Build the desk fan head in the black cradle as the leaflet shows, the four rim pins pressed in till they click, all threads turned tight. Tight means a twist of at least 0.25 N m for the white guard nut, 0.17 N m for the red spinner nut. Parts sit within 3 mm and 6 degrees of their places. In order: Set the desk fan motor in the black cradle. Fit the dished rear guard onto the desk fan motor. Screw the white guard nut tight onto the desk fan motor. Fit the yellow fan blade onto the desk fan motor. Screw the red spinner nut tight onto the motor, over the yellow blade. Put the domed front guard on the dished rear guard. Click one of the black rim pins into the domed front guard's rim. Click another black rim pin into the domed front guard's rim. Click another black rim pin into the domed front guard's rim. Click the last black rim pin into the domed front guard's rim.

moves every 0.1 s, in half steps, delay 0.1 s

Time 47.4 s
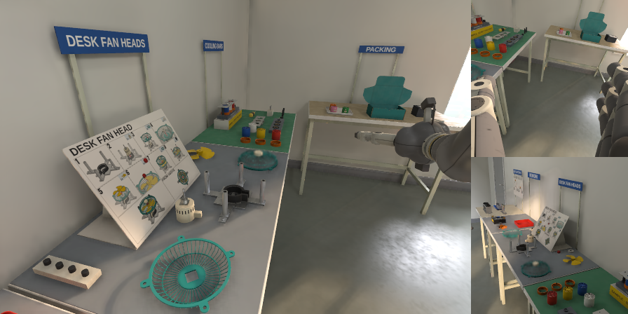C525 R615555410517519597598490485152t500408676i530590678m500590678r470590678e592452304

hold
R488494500495500508500
R468484498491500520500
R447470498483502534500e536414508
R426458494473506547500e561394495
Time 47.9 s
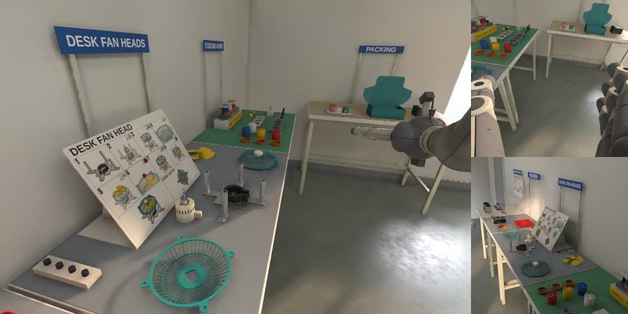C525 R608552410514528595599504485152t500408676i530590678m500590678r470590678e596442305

R418450490468508555500e575392491
R418450485468510555500e576398504
R420452482467512553500e575400533
R423454479466514552500
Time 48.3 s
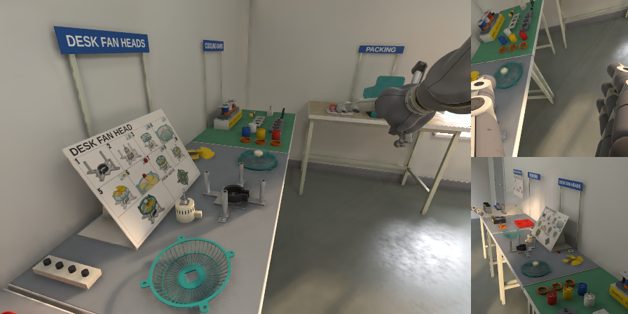C525 R591543407505551586590535474152t500408676i530590678m500590678r470590678e608424305

R430454475465516550500
R432452467464520551500
R434450459461524550500
R438452454459524547500
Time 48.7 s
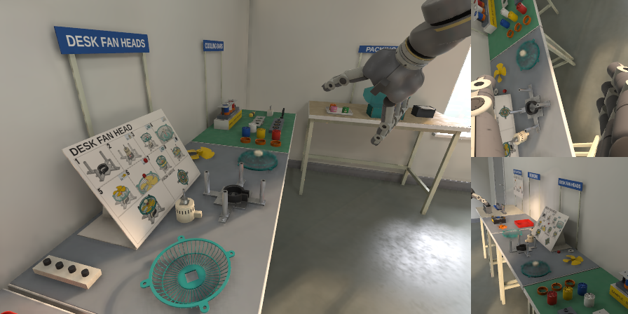C525 R574531399490575566561557445152t500408676i530590678m500590678r470590678e630400323

R440452450457526544500
R446452444454528543500
R449452437453528541500
R454454430451530538500
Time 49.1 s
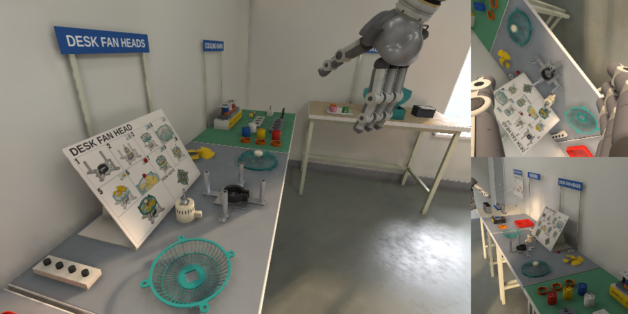C525 R562522388475586545531551420152t500408676i530590678m500590678r470590678e643393333

R458456425448530535500
R464458423448528530500
R472462428454524524500
R479474444466518517500
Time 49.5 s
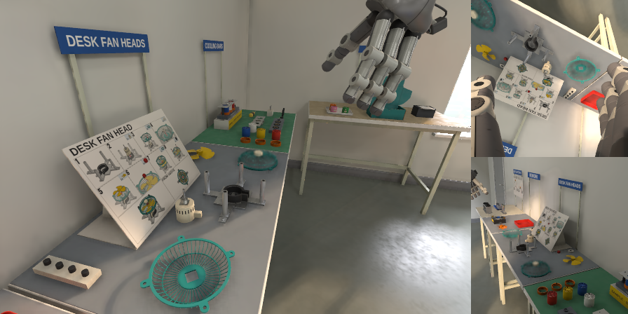C525 R553512371460590519500521402152t500408676i530590678m500590678r470590678e655389339

R487486464478510509500
R496496482488504503500
R500502496
hold
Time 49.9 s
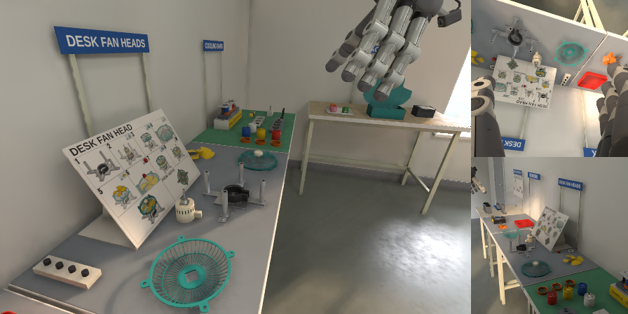C525 R550508364455589509492506401152t500408676i530590678m500590678r470590678e659388340

hold
hold
hold
R502502499
R502502499
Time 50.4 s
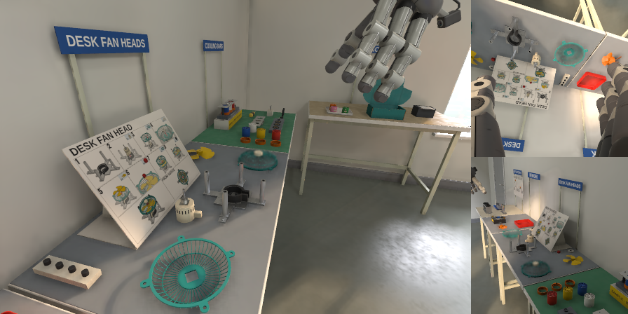C525 R550509364455589509492506400152t500408676i530590678m500590678r470590678e658388340

hold
hold
B501500500
B507500500
R500500500 B516500499
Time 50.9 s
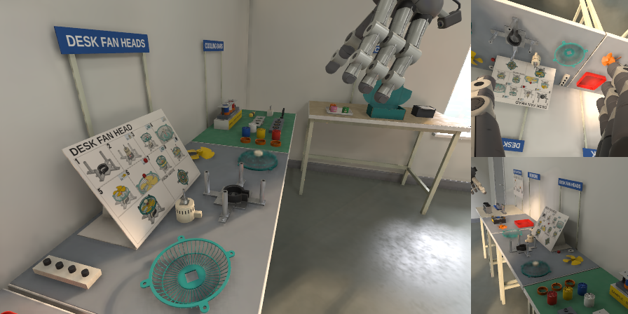C525 R550509364455589509492506400152t500408676i530590678m500590678r470590678e657388340

B526500499
B535500498
B543500498
B549500498
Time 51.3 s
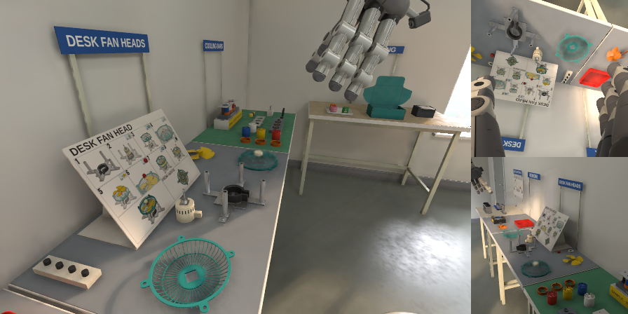C525 R538509368455589509492506401152t500408676i530590678m500590678r470590678e648388343

B555500497
B560500497
B564500497
B566500497
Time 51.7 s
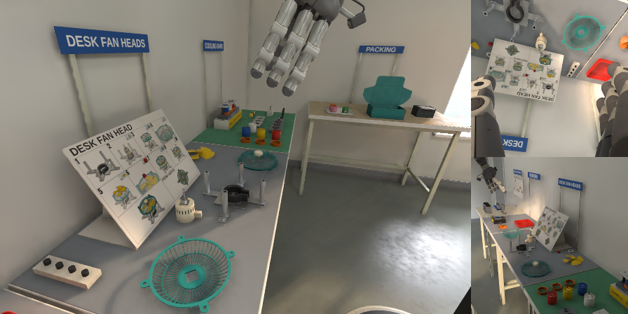C525 R513509376455589510491506401152t500408676i530590678m500590678r470590678e625388350

B567500497
B566500497
B564500497
B561500497
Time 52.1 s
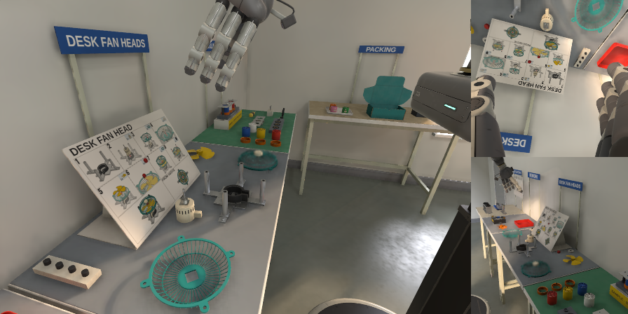C525 R482509387456589510490506401152t500408676i530590678m500590678r470590678e589388361

B556500497
B550500497
B543500498
B536500498
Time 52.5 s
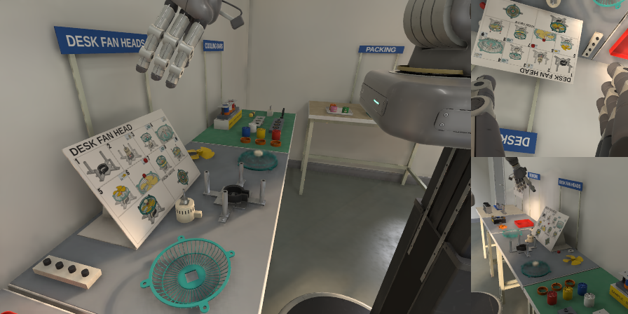C525 R460509395456589510490506401152t500408676i530590678m500590678r470590678e568388368

B527500499
B518500499
B508500500
hold
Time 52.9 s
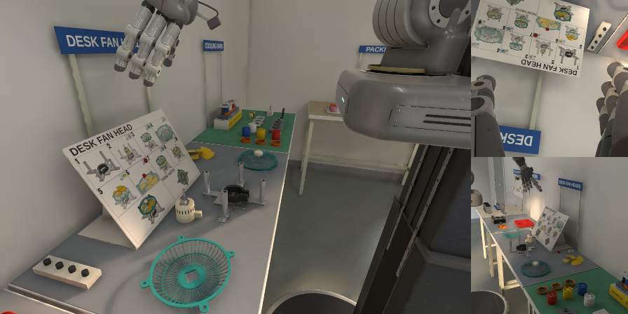C525 R452509398456589510489506401152t500408676i530590678m500590678r470590678e560388370

hold
hold
hold
hold
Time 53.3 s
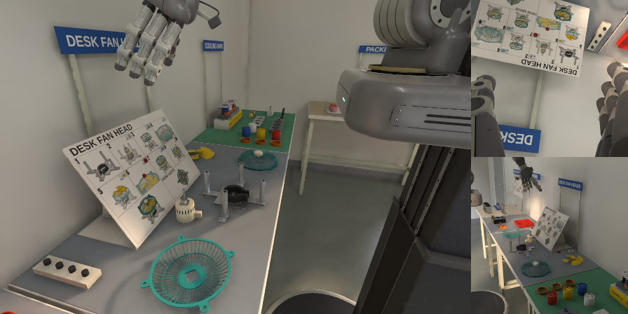C525 R452509397456589510489506401152t500408676i530590678m500590678r470590678e560388370

hold
hold
R500504500
R500510500e500510500
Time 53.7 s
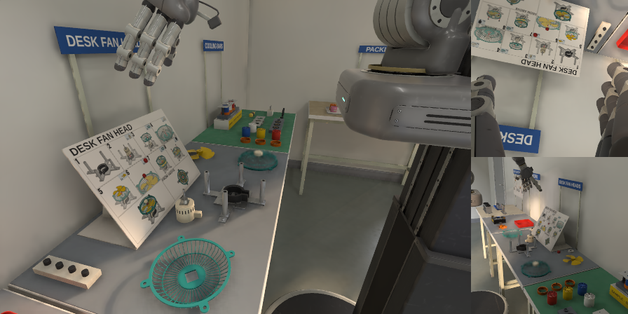C525 R452509397456589510489506401152t500408676i530590678m500590678r470590678e559388370

R500520500e502522499
R500528500e503530501
R500536500e501536502
R500542500e497540499
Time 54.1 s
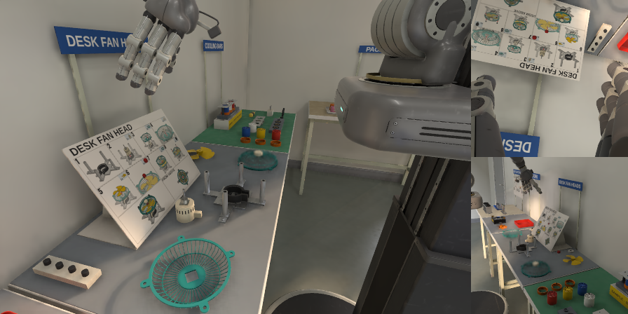C525 R452516397456589510489506401152t500408676i530590678m500590678r470590678e559395370

R500550500e493542500
R500548500e496542501
R501542502e500542500
R501538502e502540499
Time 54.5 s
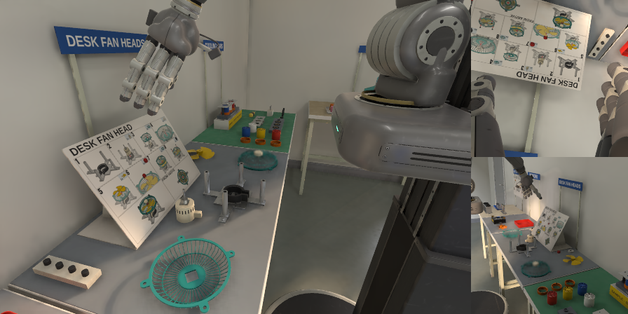C525 R452526397456589510489506401152t500408676i530590678m500590678r470590678e558404370

R500540500e500540500
R499542498e500540500
R500542500e500540500
R501538502e500540500
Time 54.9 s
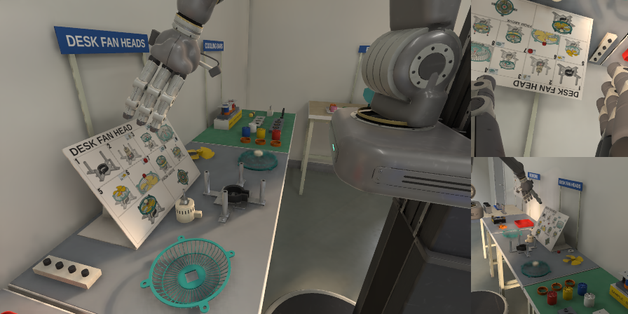C525 R452534397456589510489506401152t500408676i530590678m500590678r470590678e558411370

R501536502e503540501
R500538500e502540499
R500540500e500540500
R499540498e500540500
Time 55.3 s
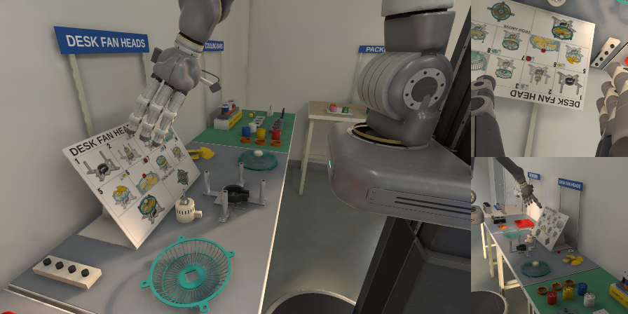C525 R452544397456589510489506401152t500408676i530590678m500590678r470590678e558422370

R500542500e500540500
R500542500e500540500
R500540500e500540500
R500540500e500540500
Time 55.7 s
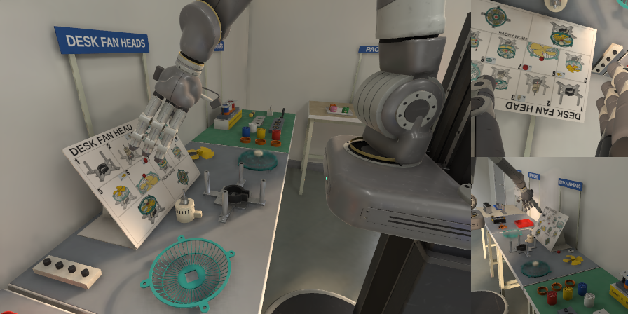C525 R452553397456589510489506401152t500408676i530590678m500590678r470590678e558429370

R500538500e503540501
R500538500e503540501
R501538502e502540499
R500540500e502540499
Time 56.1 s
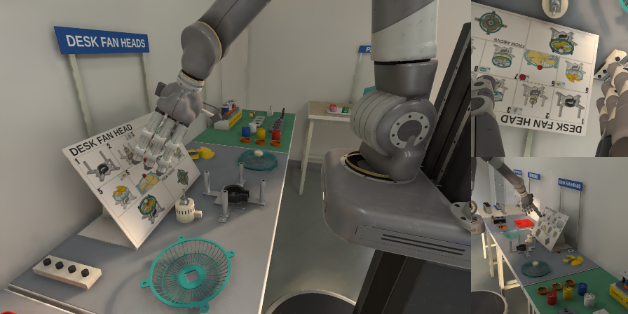C525 R452563397456589510489506401152t500408676i530590678m500590678r470590678e558440370

R500540500e500540500
R500538500e502540499
R500532500e507540500
R500522500e508532502
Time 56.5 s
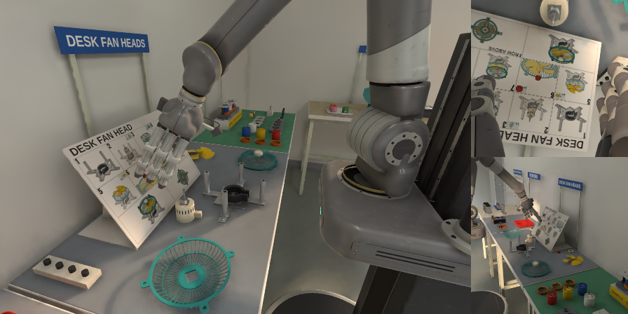C525 R452571397456589510489506401152t500408676i530590678m500590678r470590678e559450370

R500512500e504518499
hold
R500502500
hold
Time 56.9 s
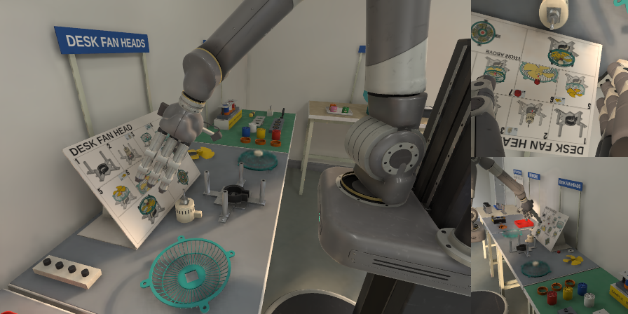C525 R452572397456589510489506401152t500408676i530590678m500590678r470590678e560452370

hold
R506510498499500491500t500501500i500499500m500499500r500499500
R512522499495500482500t500510500i500490500m500490500r500490500
R516536502493498471500t500512500i500488500m500488500r500488500
R523546502492498462500t500511499i500489499m500489499r500489499
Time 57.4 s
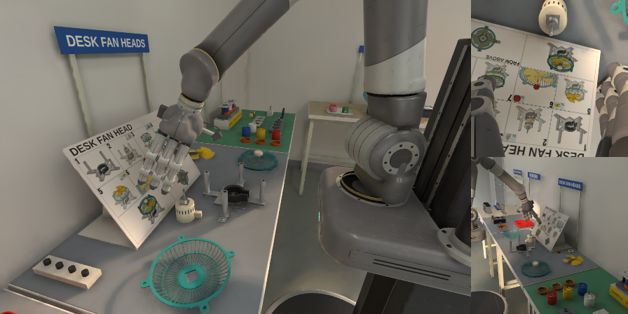C525 R454575397462592509490505401152t500410676i530587679m500587679r470587679e557452370

R524550501491500458500t500508499i500490499m500490499r500490499
R523548502491500461500t500507500i500489500m500489500r500489500
R518536502492498469500t500506500i500489500m500489500r500489500
R511524502496498479500t500507500i500495500m500495500r500495500
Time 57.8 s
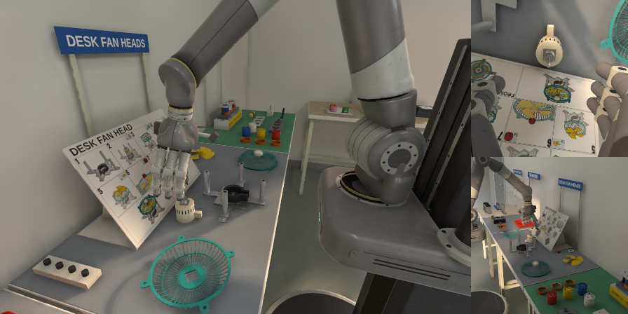C525 R460586397493600501492501400123t500424676i530570678m500570678r470570678e539458372

R507512500498500489500t500507499i500496500m500496500r500496500
R502504499t500503500i500497500m500497500r500497500
Rt500515502i500488501m500488501r500488501
Rt500503500i500499500m500499500r500499500
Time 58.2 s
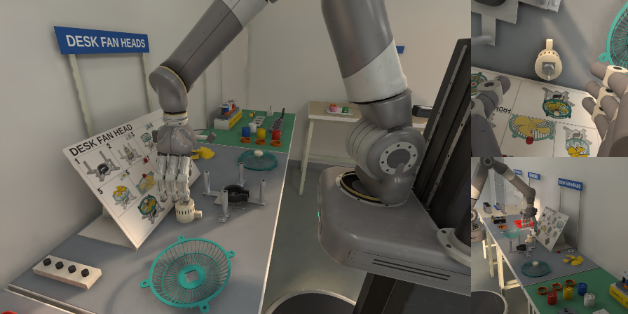C525 R461588397500600500493500400112t500430676i530565678m500565678r470565678e536460372

Rt500513500i500495500m500495500r500495500
Rt500497499i500505500m500505500r500505500
Ri500504500m500504500r500504500
R499500503
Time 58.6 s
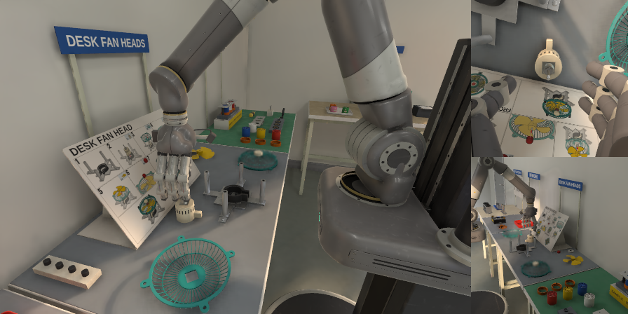C525 R461588397500600500492500400098t500439677i530560678m500560678r470560678e536460372

Rt500497499
hold
hold
hold
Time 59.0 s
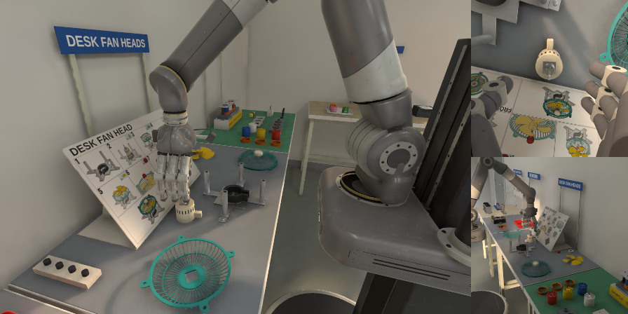C525 R461588398500600500492500400107t500433676i530564678m500564678r470564678e536460373

R502506499t500510500i500492500m500493500r500493500
R502512499t500514500i500489500m500489500r500489500
R503516501i500489500m500489500r500489500
R503516501i500489500m500489500r500489500
R503514501i500495500m500495500r500495500
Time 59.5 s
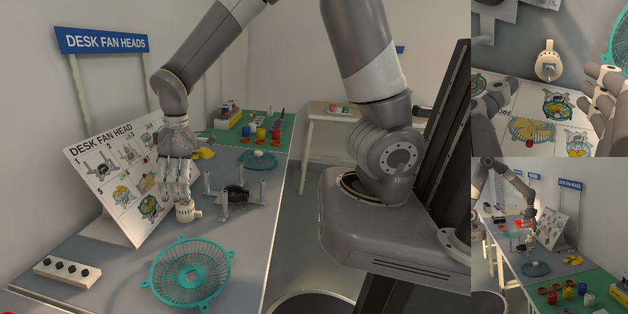C525 R461591398500600500493500400088t500444676i530555678m500555678r470555678e535460373

R502514499t500504500i500495500m500495500r500495500
R500514500t500499500
R501514502t500508499i500491499m500491499r500491499
R503520501t500503500i500498500m500498500r500498500
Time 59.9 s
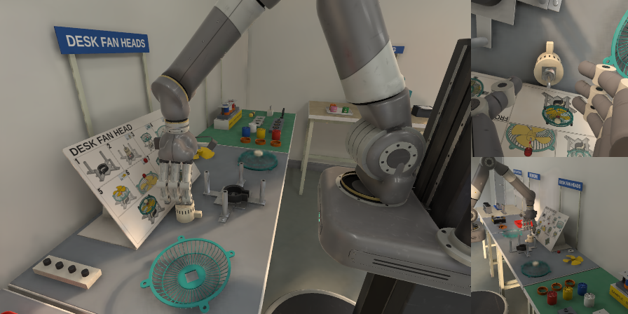C525 R462594398500600500493500400078t500447676i530548678m500548678r470548678e533461373

R502524499t500515498i500493499m500493499r500493499
R500528500t500501500i500503500m500502500r500502500
R500530500
R500530500
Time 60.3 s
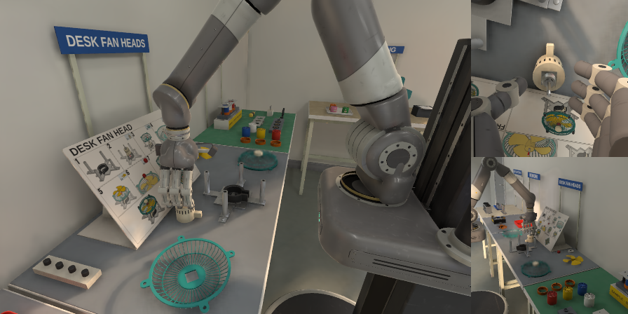C525 R462599398500600500493500400063t500456675i530543678m500543678r470543678e530463374

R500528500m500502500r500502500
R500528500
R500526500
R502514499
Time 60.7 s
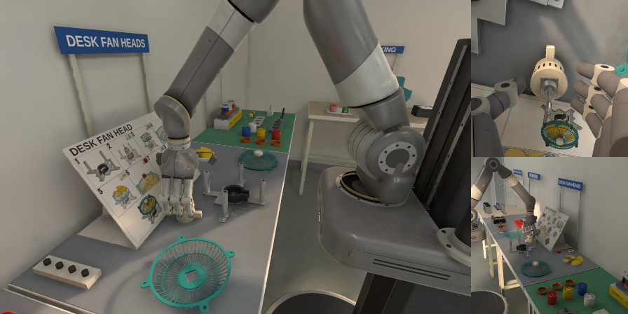C525 R462607398500600500492500400070t500452675i530546678m500546678r470546678e525466375

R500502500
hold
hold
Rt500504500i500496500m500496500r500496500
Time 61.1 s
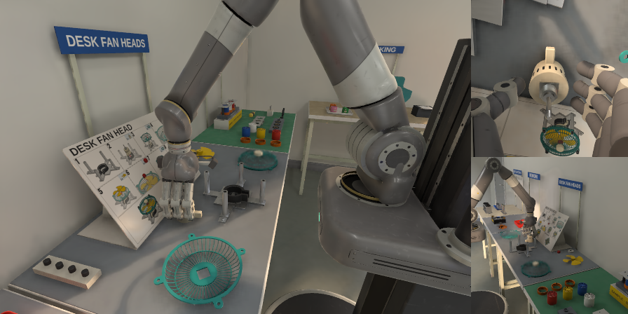C525 R462608398500600500492500400071t500452675i530546678m500546678r470546678e525466375

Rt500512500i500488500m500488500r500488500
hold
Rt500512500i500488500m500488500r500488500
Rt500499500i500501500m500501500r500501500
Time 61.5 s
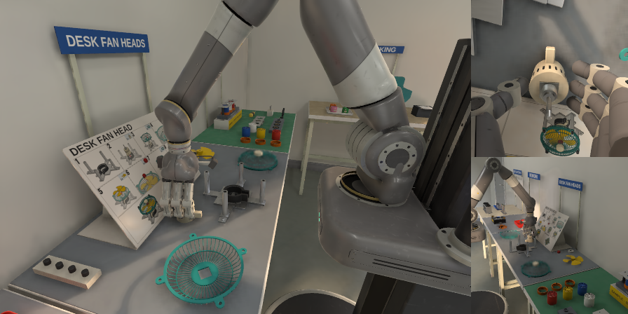C525 R462608398500600500492500400054t500460676i530538678m500537678r470537678e525466375

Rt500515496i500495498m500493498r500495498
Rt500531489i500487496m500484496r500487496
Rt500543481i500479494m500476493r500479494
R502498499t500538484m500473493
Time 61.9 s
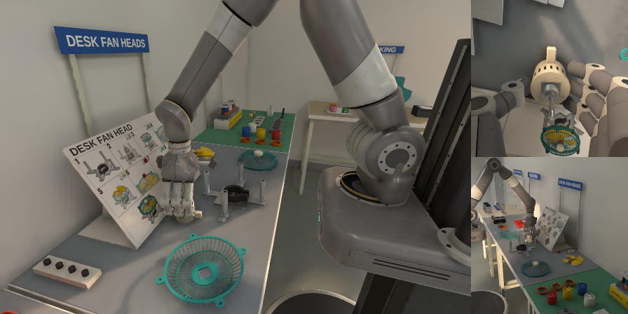C525 R462608398500600500492500400050t500465675i530530676m500538678r470530676e525466375

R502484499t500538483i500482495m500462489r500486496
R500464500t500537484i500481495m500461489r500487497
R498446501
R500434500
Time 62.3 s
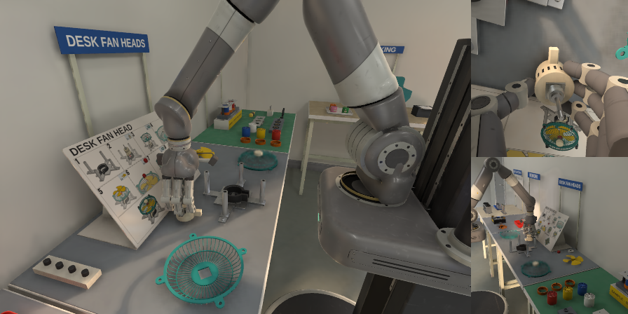C525 R462604398500600500493500400048t500470673i530526676m500541678r470523675e528464374

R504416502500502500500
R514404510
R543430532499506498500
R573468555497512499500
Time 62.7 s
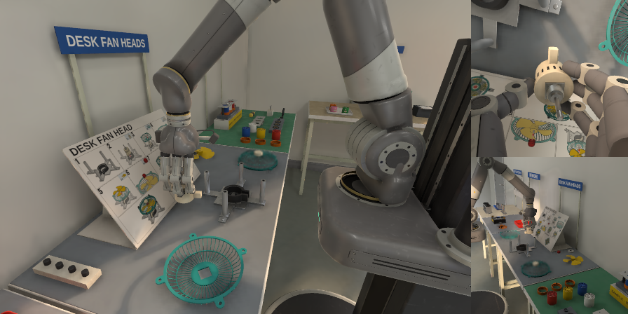C525 R464584399499600500491500400048t500469674i530526676m500541679r470522675e542457374

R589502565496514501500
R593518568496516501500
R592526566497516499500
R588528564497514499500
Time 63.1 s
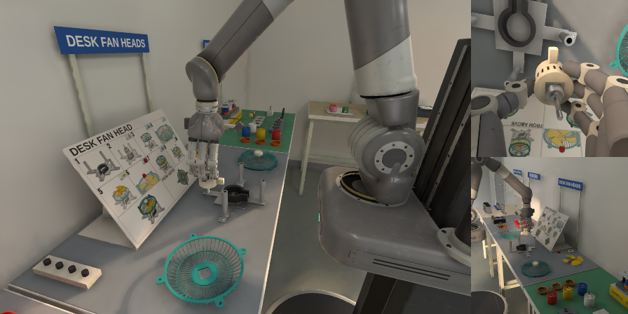C525 R484586414499600497480497402048t500469674i530526676m500540679r470522675e552454377

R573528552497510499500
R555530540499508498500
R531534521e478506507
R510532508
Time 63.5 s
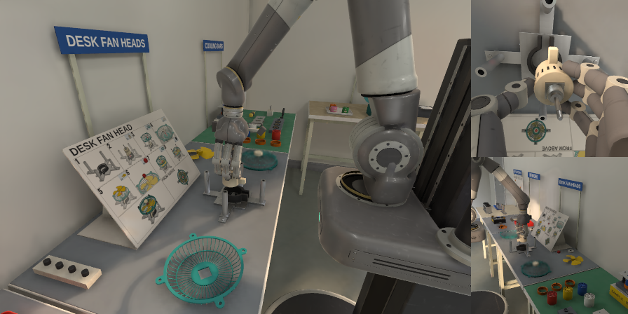C525 R499593424498600495473495404048t500469674i530526676m500540679r470522675e551455380

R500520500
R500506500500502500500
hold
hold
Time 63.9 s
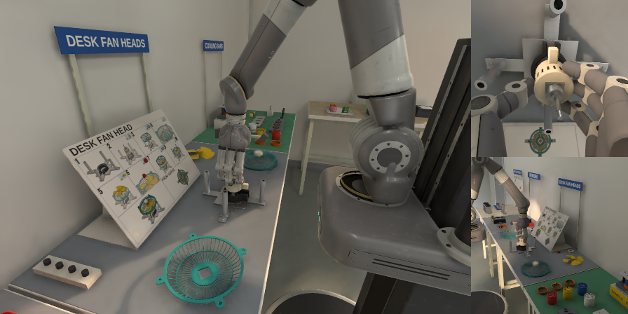C525 R499597425499600495472495404048t500469674i530526676m500540679r470522675e549455381

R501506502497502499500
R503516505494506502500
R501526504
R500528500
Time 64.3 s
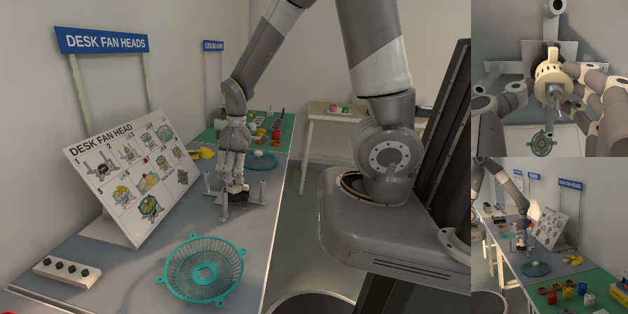C525 R500599425498600493469492405048t500469674i530526676m500540679r470522675e546457383

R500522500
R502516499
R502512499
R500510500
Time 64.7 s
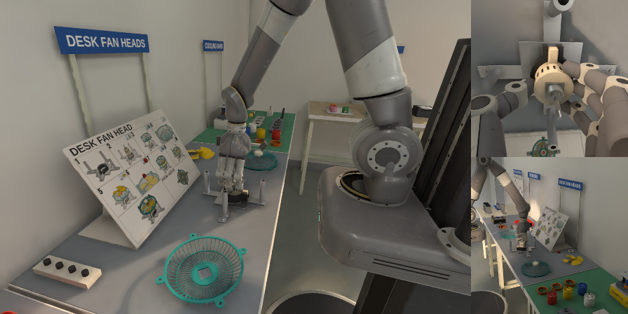C525 R500605425498600493470492405048t500469674i530525676m500540679r470522675e542458385

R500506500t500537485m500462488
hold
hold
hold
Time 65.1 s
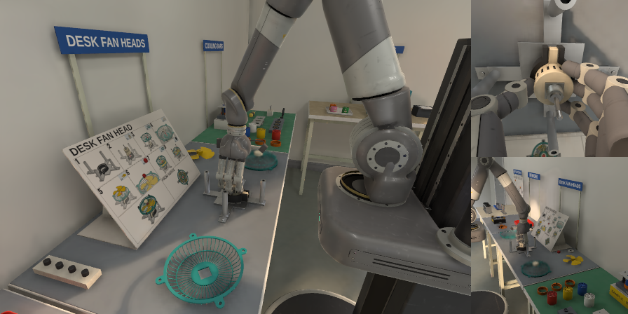C525 R500606425498600493470492405048t500469674i530525676m500540679r470522675e542459386

R499500498t500520494i500491498m500480496r500494498
Rt500500499i500499500m500499500r500499500
Rt500499500i500501500m500501500r500501500
Rt500498500i500503500m500503500r500503500
Rt500497500i500504500m500504500r500504500
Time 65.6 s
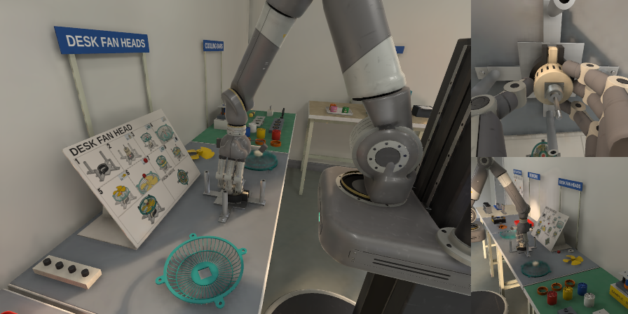C525 R499606425498600493470493405052t500466674i530527677m500542679r470523676e542459385

Rt500492500i500512500m500507499r500514501
Rt500487501i500516501m500507500r500521502
Rt500491501m500503499
Ri500507501m500498500r500509501
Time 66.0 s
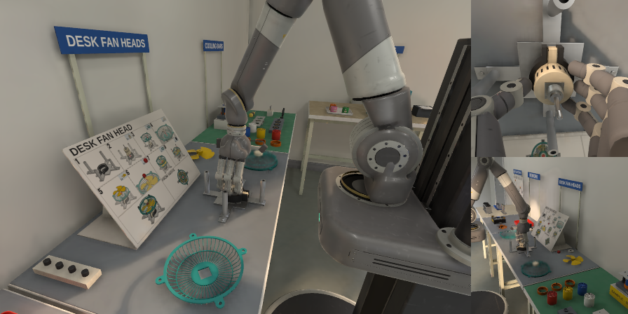C525 R499606425498600493470492405067t500458675i530540677m500549679r470539677e542459386

Ri500501501m500495500
hold
hold
hold
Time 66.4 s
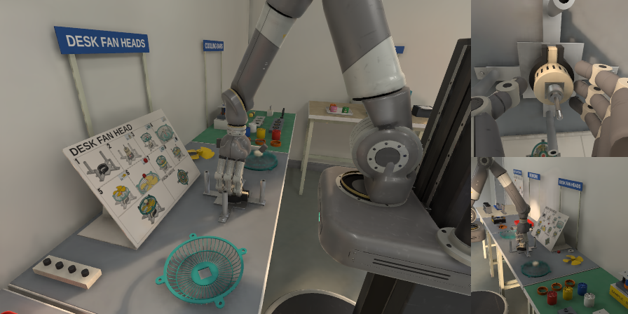C525 R499606425498600493469492405066t500455675i530543678m500545679r470544678e542459386

R500482500t500508500i500492499m500492499r500492500
R500462500500502500500t500512500i500488499m500487499r500488500
R488450496501512502500i500488500m500493500r500488501
R470452491503524505500t500511500i500489500m500503500r500488500
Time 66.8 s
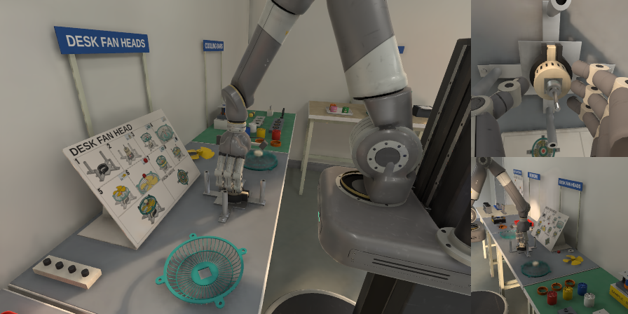C525 R499602425497600493469492405056t500460676i530537678m500539678r470538678e545457384

R441474484506544513500t500504500i500498500m500499500r500498500
R420496477508564519500t500510498i500496499m500491499r500495499
R411508475506572523500t500502500i500497500m500496500r500496500
R412508472502574525500t500504500i500496500m500491500r500495500
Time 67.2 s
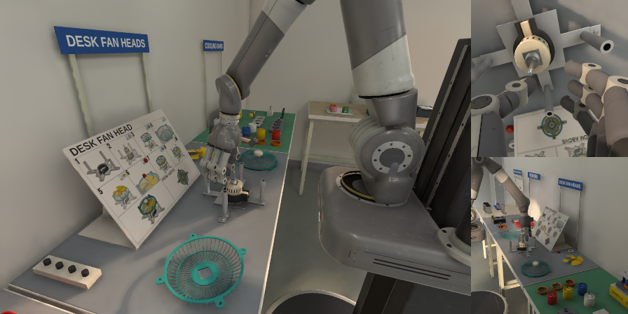C525 R484596421485599501435491424038t500471675i530529677m500533678r470529678e547456377

R420508467496576527500t500502501i500496500m500496500r500496500
R428508461491580526500i500497500m500495500
R441510455483582521500m500495500
R451510451477584520500t500506498i500498499m500497499r500497499e474510457
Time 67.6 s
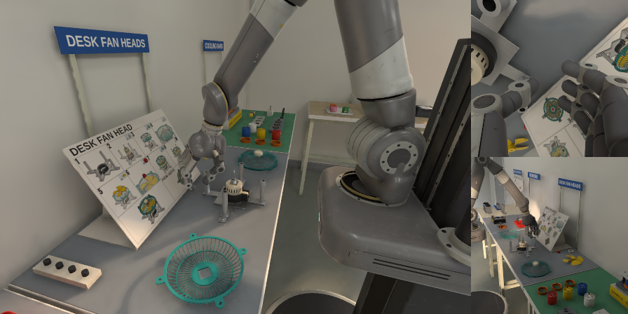C525 R469597415472596510408477467031t500473676i530524678m500528678r470524678e542457373

R466510448472584516500t500520492i500490497m500489497r500489497e479510454
R477508443468582514500t500504499i500499500m500498500r500498500
R487508441465582509500t500511497i500494499m500493499r500494499
R499508441462582504500t500490504i500505502m500503502r500506502
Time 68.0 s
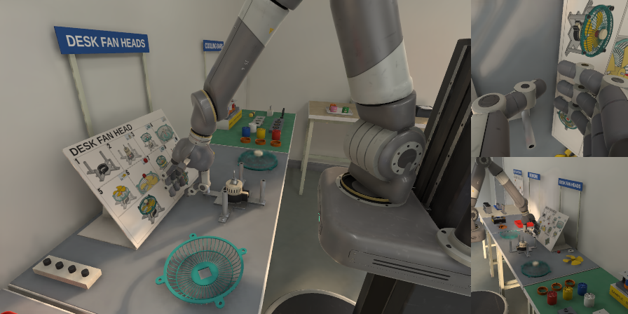C525 R460599404467594510412466534012t500485672i530519676m500520676r470518676e537459363

R509506438460578501500
R519506439457574497500
R530506441456570491500
R542508441454566485500t500497501
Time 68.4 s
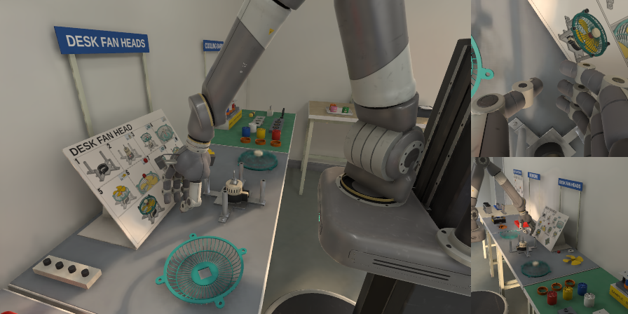C525 R462601390470595500451485586022t500477675i530523678m500523678r470523678e537460356

R551508440453562481500
R555506442456558477500e499500496
R557506445457554476500e495502496
R552506448462548475500
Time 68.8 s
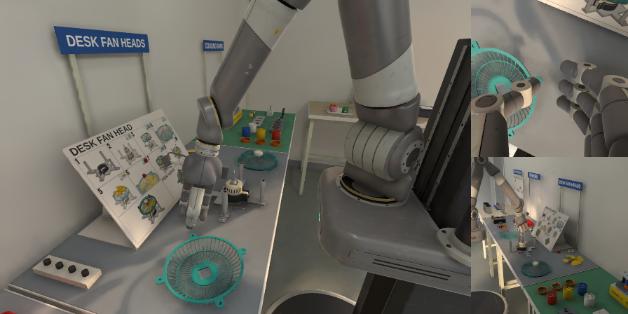C525 R474603374480595476505525597025t500475676i530523678m500523678r470523678e538459355

R541504461471536478500
R527504475480522484500
R514502488489510491500
R505500497
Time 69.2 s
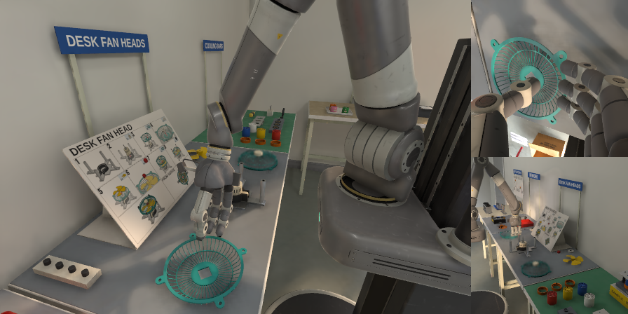C525 R482603366485591462532540586025t500474676i530523678m500523678r470523678e537460355

hold
R500500500500500500500
R504500502
R524494508
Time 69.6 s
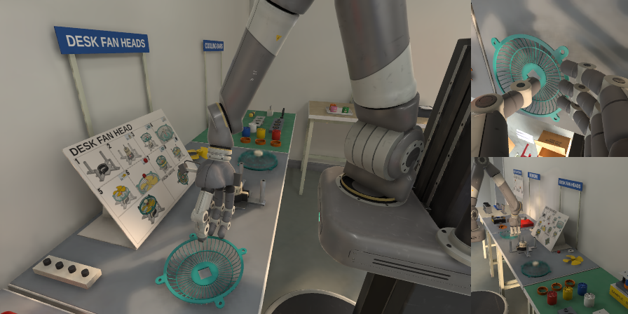C525 R483603366485591462533541585025t500474676i530523678m500523678r470523678e537460355

R542490513
R536516510
R518544505
R506552501
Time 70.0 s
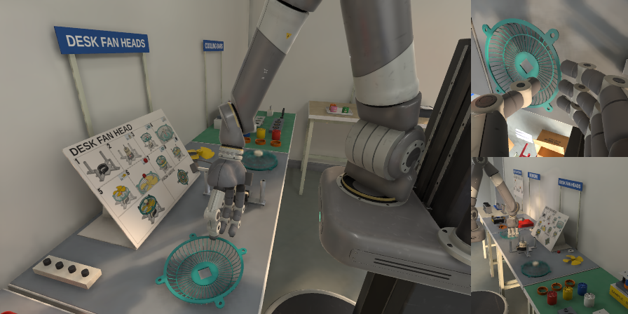C525 R490607368485591462533541585025t500474676i530523678m500523678r470523678e536460357

R504540502
R504520502
R500506500
hold
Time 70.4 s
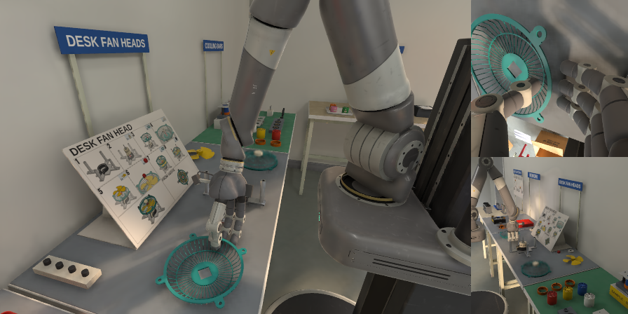C525 R490613368486591462533541585025t500474676i530523678m500523678r470523678e530463357

hold
Rt500504500i500496500m500495500r500496500
Rt500505500r500495500
Rt500505500i500495500m500494500r500495500
Rt500505500i500495500m500494500r500495500
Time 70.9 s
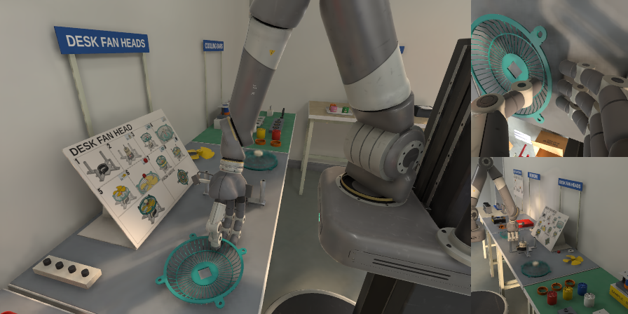C525 R490613368485591462533541585020t500477676i530521678m500520678r470521678e530463357

Rt500505500i500495500m500494500r500495500
Rt500505500i500495500m500494500r500495500
Rt500505500i500495500m500494500r500494500
Rt500505500i500495500m500494500r500494500
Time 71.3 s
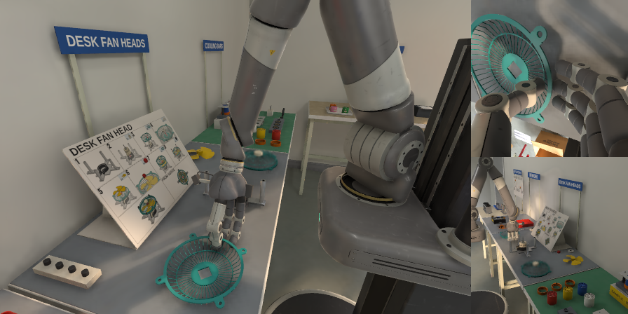C525 R490613368485591462533541585006t500483676i530515678m500513678r470514678e530463357

Rt500505500i500495500m500499500r500494500
Rt500505500i500495500r500495500
Rt500501500i500500499m500497499r500499500
Rt500508496i500497498m500491497r500496498
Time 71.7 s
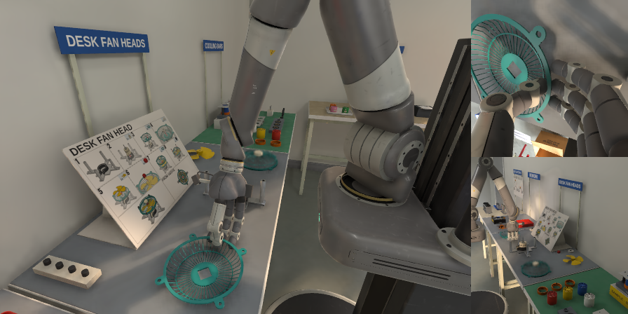C525 R490613368485591462533541585001t500487676i530510678m500511679r470508678e530463357

Rt500516492i500493497m500486495r500492496
Rt500522488i500490496m500484493r500489494
R500496500r500491495
R500482500t500521489m500483493r500491496
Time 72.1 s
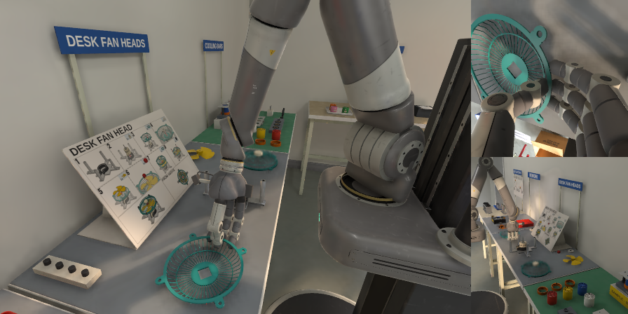C525 R490613368485591462533541585000t500489675i530507676m500510679r470506677e530463357

R500464500i500492496
R500444500
R499432506
R493428533500506500500
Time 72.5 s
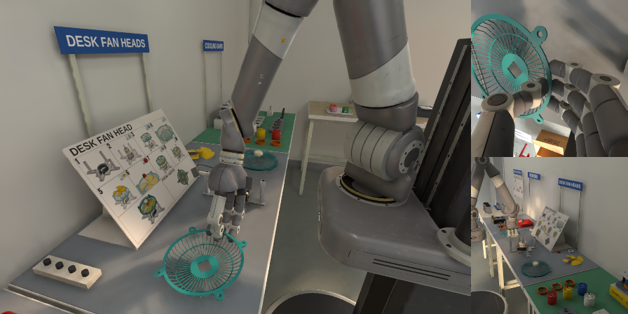C525 R490603368485591462533541585000t500489675i530506676m500510678r470505677e544456359

R487432567502516499500
R485448592502522499500
R486464605502526499500e491502511
R498472612499530498500e482504509
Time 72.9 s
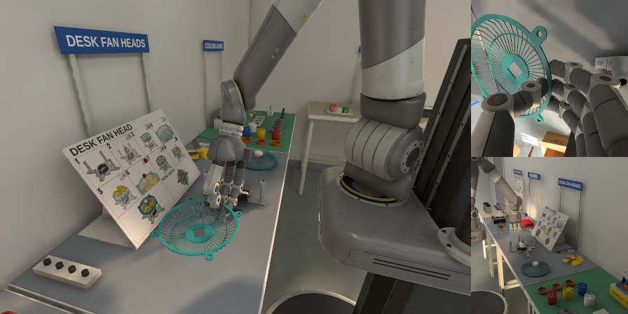C525 R488591381481592465542540582000t500489675i530506676m500510678r470505677e552454364

R514472611500530500500
R532470609500530500500
R544468603500532500500
R556470595501532502500
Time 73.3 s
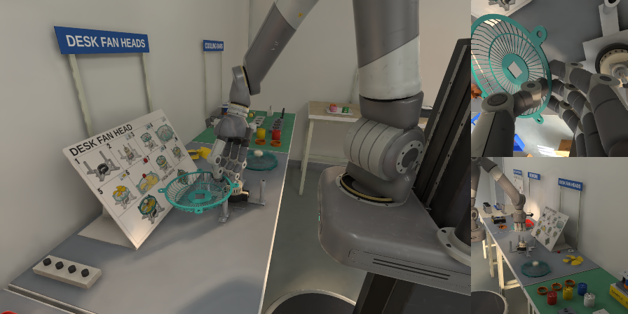C525 R490584406474592470560540570000t500489675i530506676m500510678r470505677e551454368

R569472586499530503500
R584472576498528501500
R589478565498528501500
R577500550498522501500
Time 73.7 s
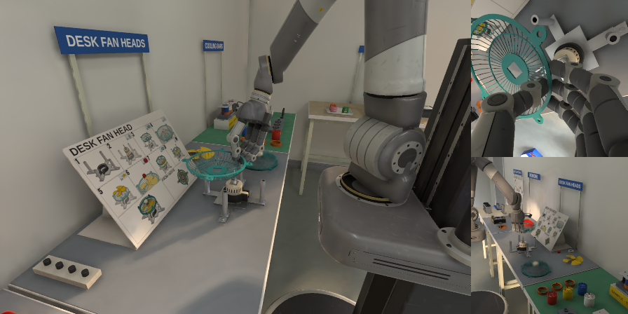C525 R508577428466591477575541551000t500489675i530506676m500510678r470505677e568451375

R558522536498516501500
R527542518
R508552504
R500550500
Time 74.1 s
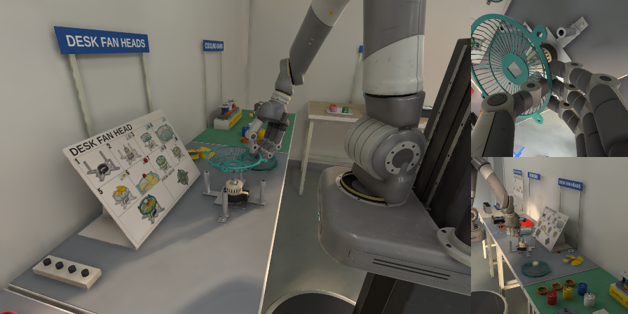C525 R518581434462590479579543543000t500489675i530506676m500510678r470505677e559452376

R500542500
R502522499r500492497
R502506499
hold
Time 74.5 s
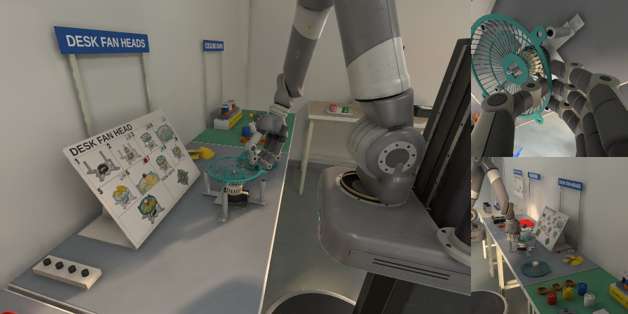C525 R518590434463591479580542543000t500489675i530506676m500510678r470505677e546456380

hold
hold
hold
R499498498
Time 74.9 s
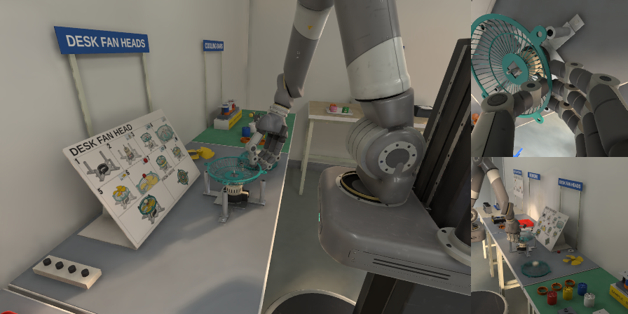C525 R519590434463591480580542544000t500489675i530506676m500510679r470505677e546456380

hold
R500498500
hold
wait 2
R500512500
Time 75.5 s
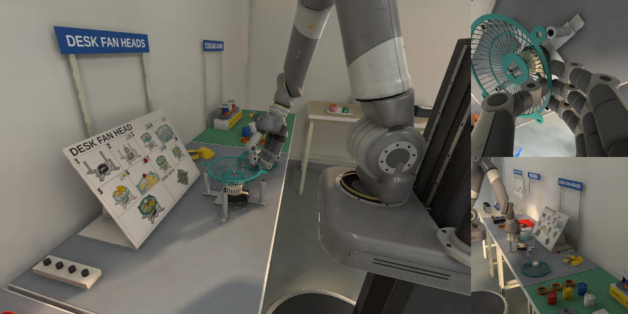C525 R518590434463591480580542544000t500489675i530506676m500510679r470505677e547456380

R500524500501500497500e464514507
R498528501
R500522500
R503516501
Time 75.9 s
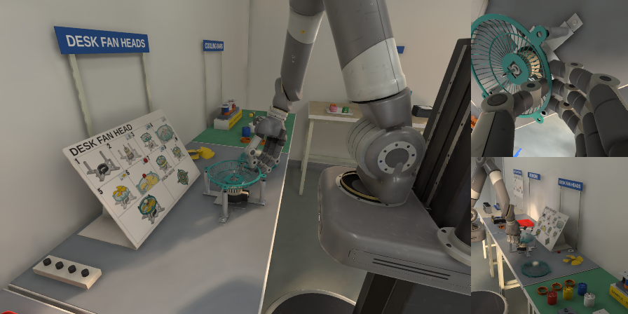C525 R518594434464591480580541544000t500489675i530506676m500510679r470505677e541458381

R500512500
hold
R500502500
hold
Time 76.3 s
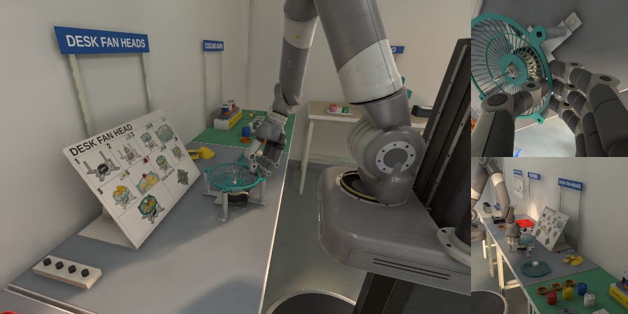C525 R518597434464591480580541544000t500489675i530506676m500510678r470505677e538460383

Ri500491496m500482492
hold
R500500500502500496500
R497500499504500492500
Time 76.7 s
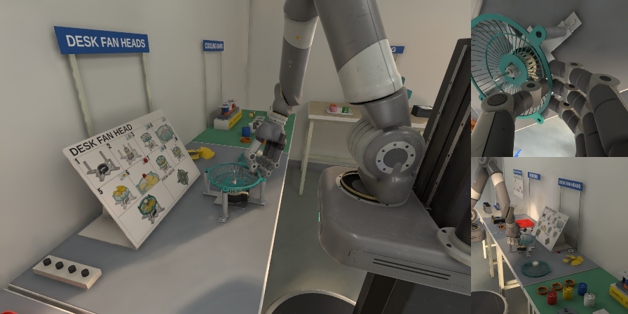C525 R518597434465591480580541544000t500489675i530506676m500509678r470505677e538460383

R496500498506500494500
R499500498503498498500
R502500499
R502500499
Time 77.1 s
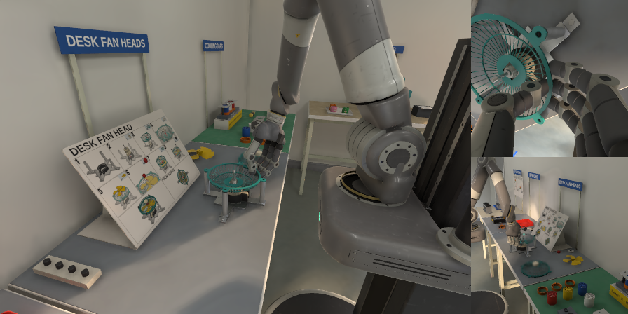C525 R518597434468593483581537545000t500489675i530506676m500509678r470505677e538459380

R502500499
R503500501498502501500
R501500502497504499500
R499500503499504498500
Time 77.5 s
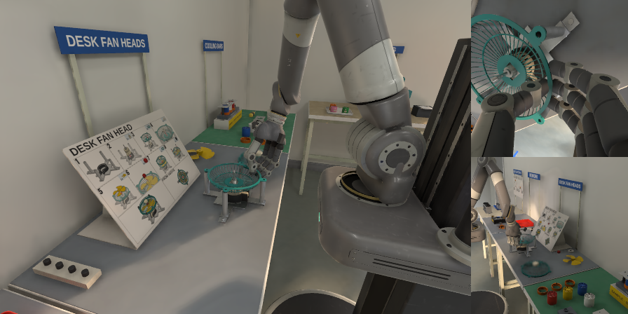C525 R519597434467593482582537544000t500489675i530506676m500509678r470506677e538459380

hold
R498500501
R497500499500498500500
hold
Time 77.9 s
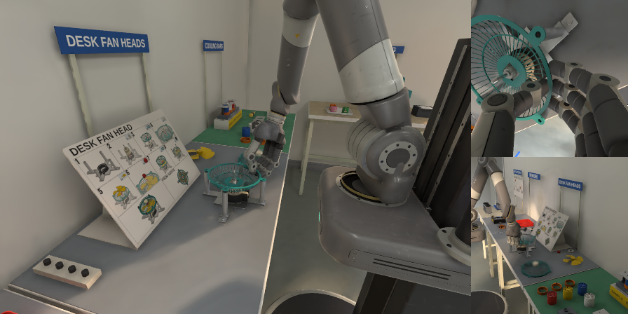C525 R518597434468593482582537544000t500489675i530506676m500509678r470506677e538459380

R502500499501498502500
hold
R502500499500500500500
hold
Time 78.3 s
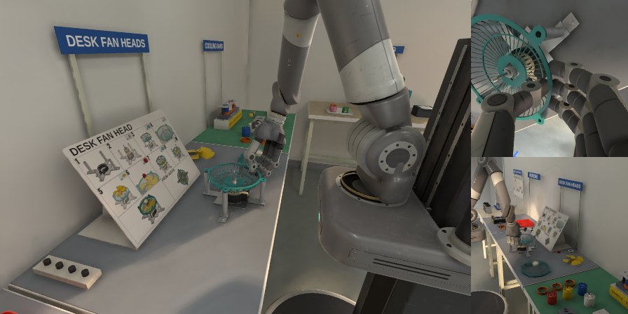C525 R518597434468593482582537544000t500489675i530506676m500509678r470506677e538459380

hold
hold
R497500499501502494500
R496498501503502491500t500520490
R497498499506500494500
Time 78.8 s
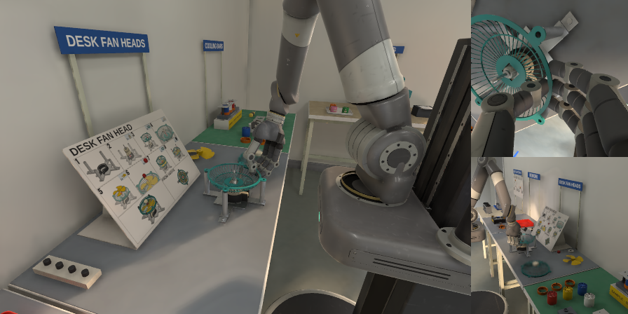C525 R518597434470594483583534544000t500489675i530506676m500509678r470506677e538459379

R499500498503496498500
R502500499
R502502499
R503500498500502500500
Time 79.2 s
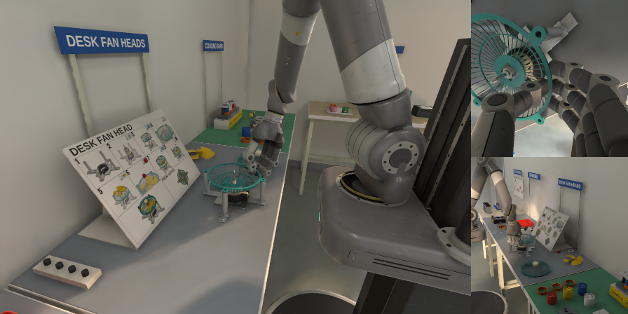C525 R518597434472595484583532546000t500489675i530506676m500509678r470506677e538459377

R503500501500504500500
R501500502497506499500
R499500503497506499500
hold
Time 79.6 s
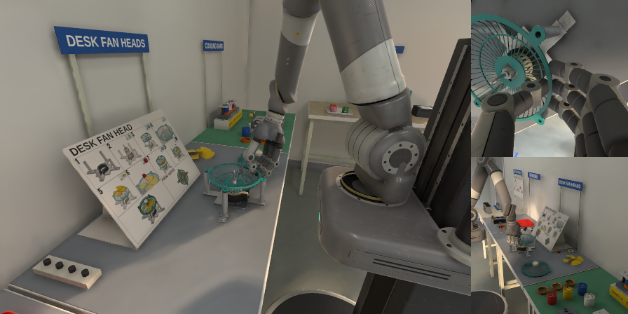C525 R518597434472595484585532542000t500489675i530506676m500509678r470506677e538459377

R498500501
R496500501502498499500
R497500499503496501500
hold
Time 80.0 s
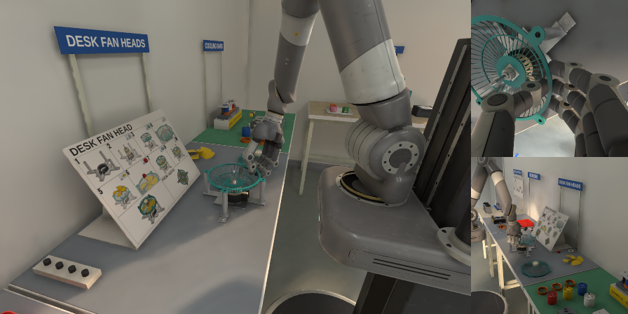C525 R518597434472595485584532544000t500489675i530506676m500509678r470506678e538459377

R502500499
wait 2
Rt500510496i500496498m500491496r500495498
Rt500501500i500499500m500499500r500499500
Rt500498500i500501500m500501500r500502500
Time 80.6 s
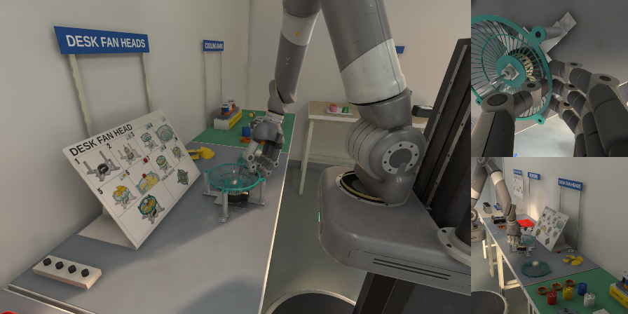C525 R518597434472595485584532544000t500489675i530506676m500510679r470506678e538459377

Rt500497500i500503500m500503500r500503500
Rt500497499i500504499m500504499r500504499
Rt500492500i500509500m500509499r500511500
Rt500487500i500514501m500513499r500516500
Rt500489501i500513502m500510500
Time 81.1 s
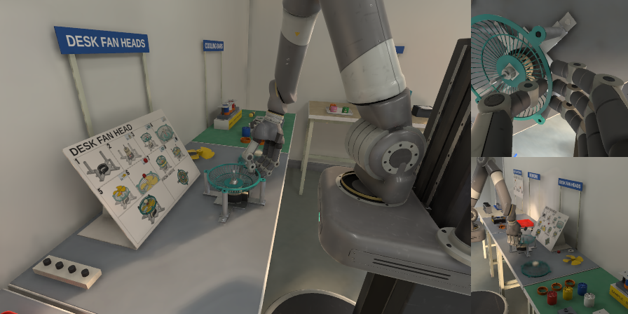C525 R518597434472595485584532544007t500484675i530511676m500515678r470511677e538459377

hold
hold
hold
Ri500501500
hold
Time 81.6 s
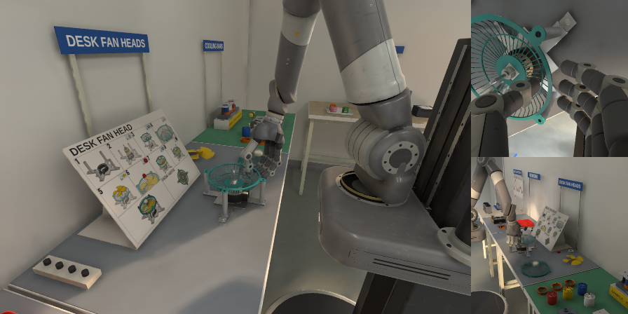C525 R518597434472595485584532544027t500474676i530524678m500524678r470524678e538459377

hold
R500480500t500491500i500509500m500508500r500508500
R501460502500498500500t500488500i500511500m500511500r500511500
R499450510504490499500t500490500i500510500m500510500
R497452524511480502500
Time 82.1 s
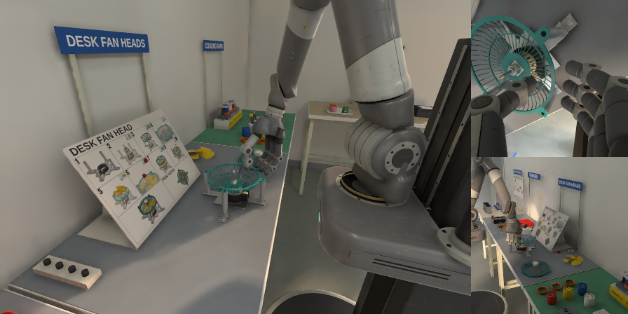C525 R518591434472595485583532545042t500466676i530532678m500532678r470532678e543457375

R491474552524458503500
R489500577537436502500
R486514587542428498500
R487514585544426497500
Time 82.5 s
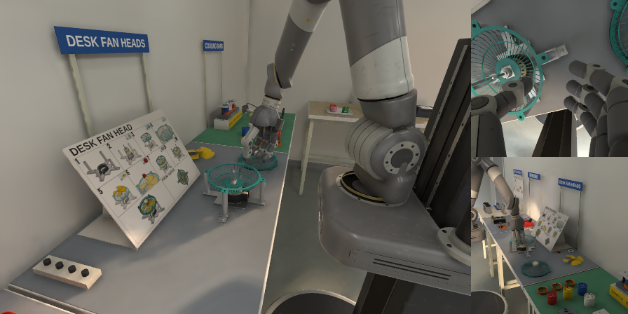C525 R516587448474597496559519578049t500463676i530535678m500535678r470535678e547455376

R486512584542424494500
R482514582540422492500
R476516579538422489500
R472514574537420487500e475520534
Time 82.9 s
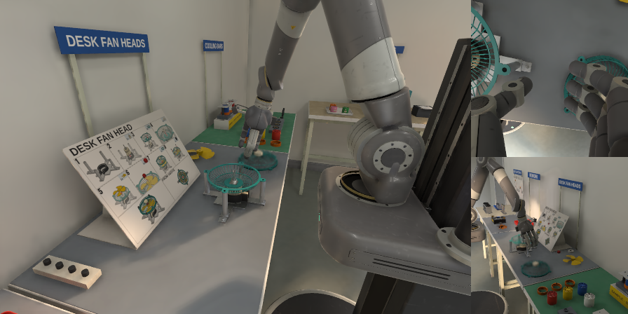C525 R513590466477597511504490599049t500463676i530536678m500536678r470535678e542458384

R465514567533418485500
R461516560532418483500
R456516556529416483500
R451514549527416482500
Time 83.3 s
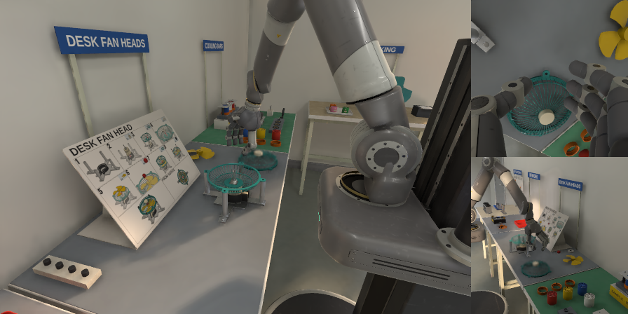C525 R505594481478595521442471576049t500463676i530536678m500536678r470535678e537463392

R447514543524416482500
R443516538524414482500
R440516536521414481500
R436514531520416479500
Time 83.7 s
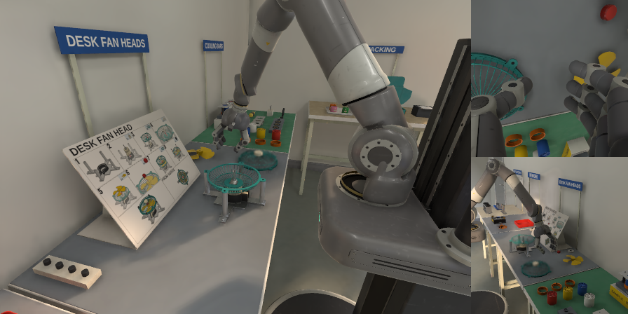C525 R492597491478595523405474518049t500463676i530536678m500536678r470535678e534468402

R432514524517416479500e475530531
R428514519514414478500e471534532
R424516512512414478500e471538532
R422514506510416479500
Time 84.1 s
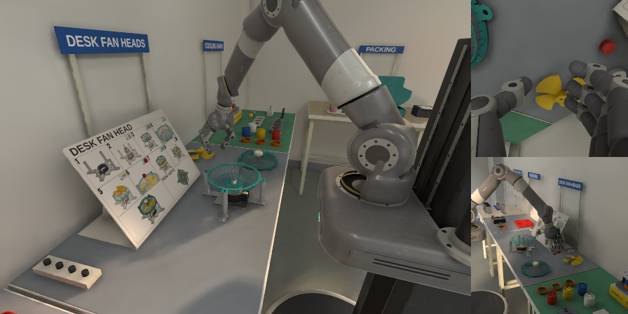C525 R477600496480596520413492452049t500463676i530536678m500536678r470535678e528475410

R419514501506416479500
R416512496503416479500
R410514491499418481500
R409514486496420483500
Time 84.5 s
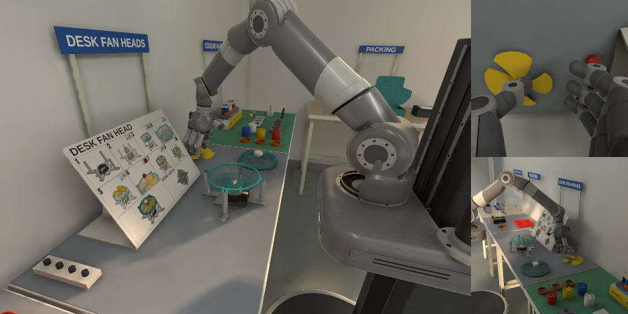C525 R458603496486598511460505408049t500463676i530536678m500536678r470535678e521486418

R415512485496424486500
R423512486495430489500
R438508486493446493500
R456506491495462496500
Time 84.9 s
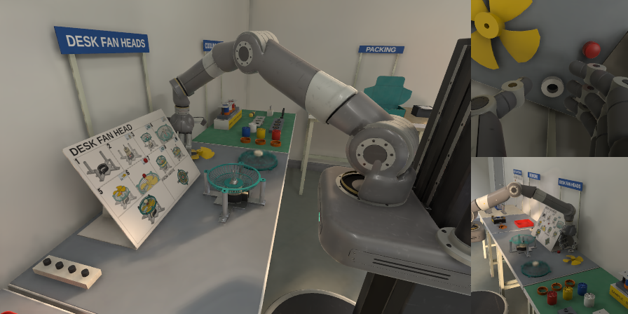C525 R440606492494600501516502401049t500463676i530536678m500536678r470535678e513503425

R477502498497480499500e496534515
R492500498
R501498502501500502500
R500498500
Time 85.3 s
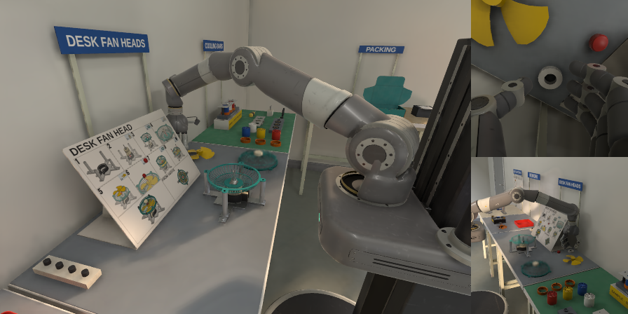C525 R436607491495600498529500404049t500463676i530536678m500536678r470535678e510512428

hold
R500502500
R495514496500502500500
R490528492500504500500
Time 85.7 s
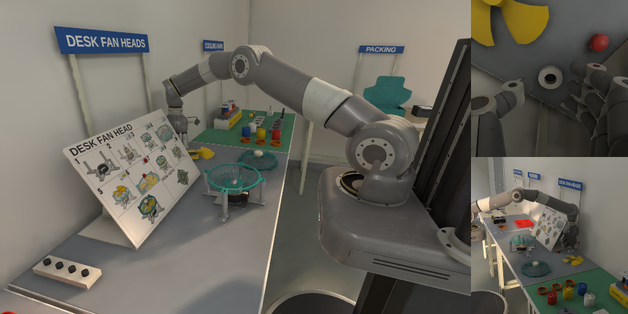C525 R436607491494600499528500404049t500463676i530536678m500536678r470535678e510512428

R488536493500504500500
R492534496
R496526498
R499516498
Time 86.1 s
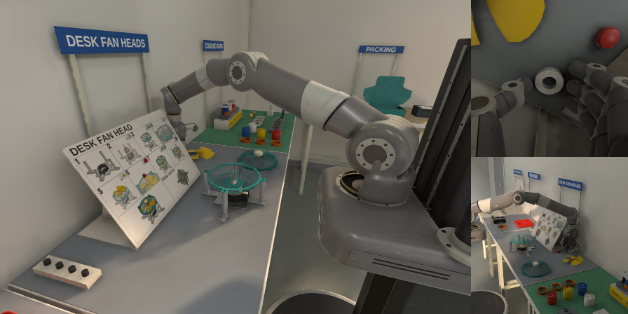C525 R434615490495600498526500404049t500463676i530536678m500536678r470535678e509516428

hold
Ri500500501
R500510500
hold
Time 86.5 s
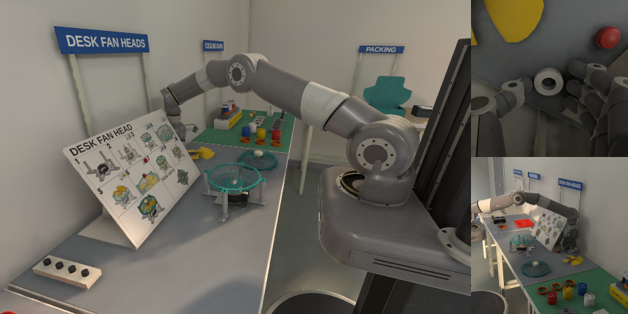C525 R434615489495600498526500404050t500462676i530535677m500536678r470535678e508517429

Rt500504500i500498501m500497500r500497500
Rt500505500i500491501m500495500r500490500
Rt500506500
Rt500506500i500496501m500495500r500496500
R498512504501500502500t500506500i500495500m500495500r500497500
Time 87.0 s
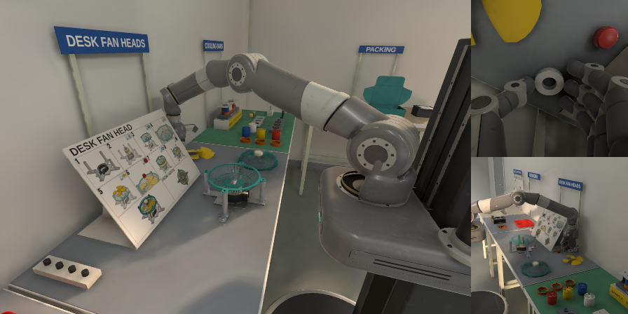C525 R434615489495600498526499403041t500467676i530532678m500531678r470527678e508517428

Rt500501500m500499500
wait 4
Ri500499500
Rt500504499i500498500m500498500r500499500
Rt500506498i500497499m500497499r500498499
R499508503r500498500
R499504503t500505499m500496499
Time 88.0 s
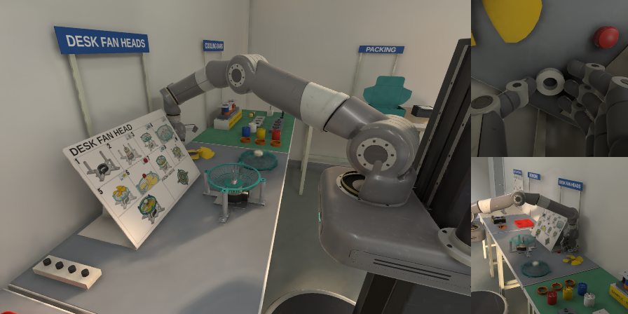C525 R434615489496600498526499403039t500469676i530533678m500531678r470525678e508518429

R499500503i500496500
R499498503
R500496500m500495499
R502492499
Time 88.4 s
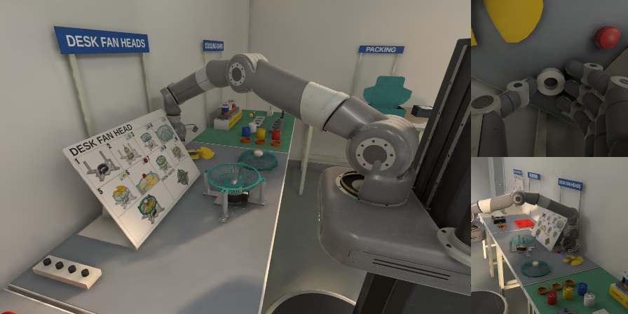C525 R434615490495600498526500403038t500471676i530530677m500532678r470523678e508516428

R513482501
R528474503i500499500m500495499r500499499
R558470504500498500500t500503499
R588474506500496500500i500498500e563420511
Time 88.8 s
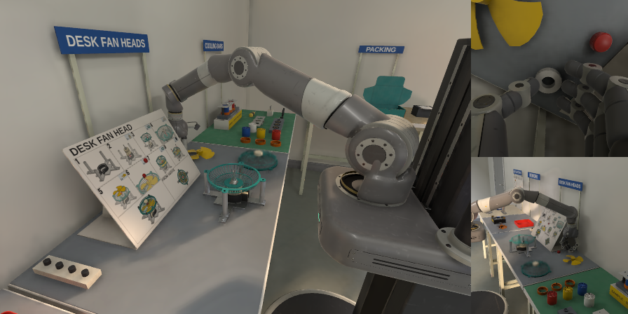C525 R437611490495600499526500403031t500473675i530529677m500528677r470523678e511511428

R607474508500494500500t500498501i500497501m500499501r500503501e590420527
R615472507499494498500t500500501i500500501m500501501r500502501e601426529
R613468497499494498500t500503500i500499500m500499500r500500501e602430519
R609466483497494499500t500499500i500498500m500499500r500502500e598432502
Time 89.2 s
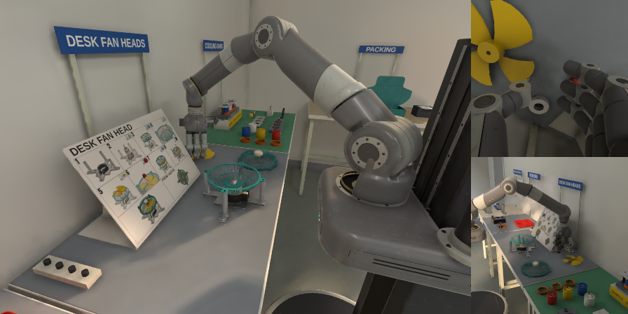C525 R463604491495600499530501405029t500474675i530528678m500527678r470524678e535489433

R606464468497494499500e591432485
R595464456499494498500r500502500e587436478
R555478468499496498500e553464486
hold
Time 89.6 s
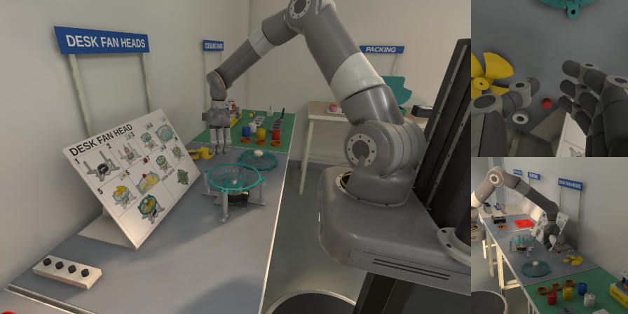C525 R484596484494600499535501406029t500473675i530526678m500526678r470526678e552476429

hold
R498502501
hold
R496500505t500493500i500506500m500506500r500506500
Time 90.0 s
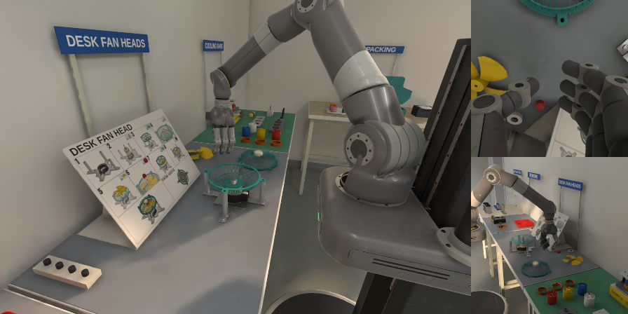C525 R485597483495600498535500406029t500473675i530526678m500526678r470526678e552476429

R483504521t500489500i500510500m500510500r500510500
R470508542500502500500
R453514563500504500500
R434518570499504498500
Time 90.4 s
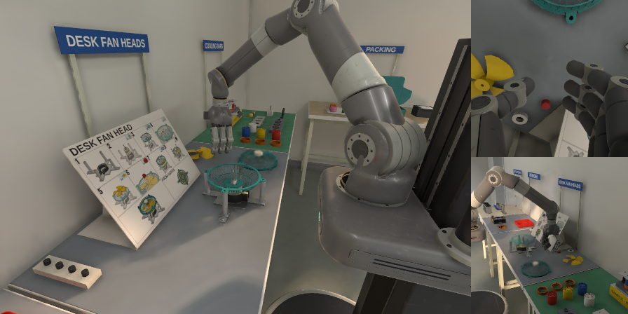C525 R480598490495600498534500406047t500464675i530534678m500534678r470534678e547484435

R416522561499504498500
R404524543501506497500
R394522513502506499500
R390522487502506499500
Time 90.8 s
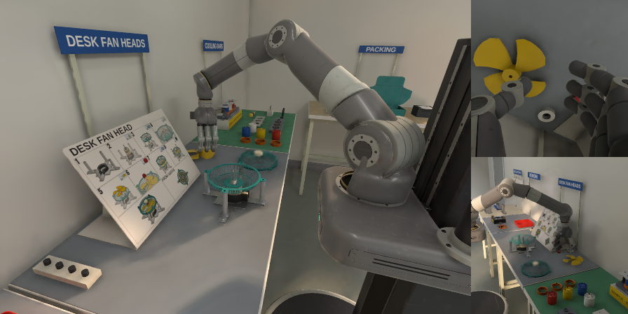C525 R464602502497600496531497405050t500462675i530535678m500535678r470535678e534500441

R401520463502506499500
R416516450
R441510458500502500500
R462506472500502500500
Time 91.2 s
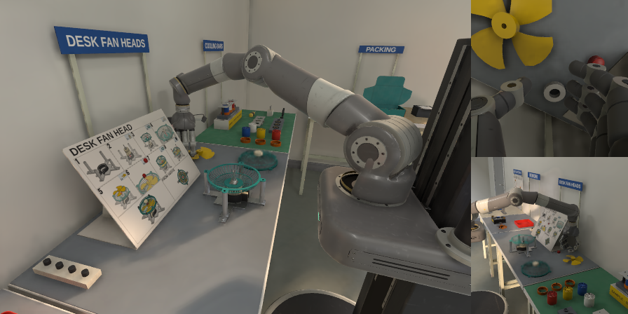C525 R442606495498600496527497404050t500462675i530535678m500535678r470536678e518514437

R482504488
hold
hold
hold
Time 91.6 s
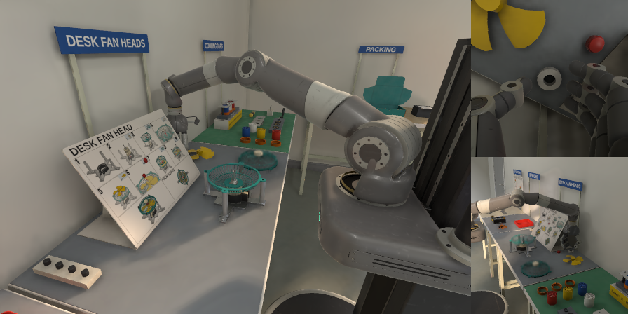C525 R437607491498600496526497404050t500462675i530535678m500536678r470536678e515516435

R492514496
R487530492
R488536493
R493532497
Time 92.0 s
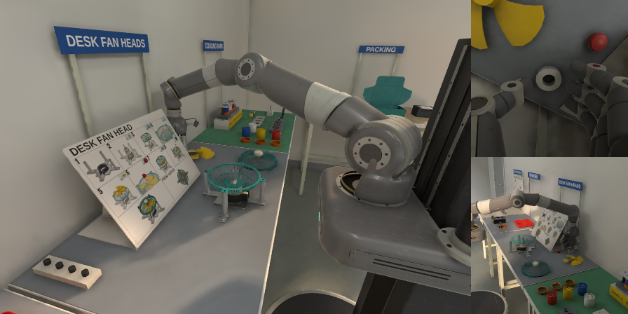C525 R435612490498600496526497404050t500462675i530535678m500536678r470536678e513520435

R496524498
R499514498
Rt500500501
R499508498
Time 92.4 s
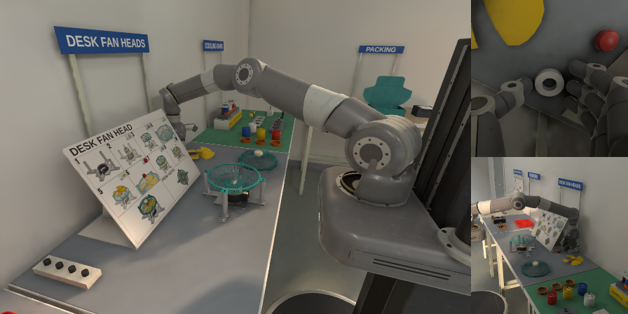C525 R435615490498600497526498404049t500463675i530535678m500536678r470536678e513521435

hold
Rt500499501
Rt500503501i500496500m500496500r500496500
R501506497t500504500i500490500m500490500r500490500
R501502497t500504500m500495500r500495500
Rt500505500i500495500m500495500r500496500
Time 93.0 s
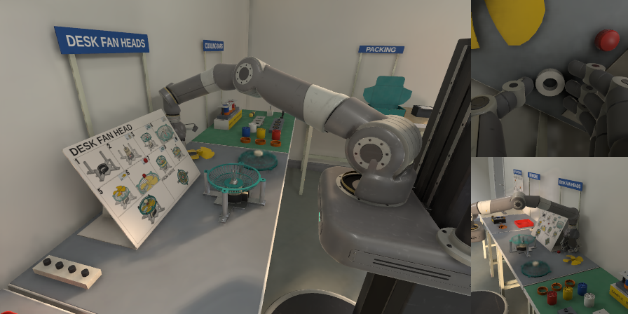C525 R434615490498600498526498403044t500464676i530532678m500532678r470532678e513521435

Ri500497500m500496500r500497500
Rt500502500i500500499m500498500r500499500
Rt500504498i500499499m500497499r500498499
Rr500499500
Rt500506499i500498500m500496499r500498500
hold
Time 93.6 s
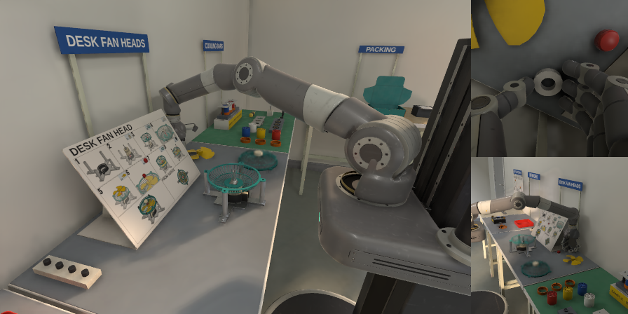C525 R434615490498600497526498404039t500466675i530525677m500529678r470526678e513521435

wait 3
R501500497
R501498497
R501496497i500499500m500495499
R499492498
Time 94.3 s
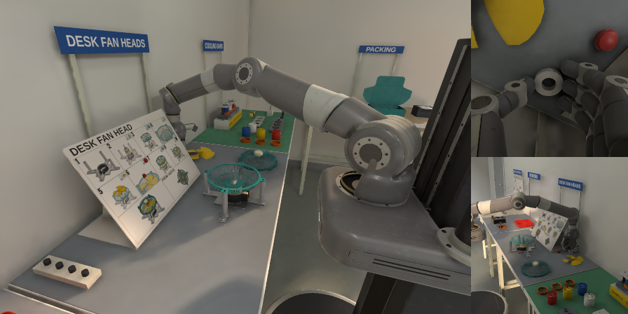C525 R435615490498600497526497404039t500467676i530524677m500529678r470525678e513521435

R500488500
R501488502
R504482502
R505476504
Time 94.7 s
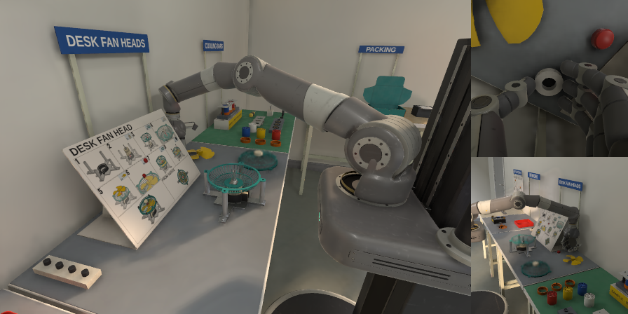C525 R435613490498600496526497404038t500467676i530524677m500529678r470525678e513520435

R509468506
R514466510
R510476508
hold
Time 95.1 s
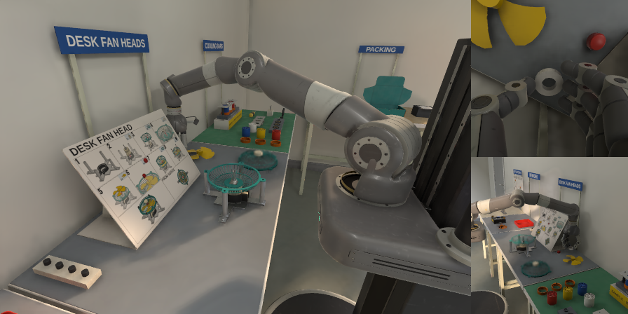C525 R436606491498600497526497404038t500467676i530524677m500529678r470525678e515516435

hold
hold
hold
R523496502
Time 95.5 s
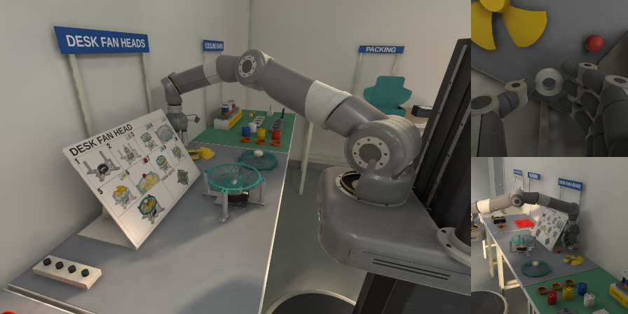C525 R437605492498600496526497404038t500467676i530524677m500529678r470525678e515516435

R550494503500498500500
R582484503500496500500
R602482502500496500500
R614480501500496500500
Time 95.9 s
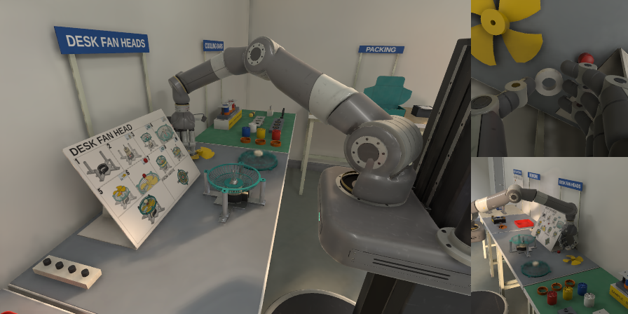C525 R450603492498600497528498404038t500467676i530524677m500529678r470525678e528500437

R616480497497494499500
R614480484497494499500
R611478469499494498500
R603474448499492498500
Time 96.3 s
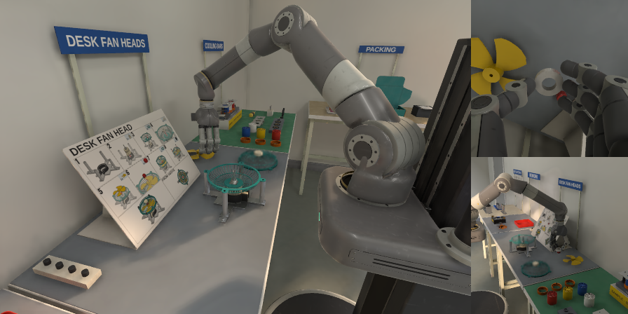C525 R476599490497600497532498405038t500467676i530524677m500529678r470525678e546483433

R593472433499492498500
R581474420498492497500
R568474407498492497500
R551474396496492498500
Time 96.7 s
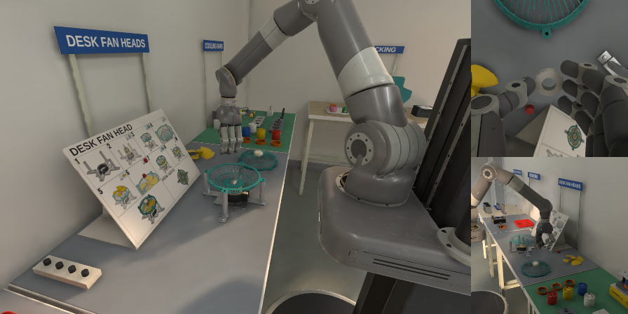C525 R496593474498600497538498408038t500467676i530524677m500529678r470525678e559467419

R534474388497492499500
R514478385499494498500
R498480381498494497500
R489482382496494498500
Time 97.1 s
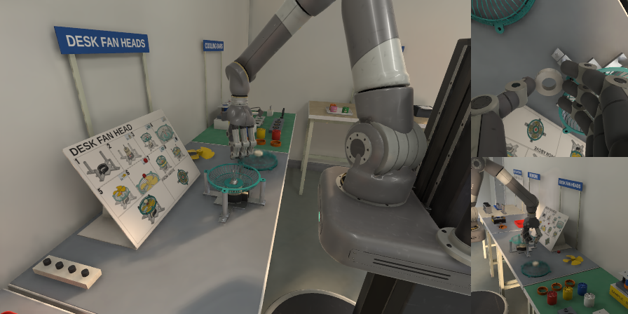C525 R502588449499600497543498410038t500467676i530524677m500529678r470525678e563457400

R485484387497494499500
R486494406497496499500
R488506428
R492524462497498499500m500493498r500499500
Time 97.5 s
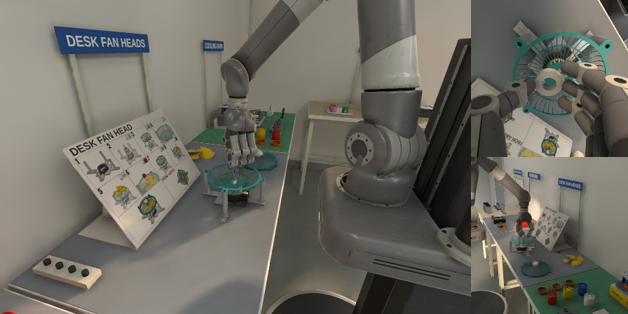C525 R500586429499600496546497411038t500467676i530524677m500529678r470525678e564454390

R497534488
R499524498
hold
hold
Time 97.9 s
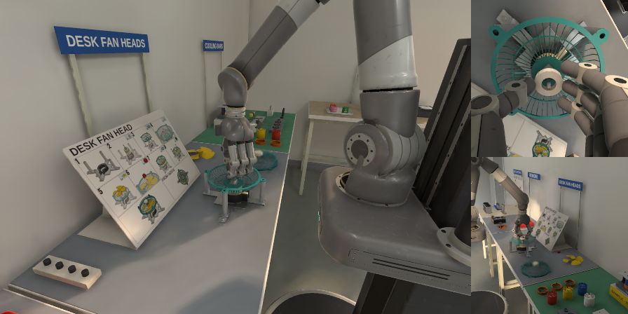C525 R499591424500600495546496412038t500467676i530524677m500529678r470524678e563454392

hold
R498500501
hold
hold
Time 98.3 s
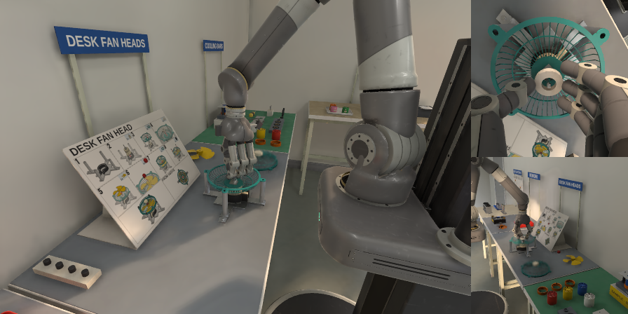C525 R499591424499600495546496412038t500467676i530524677m500529678r470524678e563454392

R498500501
hold
hold
hold
R502516499
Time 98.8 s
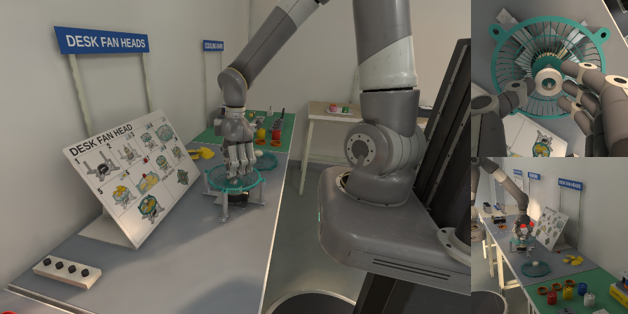C525 R499591424499600495546496412038t500467676i530524677m500529678r470524678e562454392

R502530499501500502500
R500528500
R502518499
R502510499
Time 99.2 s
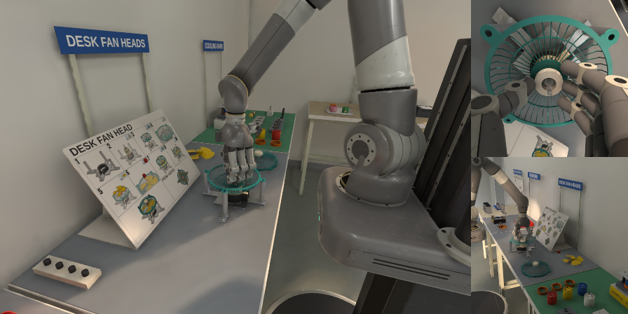C525 R499597424499600496546497412038t500467676i530524677m500529678r470524678e560456396

R500502500
hold
hold
R500502500500544500500t500506499i500499500r500499500
R500502500500588500500t500508498i500498500m500492498r500498499
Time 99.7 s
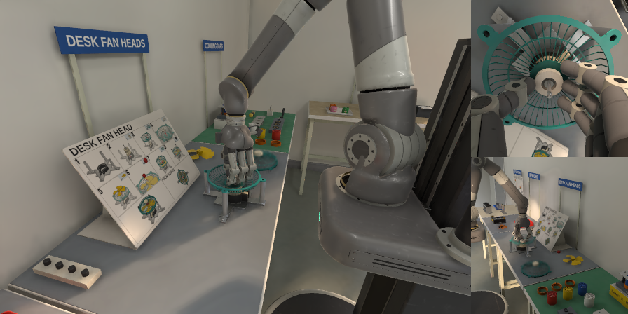C525 R499597424499600496542497409038t500467676i530524677m500529678r470524678e560456395

R500500500500598500500
R501500497500598500500t500508498i500498500m500491498
R501502497500596500500r500499500
R499502498500594500500
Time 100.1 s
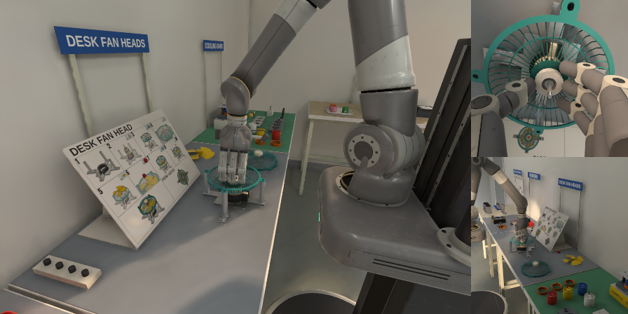C525 R499597424496600498478497403037t500468676i530522677m500529678r470523677e559455392

R499502498500594500500
R499500498500594500500
R499500498500594500500
R499502498498592501500
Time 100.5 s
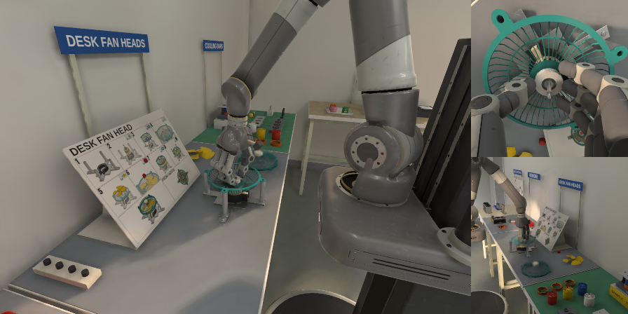C525 R499597424496600501418497443037t500468676i530521677m500529678r470522677e558454388

R499502498498592501500
R499502498500592500500
R499500498500592500500
R499500498500594500500
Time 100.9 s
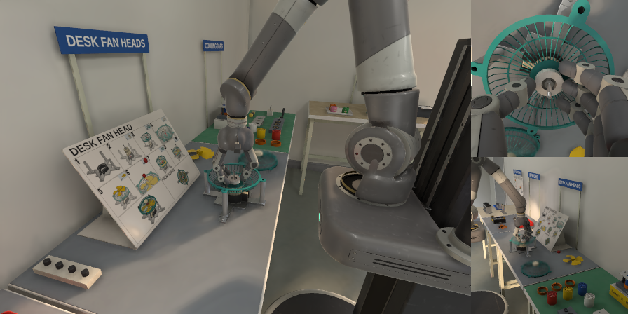C525 R499597424497600503401497510037t500468676i530521677m500529678r470522677e557454386

R497502499500594500500
R497502499500592500500
R497500499500592500500
R497502499500596500500e492502503
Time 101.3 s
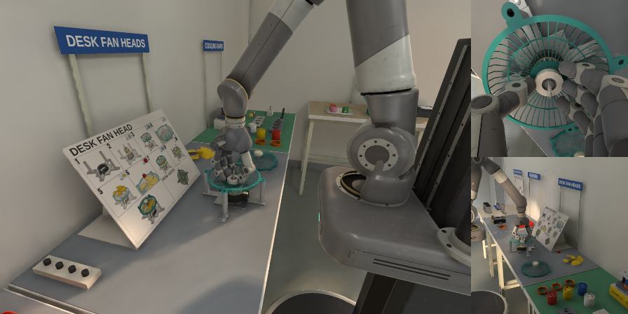C525 R499597424500600504439497579037t500468676i530521677m500529678r470522677e554454384

R498502501500598500500
R498502501498598501500
R497502499500600500500
R498500501500604500500
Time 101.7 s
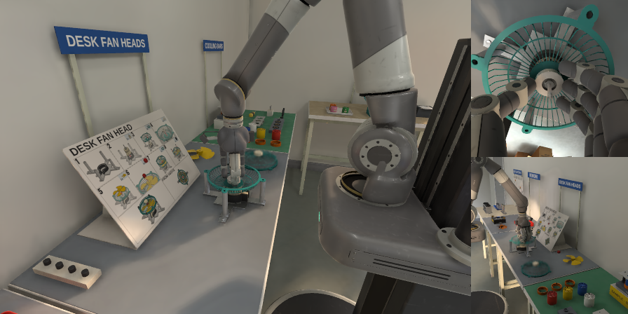C525 R499597424503600503511497599037t500468676i530521677m500529678r470522677e552455384

R498500501500606500500
R500502500500606500500
R500502500500606500500
R500502500500608500500
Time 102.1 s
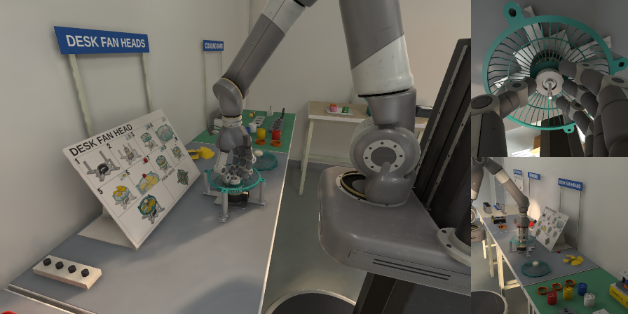C525 R499597424504600500580497560037t500469676i530521677m500529678r470522677e549456383

R500502500500610500500
R500502500500610500500
R500502500500608500500
R502500499500606500500
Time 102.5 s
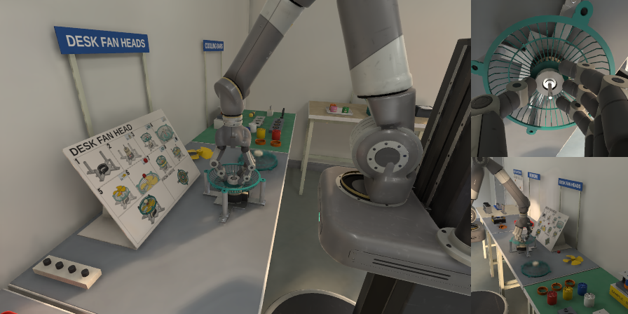C525 R499597424503600497599497490037t500469676i530521677m500530678r470522677e548456382

R502500499500604500500
R502502499500582500500
R502502499500550500500e490502485
R502502499500530500500e479504473
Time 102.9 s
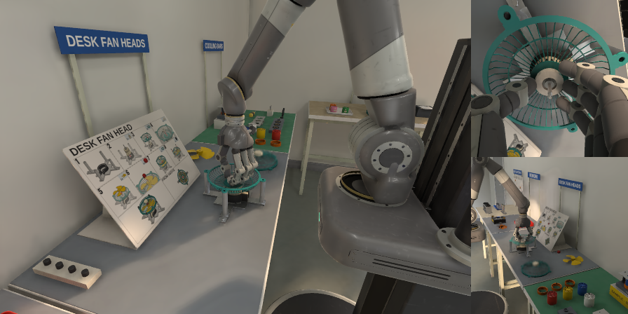C525 R499597424500600496566497425037t500469676i530521677m500529678r470522677e548456380

R501502497500522500500e472506466
R501502497500522500500e471508464
R502502499500522500500e471510464
R502502499500522500500e470512462
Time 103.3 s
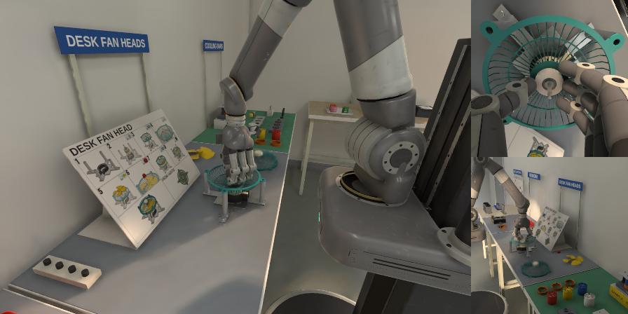C525 R499597424499600496549497413037t500469676i530521677m500529678r470522677e543457373

R500502500500522500500e467514462
R499502498501522497500e467516462
R501502497501524497500i500499500m500489498r500499500e465518458
R502502499500532500500e453528445
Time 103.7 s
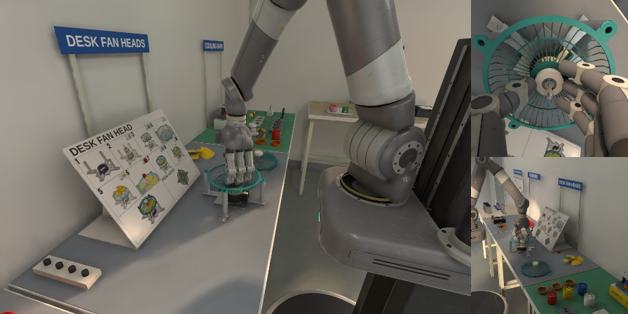C525 R499597424498600496532497405037t500469676i530521677m500529678r470522677e536460365

R502502499500540500500e440542432
R501502497500542500500e431556426
R501502497500542500500e426568422
R500502500500540500500e429576430
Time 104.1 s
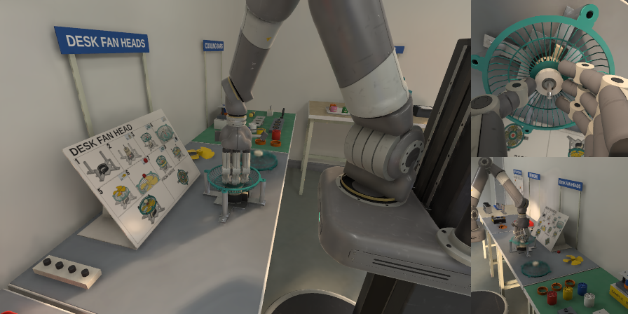C525 R499597424497600497500497400037t500468676i530520677m500528679r470521677e520472346

R500502500500524500500e455552458
hold
hold
R500502500500500500500t500505499i500501500m500492497r500501500
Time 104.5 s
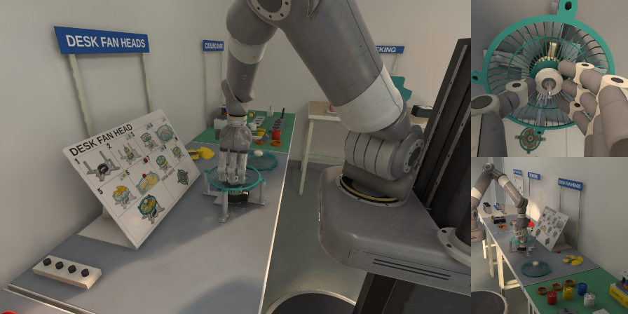C525 R499597424497600498485497401037t500468676i530520677m500528679r470521677e515478341

Rt500504499m500494498
Rt500501500m500498500
Rt500499500m500501500
Rt500498500i500502500m500502500r500502500
Rt500497500i500503500m500503500r500503500
Rt500496500i500505500m500504500r500505500
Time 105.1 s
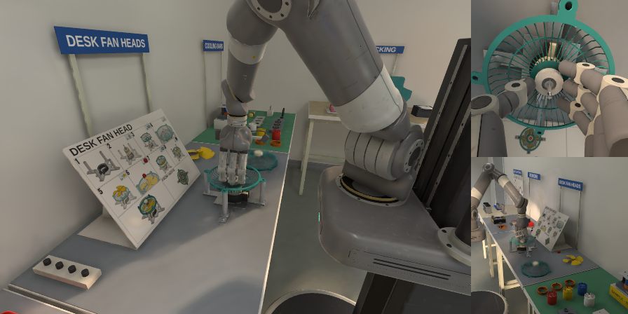C525 R499597424497600498484497401041t500467676i530522677m500531679r470523677e515478341

Rt500492500i500512501m500506500r500510501
Rt500495500i500511501m500504500r500510501
R500500500t500499500r500508501
Ri500504500m500500499
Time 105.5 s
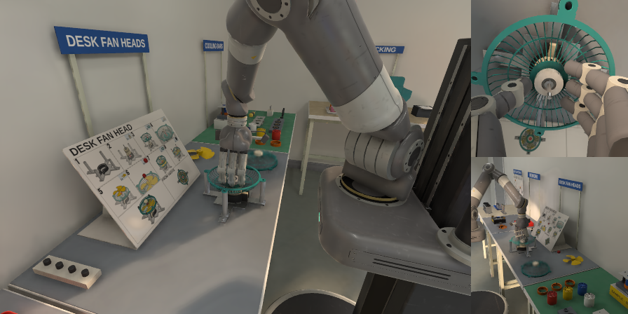C525 R499597424497600498484497401051t500461676i530531678m500536679r470531678e515478341

R500500500500492500500
R499500498502452496500
R499500498506410494500i500501500
R500498500505392497500
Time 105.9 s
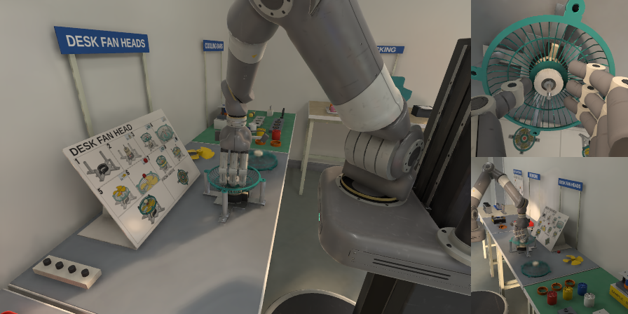C525 R499597423499600498510499401050t500462676i530535678m500535678r470535678e518474343

R500498500503388501500e558444550
R501498502500390500500
R501498502500390500500
R500500500500390500500
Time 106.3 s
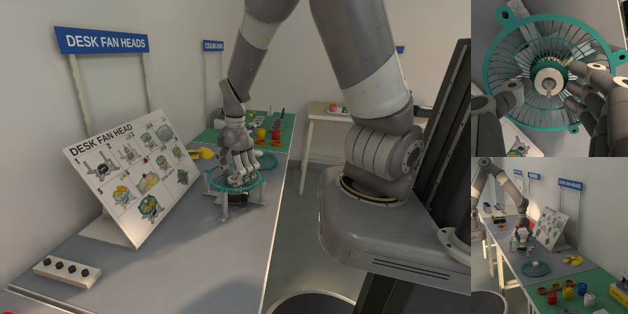C525 R499597424500600500582500443050t500462676i530535678m500535678r470535678e530464355

R500500500500390500500
R501498502500390500500
R500498500500390500500
R500500500500388500500
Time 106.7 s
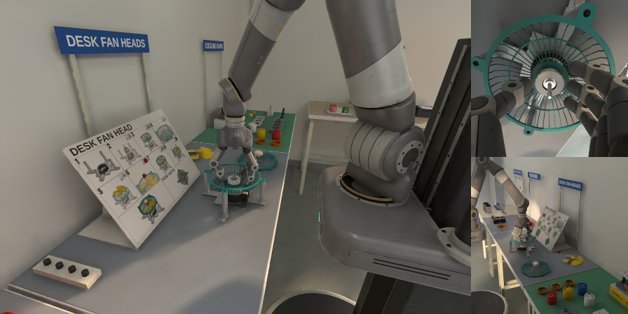C525 R499597424500600500599500515050t500462676i530535678m500536678r470535678e536459363

R498500501500390500500
R498500501500392500500
R500500500500394500500
R500500500500396500500
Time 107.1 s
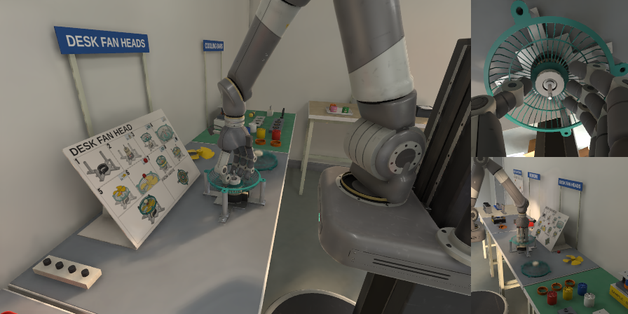C525 R499597424500600501552499585050t500462676i530535678m500536678r470535678e542457370

R500500500500396500500
R500500500499394498500
R500500500499394498500
R500500500498396501500
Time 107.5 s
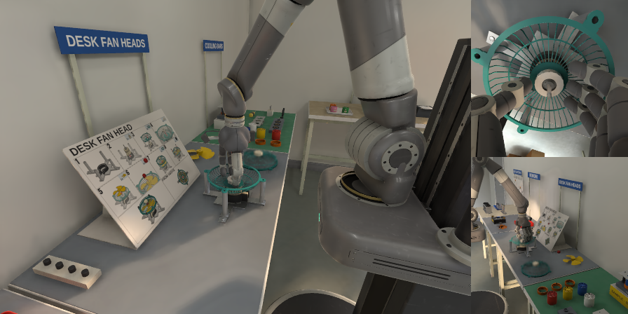C525 R499597424500600500463500593050t500462676i530535678m500536678r470535678e546456376

R500500500498398501500
R500500500500400500500
R499500498500400500500
R499500498500398500500
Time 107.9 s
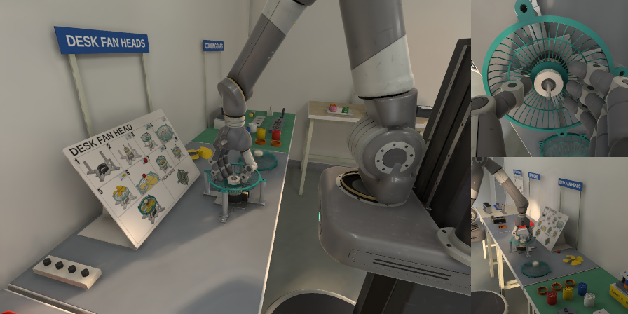C525 R499597424500600500412500548050t500462676i530535678m500536678r470535678e548455378

R500500500500400500500
R500500500500400500500
R500498500500400500500
R502498499500400500500
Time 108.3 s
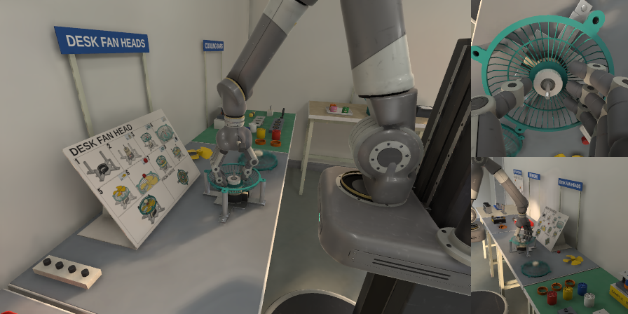C525 R499597423500600500407500463050t500462676i530535678m500536678r470535678e550455381

R502500499500398500500
R500500500500398500500
R500502500500400500500
R500502500500400500500
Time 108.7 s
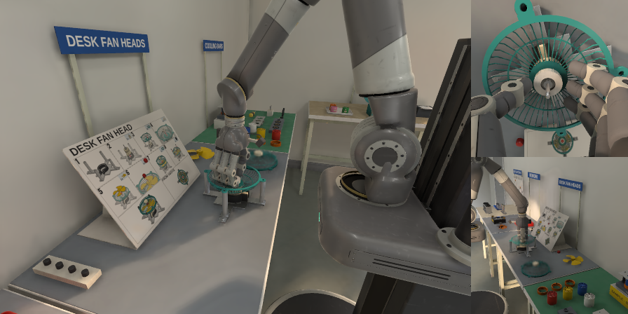C525 R499597423500600500453500412050t500462676i530535678m500536678r470535678e552455383

R502504499500398500500
R500504500500400500500
R501504502500416500500e498500501
R501502502500456500500
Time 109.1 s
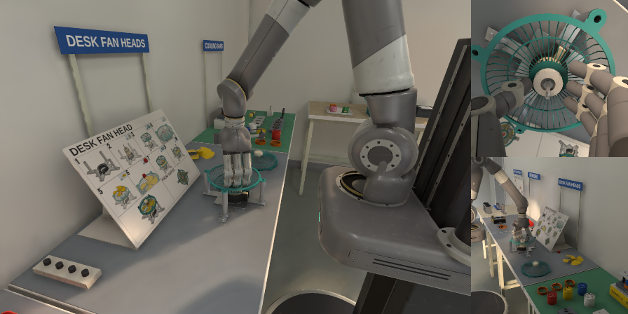C525 R499598423500600500536500407050t500462676i530535678m500536678r470535678e552455385

R499500498500488500500
R500500500
hold
hold
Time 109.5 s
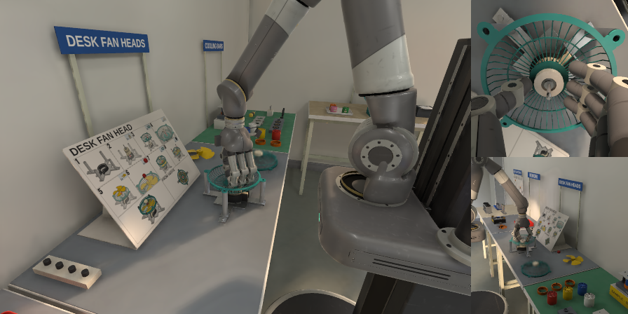C525 R499598423500600500547500412050t500462676i530535678m500535678r470535678e552455385

Rt500503500i500498500m500498500r500498500
Rt500505500i500495500m500495500r500495500
Rt500505500
Rt500505500i500495500m500496500r500495500
Rt500499500i500496500m500496500r500495500
Rt500499500i500496500m500496500
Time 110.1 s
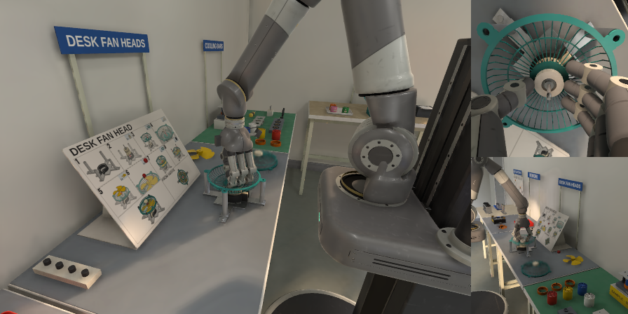C525 R499598423500600500547500412041t500466676i530530678m500531678r470529678e552455385

Rt500503499i500501500m500499500r500501500
Rt500508498i500500499r500500499
R500500500500502500500t500511497i500498499m500498499r500498499
R500500500500536500500m500496499
R500500500500576500500m500494499
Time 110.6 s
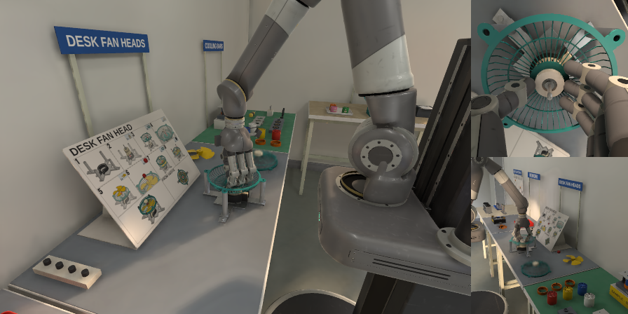C525 R499598423500600500546500411040t500468675i530528677m500531678r470527677e552455385

R501500497500596500500t500507499i500498500m500493498r500498500
R501500497500602500500
R500500500500602500500
R499502498500602500500
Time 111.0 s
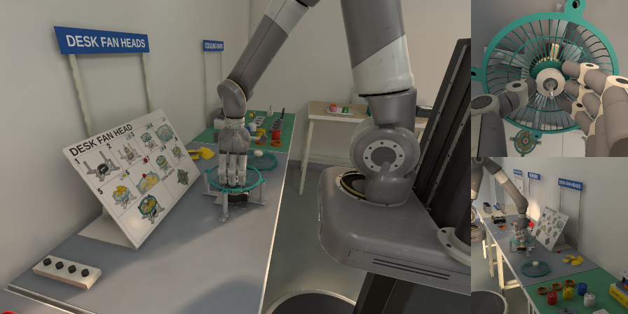C525 R499598423500600500480500402039t500469675i530526677m500531678r470525677e551455383

R499502498500602500500
R501500497500602500500
R501500497500602500500
R499502498498600501500
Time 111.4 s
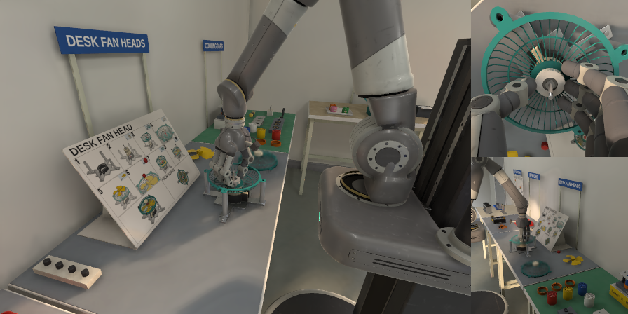C525 R499598424500600501411500453039t500469676i530525677m500531678r470524677e549455381

R499502498498600501500
R498500497500602500500
R498500497500602500500
R497502499498602501500
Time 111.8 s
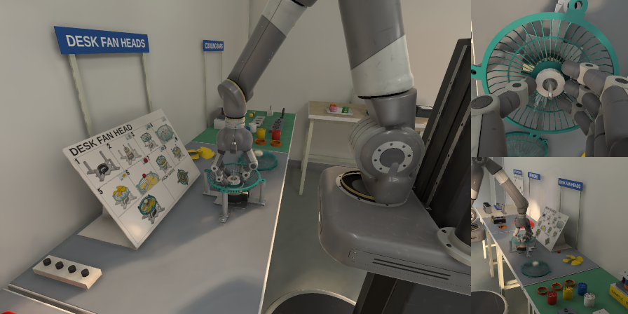C525 R499598424500600500402500520039t500469676i530525677m500531678r470524677e548455379

R497502499498604501500e484504484
R497500499500606500500
R497500499500606500500
R498500501501606502500t500508498i500499500m500492499r500499500
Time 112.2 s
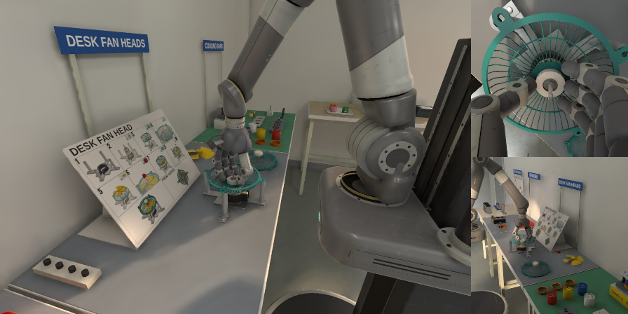C525 R499598424500600500456500590039t500469676i530525677m500531678r470524677e544456375

R498500501501606502500
R498500501500608500500
R498500501500610500500
R500500500500610500500e476510468
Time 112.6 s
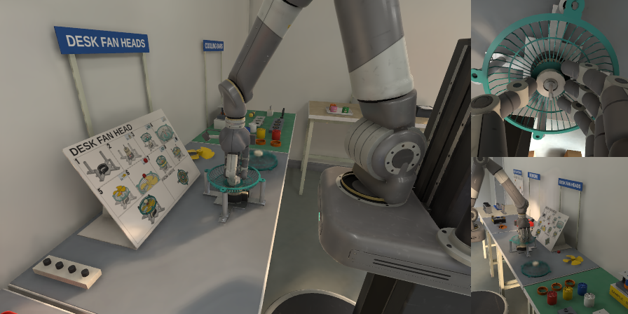C525 R499598424500600500526500596038t500470676i530524677m500532678r470524677e542457372

R500500500500612500500
R500500500500612500500
R501500502500612500500i500499500m500490498r500499500
R503500501500610500500
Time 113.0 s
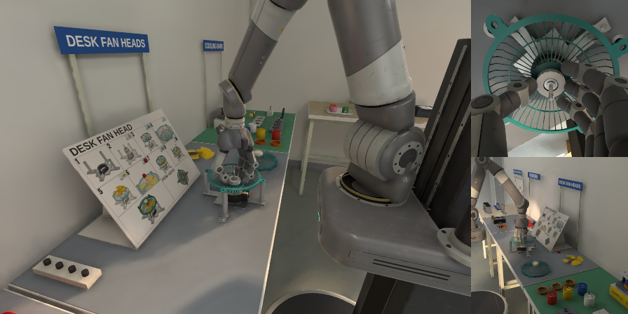C525 R499598423500600500590500543038t500470676i530524677m500532679r470523677e537459364

R502500499502610499500
R502500499500612500500
R502502499500612500500
R502502499500610500500
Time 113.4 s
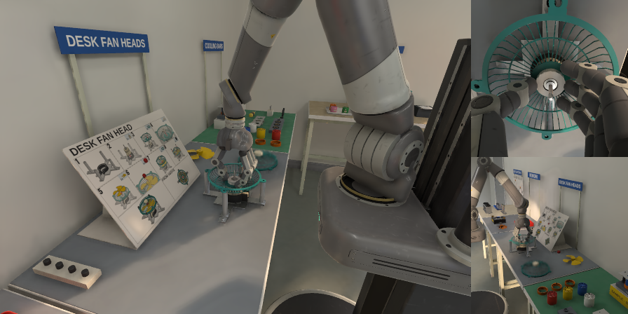C525 R499598423500600500591500458038t500470676i530523677m500531679r470523677e528465354

R499500498500610500500
R501500497500610500500
R499502498500610500500e449562452
R499502498498594501500
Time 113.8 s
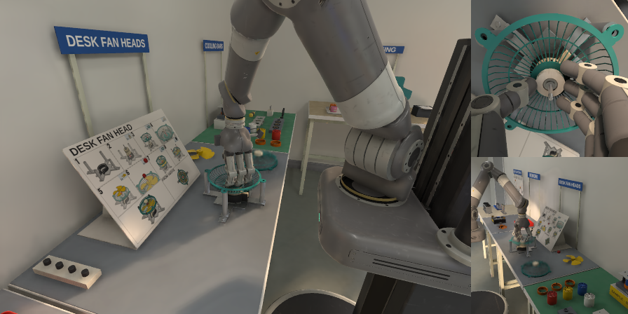C525 R499598423500600501517501402038t500469676i530523677m500531679r470523677e514480338

R499502498498550501500
hold
R501500497
hold
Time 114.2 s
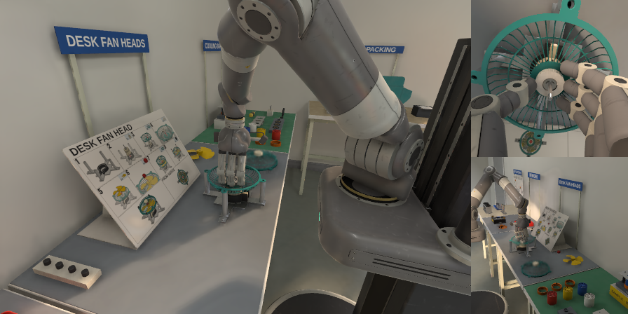C525 R499598424500600500484500401038t500469676i530523677m500531679r470523677e511484336

Rt500505499m500495499
Rt500501500m500499500
Rt500499500i500501500m500501500r500501500
Rt500498500i500503500m500503500r500503500
Rt500497500i500505500m500504500r500505500
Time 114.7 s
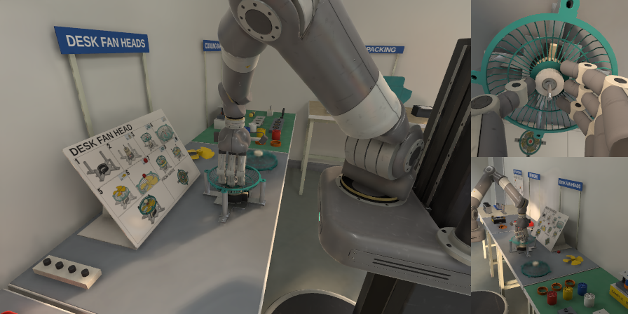C525 R499598423499600500484500401041t500467676i530524677m500531679r470523677e511484336

Rt500495499i500509500m500506499r500510500
Rt500494500i500508501m500503500r500509501
Ri500507501m500501500r500507501
Rt500499500r500504501
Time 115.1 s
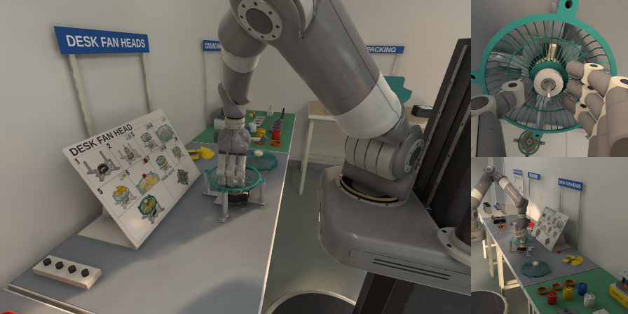C525 R499598423500600500485500401051t500461676i530533678m500536678r470533678e511484336

hold
R501500502500482500500
R501498502500438500500t500501500r500502500
R503494501500402500500e549440542
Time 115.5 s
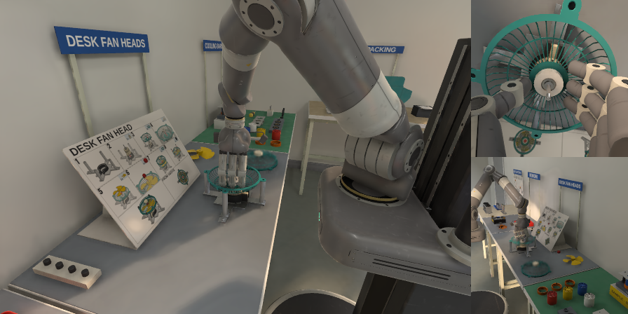C525 R499598423500600500497500400051t500461676i530535678m500536678r470534678e512483337

R502494499502390499500r500501500
R500496500502390499500e555440554
R498498501500390500500
R499500503500390500500
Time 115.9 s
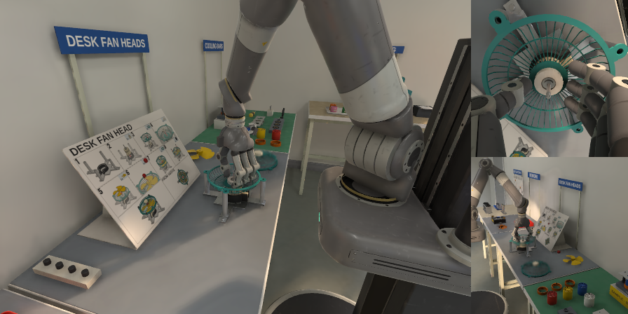C525 R499597423500600500573500432050t500462676i530535678m500536678r470536678e523469347

R501500502500390500500
R500498500500390500500
R501498502500390500500
R500500500500390500500
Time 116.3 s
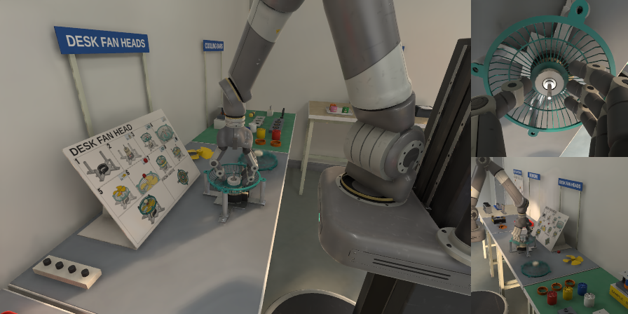C525 R499597424500600500598500522050t500462676i530535678m500536678r470536678e536460362

R500500500500388500500
R500500500500388500500
R500500500500390500500
R498500501500392500500
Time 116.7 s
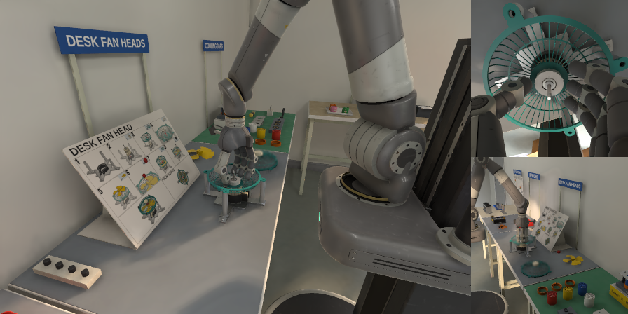C525 R499597424500600500546500589050t500462676i530535678m500536678r470536678e542457370

R498500501500392500500
R500500500500394500500
R500498500500396500500
R500500500500396500500
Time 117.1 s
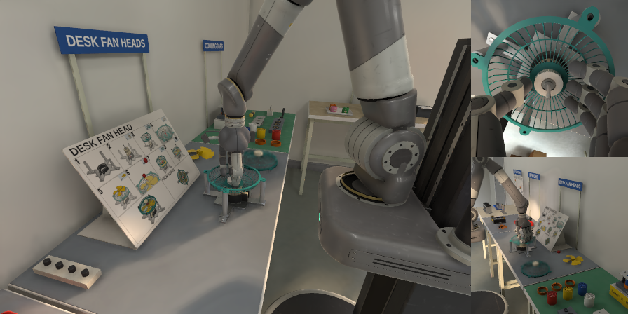C525 R499597424500600500475500597050t500462676i530535678m500536678r470536678e544456374

R499500498499396498500
R499500498499398498500
R500500500500400500500
R500500500500400500500
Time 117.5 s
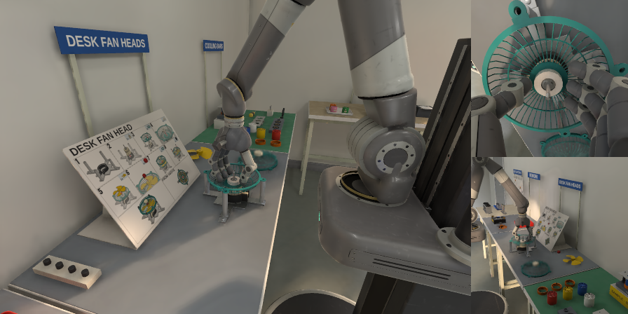C525 R499597424500600500413500549050t500462676i530535678m500536678r470536678e547455377

R500500500500400500500
R500500500500400500500
R502500499500398500500
R502500499500400500500
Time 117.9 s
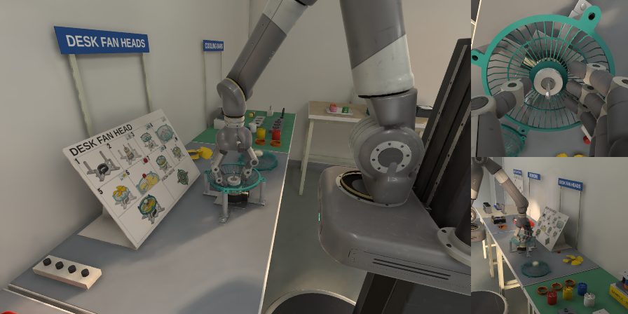C525 R499597423500600500407500464050t500462676i530535678m500536678r470536678e550455381

R500500500500400500500
R500500500500398500500
R500500500500398500500
R502500499500400500500e502500503
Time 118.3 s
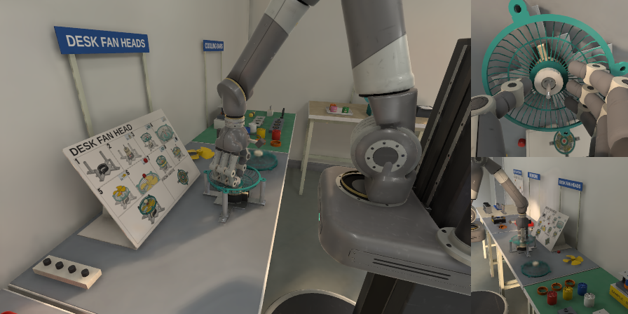C525 R499597423500600500451500413050t500462676i530535678m500536678r470536678e551455382

R500502500500400500500
R500504500500398500500
R501504502500400500500
R502504499500432500500
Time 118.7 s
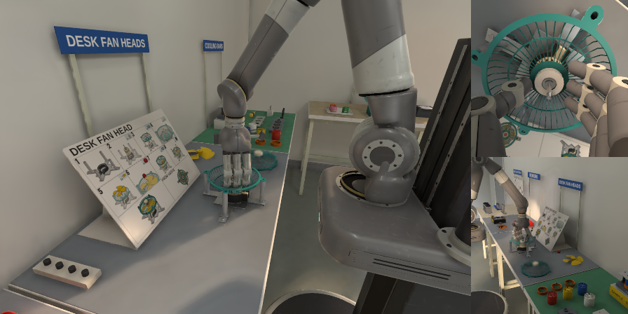C525 R499598423500600500536500407050t500462676i530535678m500536678r470536678e552455384

R501502497500472500500
R500500500
hold
hold
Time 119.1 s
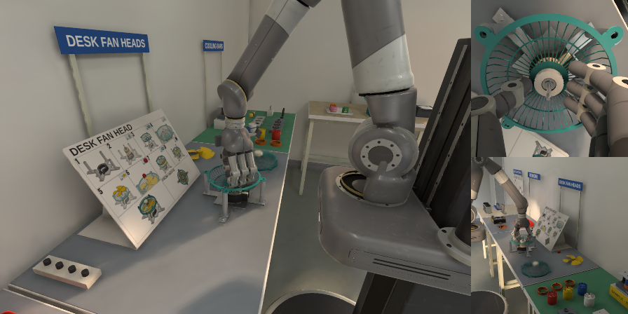C525 R499598423500600500547500412050t500462676i530535678m500536678r470535678e552455385

hold
hold
Rt500505500i500496500m500494500r500495500
hold
Rt500505500i500496500m500494500
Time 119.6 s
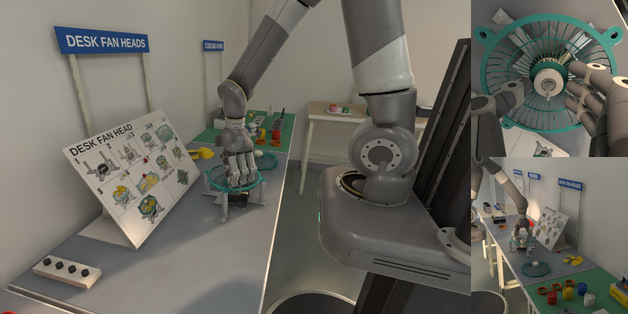C525 R499598423500600500547500412046t500464676i530533678m500533678r470533678e552455385

Rt500505500i500496500m500494500r500495500
Rt500500499i500496501m500499500
Ri500496500r500496500
Rt500504499i500501500m500497499r500501500
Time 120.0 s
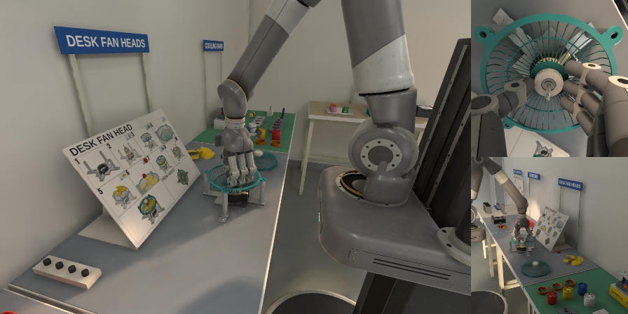C525 R499598423500600500547500412041t500465676i530528678m500530679r470527678e552455385

Rt500508498i500500499m500495498r500500499
Rt500511498i500498499m500494498r500498499
hold
R500500500500514500500m500493499
R499500498500552500500m500491498
R501500497500586500500i500499500r500499500
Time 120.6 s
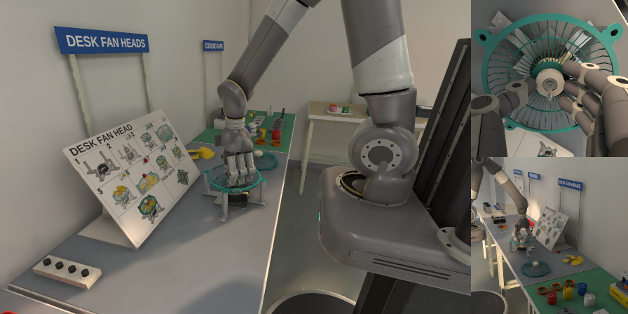C525 R499598423500600500530500405039t500469675i530526677m500531678r470526677e551455385

R501500497500600500500
R499500498500602500500
R499502498500602500500
R499500498500602500500
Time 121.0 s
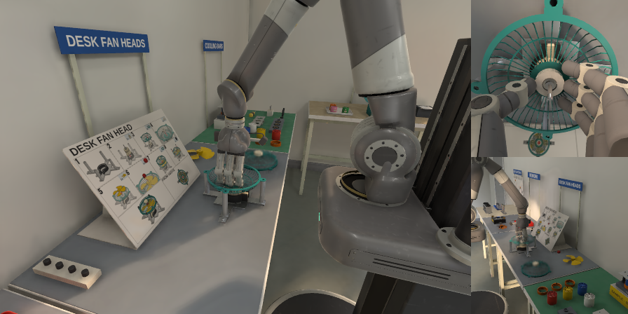C525 R499598424500600500455500411038t500469675i530526677m500530678r470525677e550455383

R499500498500602500500
R499502498500602500500
R499500498498602501500
R499500498498602501500e487504484
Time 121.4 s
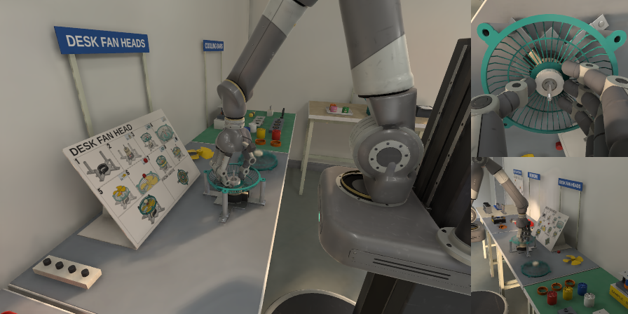C525 R499598424500600500405500469038t500468676i530525677m500530678r470525677e549455381

R499502498500602500500
R497500499500602500500
R498500501500602500500
R500502500500604500500
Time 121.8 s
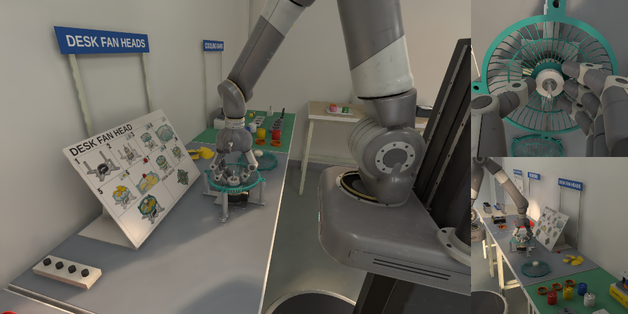C525 R499598424500600500407500537038t500469676i530525677m500530678r470525677e547456378

R499500498500606500500
R497500499500606500500
R498500501500606500500
R500500500500608500500
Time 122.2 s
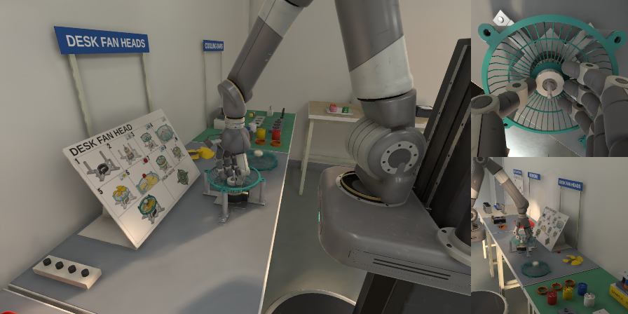C525 R499598424500600500463500593038t500469676i530525677m500531678r470525677e544456375

R500500500500608500500
R500500500500608500500e478508471
R500500500500608500500
R500500500502610499500
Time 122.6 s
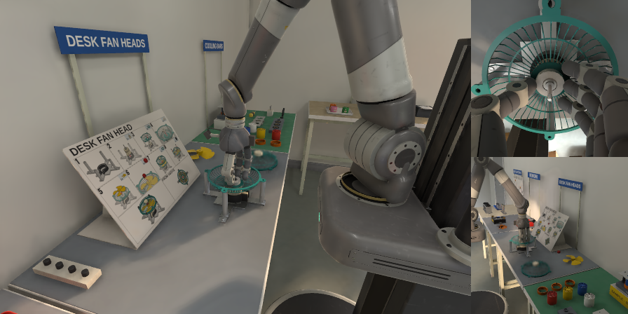C525 R499598424500600500554500584038t500469675i530525677m500531679r470525677e539458368

R500502500502612499500
R500502500500610500500
R502500499500610500500
R502500499500612500500
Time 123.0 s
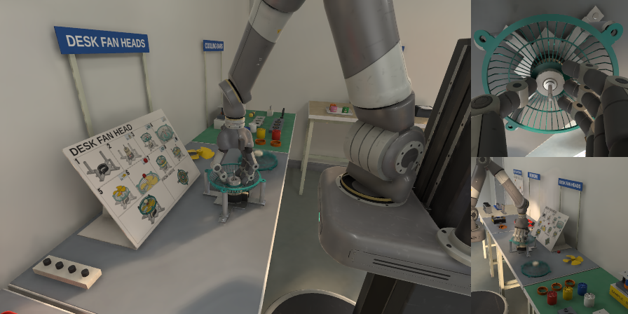C525 R499598424500600500597500525038t500469675i530525677m500531679r470525677e535460362

R502502499500612500500
R500502500500610500500
R500502500500610500500
R502502499500612500500i500499500m500490498r500499500
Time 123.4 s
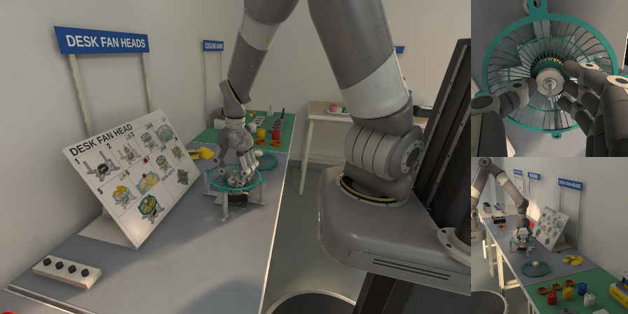C525 R499598424500600500582500442037t500470675i530525677m500530678r470525677e526467351

R502504499499612498500t500505499i500499500m500491498r500500501
R502504499499610498500t500502500i500501500m500493498r500501500
R503506501499610498500e447572453
R502506499499578498500
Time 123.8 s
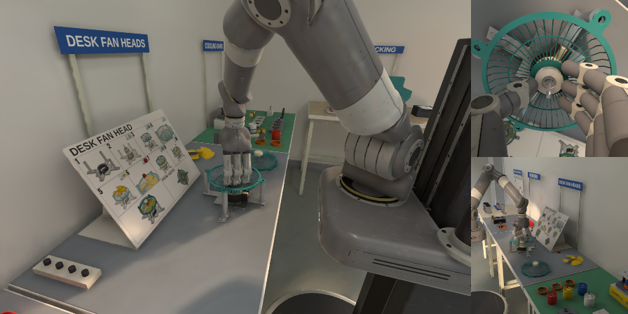C525 R499598423499600501509501400033t500471675i530525677m500527677r470525677e514480338

R502506499499532498500m500497500r500501500
hold
hold
Rt500502500m500498500
Rt500501500m500499500
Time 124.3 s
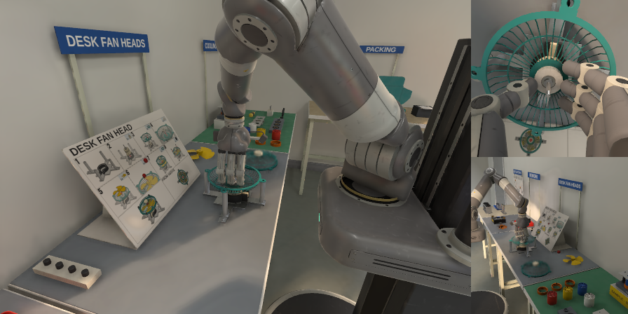C525 R499598423500600501484501401033t500470675i530526677m500527677r470526677e509487334

Rt500499500i500501500m500501500r500501500
Rt500497500i500503500m500503500r500503500
Rt500496500i500504500m500504500r500504500
Rt500494500i500507500m500506500r500506500
Rt500493500m500506500r500506500
Rt500494501i500505501r500505501
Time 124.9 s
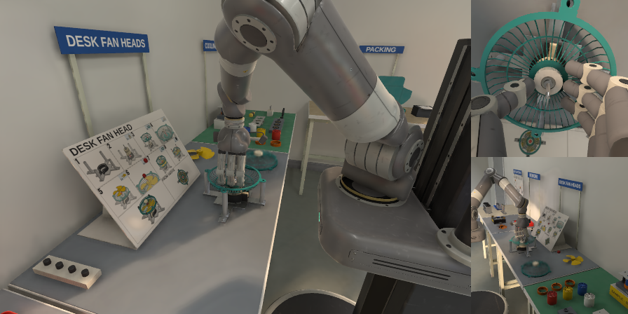C525 R499598423500600500484500401043t500465675i530532677m500532677r470531677e509487334

Rt500497501
Rm500501501r500502501
R501500502500488500500t500501500
R502498499500452500500i500501500r500502500
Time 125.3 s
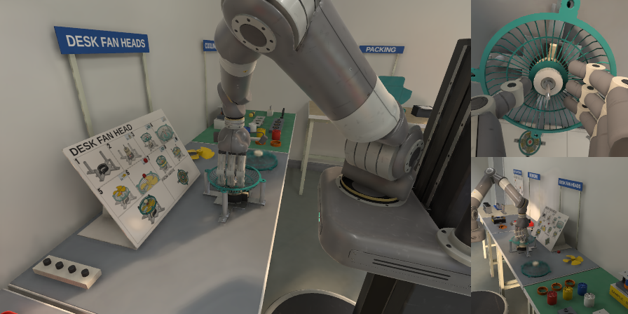C525 R499598423500600500488500401050t500461676i530535678m500535678r470535678e510487335

R502496499500420500500e539442534
R503498501500408500500r500501500
R501500502500406500500
R500502500500408500500
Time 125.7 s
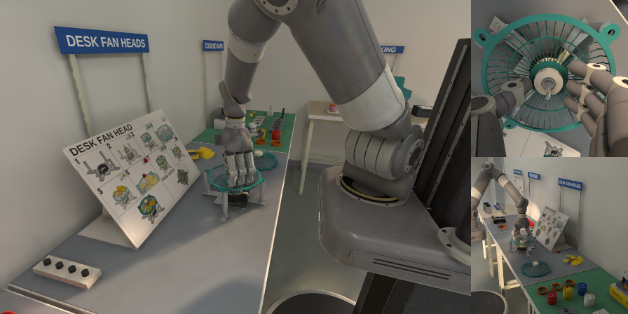C525 R499598423500600500553500415050t500462676i530536678m500535678r470536678e518474343

R500502500500420500500
R500502500500456500500
hold
hold
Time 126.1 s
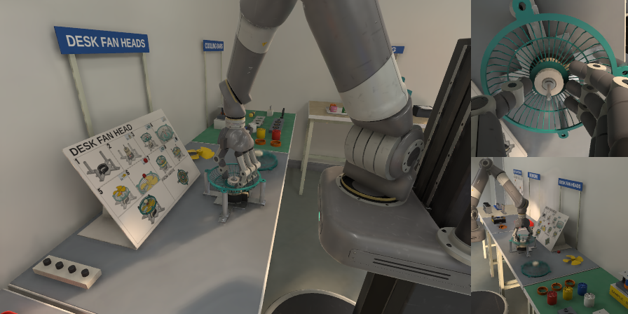C525 R499598423500600500580500441050t500462676i530535678m500535678r470536678e523469349

hold
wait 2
R501502502
R503502501
hold
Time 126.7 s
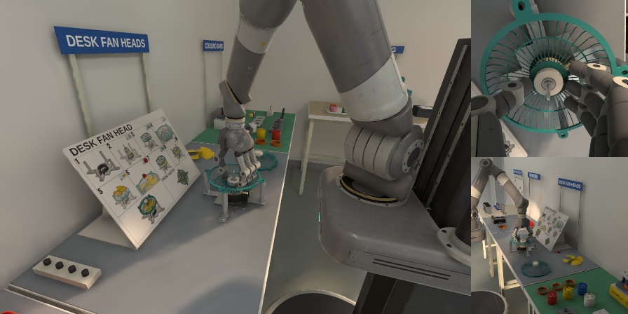C525 R499598423500600500580500440050t500462676i530535678m500535678r470536678e523469349

Rr500500501
R500502500
Rt500502500i500499501m500498500r500499501
R500504500t500510500i500490500m500489500r500491500
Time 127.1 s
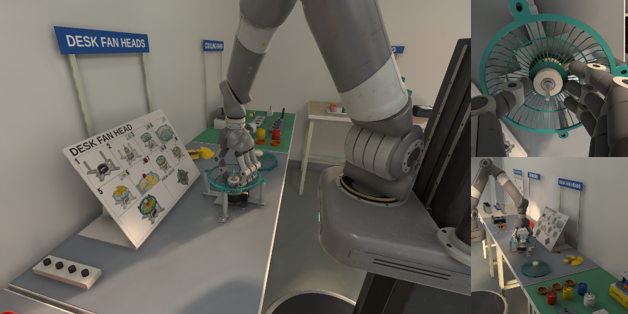C525 R499598423500600500580500440049t500462676i530535678m500535678r470535678e523469349

R498508501t500512500i500488500m500488500r500488500
R498510501t500502500i500499500m500499500r500499500
Rt500514495i500494498m500496497r500497498
R500514500t500529488i500485495m500486495r500490496
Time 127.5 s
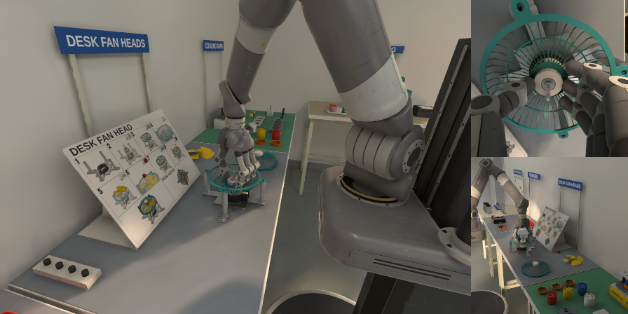C525 R499598423500600500580499440039t500467677i530531679m500529679r470527678e522469349

R500516500t500541479i500477492m500478492r500480493
R502516499501510502500i500477493r500484494
R505516497500526500500t500538481i500486496m500472492r500487496
R506518494498534501500t500526488r500494499e483516492
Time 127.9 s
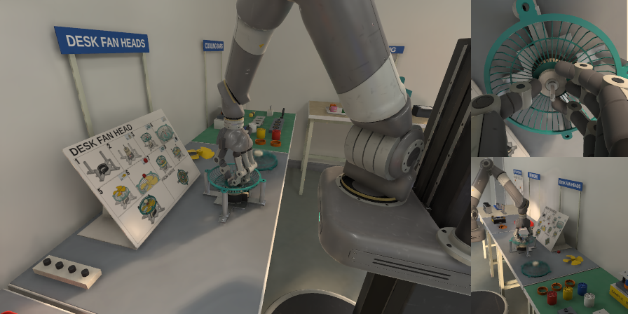C525 R499599424500600501578500437027t500483669i530513672m500533678r470512672e522470348

R507518496497538499500t500526488i500497500m500470492e482518491
R508518494499538498500t500526488e478524486
R507518493499538498500t500526487i500498500m500469491r500499500
R507518493498540497500
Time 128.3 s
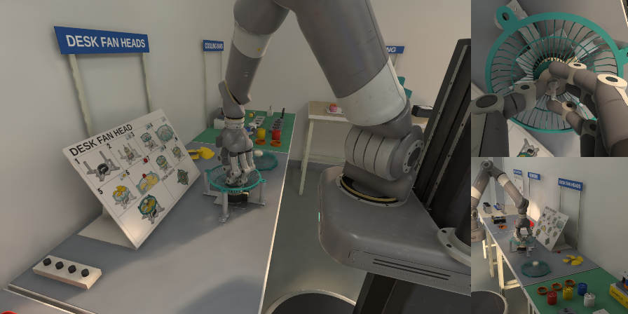C525 R498598424499600501560501420026t500484669i530507671m500534678r470506671e519473345

R507520493498540497500
R509520492496540498500t500524489i500501501m500470492r500501501
R508520490496542498500t500522490i500502501m500471493r500502501
R506520491496542498500t500521490i500504501r500503501
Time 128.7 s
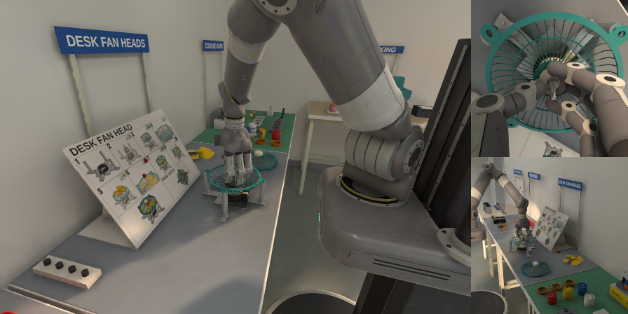C525 R498598425499600501533502406027t500485670i530505671m500535678r470506671e515479340

R505520489496542498500t500519492i500505502m500472493r500503501
R505520489496542498500t500518493i500506503m500473493r500503501e468542481
R507522488496540498500t500517493i500508504m500474493e461554473
R508522490496530498500t500516494m500475494r500502501e466546482
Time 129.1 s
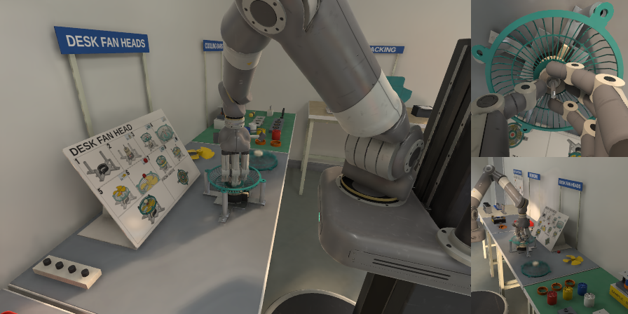C525 R498598425499600502505502400026t500484670i530504670m500533679r470509672e510486335

Rt500516494i500508504m500477494r500502501
Rt500515494i500508504m500478494r500503501
Rt500513495i500509504m500479494
Rr500502501
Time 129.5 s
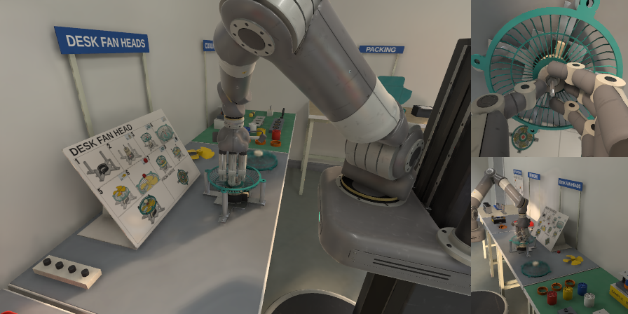C525 R498598425499600502497502400025t500483671i530506670m500532679r470512674e509488333

R511514491t500508498i500512505m500483496r500505502e491510504
R511504491t500495502i500520507m500492498r500513503e492512496
R510486493t500483504i500526507m500502499r500520503e493514490
R509468496t500481504i500525506m500507500r500518503e496514486
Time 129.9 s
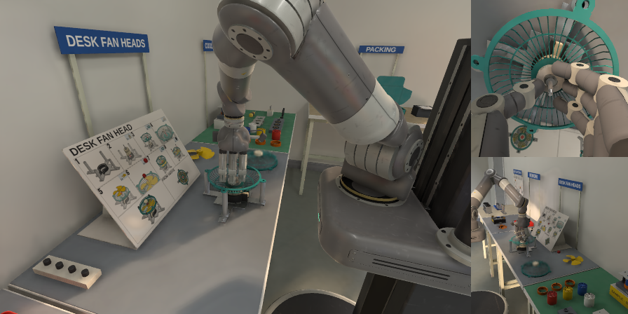C525 R499597424500600501496501400024t500480673i530516674m500527678r470520676e508489332

R502458499t500483503e496514483
R498458501t500491502e494518484
R498472501t500496500i500502500r500502500e494514492
Rt500499500
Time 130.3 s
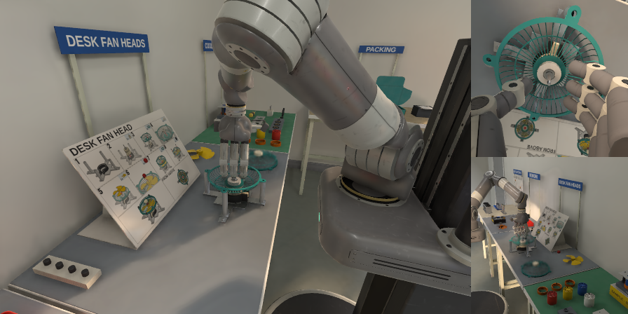C525 R499588423500600501495501400049t500463676i530535678m500535678r470535678e508493328

hold
hold
hold
Rt500496502i500508502m500504502r500508502
Rt500480505i500532503m500519504r500532503
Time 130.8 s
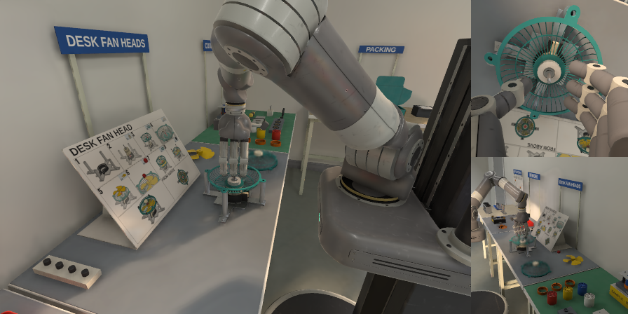C525 R499588423500600500495500400051t500462676i530537678m500537679r470537678e507493328

Rt500465504i500565494m500538503r500565494
Rt500454499i500576479m500547498r500573482
Rt500465497i500550481m500537496r500548483
Ri500524486m500520496r500523487
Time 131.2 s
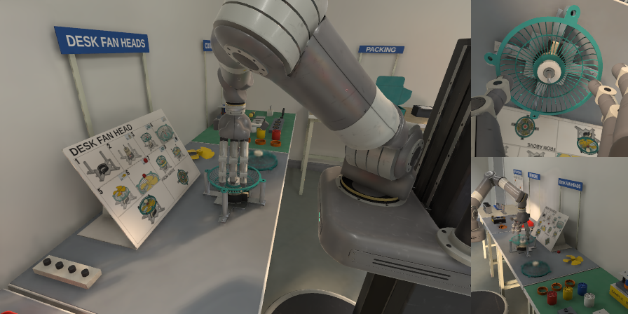C525 R499588423500600500495500400129t500425680i530607670m500578681r470605671e507493328

Rt500487496i500512491r500514489
hold
Rt500496498m500499499
R500484500t500507499m500490499
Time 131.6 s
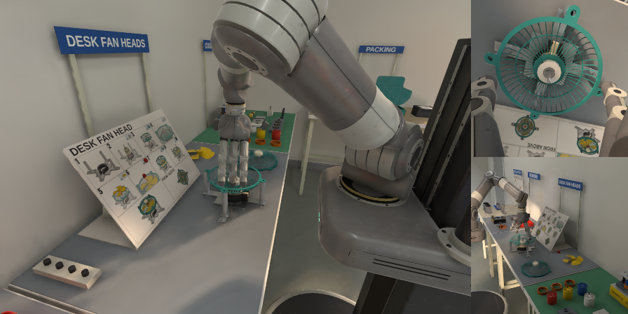C525 R499588423500600500495500400152t500409677i530624658m500590679r470623658e507493328

R498458501t500511500m500489500e510494493
R489432509503492505500t500511500m500489500e509496489
R476414521509482511500t500509499m500489499
R458426535517470518500t500507499m500489499
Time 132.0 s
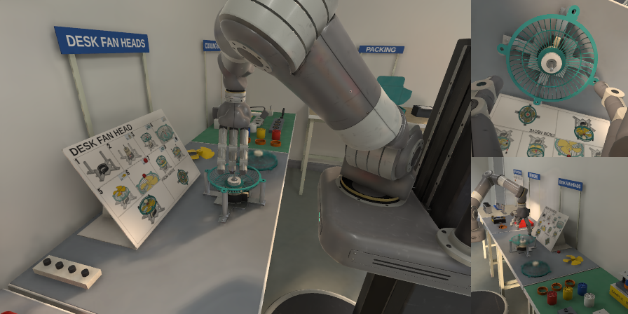C525 R497577425497600503500503400133t500420677i530624657m500577678r470624657e509492326

R441456549524458525500t500506500m500489500
R432488560531452525500t500506499m500487500
R429508567536448522500t500507500m500487501e507478522
R428516577537446516500t500508500m500488500e506468544
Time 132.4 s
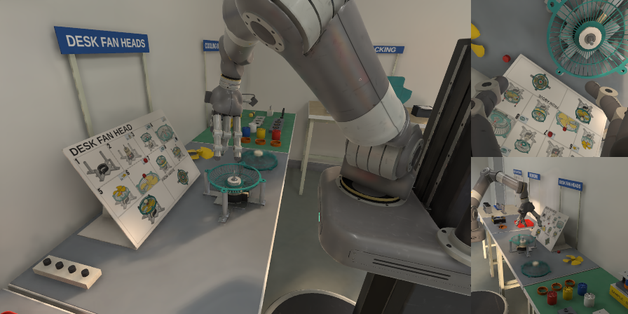C525 R481569438475595519535527410108t500429676i530624657m500560678r470624657e514485329

R432520589540442509500t500509500m500488500
R436522598540440499500t500509500m500495500
R441520602538440492500t500509500m500495500
R448520607535440484500t500510500m500497500
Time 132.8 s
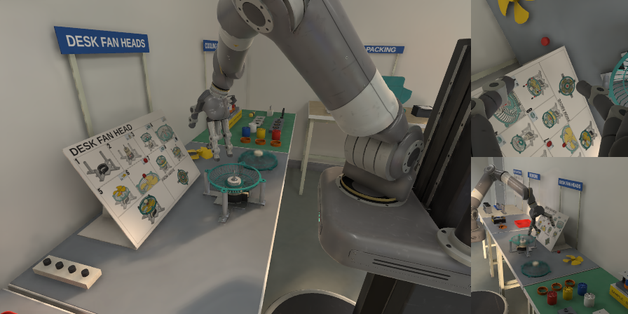C525 R468573457464589529565546440090t500437676i530624657m500551678r470624657e511482341

R455520612533440478500t500510500
R462520612527442475500t500510500
R470518614521444469500t500504500i500499500m500488499r500499501
R481518612514446467500t500502500i500500499m500499500r500501500e466550612
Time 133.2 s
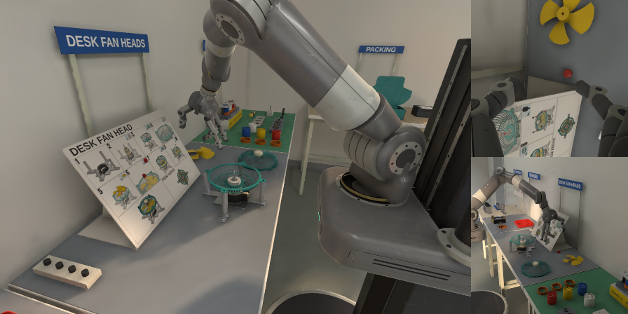C525 R458578484468589531593537492075t500448676i530624658m500546678r470624657e502487371

R489518606506450465500t500510499i500499501m500486498r500499501e474556616
R496522602503454464500t500502499i500502499m500505500r500500499
R500536594498458468500t500501500
R501550581496462472500m500509501r500504496
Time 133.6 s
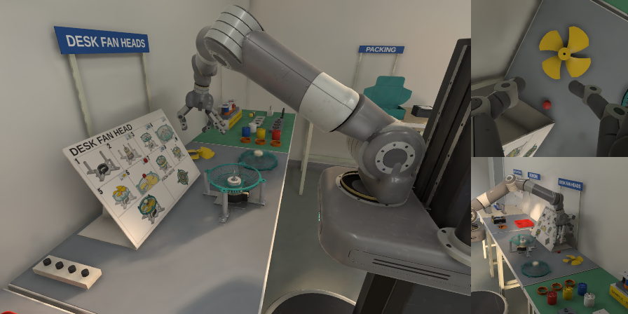C525 R457583506483596523596510527068t500452676i530625657m500543678r470621661e498501397

R502570564496470479500r500503497
R501590540498482487500r500503497
R501584519499492496500r500503497
R499562506r500503497
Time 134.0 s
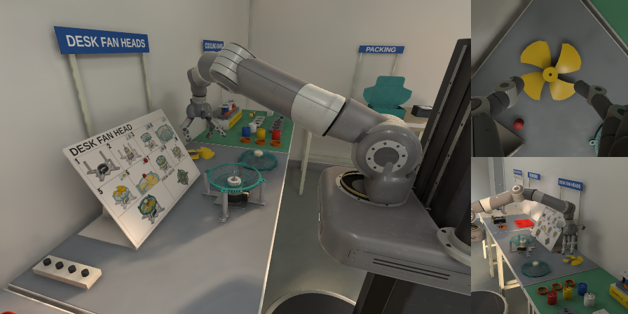C525 R457601516492598518591500542074t500450676i530625657m500547678r470619662e498515413

R500534500501500502500r500503497
hold
Rr500506494
hold
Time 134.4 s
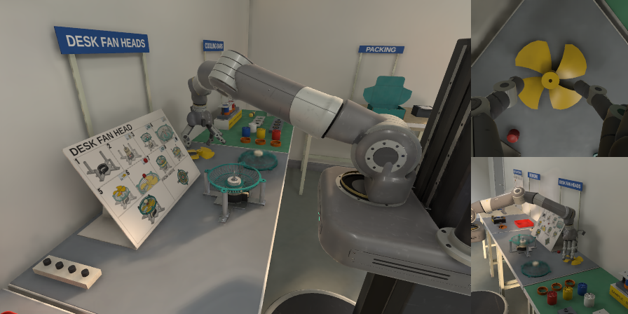C525 R457605516491598518591500542074t500450676i530625657m500547678r470617663e497517413

hold
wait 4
R500502500t500506500m500494500
R500504500t500512500m500488500
R502506499t500512500m500488500
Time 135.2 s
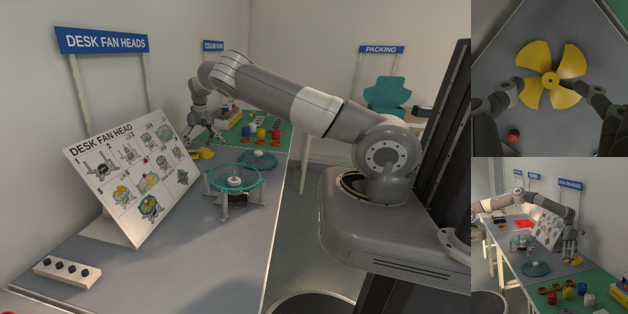C525 R457605516491598519591500542065t500454676i530625657m500543678r470619662e497517413

R503508501t500512500m500488500
R503508501t500505499m500493499
R500506500t500519495i500497502m500472491r500503497
R500506500t500503499i500500499m500497499r500506495
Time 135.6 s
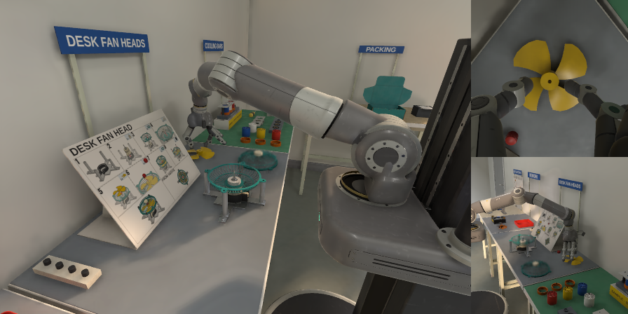C525 R458607516491598519591500542037t500466675i530624658m500527676r470618662e497518413

R502508499t500518495i500499501m500477492r500504497
R503514501t500497502i500503497m500511504
R500518500t500496502r500504497
R500524500i500505496
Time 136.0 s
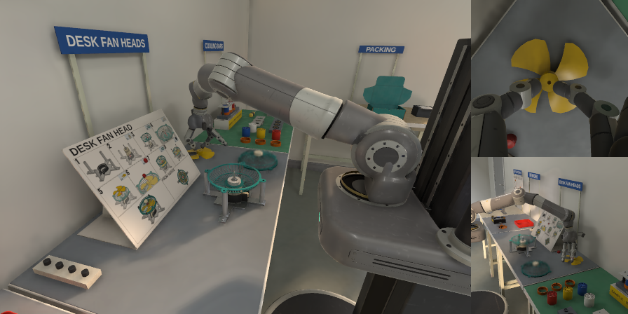C525 R458610516491598519591500542027t500473674i530620661m500523676r470623659e497519413

R500526500i500503497
R500516500
Ri500505496
Ri500505496
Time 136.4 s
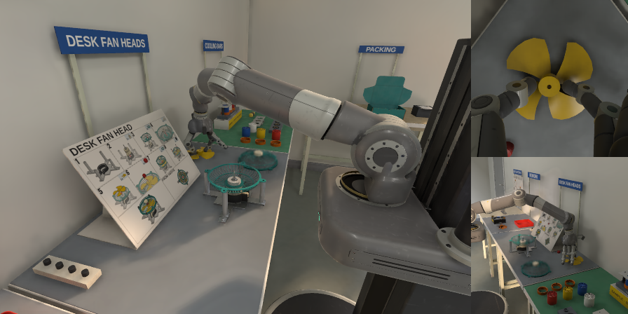C525 R458614516491598518591500542037t500469676i530619662m500529678r470624658e496521414

hold
Rt500504500i500503497m500497500
Rm500496500
Rt500504500
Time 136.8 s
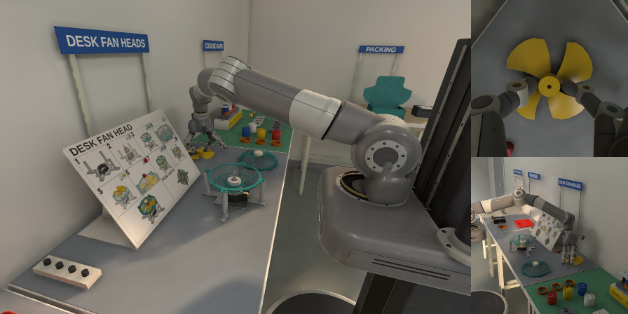C525 R458614516491598519591500542035t500470676i530624658m500528678r470624658e496521414

Rt500504500m500496500
Rt500504500m500496500
Rt500501500m500499500
Rt500503499i500498502m500494498r500499500
Rt500507498i500493506m500488496r500496504
R500498500t500509497m500486495r500492507
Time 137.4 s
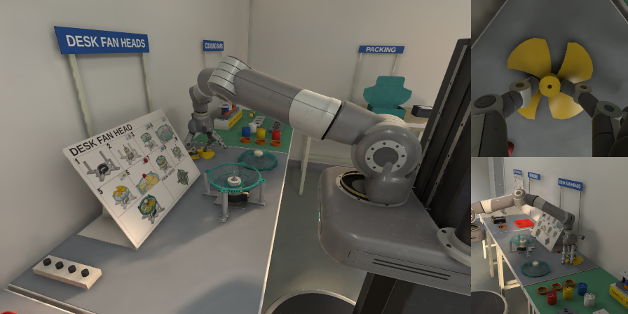C525 R458613516491598519591500542027t500473676i530622659m500524678r470620661e496521414

R500482500i500492506r500492506
R500462500t500510497i500492506m500486496r500492506e502486492
R499446498i500492506r500493505e502482492
R499434498i500492505r500492505
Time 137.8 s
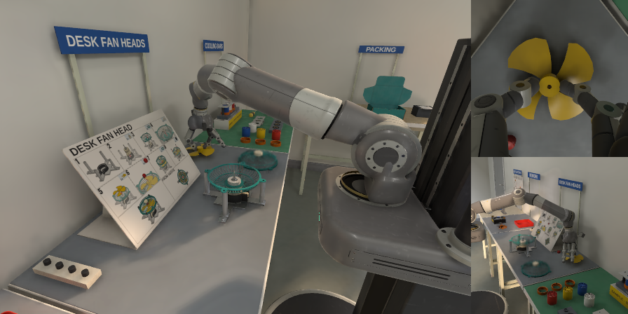C525 R458606516491598519591500542026t500474676i530613667m500524677r470611668e497518412

R500412500i500492505
R502392496i500492505r500495503
R509386482i500492505r500495503
R518398462i500492504r500495503
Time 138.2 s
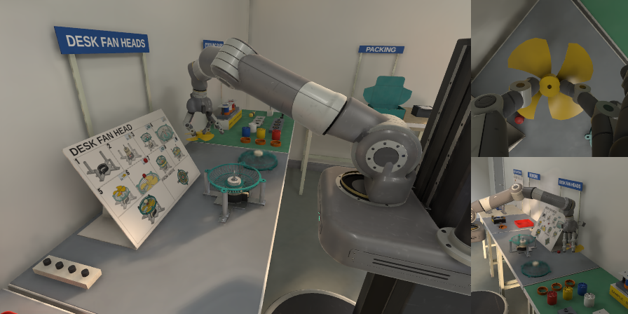C525 R459584515491598519591500542026t500474676i530603673m500524678r470604672e500507410

R529432432
R542466407e503430400
R546492392i500496501
R548506388
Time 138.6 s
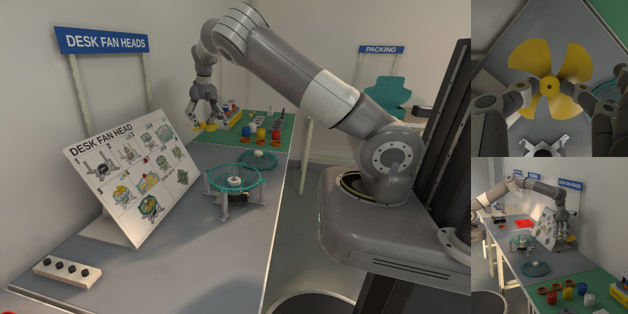C525 R466574499490598519591501542026t500474676i530597675m500524678r470601674e501495396

R551512389
R551514389
R550514387
R550514387e539462407
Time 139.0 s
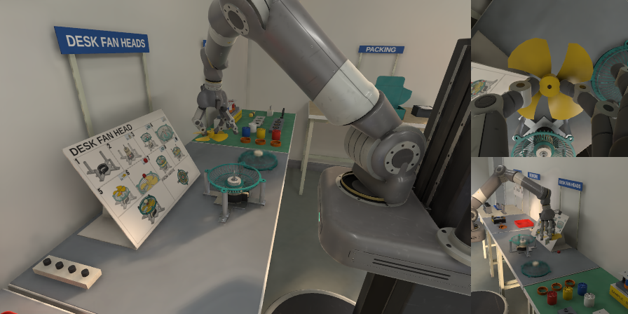C525 R477576475490598519591501542026t500474676i530594676m500524678r470601674e507481373

R549514390e543468409
R549512393
R548512398e561466426
R544512403e561472433
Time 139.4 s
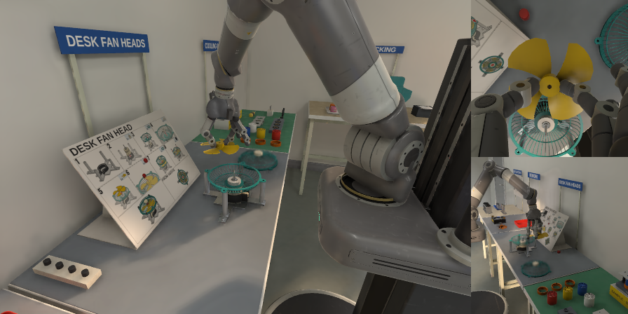C525 R487579451490598519591501542026t500474676i530594676m500524678r470601674e517473353

R542512407
R540512408e546500421
R538512417e528518412
R528514438e516520434
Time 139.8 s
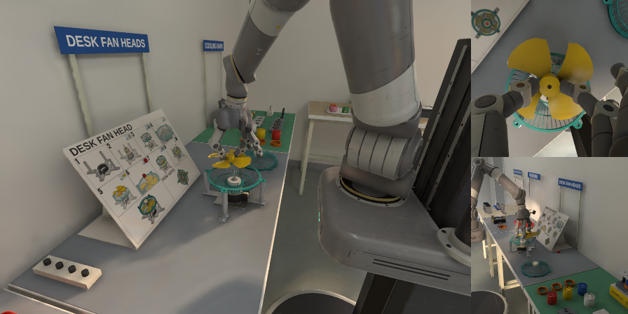C525 R496581430491598519591501542026t500474676i530594676m500524678r470601674e531468336

R516514463e510512464
R507508486
R503502498
hold
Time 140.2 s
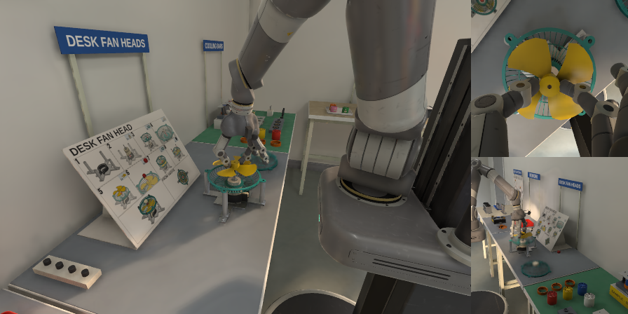C525 R500583423491598519591500542026t500474676i530594676m500524678r470601674e533471326

hold
R500504500
R499506498
R500506500
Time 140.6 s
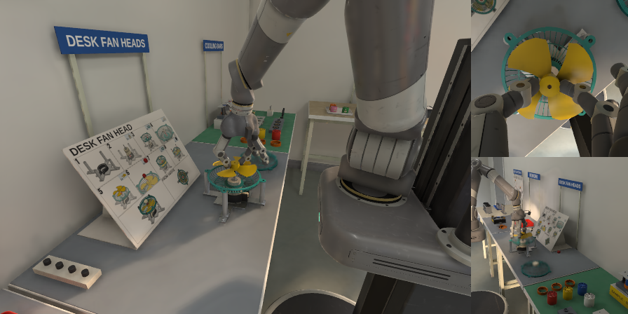C525 R500584423491598519591500542026t500474676i530594676m500524678r470601674e533472327

R500506500
R500510500
R500510500
R500506500
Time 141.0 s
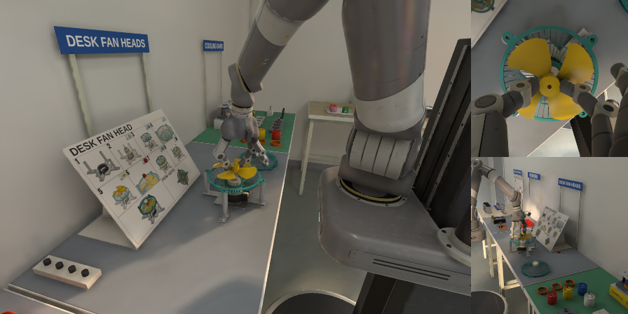C525 R500586423491598518591500542026t500474676i530594676m500524678r470601674e532472327

hold
hold
R500516500
R500532500
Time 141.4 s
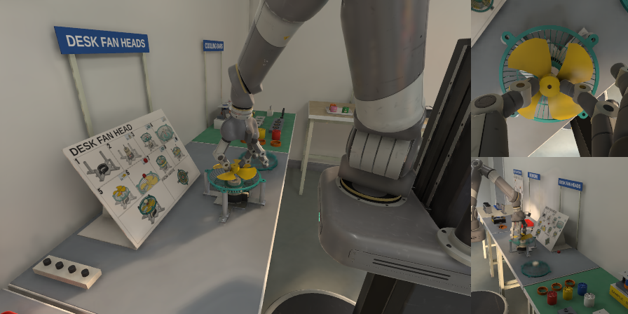C525 R500587423491598519591500542026t500474676i530594676m500524678r470601674e532472327

R501532502
R500524500
R500512500
hold
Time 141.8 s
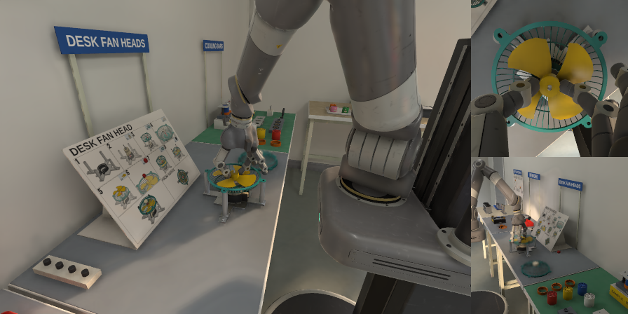C525 R499593423491598519591500542026t500474676i530594676m500524678r470601674e529472330

hold
Rt500505499m500493498
Rt500501500m500499500
Rt500498500m500501500
Rt500497500m500503500
Rt500496500m500503500
Ri500502499r500502499
Rm500502500
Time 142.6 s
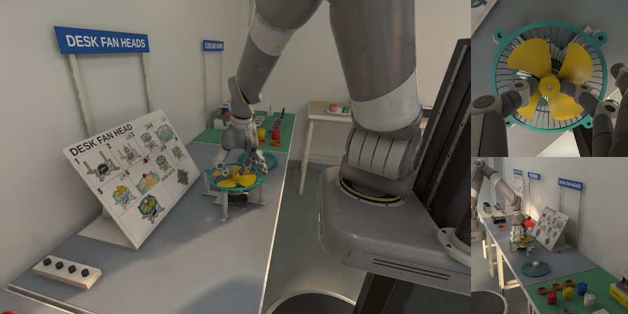C525 R500593423491598519591500542032t500471676i530594676m500527678r470601674e528472330

Rt500498500m500502500r500501499
hold
Rm500501500
hold
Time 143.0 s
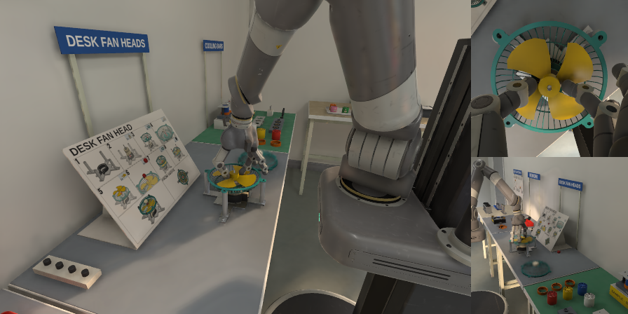C525 R500593423491598519591500542036t500469676i530596675m500529678r470602673e528472330

Rt500501500
hold
R500490500m500499500
R500472500501500502500
R501466519502500506500i500512494m500499500r500510494
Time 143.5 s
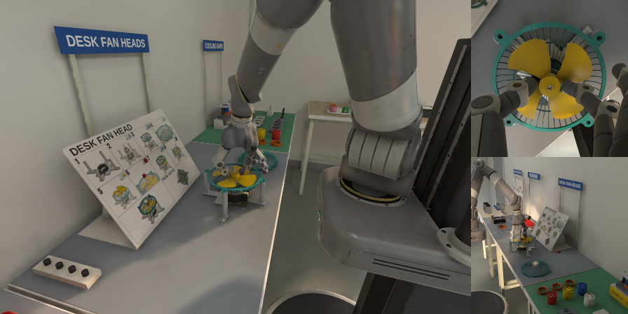C525 R499590423491598519591500542035t500470676i530596675m500528678r470602673e530472329

R502478549506500513500t500499500i500516491m500501500r500516490
R498490580509500518500i500521488r500516489
R493494598512502521500i500517489r500511491
R485496604513506523500i500512491e488480587
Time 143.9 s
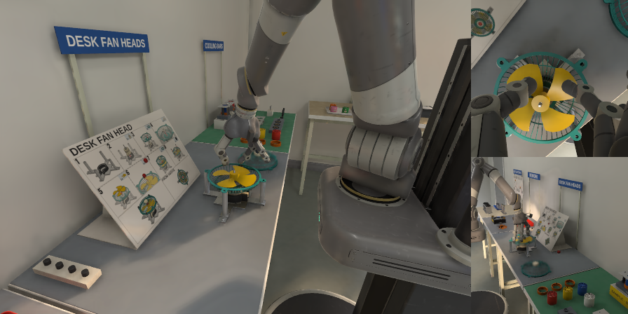C525 R499587439479595525590509542036t500469676i530618663m500529678r470617663e532465343

R471496601509512521500i500506495r500508493e448516559
R458494595505518518500i500503497r500510492e431534548
R440496593499528517500i500504496e432538553
R427494592490536514500i500503497r500503497e427548556
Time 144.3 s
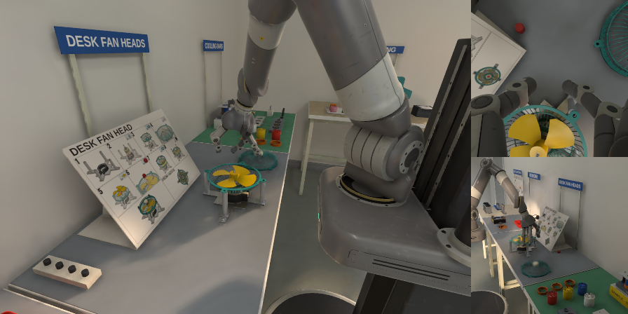C525 R491586458470590531593519533037t500469676i530622659m500529678r470623659e523469353

R420494578477542508500i500504496e419566552
R419496559466546503500
R426496540461546495500
R432498528457546490500i500503497
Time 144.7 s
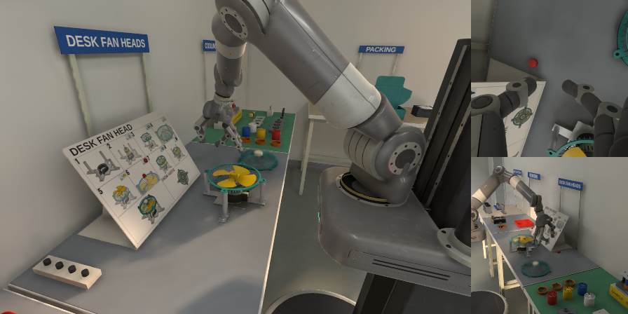C525 R474585474476595521597525496037t500469676i530622660m500529678r470625657e505483366

R436512526458546487500
R439532524461544485500
R450560519469536487500
R465588512479526490500i500503497
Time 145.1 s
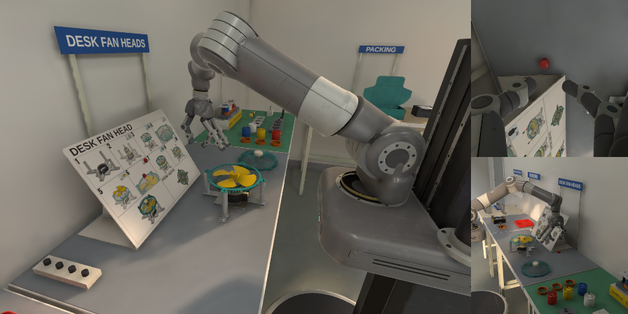C525 R459592479492600495589504454037t500469676i530621661m500529678r470625657e493505389

R480586506488514496500
R492564503
R500536500501500502500i500503497
R499514498
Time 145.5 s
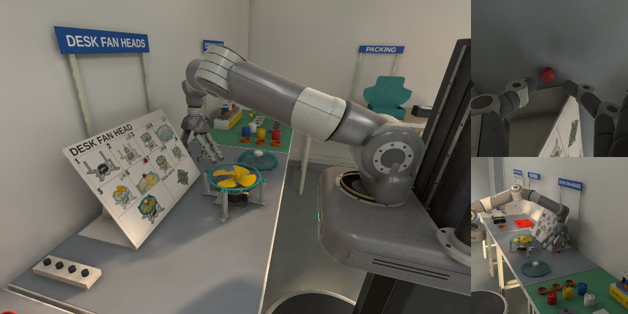C525 R457606480494599489586499448037t500469676i530619662m500529678r470624657e490515395

Ri500503497
Ri500506494
hold
R498510497
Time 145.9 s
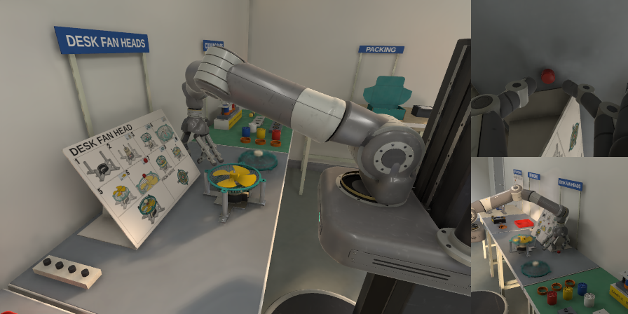C525 R457607479494599490586500448037t500469676i530618663m500529678r470624657e490515395

R492528491
R492538491
R497538495e491524497
R499526498e493518497
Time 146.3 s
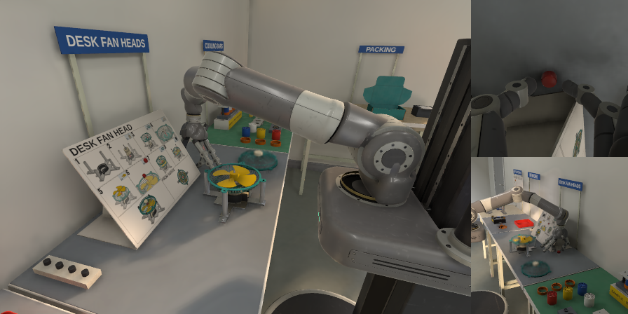C525 R455613478494599490586500449037t500469676i530619662m500529678r470624657e489518395

Re497508499
hold
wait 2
Rt500504500m500496500
hold
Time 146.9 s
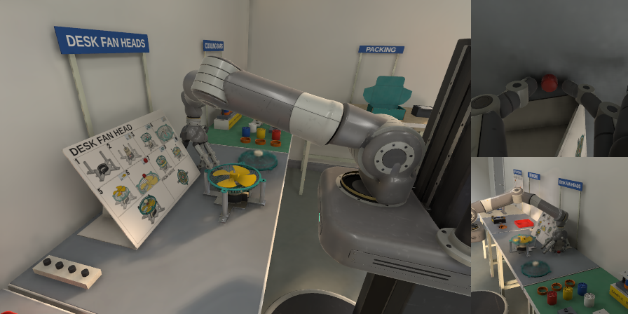C525 R455615478494599490586500449036t500470675i530619662m500529678r470624657e488520394

hold
Rt500505500m500496500
Rm500496500
Rt500505500m500496500
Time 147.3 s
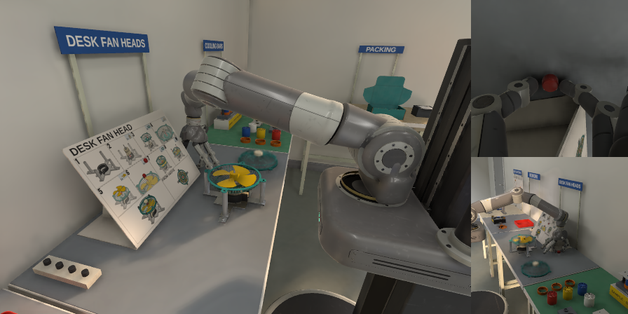C525 R455615478493599490586501449030t500471676i530619662m500524678r470624657e488520394

Rt500505500m500496501
Rt500506500m500496501
R503506498m500495500
Rt500506499m500494499
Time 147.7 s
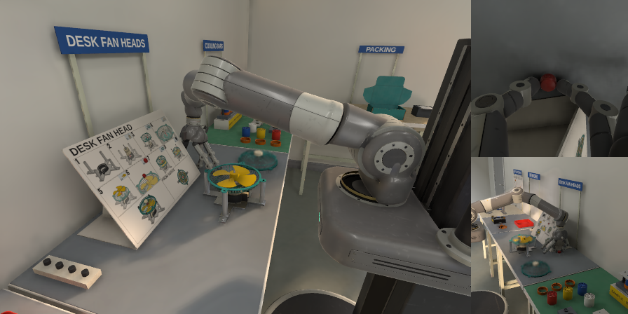C525 R455615478493599490586501449023t500474677i530619662m500521679r470624657e488520394

Rt500503499m500497499
Rt500506498i500504497m500494498r500496503
Rt500507498i500499501m500492497r500493506
Ri500496503r500492506
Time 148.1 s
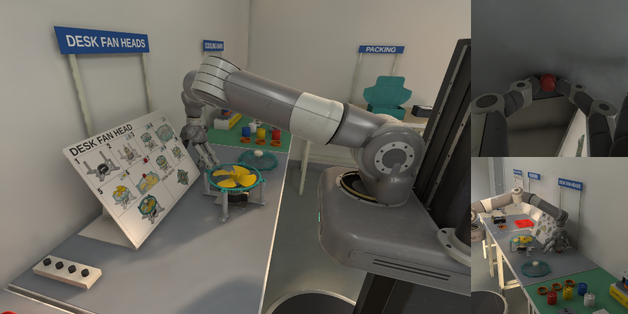C525 R455615478493599491586501449021t500474676i530620661m500519678r470622659e488520394

R503494498i500493505r500492506
R503476498i500494505r500492506
R506454498498494501500i500493505r500492505
R513442501501484502500i500493505r500492505
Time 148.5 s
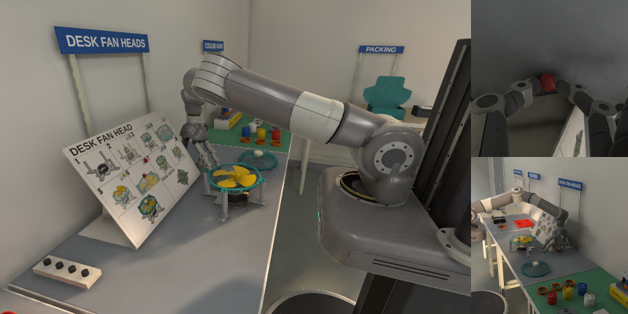C525 R455611478494599490586500449020t500475676i530614666m500518678r470613666e489518394

R532450505502460503500i500496503r500492505
R555468507504430507500
R570480508506414508500r500494504
R573484509507410510500i500502499r500495503
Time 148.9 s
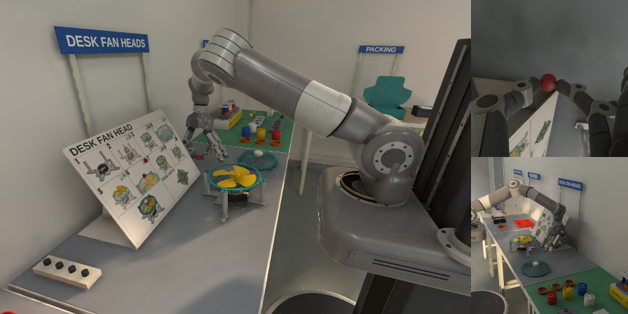C525 R467602479493599490600506495020t500475676i530609670m500518678r470604672e496503395

R570484508507408510500e542440516
R569484507507410507500e543442514
R566484502507410507500e549442516
R561484498507410507500
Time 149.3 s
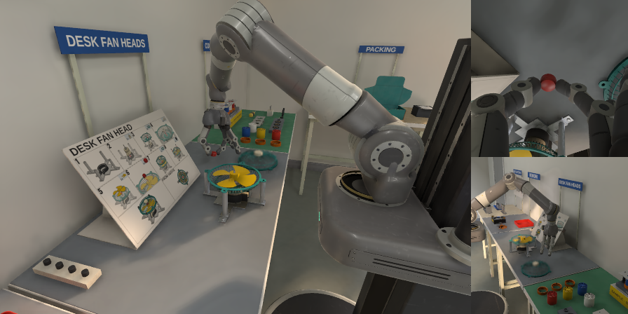C525 R482598480492599491578512562020t500475676i530609670m500518678r470600674e506489399

R556484494507410507500
R550482493507410507500
R545482489508410509500
R542484484508410509500
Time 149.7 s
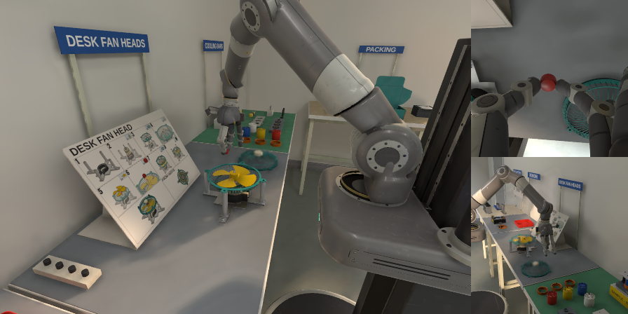C525 R492595479492599492527510596020t500475676i530609670m500518678r470600674e516480401

R536484478507410507500
R531484474509410506500
R527484472509410506500
R526482471509410506500
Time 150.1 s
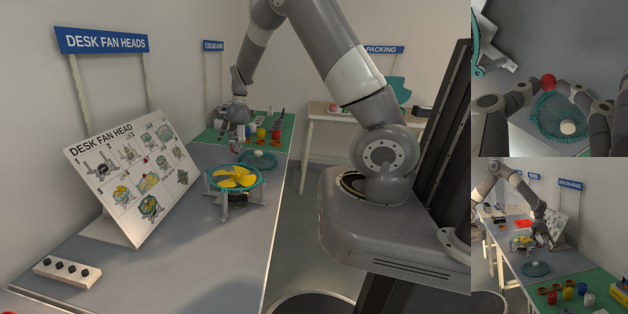C525 R500592474491599493458503590020t500475676i530609670m500518678r470600674e529469400

R525484469509410506500
R525484469509410506500
R521484467508410504500
R517484464508410504500
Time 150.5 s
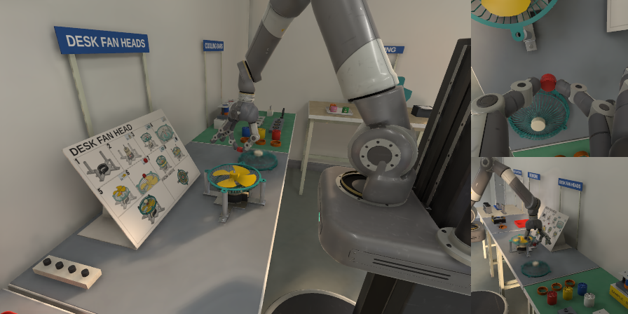C525 R506587466491599494406493533020t500475676i530609670m500518678r470600674e544461397

R512484461509410506500
R509484456509410506500
R504484452508410504500
R497484449508410504500
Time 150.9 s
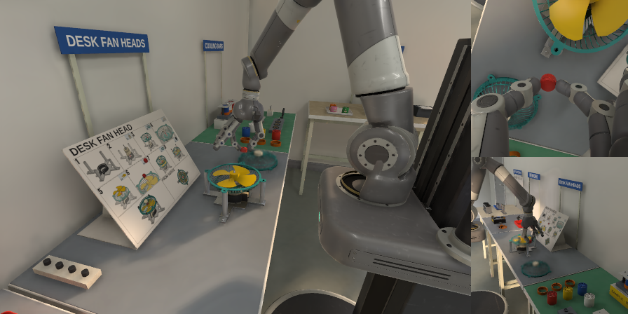C525 R508584458490599495405489472020t500475676i530609670m500518678r470600674e552457393

R491484443509410506500
R489484440509410506500
R486484435511412505500
R482486433509412503500
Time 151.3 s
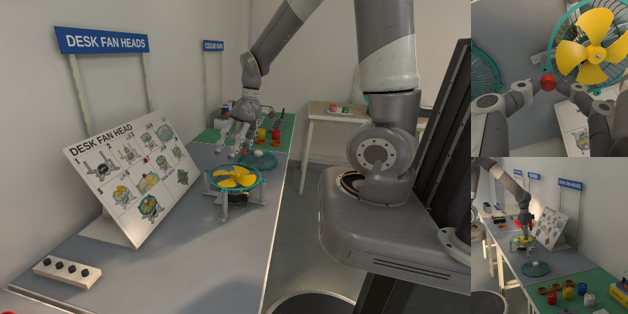C525 R506580443489599496454491411020t500475676i530609670m500518678r470600674e562453383

R479484432508410504500
R477484433508410504500
R483490449508432504500
R492498474504466502500
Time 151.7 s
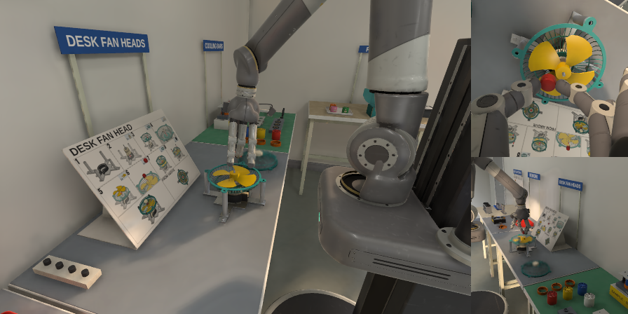C525 R502577430489599496512497401020t500475676i530609670m500518678r470600674e566451378

R496502491500488500500
R497504495498494501500
R498504494500492500500
R500504493500492500500
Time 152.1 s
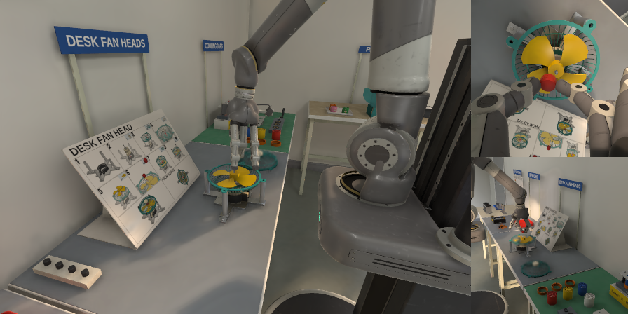C525 R501578428489599495524498403020t500475676i530609670m500518678r470600674e568451377

R498504494501492502500
R498504494501492502500
R498502494500492500500
R498504494500492500500
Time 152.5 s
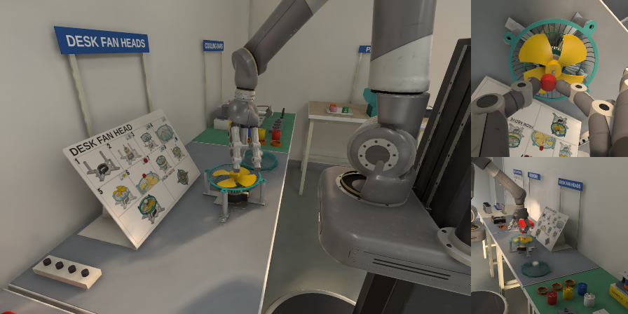C525 R501579426489599495530499405020t500475676i530609670m500518678r470600674e568451377

R497504495503492501500
R498504494503492501500
R497502492500492500500
R498502494500492500500
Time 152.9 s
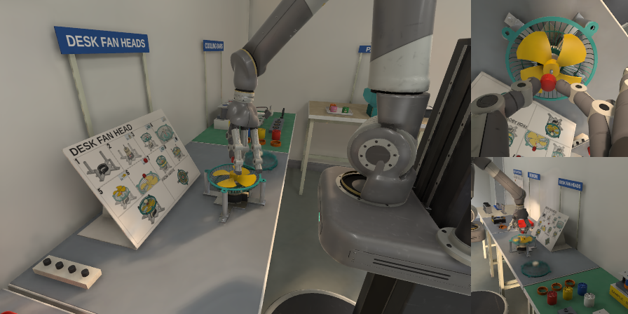C525 R500580424489599496537500407020t500475676i530609670m500518678r470600674e567451376

R498506494501492502500e504500507
R499522496e497502517
R500536500e488506525
R500530500
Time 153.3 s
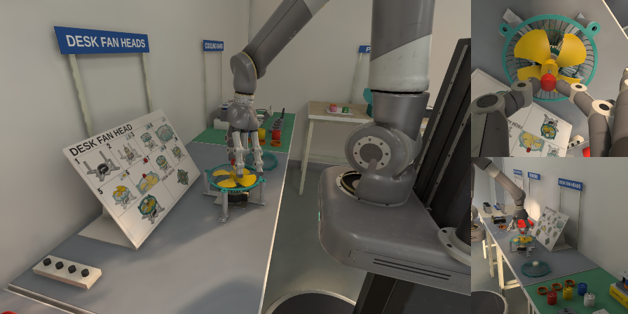C525 R500582424489599496540501408020t500475676i530609670m500518678r470600674e567451378

R499510498
hold
hold
R502506499503500501500
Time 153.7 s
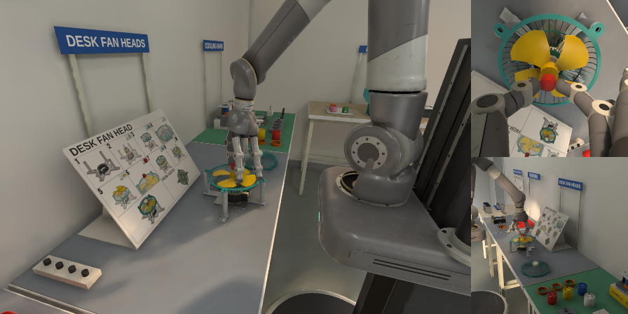C525 R500585424489599496540501408020t500475676i530609670m500518678r470600674e566452380

R502512496507500503500
R501514497
R500512500503504501500
R498508501502532499500
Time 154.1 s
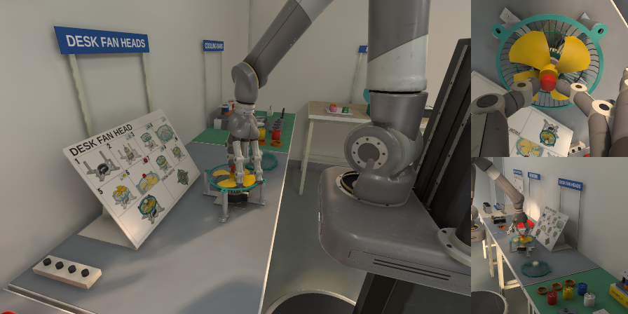C525 R500588423488599499540504408020t500475676i530609670m500518678r470600674e566451380

R499502498500560500500
R499500496500572500500
R499502498500572500500
R499502498500572500500
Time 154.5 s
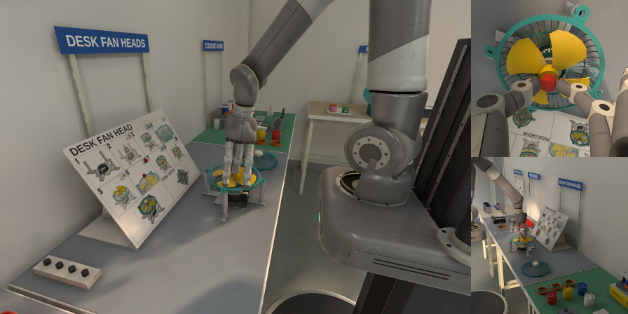C525 R500588423489599506490504401020t500476676i530609670m500519678r470600674e566451378

R499500498500572500500
R499500498500574500500
R497502499498574501500
R497502499498574501500
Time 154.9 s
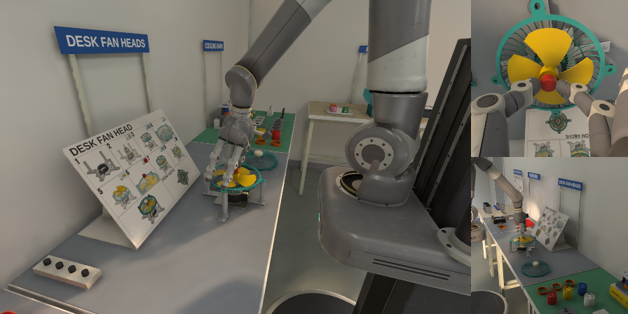C525 R499588423493599510443504418020t500476676i530609670m500519678r470600674e565451377

R497502499500576500500
R497502499500580500500
R497500499500582500500
R498500501500586500500
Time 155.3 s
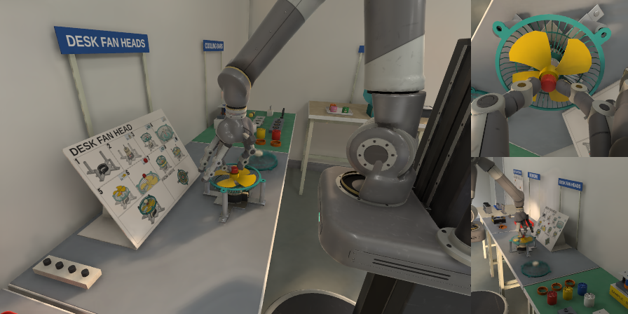C525 R499588423500599513404504472020t500476676i530609670m500519678r470600674e562452379

R498502501500592500500
R497502502498598501500
R498502504498602501500
R499502503500604500500
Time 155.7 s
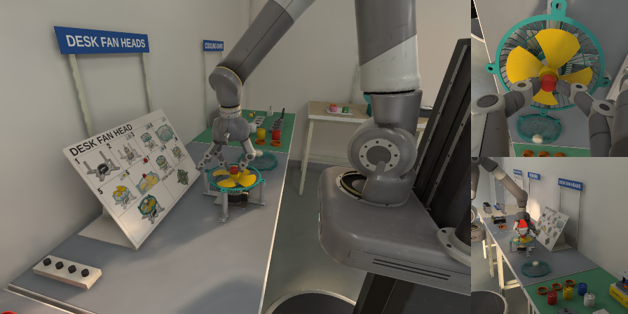C525 R499588424508599510407504536020t500476676i530609670m500519678r470600674e558453381

R499500503500610500500
R502502503500614500500
R502502503498614501500
R501500502498614501500
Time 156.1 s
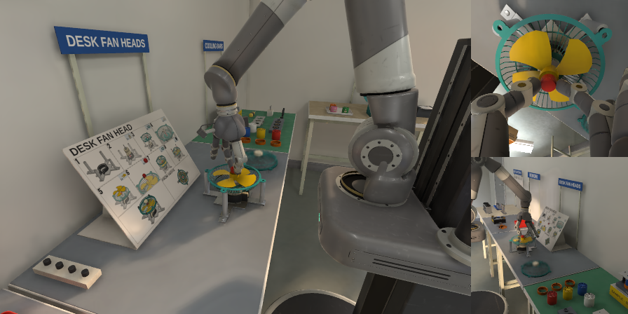C525 R499588424512599499477504597020t500476676i530609670m500519678r470600674e553455384

R504502502500614500500
R504502502500614500500
R503500501500614500500
R504500499500614500500
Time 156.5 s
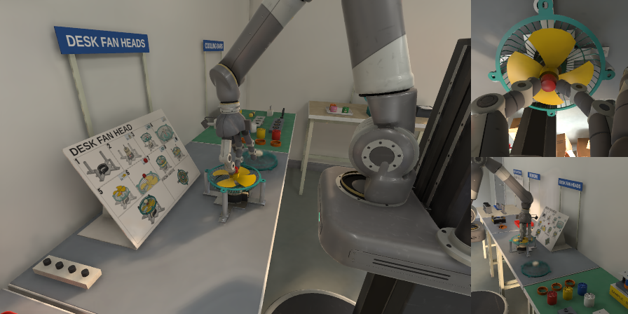C525 R499588424508599490552504585020t500476676i530609670m500519678r470600674e552455384

R504502499501610502500
R503502498501604502500
R503500498500600500500
R503500498500596500500
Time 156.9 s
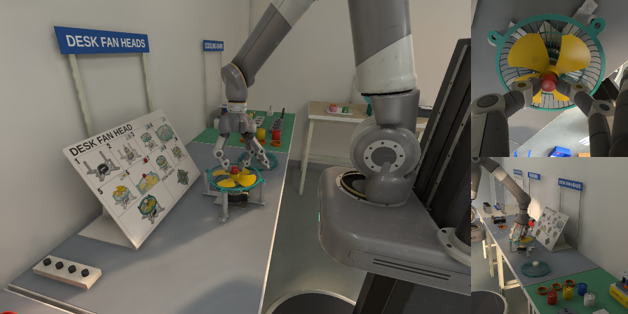C525 R500588424497599488599505509020t500476676i530609670m500519678r470600674e556454382

R502502496500592500500
R501500497500588500500
R501502497499582498500
R502502499500556500500
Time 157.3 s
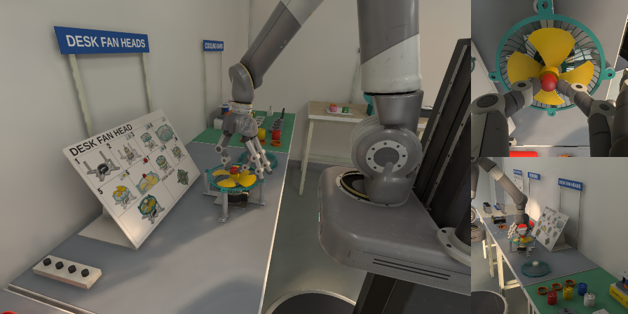C525 R500588424490599492587504450020t500476676i530609670m500519678r470600674e559453379

R502500499500524500500
R502500499500510500500
R500502500500508500500
R500500500500508500500
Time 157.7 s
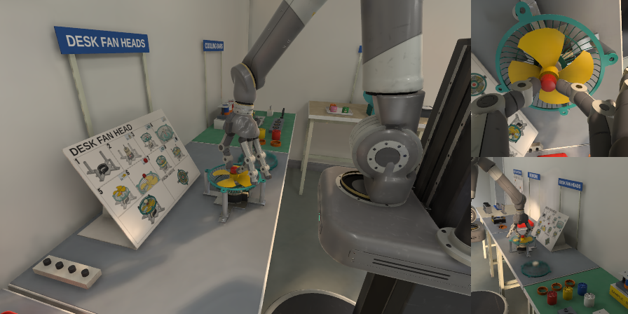C525 R500588423489599494575505433020t500475676i530609670m500519678r470600674e560452378

R500500500499508498500
R500502500500508500500
R500502500500510500500
R502500499500510500500
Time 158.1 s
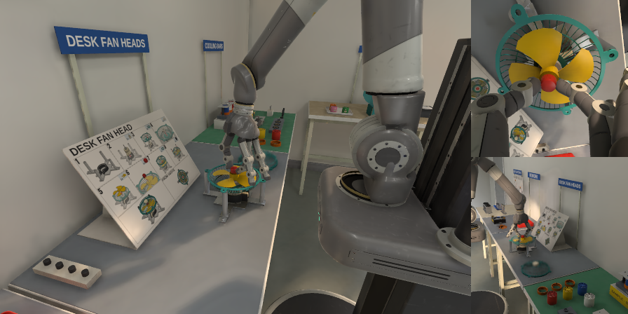C525 R500588423488599495569504428020t500475676i530609670m500519678r470600674e561452378

R500500500500508500500m500493498
R502500499500508500500
R502502499500508500500
R500502500500510500500
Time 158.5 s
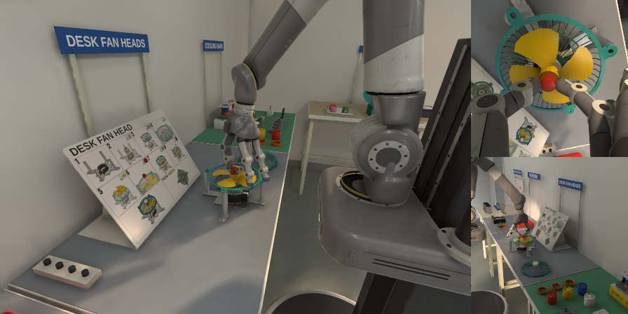C525 R500588423488599496565505424020t500475676i530609670m500519678r470600674e561452378

R500500500499510498500
R502500499499508498500
R501502497500508500500
R501502497500510500500e493500490
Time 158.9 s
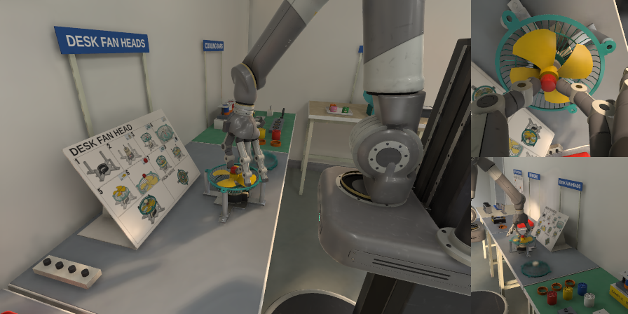C525 R500588423488599496559504419020t500475676i530609670m500519678r470600674e561452377

R500502500500510500500e487500484
R500502500500508500500e486502483
R502502499500508500500e486502483
R502502499500510500500e483502482
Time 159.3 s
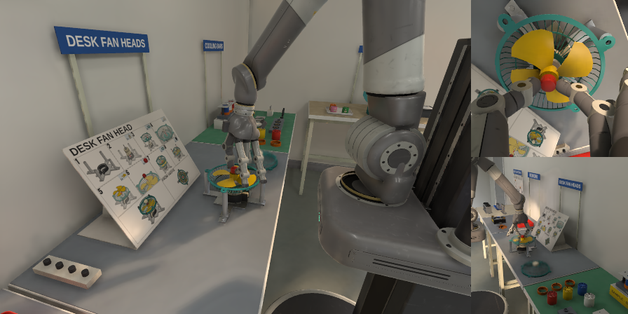C525 R500588423488599497554504416020t500475676i530609670m500519678r470600674e560452375

R500502500500510500500e484502479
R499502498500508500500e484504479
R502502499501508497500e485504481
R502500499501508497500e485502481
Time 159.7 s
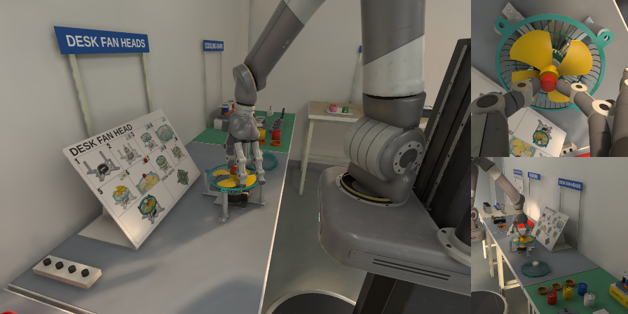C525 R500588423488599498547504412020t500475676i530609670m500519678r470600674e556453370

R500500500500512500500e482504476
R502502499500522500500e469508461
R501502497500528500500e457514447
R499502498500530500500e452520438
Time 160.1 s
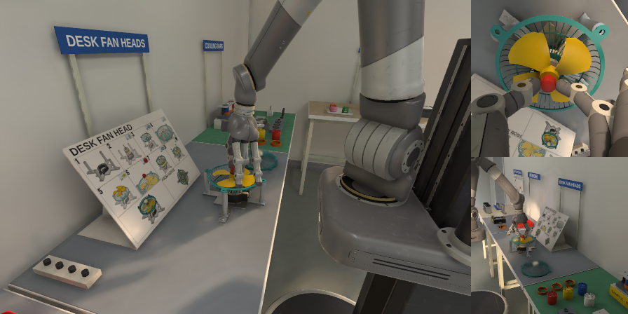C525 R500588423488599500533504406020t500475676i530609670m500519678r470600674e550454362

R499500498500532500500e448526436
R499500498500532500500e445530436
R502502499500530500500e442536435
R500502500500530500500e442544435
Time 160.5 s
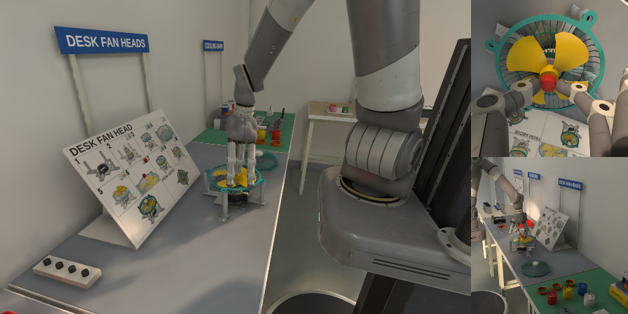C525 R500588423488599503512504401020t500475676i530609670m500519678r470600674e541459351

R499500498500520500500
Re484512484
hold
hold
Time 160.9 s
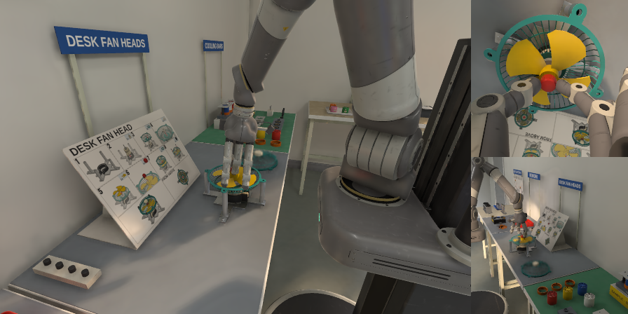C525 R500588423488599504500504400020t500475676i530609670m500519678r470600674e533465342

Rm500494498
Rt500502499i500501500m500498499
Rt500499500m500501500
Rt500498500m500502500
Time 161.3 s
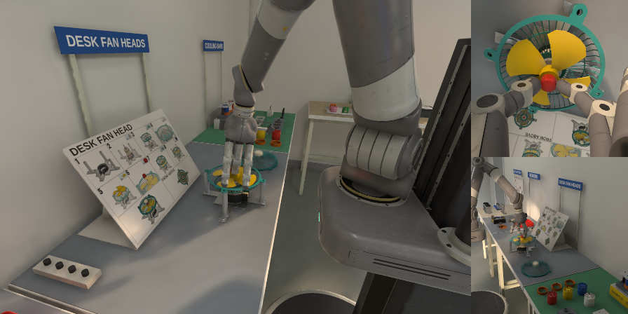C525 R500588423488599504501504400022t500475676i530609670m500520678r470600674e533465342

Rt500497500m500503500
Rt500496500m500504500
Rt500496500i500506496m500505500r500510494
Rt500498500i500510492r500516490
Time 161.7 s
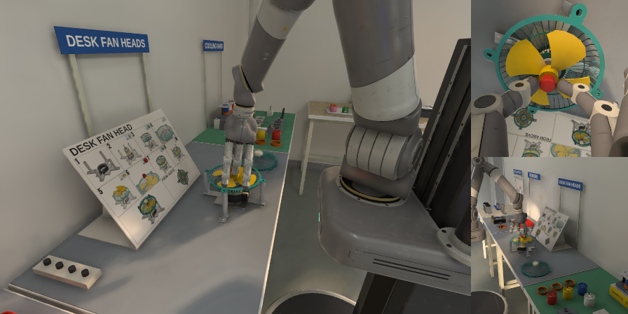C525 R500588423488599504501504400029t500471676i530611668m500524678r470602673e533465342

Rt500501500i500511491r500516490
Ri500506495r500514490
R501500502500498500500i500508493r500510492
R499502503499462496500
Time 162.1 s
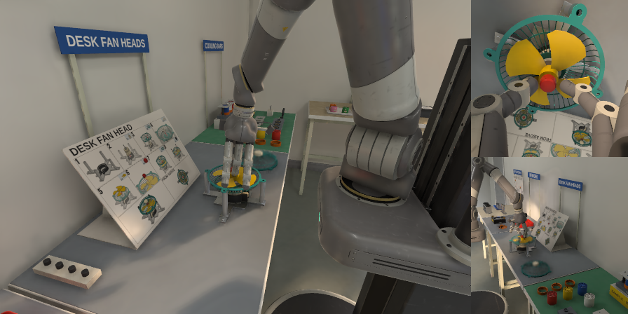C525 R500588423488599504501504400031t500472676i530618663m500526678r470621661e533465342

R498502504499418491500i500505496
R499500506501396490500i500505496r500502498e534468573
R499498503502392489500i500505496
R498498501503392491500i500503497
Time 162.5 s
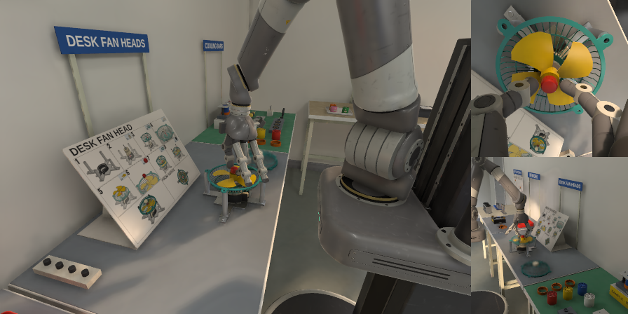C525 R500589424494600498560502420031t500472676i530622659m500526678r470624658e538460353

R498500501506392491500
R500500500505392497500
R499500498502394499500
R501500502500394500500
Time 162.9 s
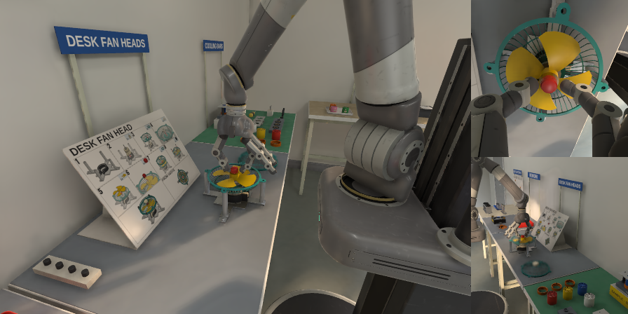C525 R500589424500600500600500492031t500472676i530624657m500526678r470625657e544456362

R501500502500392500500
R500500500500394500500
R500500500500396500500
R498500501500398500500
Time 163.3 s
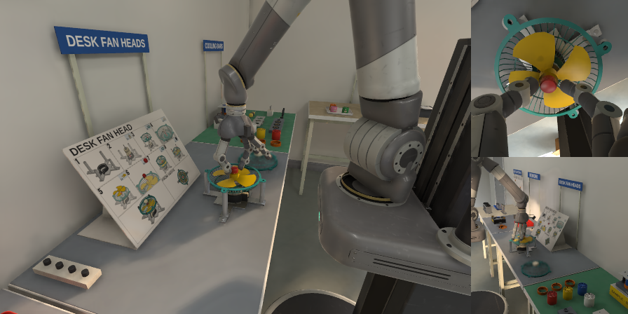C525 R500589424500600500573500568031t500472676i530625657m500526678r470625657e549454368

R500500500500398500500
R500498500500398500500
R500500500500400500500
R498500501500402500500
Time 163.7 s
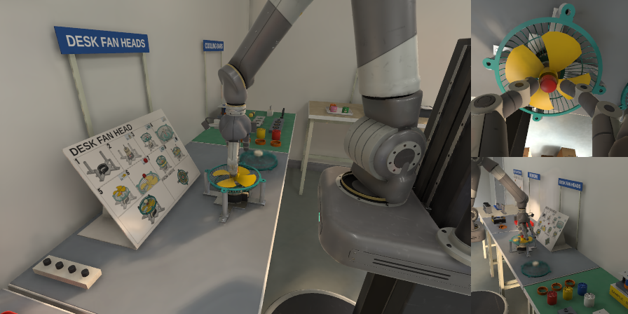C525 R499588424500600500502500600031t500472676i530625657m500526678r470625657e552454372

R499500498500402500500
R499500498500402500500
R500500500500404500500
R500500500500404500500
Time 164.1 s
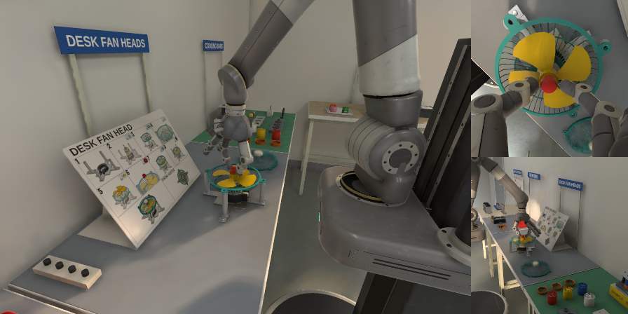C525 R499589424500600500425500567031t500472676i530625657m500526678r470625657e554453374

R500500500500402500500
R500500500500402500500
R500500500500402500500
R500500500500402500500
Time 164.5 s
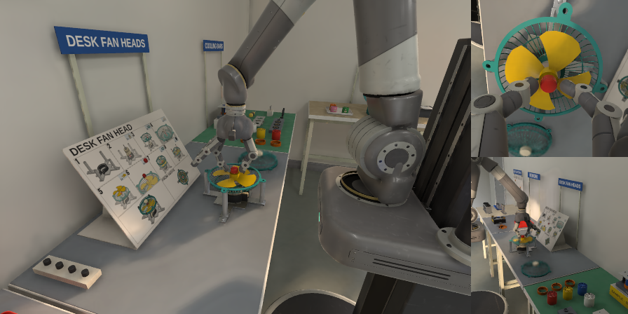C525 R499589424499600500400499506031t500472676i530625657m500526678r470625657e555453376

R502500499500402500500
R502498499502402499500
R500498500502402499500
R500500500499402498500
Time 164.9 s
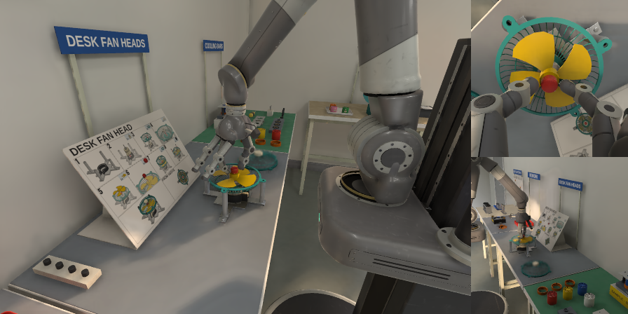C525 R499588424500600500431500428031t500472676i530625657m500526678r470625657e556453377

R500502500499402498500
R500502500500402500500
R502500499500402500500
R502502499500404500500
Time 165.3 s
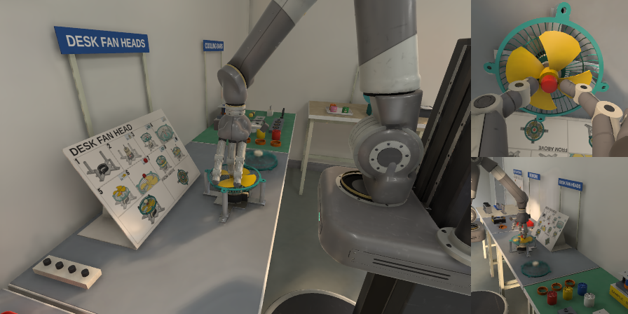C525 R499589423500600500501500400031t500472676i530625657m500526678r470625657e557453378

R500504500500406500500
R501502502500434500500
R501500502500476500500
R500500500500496500500
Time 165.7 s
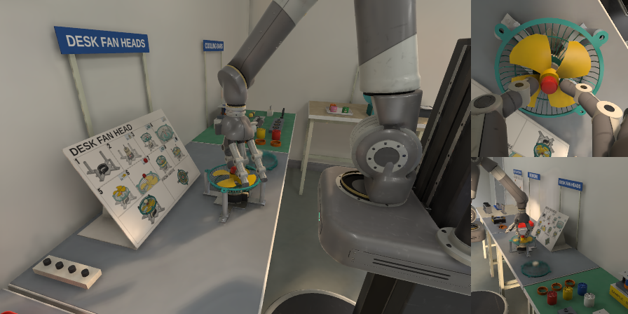C525 R500589424500600500547500412031t500472676i530625657m500526678r470625657e557453379

hold
Rt500503500m500498500
Rt500506500m500494500
Rt500506500
Rt500506500m500494500
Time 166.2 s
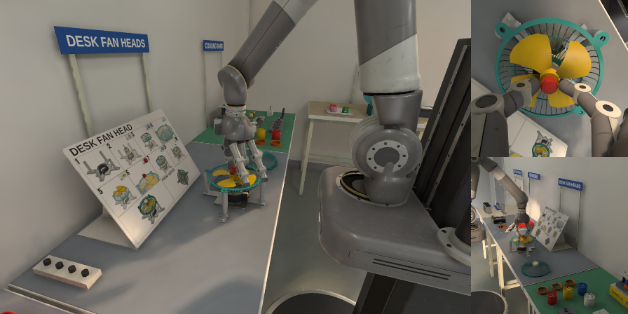C525 R500589424500600500547500412024t500475676i530625657m500523678r470625657e557453379

Rt500501500m500494500
Rt500504498i500499501m500495498r500499501
Rt500507497i500494505m500491496r500494505
Rt500510497i500493506m500488495r500493506
R500498500500502500500t500509497i500492506r500492506
R499498498500530500500i500492506r500492506
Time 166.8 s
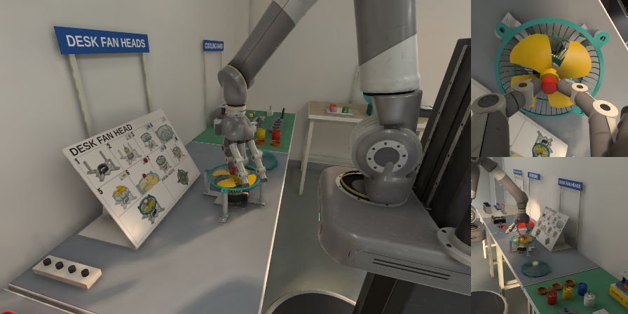C525 R500589424500600500547500412019t500477676i530619661m500520678r470619661e557453379

R499498498500568500500i500492506m500488496r500492506e496500491
R499498498500588500500i500492505r500492505
R499498498500596500500i500492505r500492505
R500498500500598500500i500492505r500492505
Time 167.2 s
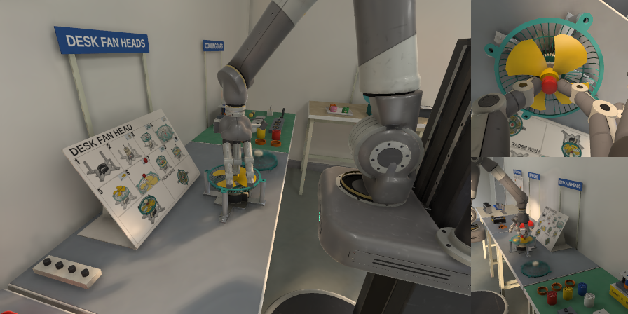C525 R499589423500600500496500400019t500477676i530609668m500520678r470609668e556453378

R497498499500598500500i500492505r500492505
R497498499500598500500i500492505r500492505
R500498500500598500500i500493504r500492504
R500498500501598502500
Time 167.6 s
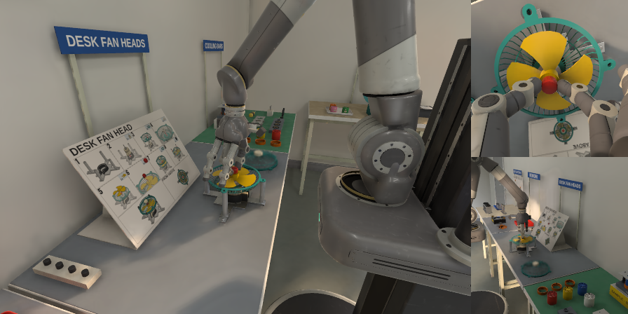C525 R499589423500600500428500431019t500477676i530600674m500520678r470600674e555453377

R500498500500598500500
R500498500500598500500r500498501
R498498501500598500500
R501498502500598500500
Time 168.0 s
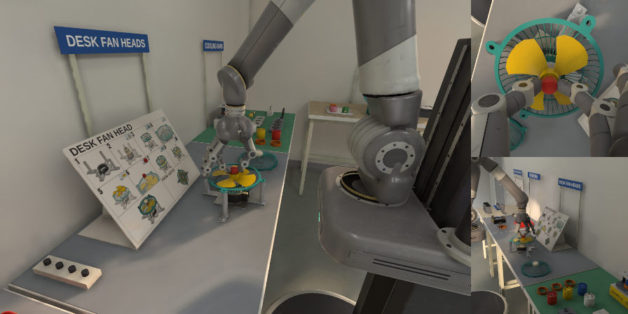C525 R499589423500600500400500491019t500477676i530597676m500520678r470596676e554453376

R501498502500598500500e492502488
R500498500500598500500
R500498500500598500500
R501498502500598500500
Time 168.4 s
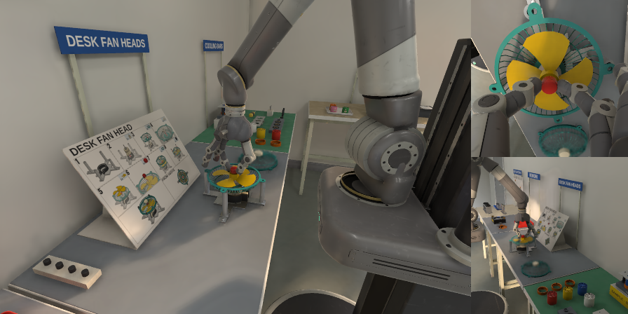C525 R499589424500600500428500570019t500477676i530597676m500520678r470595676e553454374

R502498499500596500500
R502498499500598500500
R500498500500600500500
R500498500500602500500
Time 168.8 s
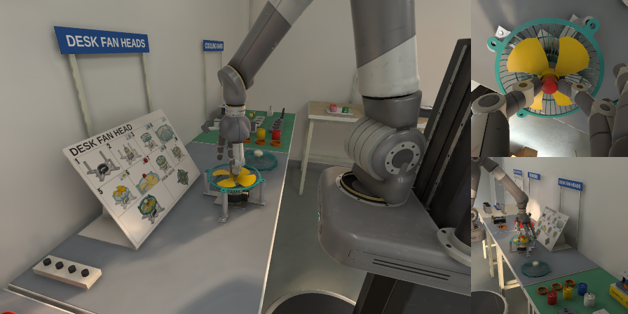C525 R499589424500600500496500600019t500477676i530597676m500520678r470595676e551454372

R502498499500602500500e489502483
R502498499500602500500
R502500499500604500500
R502500499500606500500
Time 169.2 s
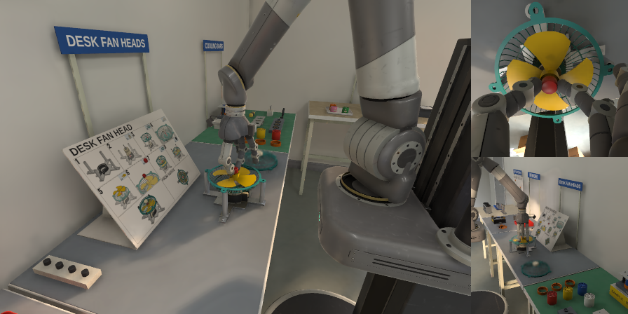C525 R499589424500600500561500579019t500477676i530597676m500520678r470595676e549454369

R502498499500608500500
R501498497500610500500
R501500497500612500500e469514461
R500500500500612500500
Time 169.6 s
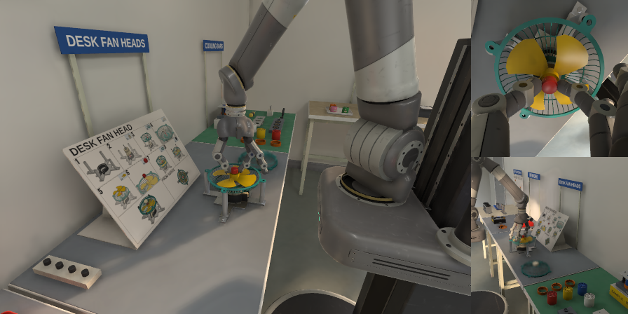C525 R500589424500600500600500496019t500477676i530597676m500520678r470595676e543457362

R499498498500578500500
R499498498500530500500
hold
hold
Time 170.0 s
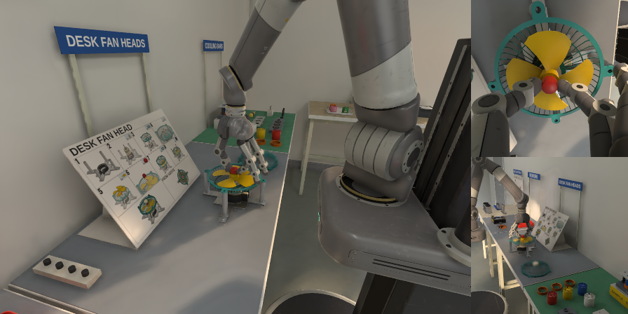C525 R499589423500600500587500451019t500477676i530597676m500520678r470595676e539459357

Ri500499500m500489496
Rt500503499m500495498
Rt500499500i500501500m500501500
Rt500498500i500501500m500502500
Rt500497500m500503500
Rt500496500m500504500
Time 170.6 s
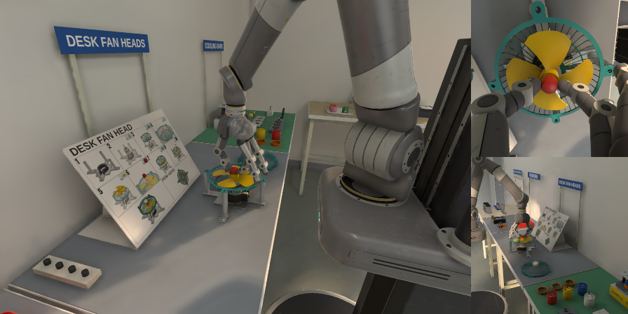C525 R499589423500600500588500452024t500475676i530598676m500522678r470595676e539459357

Rt500496500i500510494m500504500r500511494
Ri500515491r500517491
Ri500516490r500520488
Ri500516489r500516489
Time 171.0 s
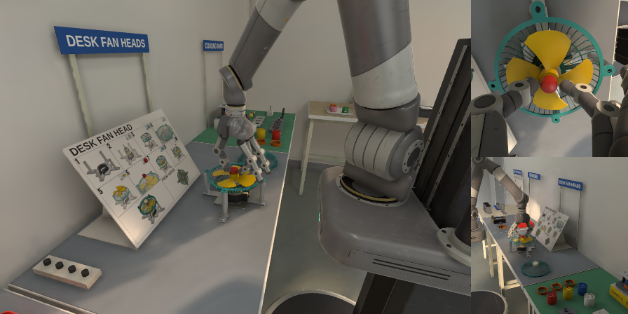C525 R499589423500600500588500452031t500471676i530610668m500526678r470610668e539459357

Ri500513490r500512491
R501500502500466500500i500509492r500509493
R501498502500418500500t500501499r500506495
R501496502500394500500i500505496
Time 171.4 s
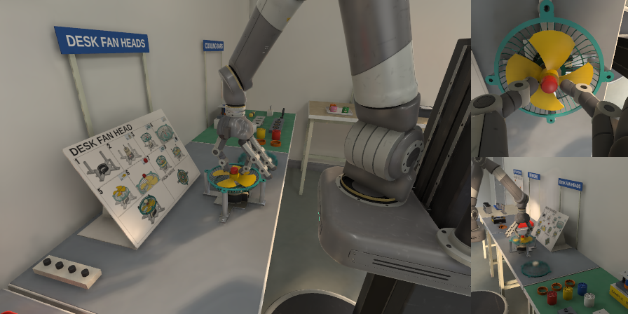C525 R499589423500600500595500470031t500471676i530621661m500526679r470623659e540458358

R501496502500388500500i500503497
R500498500500390500500
R498500501500392500500i500505496
R500500500500394500500i500505496
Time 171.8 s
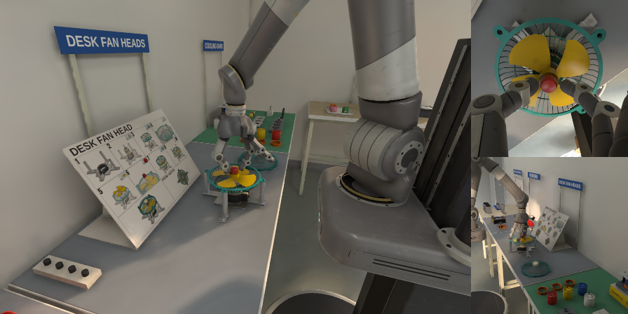C525 R500589424500600500585500553030t500472676i530619662m500526679r470624657e548455367

R500500500500396500500
R500500500500398500500
R498500501500398500500
R500500500500398500500
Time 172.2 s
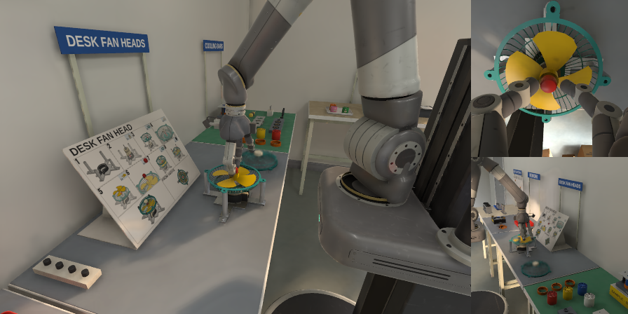C525 R499589424500600500510500599030t500472676i530624657m500526679r470624657e552454372

R500500500500400500500
R500500500500404500500
R500500500500404500500
R499500498499402498500
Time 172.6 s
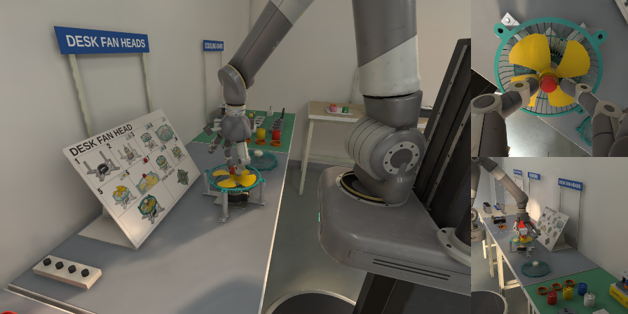C525 R499589424500600501438499578030t500472676i530624657m500526679r470624657e554453374

R499500498499402498500
R500500500500402500500
R500500500500402500500
R500498500500404500500
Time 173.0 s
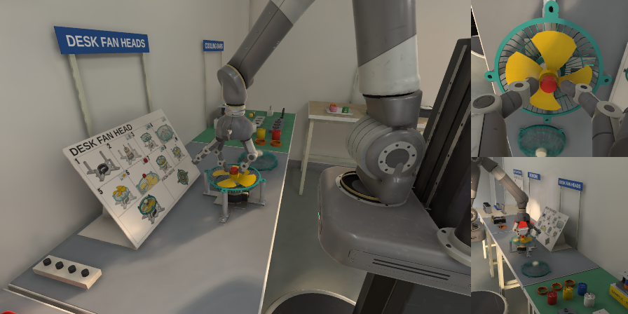C525 R499589424500600500403500522030t500472676i530624657m500526679r470624657e554453375

R500500500500404500500
R502500499500402500500
R500500500500402500500
R500500500500402500500
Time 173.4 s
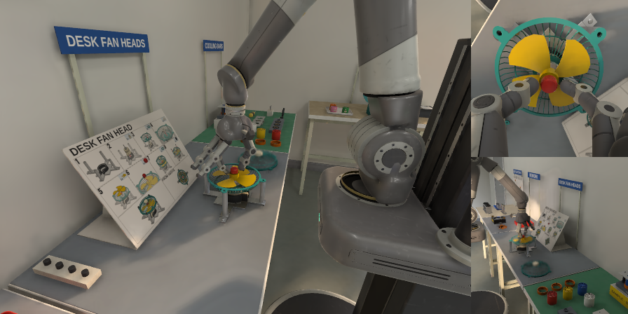C525 R499589423500600500414500449030t500472676i530624657m500526679r470624657e555453377

R500500500500402500500
R502500499500402500500
R502500499500404500500
R500502500500404500500
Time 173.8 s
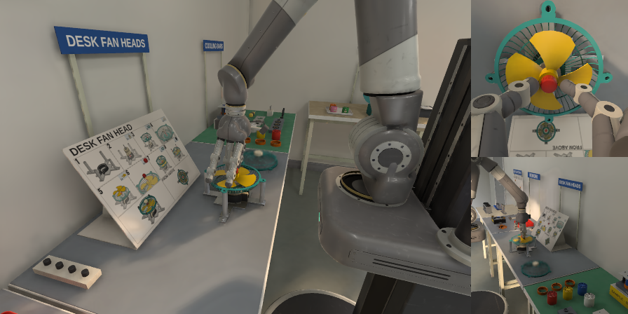C525 R499589423500600500482500402030t500472676i530624657m500526679r470624657e557453378

R500502500500402500500
R501502502502404499500
R501500502500438500500
R500500500500478500500
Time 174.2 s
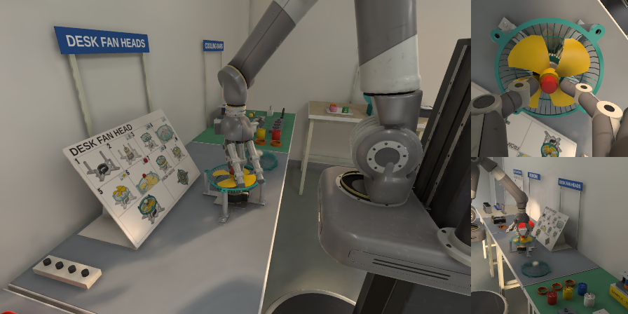C525 R499589423500600500545500411030t500472676i530624657m500526679r470624657e557453379

R500500500500496500500
hold
R500500500
Rt500502500m500496499
Rt500504500m500494499
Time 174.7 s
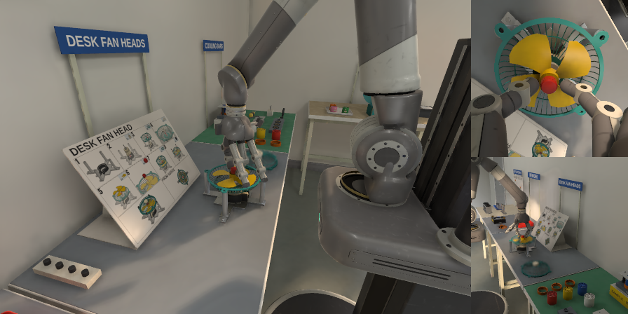C525 R499589423500600500547500412030t500472676i530624657m500526678r470624657e557453379

Rm500494500
Rt500504500m500495500
Rt500499500m500495500
Rt500502500m500497499
Rt500505499i500497503m500493497r500497502
Rt500508497i500493506m500489495r500492506
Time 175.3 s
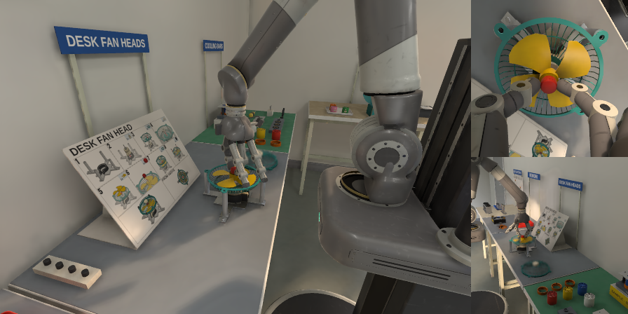C525 R499589423500600500547500412022t500475676i530624657m500520678r470624657e557453379

R500500500500502500500i500493506r500492506
R500500500500534500500t500508497i500492506m500489496r500492506
R499500498500576500500i500492506r500492506e492500491
R499498498500594500500t500507498i500492506r500492505
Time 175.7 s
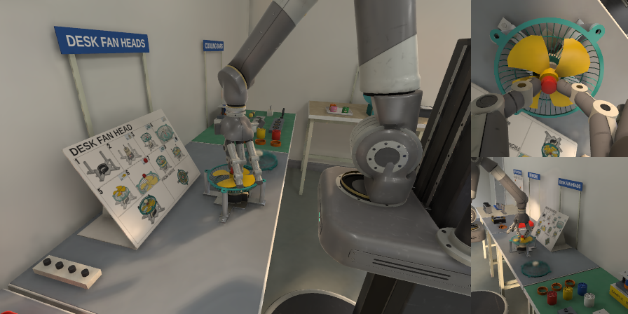C525 R499589423500600500529500404019t500476675i530616665m500519677r470615665e557453379

R497498499500598500500i500492505r500492505
R500500500500598500500i500492505r500492505
R500500500500598500500r500492505
R500498500500598500500i500493504r500492505
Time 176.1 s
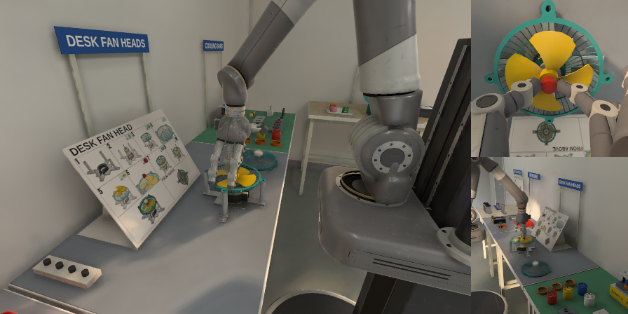C525 R499589423500600500455500411019t500476675i530606671m500519677r470605671e555453377

R498498501500598500500r500492504
R498500501500598500500
R500500500500598500500i500497501
R500500500500598500500r500497501
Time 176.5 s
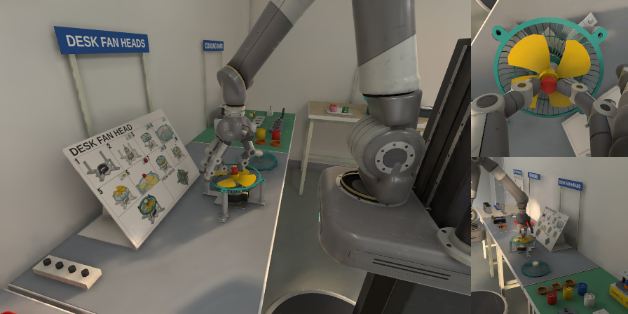C525 R499589423500600500403500476020t500476675i530600674m500519677r470596676e554453376

R500500500500598500500i500497501
R500500500500598500500i500496501
R500500500500598500500
R500500500500598500500
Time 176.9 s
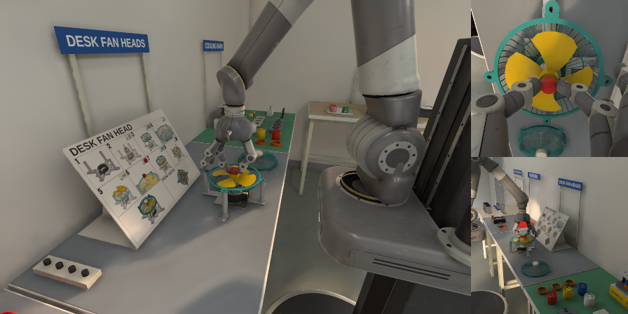C525 R499589424500600500413500550019t500476675i530595676m500519677r470594676e553453375

R503500501501598502500e494502487
R502500499501596502500
R502498499500596500500
R500500500500600500500
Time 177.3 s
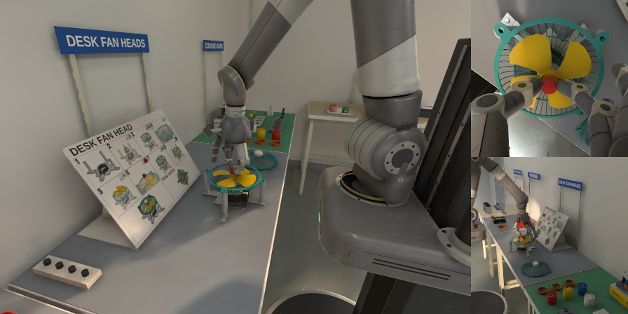C525 R499589424500600500462500593019t500477675i530595676m500520678r470594676e552454373

R500500500500602500500
R502500499500600500500
R502500499500602500500
R502500499500604500500
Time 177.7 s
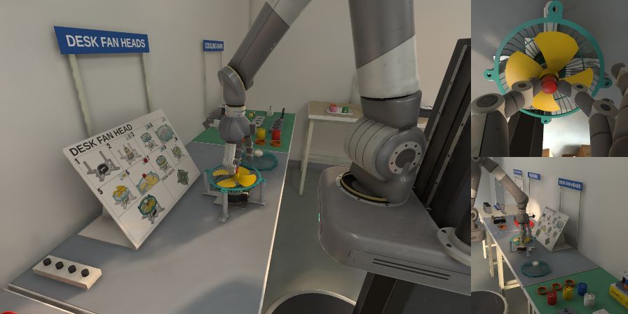C525 R499590424500600500539500592019t500477675i530595676m500520678r470594676e550454371

R500500500500604500500e484506477
R499500498500606500500
R501500497500608500500
R502500499501612502500
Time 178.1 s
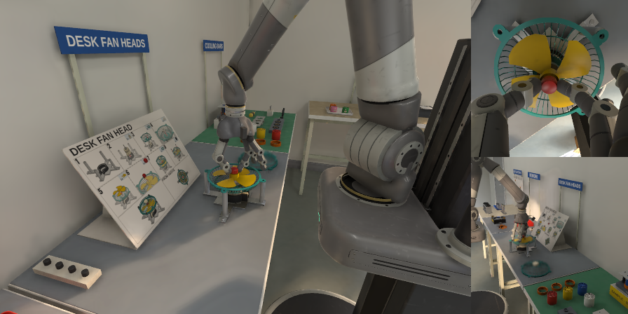C525 R499590424500600500597500524019t500477675i530595676m500520678r470594676e545456365

R499500498500612500500e464514457
R499500498500606500500
R499500498500568500500
R500500500500524500500
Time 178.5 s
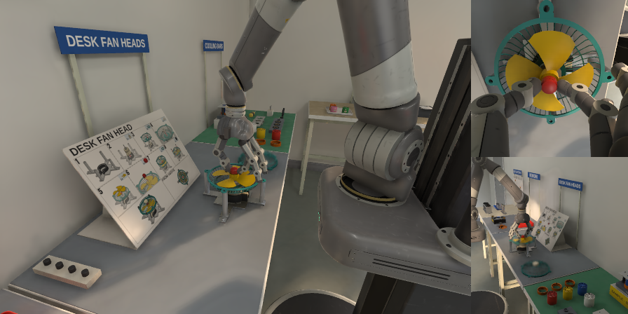C525 R499590423500600500589500455019t500477675i530595676m500520678r470594676e539459357

R500500500
hold
Rt500506498m500491497
Rt500502499m500497499
Rt500499500m500501500
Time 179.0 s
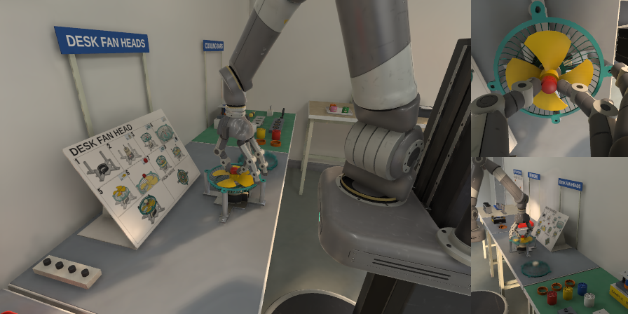C525 R499590423500600500587500451020t500477675i530595676m500520678r470594676e538459356

Rt500498500m500502500
Rt500497500m500503500
Rt500497500m500503500
Ri500502499m500503500r500502499
Ri500513493r500514493
R501500502500496500500i500520489m500502500r500517491
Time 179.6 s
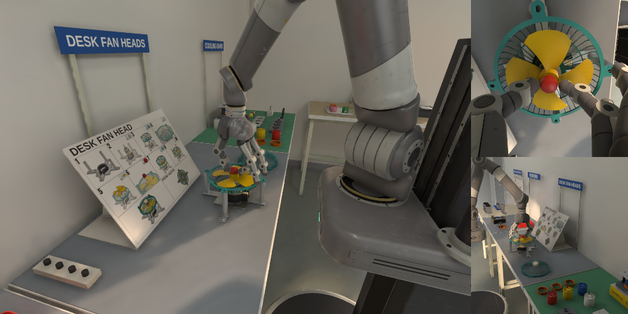C525 R499590423500600500588500452029t500472676i530598674m500524678r470598675e538459356

R501498502500456500500i500518490r500517490
R501498502500410500500i500516489r500516489
R501498502500392500500i500511492r500513490
R500498500500388500500i500508493r500510492
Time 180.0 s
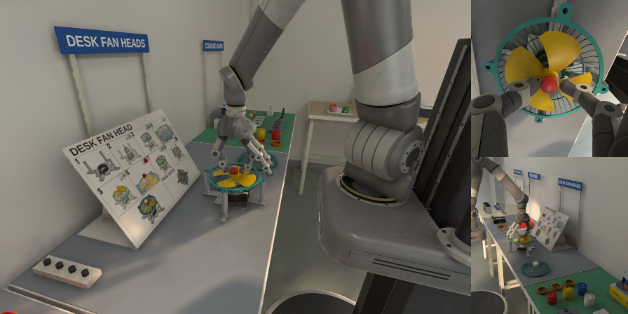C525 R500589424500600500600500506030t500472676i530620661m500526678r470619662e544456363

R497498499500390500500i500505496
R498498501500392500500
R501500502500394500500
R500500500500398500500
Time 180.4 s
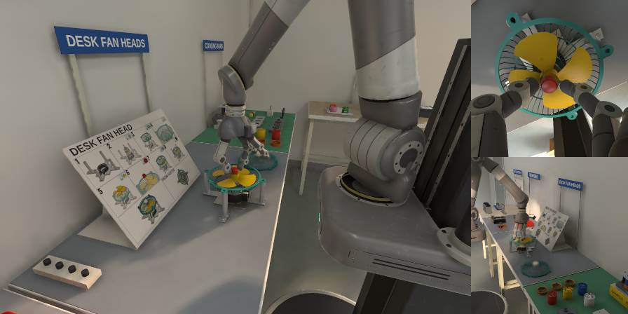C525 R499589424500600500569500573030t500472676i530625657m500526678r470624657e548455368

R500500500500400500500
R500500500500398500500
R500500500500400500500
R500500500500402500500
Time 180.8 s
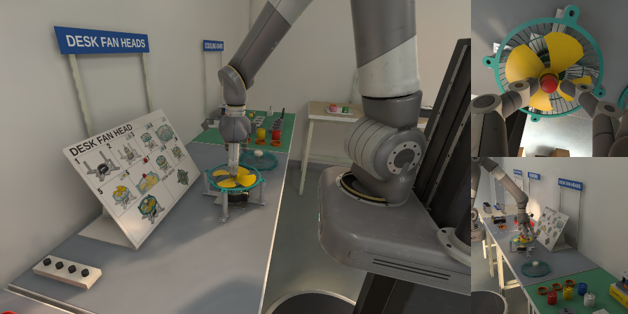C525 R499589424500600500496500600030t500472676i530625657m500526678r470624657e551454372

R499500498500402500500
R500500500500402500500
R500498500499402498500
R500500500499402498500
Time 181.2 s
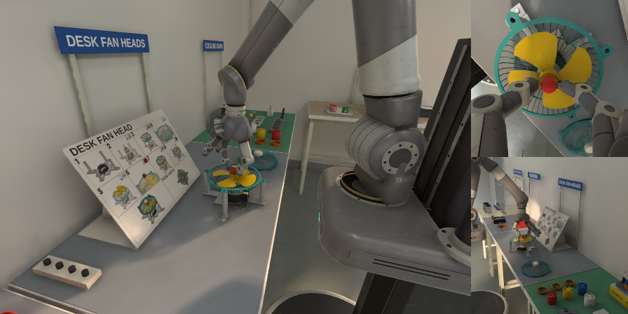C525 R499589424500600500422500562030t500472676i530625657m500526678r470624657e553453374

R499500498500402500500
R499500498500404500500
R500500500500404500500
R500500500500402500500
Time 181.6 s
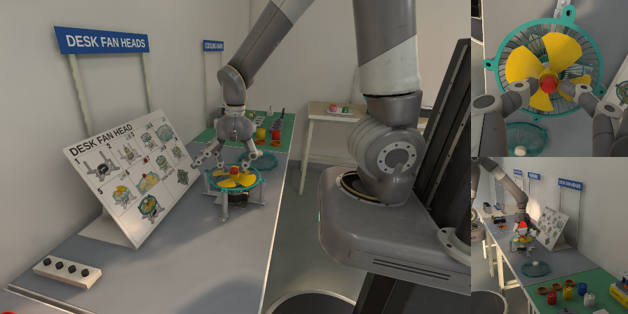C525 R499589423500600500400500500030t500472676i530625657m500526678r470624657e554453376

R500500500500402500500
R502500499500402500500
R500500500500402500500
R500500500500404500500
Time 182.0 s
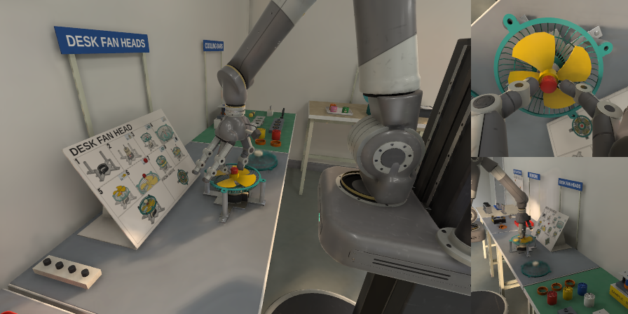C525 R499589423500600500435500424030t500472676i530625657m500526678r470624657e556453377

R500500500500404500500
R502500499500402500500
R503500501500402500500
R501502502500402500500
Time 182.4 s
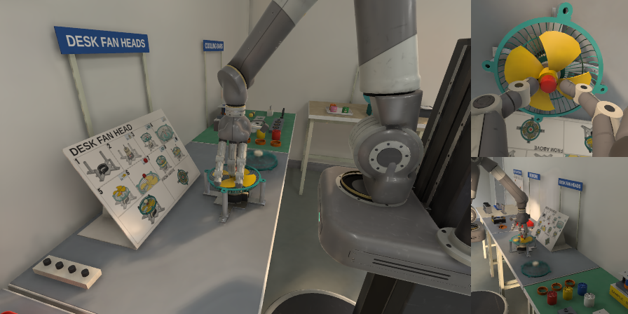C525 R499589423500600500496500400030t500472676i530625657m500526678r470624657e556453378

R500504500500410500500
R500502500500446500500
R500500500500482500500
hold
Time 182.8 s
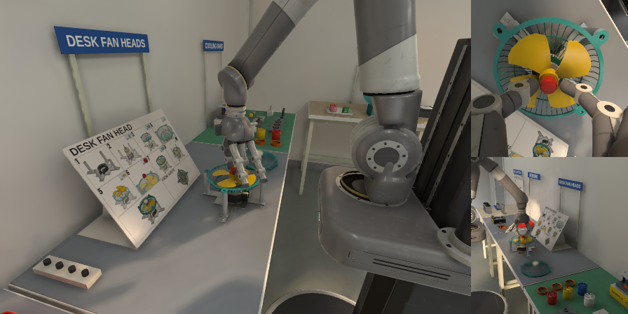C525 R499590423500600500547500412030t500472676i530625657m500526678r470624657e557453379

hold
Rt500503500m500496500
Rt500504500m500495500
Rt500504500
Rt500504500m500495500
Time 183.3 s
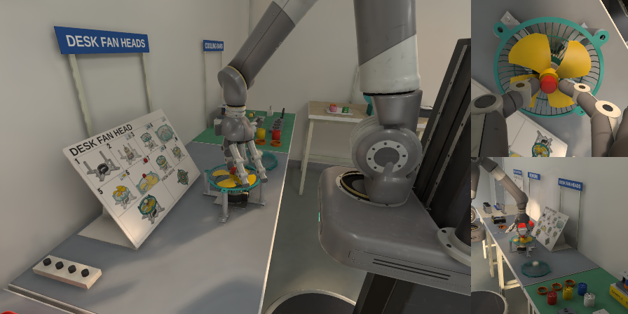C525 R499590423500600500547500412024t500475676i530625657m500522678r470624657e557453379

Rt500499500m500495500
Rt500501500m500499500
Rt500504499i500498501m500495498r500498502
Rt500508498i500494505m500491496r500493506
R500500500500508500500i500493506m500489496
R500500500500542500500t500508497i500492506m500489496r500492506e494500492
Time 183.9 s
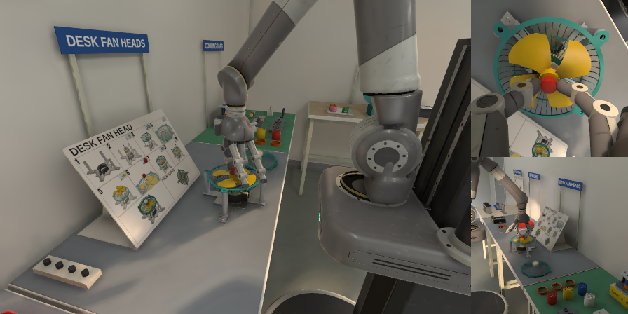C525 R499590423500600500545500411020t500476676i530620661m500520678r470619662e557453379

R500498500500580500500i500492506r500492506
R499498498500596500500i500492506r500492506
R500498500500598500500i500492505m500489496r500492505
R500498500500598500500i500492505r500492505
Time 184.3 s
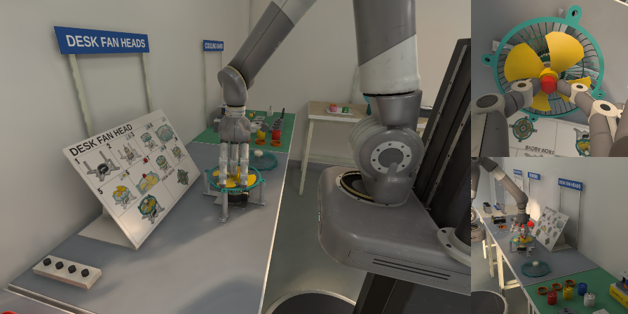C525 R499590423500600500478500402020t500476675i530611668m500520678r470610668e555453378

R497498499500598500500i500492505r500492505
R498498501500598500500i500492505r500492505
R500498500500598500500i500492504
R500498500500598500500
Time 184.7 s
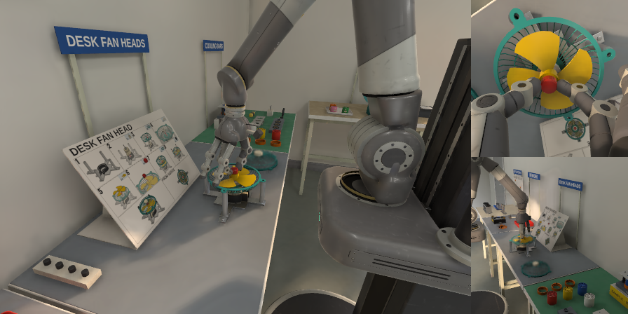C525 R499590423500600500422500437020t500476675i530602673m500520678r470602674e555453377

R500500500500596500500
R500500500500596500500i500496501
R500498500500598500500
R500498500500598500500
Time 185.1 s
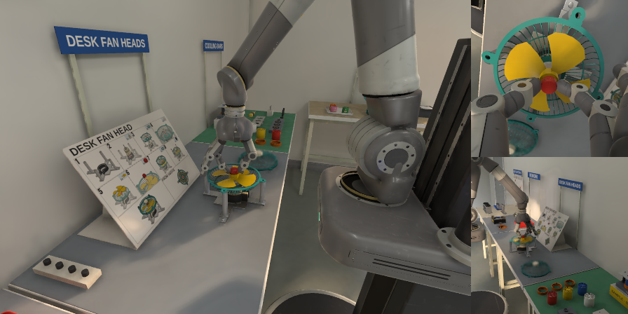C525 R499590424500600500402500517020t500476675i530595676m500520678r470600675e553453376

R500498500500598500500e492502488
R502498499500598500500
R502498499500598500500
R501498502500598500500
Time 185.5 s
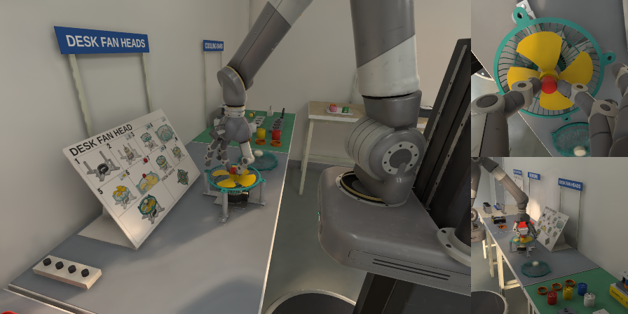C525 R499590424500600500441500581020t500476675i530594676m500520678r470600675e552454373

R500498500500598500500
R502498499500598500500
R502498499500600500500
R500498500500602500500e489502483
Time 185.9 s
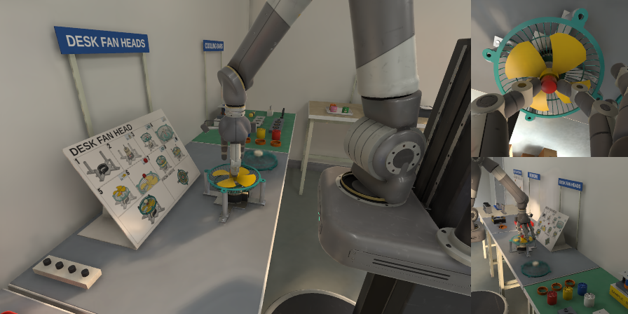C525 R499590424500600500514500599020t500476675i530594676m500520678r470600675e550454371

R500498500501602502500
R502498499501602502500
R502498499500606500500
R500498500500608500500e477508472
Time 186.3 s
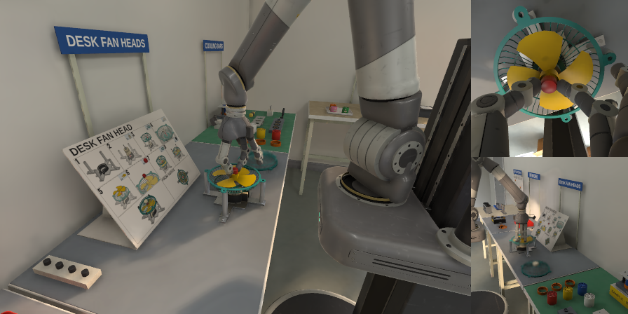C525 R500590424500600500581500558020t500476675i530594676m500520678r470600675e548455367

R499498498500610500500
R501498497500610500500
R500498500500612500500
R500498500500602500500
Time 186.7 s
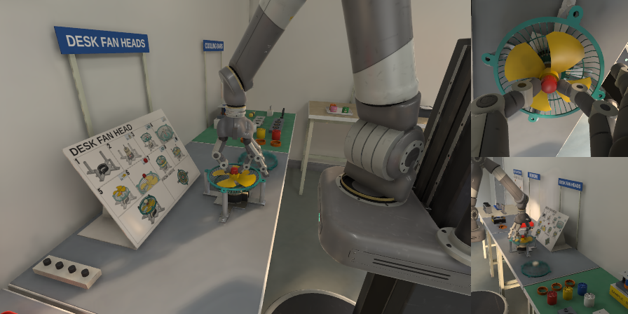C525 R500590423500600500599500487020t500476675i530594676m500520678r470599675e543457361

R499498498500558500500
hold
hold
hold
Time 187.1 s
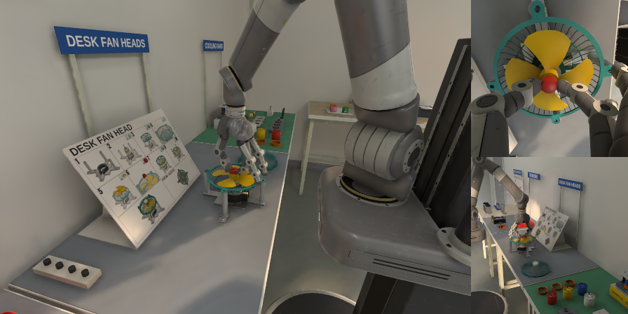C525 R499590423500600500587500451020t500476675i530594676m500520678r470599675e537460355

R500498500500500500500t500505498m500492497
Rt500502499m500498499
Rt500499500m500501500
Rt500498500m500502500
Rt500497500m500503500
Rt500497500
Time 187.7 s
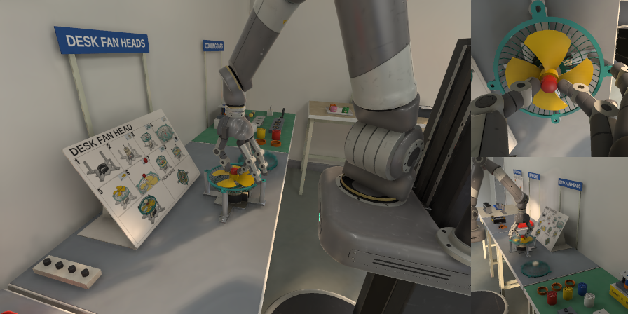C525 R499589423500600500587500451025t500474676i530594676m500522678r470599675e537460356

Ri500504498m500503500r500503498
Rt500499500i500515493m500503500r500514491
R501500502500488500500i500522488r500515490
R501500502500446500500i500519488r500516489
R501498502500406500500i500515489r500513490
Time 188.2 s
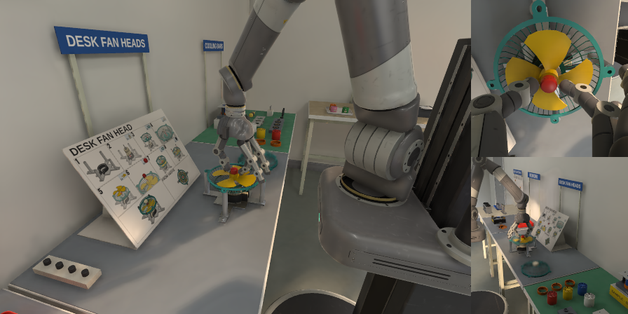C525 R499590423500600500589500455030t500472676i530607670m500525678r470610668e538459356

R501496502500390500500i500510492r500510492
R500496500500388500500
R499498498500390500500i500503497r500503497
R498500501500394500500i500502498
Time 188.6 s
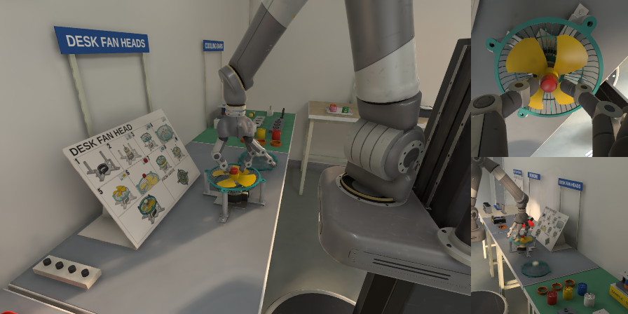C525 R500589424500600500595500532030t500472676i530623659m500526678r470623658e546455365

R499500503500396500500r500501499
R500500500500398500500
R500500500500398500500
R500500500500398500500
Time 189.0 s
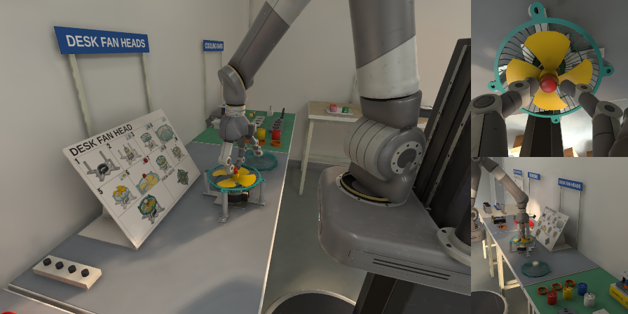C525 R499589424500600500541500591030t500472676i530624657m500526678r470624657e550454370

R500500500500400500500
R500500500500402500500
R499500498499402498500
R499500498499402498500
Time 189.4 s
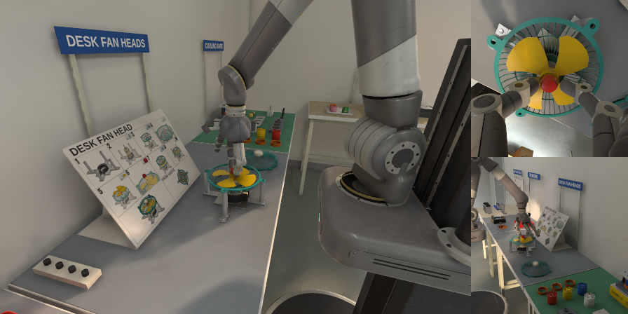C525 R499589424500600500455500590030t500472676i530624657m500526678r470624657e552454373

R500500500500404500500
R500498500500404500500
R500500500500402500500
R500500500500402500500
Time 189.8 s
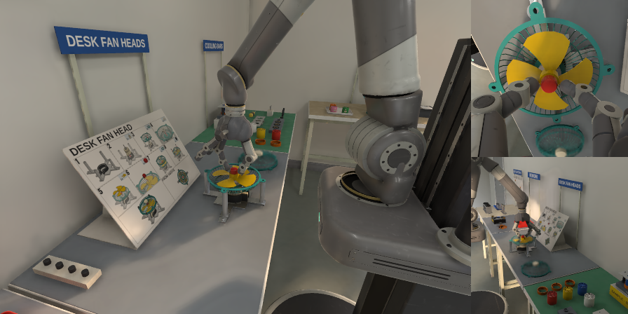C525 R499589424500600500410500543030t500472676i530624657m500526678r470624657e554453375

R500500500500402500500
R499500498500402500500
R500500500500404500500
R502500499499402498500
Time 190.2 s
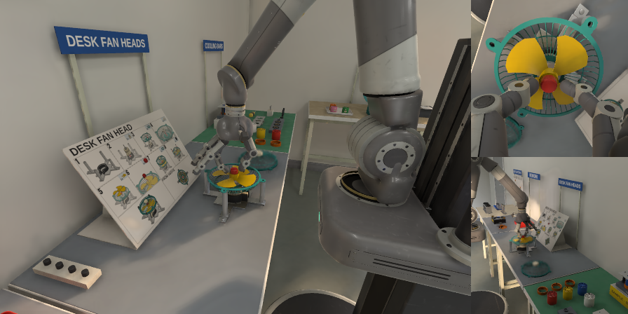C525 R499589423500600500405500468030t500472676i530624657m500526678r470624657e555453376

R502500499500402500500
R500500500500404500500
R500500500500404500500
R500500500500402500500
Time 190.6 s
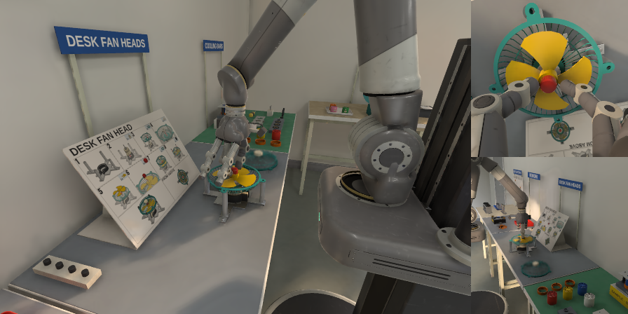C525 R499589423500600500462500408030t500472676i530624657m500526678r470624657e556453378

R501502502500402500500
R503502501500402500500
R500502500500416500500
R500500500500454500500
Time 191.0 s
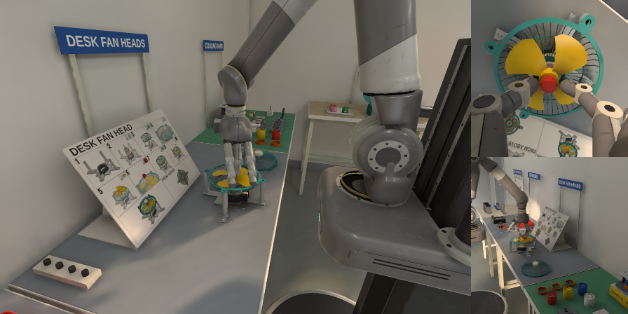C525 R499589423500600500528500404030t500472676i530624657m500526678r470624657e557453379

R500500500
hold
R500500500500500500500
R500500500
hold
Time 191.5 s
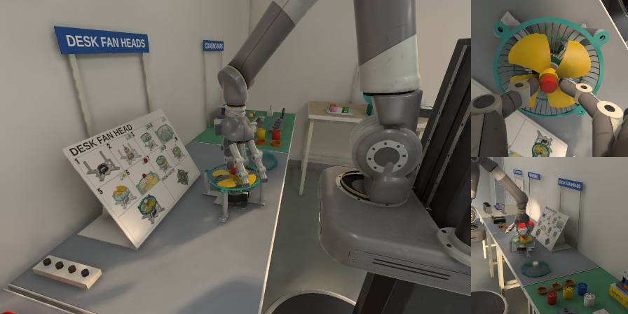C525 R499590423500600500547500412030t500472676i530624657m500526678r470624657e557453379

Rt500504500m500495500
hold
Rt500504500m500495500
Rt500499500m500495500
Rt500499500m500495500
Rt500502499m500498499
Rt500506499i500497503m500495498r500497503
Rt500509498i500493506m500491496r500494505
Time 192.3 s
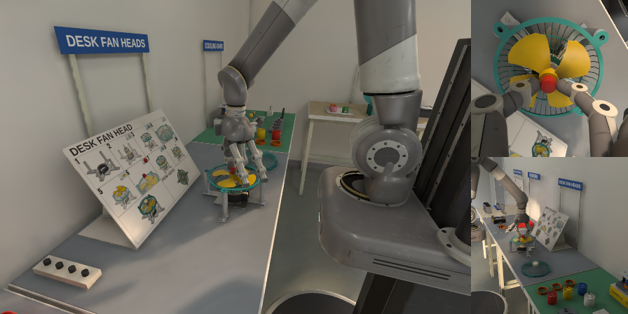C525 R499589423500600500547500412022t500474676i530624657m500520678r470624657e557453379

R500500500500512500500i500493506m500489496r500493506e496500493
R500500500500550500500t500508498i500492506r500492506
R499500498500586500500i500492506m500489496r500492506
R498500501500598500500i500492506r500492506
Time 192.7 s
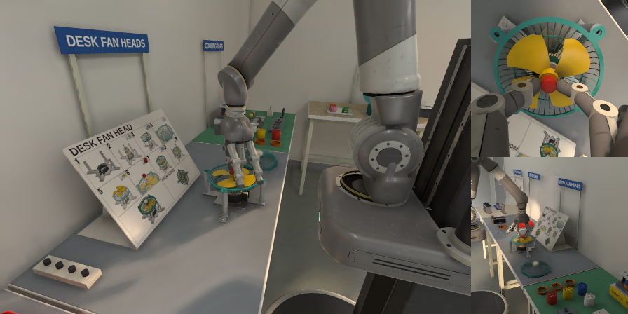C525 R499590423500600500522500402020t500476676i530616664m500520678r470616664e556453378

R500500500500598500500i500492505r500492505
R500500500500598500500i500492505r500492505
R500500500500598500500i500492505r500492505
R500500500500598500500i500492505r500492505
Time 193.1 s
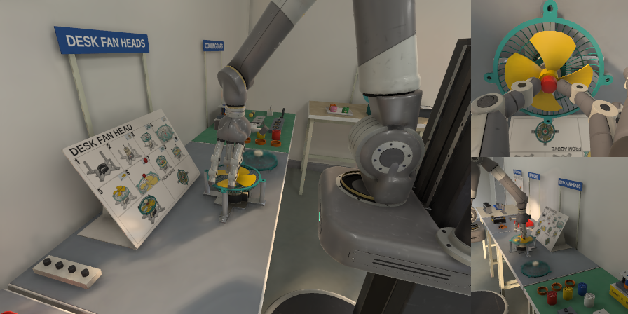C525 R499590423500600500448500414020t500476676i530606670m500520678r470607670e555453377

R500500500500598500500i500492504r500492504
R500500500500598500500
R500500500500598500500r500495502
R500500500500598500500i500497501r500496502
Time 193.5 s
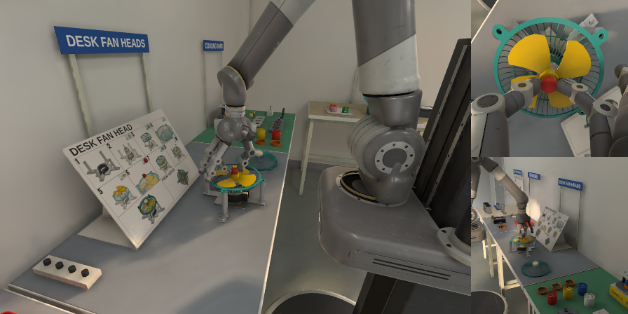C525 R499590424500600500406500465020t500476676i530598675m500520678r470598675e554453376

R500498500500598500500
R500498500500598500500e492502488
R500500500500598500500
R501500502500598500500
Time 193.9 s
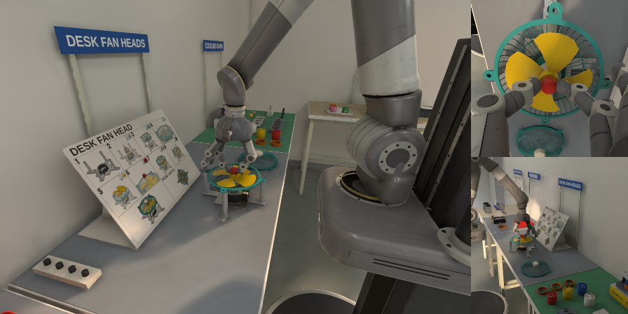C525 R499590423500600500408500539019t500477676i530595676m500519678r470595676e553454375

R502500503500598500500
R501498502501600502500
R503500501500602500500
R503500501500602500500
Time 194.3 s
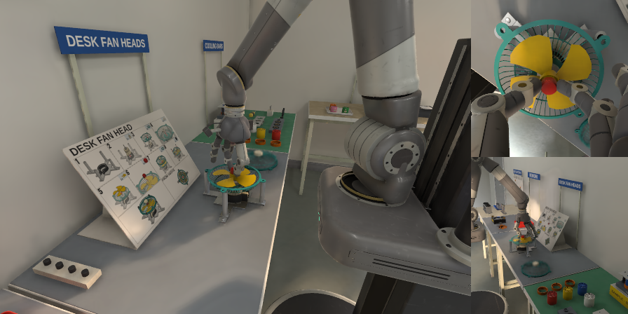C525 R499590424500600500461500592019t500477676i530595676m500520678r470594676e551454373

R500500500500602500500e489502483
R502500499500604500500
R502500499500604500500
R502500499500604500500
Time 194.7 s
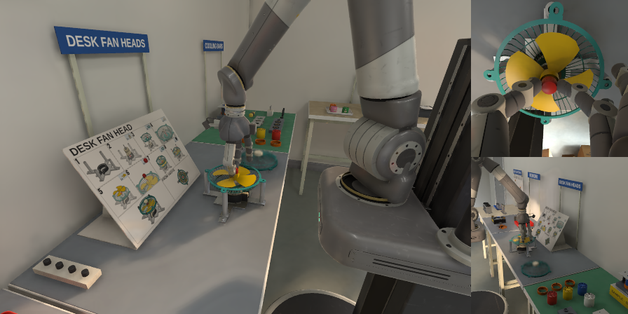C525 R499590424500600500539500592020t500477676i530595676m500520678r470594676e549455370

R502500496500604500500e482506473
R501500497500608500500
R499500498500612500500
R498498501500612500500
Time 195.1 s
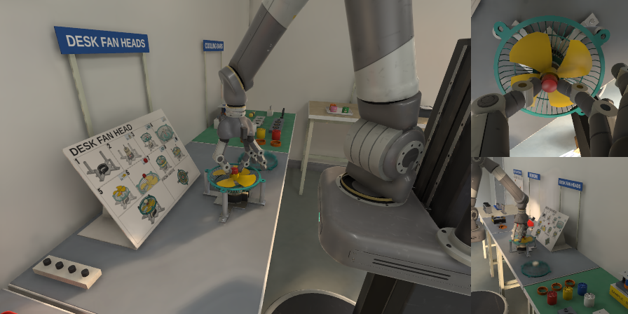C525 R500590423500600500597500523019t500477676i530595676m500520678r470594676e543457362

R500500500500612500500
R501500502502590499500
R500498500502544499500
R501500502500510500500
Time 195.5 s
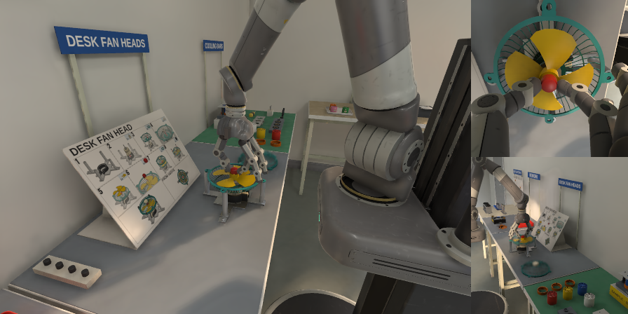C525 R499590423500600500588500453019t500477676i530595676m500519678r470594676e537460354

R502500503
hold
Rt500504498m500494498
Rt500501500m500499500
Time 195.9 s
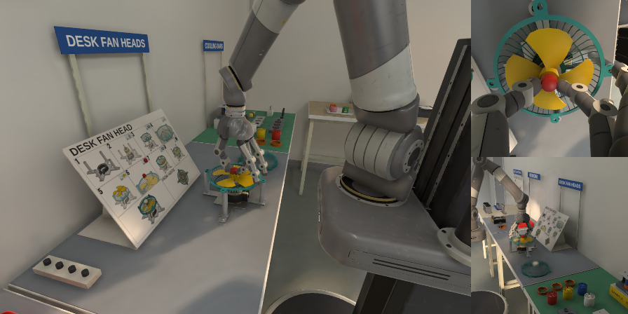C525 R499590423500600500587500451019t500477676i530595676m500519678r470594676e537460355

Rt500499500m500501500
Rt500497500m500502500
Rt500496500m500503500
Rm500503500
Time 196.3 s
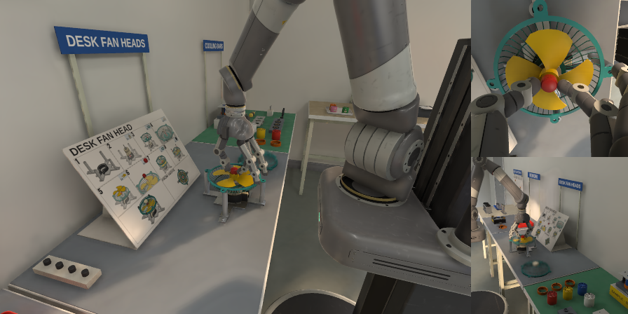C525 R499590423500600500587500452024t500474676i530595676m500522678r470594676e537460355

Ri500502499m500503500r500502499
Ri500515492r500515492
Ri500517491m500502500r500517491
Ri500516490r500516490
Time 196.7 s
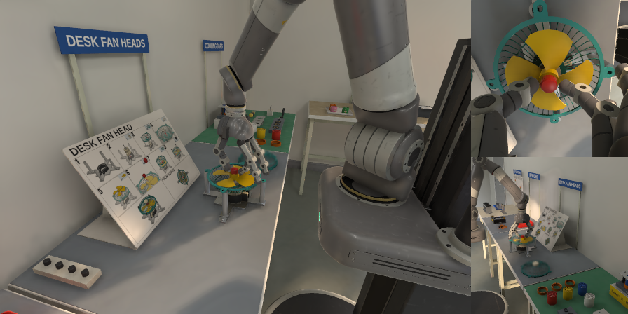C525 R499590423500600500588500452029t500472676i530603672m500525678r470602673e537460355

R500500500500484500500i500515489r500516489
R500498500500446500500i500513490r500514490
R501498502500420500500i500509493r500510492
R501498502500412500500i500505496
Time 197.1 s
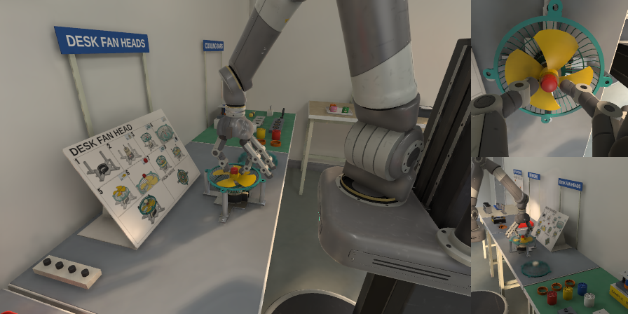C525 R500589424500600500599500486030t500472676i530622659m500526678r470622659e541458359

R500500500500410500500r500503497
R498500501500410500500
R500502500500428500500r500504496
R500500500500466500500
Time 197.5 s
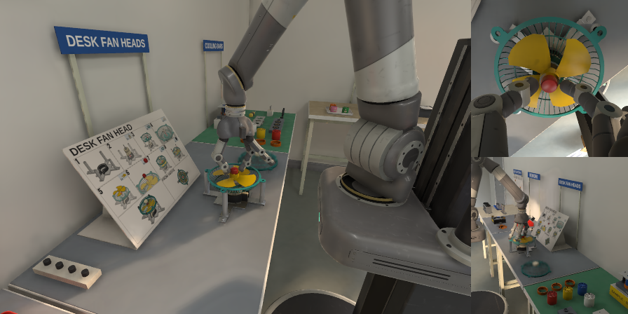C525 R499589424500600500590500544030t500472676i530624657m500526678r470622660e545456365

Rr500504496
R499500498
hold
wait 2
R500500500500492500500
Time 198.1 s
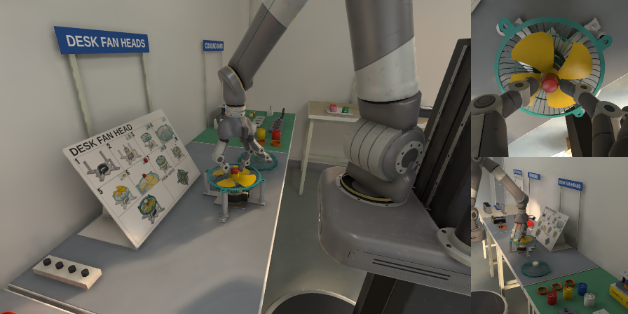C525 R499590424500600500586500551030t500472676i530624657m500526678r470622660e546455366

R501498502500454500500
R501498504500414500500
R501500504500400500500
R500502500500404500500
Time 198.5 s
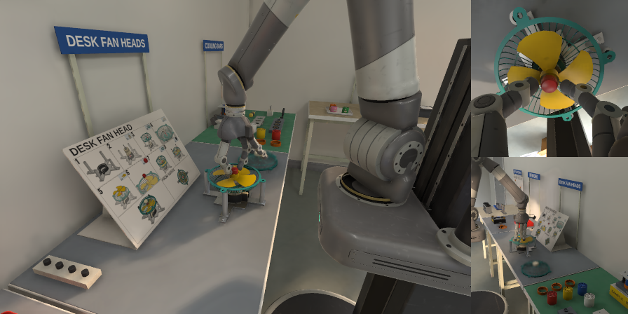C525 R499589424500600500563500578030t500472676i530624657m500526678r470622660e548455368

R499500498500438500500
hold
R500500500498498501500
hold
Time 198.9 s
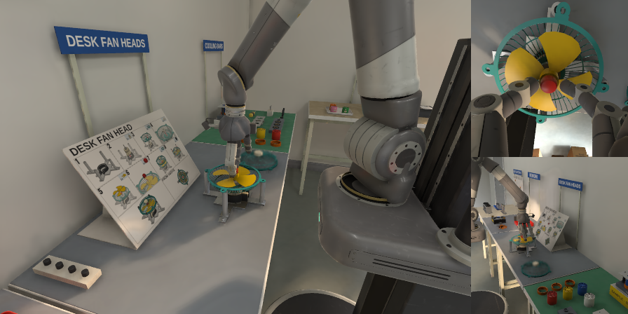C525 R499589424500600500521499598030t500472676i530624657m500526678r470622660e550454371

hold
Rt500504500m500497500r500503497
Rt500506500m500495500
Rm500495500
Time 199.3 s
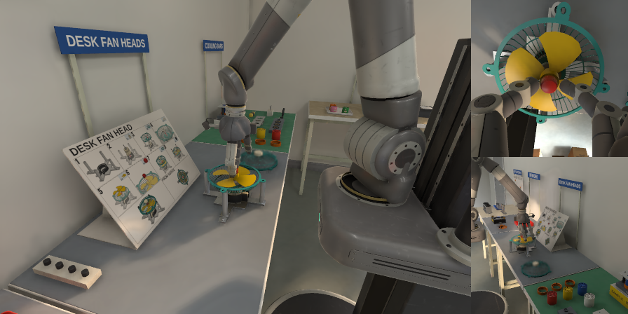C525 R499590424500600500521500598028t500473676i530624657m500525678r470621660e550454371

Rt500506500m500495500
Rt500500499m500495500
Rt500503499m500497499
Rt500506498i500496503m500493497r500502499
Rt500510497i500493506m500489496r500497502
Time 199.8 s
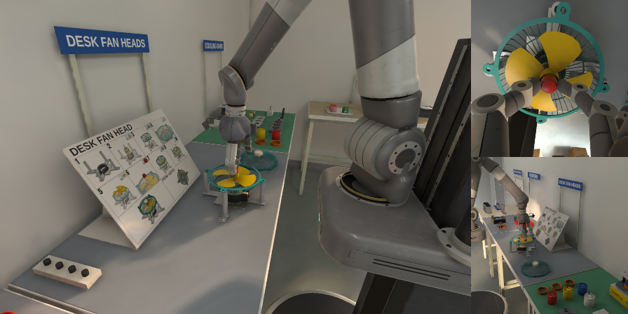C525 R499590424500600500521500598021t500476676i530624658m500520678r470621660e550454371

R500500500500504500500i500492506m500489496r500493506
R501500502500540500500i500492506m500488496r500492506
R501498502500582500500t500509497i500492506r500492506
R500498500500602500500i500492505m500489496r500492506e486504478
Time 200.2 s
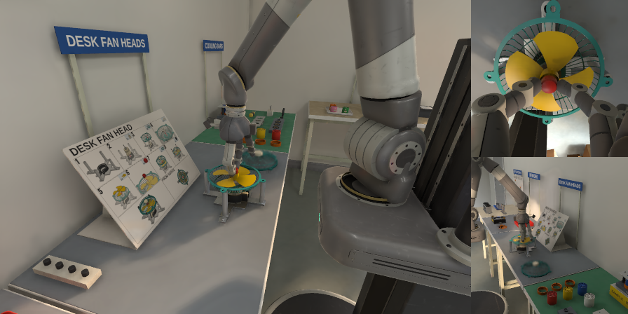C525 R500590424500600500550500586020t500477676i530614665m500520678r470613666e549454370

R500500500500606500500i500492505r500492505
R500500500500610500500i500492505r500493504
R502500499500612500500i500492505r500497502
R502500499500612500500i500492505r500495503
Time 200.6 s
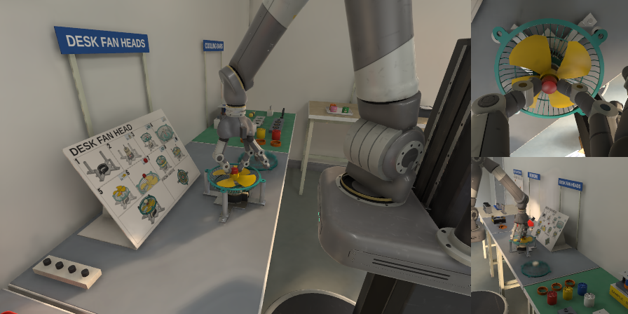C525 R499590424500600500595500530019t500477676i530606670m500520678r470605672e546455366

R500500500500614500500i500491504e458520451
R502500499500614500500i500493503r500498501
R502500499502612499500i500495502r500499500
R500500500499612498500
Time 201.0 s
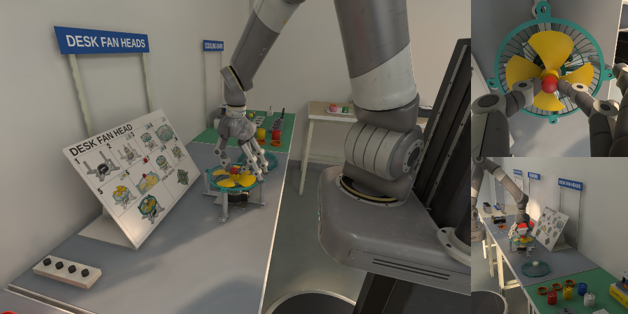C525 R500590424500600500584500446020t500477676i530596675m500520678r470602673e537460355

R499500498500612500500r500498501e441548443
R499500498500594500500r500496502
R499500498500564500500
R500500500500546500500
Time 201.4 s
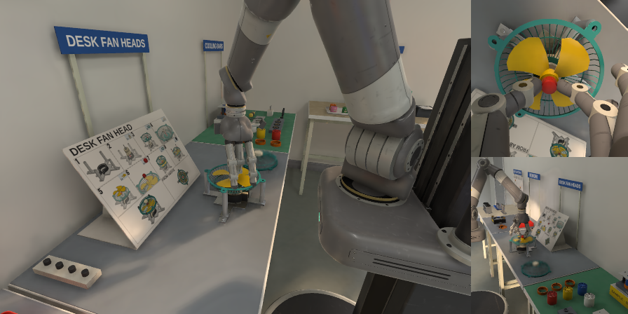C525 R499590424500600500518500402019t500477676i530595676m500520678r470599675e523471341

R500500500500542500500
R500500500500542500500r500498501e469538475
R500500500500542500500t500507498m500490497e449566460
R500500500500540500500t500508497m500489496e432592452
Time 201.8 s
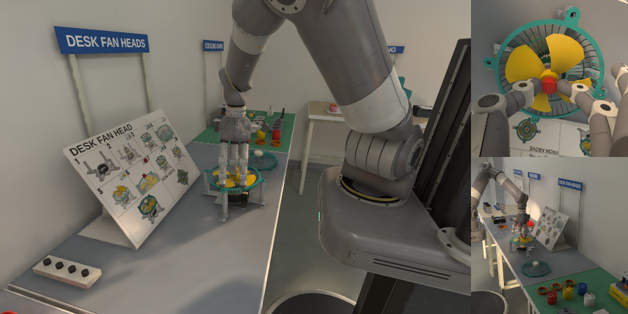C525 R500589424500600500485500401019t500477676i530595676m500520678r470597676e515481334

R497500499500540500500m500488496e430606456
R500502500500540500500e433616465
R500500500500538500500e438624476
R500500500498538501500e443628487
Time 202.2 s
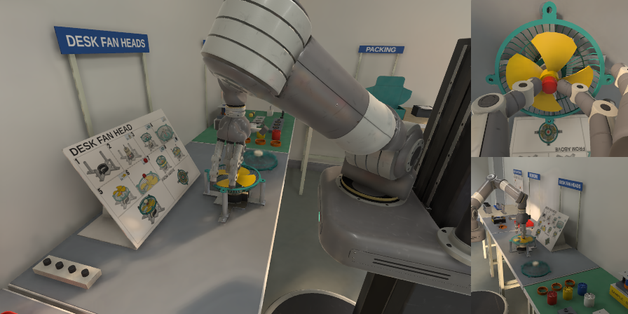C525 R499589424500600501456501410019t500477676i530595676m500520678r470596676e500507325

R498500501498540501500e448632498
R498500501498542501500e457628507
R498502501500542500500e467620519
R501502502497542499500e472616523
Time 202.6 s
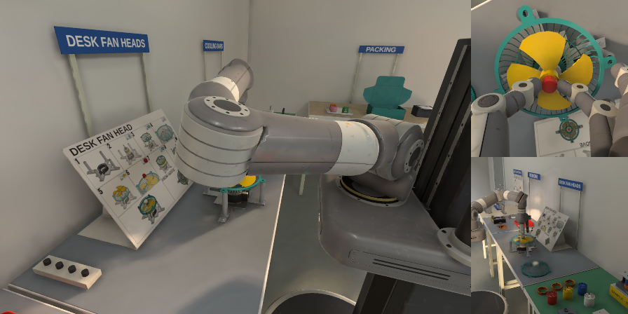C525 R499589424500600501430501429019t500477676i530595676m500520678r470596676e491536326

R503500501497542499500
R500502500498536501500e488578529
R500502500498520501500
hold
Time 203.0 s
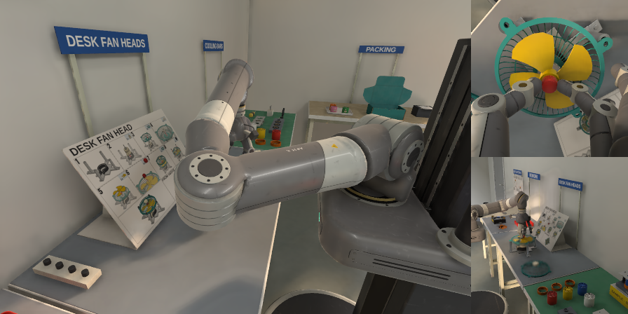C525 R499589424500600501414500448020t500477676i530595676m500520678r470596676e488553331

hold
Rt500505498m500492497
Rt500501500m500498500
Rt500499500m500501500
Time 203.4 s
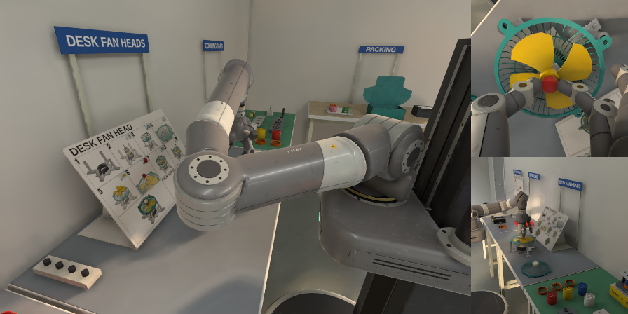C525 R499589424500600500414500448021t500477676i530595676m500521678r470596676e488552331

Rt500498500m500502500
Rt500496500m500503500
Rt500496500m500504500
hold
Ri500514493r500514492
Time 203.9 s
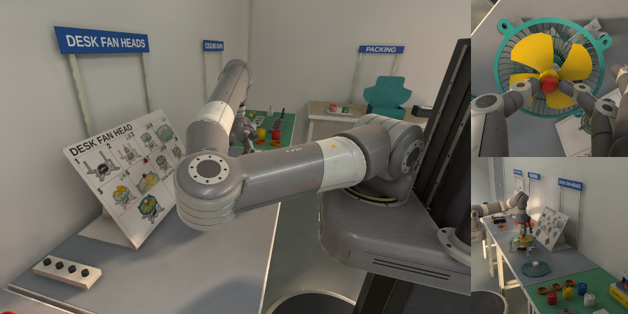C525 R499590424500600500414500448027t500473676i530595676m500524678r470596676e488553331

Ri500517491r500517490
Ri500517490r500516490
R500498500500490500500i500516489r500515489
R500498500500454500500i500513490r500512490
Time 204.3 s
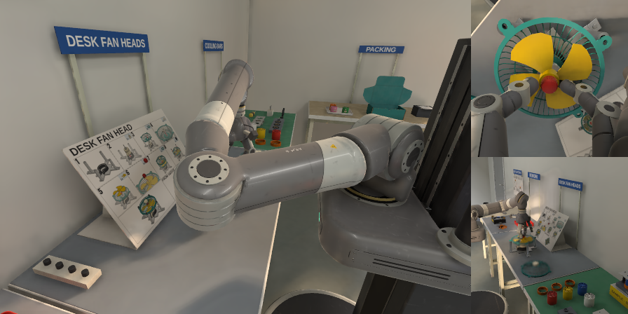C525 R499590424500600500415500447031t500472676i530612667m500526678r470613666e488552331

R500498500500422500500i500510492r500509492
R502498499500412500500r500505496
R502498499500412500500r500503498
R500500500500412500500i500502499
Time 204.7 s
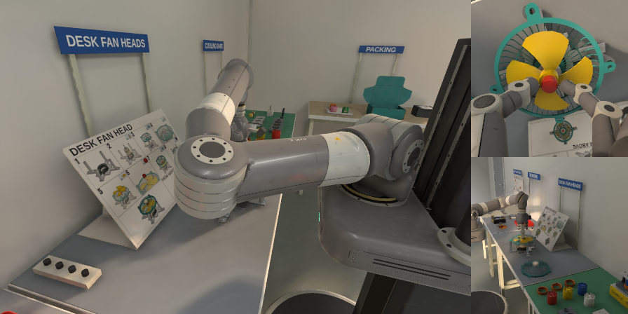C525 R499589424500600499458499409031t500472676i530623658m500526678r470624657e490539328

R500502500503422501500
R500502500503458501500
R500500500500488500500
hold
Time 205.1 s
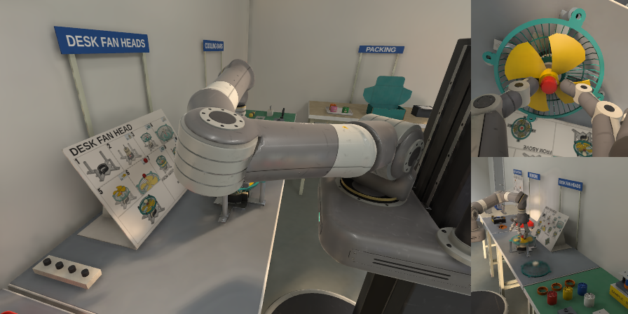C525 R499590424500600500502500400031t500472676i530625657m500526678r470625657e491533326

hold
hold
R500500500500494500500
R500498500500452500500
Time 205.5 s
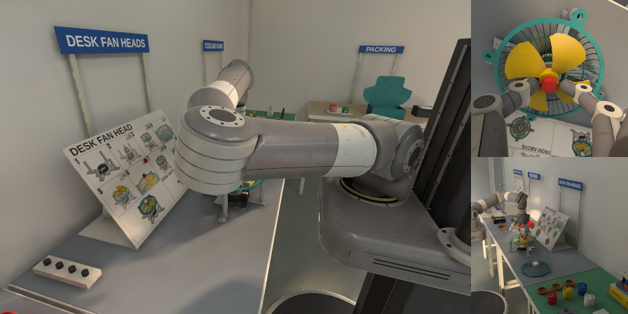C525 R499590424500600500502500400031t500472676i530625657m500526678r470625657e491532326

R500496500500408500500
R500496500500390500500
R500498500502388499500
R500498500503388501500
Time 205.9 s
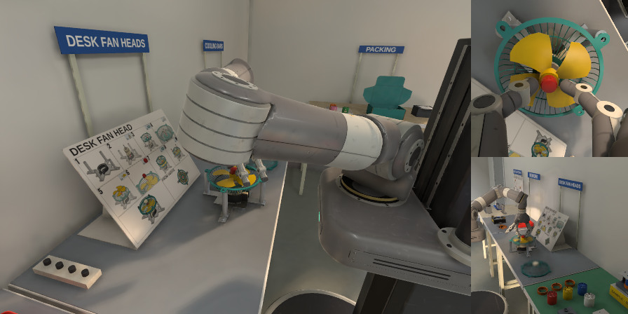C525 R499589424500600499557499418031t500472676i530625657m500526678r470625657e495519326

R502498499500388500500
R501498502500388500500
R499498503500388500500
R500500500502388499500e545426520
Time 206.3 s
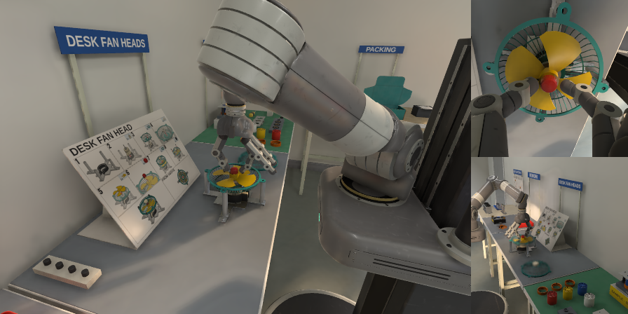C525 R499589424500600499600500503031t500472676i530625657m500526678r470625657e506494329

R500500500503388501500
R500498500500390500500
R500498500500390500500
R498500501500388500500
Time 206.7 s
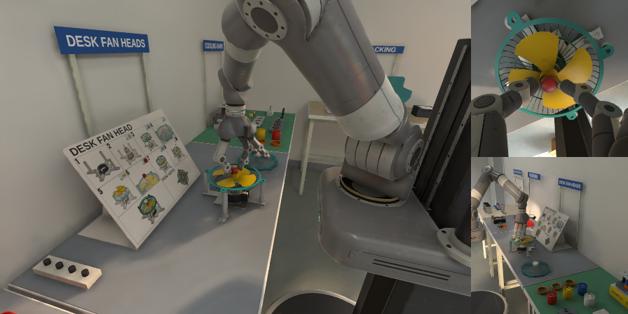C525 R499589424500600500561500579031t500472676i530625657m500526678r470625657e518477337

R500500500500388500500
R500498500500388500500e559444552
R500498500500390500500
R500500500500390500500
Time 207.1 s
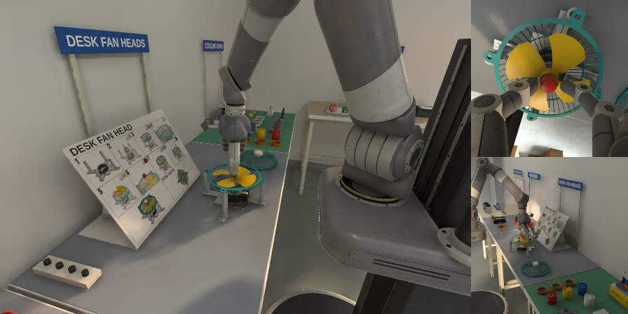C525 R499589424500600500489500599031t500472676i530625657m500526678r470625657e528467346

R500502500500388500500e553464554
R500502500500388500500
R499502498500396500500
R500500500501438502500
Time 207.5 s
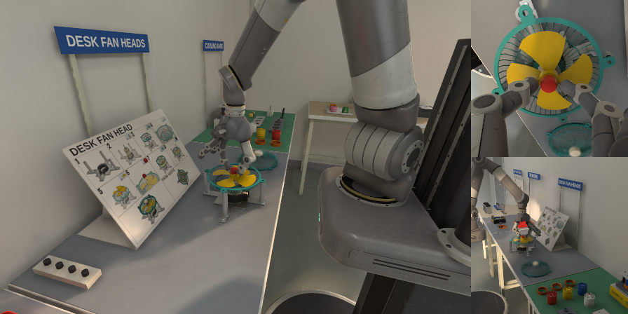C525 R499589424500600500411500546031t500472676i530625657m500526678r470625657e542457362

R500500500500480500500
hold
R500500500500502500500
hold
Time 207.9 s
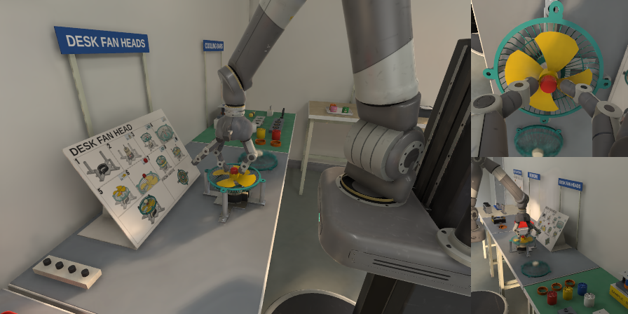C525 R499589424500600500404500529031t500472676i530625657m500526678r470625657e543457363

Rt500505500m500495500
Rt500506500m500494500
Rm500494500
R500500500t500501500m500494500
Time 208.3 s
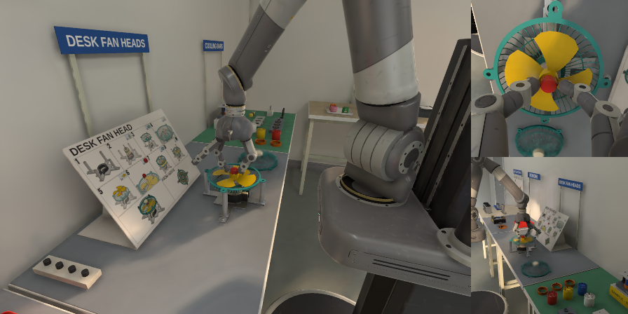C525 R499589424500600500404500529025t500474676i530625657m500523679r470625657e544457363

Rt500502499m500498499
Rt500504499i500498501m500494498r500499501
Rt500508497i500495504m500491496r500496504
Rt500510497i500493506m500488496r500492507
R500500500500508500500i500492506r500491507
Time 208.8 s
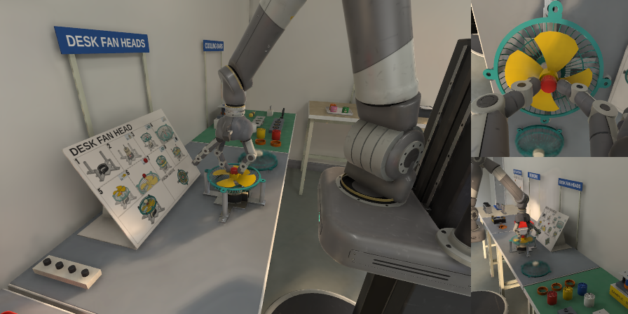C525 R499589424500600500404500530020t500476676i530622659m500520678r470623659e543457363

R500500500500546500500i500492506r500492507e480508477
R501500502500586500500i500492506r500492506
R501500502500604500500i500492505r500492505
R500500500500608500500i500492505r500492505e449532445
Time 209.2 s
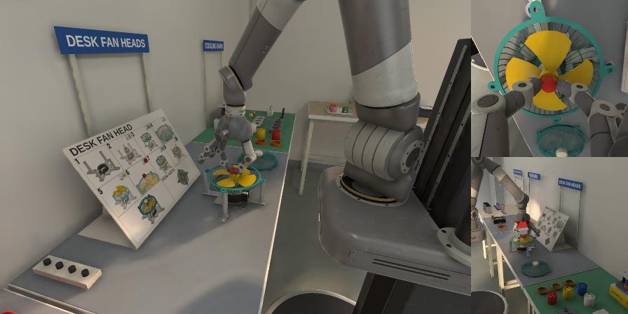C525 R499589424500600500420500560019t500477676i530613666m500520678r470613666e539458358

R500500500500608500500i500492505r500494504
R497500499500606500500i500492505r500493504
R501500502500606500500i500492505e441554443
R503500501500606500500i500493504m500488495r500497502
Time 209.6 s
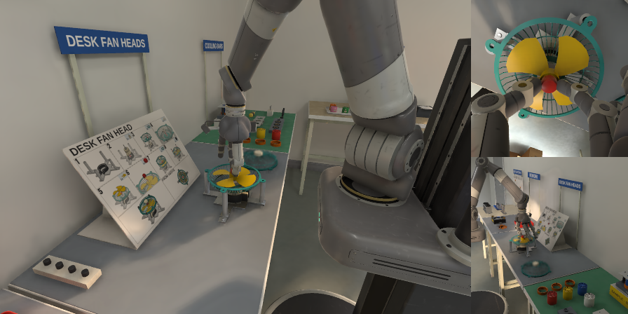C525 R499589424500600500491500600019t500477676i530604672m500520678r470605672e528467346

R502500499500606500500r500497501
R501500502500608500500
R503500501500608500500
R502502499500606500500m500488496r500497501
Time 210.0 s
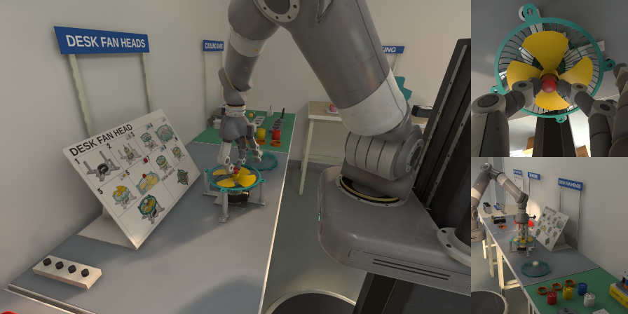C525 R499589424500600500568500573019t500477676i530597676m500520678r470599675e515481335

R500502500500606500500r500496502
R501502502500606500500
R501502502500606500500
R502502499500606500500e459586489
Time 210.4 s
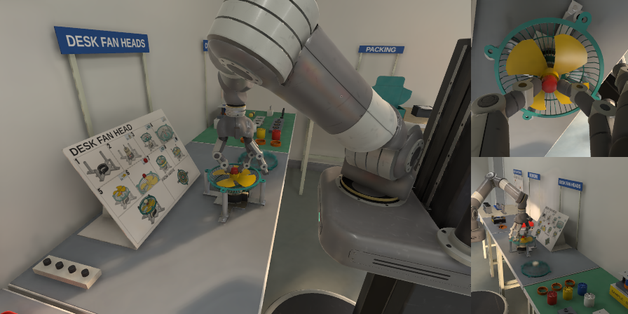C525 R499589424500600501599500489019t500477676i530597676m500520678r470595676e502503326

R501500497498606501500
R500500500498606501500
R501502502499606498500
R500502500499606498500
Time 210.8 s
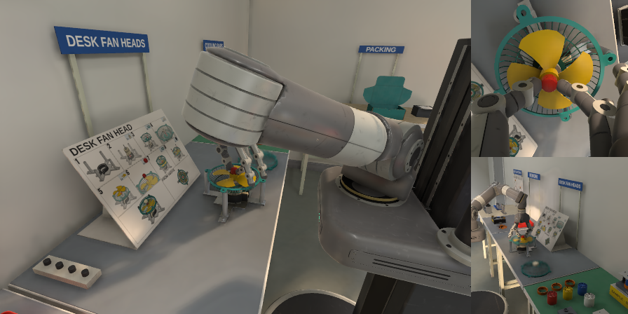C525 R499589424499600501567501426019t500477676i530597676m500520678r470595676e496517325

R499500498498606501500
R500500500498606501500
R501500502498606501500
R503502501500606500500
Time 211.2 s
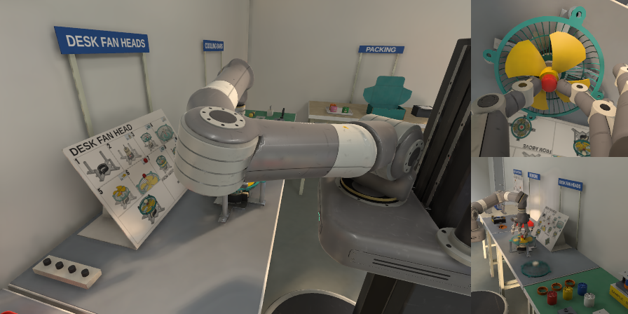C525 R499589424500600500490500400019t500477676i530597676m500520678r470595676e491535326

R503502501500606500500
R501500502497600499500
R500500500497562499500
hold
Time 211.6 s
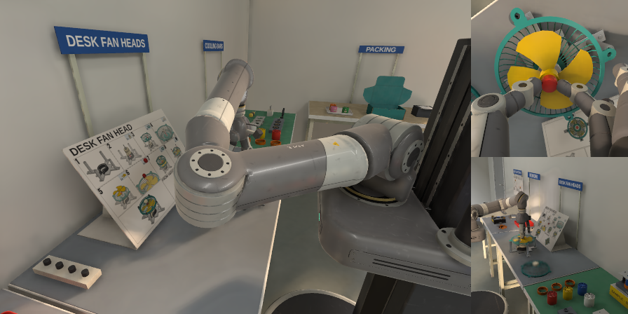C525 R499589424500600501421500438019t500477676i530597676m500520678r470595676e488551330

hold
hold
Rt500504499m500494498
R502500499500500500500t500499500m500499500
Rt500498500m500501500
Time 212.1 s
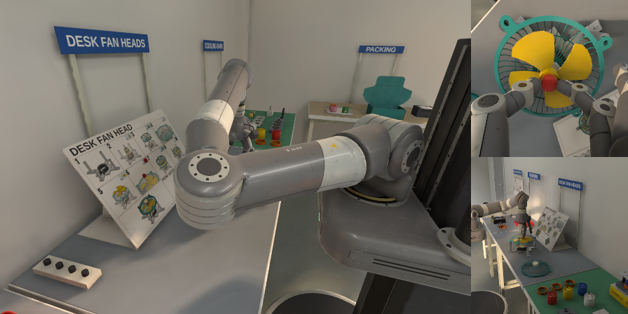C525 R499589424500600500416500446021t500476676i530597676m500520678r470595676e488552331

Rt500497500m500503500
Rt500497500m500504500
Rt500496500m500504500
Rt500498500i500508496m500503500r500508496
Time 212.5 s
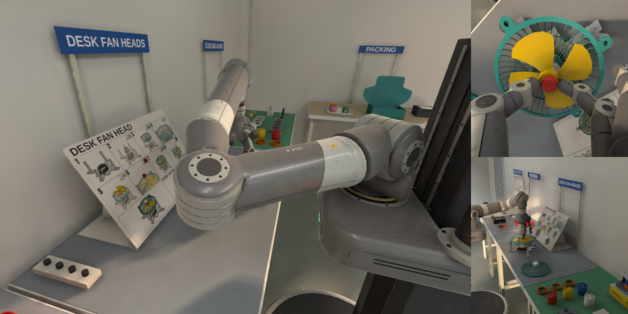C525 R499589424500600500416500446027t500473676i530597676m500524678r470595676e488552331

Ri500516491r500517491
Ri500520487r500519489
Ri500516488r500516489
R500500500500478500500i500512490r500511491
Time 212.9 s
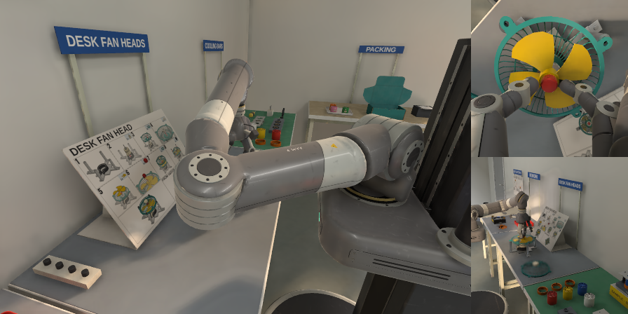C525 R499589424500600500416500445030t500472676i530614666m500526678r470612667e488552331

R502498499500442500500i500508493r500510492
R502498499500418500500i500505496r500508494
R500498500500410500500i500503498
R500500500500410500500
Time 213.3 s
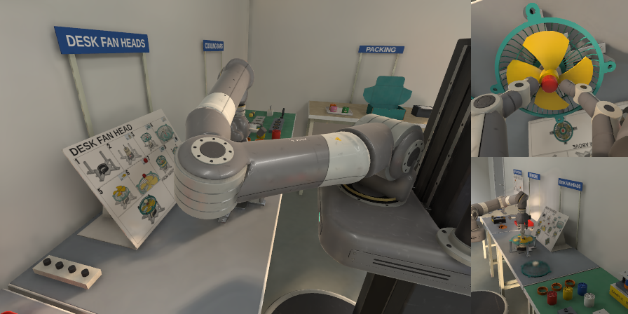C525 R499589424500600500459500409031t500472676i530624657m500526678r470624658e489541328

R500502500500412500500r500501499
R500502500500434500500
R500500500503470501500
Ri500501499
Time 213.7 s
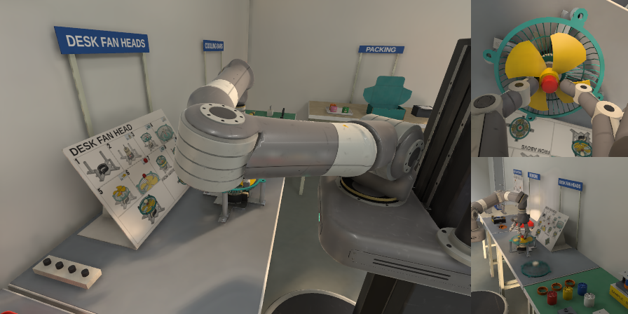C525 R499589424500600499505499400031t500472676i530624658m500526678r470623658e491532327

R500500500500500500500
hold
R500500500
Rt500506500m500494500
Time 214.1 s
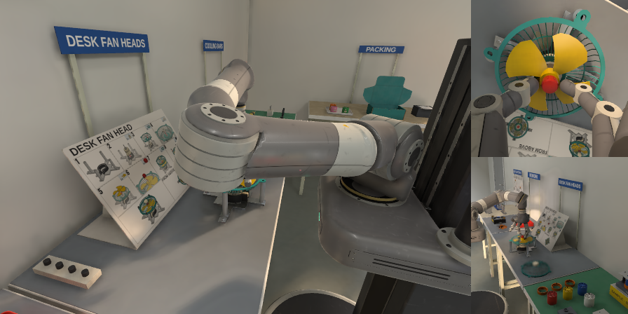C525 R499590424500600500506500400031t500472676i530623658m500526678r470623658e491532326

R497498499
R497500499t500506500m500494500
Rt500506500m500498500
Rt500509496i500499500m500485494r500499500
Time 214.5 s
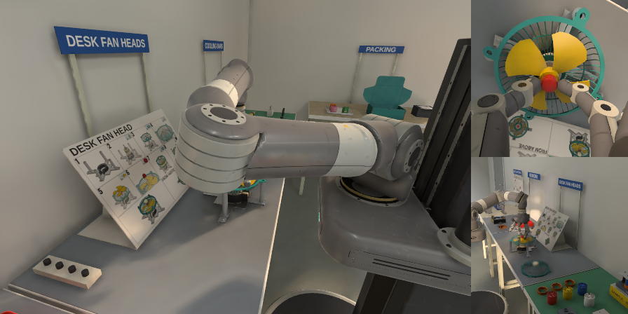C525 R499589424500600500506500400022t500476677i530623658m500521679r470623658e491532326

Rt500518492i500496503m500472487r500496503
R500500500500510500500t500525487i500493506m500461479r500493506
R500498500500526500500t500525488i500493505m500462480r500494505
R500498500500536500500i500495504r500495504
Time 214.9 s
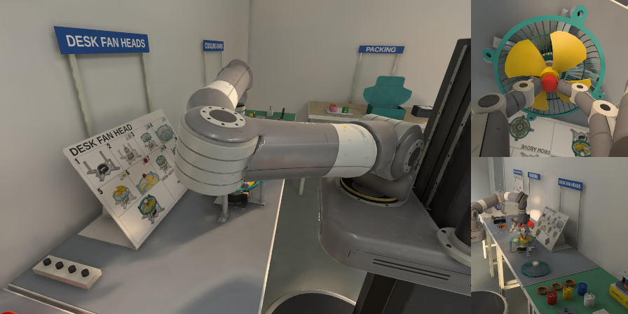C525 R499590424500600500496500400017t500479675i530614666m500520678r470615666e491534326

R500498500500540500500i500495503r500495503
R500498500500542500500t500521491i500493504m500466483r500495503
R503498501500542500500t500523490i500495503m500463481r500497502
R503498501500540500500i500493504r500494504
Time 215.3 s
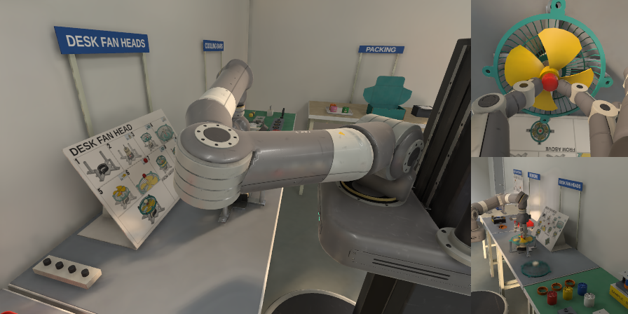C525 R499589424500600500469500405017t500479675i530607670m500519678r470609669e490539327

R502500499500540500500i500493504r500494504
R502500499500542500500r500497502
R504500499500542500500i500495502r500499500
R504500499500540500500
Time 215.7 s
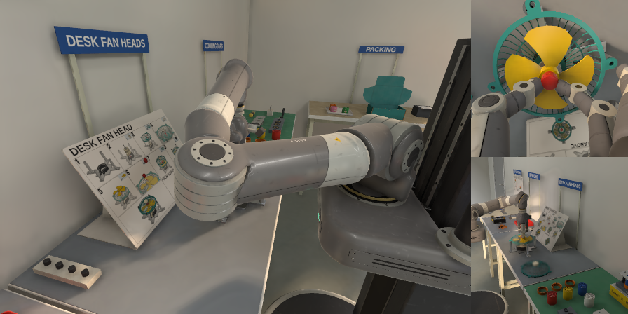C525 R498589424500600501438500421015t500479675i530600674m500518677r470604673e489547329

R504500499499540498500i500497501r500499500
R505500497497532499500i500496502r500496502
R505502497
Rt500523490r500495502
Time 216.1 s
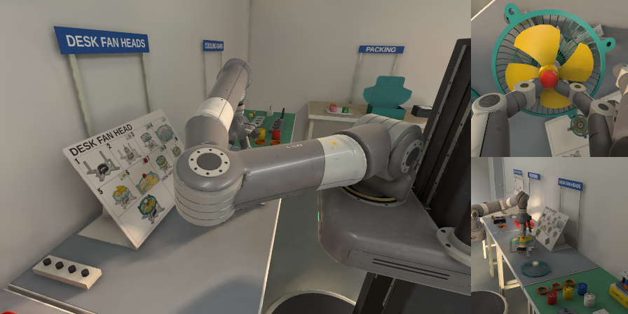C525 R498589424499600500423499437012t500480675i530595676m500516677r470601674e488550331

hold
R505502497502500499500r500497501
Rt500522490r500497501
hold
Rt500511495m500482492r500499500
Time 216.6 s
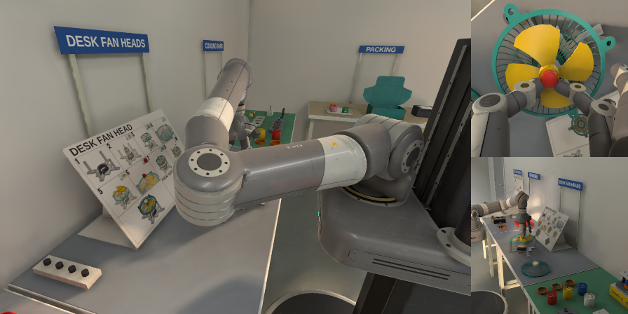C525 R498589424499600500423499437012t500481675i530594677m500516677r470595676e488550331

Rt500501500m500499500r500502499
Rt500499500m500501500
Rt500497500m500503500
Rt500497500m500503500
Rt500492500i500509496m500508500r500508496
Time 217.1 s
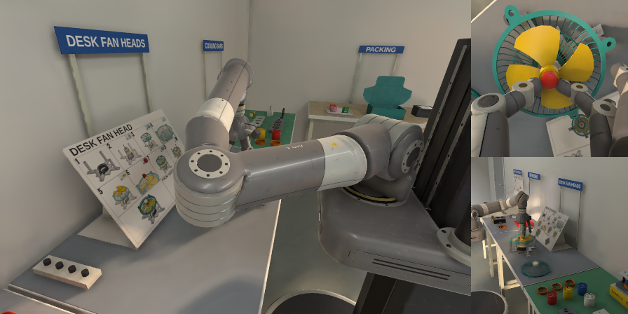C525 R499589424500600500422500437019t500478675i530594677m500520678r470597675e488550331

Rt500489500i500517491m500511500r500517490
Rt500489500i500517490m500510500r500520488
Rt500495500i500515490m500505500r500517488
Ri500513490r500511491
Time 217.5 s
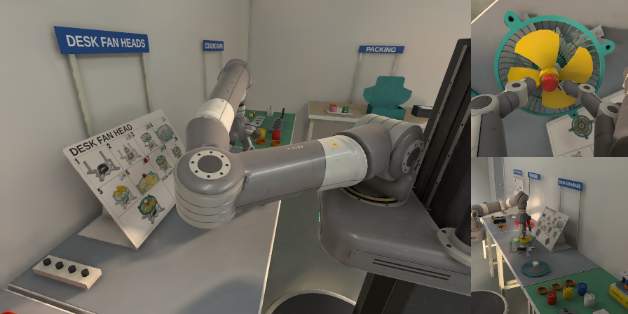C525 R499589424500600500423500437040t500467675i530610668m500531678r470615665e488550330

R500492500i500512491r500507494
R500478500
R500476500r500503498
R500486500i500502498
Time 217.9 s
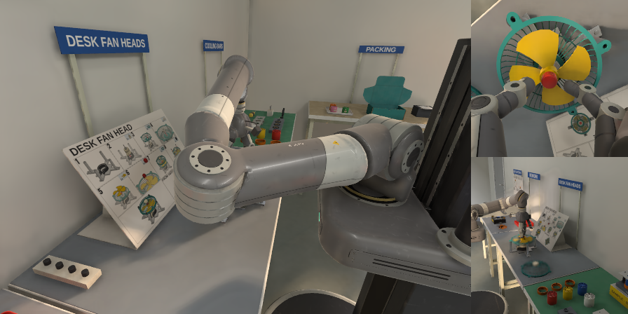C525 R499586424500600500423500437041t500467675i530624658m500531678r470624657e488547330

hold
R500500500
hold
Rt500498502m500502502
Rt500483506m500517505
Rt500462506m500538505
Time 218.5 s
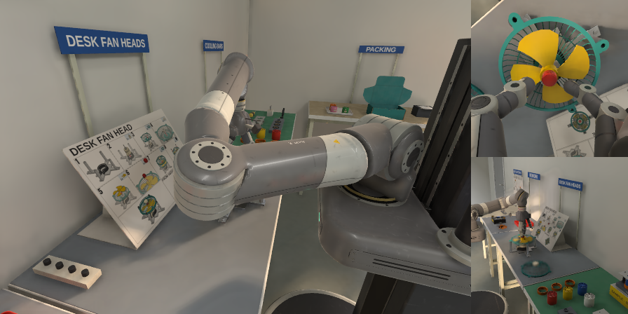C525 R499585424500600500423500437042t500466676i530625657m500532678r470625657e488547330

Rt500449500m500550499
Rm500543495
hold
Rt500485495
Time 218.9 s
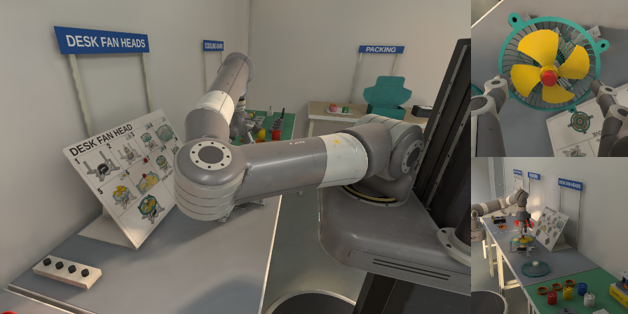C525 R499585424500600500423500437135t500422680i530625657m500580681r470625657e488547330

Rm500503499
Rt500494498
hold
hold
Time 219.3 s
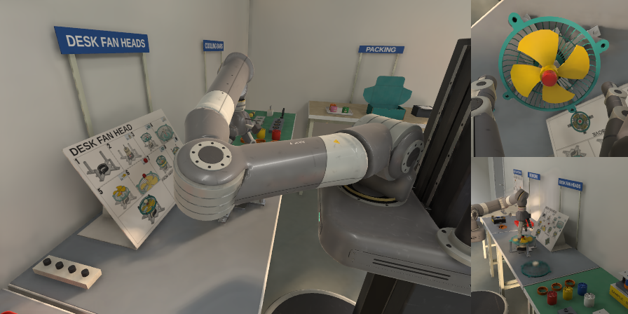C525 R499585424500600500423500437152t500408676i530625657m500590678r470625657e488547330

hold
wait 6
R500500500500486500500t500509500m500492500
R500500500500472500500t500512500m500488500
R500500500500466500500t500511499m500489499
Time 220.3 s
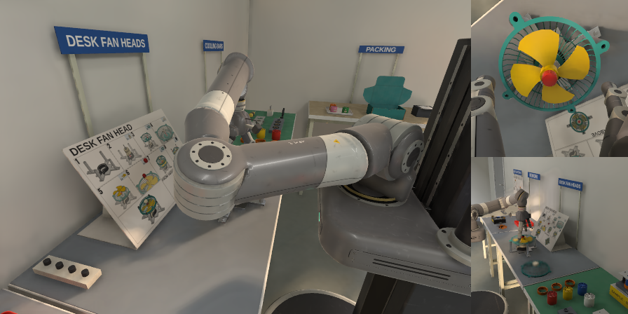C525 R499585424500600500428500431150t500412677i530625657m500585679r470625657e488545330

R500500500500466500500t500509499m500490499
R500500500500466500500t500508499m500489499
R502500499500466500500t500507500m500488500
R502500499500468500500t500507500m500487500
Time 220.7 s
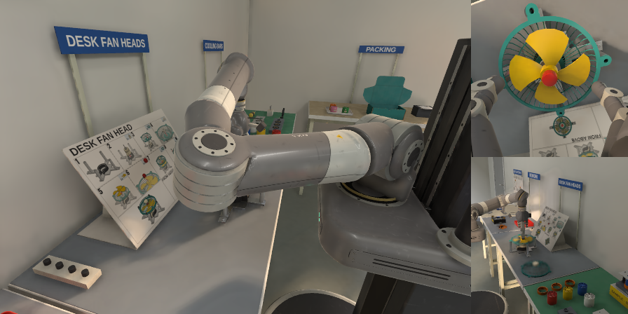C525 R499585424500600500449500414124t500424676i530625657m500571678r470625657e489539328

R500500500500468500500t500507500m500487500
R500500500500466500500t500507500m500487500
R500500500502466499500t500508499m500487500
R502498499502468499500t500509499m500487500
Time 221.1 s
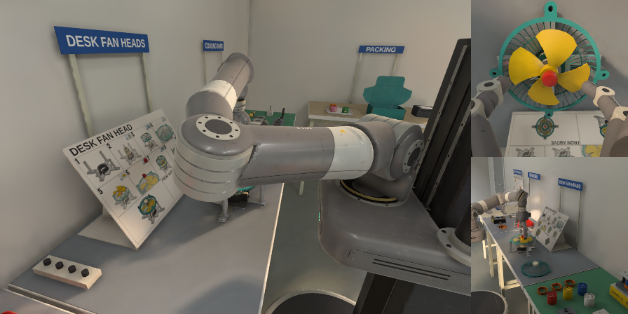C525 R499586424500600500470500405103t500430676i530625657m500557678r470625657e490535327

R500498500500468500500t500509500m500488500
R500500500500468500500t500510500m500488500
R500500500500466500500t500510500m500488500
R502500499500466500500t500510500m500488500
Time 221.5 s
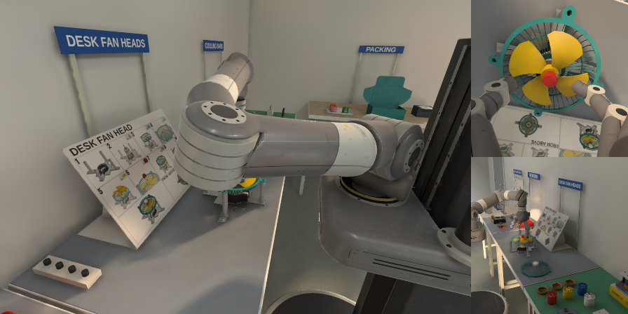C525 R499585424500600500498500400076t500441676i530625657m500541678r470625657e492529326

R500500500500468500500t500510500m500488500
R500500500500468500500t500512500m500495500
R500498500500466500500t500512500m500495500
R500500500500468500500t500512500m500497500
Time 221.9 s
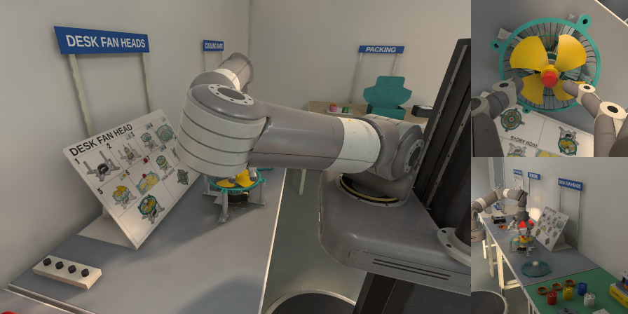C525 R499585424500600500521500402054t500451676i530625657m500529678r470625657e493525325

R500500500500468500500t500512500
R500500500502466499500t500512500
R502498499500466500500t500503499m500494499
R502500499500468500500t500516495i500495504m500474490r500497503
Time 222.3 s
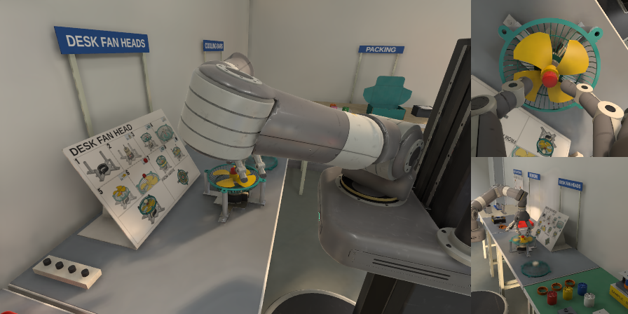C525 R499585423500600500549500413036t500466676i530625657m500526678r470625657e496517325

R500500500500468500500t500503500i500500501m500498500r500499500
R500500500500468500500t500517496i500497503m500482493r500498502
R500500500500468500500t500498502i500503498m500515505r500502498
R500500500500466500500
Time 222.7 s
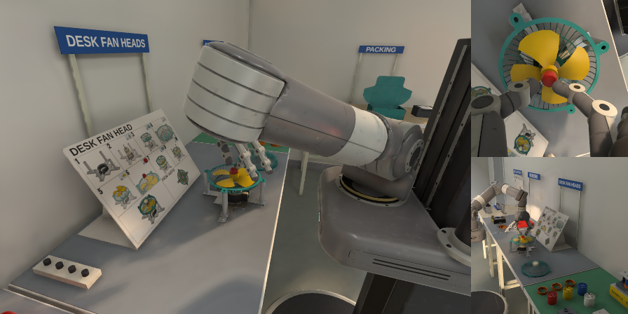C525 R499585423500600500570500428010t500477674i530623659m500511673r470623658e498512325

R500498500500466500500
R502498499500468500500t500497501r500503498
R502500499502468499500
R500500500502466499500r500502498
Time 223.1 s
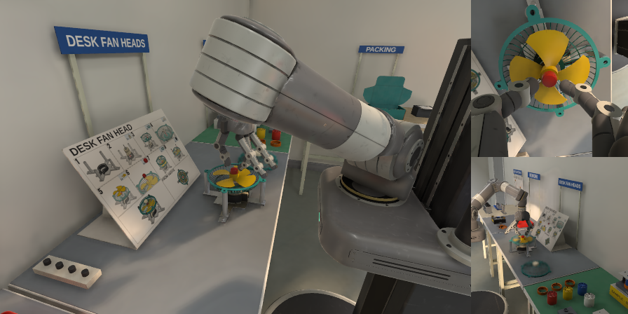C525 R499585423500600500586500449030t500472675i530625657m500526678r470623658e501506325

R500500500500470500500
R500500500500482500500
hold
R500502500
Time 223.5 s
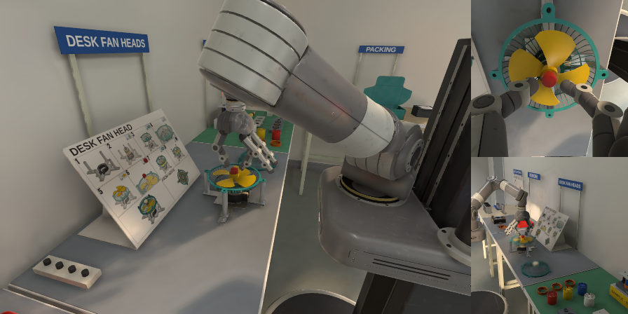C525 R499585423500600500594500466030t500472675i530625657m500526678r470625657e503502325

R500506500
R500510500
R500510500
R501510502
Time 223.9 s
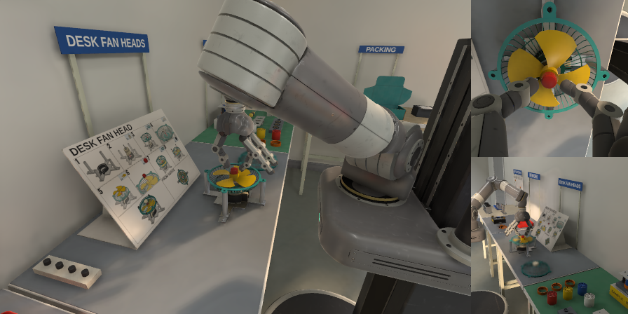C525 R499587423501600500594500466030t500472675i530625657m500526678r470625657e502504326

R501510502
R500508500
R500506500
R500504500
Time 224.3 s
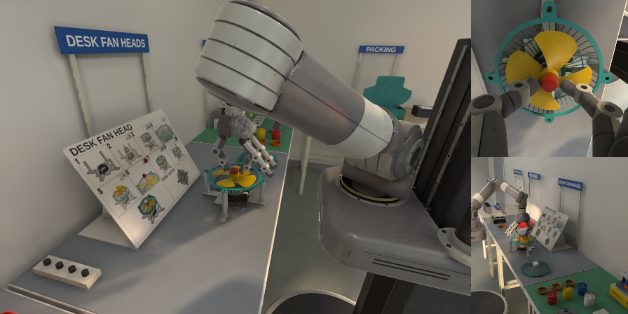C525 R499589423501600500594500466030t500472675i530625657m500526678r470625657e501504326

hold
hold
Rt500503500m500496500
R502500499t500504500m500495500
Rm500495500
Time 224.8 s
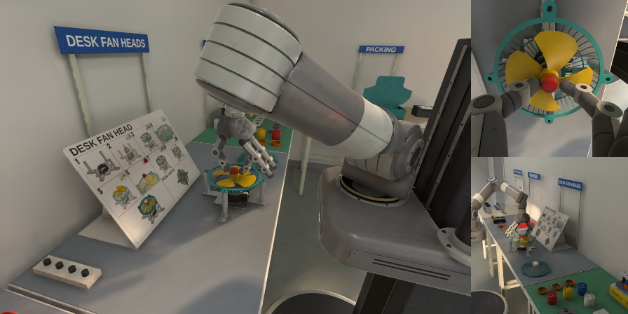C525 R499589423501600500594500466026t500474675i530625657m500523678r470625657e501505326

Rt500504500m500495500
Rt500499500m500495500
Rm500499500
Rt500509497i500498501m500487495r500497503
Rt500519493i500495504m500474488r500493506
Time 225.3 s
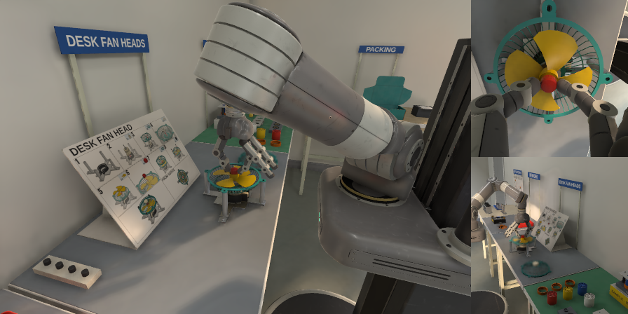C525 R500589423501600500594500466023t500474676i530625657m500520678r470625657e501505326

Rt500526489i500493506m500464481r500493506
Ri500492506r500492506
Rt500524490i500492506m500464481r500492506
Ri500492506r500492506
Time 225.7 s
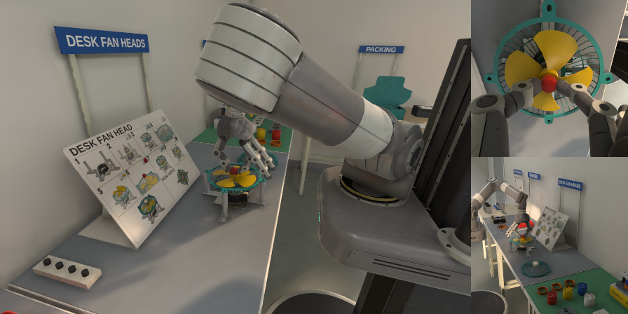C525 R499590423500600500594500466018t500477675i530618663m500518677r470618663e501505326

R500498500500502500500i500492505r500492505
R500498500500518500500i500492505r500492505
R500498500500534500500i500492505r500492505
R500500500500540500500i500492505r500492505
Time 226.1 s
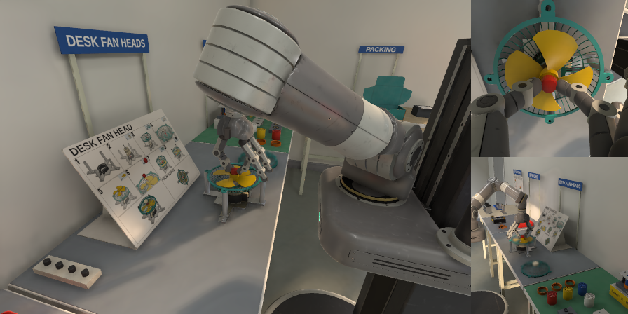C525 R499590423500600500590500457017t500477675i530607670m500518677r470606671e500508325

R500498500500540500500i500492505
R500498500500540500500
R502500499498540501500
R502500499498542501500
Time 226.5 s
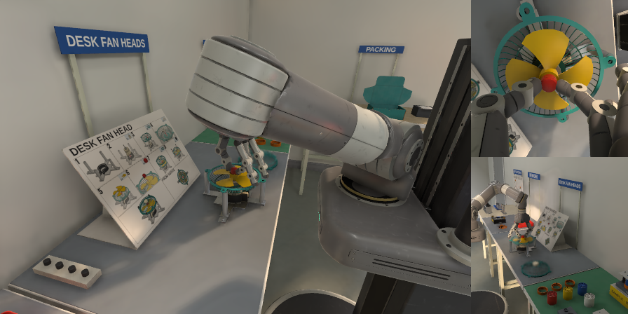C525 R499590423500600500575500434017t500477675i530599675m500518677r470600675e498513325

R503500501500542500500
R504500502502542499500
R504500502500542500500
R507500503500540500500
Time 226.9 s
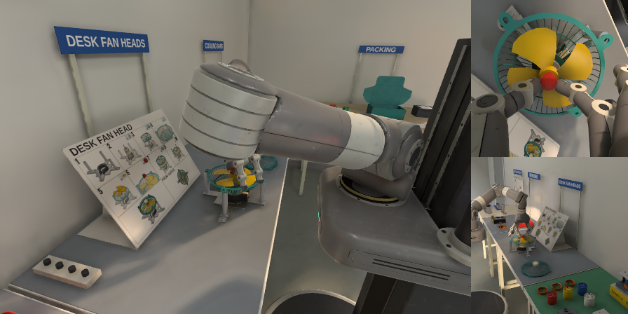C525 R499590423500600500551500414016t500477675i530598676m500517677r470600675e495520324

R509500503499538498500
R509500503499524498500
hold
hold
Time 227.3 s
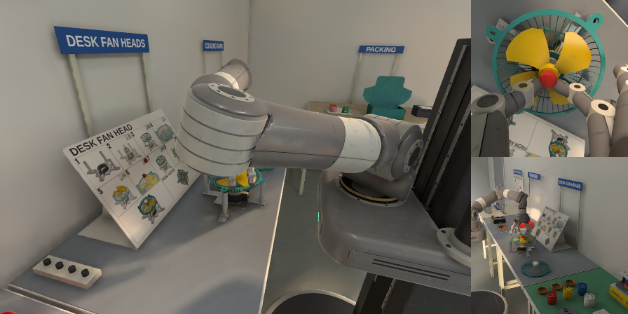C525 R498589423500600500528500404014t500478675i530598676m500516677r470600675e494525325

Rt500517493m500475488
Rt500506498m500491497
Rt500499500m500501500
Rt500498500m500502500
Rt500497500m500503500
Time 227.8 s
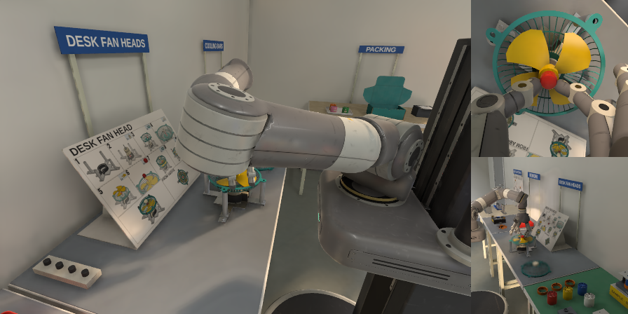C525 R498589423500600500528500404018t500476675i530598676m500518678r470600675e494525325

Rt500497499m500502499
Rt500491500i500513492m500510500r500512493
Rt500489500i500515491m500512500r500518488
Rt500493501i500516490m500509501r500517488
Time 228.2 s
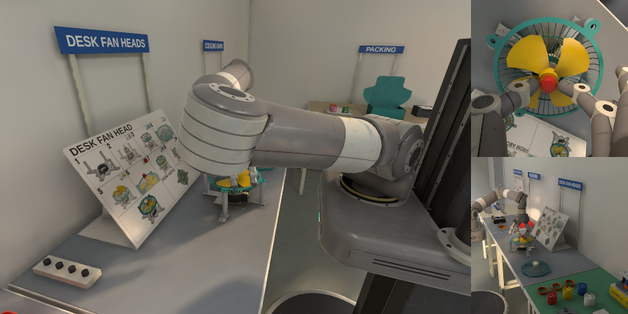C525 R499589423500600500527500404035t500469675i530607670m500528678r470609669e493525325

Rt500499500i500514490m500503500r500513490
R500498500t500501500i500511491r500509492
R500484500i500508493r500506495
R500472500i500505495
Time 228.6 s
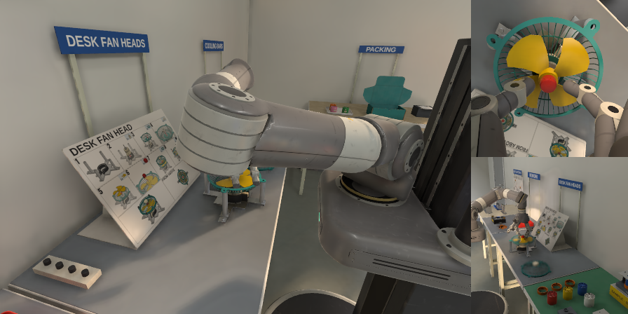C525 R499589423500600500528500404041t500466675i530620661m500531678r470622660e493525325

R500480500r500505496
R500494500r500503498
Ri500501499
hold
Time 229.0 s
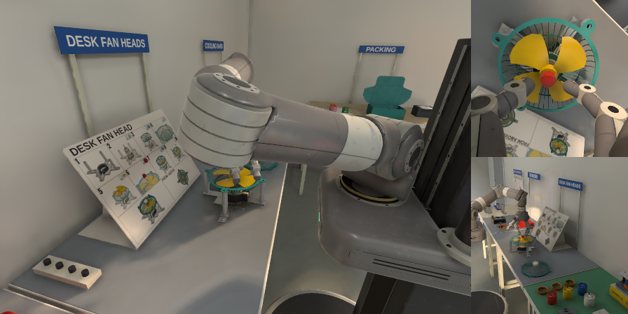C525 R499585423500600500528500404041t500467675i530624657m500531678r470625657e494522325

R500500500500496500500t500503500m500497500
R500504500500474500500t500504500m500496500
R501508502500452500500m500496500
R502508503500442500500t500500501m500499500
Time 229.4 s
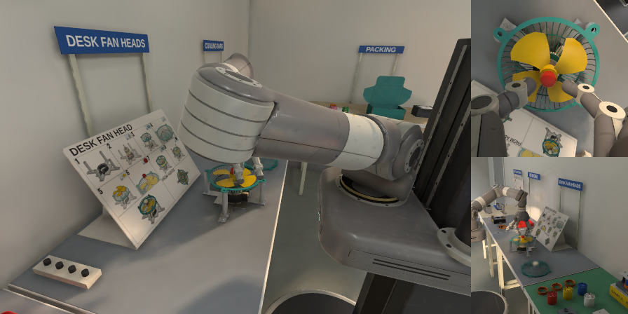C525 R499586423500600500546500411034t500470675i530624657m500527678r470624658e496518325

R501508502500440500500t500510497i500497503m500484495r500499500
R500508500500440500500t500502500i500501500m500499500r500501499
R503508501501440502500t500511497i500498502m500484495r500500499
R503508501501440502500t500498502i500501499m500507503r500503497
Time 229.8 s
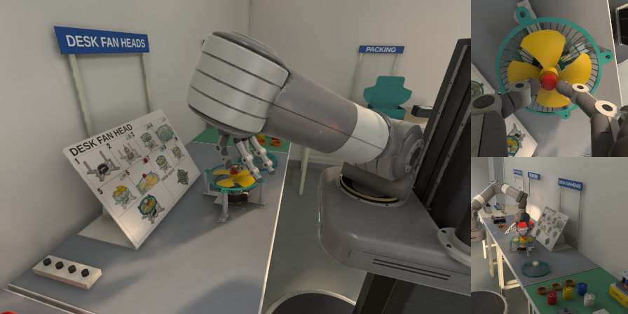C525 R500588424500600500581500442022t500474674i530624658m500520676r470621661e499508326

R501508502502446499500r500505496
R498506501502468499500t500495502m500510503r500503497
R500502500500490500500i500501499m500505501r500505496
Rt500499500m500501500
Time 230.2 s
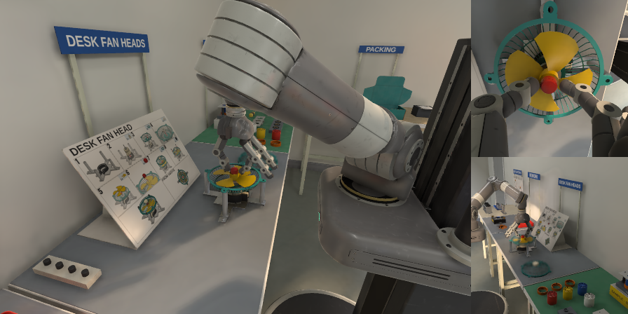C525 R500590424500600500594500466030t500472676i530624657m500526678r470622659e501504326

hold
Rt500505500m500495500
Rm500494500
Rt500505500
Rt500500499m500494500
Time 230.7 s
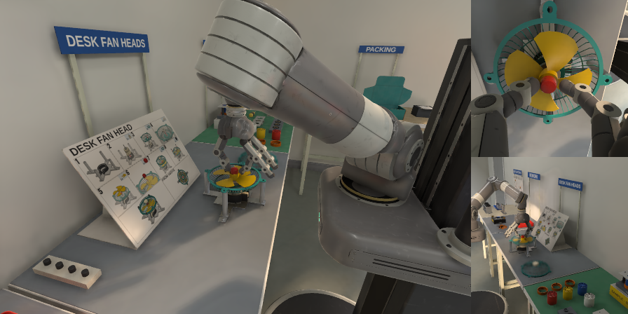C525 R500589424500600500594500465026t500474676i530625657m500523678r470625657e501503326

R500500500t500499500m500494500
Rt500502499m500499499
Rt500512496i500497503m500486494r500497503
Rt500522492i500493506m500473487r500493506
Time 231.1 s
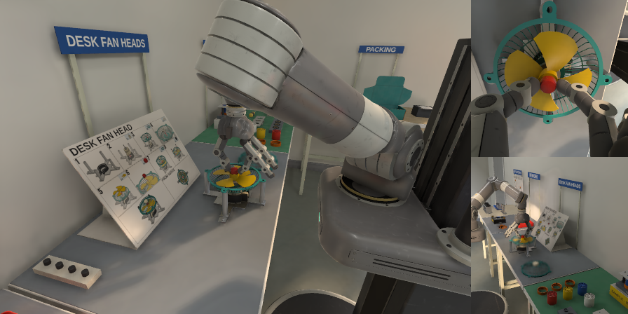C525 R500589424500600500594500465021t500475676i530624657m500519678r470624657e501504326

Rt500527489i500493506m500464481r500493506
Ri500492506m500464481r500492506
Ri500492506r500492506
Ri500492506r500492506
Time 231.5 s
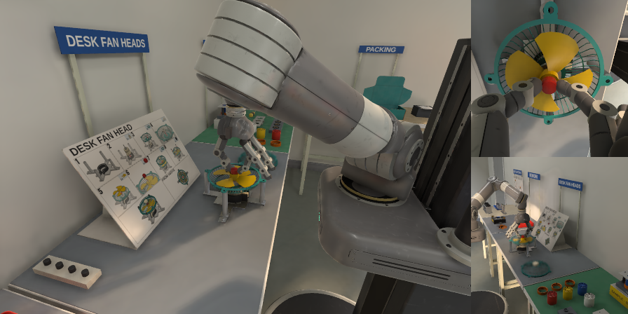C525 R500590424500600500594500465018t500478675i530615665m500519677r470615665e501504327

R500498500500502500500i500492505m500463481r500492505
R500500500500516500500t500520492i500492505m500470486r500492505
R501500497500532500500t500514495i500492505m500478491r500492505
R501498497500540500500t500511496i500492505m500483493r500492505
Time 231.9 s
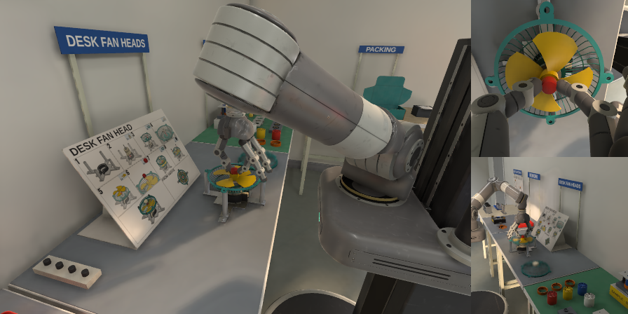C525 R500590424500600500590500457018t500478675i530606670m500519678r470606671e501505326

R502500499500542500500i500492505m500482493r500493504
R500500500500542500500i500494503r500496502
R500500500500540500500t500514495i500498501m500479491
R499500498500540500500t500517494m500475489r500499500
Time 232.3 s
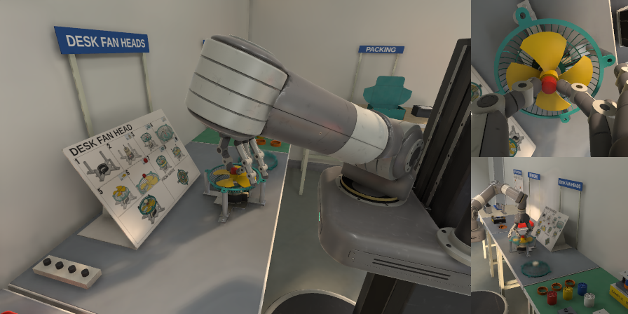C525 R500590424500600500570500428019t500477676i530598676m500519678r470599675e497514325

R502498499500540500500t500519493i500499500m500472487r500499500
R502500499500540500500t500522491i500499500m500468484r500498500
R502500499498542501500t500524490m500465482r500497501
R499500498498540501500t500525489i500498501m500464481r500497501
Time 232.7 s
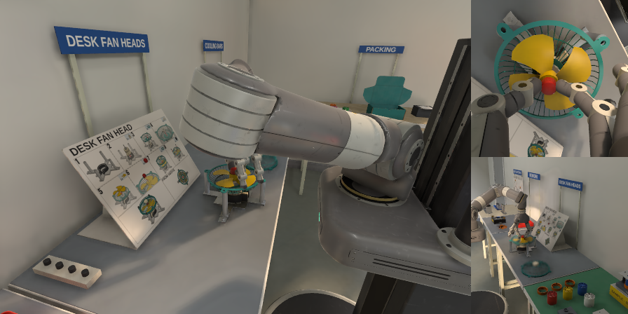C525 R500589424500600500544500410018t500477676i530597676m500518677r470596675e495520325

R499500498500538500500
R498498497500524500500
R496500498
hold
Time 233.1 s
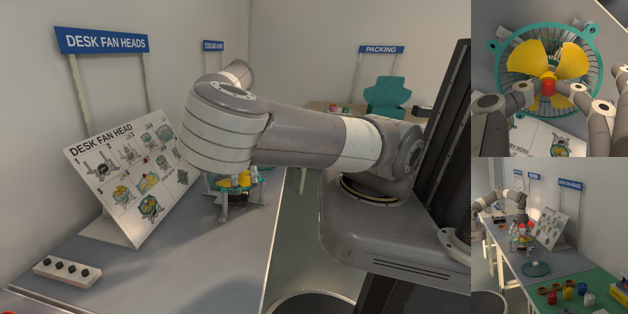C525 R500589423500600500527500404016t500478675i530595677m500517677r470595676e494524325

hold
Rt500519493m500473488
Rt500506498m500490497
Rt500499500m500501500
Rt500498500m500502500
Rt500497500m500503500
Rt500496500m500503500
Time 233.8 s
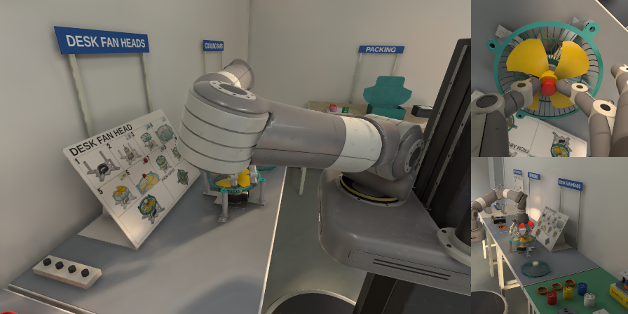C525 R500590423500600500527500404022t500475676i530595677m500520678r470595676e494524325

Rt500491500i500515492m500510500r500514493
Rt500491500i500517491r500520489
Rt500495500i500517490r500522486
Rt500499500i500513490r500516489
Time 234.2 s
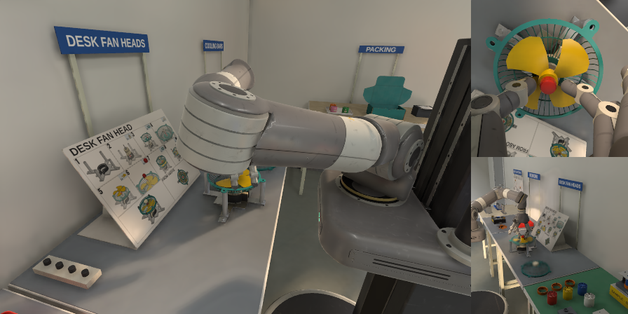C525 R500590423500600500527500404039t500466676i530611668m500529678r470612667e494524325

R501496502i500510492r500511491
R501484502i500510491
R500474500i500507494r500502498
R500480500i500505496r500503497
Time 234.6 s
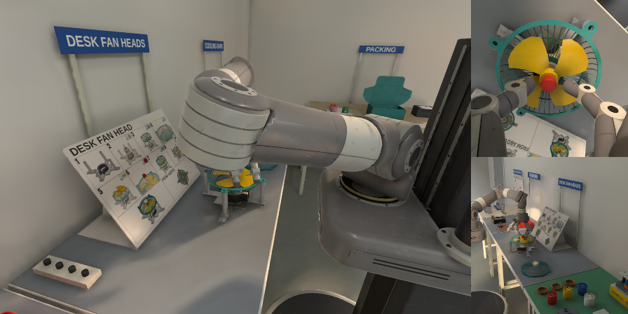C525 R500586423500600500527500404040t500467676i530622659m500530678r470619662e494522325

Rr500503497
R500500500r500503497
Rr500503497
Rr500505496
Rt500492503m500509503
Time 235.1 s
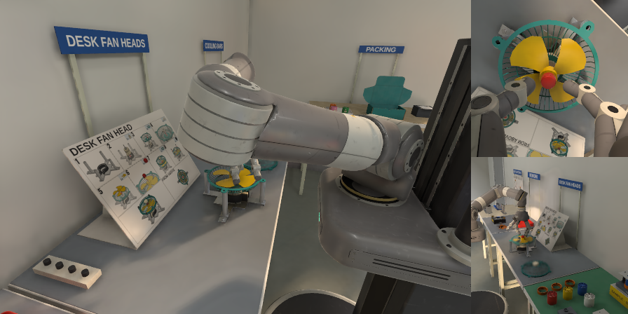C525 R500585423500600500527500404040t500467676i530625657m500530678r470618663e495521325

Rt500472506m500528505
Rt500453504m500547503r500504496
Rt500450497m500549497
Rm500534495r500503497
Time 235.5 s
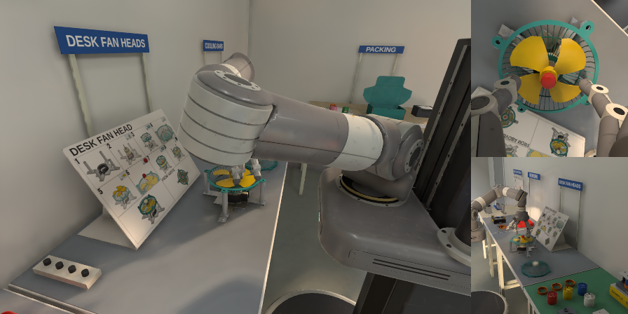C525 R500585423500600500527500404122t500428682i530625657m500574682r470621660e495521325

Rt500479494r500505496
Rm500506498
Rr500503497
R501496502t500502499m500497499
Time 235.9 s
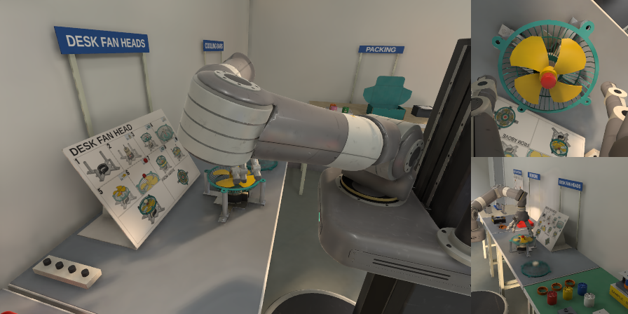C525 R500585423500600500527500404152t500408676i530625657m500590678r470625657e495521325

R502478506501494502500t500511500m500488500
R506464516505484504500t500511500m500488500
R517474537513464508500t500511500m500488500
R526494560521446513500t500508500m500489500
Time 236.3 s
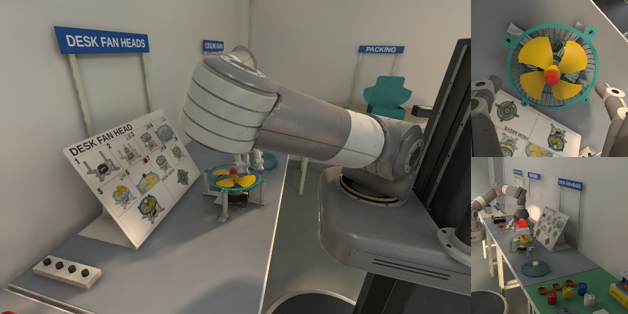C525 R501580426497600503537504407136t500418676i530625657m500578678r470625657e496517325

R530506574528436513500t500507500m500489500
R534510583531434511500t500506499m500489500
R539512594528440503500t500506499m500489500
R542514606527446497500t500507499m500489500
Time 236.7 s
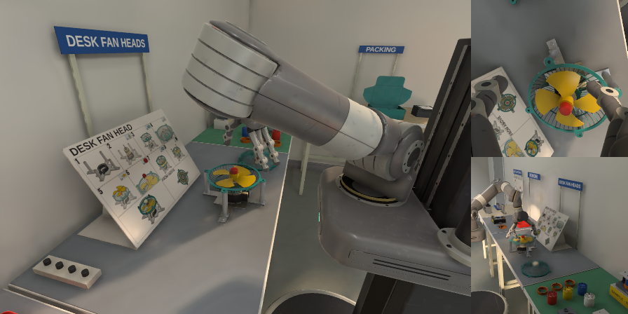C525 R507582443484597518574524437115t500427676i530625657m500565678r470625657e496508333

R541514612521456491500t500508500m500488500
R540512610514466488500t500509500m500495500
R540514610504474485500t500509500m500495500
R539514609496482483500t500509500e496502630
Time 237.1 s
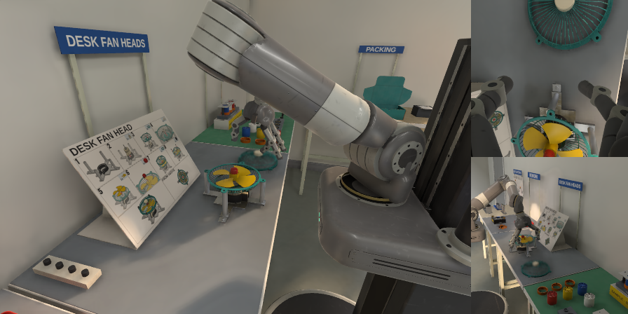C525 R517585471485596523593522469094t500436676i530625657m500554678r470625657e494498365

R534514602487490484500t500509500e502512633
R533514596480496484500t500502500i500499501m500493499r500499501e510520638
R530526588476498485500t500515499i500495504m500472495r500495505e508540631
R524554573478500488500t500502500i500500499m500501500r500500501e508556617
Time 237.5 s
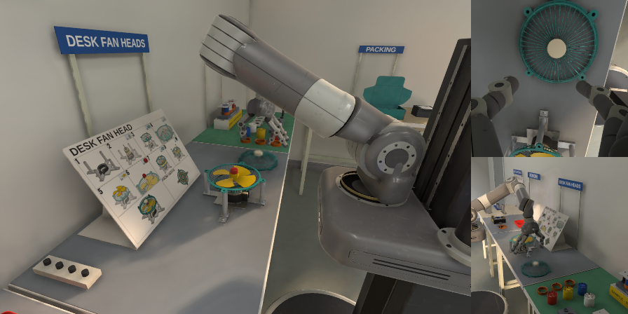C525 R524588490494599510596508473082t500442676i530624657m500548678r470625657e495501388

R517568551484500491500t500502500i500501499r500501499
R508558523t500498500
R502538503
R501516497r500503497
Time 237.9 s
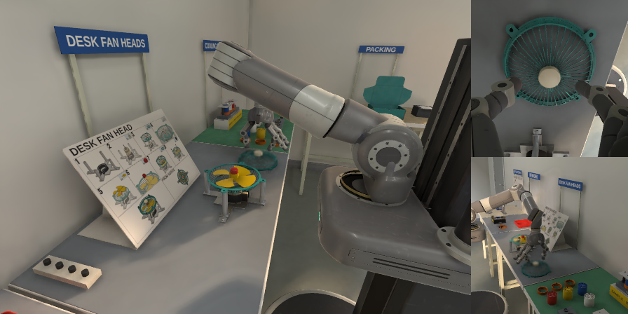C525 R527602499500600500596500473081t500447676i530625657m500551678r470622659e496512408

hold
R500500500500500500500
hold
hold
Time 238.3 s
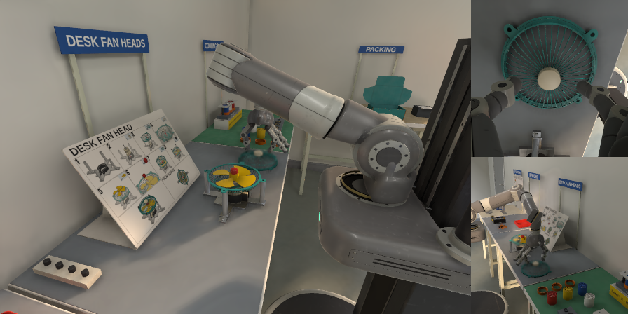C525 R527602499500600500596500472081t500446676i530625657m500551678r470622659e496513407

R500500500t500508496m500492496r500503498
R500502500t500512489m500488489
R500504500t500512487m500487486
R500504500t500511486m500491489
R500504500t500513495i500497503m500488498r500498502
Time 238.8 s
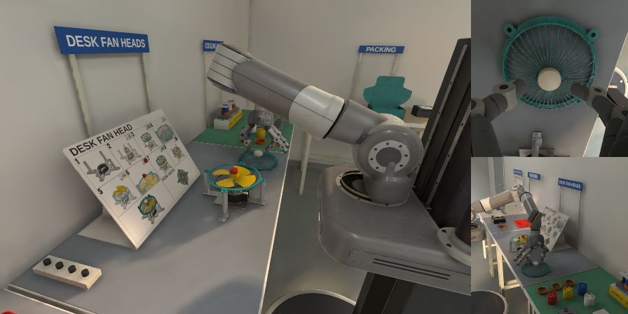C525 R527603499500600500596500472058t500457668i530625657m500539668r470624657e496513408

R500504500t500498502i500501500m500499496r500501500
R500504500t500497500m500500496
R500504500t500496498i500501499
Rt500500495
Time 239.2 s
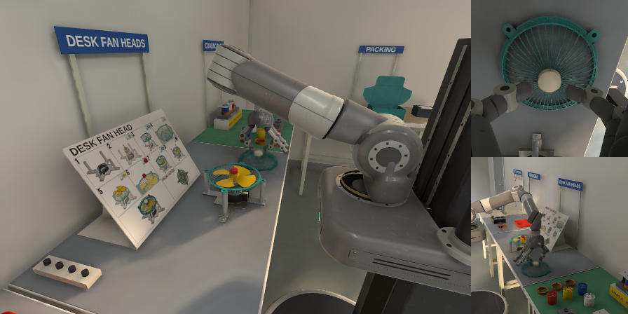C525 R527604499500600500596500472046t500463662i530624657m500533661r470624657e496513408

R500502500t500507497i500499501m500489495r500499501
R500504500t500516495i500496503m500476489r500496503
R500504500t500501500i500502498m500502501r500501499
R500504500t500496500i500502498
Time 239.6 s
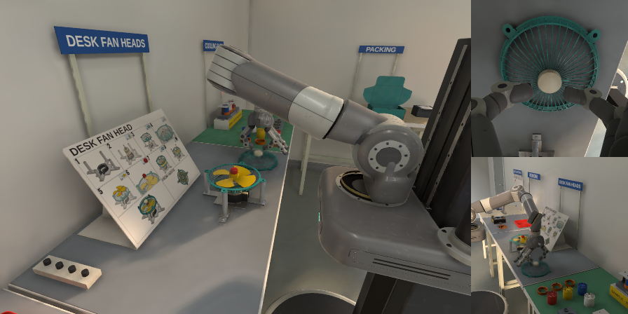C525 R527605499500600500596500472032t500468658i530622659m500523656r470622659e496514408

R500504500
R500504500
R500504500i500501499
R502504499
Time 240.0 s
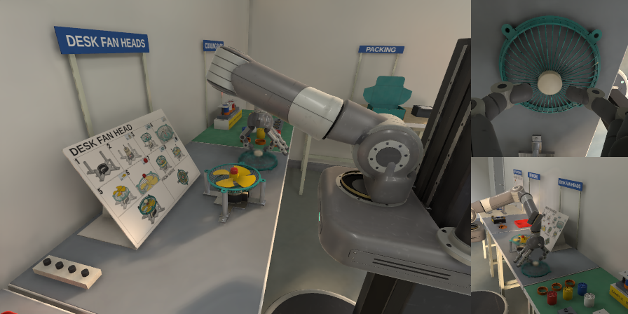C525 R527606499500600500596500472045t500465658i530624657m500533660r470624657e495514408

R502504499
R500508500
R500514500
R500520500
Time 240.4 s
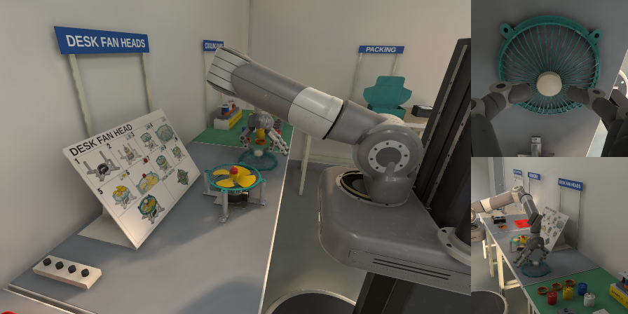C525 R527607499500600500596500472046t500464658i530625657m500533660r470624657e495515408

R500522500
R500514500
hold
hold
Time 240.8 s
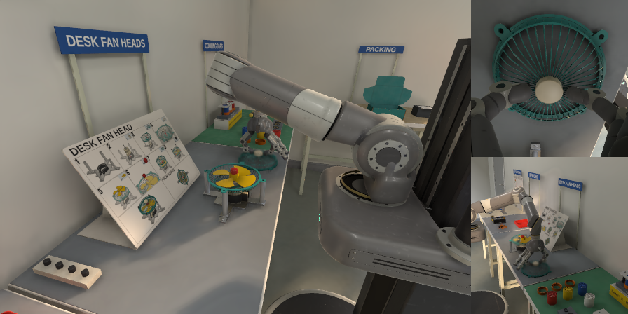C525 R528611499500600500596500472046t500464658i530625657m500533660r470624657e495517409

Rt500504500m500495500
hold
hold
Rt500506500m500496500
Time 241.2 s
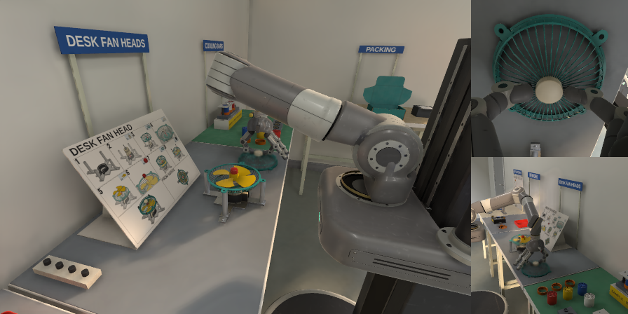C525 R528611499500600500596500472039t500467658i530625657m500529659r470624657e495517409

Rm500496500
Rm500496500
Rt500499500m500500501
R500502500t500501499i500497503m500495499r500498502
Rt500505497i500493506m500490496r500494505
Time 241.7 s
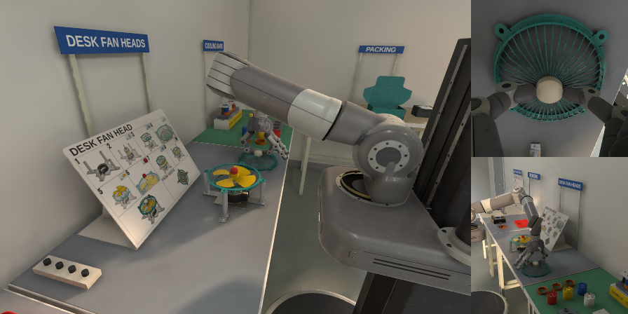C525 R528611499500600500596500472033t500470658i530625657m500527660r470624657e495517409

Rt500508496m500486494r500493506
R500492500i500492506r500492506
R500474500t500509497i500492506m500487495r500492506
R500452500i500492506r500492506e504480492
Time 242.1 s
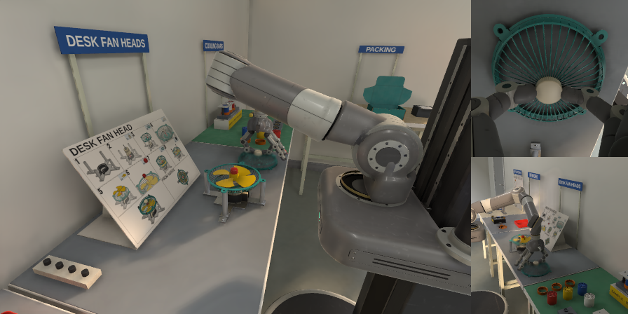C525 R527609499500600500596500472030t500471657i530616664m500525659r470616664e495517409

R500436500i500492505m500487495r500492505
R498418494i500492505r500492505
R494400484i500492505r500492505
R484408458i500492505r500492505
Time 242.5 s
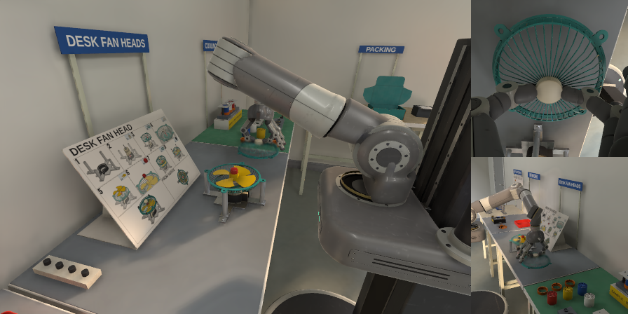C525 R527593498500600500596500472030t500471657i530607670m500525659r470607670e497509406

R472434425i500492504r500493504
R463460402499498498500e484470397
R459476392499494498500e483482389
R457482389497488499500i500496501r500498500e494480386
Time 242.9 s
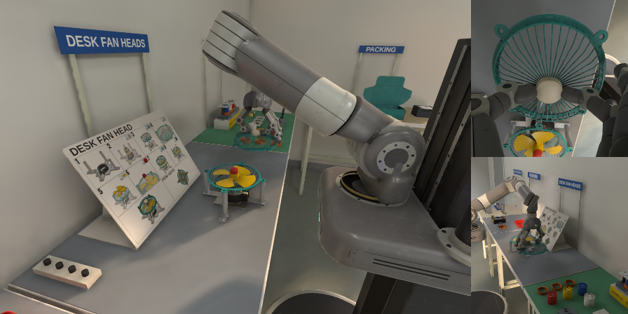C525 R519580478500600501597500474030t500471657i530598675m500525659r470599675e495498382

R457484389497482499500
R460484390497476499500i500498501r500498501
R460484390497472499500r500497501
R457484389497462499500
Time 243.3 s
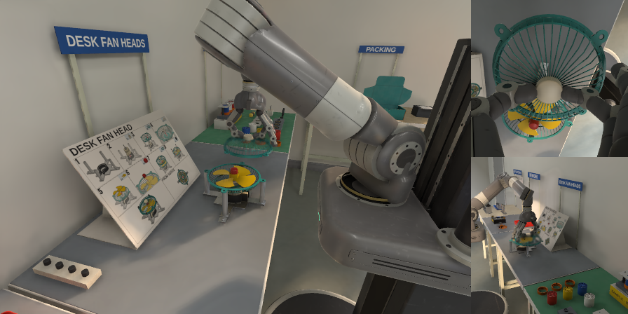C525 R510576453500600501600500491030t500471657i530595676m500525659r470597676e498492356

R459484388499450498500
R460486390499440498500
R461490394497434499500
R468510420497446499500
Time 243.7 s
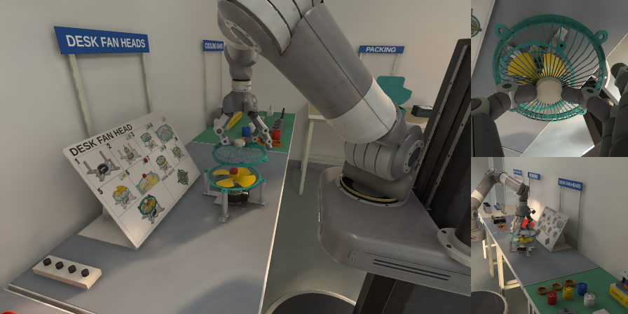C525 R501573429500600501594500535030t500471657i530595676m500525659r470594676e512485332

R486542461497472499500
R496556491
R498550501e474524505
R500532500
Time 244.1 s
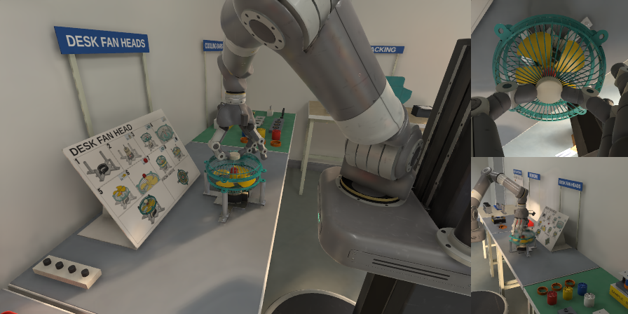C525 R499582424500600500589500546030t500471657i530595676m500525659r470594676e513486329

R500514500
hold
hold
hold
R501506497
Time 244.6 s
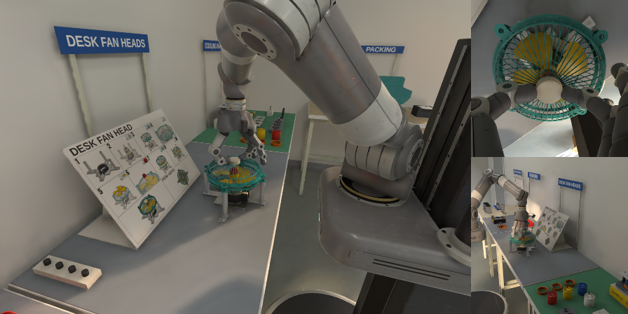C525 R499585424500600500589500546030t500471657i530595676m500525659r470594676e510489330

R501512497
R500512500
R500510500
R500508500
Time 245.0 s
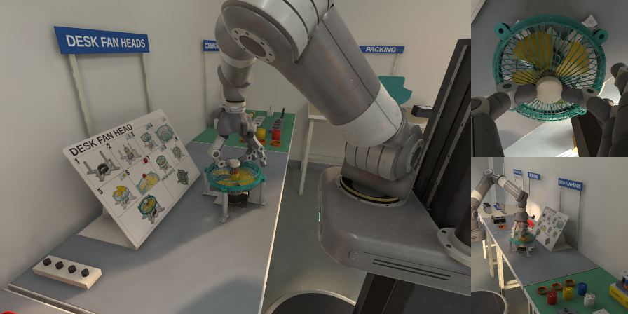C525 R499587424500600500589500546030t500471657i530595676m500525659r470594676e509490330

R500508500
hold
hold
R500500500501496502500
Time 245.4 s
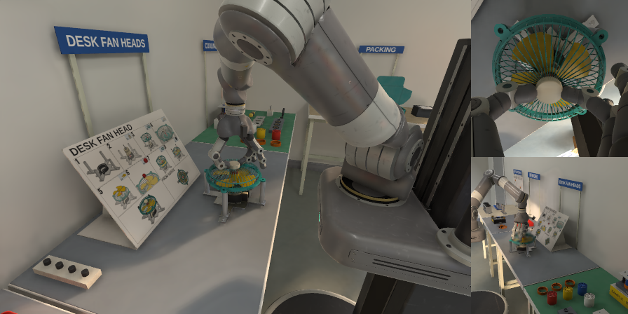C525 R499588424500600500589500546030t500472657i530595676m500525659r470594676e509491330

R500500500501494502500
R500500500500496500500
hold
hold
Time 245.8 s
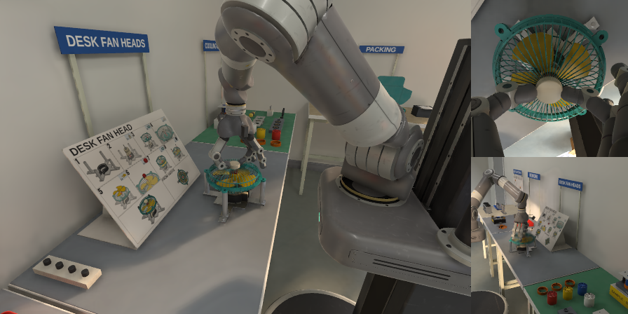C525 R499588424500600500587500548030t500472657i530595676m500525659r470594676e509490330

R500502500t500504499m500493498
Rt500499500m500499500
Rt500498500m500501500
Rt500497500m500503500
Rt500496500m500504500
Rt500493501i500509496m500507501r500509496
Rt500493501i500517491m500508501r500519490
Rt500493501i500520488m500508501r500520489
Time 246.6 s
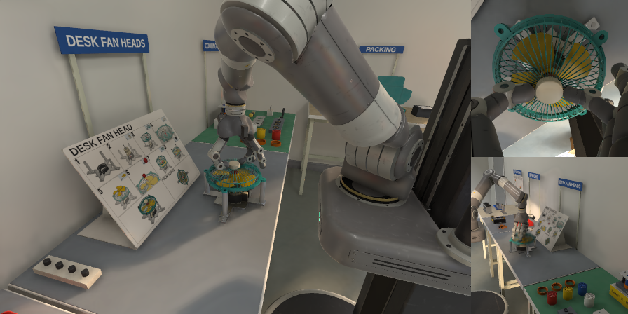C525 R499588424500600500587500549040t500466657i530599674m500530659r470599674e509490330

Ri500519487m500507502r500518488
Ri500513490r500513490
Ri500509493
Rr500505495
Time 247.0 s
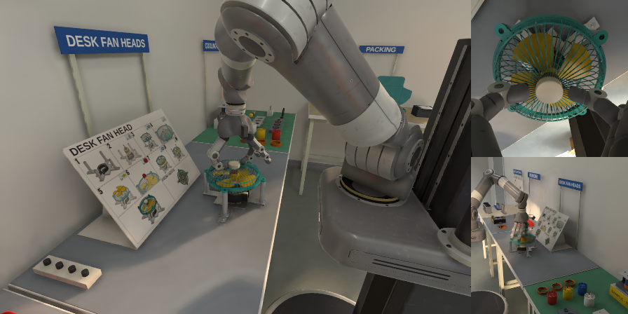C525 R499588424500600500587500549050t500462658i530620661m500535659r470619662e509490330

Ri500503497r500503497
Rt500500501
hold
R502492499t500510500m500492501
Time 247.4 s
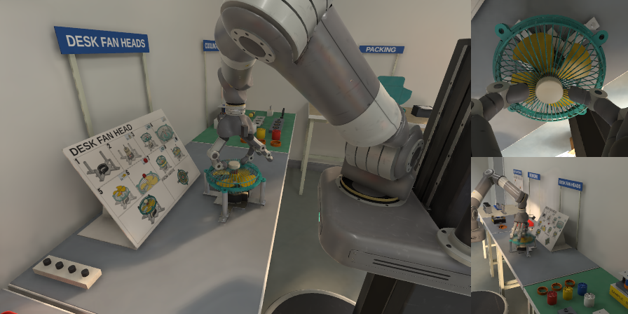C525 R499588424500600500587500549051t500461658i530624657m500535660r470624657e509490330

R502474499t500513500m500487501
R500448500
R497426499t500506499m500494499
R478432481503500508500t500503499m500496499
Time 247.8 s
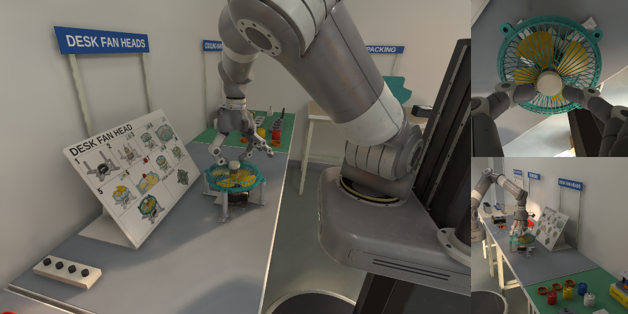C525 R499582423500600500587500549031t500471658i530624657m500525661r470624657e512487329

R446460452506502520500t500502500
R422486430511504527500t500502500
R415506422512504528500t500503498i500499501m500493497r500499501
R413514423509504528500t500513493i500495505m500478488r500495504
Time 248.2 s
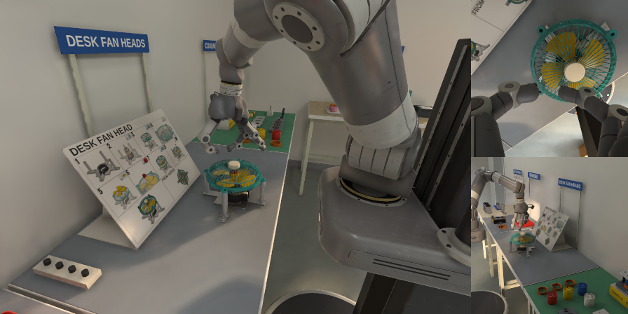C525 R488572414487599505588509547024t500474658i530625657m500522660r470624657e521488316

R413516423507504524500t500504499i500499501m500494498r500499501
R411518425504502521500t500499502i500501499m500507504r500502499
R411518425501502516500m500514507
R410516426498502511500i500505496
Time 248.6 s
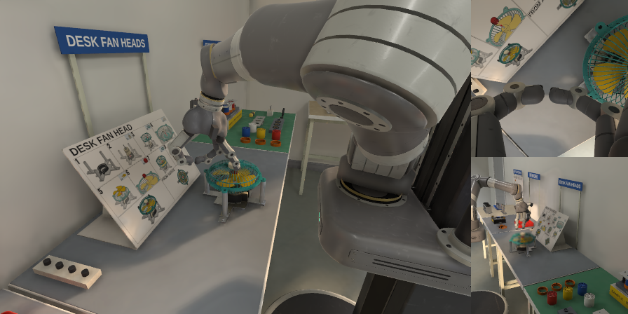C525 R466576395469594512586523546013t500479657i530621660m500516658r470624657e528506295

R408516424497502507500
R407516422498504504500i500503497e496560476
R408516424498504501500e493562478
R408516424503504498500e488562486
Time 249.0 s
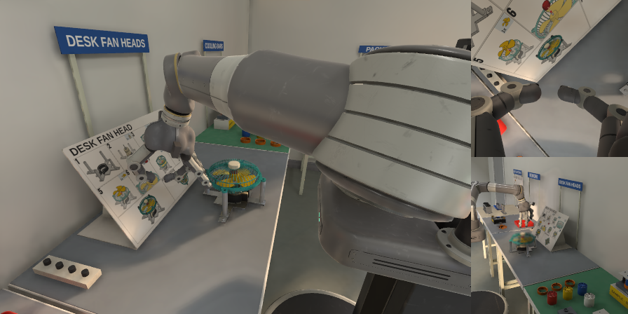C525 R445579378466593512586526543021t500476658i530625657m500521660r470625657e527520290

R407516422509504492500e483562492
R411516425516506487500
R416516431519508485500
R423520436519508482500
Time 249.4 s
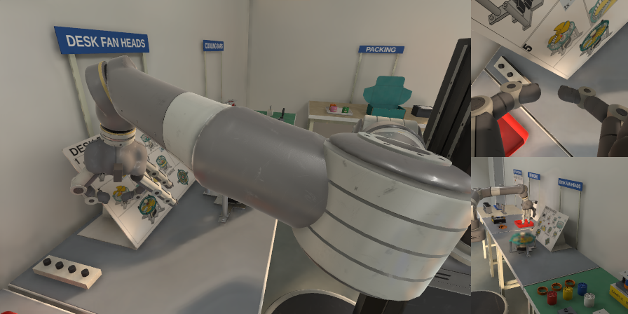C525 R428582363473594520590517541022t500476658i530625657m500521660r470625657e524530289

R432534445519506482500
R437548448519506485500
R451568458515504490500e461562528
R468588473508502494500
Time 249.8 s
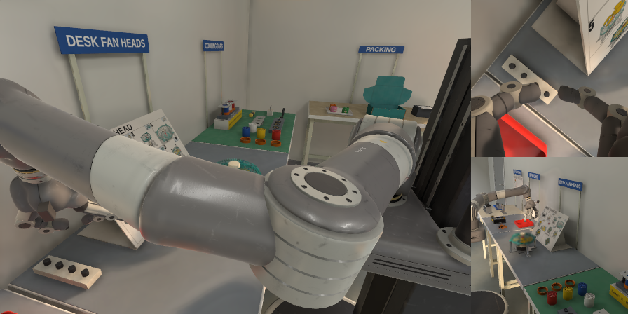C525 R412589350488592536593498536022t500476658i530625657m500521660r470625657e514540295

R482584488503500498500
R494562494
R499534498
R500512500
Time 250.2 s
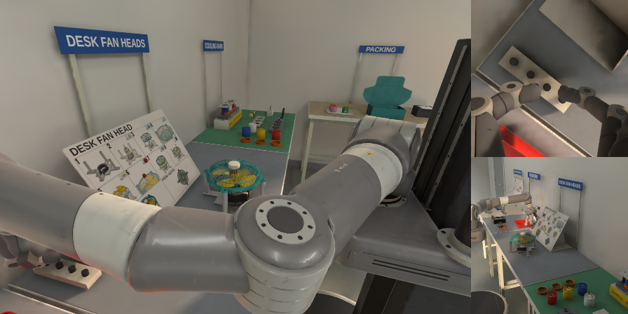C525 R408607346492591541593493535022t500476658i530625657m500521660r470625657e510553298

hold
hold
R501502502
R501514502
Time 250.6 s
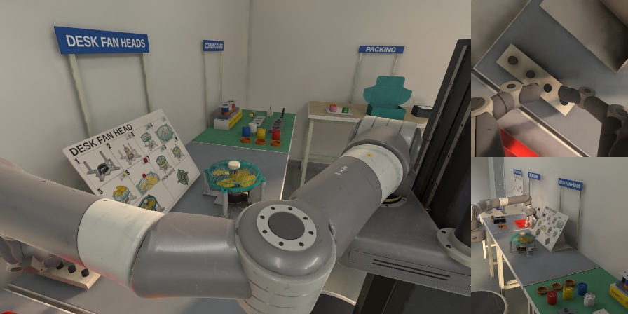C525 R408608346491591540593494535022t500476658i530625657m500521660r470625657e510553298

R502528503
R501532502
R501530502
R501516502
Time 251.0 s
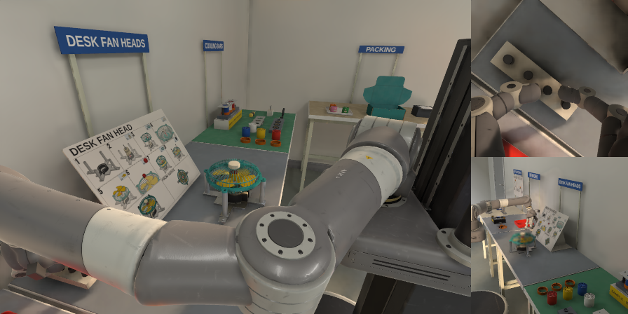C525 R408614347491591540593494535022t500476658i530625657m500521660r470625657e511556298

R500504500
hold
hold
Rt500505500m500495500
hold
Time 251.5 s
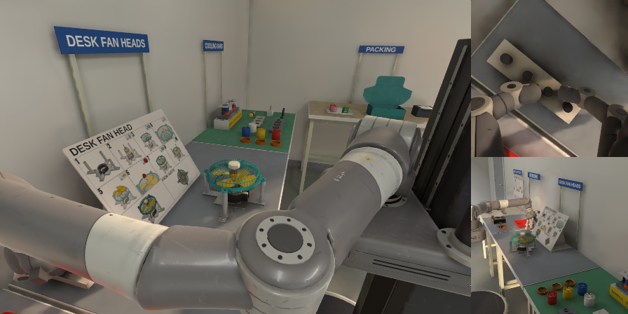C525 R408615347491591540593494535020t500477657i530625657m500521660r470625657e511556298

Rm500495500
Rt500503500m500495500
Rt500503501m500495500
Rm500495500
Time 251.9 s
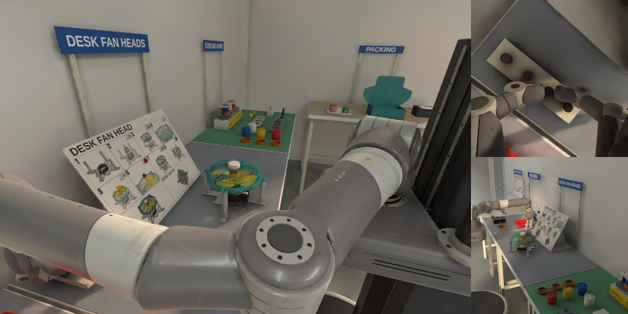C525 R408615347491591540593494535010t500481657i530625657m500515660r470625657e511556298

Rt500503498i500499501m500493496r500499501
Rt500512492i500494506m500478485r500496504
Rt500521485i500493506m500466472r500492507
Rt500519487i500493506m500470477r500492507
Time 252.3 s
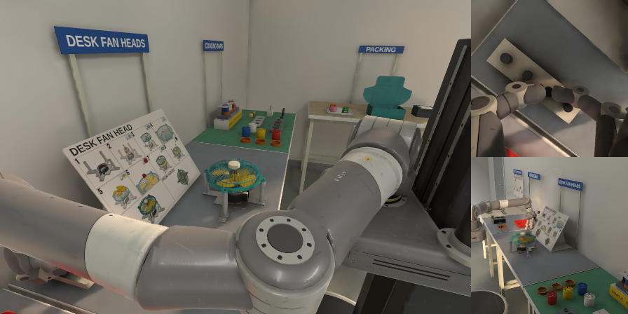C525 R408615347491591540593494535007t500483657i530620661m500513659r470622660e511556298

R506500498t500518489i500492506m500472481r500492507
R515500497t500514492i500492506m500477486r500491507
R521502496i500492506r500491506e517512486
R522502493t500517489i500492505m500473482r500493505e519510485
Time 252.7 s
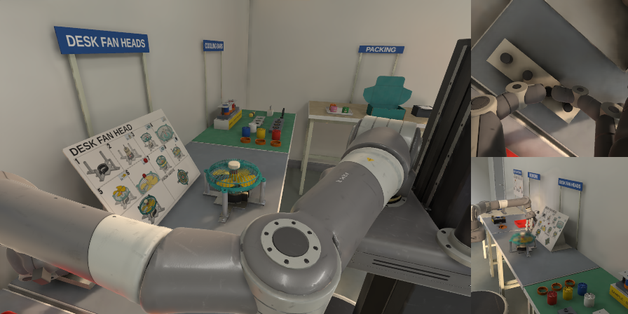C525 R410615346491591540593494535006t500483657i530613667m500513660r470612667e512556297

R523502494t500519487i500492505m500470478
R523502494t500522485m500467474r500496502
R517502496t500524483i500494503m500464471r500499500
R508502497t500525482m500463469
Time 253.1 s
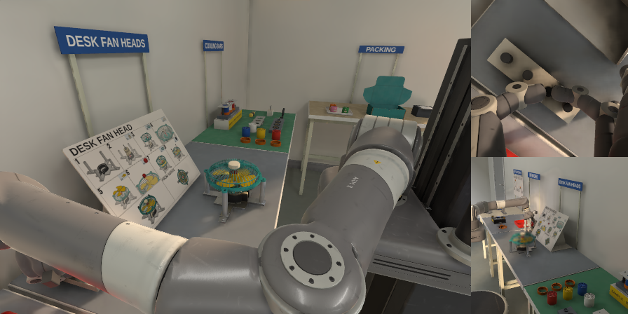C525 R414615345491591540593494535006t500483657i530604672m500513660r470605672e516558293

Ri500496502r500497502
Ri500496502r500494503
hold
hold
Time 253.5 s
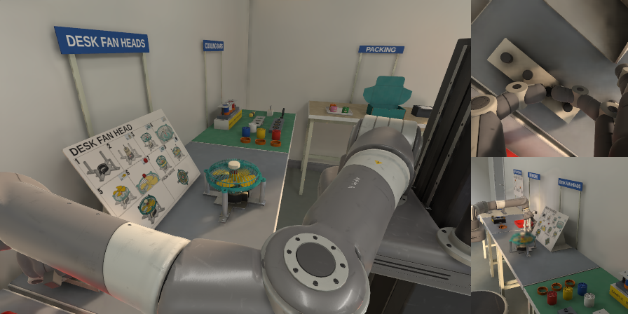C525 R415615345491591540593494535006t500483658i530599675m500513660r470602674e517558293

Ri500497501r500497501
R502492499r500496502
R502474499
R500452500t500524482i500498501m500464470r500495502
R498434501t500521485i500495502m500467475r500495502
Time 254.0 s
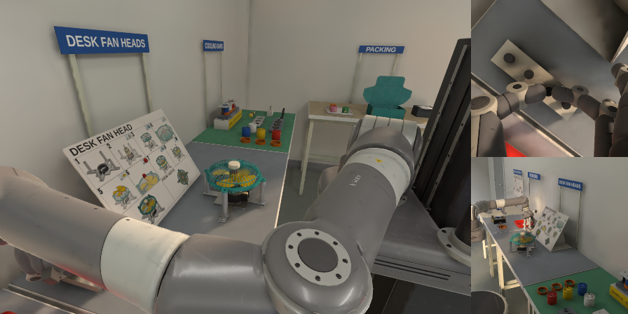C525 R415610345491591540593494535006t500483658i530595676m500513660r470596676e517554292

R503416508501496497500t500518488i500492503m500471480r500492503e496450501
R512402518499488496500t500515490i500493503m500476484r500492503e505440497
R529410540500474493500t500513491i500497501m500479486r500495502
R550442572501454487500t500516489i500502499m500475483r500501500
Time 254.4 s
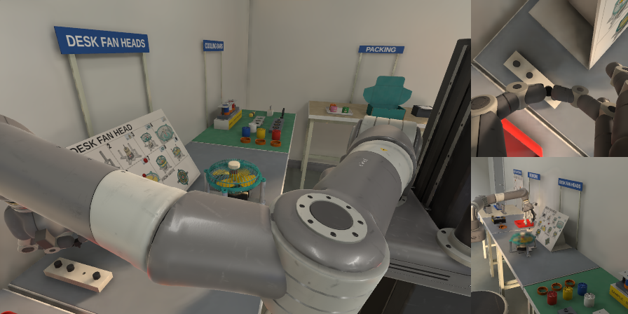C525 R418590349489592539589491545006t500483658i530588679m500513660r470588679e518541291

R564472592502442484500t500518487i500505498m500472479r500504498
R568486599501442487500t500520486i500505498m500468476r500505498
R569490600501448490500t500523483i500504498m500465472r500504498e523430502
R569492600503456493500t500525481m500463468e514434510
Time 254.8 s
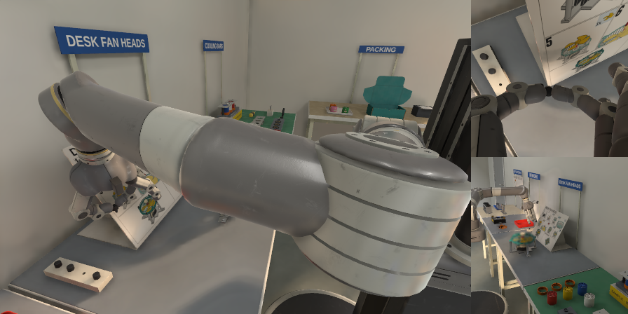C525 R431586368483593533564484575006t500483658i530592677m500513660r470592677e524528289

R568492599502464496500e508432519
R569492600500472500500i500501500e500430529
R569492600499476503500r500501500e495428539
R569490600498480504500e490424550
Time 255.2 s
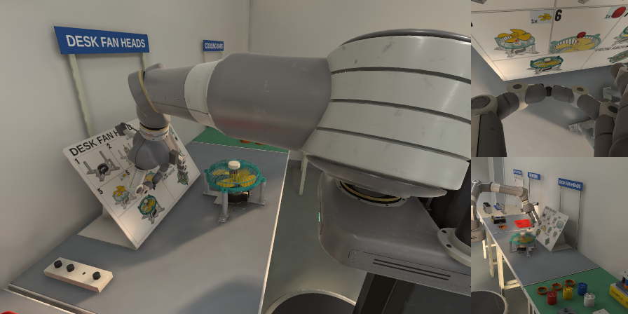C525 R446584390476593528541484590006t500483658i530594676m500513660r470594677e526512294

R569490600496484505500e485424560
R569492600497488507500
R568492599496492508500
R568492599496494508500
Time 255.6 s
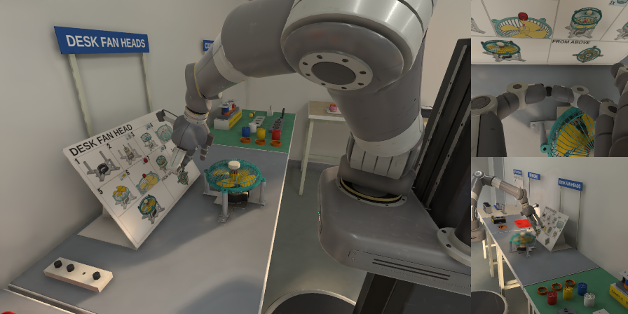C525 R461582412468592521531489595006t500484658i530594677m500513660r470595676e523494308

R563502590494498506500
R549522570494500506500
R532536544498500504500
R514542517
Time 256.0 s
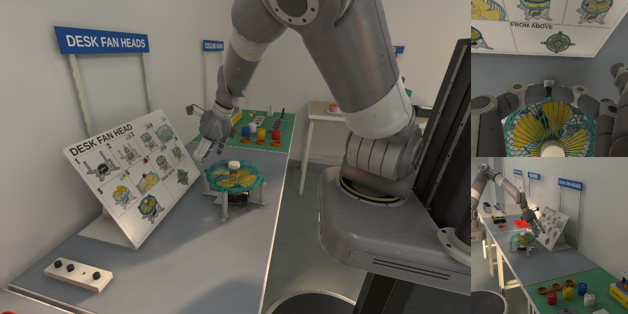C525 R474586430462591516529495596006t500484658i530594677m500513660r470595677e518480332

R502532503
R500514500
Rt500524482m500464470r500499500
Rt500521484i500496502m500468475r500496502
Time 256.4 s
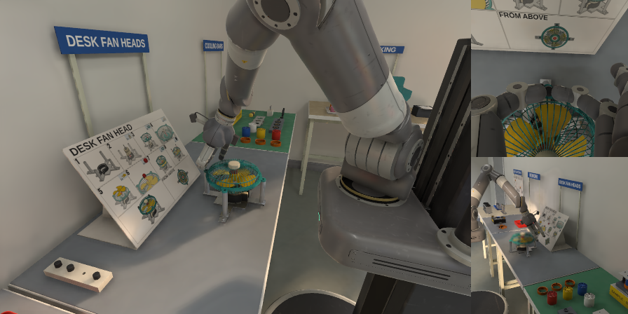C525 R475590431463591517529494596006t500484658i530594677m500513660r470595677e515481334

R499500498t500518487i500492503m500472480r500493503
Rt500515490m500476484r500492503
Rt500512492i500497501m500481488r500497501
R500504500497500499500i500502499r500502499
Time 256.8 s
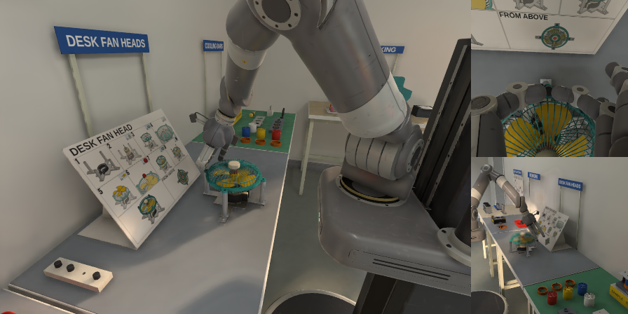C525 R474590431463591517529494595006t500483658i530587679m500513660r470587679e515481333

R503506501493500497500i500505498r500505498
R501508502
R500508500i500504498r500504498
R500510500
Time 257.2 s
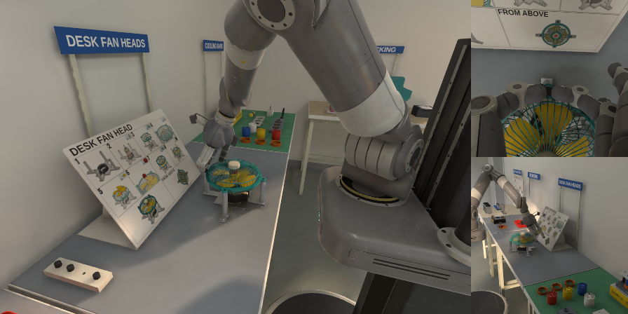C525 R475592431464592514529497596006t500483658i530591678m500513660r470591678e514481335

R500512500
R500516500
R500518500
R500526500t500514491i500501500m500477486r500501500e482516502
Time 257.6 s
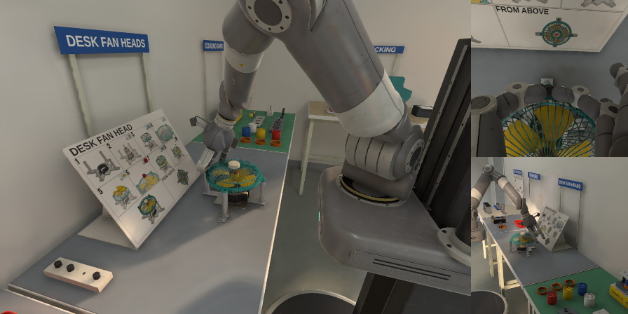C525 R475594431463592514529497596007t500483657i530593677m500513659r470593677e513482336

R502530499t500516490m500473482
R500524500t500519488i500501500m500469478
R500520500t500521488m500466475
R500510500t500523485m500463471
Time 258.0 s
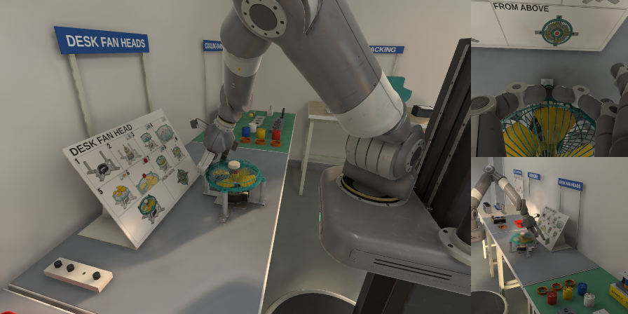C525 R475596431463592514529497596007t500483656i530594676m500514659r470594676e512483336

R500502500t500524484m500462469
R500496500
R500494500m500462468
R498494501t500523484i500499500m500463470r500499500
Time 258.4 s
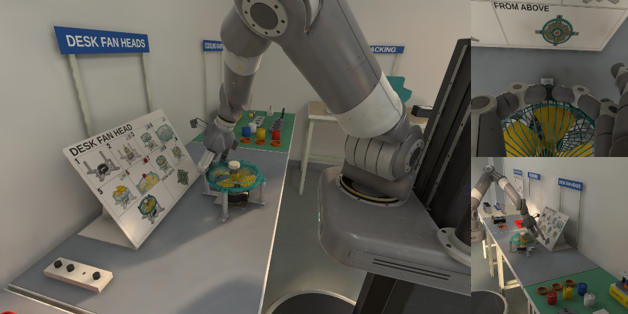C525 R475595431464592514529497596006t500484657i530595676m500513660r470594677e512483336

Rm500463469
Rt500524482m500462467
Ri500501500r500501500
Rt500519488m500469477
Rt500507496i500499500m500488493r500499500
Rt500499500i500499500m500500501r500499500
Rt500498500m500502500
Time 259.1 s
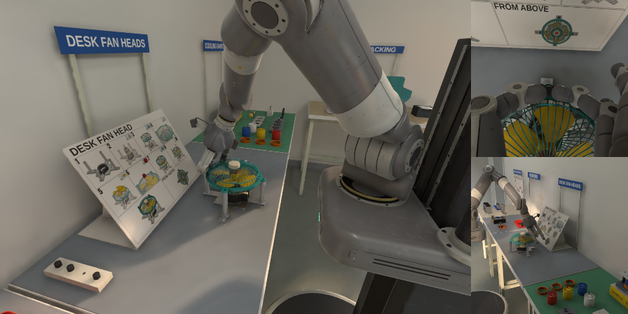C525 R475595431464592514529497596006t500483657i530594676m500513660r470594677e512483336

R499498498t500496500m500504500
Rt500495500m500504499
Rt500494500i500514493m500508499r500514493
Ri500517491m500506499r500521489
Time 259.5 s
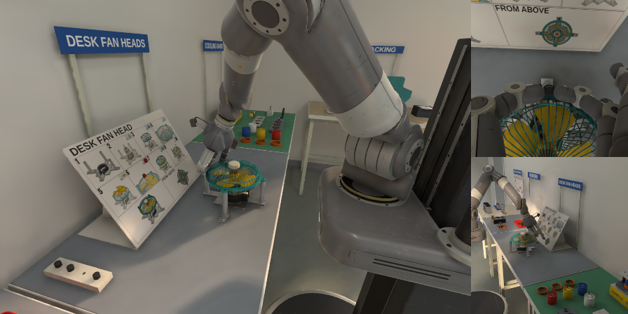C525 R475594431464592514529497596013t500480657i530593676m500516661r470593677e513482336

Ri500521488m500504500r500517490
Ri500519487m500501500r500516489
Rt500500501i500514490r500513490
Ri500508493
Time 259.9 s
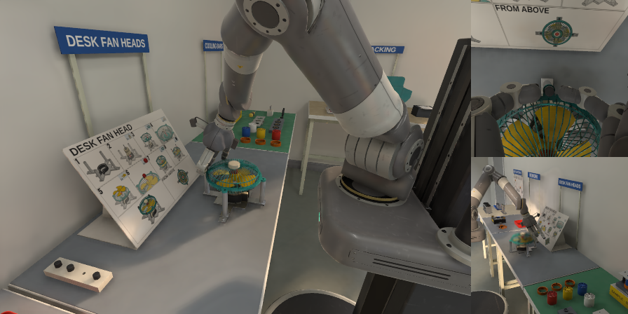C525 R475594431464592514529497596022t500476657i530616664m500522660r470613666e513483336

Ri500504497r500506495
Ri500502498
hold
R500498500
R500482500
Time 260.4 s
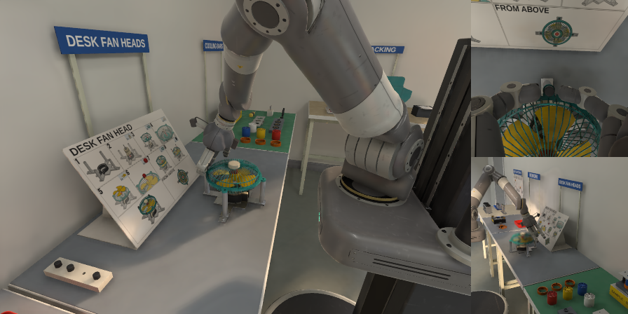C525 R475594431464592514529497596022t500476658i530624657m500522660r470624657e513482336

R497462499
R485452488
R464454476499500503500
R436474454500498507500
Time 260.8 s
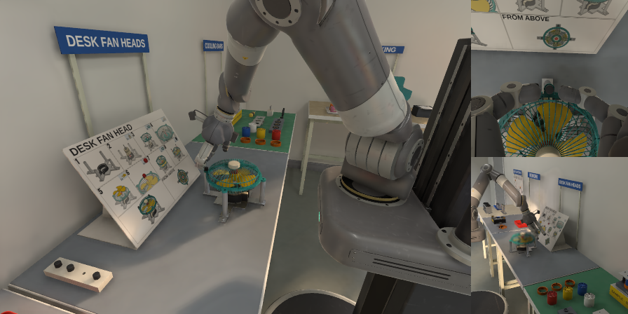C525 R472586429463592514529497596022t500476658i530625657m500522660r470624657e518480331

R414494440501498509500e502532446
R407502430498502508500
R410504423497504509500
R418504417492506510500
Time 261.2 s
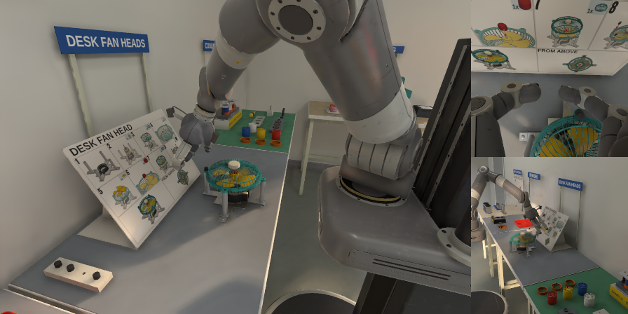C525 R453584415458590514530499595022t500476658i530625657m500522660r470624657e518488319

R427502412489508509500
R434502405484512508500e516532451
R441502400481516508500
R446502397479520502500
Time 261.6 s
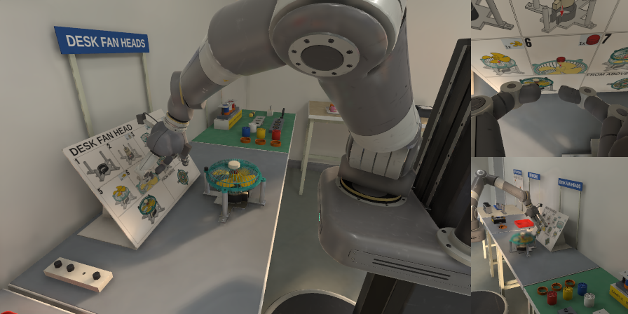C525 R439585397454588510536508593022t500476658i530625657m500522660r470624657e521493311

R452502395478524496500
R459502392477530487500e509536463
R467500392477536479500e500542471
R476500399480540470500e489540483
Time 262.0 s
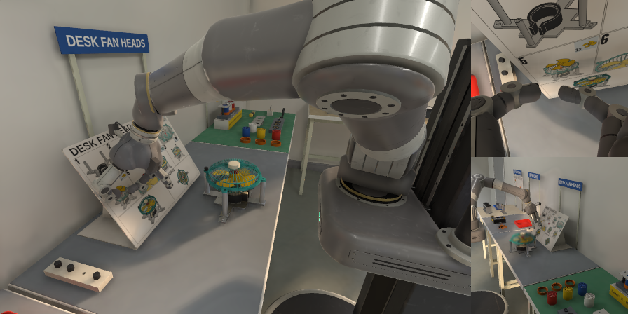C525 R427585370461592503558521579022t500476658i530625657m500522660r470624657e524503300

R486506406483542463500e476538497
R489524411486544461500e465544504
R491546417490542463500e455556508
R492572441494532473500e460558508
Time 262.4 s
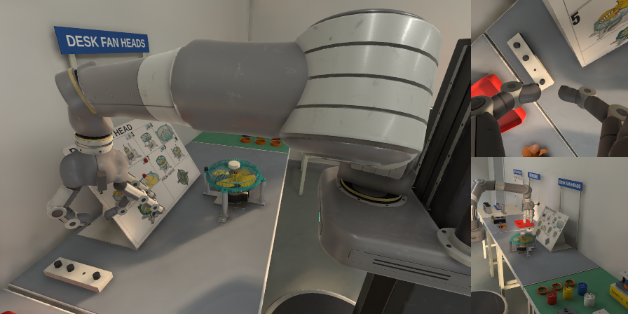C525 R425588351484599502582512556022t500476658i530625657m500522660r470625657e520511299

R496590465495520482500e467558505
R499578484496510491500
R499554496
R500528500
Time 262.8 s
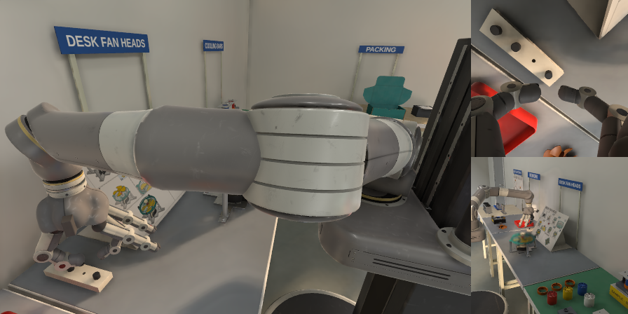C525 R424606341501600500592499540022t500476658i530625657m500522660r470625657e512525300

hold
hold
hold
R501514502
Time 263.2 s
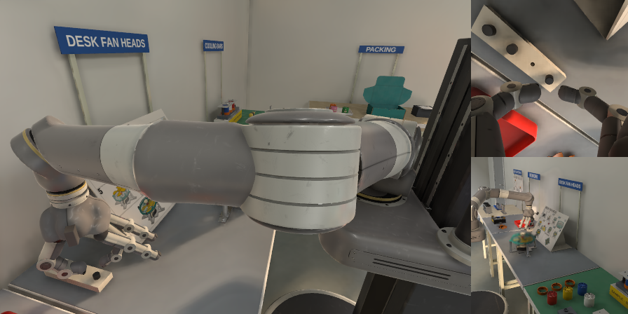C525 R424608341500600500592500540022t500476658i530625657m500522660r470625657e512525300

R501530502
R501534502
R500528500
R501516502
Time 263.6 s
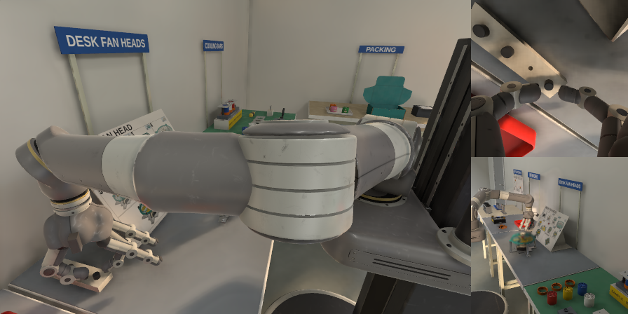C525 R424614342500600500591500540022t500476658i530625657m500522660r470625657e512528299

hold
R500500500
hold
Rt500504500m500496500
Rt500505500m500495500
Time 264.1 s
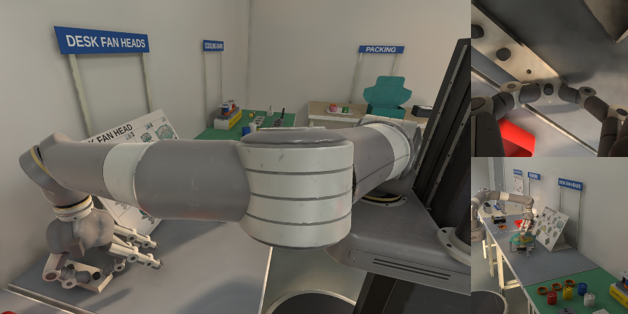C525 R424616342500600500591500540022t500476658i530625657m500522660r470625657e511529299

hold
Rt500504500m500495500
Rt500503500m500495500
Rt500503500m500495500
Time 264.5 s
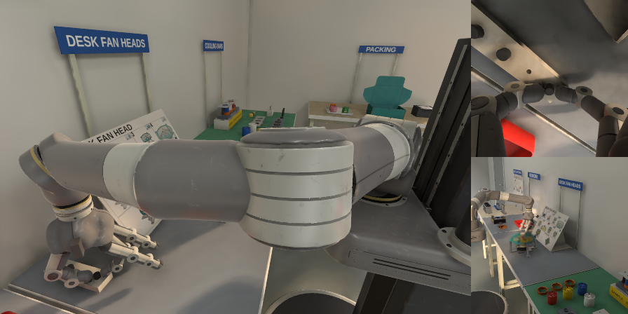C525 R424616342500600500591500540011t500481658i530625657m500516660r470625657e511529299

Rt500503497i500499501m500493496r500499501
Rt500513491i500494505m500479486r500494505
Rt500521484i500493506m500467473r500493506
Rt500524483i500492506m500464471r500492506
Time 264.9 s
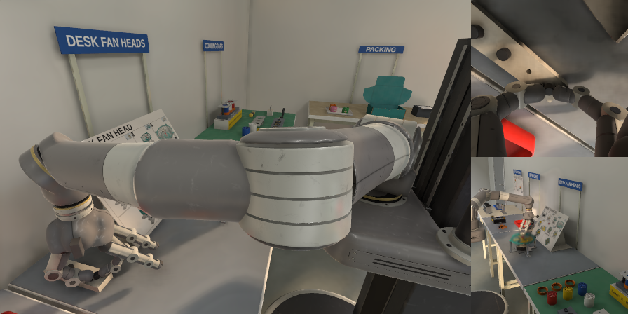C525 R424616342500600500591500540007t500483657i530623658m500514659r470623658e511529299

R500496500t500524483i500492506m500463470r500492506
R501482502t500524483i500492506r500492506
R507468503500496500500i500492505m500462469r500492505
R531468506500478500500i500492505r500492505
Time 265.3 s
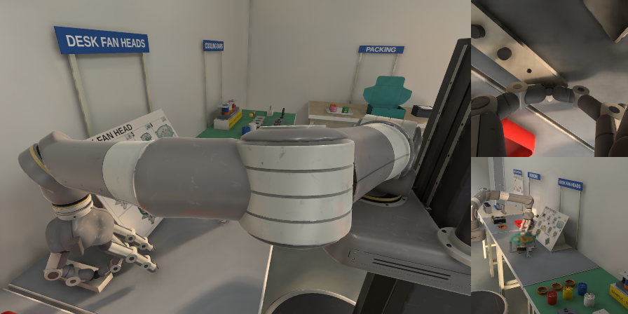C525 R424614342500600500591500540006t500484657i530613666m500514660r470613666e512528299

R558474512500458500500i500492505r500492505e538454482
R585476515500442500500i500492505r500492505
R600474524502430499500i500492505r500492505
R606472533501422497500i500493504r500494503
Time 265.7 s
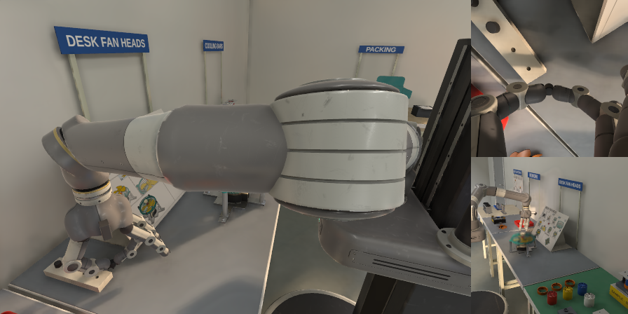C525 R439607345499600500571501570006t500484657i530603673m500513660r470602673e523512295

R606474540501418497500
R599472552501414497500
R593470560501414497500r500497501e543400550
R587470569501414497500e539404563
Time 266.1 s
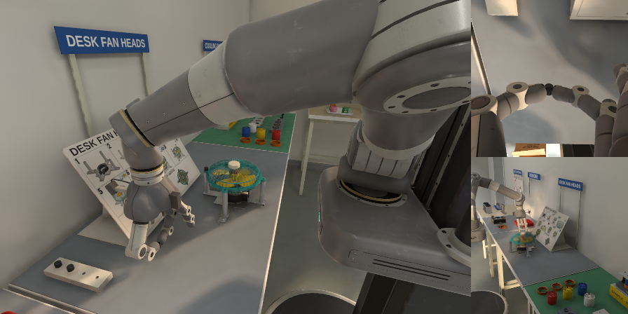C525 R461601355499600499514501599006t500484657i530597676m500513660r470597675e535489303

R583472574502414499500e537404577
R574470583502414499500e533408593
R567470590501414497500e528418604
R557472596501416497500e524430609
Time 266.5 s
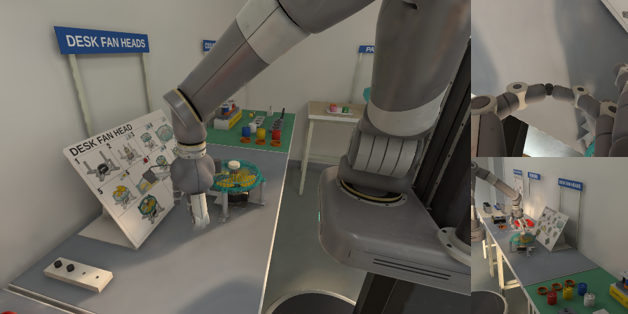C525 R477595369499600499457500590006t500484657i530597676m500513660r470595676e542472317

R549474602502420499500e523442610
R541474600502428499500e520456602
R532478592502436499500e516470585
R522498565502454499500e499488553
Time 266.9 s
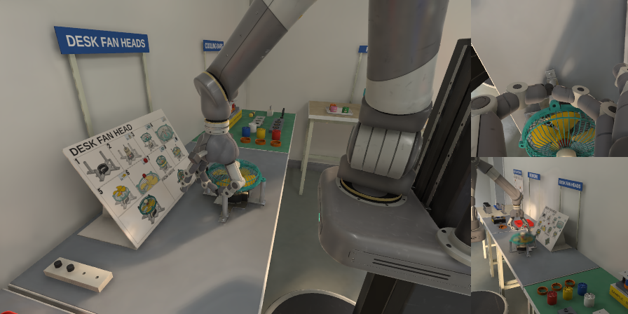C525 R489590391500600499413501549006t500484657i530597676m500513660r470595676e548459342

R512514535502476499500e483502521
R503512515
R501504504502498499500
hold
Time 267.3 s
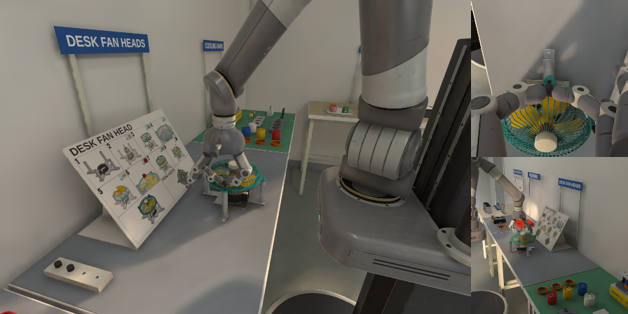C525 R492591400501600499404501527006t500484657i530597676m500513660r470595676e546457350

R498500501
hold
hold
R500502500503500501500
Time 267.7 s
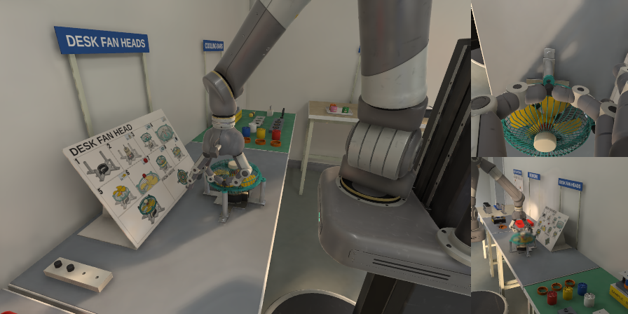C525 R492591400501600499404501527006t500484657i530597676m500513660r470595676e546457349

R500506500
R500510500503500501500
R498510501
R500510500t500524483i500499500m500462467
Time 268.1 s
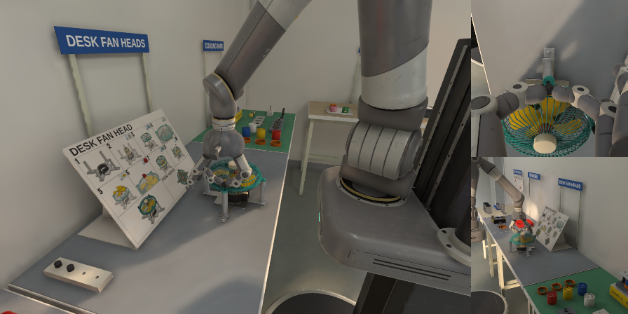C525 R492592400500600501404500527006t500484657i530597676m500513660r470595676e545458349

R500512500
R500518500
R502522499i500498500
R502526499
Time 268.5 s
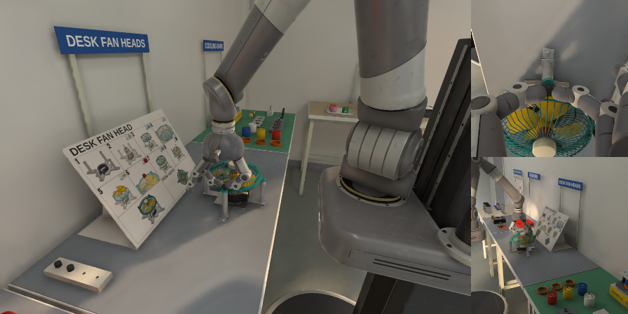C525 R492595400500600501404500527006t500484657i530596676m500514659r470595676e543459348

R502532499t500524483m500462469
R500524500
hold
R500512500
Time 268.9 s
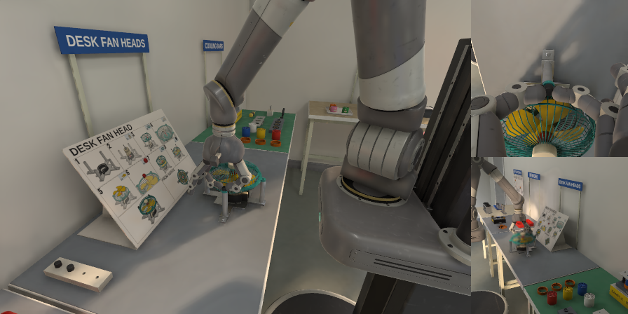C525 R492596400500600501404499527007t500483656i530594676m500513658r470595676e541459348

R502504499
R502498499
R502496499
R500496500
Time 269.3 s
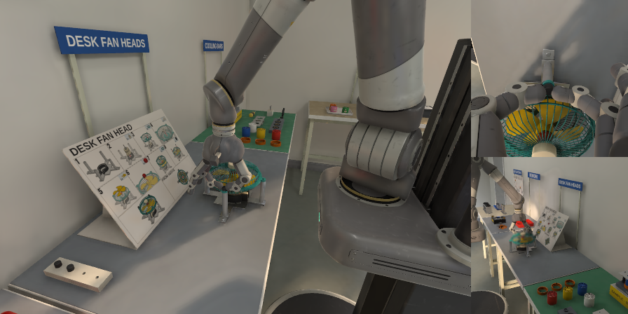C525 R492596400500600501404500527006t500483657i530594676m500513659r470595676e543459349

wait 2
Rt500519487m500470478
Rt500507496m500488494
Rt500499500m500500501
R500498500t500498500m500502500
Rt500497500m500503500
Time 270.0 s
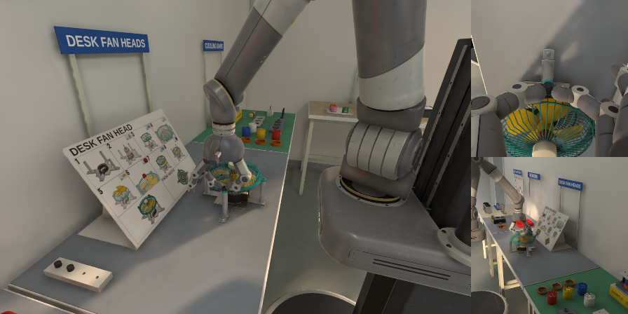C525 R492595400500600501404500527007t500483658i530594676m500513660r470595676e543459349

Rt500496499m500504499
Rt500493499i500514493m500508499r500514492
Rt500495500i500517491m500506500r500520489
Rt500498500i500521488r500520488
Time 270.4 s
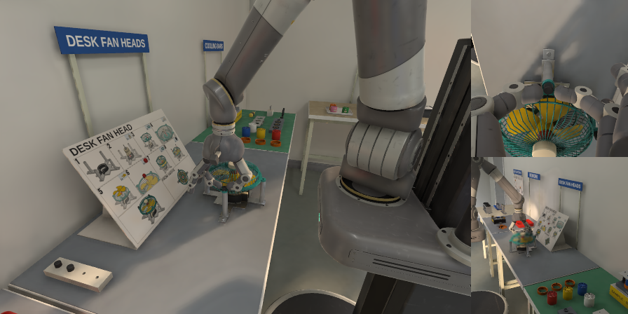C525 R492595400500600501404500527016t500478657i530596675m500518660r470597675e543459349

Rt500500501i500515490r500516488
Ri500512491r500511491
Ri500509493
Rr500504497
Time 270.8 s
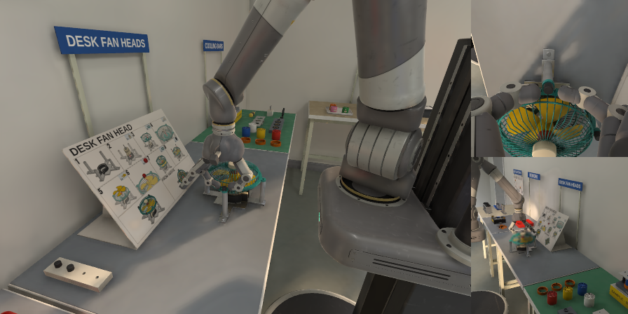C525 R492595400500600501404500527022t500476658i530620661m500522660r470622659e543459349

hold
Ri500501499r500501499
R500496500
R498482497500502500500
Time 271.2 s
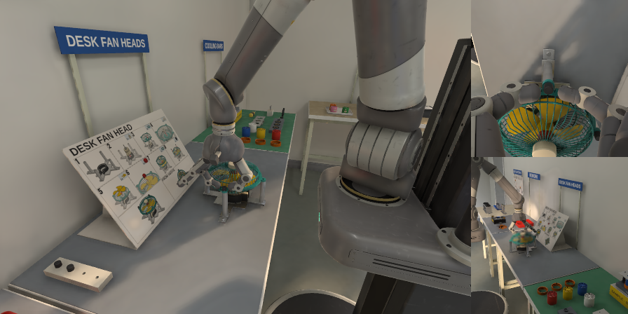C525 R492595400500600501404500527022t500476658i530624657m500522660r470624657e543458349

R491470489499504503500
R469474465499512510500
R449486438498522516500e523498473
R433494422496528519500e515504461
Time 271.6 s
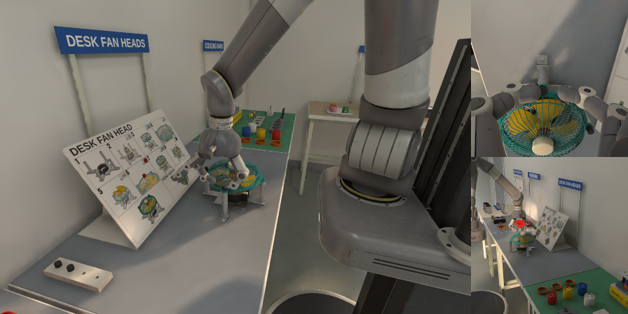C525 R487590395495600501406495534022t500476658i530625657m500522660r470625657e548457348

R425494413496530522500e515506461
R423492410494530523500e513510458
R423492410491530523500e506516451
R420494409491530518500e496524443
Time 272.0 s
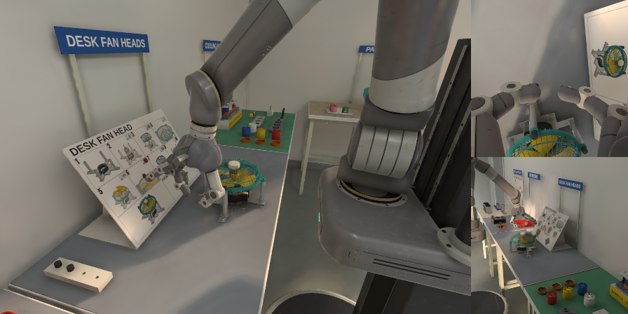C525 R470588375480598501418483555022t500476658i530625657m500522660r470625657e551459338

R420496409492530513500
R420498409491530508500
R420498409490530507500
R418500410492532503500
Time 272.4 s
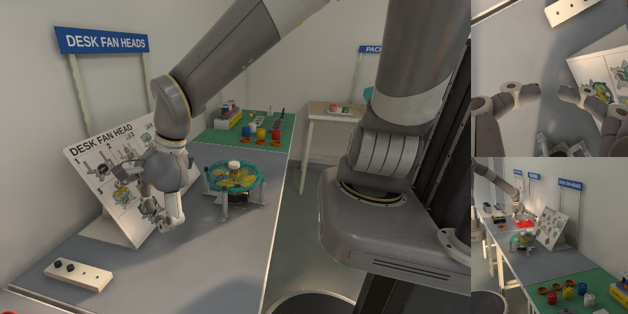C525 R450587353471596501438481576022t500476658i530625657m500522660r470625657e547470319

R418502410492530498500
R417506411492530496500e454578435
R413510424492532496500e443584444
R403524452492534496500e425586471
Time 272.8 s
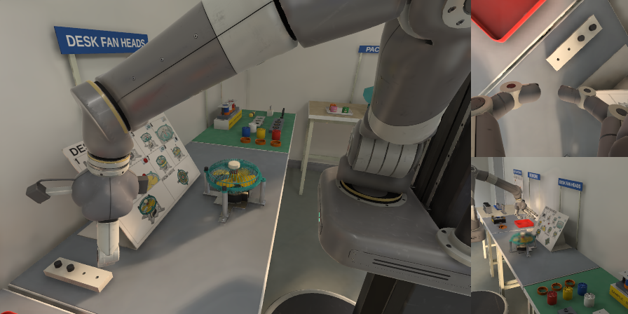C525 R433588335475597503456486589022t500476658i530625657m500522660r470625657e540482306

R396538488491536497500e408586496
R403550531490534499500
R415554559492528503500
R423552573493524504500
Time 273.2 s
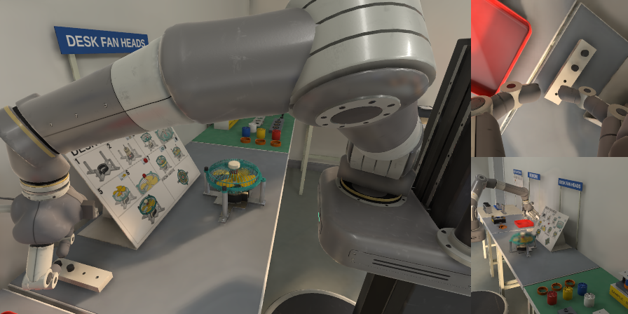C525 R412598335479598504480492598022t500476658i530625657m500522660r470625657e521502304

R430550571493522504500
R447538557495516503500
R465524541497510502500
R483508521498506504500
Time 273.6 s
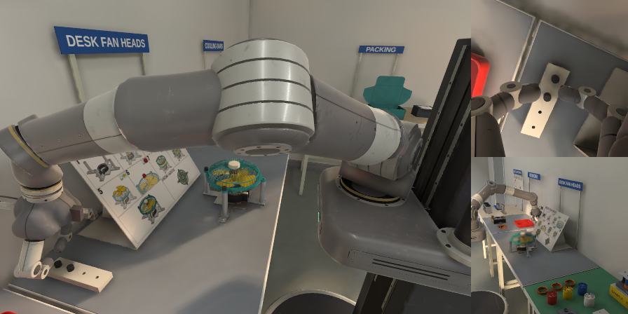C525 R398608348479598503496496600022t500476658i530625657m500522660r470625657e503515315

R496502508499502503500
hold
hold
hold
hold
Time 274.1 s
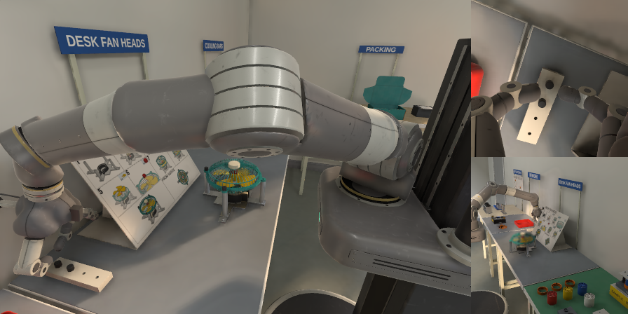C525 R397608349477597503497496600022t500476658i530625657m500522660r470625657e503515315

R499514503
R499530506e493522497
R498534504
R500530500
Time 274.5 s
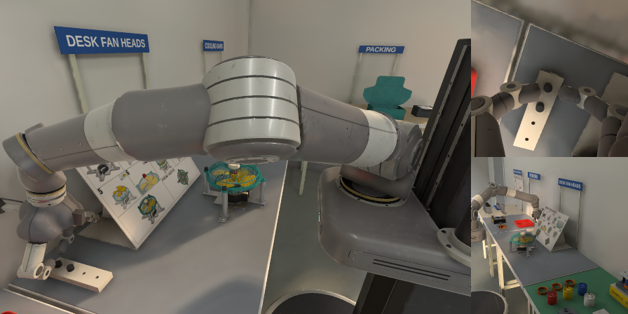C525 R397613350478597503497496600022t500476658i530625657m500522660r470625657e502517315

R500516500
hold
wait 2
Rt500505500m500495500
hold
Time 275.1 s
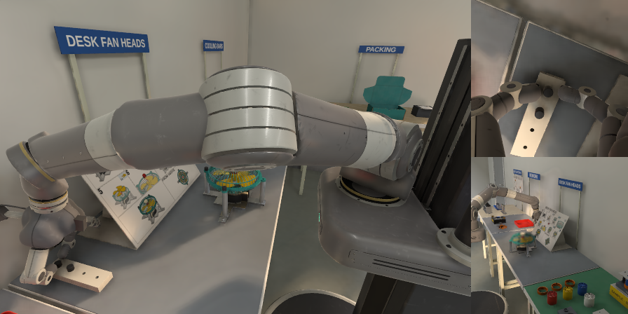C525 R397615350477597503497496600021t500477658i530625657m500521660r470625657e501520315

Rm500495500
Rt500504500m500495500
R501500502t500503500m500495500
Rt500503500m500495500
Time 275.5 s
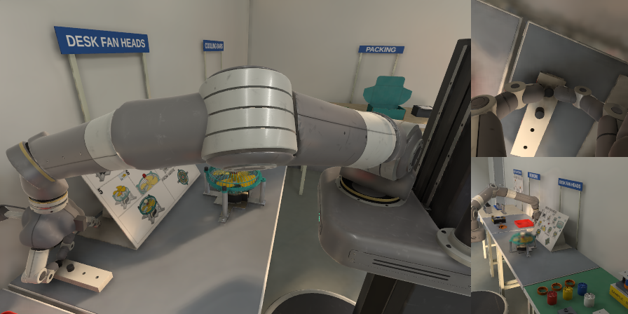C525 R397615350477597503497496600011t500481658i530625657m500516660r470625657e501520315

Rt500503498i500499501m500492496r500499501
Rt500513491i500494505m500478485r500494505
Rt500522484i500493506m500466472r500493506
Rt500524482i500493506m500464469r500492506
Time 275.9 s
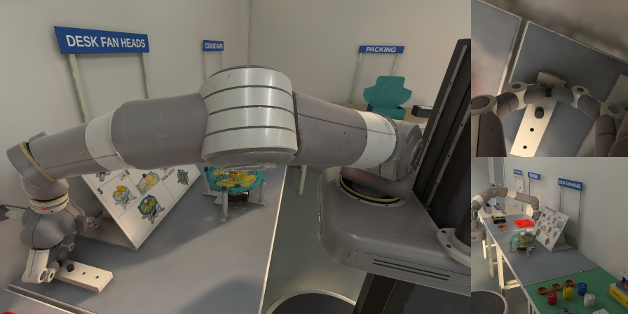C525 R397616350477597503497496600007t500483657i530620661m500513659r470620660e501520315

R500490500t500525482i500492506m500462469r500492506
R502474499t500525482i500492506r500492506
R508458487503488501500i500492506m500462468r500492505
R522452468507472500500i500492505r500492505
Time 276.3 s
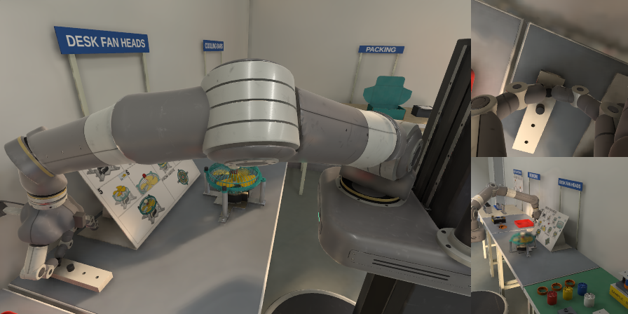C525 R397612349477597503495496600006t500483658i530613667m500513660r470612667e502518315

R536446450511454498500i500492505r500492505
R547436433515440497500r500492505
R560430438517430496500i500494504r500492505e565428478
R576430459517422493500i500495503r500492504e569416492
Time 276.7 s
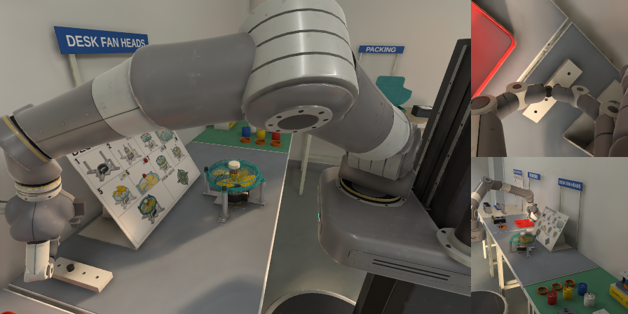C525 R408597336477597503451486586006t500483658i530604672m500513660r470601673e516501309

R587440497515426490500
R593454534511436488500i500499500
R592464559508444487500r500498501
R590470570506448487500i500499500r500498501
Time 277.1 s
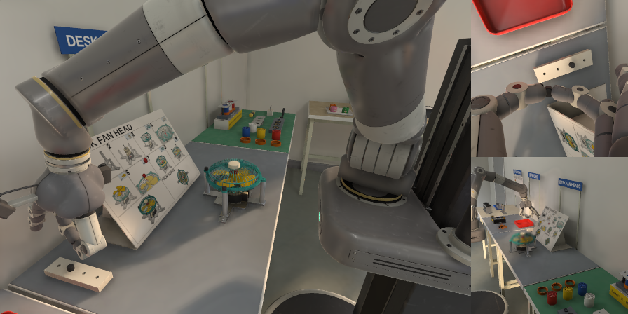C525 R428586341482598501414484549006t500483658i530600674m500513660r470596676e529481316

R590474574504452485500i500497501
R590476577504452485500e539442563
R590478574504452488500i500496501e541446564
R592478576502452489500e542448570
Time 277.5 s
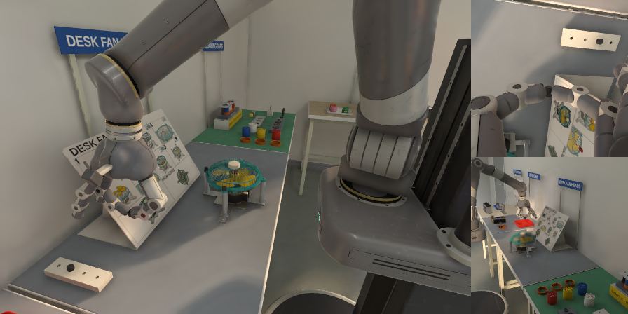C525 R446581355490599499402490518006t500483658i530597675m500513660r470595676e536469327

R590480577501450487500e542454573
R591486579501450487500e542460573
R590488577499452488500e543466572
R590490577498452489500e544472569
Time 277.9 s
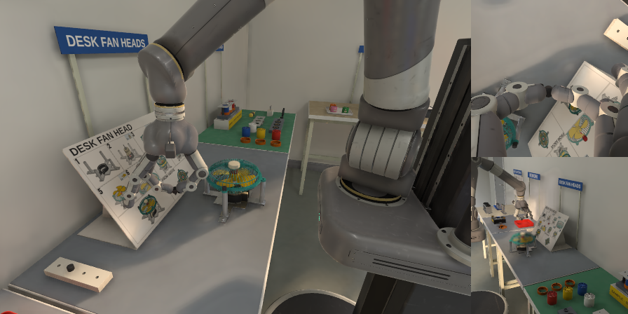C525 R469577373499600496403498474006t500483658i530595676m500513660r470595676e549456348

R591494579498450489500e544478567
R593498578498450489500e544482562
R592500576495450489500
R592502576493450490500
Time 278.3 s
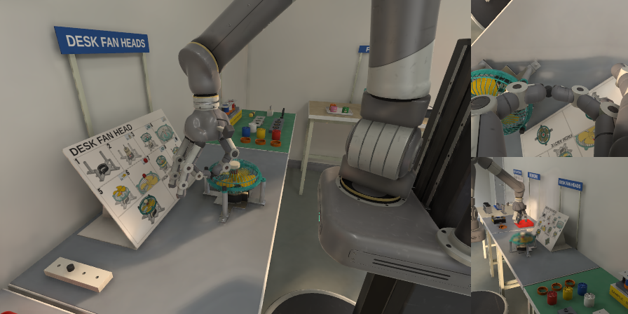C525 R489576390507600494421502439006t500483658i530595676m500513660r470595676e560452363

R593506578493452490500
R593506578493452490500
R593506578492452491500
R593506578490452492500
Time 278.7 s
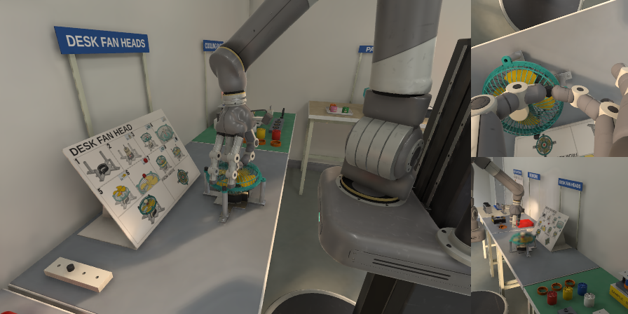C525 R507577404514599492446501416006t500483658i530595676m500513660r470595676e566451370

R579520565493458493500
R554546545496470493500e425510463
R529560526497484495500e395516455
R511552512e416518472
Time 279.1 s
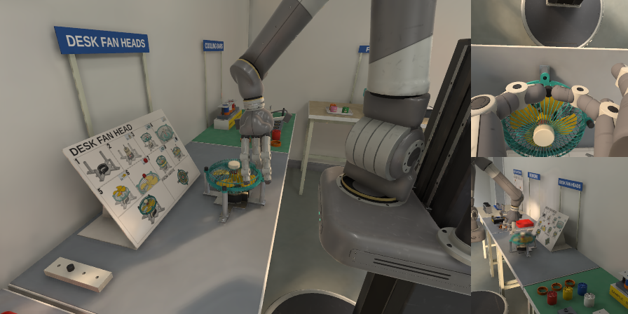C525 R522585416520597490471496404006t500483658i530595676m500513660r470595676e562451370

R504534507e451512487
R502514503
hold
hold
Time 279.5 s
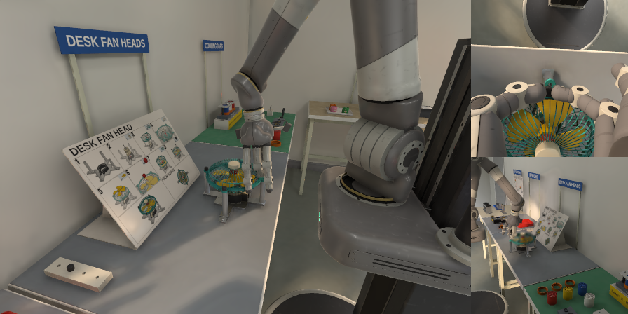C525 R523591417521597490472496404006t500483658i530595676m500513660r470595676e549454366

hold
R499504496502500503500
R500508493503500505500
R502508496
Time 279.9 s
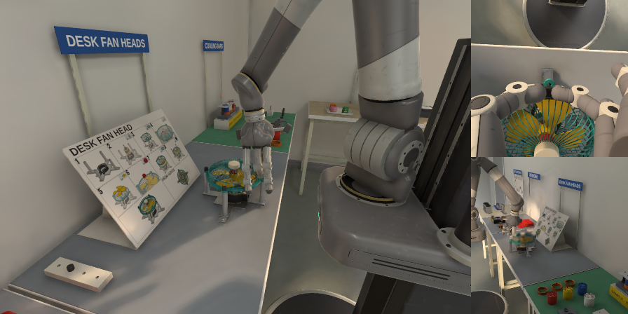C525 R523591416519598491472497404006t500483658i530595676m500513660r470595676e550454366

R502508499
R500512500
R500514500
R501516502
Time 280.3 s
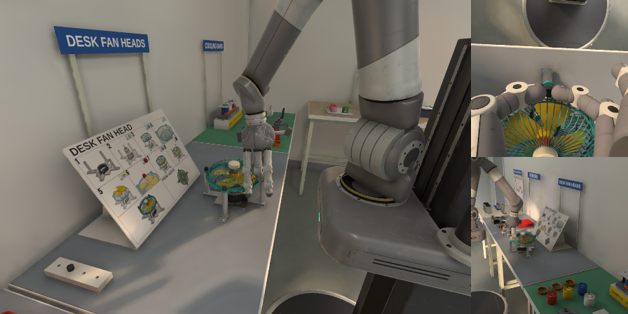C525 R523594416519598492472497404006t500483658i530595676m500513660r470595676e549454366

R501520502
R500524500
R498524501
R498524501
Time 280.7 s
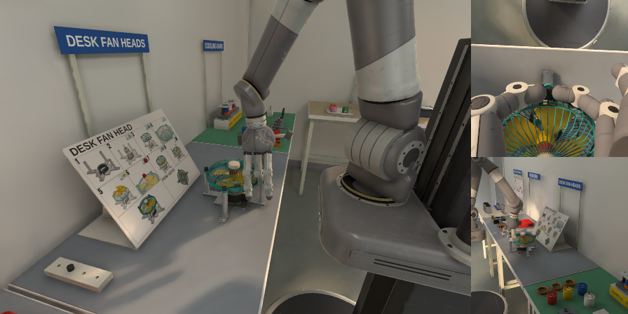C525 R523596416518598492472497404007t500484656i530595676m500514659r470595676e546455366

R497520499
R499512498
R499502498
R499498498
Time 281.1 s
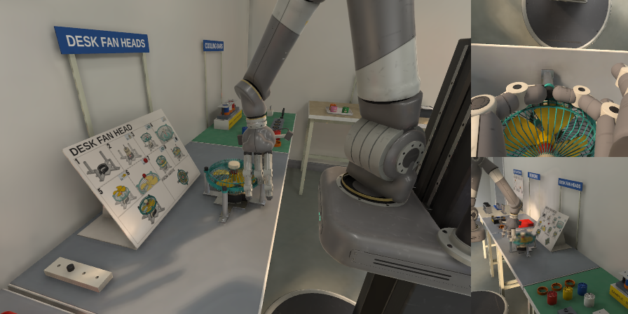C525 R523596416518598492472497404007t500484656i530595676m500514659r470595676e547455366

R499494498
hold
hold
hold
R498498501
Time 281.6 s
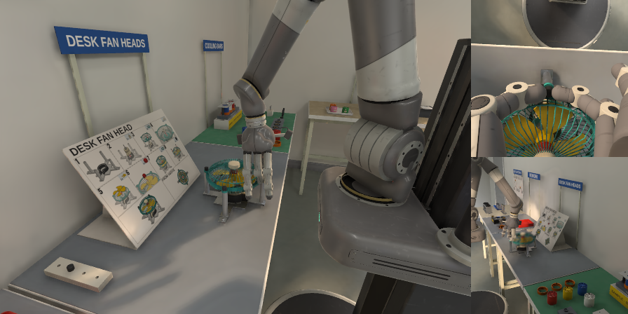C525 R523595416519598492472497404006t500484657i530595676m500513660r470595676e548455366

hold
hold
R500500500t500521486m500467475
Rt500508495m500485492
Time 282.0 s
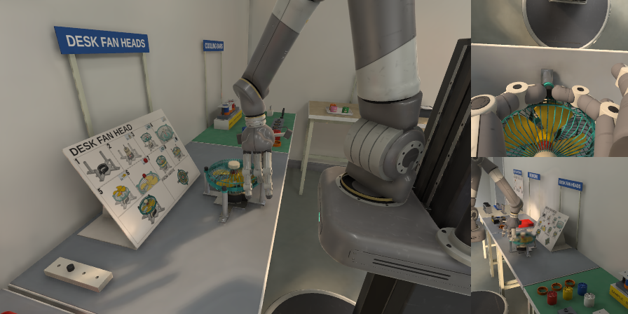C525 R523595416519598492472497404006t500484657i530595676m500513660r470595676e548455366

Rt500499500m500500501
Rt500498500m500502500
Rt500497500m500503500
Rt500496500m500504500
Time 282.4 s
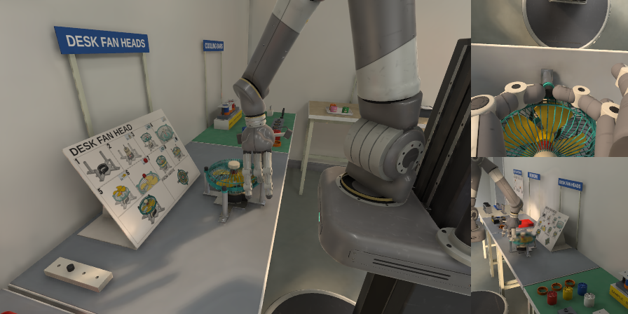C525 R523595416519598492472497404010t500481657i530595676m500515661r470595676e548455366

Rt500493500i500513494m500508499r500514493
Rt500495500i500517491m500506499r500517491
Ri500520488r500517490
Rt500499500i500516489m500501500r500515490
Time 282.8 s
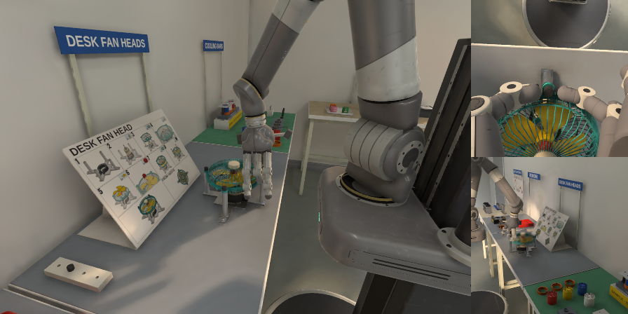C525 R523595416519598492472497404022t500476657i530608669m500522660r470608670e548455366

Ri500513490r500513490
Ri500508493r500510492
Ri500505496r500506495
Rr500503497
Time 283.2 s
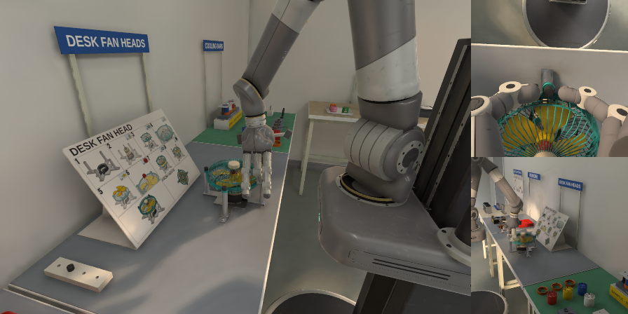C525 R523595416519598492472497404023t500476657i530623658m500522660r470622659e548455366

hold
R500498500
R500482500e519494497
R499464498r500503497
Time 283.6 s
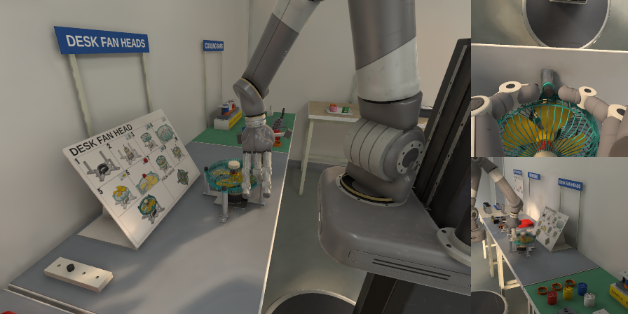C525 R523594416519598492472497404023t500475657i530625657m500522660r470620661e548455366

R496460486501500502500r500503497
R491464472501500504500
R486474457502500506500r500503497
R477494433501500509500r500503497
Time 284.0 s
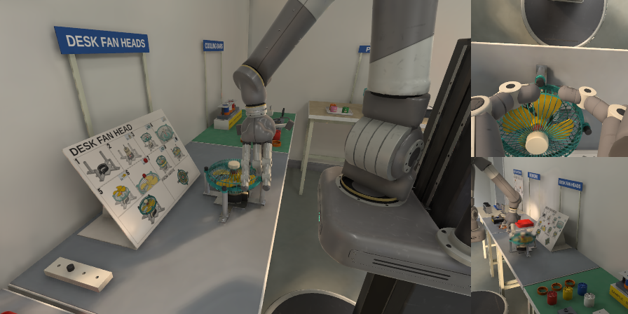C525 R521586412516598492472497404023t500475657i530625657m500522660r470619662e564451370

R467508411502500513500r500503497e560500537
R463514397503502515500r500503497e539502519
R459516392501502516500e521502510
R452516392501506516500r500505496e494500494
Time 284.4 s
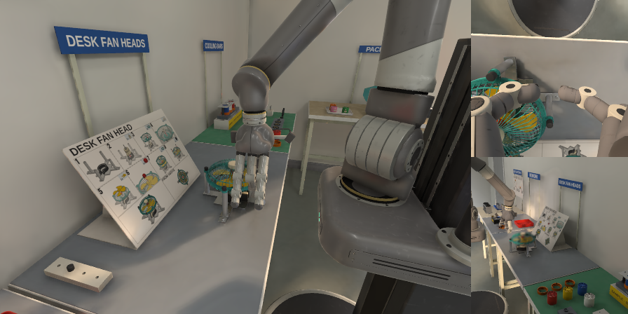C525 R514588392506600495471497404023t500476657i530625657m500522660r470616664e578451379

R444518395500512514500
R436518401499518513500
R427518409498524511500r500505496
R418520417497532509500r500504496
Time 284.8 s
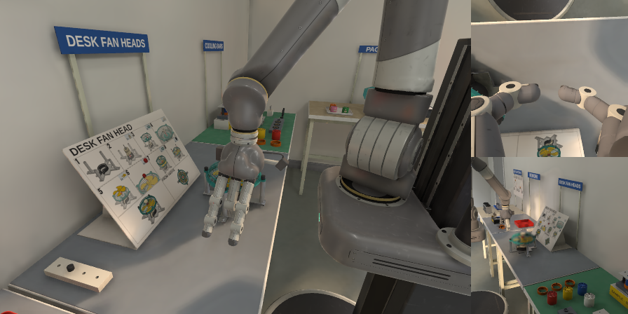C525 R498592367496600497459495409023t500476657i530625657m500522660r470621660e568450368

R411522425496538505500
R402520433495542503500r500504496
R397520439494548502500
R392522447494556502500e421544414
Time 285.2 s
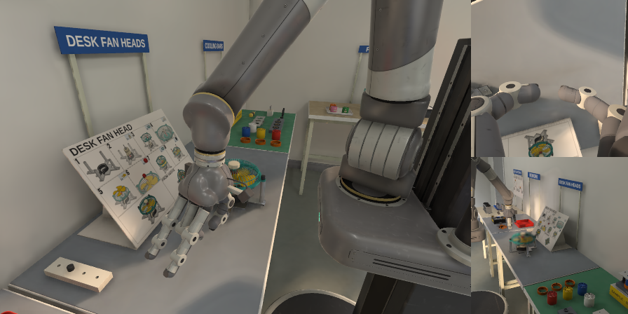C525 R477597351493600497432493427023t500476657i530625657m500522660r470621660e550456349

R390522453493564500500e423552417
R387520465493574500500e422560422
R385520476492582498500e422570427
R388520488493588497500r500505496
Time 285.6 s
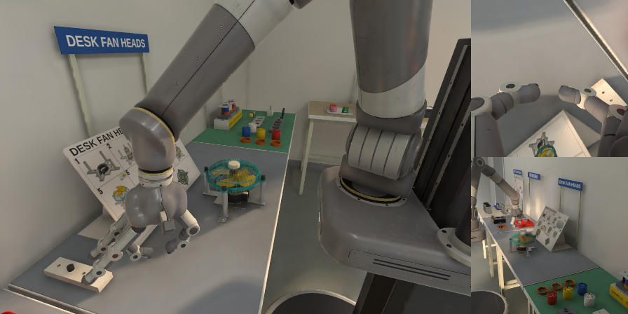C525 R453601342493600497404492475023t500476657i530625657m500522660r470621660e533470330

R393518499495590496500
R400514509495590496500r500503497
R405514513497590495500
R406514514498590497500
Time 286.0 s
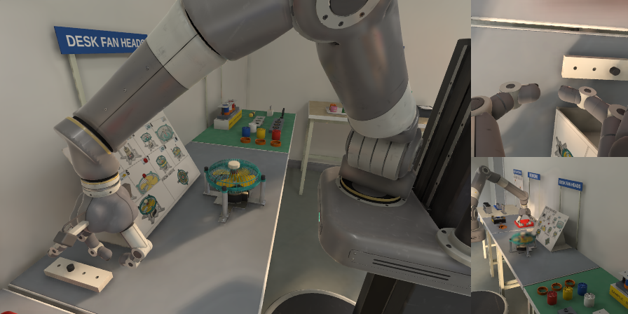C525 R431604343497600498410498543023t500476657i530625657m500522660r470625657e517488320

R409514515498588497500e436594483
R413512514499584498500
R420512513501580497500
R437510511501562497500
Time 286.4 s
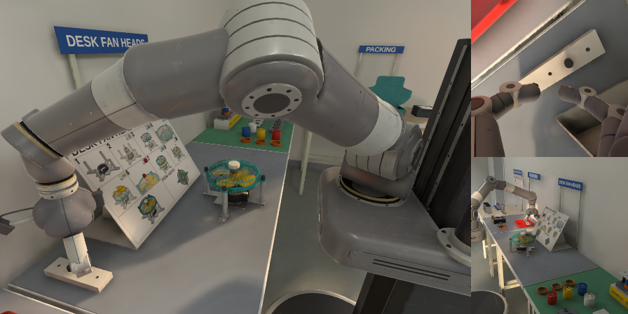C525 R414607345499600500448500586023t500476657i530625657m500522660r470625656e506504318

R457508507500542500500
R478502503499522503500
R494500502
hold
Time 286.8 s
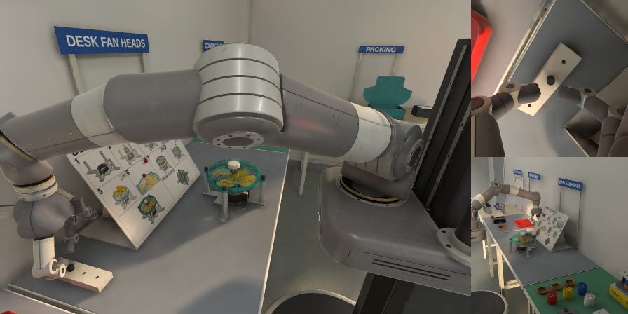C525 R406608346500600500474500597023t500476657i530625657m500522660r470625656e499515322

hold
R499514503500500500500
R501530504
R499536503
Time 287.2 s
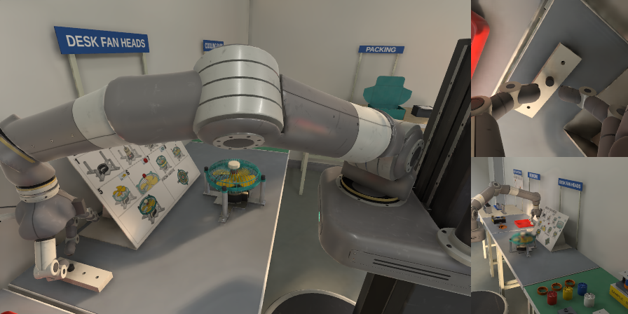C525 R406610347500600500474500597023t500476657i530625657m500522660r470625656e498515322

R500530500
R500516500
hold
hold
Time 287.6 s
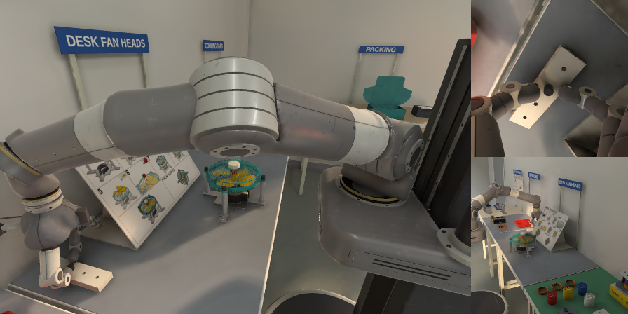C525 R406616347500600500474500597023t500476657i530625657m500522660r470625656e497518322

hold
Rt500505500m500495500
hold
Rm500495500
Rt500503500m500495500
Rt500503500m500495500
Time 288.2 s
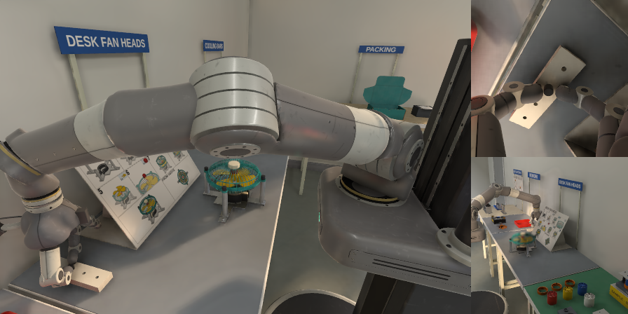C525 R406616347500600500474500597015t500480657i530625657m500518660r470625656e497518322

Rt500503500m500495500
Rt500499500m500499500
Rt500508495i500498502m500485491r500496504
Rt500518488i500495505m500471479r500493506
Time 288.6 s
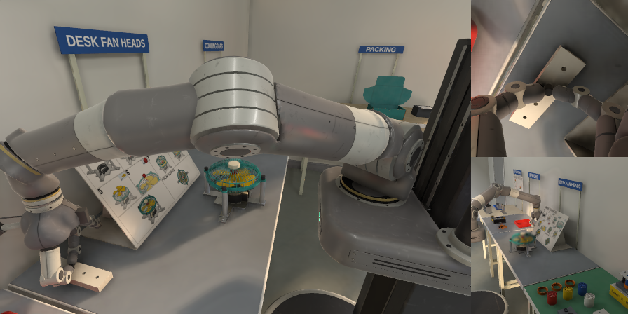C525 R406616347500600500474500597010t500481658i530625657m500514661r470625656e497518322

Rt500525482i500491507m500464469r500493506
R502490499t500524483i500491507m500465470r500492506
R502474499t500525483i500492506m500463469r500492506
R512464485500510500500i500492505r500492506
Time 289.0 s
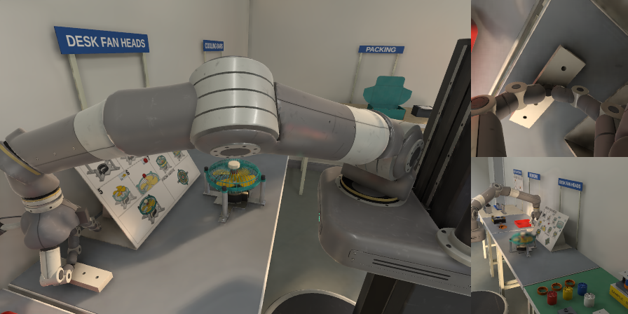C525 R406614347500600500474500597006t500483657i530615665m500513659r470616664e498517322

R527464461500528500500i500492505m500462468r500492505e531484460
R544464440500544500500i500492505r500492505
R558458425500558500500i500492505r500492505
R572450449502564499500i500492505r500492505
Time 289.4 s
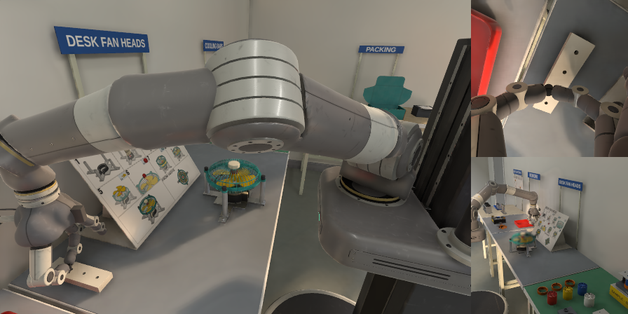C525 R412607339500600500493500600006t500483657i530607670m500513660r470608670e504513314

R583448498502564499500i500493504r500493504
R582450547499556498500e555462471
R572456579499544498500
R565460594501536497500
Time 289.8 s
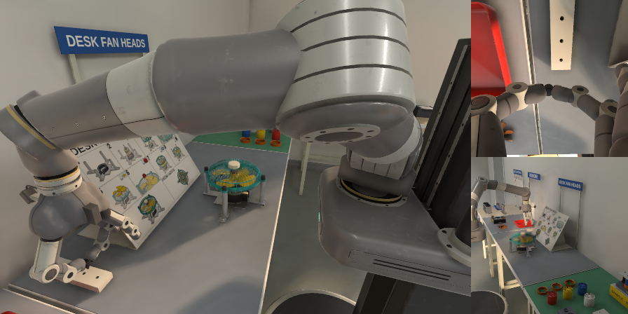C525 R431595339499600500544501590006t500483657i530598675m500513660r470599675e521503302

R564462596501534497500i500499500m500462467r500498501
R566462595501534497500
R566462595501534497500
R566466598502534499500i500497501e504478514
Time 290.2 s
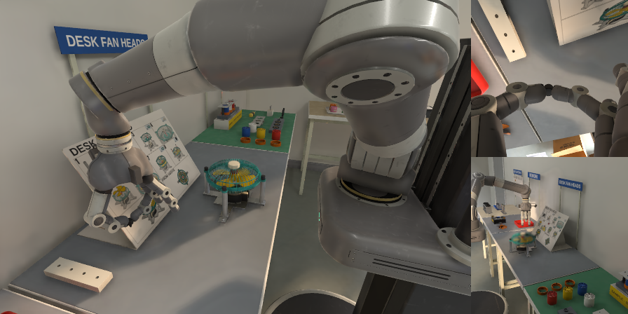C525 R445586359499600500566501575006t500483657i530597675m500513660r470598675e526494306

R567470600502536499500e500484514
R567474600502536499500e494484521
R567478600501534497500
R567482600501536497500
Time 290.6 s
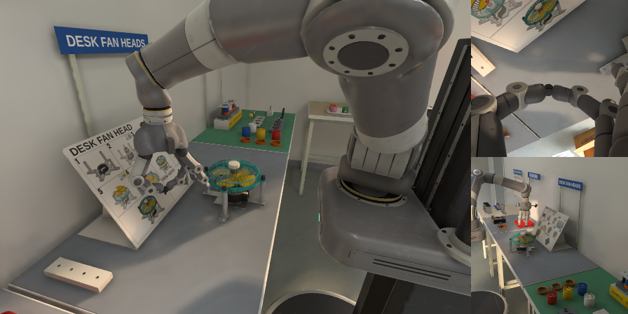C525 R458580378498600500582501557006t500483657i530595676m500513660r470598676e526491308

R568486601502536499500
R568490599502536499500
R568494599502536499500
R568498599502536499500
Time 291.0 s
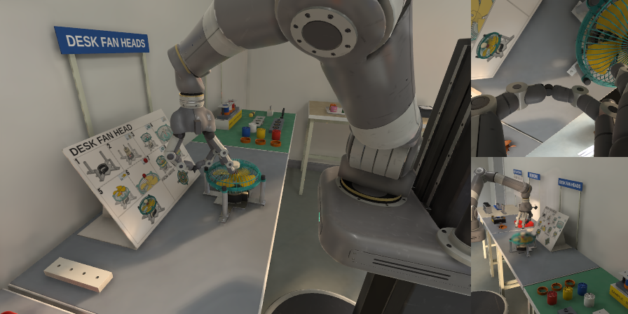C525 R473577400499600500595501532006t500483657i530594676m500513660r470598676e521488316

R567502600502536499500
R567504597500536500500
R567506597500536500500
R567506597502536499500
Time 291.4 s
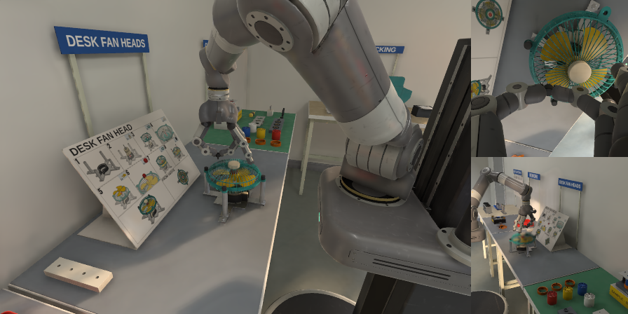C525 R490577425498600500600502500006t500483657i530594676m500513660r470598676e510487333

R567506597502536499500
R558520584502530499500
R542546559502522499500
R521558532503512501500
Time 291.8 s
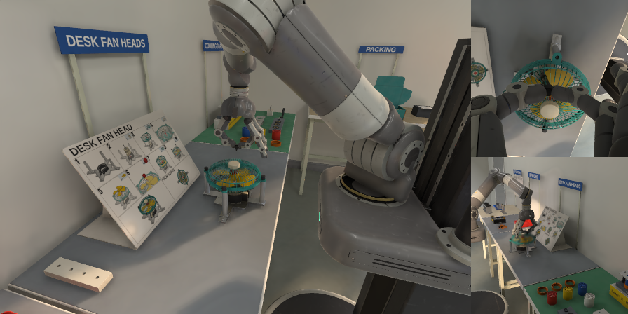C525 R503580443499600500597501478006t500483657i530594676m500513660r470598676e504488347

R508552512503504501500
R501534502
R499514498
hold
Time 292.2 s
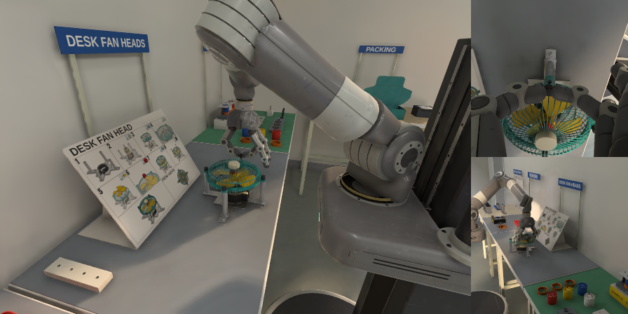C525 R506591448499600501596501472006t500483657i530594676m500513660r470597676e498493353

hold
R502504499499500498500
R502508499
R502508499
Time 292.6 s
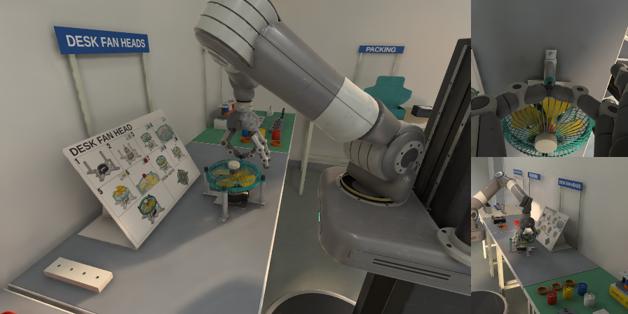C525 R506591448499600501596501472006t500483657i530594676m500513660r470597676e498494353

R502508499
R500510500
R500512500
R499518498498500501500
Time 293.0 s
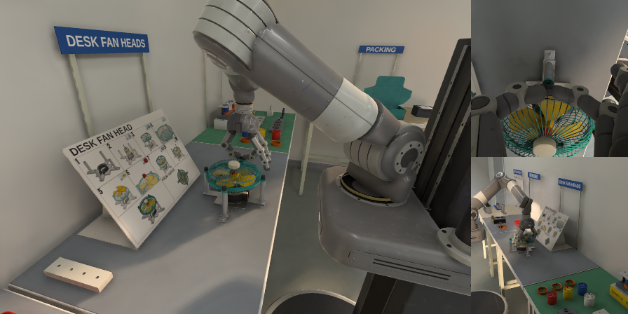C525 R506593447500600501596501472006t500483657i530594676m500513660r470597676e497495353

R497522499
R497526499
R499524498
R499526498
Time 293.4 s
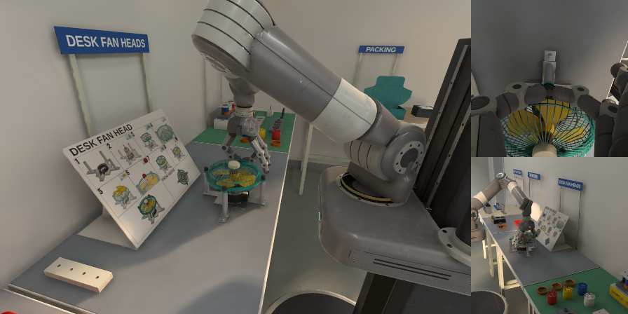C525 R506596447499600500596501472007t500483657i530594676m500513659r470597676e496496354

R499522498
R499512498
R497500499t500523485m500462471r500499500
R497494499500500500500
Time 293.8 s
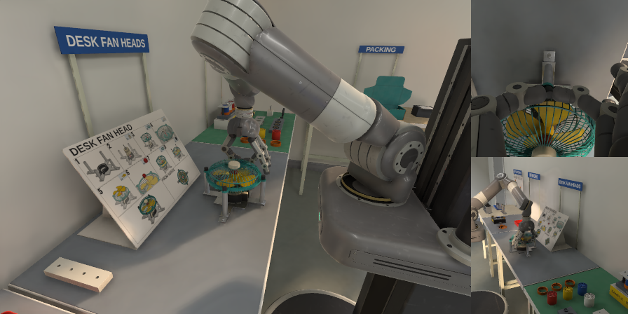C525 R507596447499600500596500472005t500484655i530594676m500513658r470597676e496496354

R498490501
Rm500462470r500498500
hold
hold
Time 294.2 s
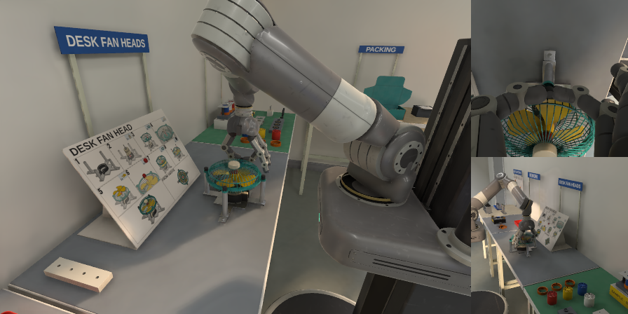C525 R506595447499600500596500472005t500484655i530594676m500513659r470595676e497495354

hold
R498510501494500499500
R497520502490500499500
R497530502
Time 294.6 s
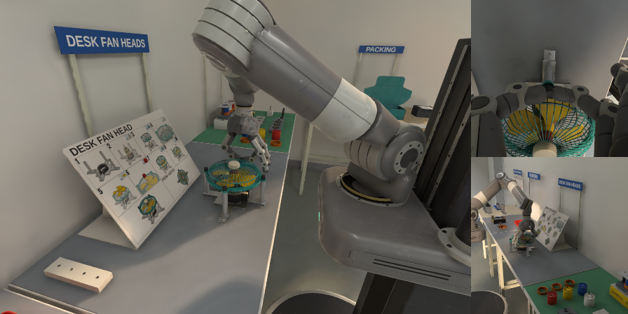C525 R506595447500600498596500472005t500484655i530594676m500513659r470594676e497495355

R498536501
R499534498t500522487m500462473e486524504
R499530498
R499514498t500522489m500463476
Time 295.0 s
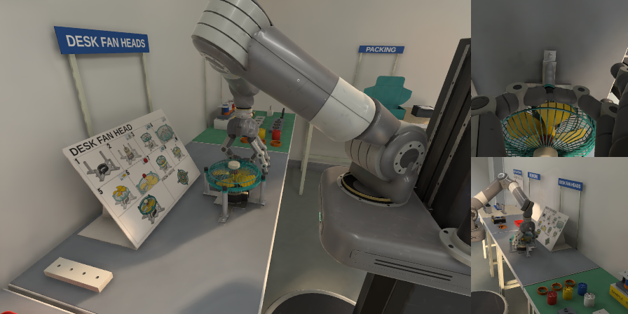C525 R506597448499600496596500472005t500485652i530594676m500513655r470594676e495496358

R499502498
R500496500
R500494500t500523487m500462473
hold
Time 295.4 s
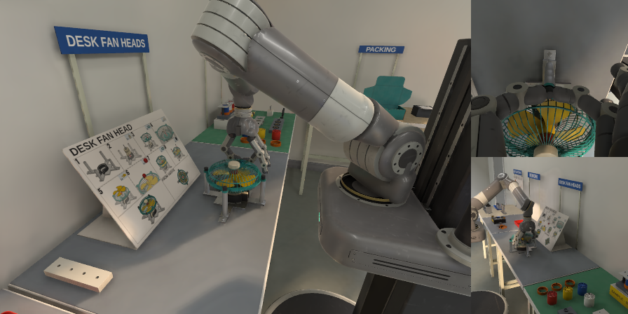C525 R506596448500600496596499472005t500484656i530594676m500513658r470594676e496496358

Rt500523484m500462470
hold
hold
Rt500513493m500478487
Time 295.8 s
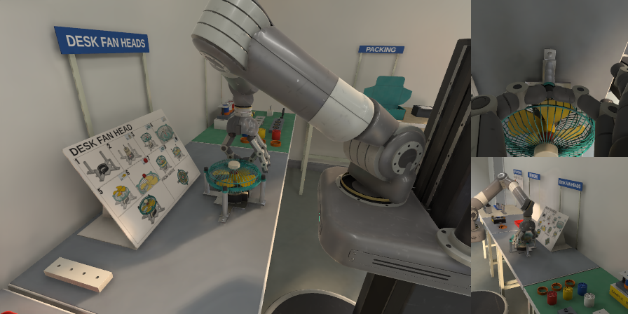C525 R506596448500600496596499472005t500484656i530594676m500513659r470594676e496495358

Rt500501500m500499500
R500500500t500499500m500500501
Rt500497500m500501500
Rt500497499m500502499
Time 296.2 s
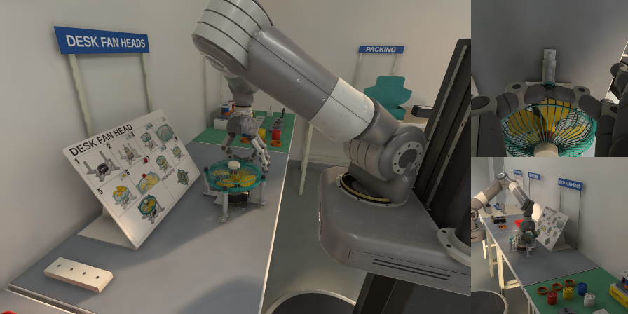C525 R506596448500600496596499472009t500482657i530594676m500515660r470594676e496495358

Rt500494500i500509496m500506500r500509496
Rt500493500i500519490m500507500r500519490
Rt500496501i500520489
Ri500516489m500502500r500516489
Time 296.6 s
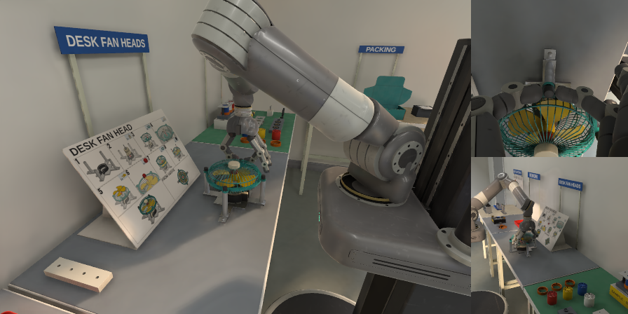C525 R506596448500600496596499472019t500477657i530603673m500519660r470603672e496495358

Rt500500501i500510492r500513490
Ri500508493r500511492
Ri500507494
Rr500503497
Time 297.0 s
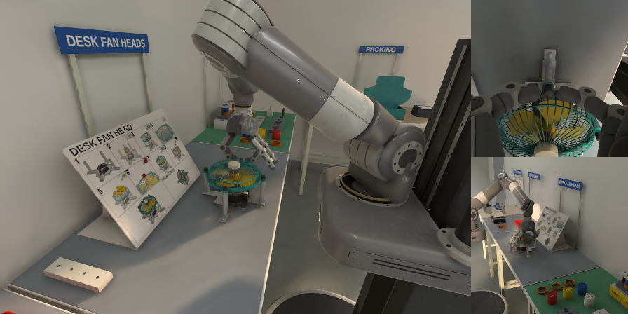C525 R506596448500600496596499472023t500476658i530621660m500522660r470623658e496495358

hold
Rr500501499
R500488500t500492500i500501499m500509500
R500470500t500489500m500511500
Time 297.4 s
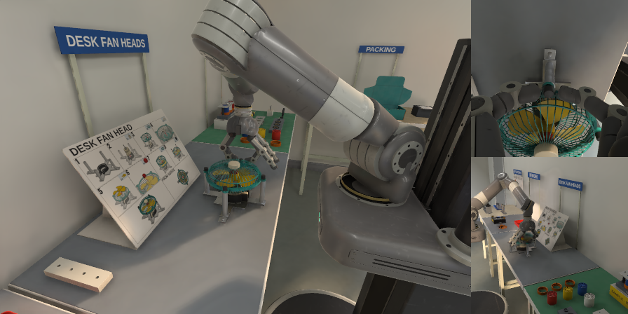C525 R506596448500600496596499472023t500476658i530624658m500522660r470625657e497495357

R500448500
R499430498
R496418491
R493416478502500499500
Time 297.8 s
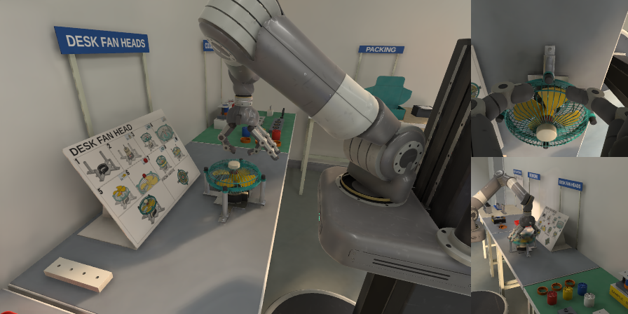C525 R506585447500600496596499472043t500466658i530625657m500532660r470625657e500490355

R491418468504500499500
R488422460504500499500
R489434462
R491454472502500499500
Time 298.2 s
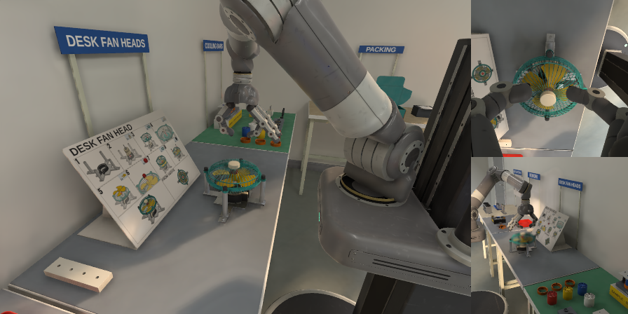C525 R504565440500600499596500472045t500465658i530625657m500533660r470625657e510482341

R494474484
R498490494
hold
hold
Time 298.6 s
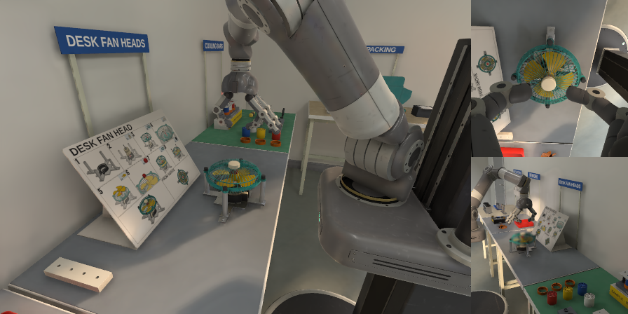C525 R503560437500600500596500472045t500465658i530625657m500533660r470625657e512482339

hold
hold
hold
hold
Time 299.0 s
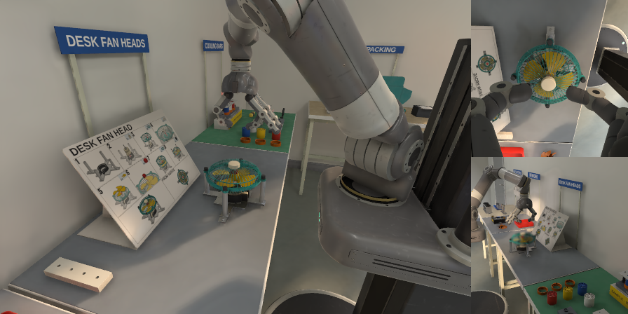C525 R503560437500600500596500472045t500465658i530625657m500533660r470625657e512482339

hold
hold
hold
hold
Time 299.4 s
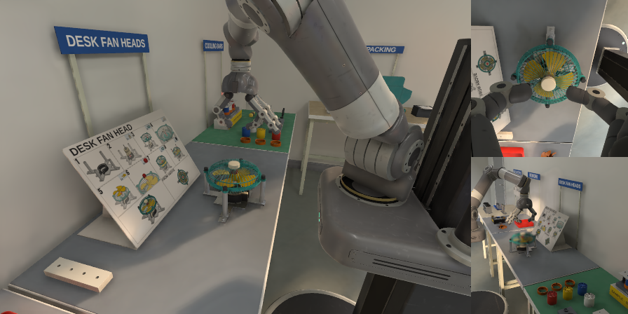C525 R503560437500600500596500472045t500465658i530625657m500533660r470625657e512482339

done
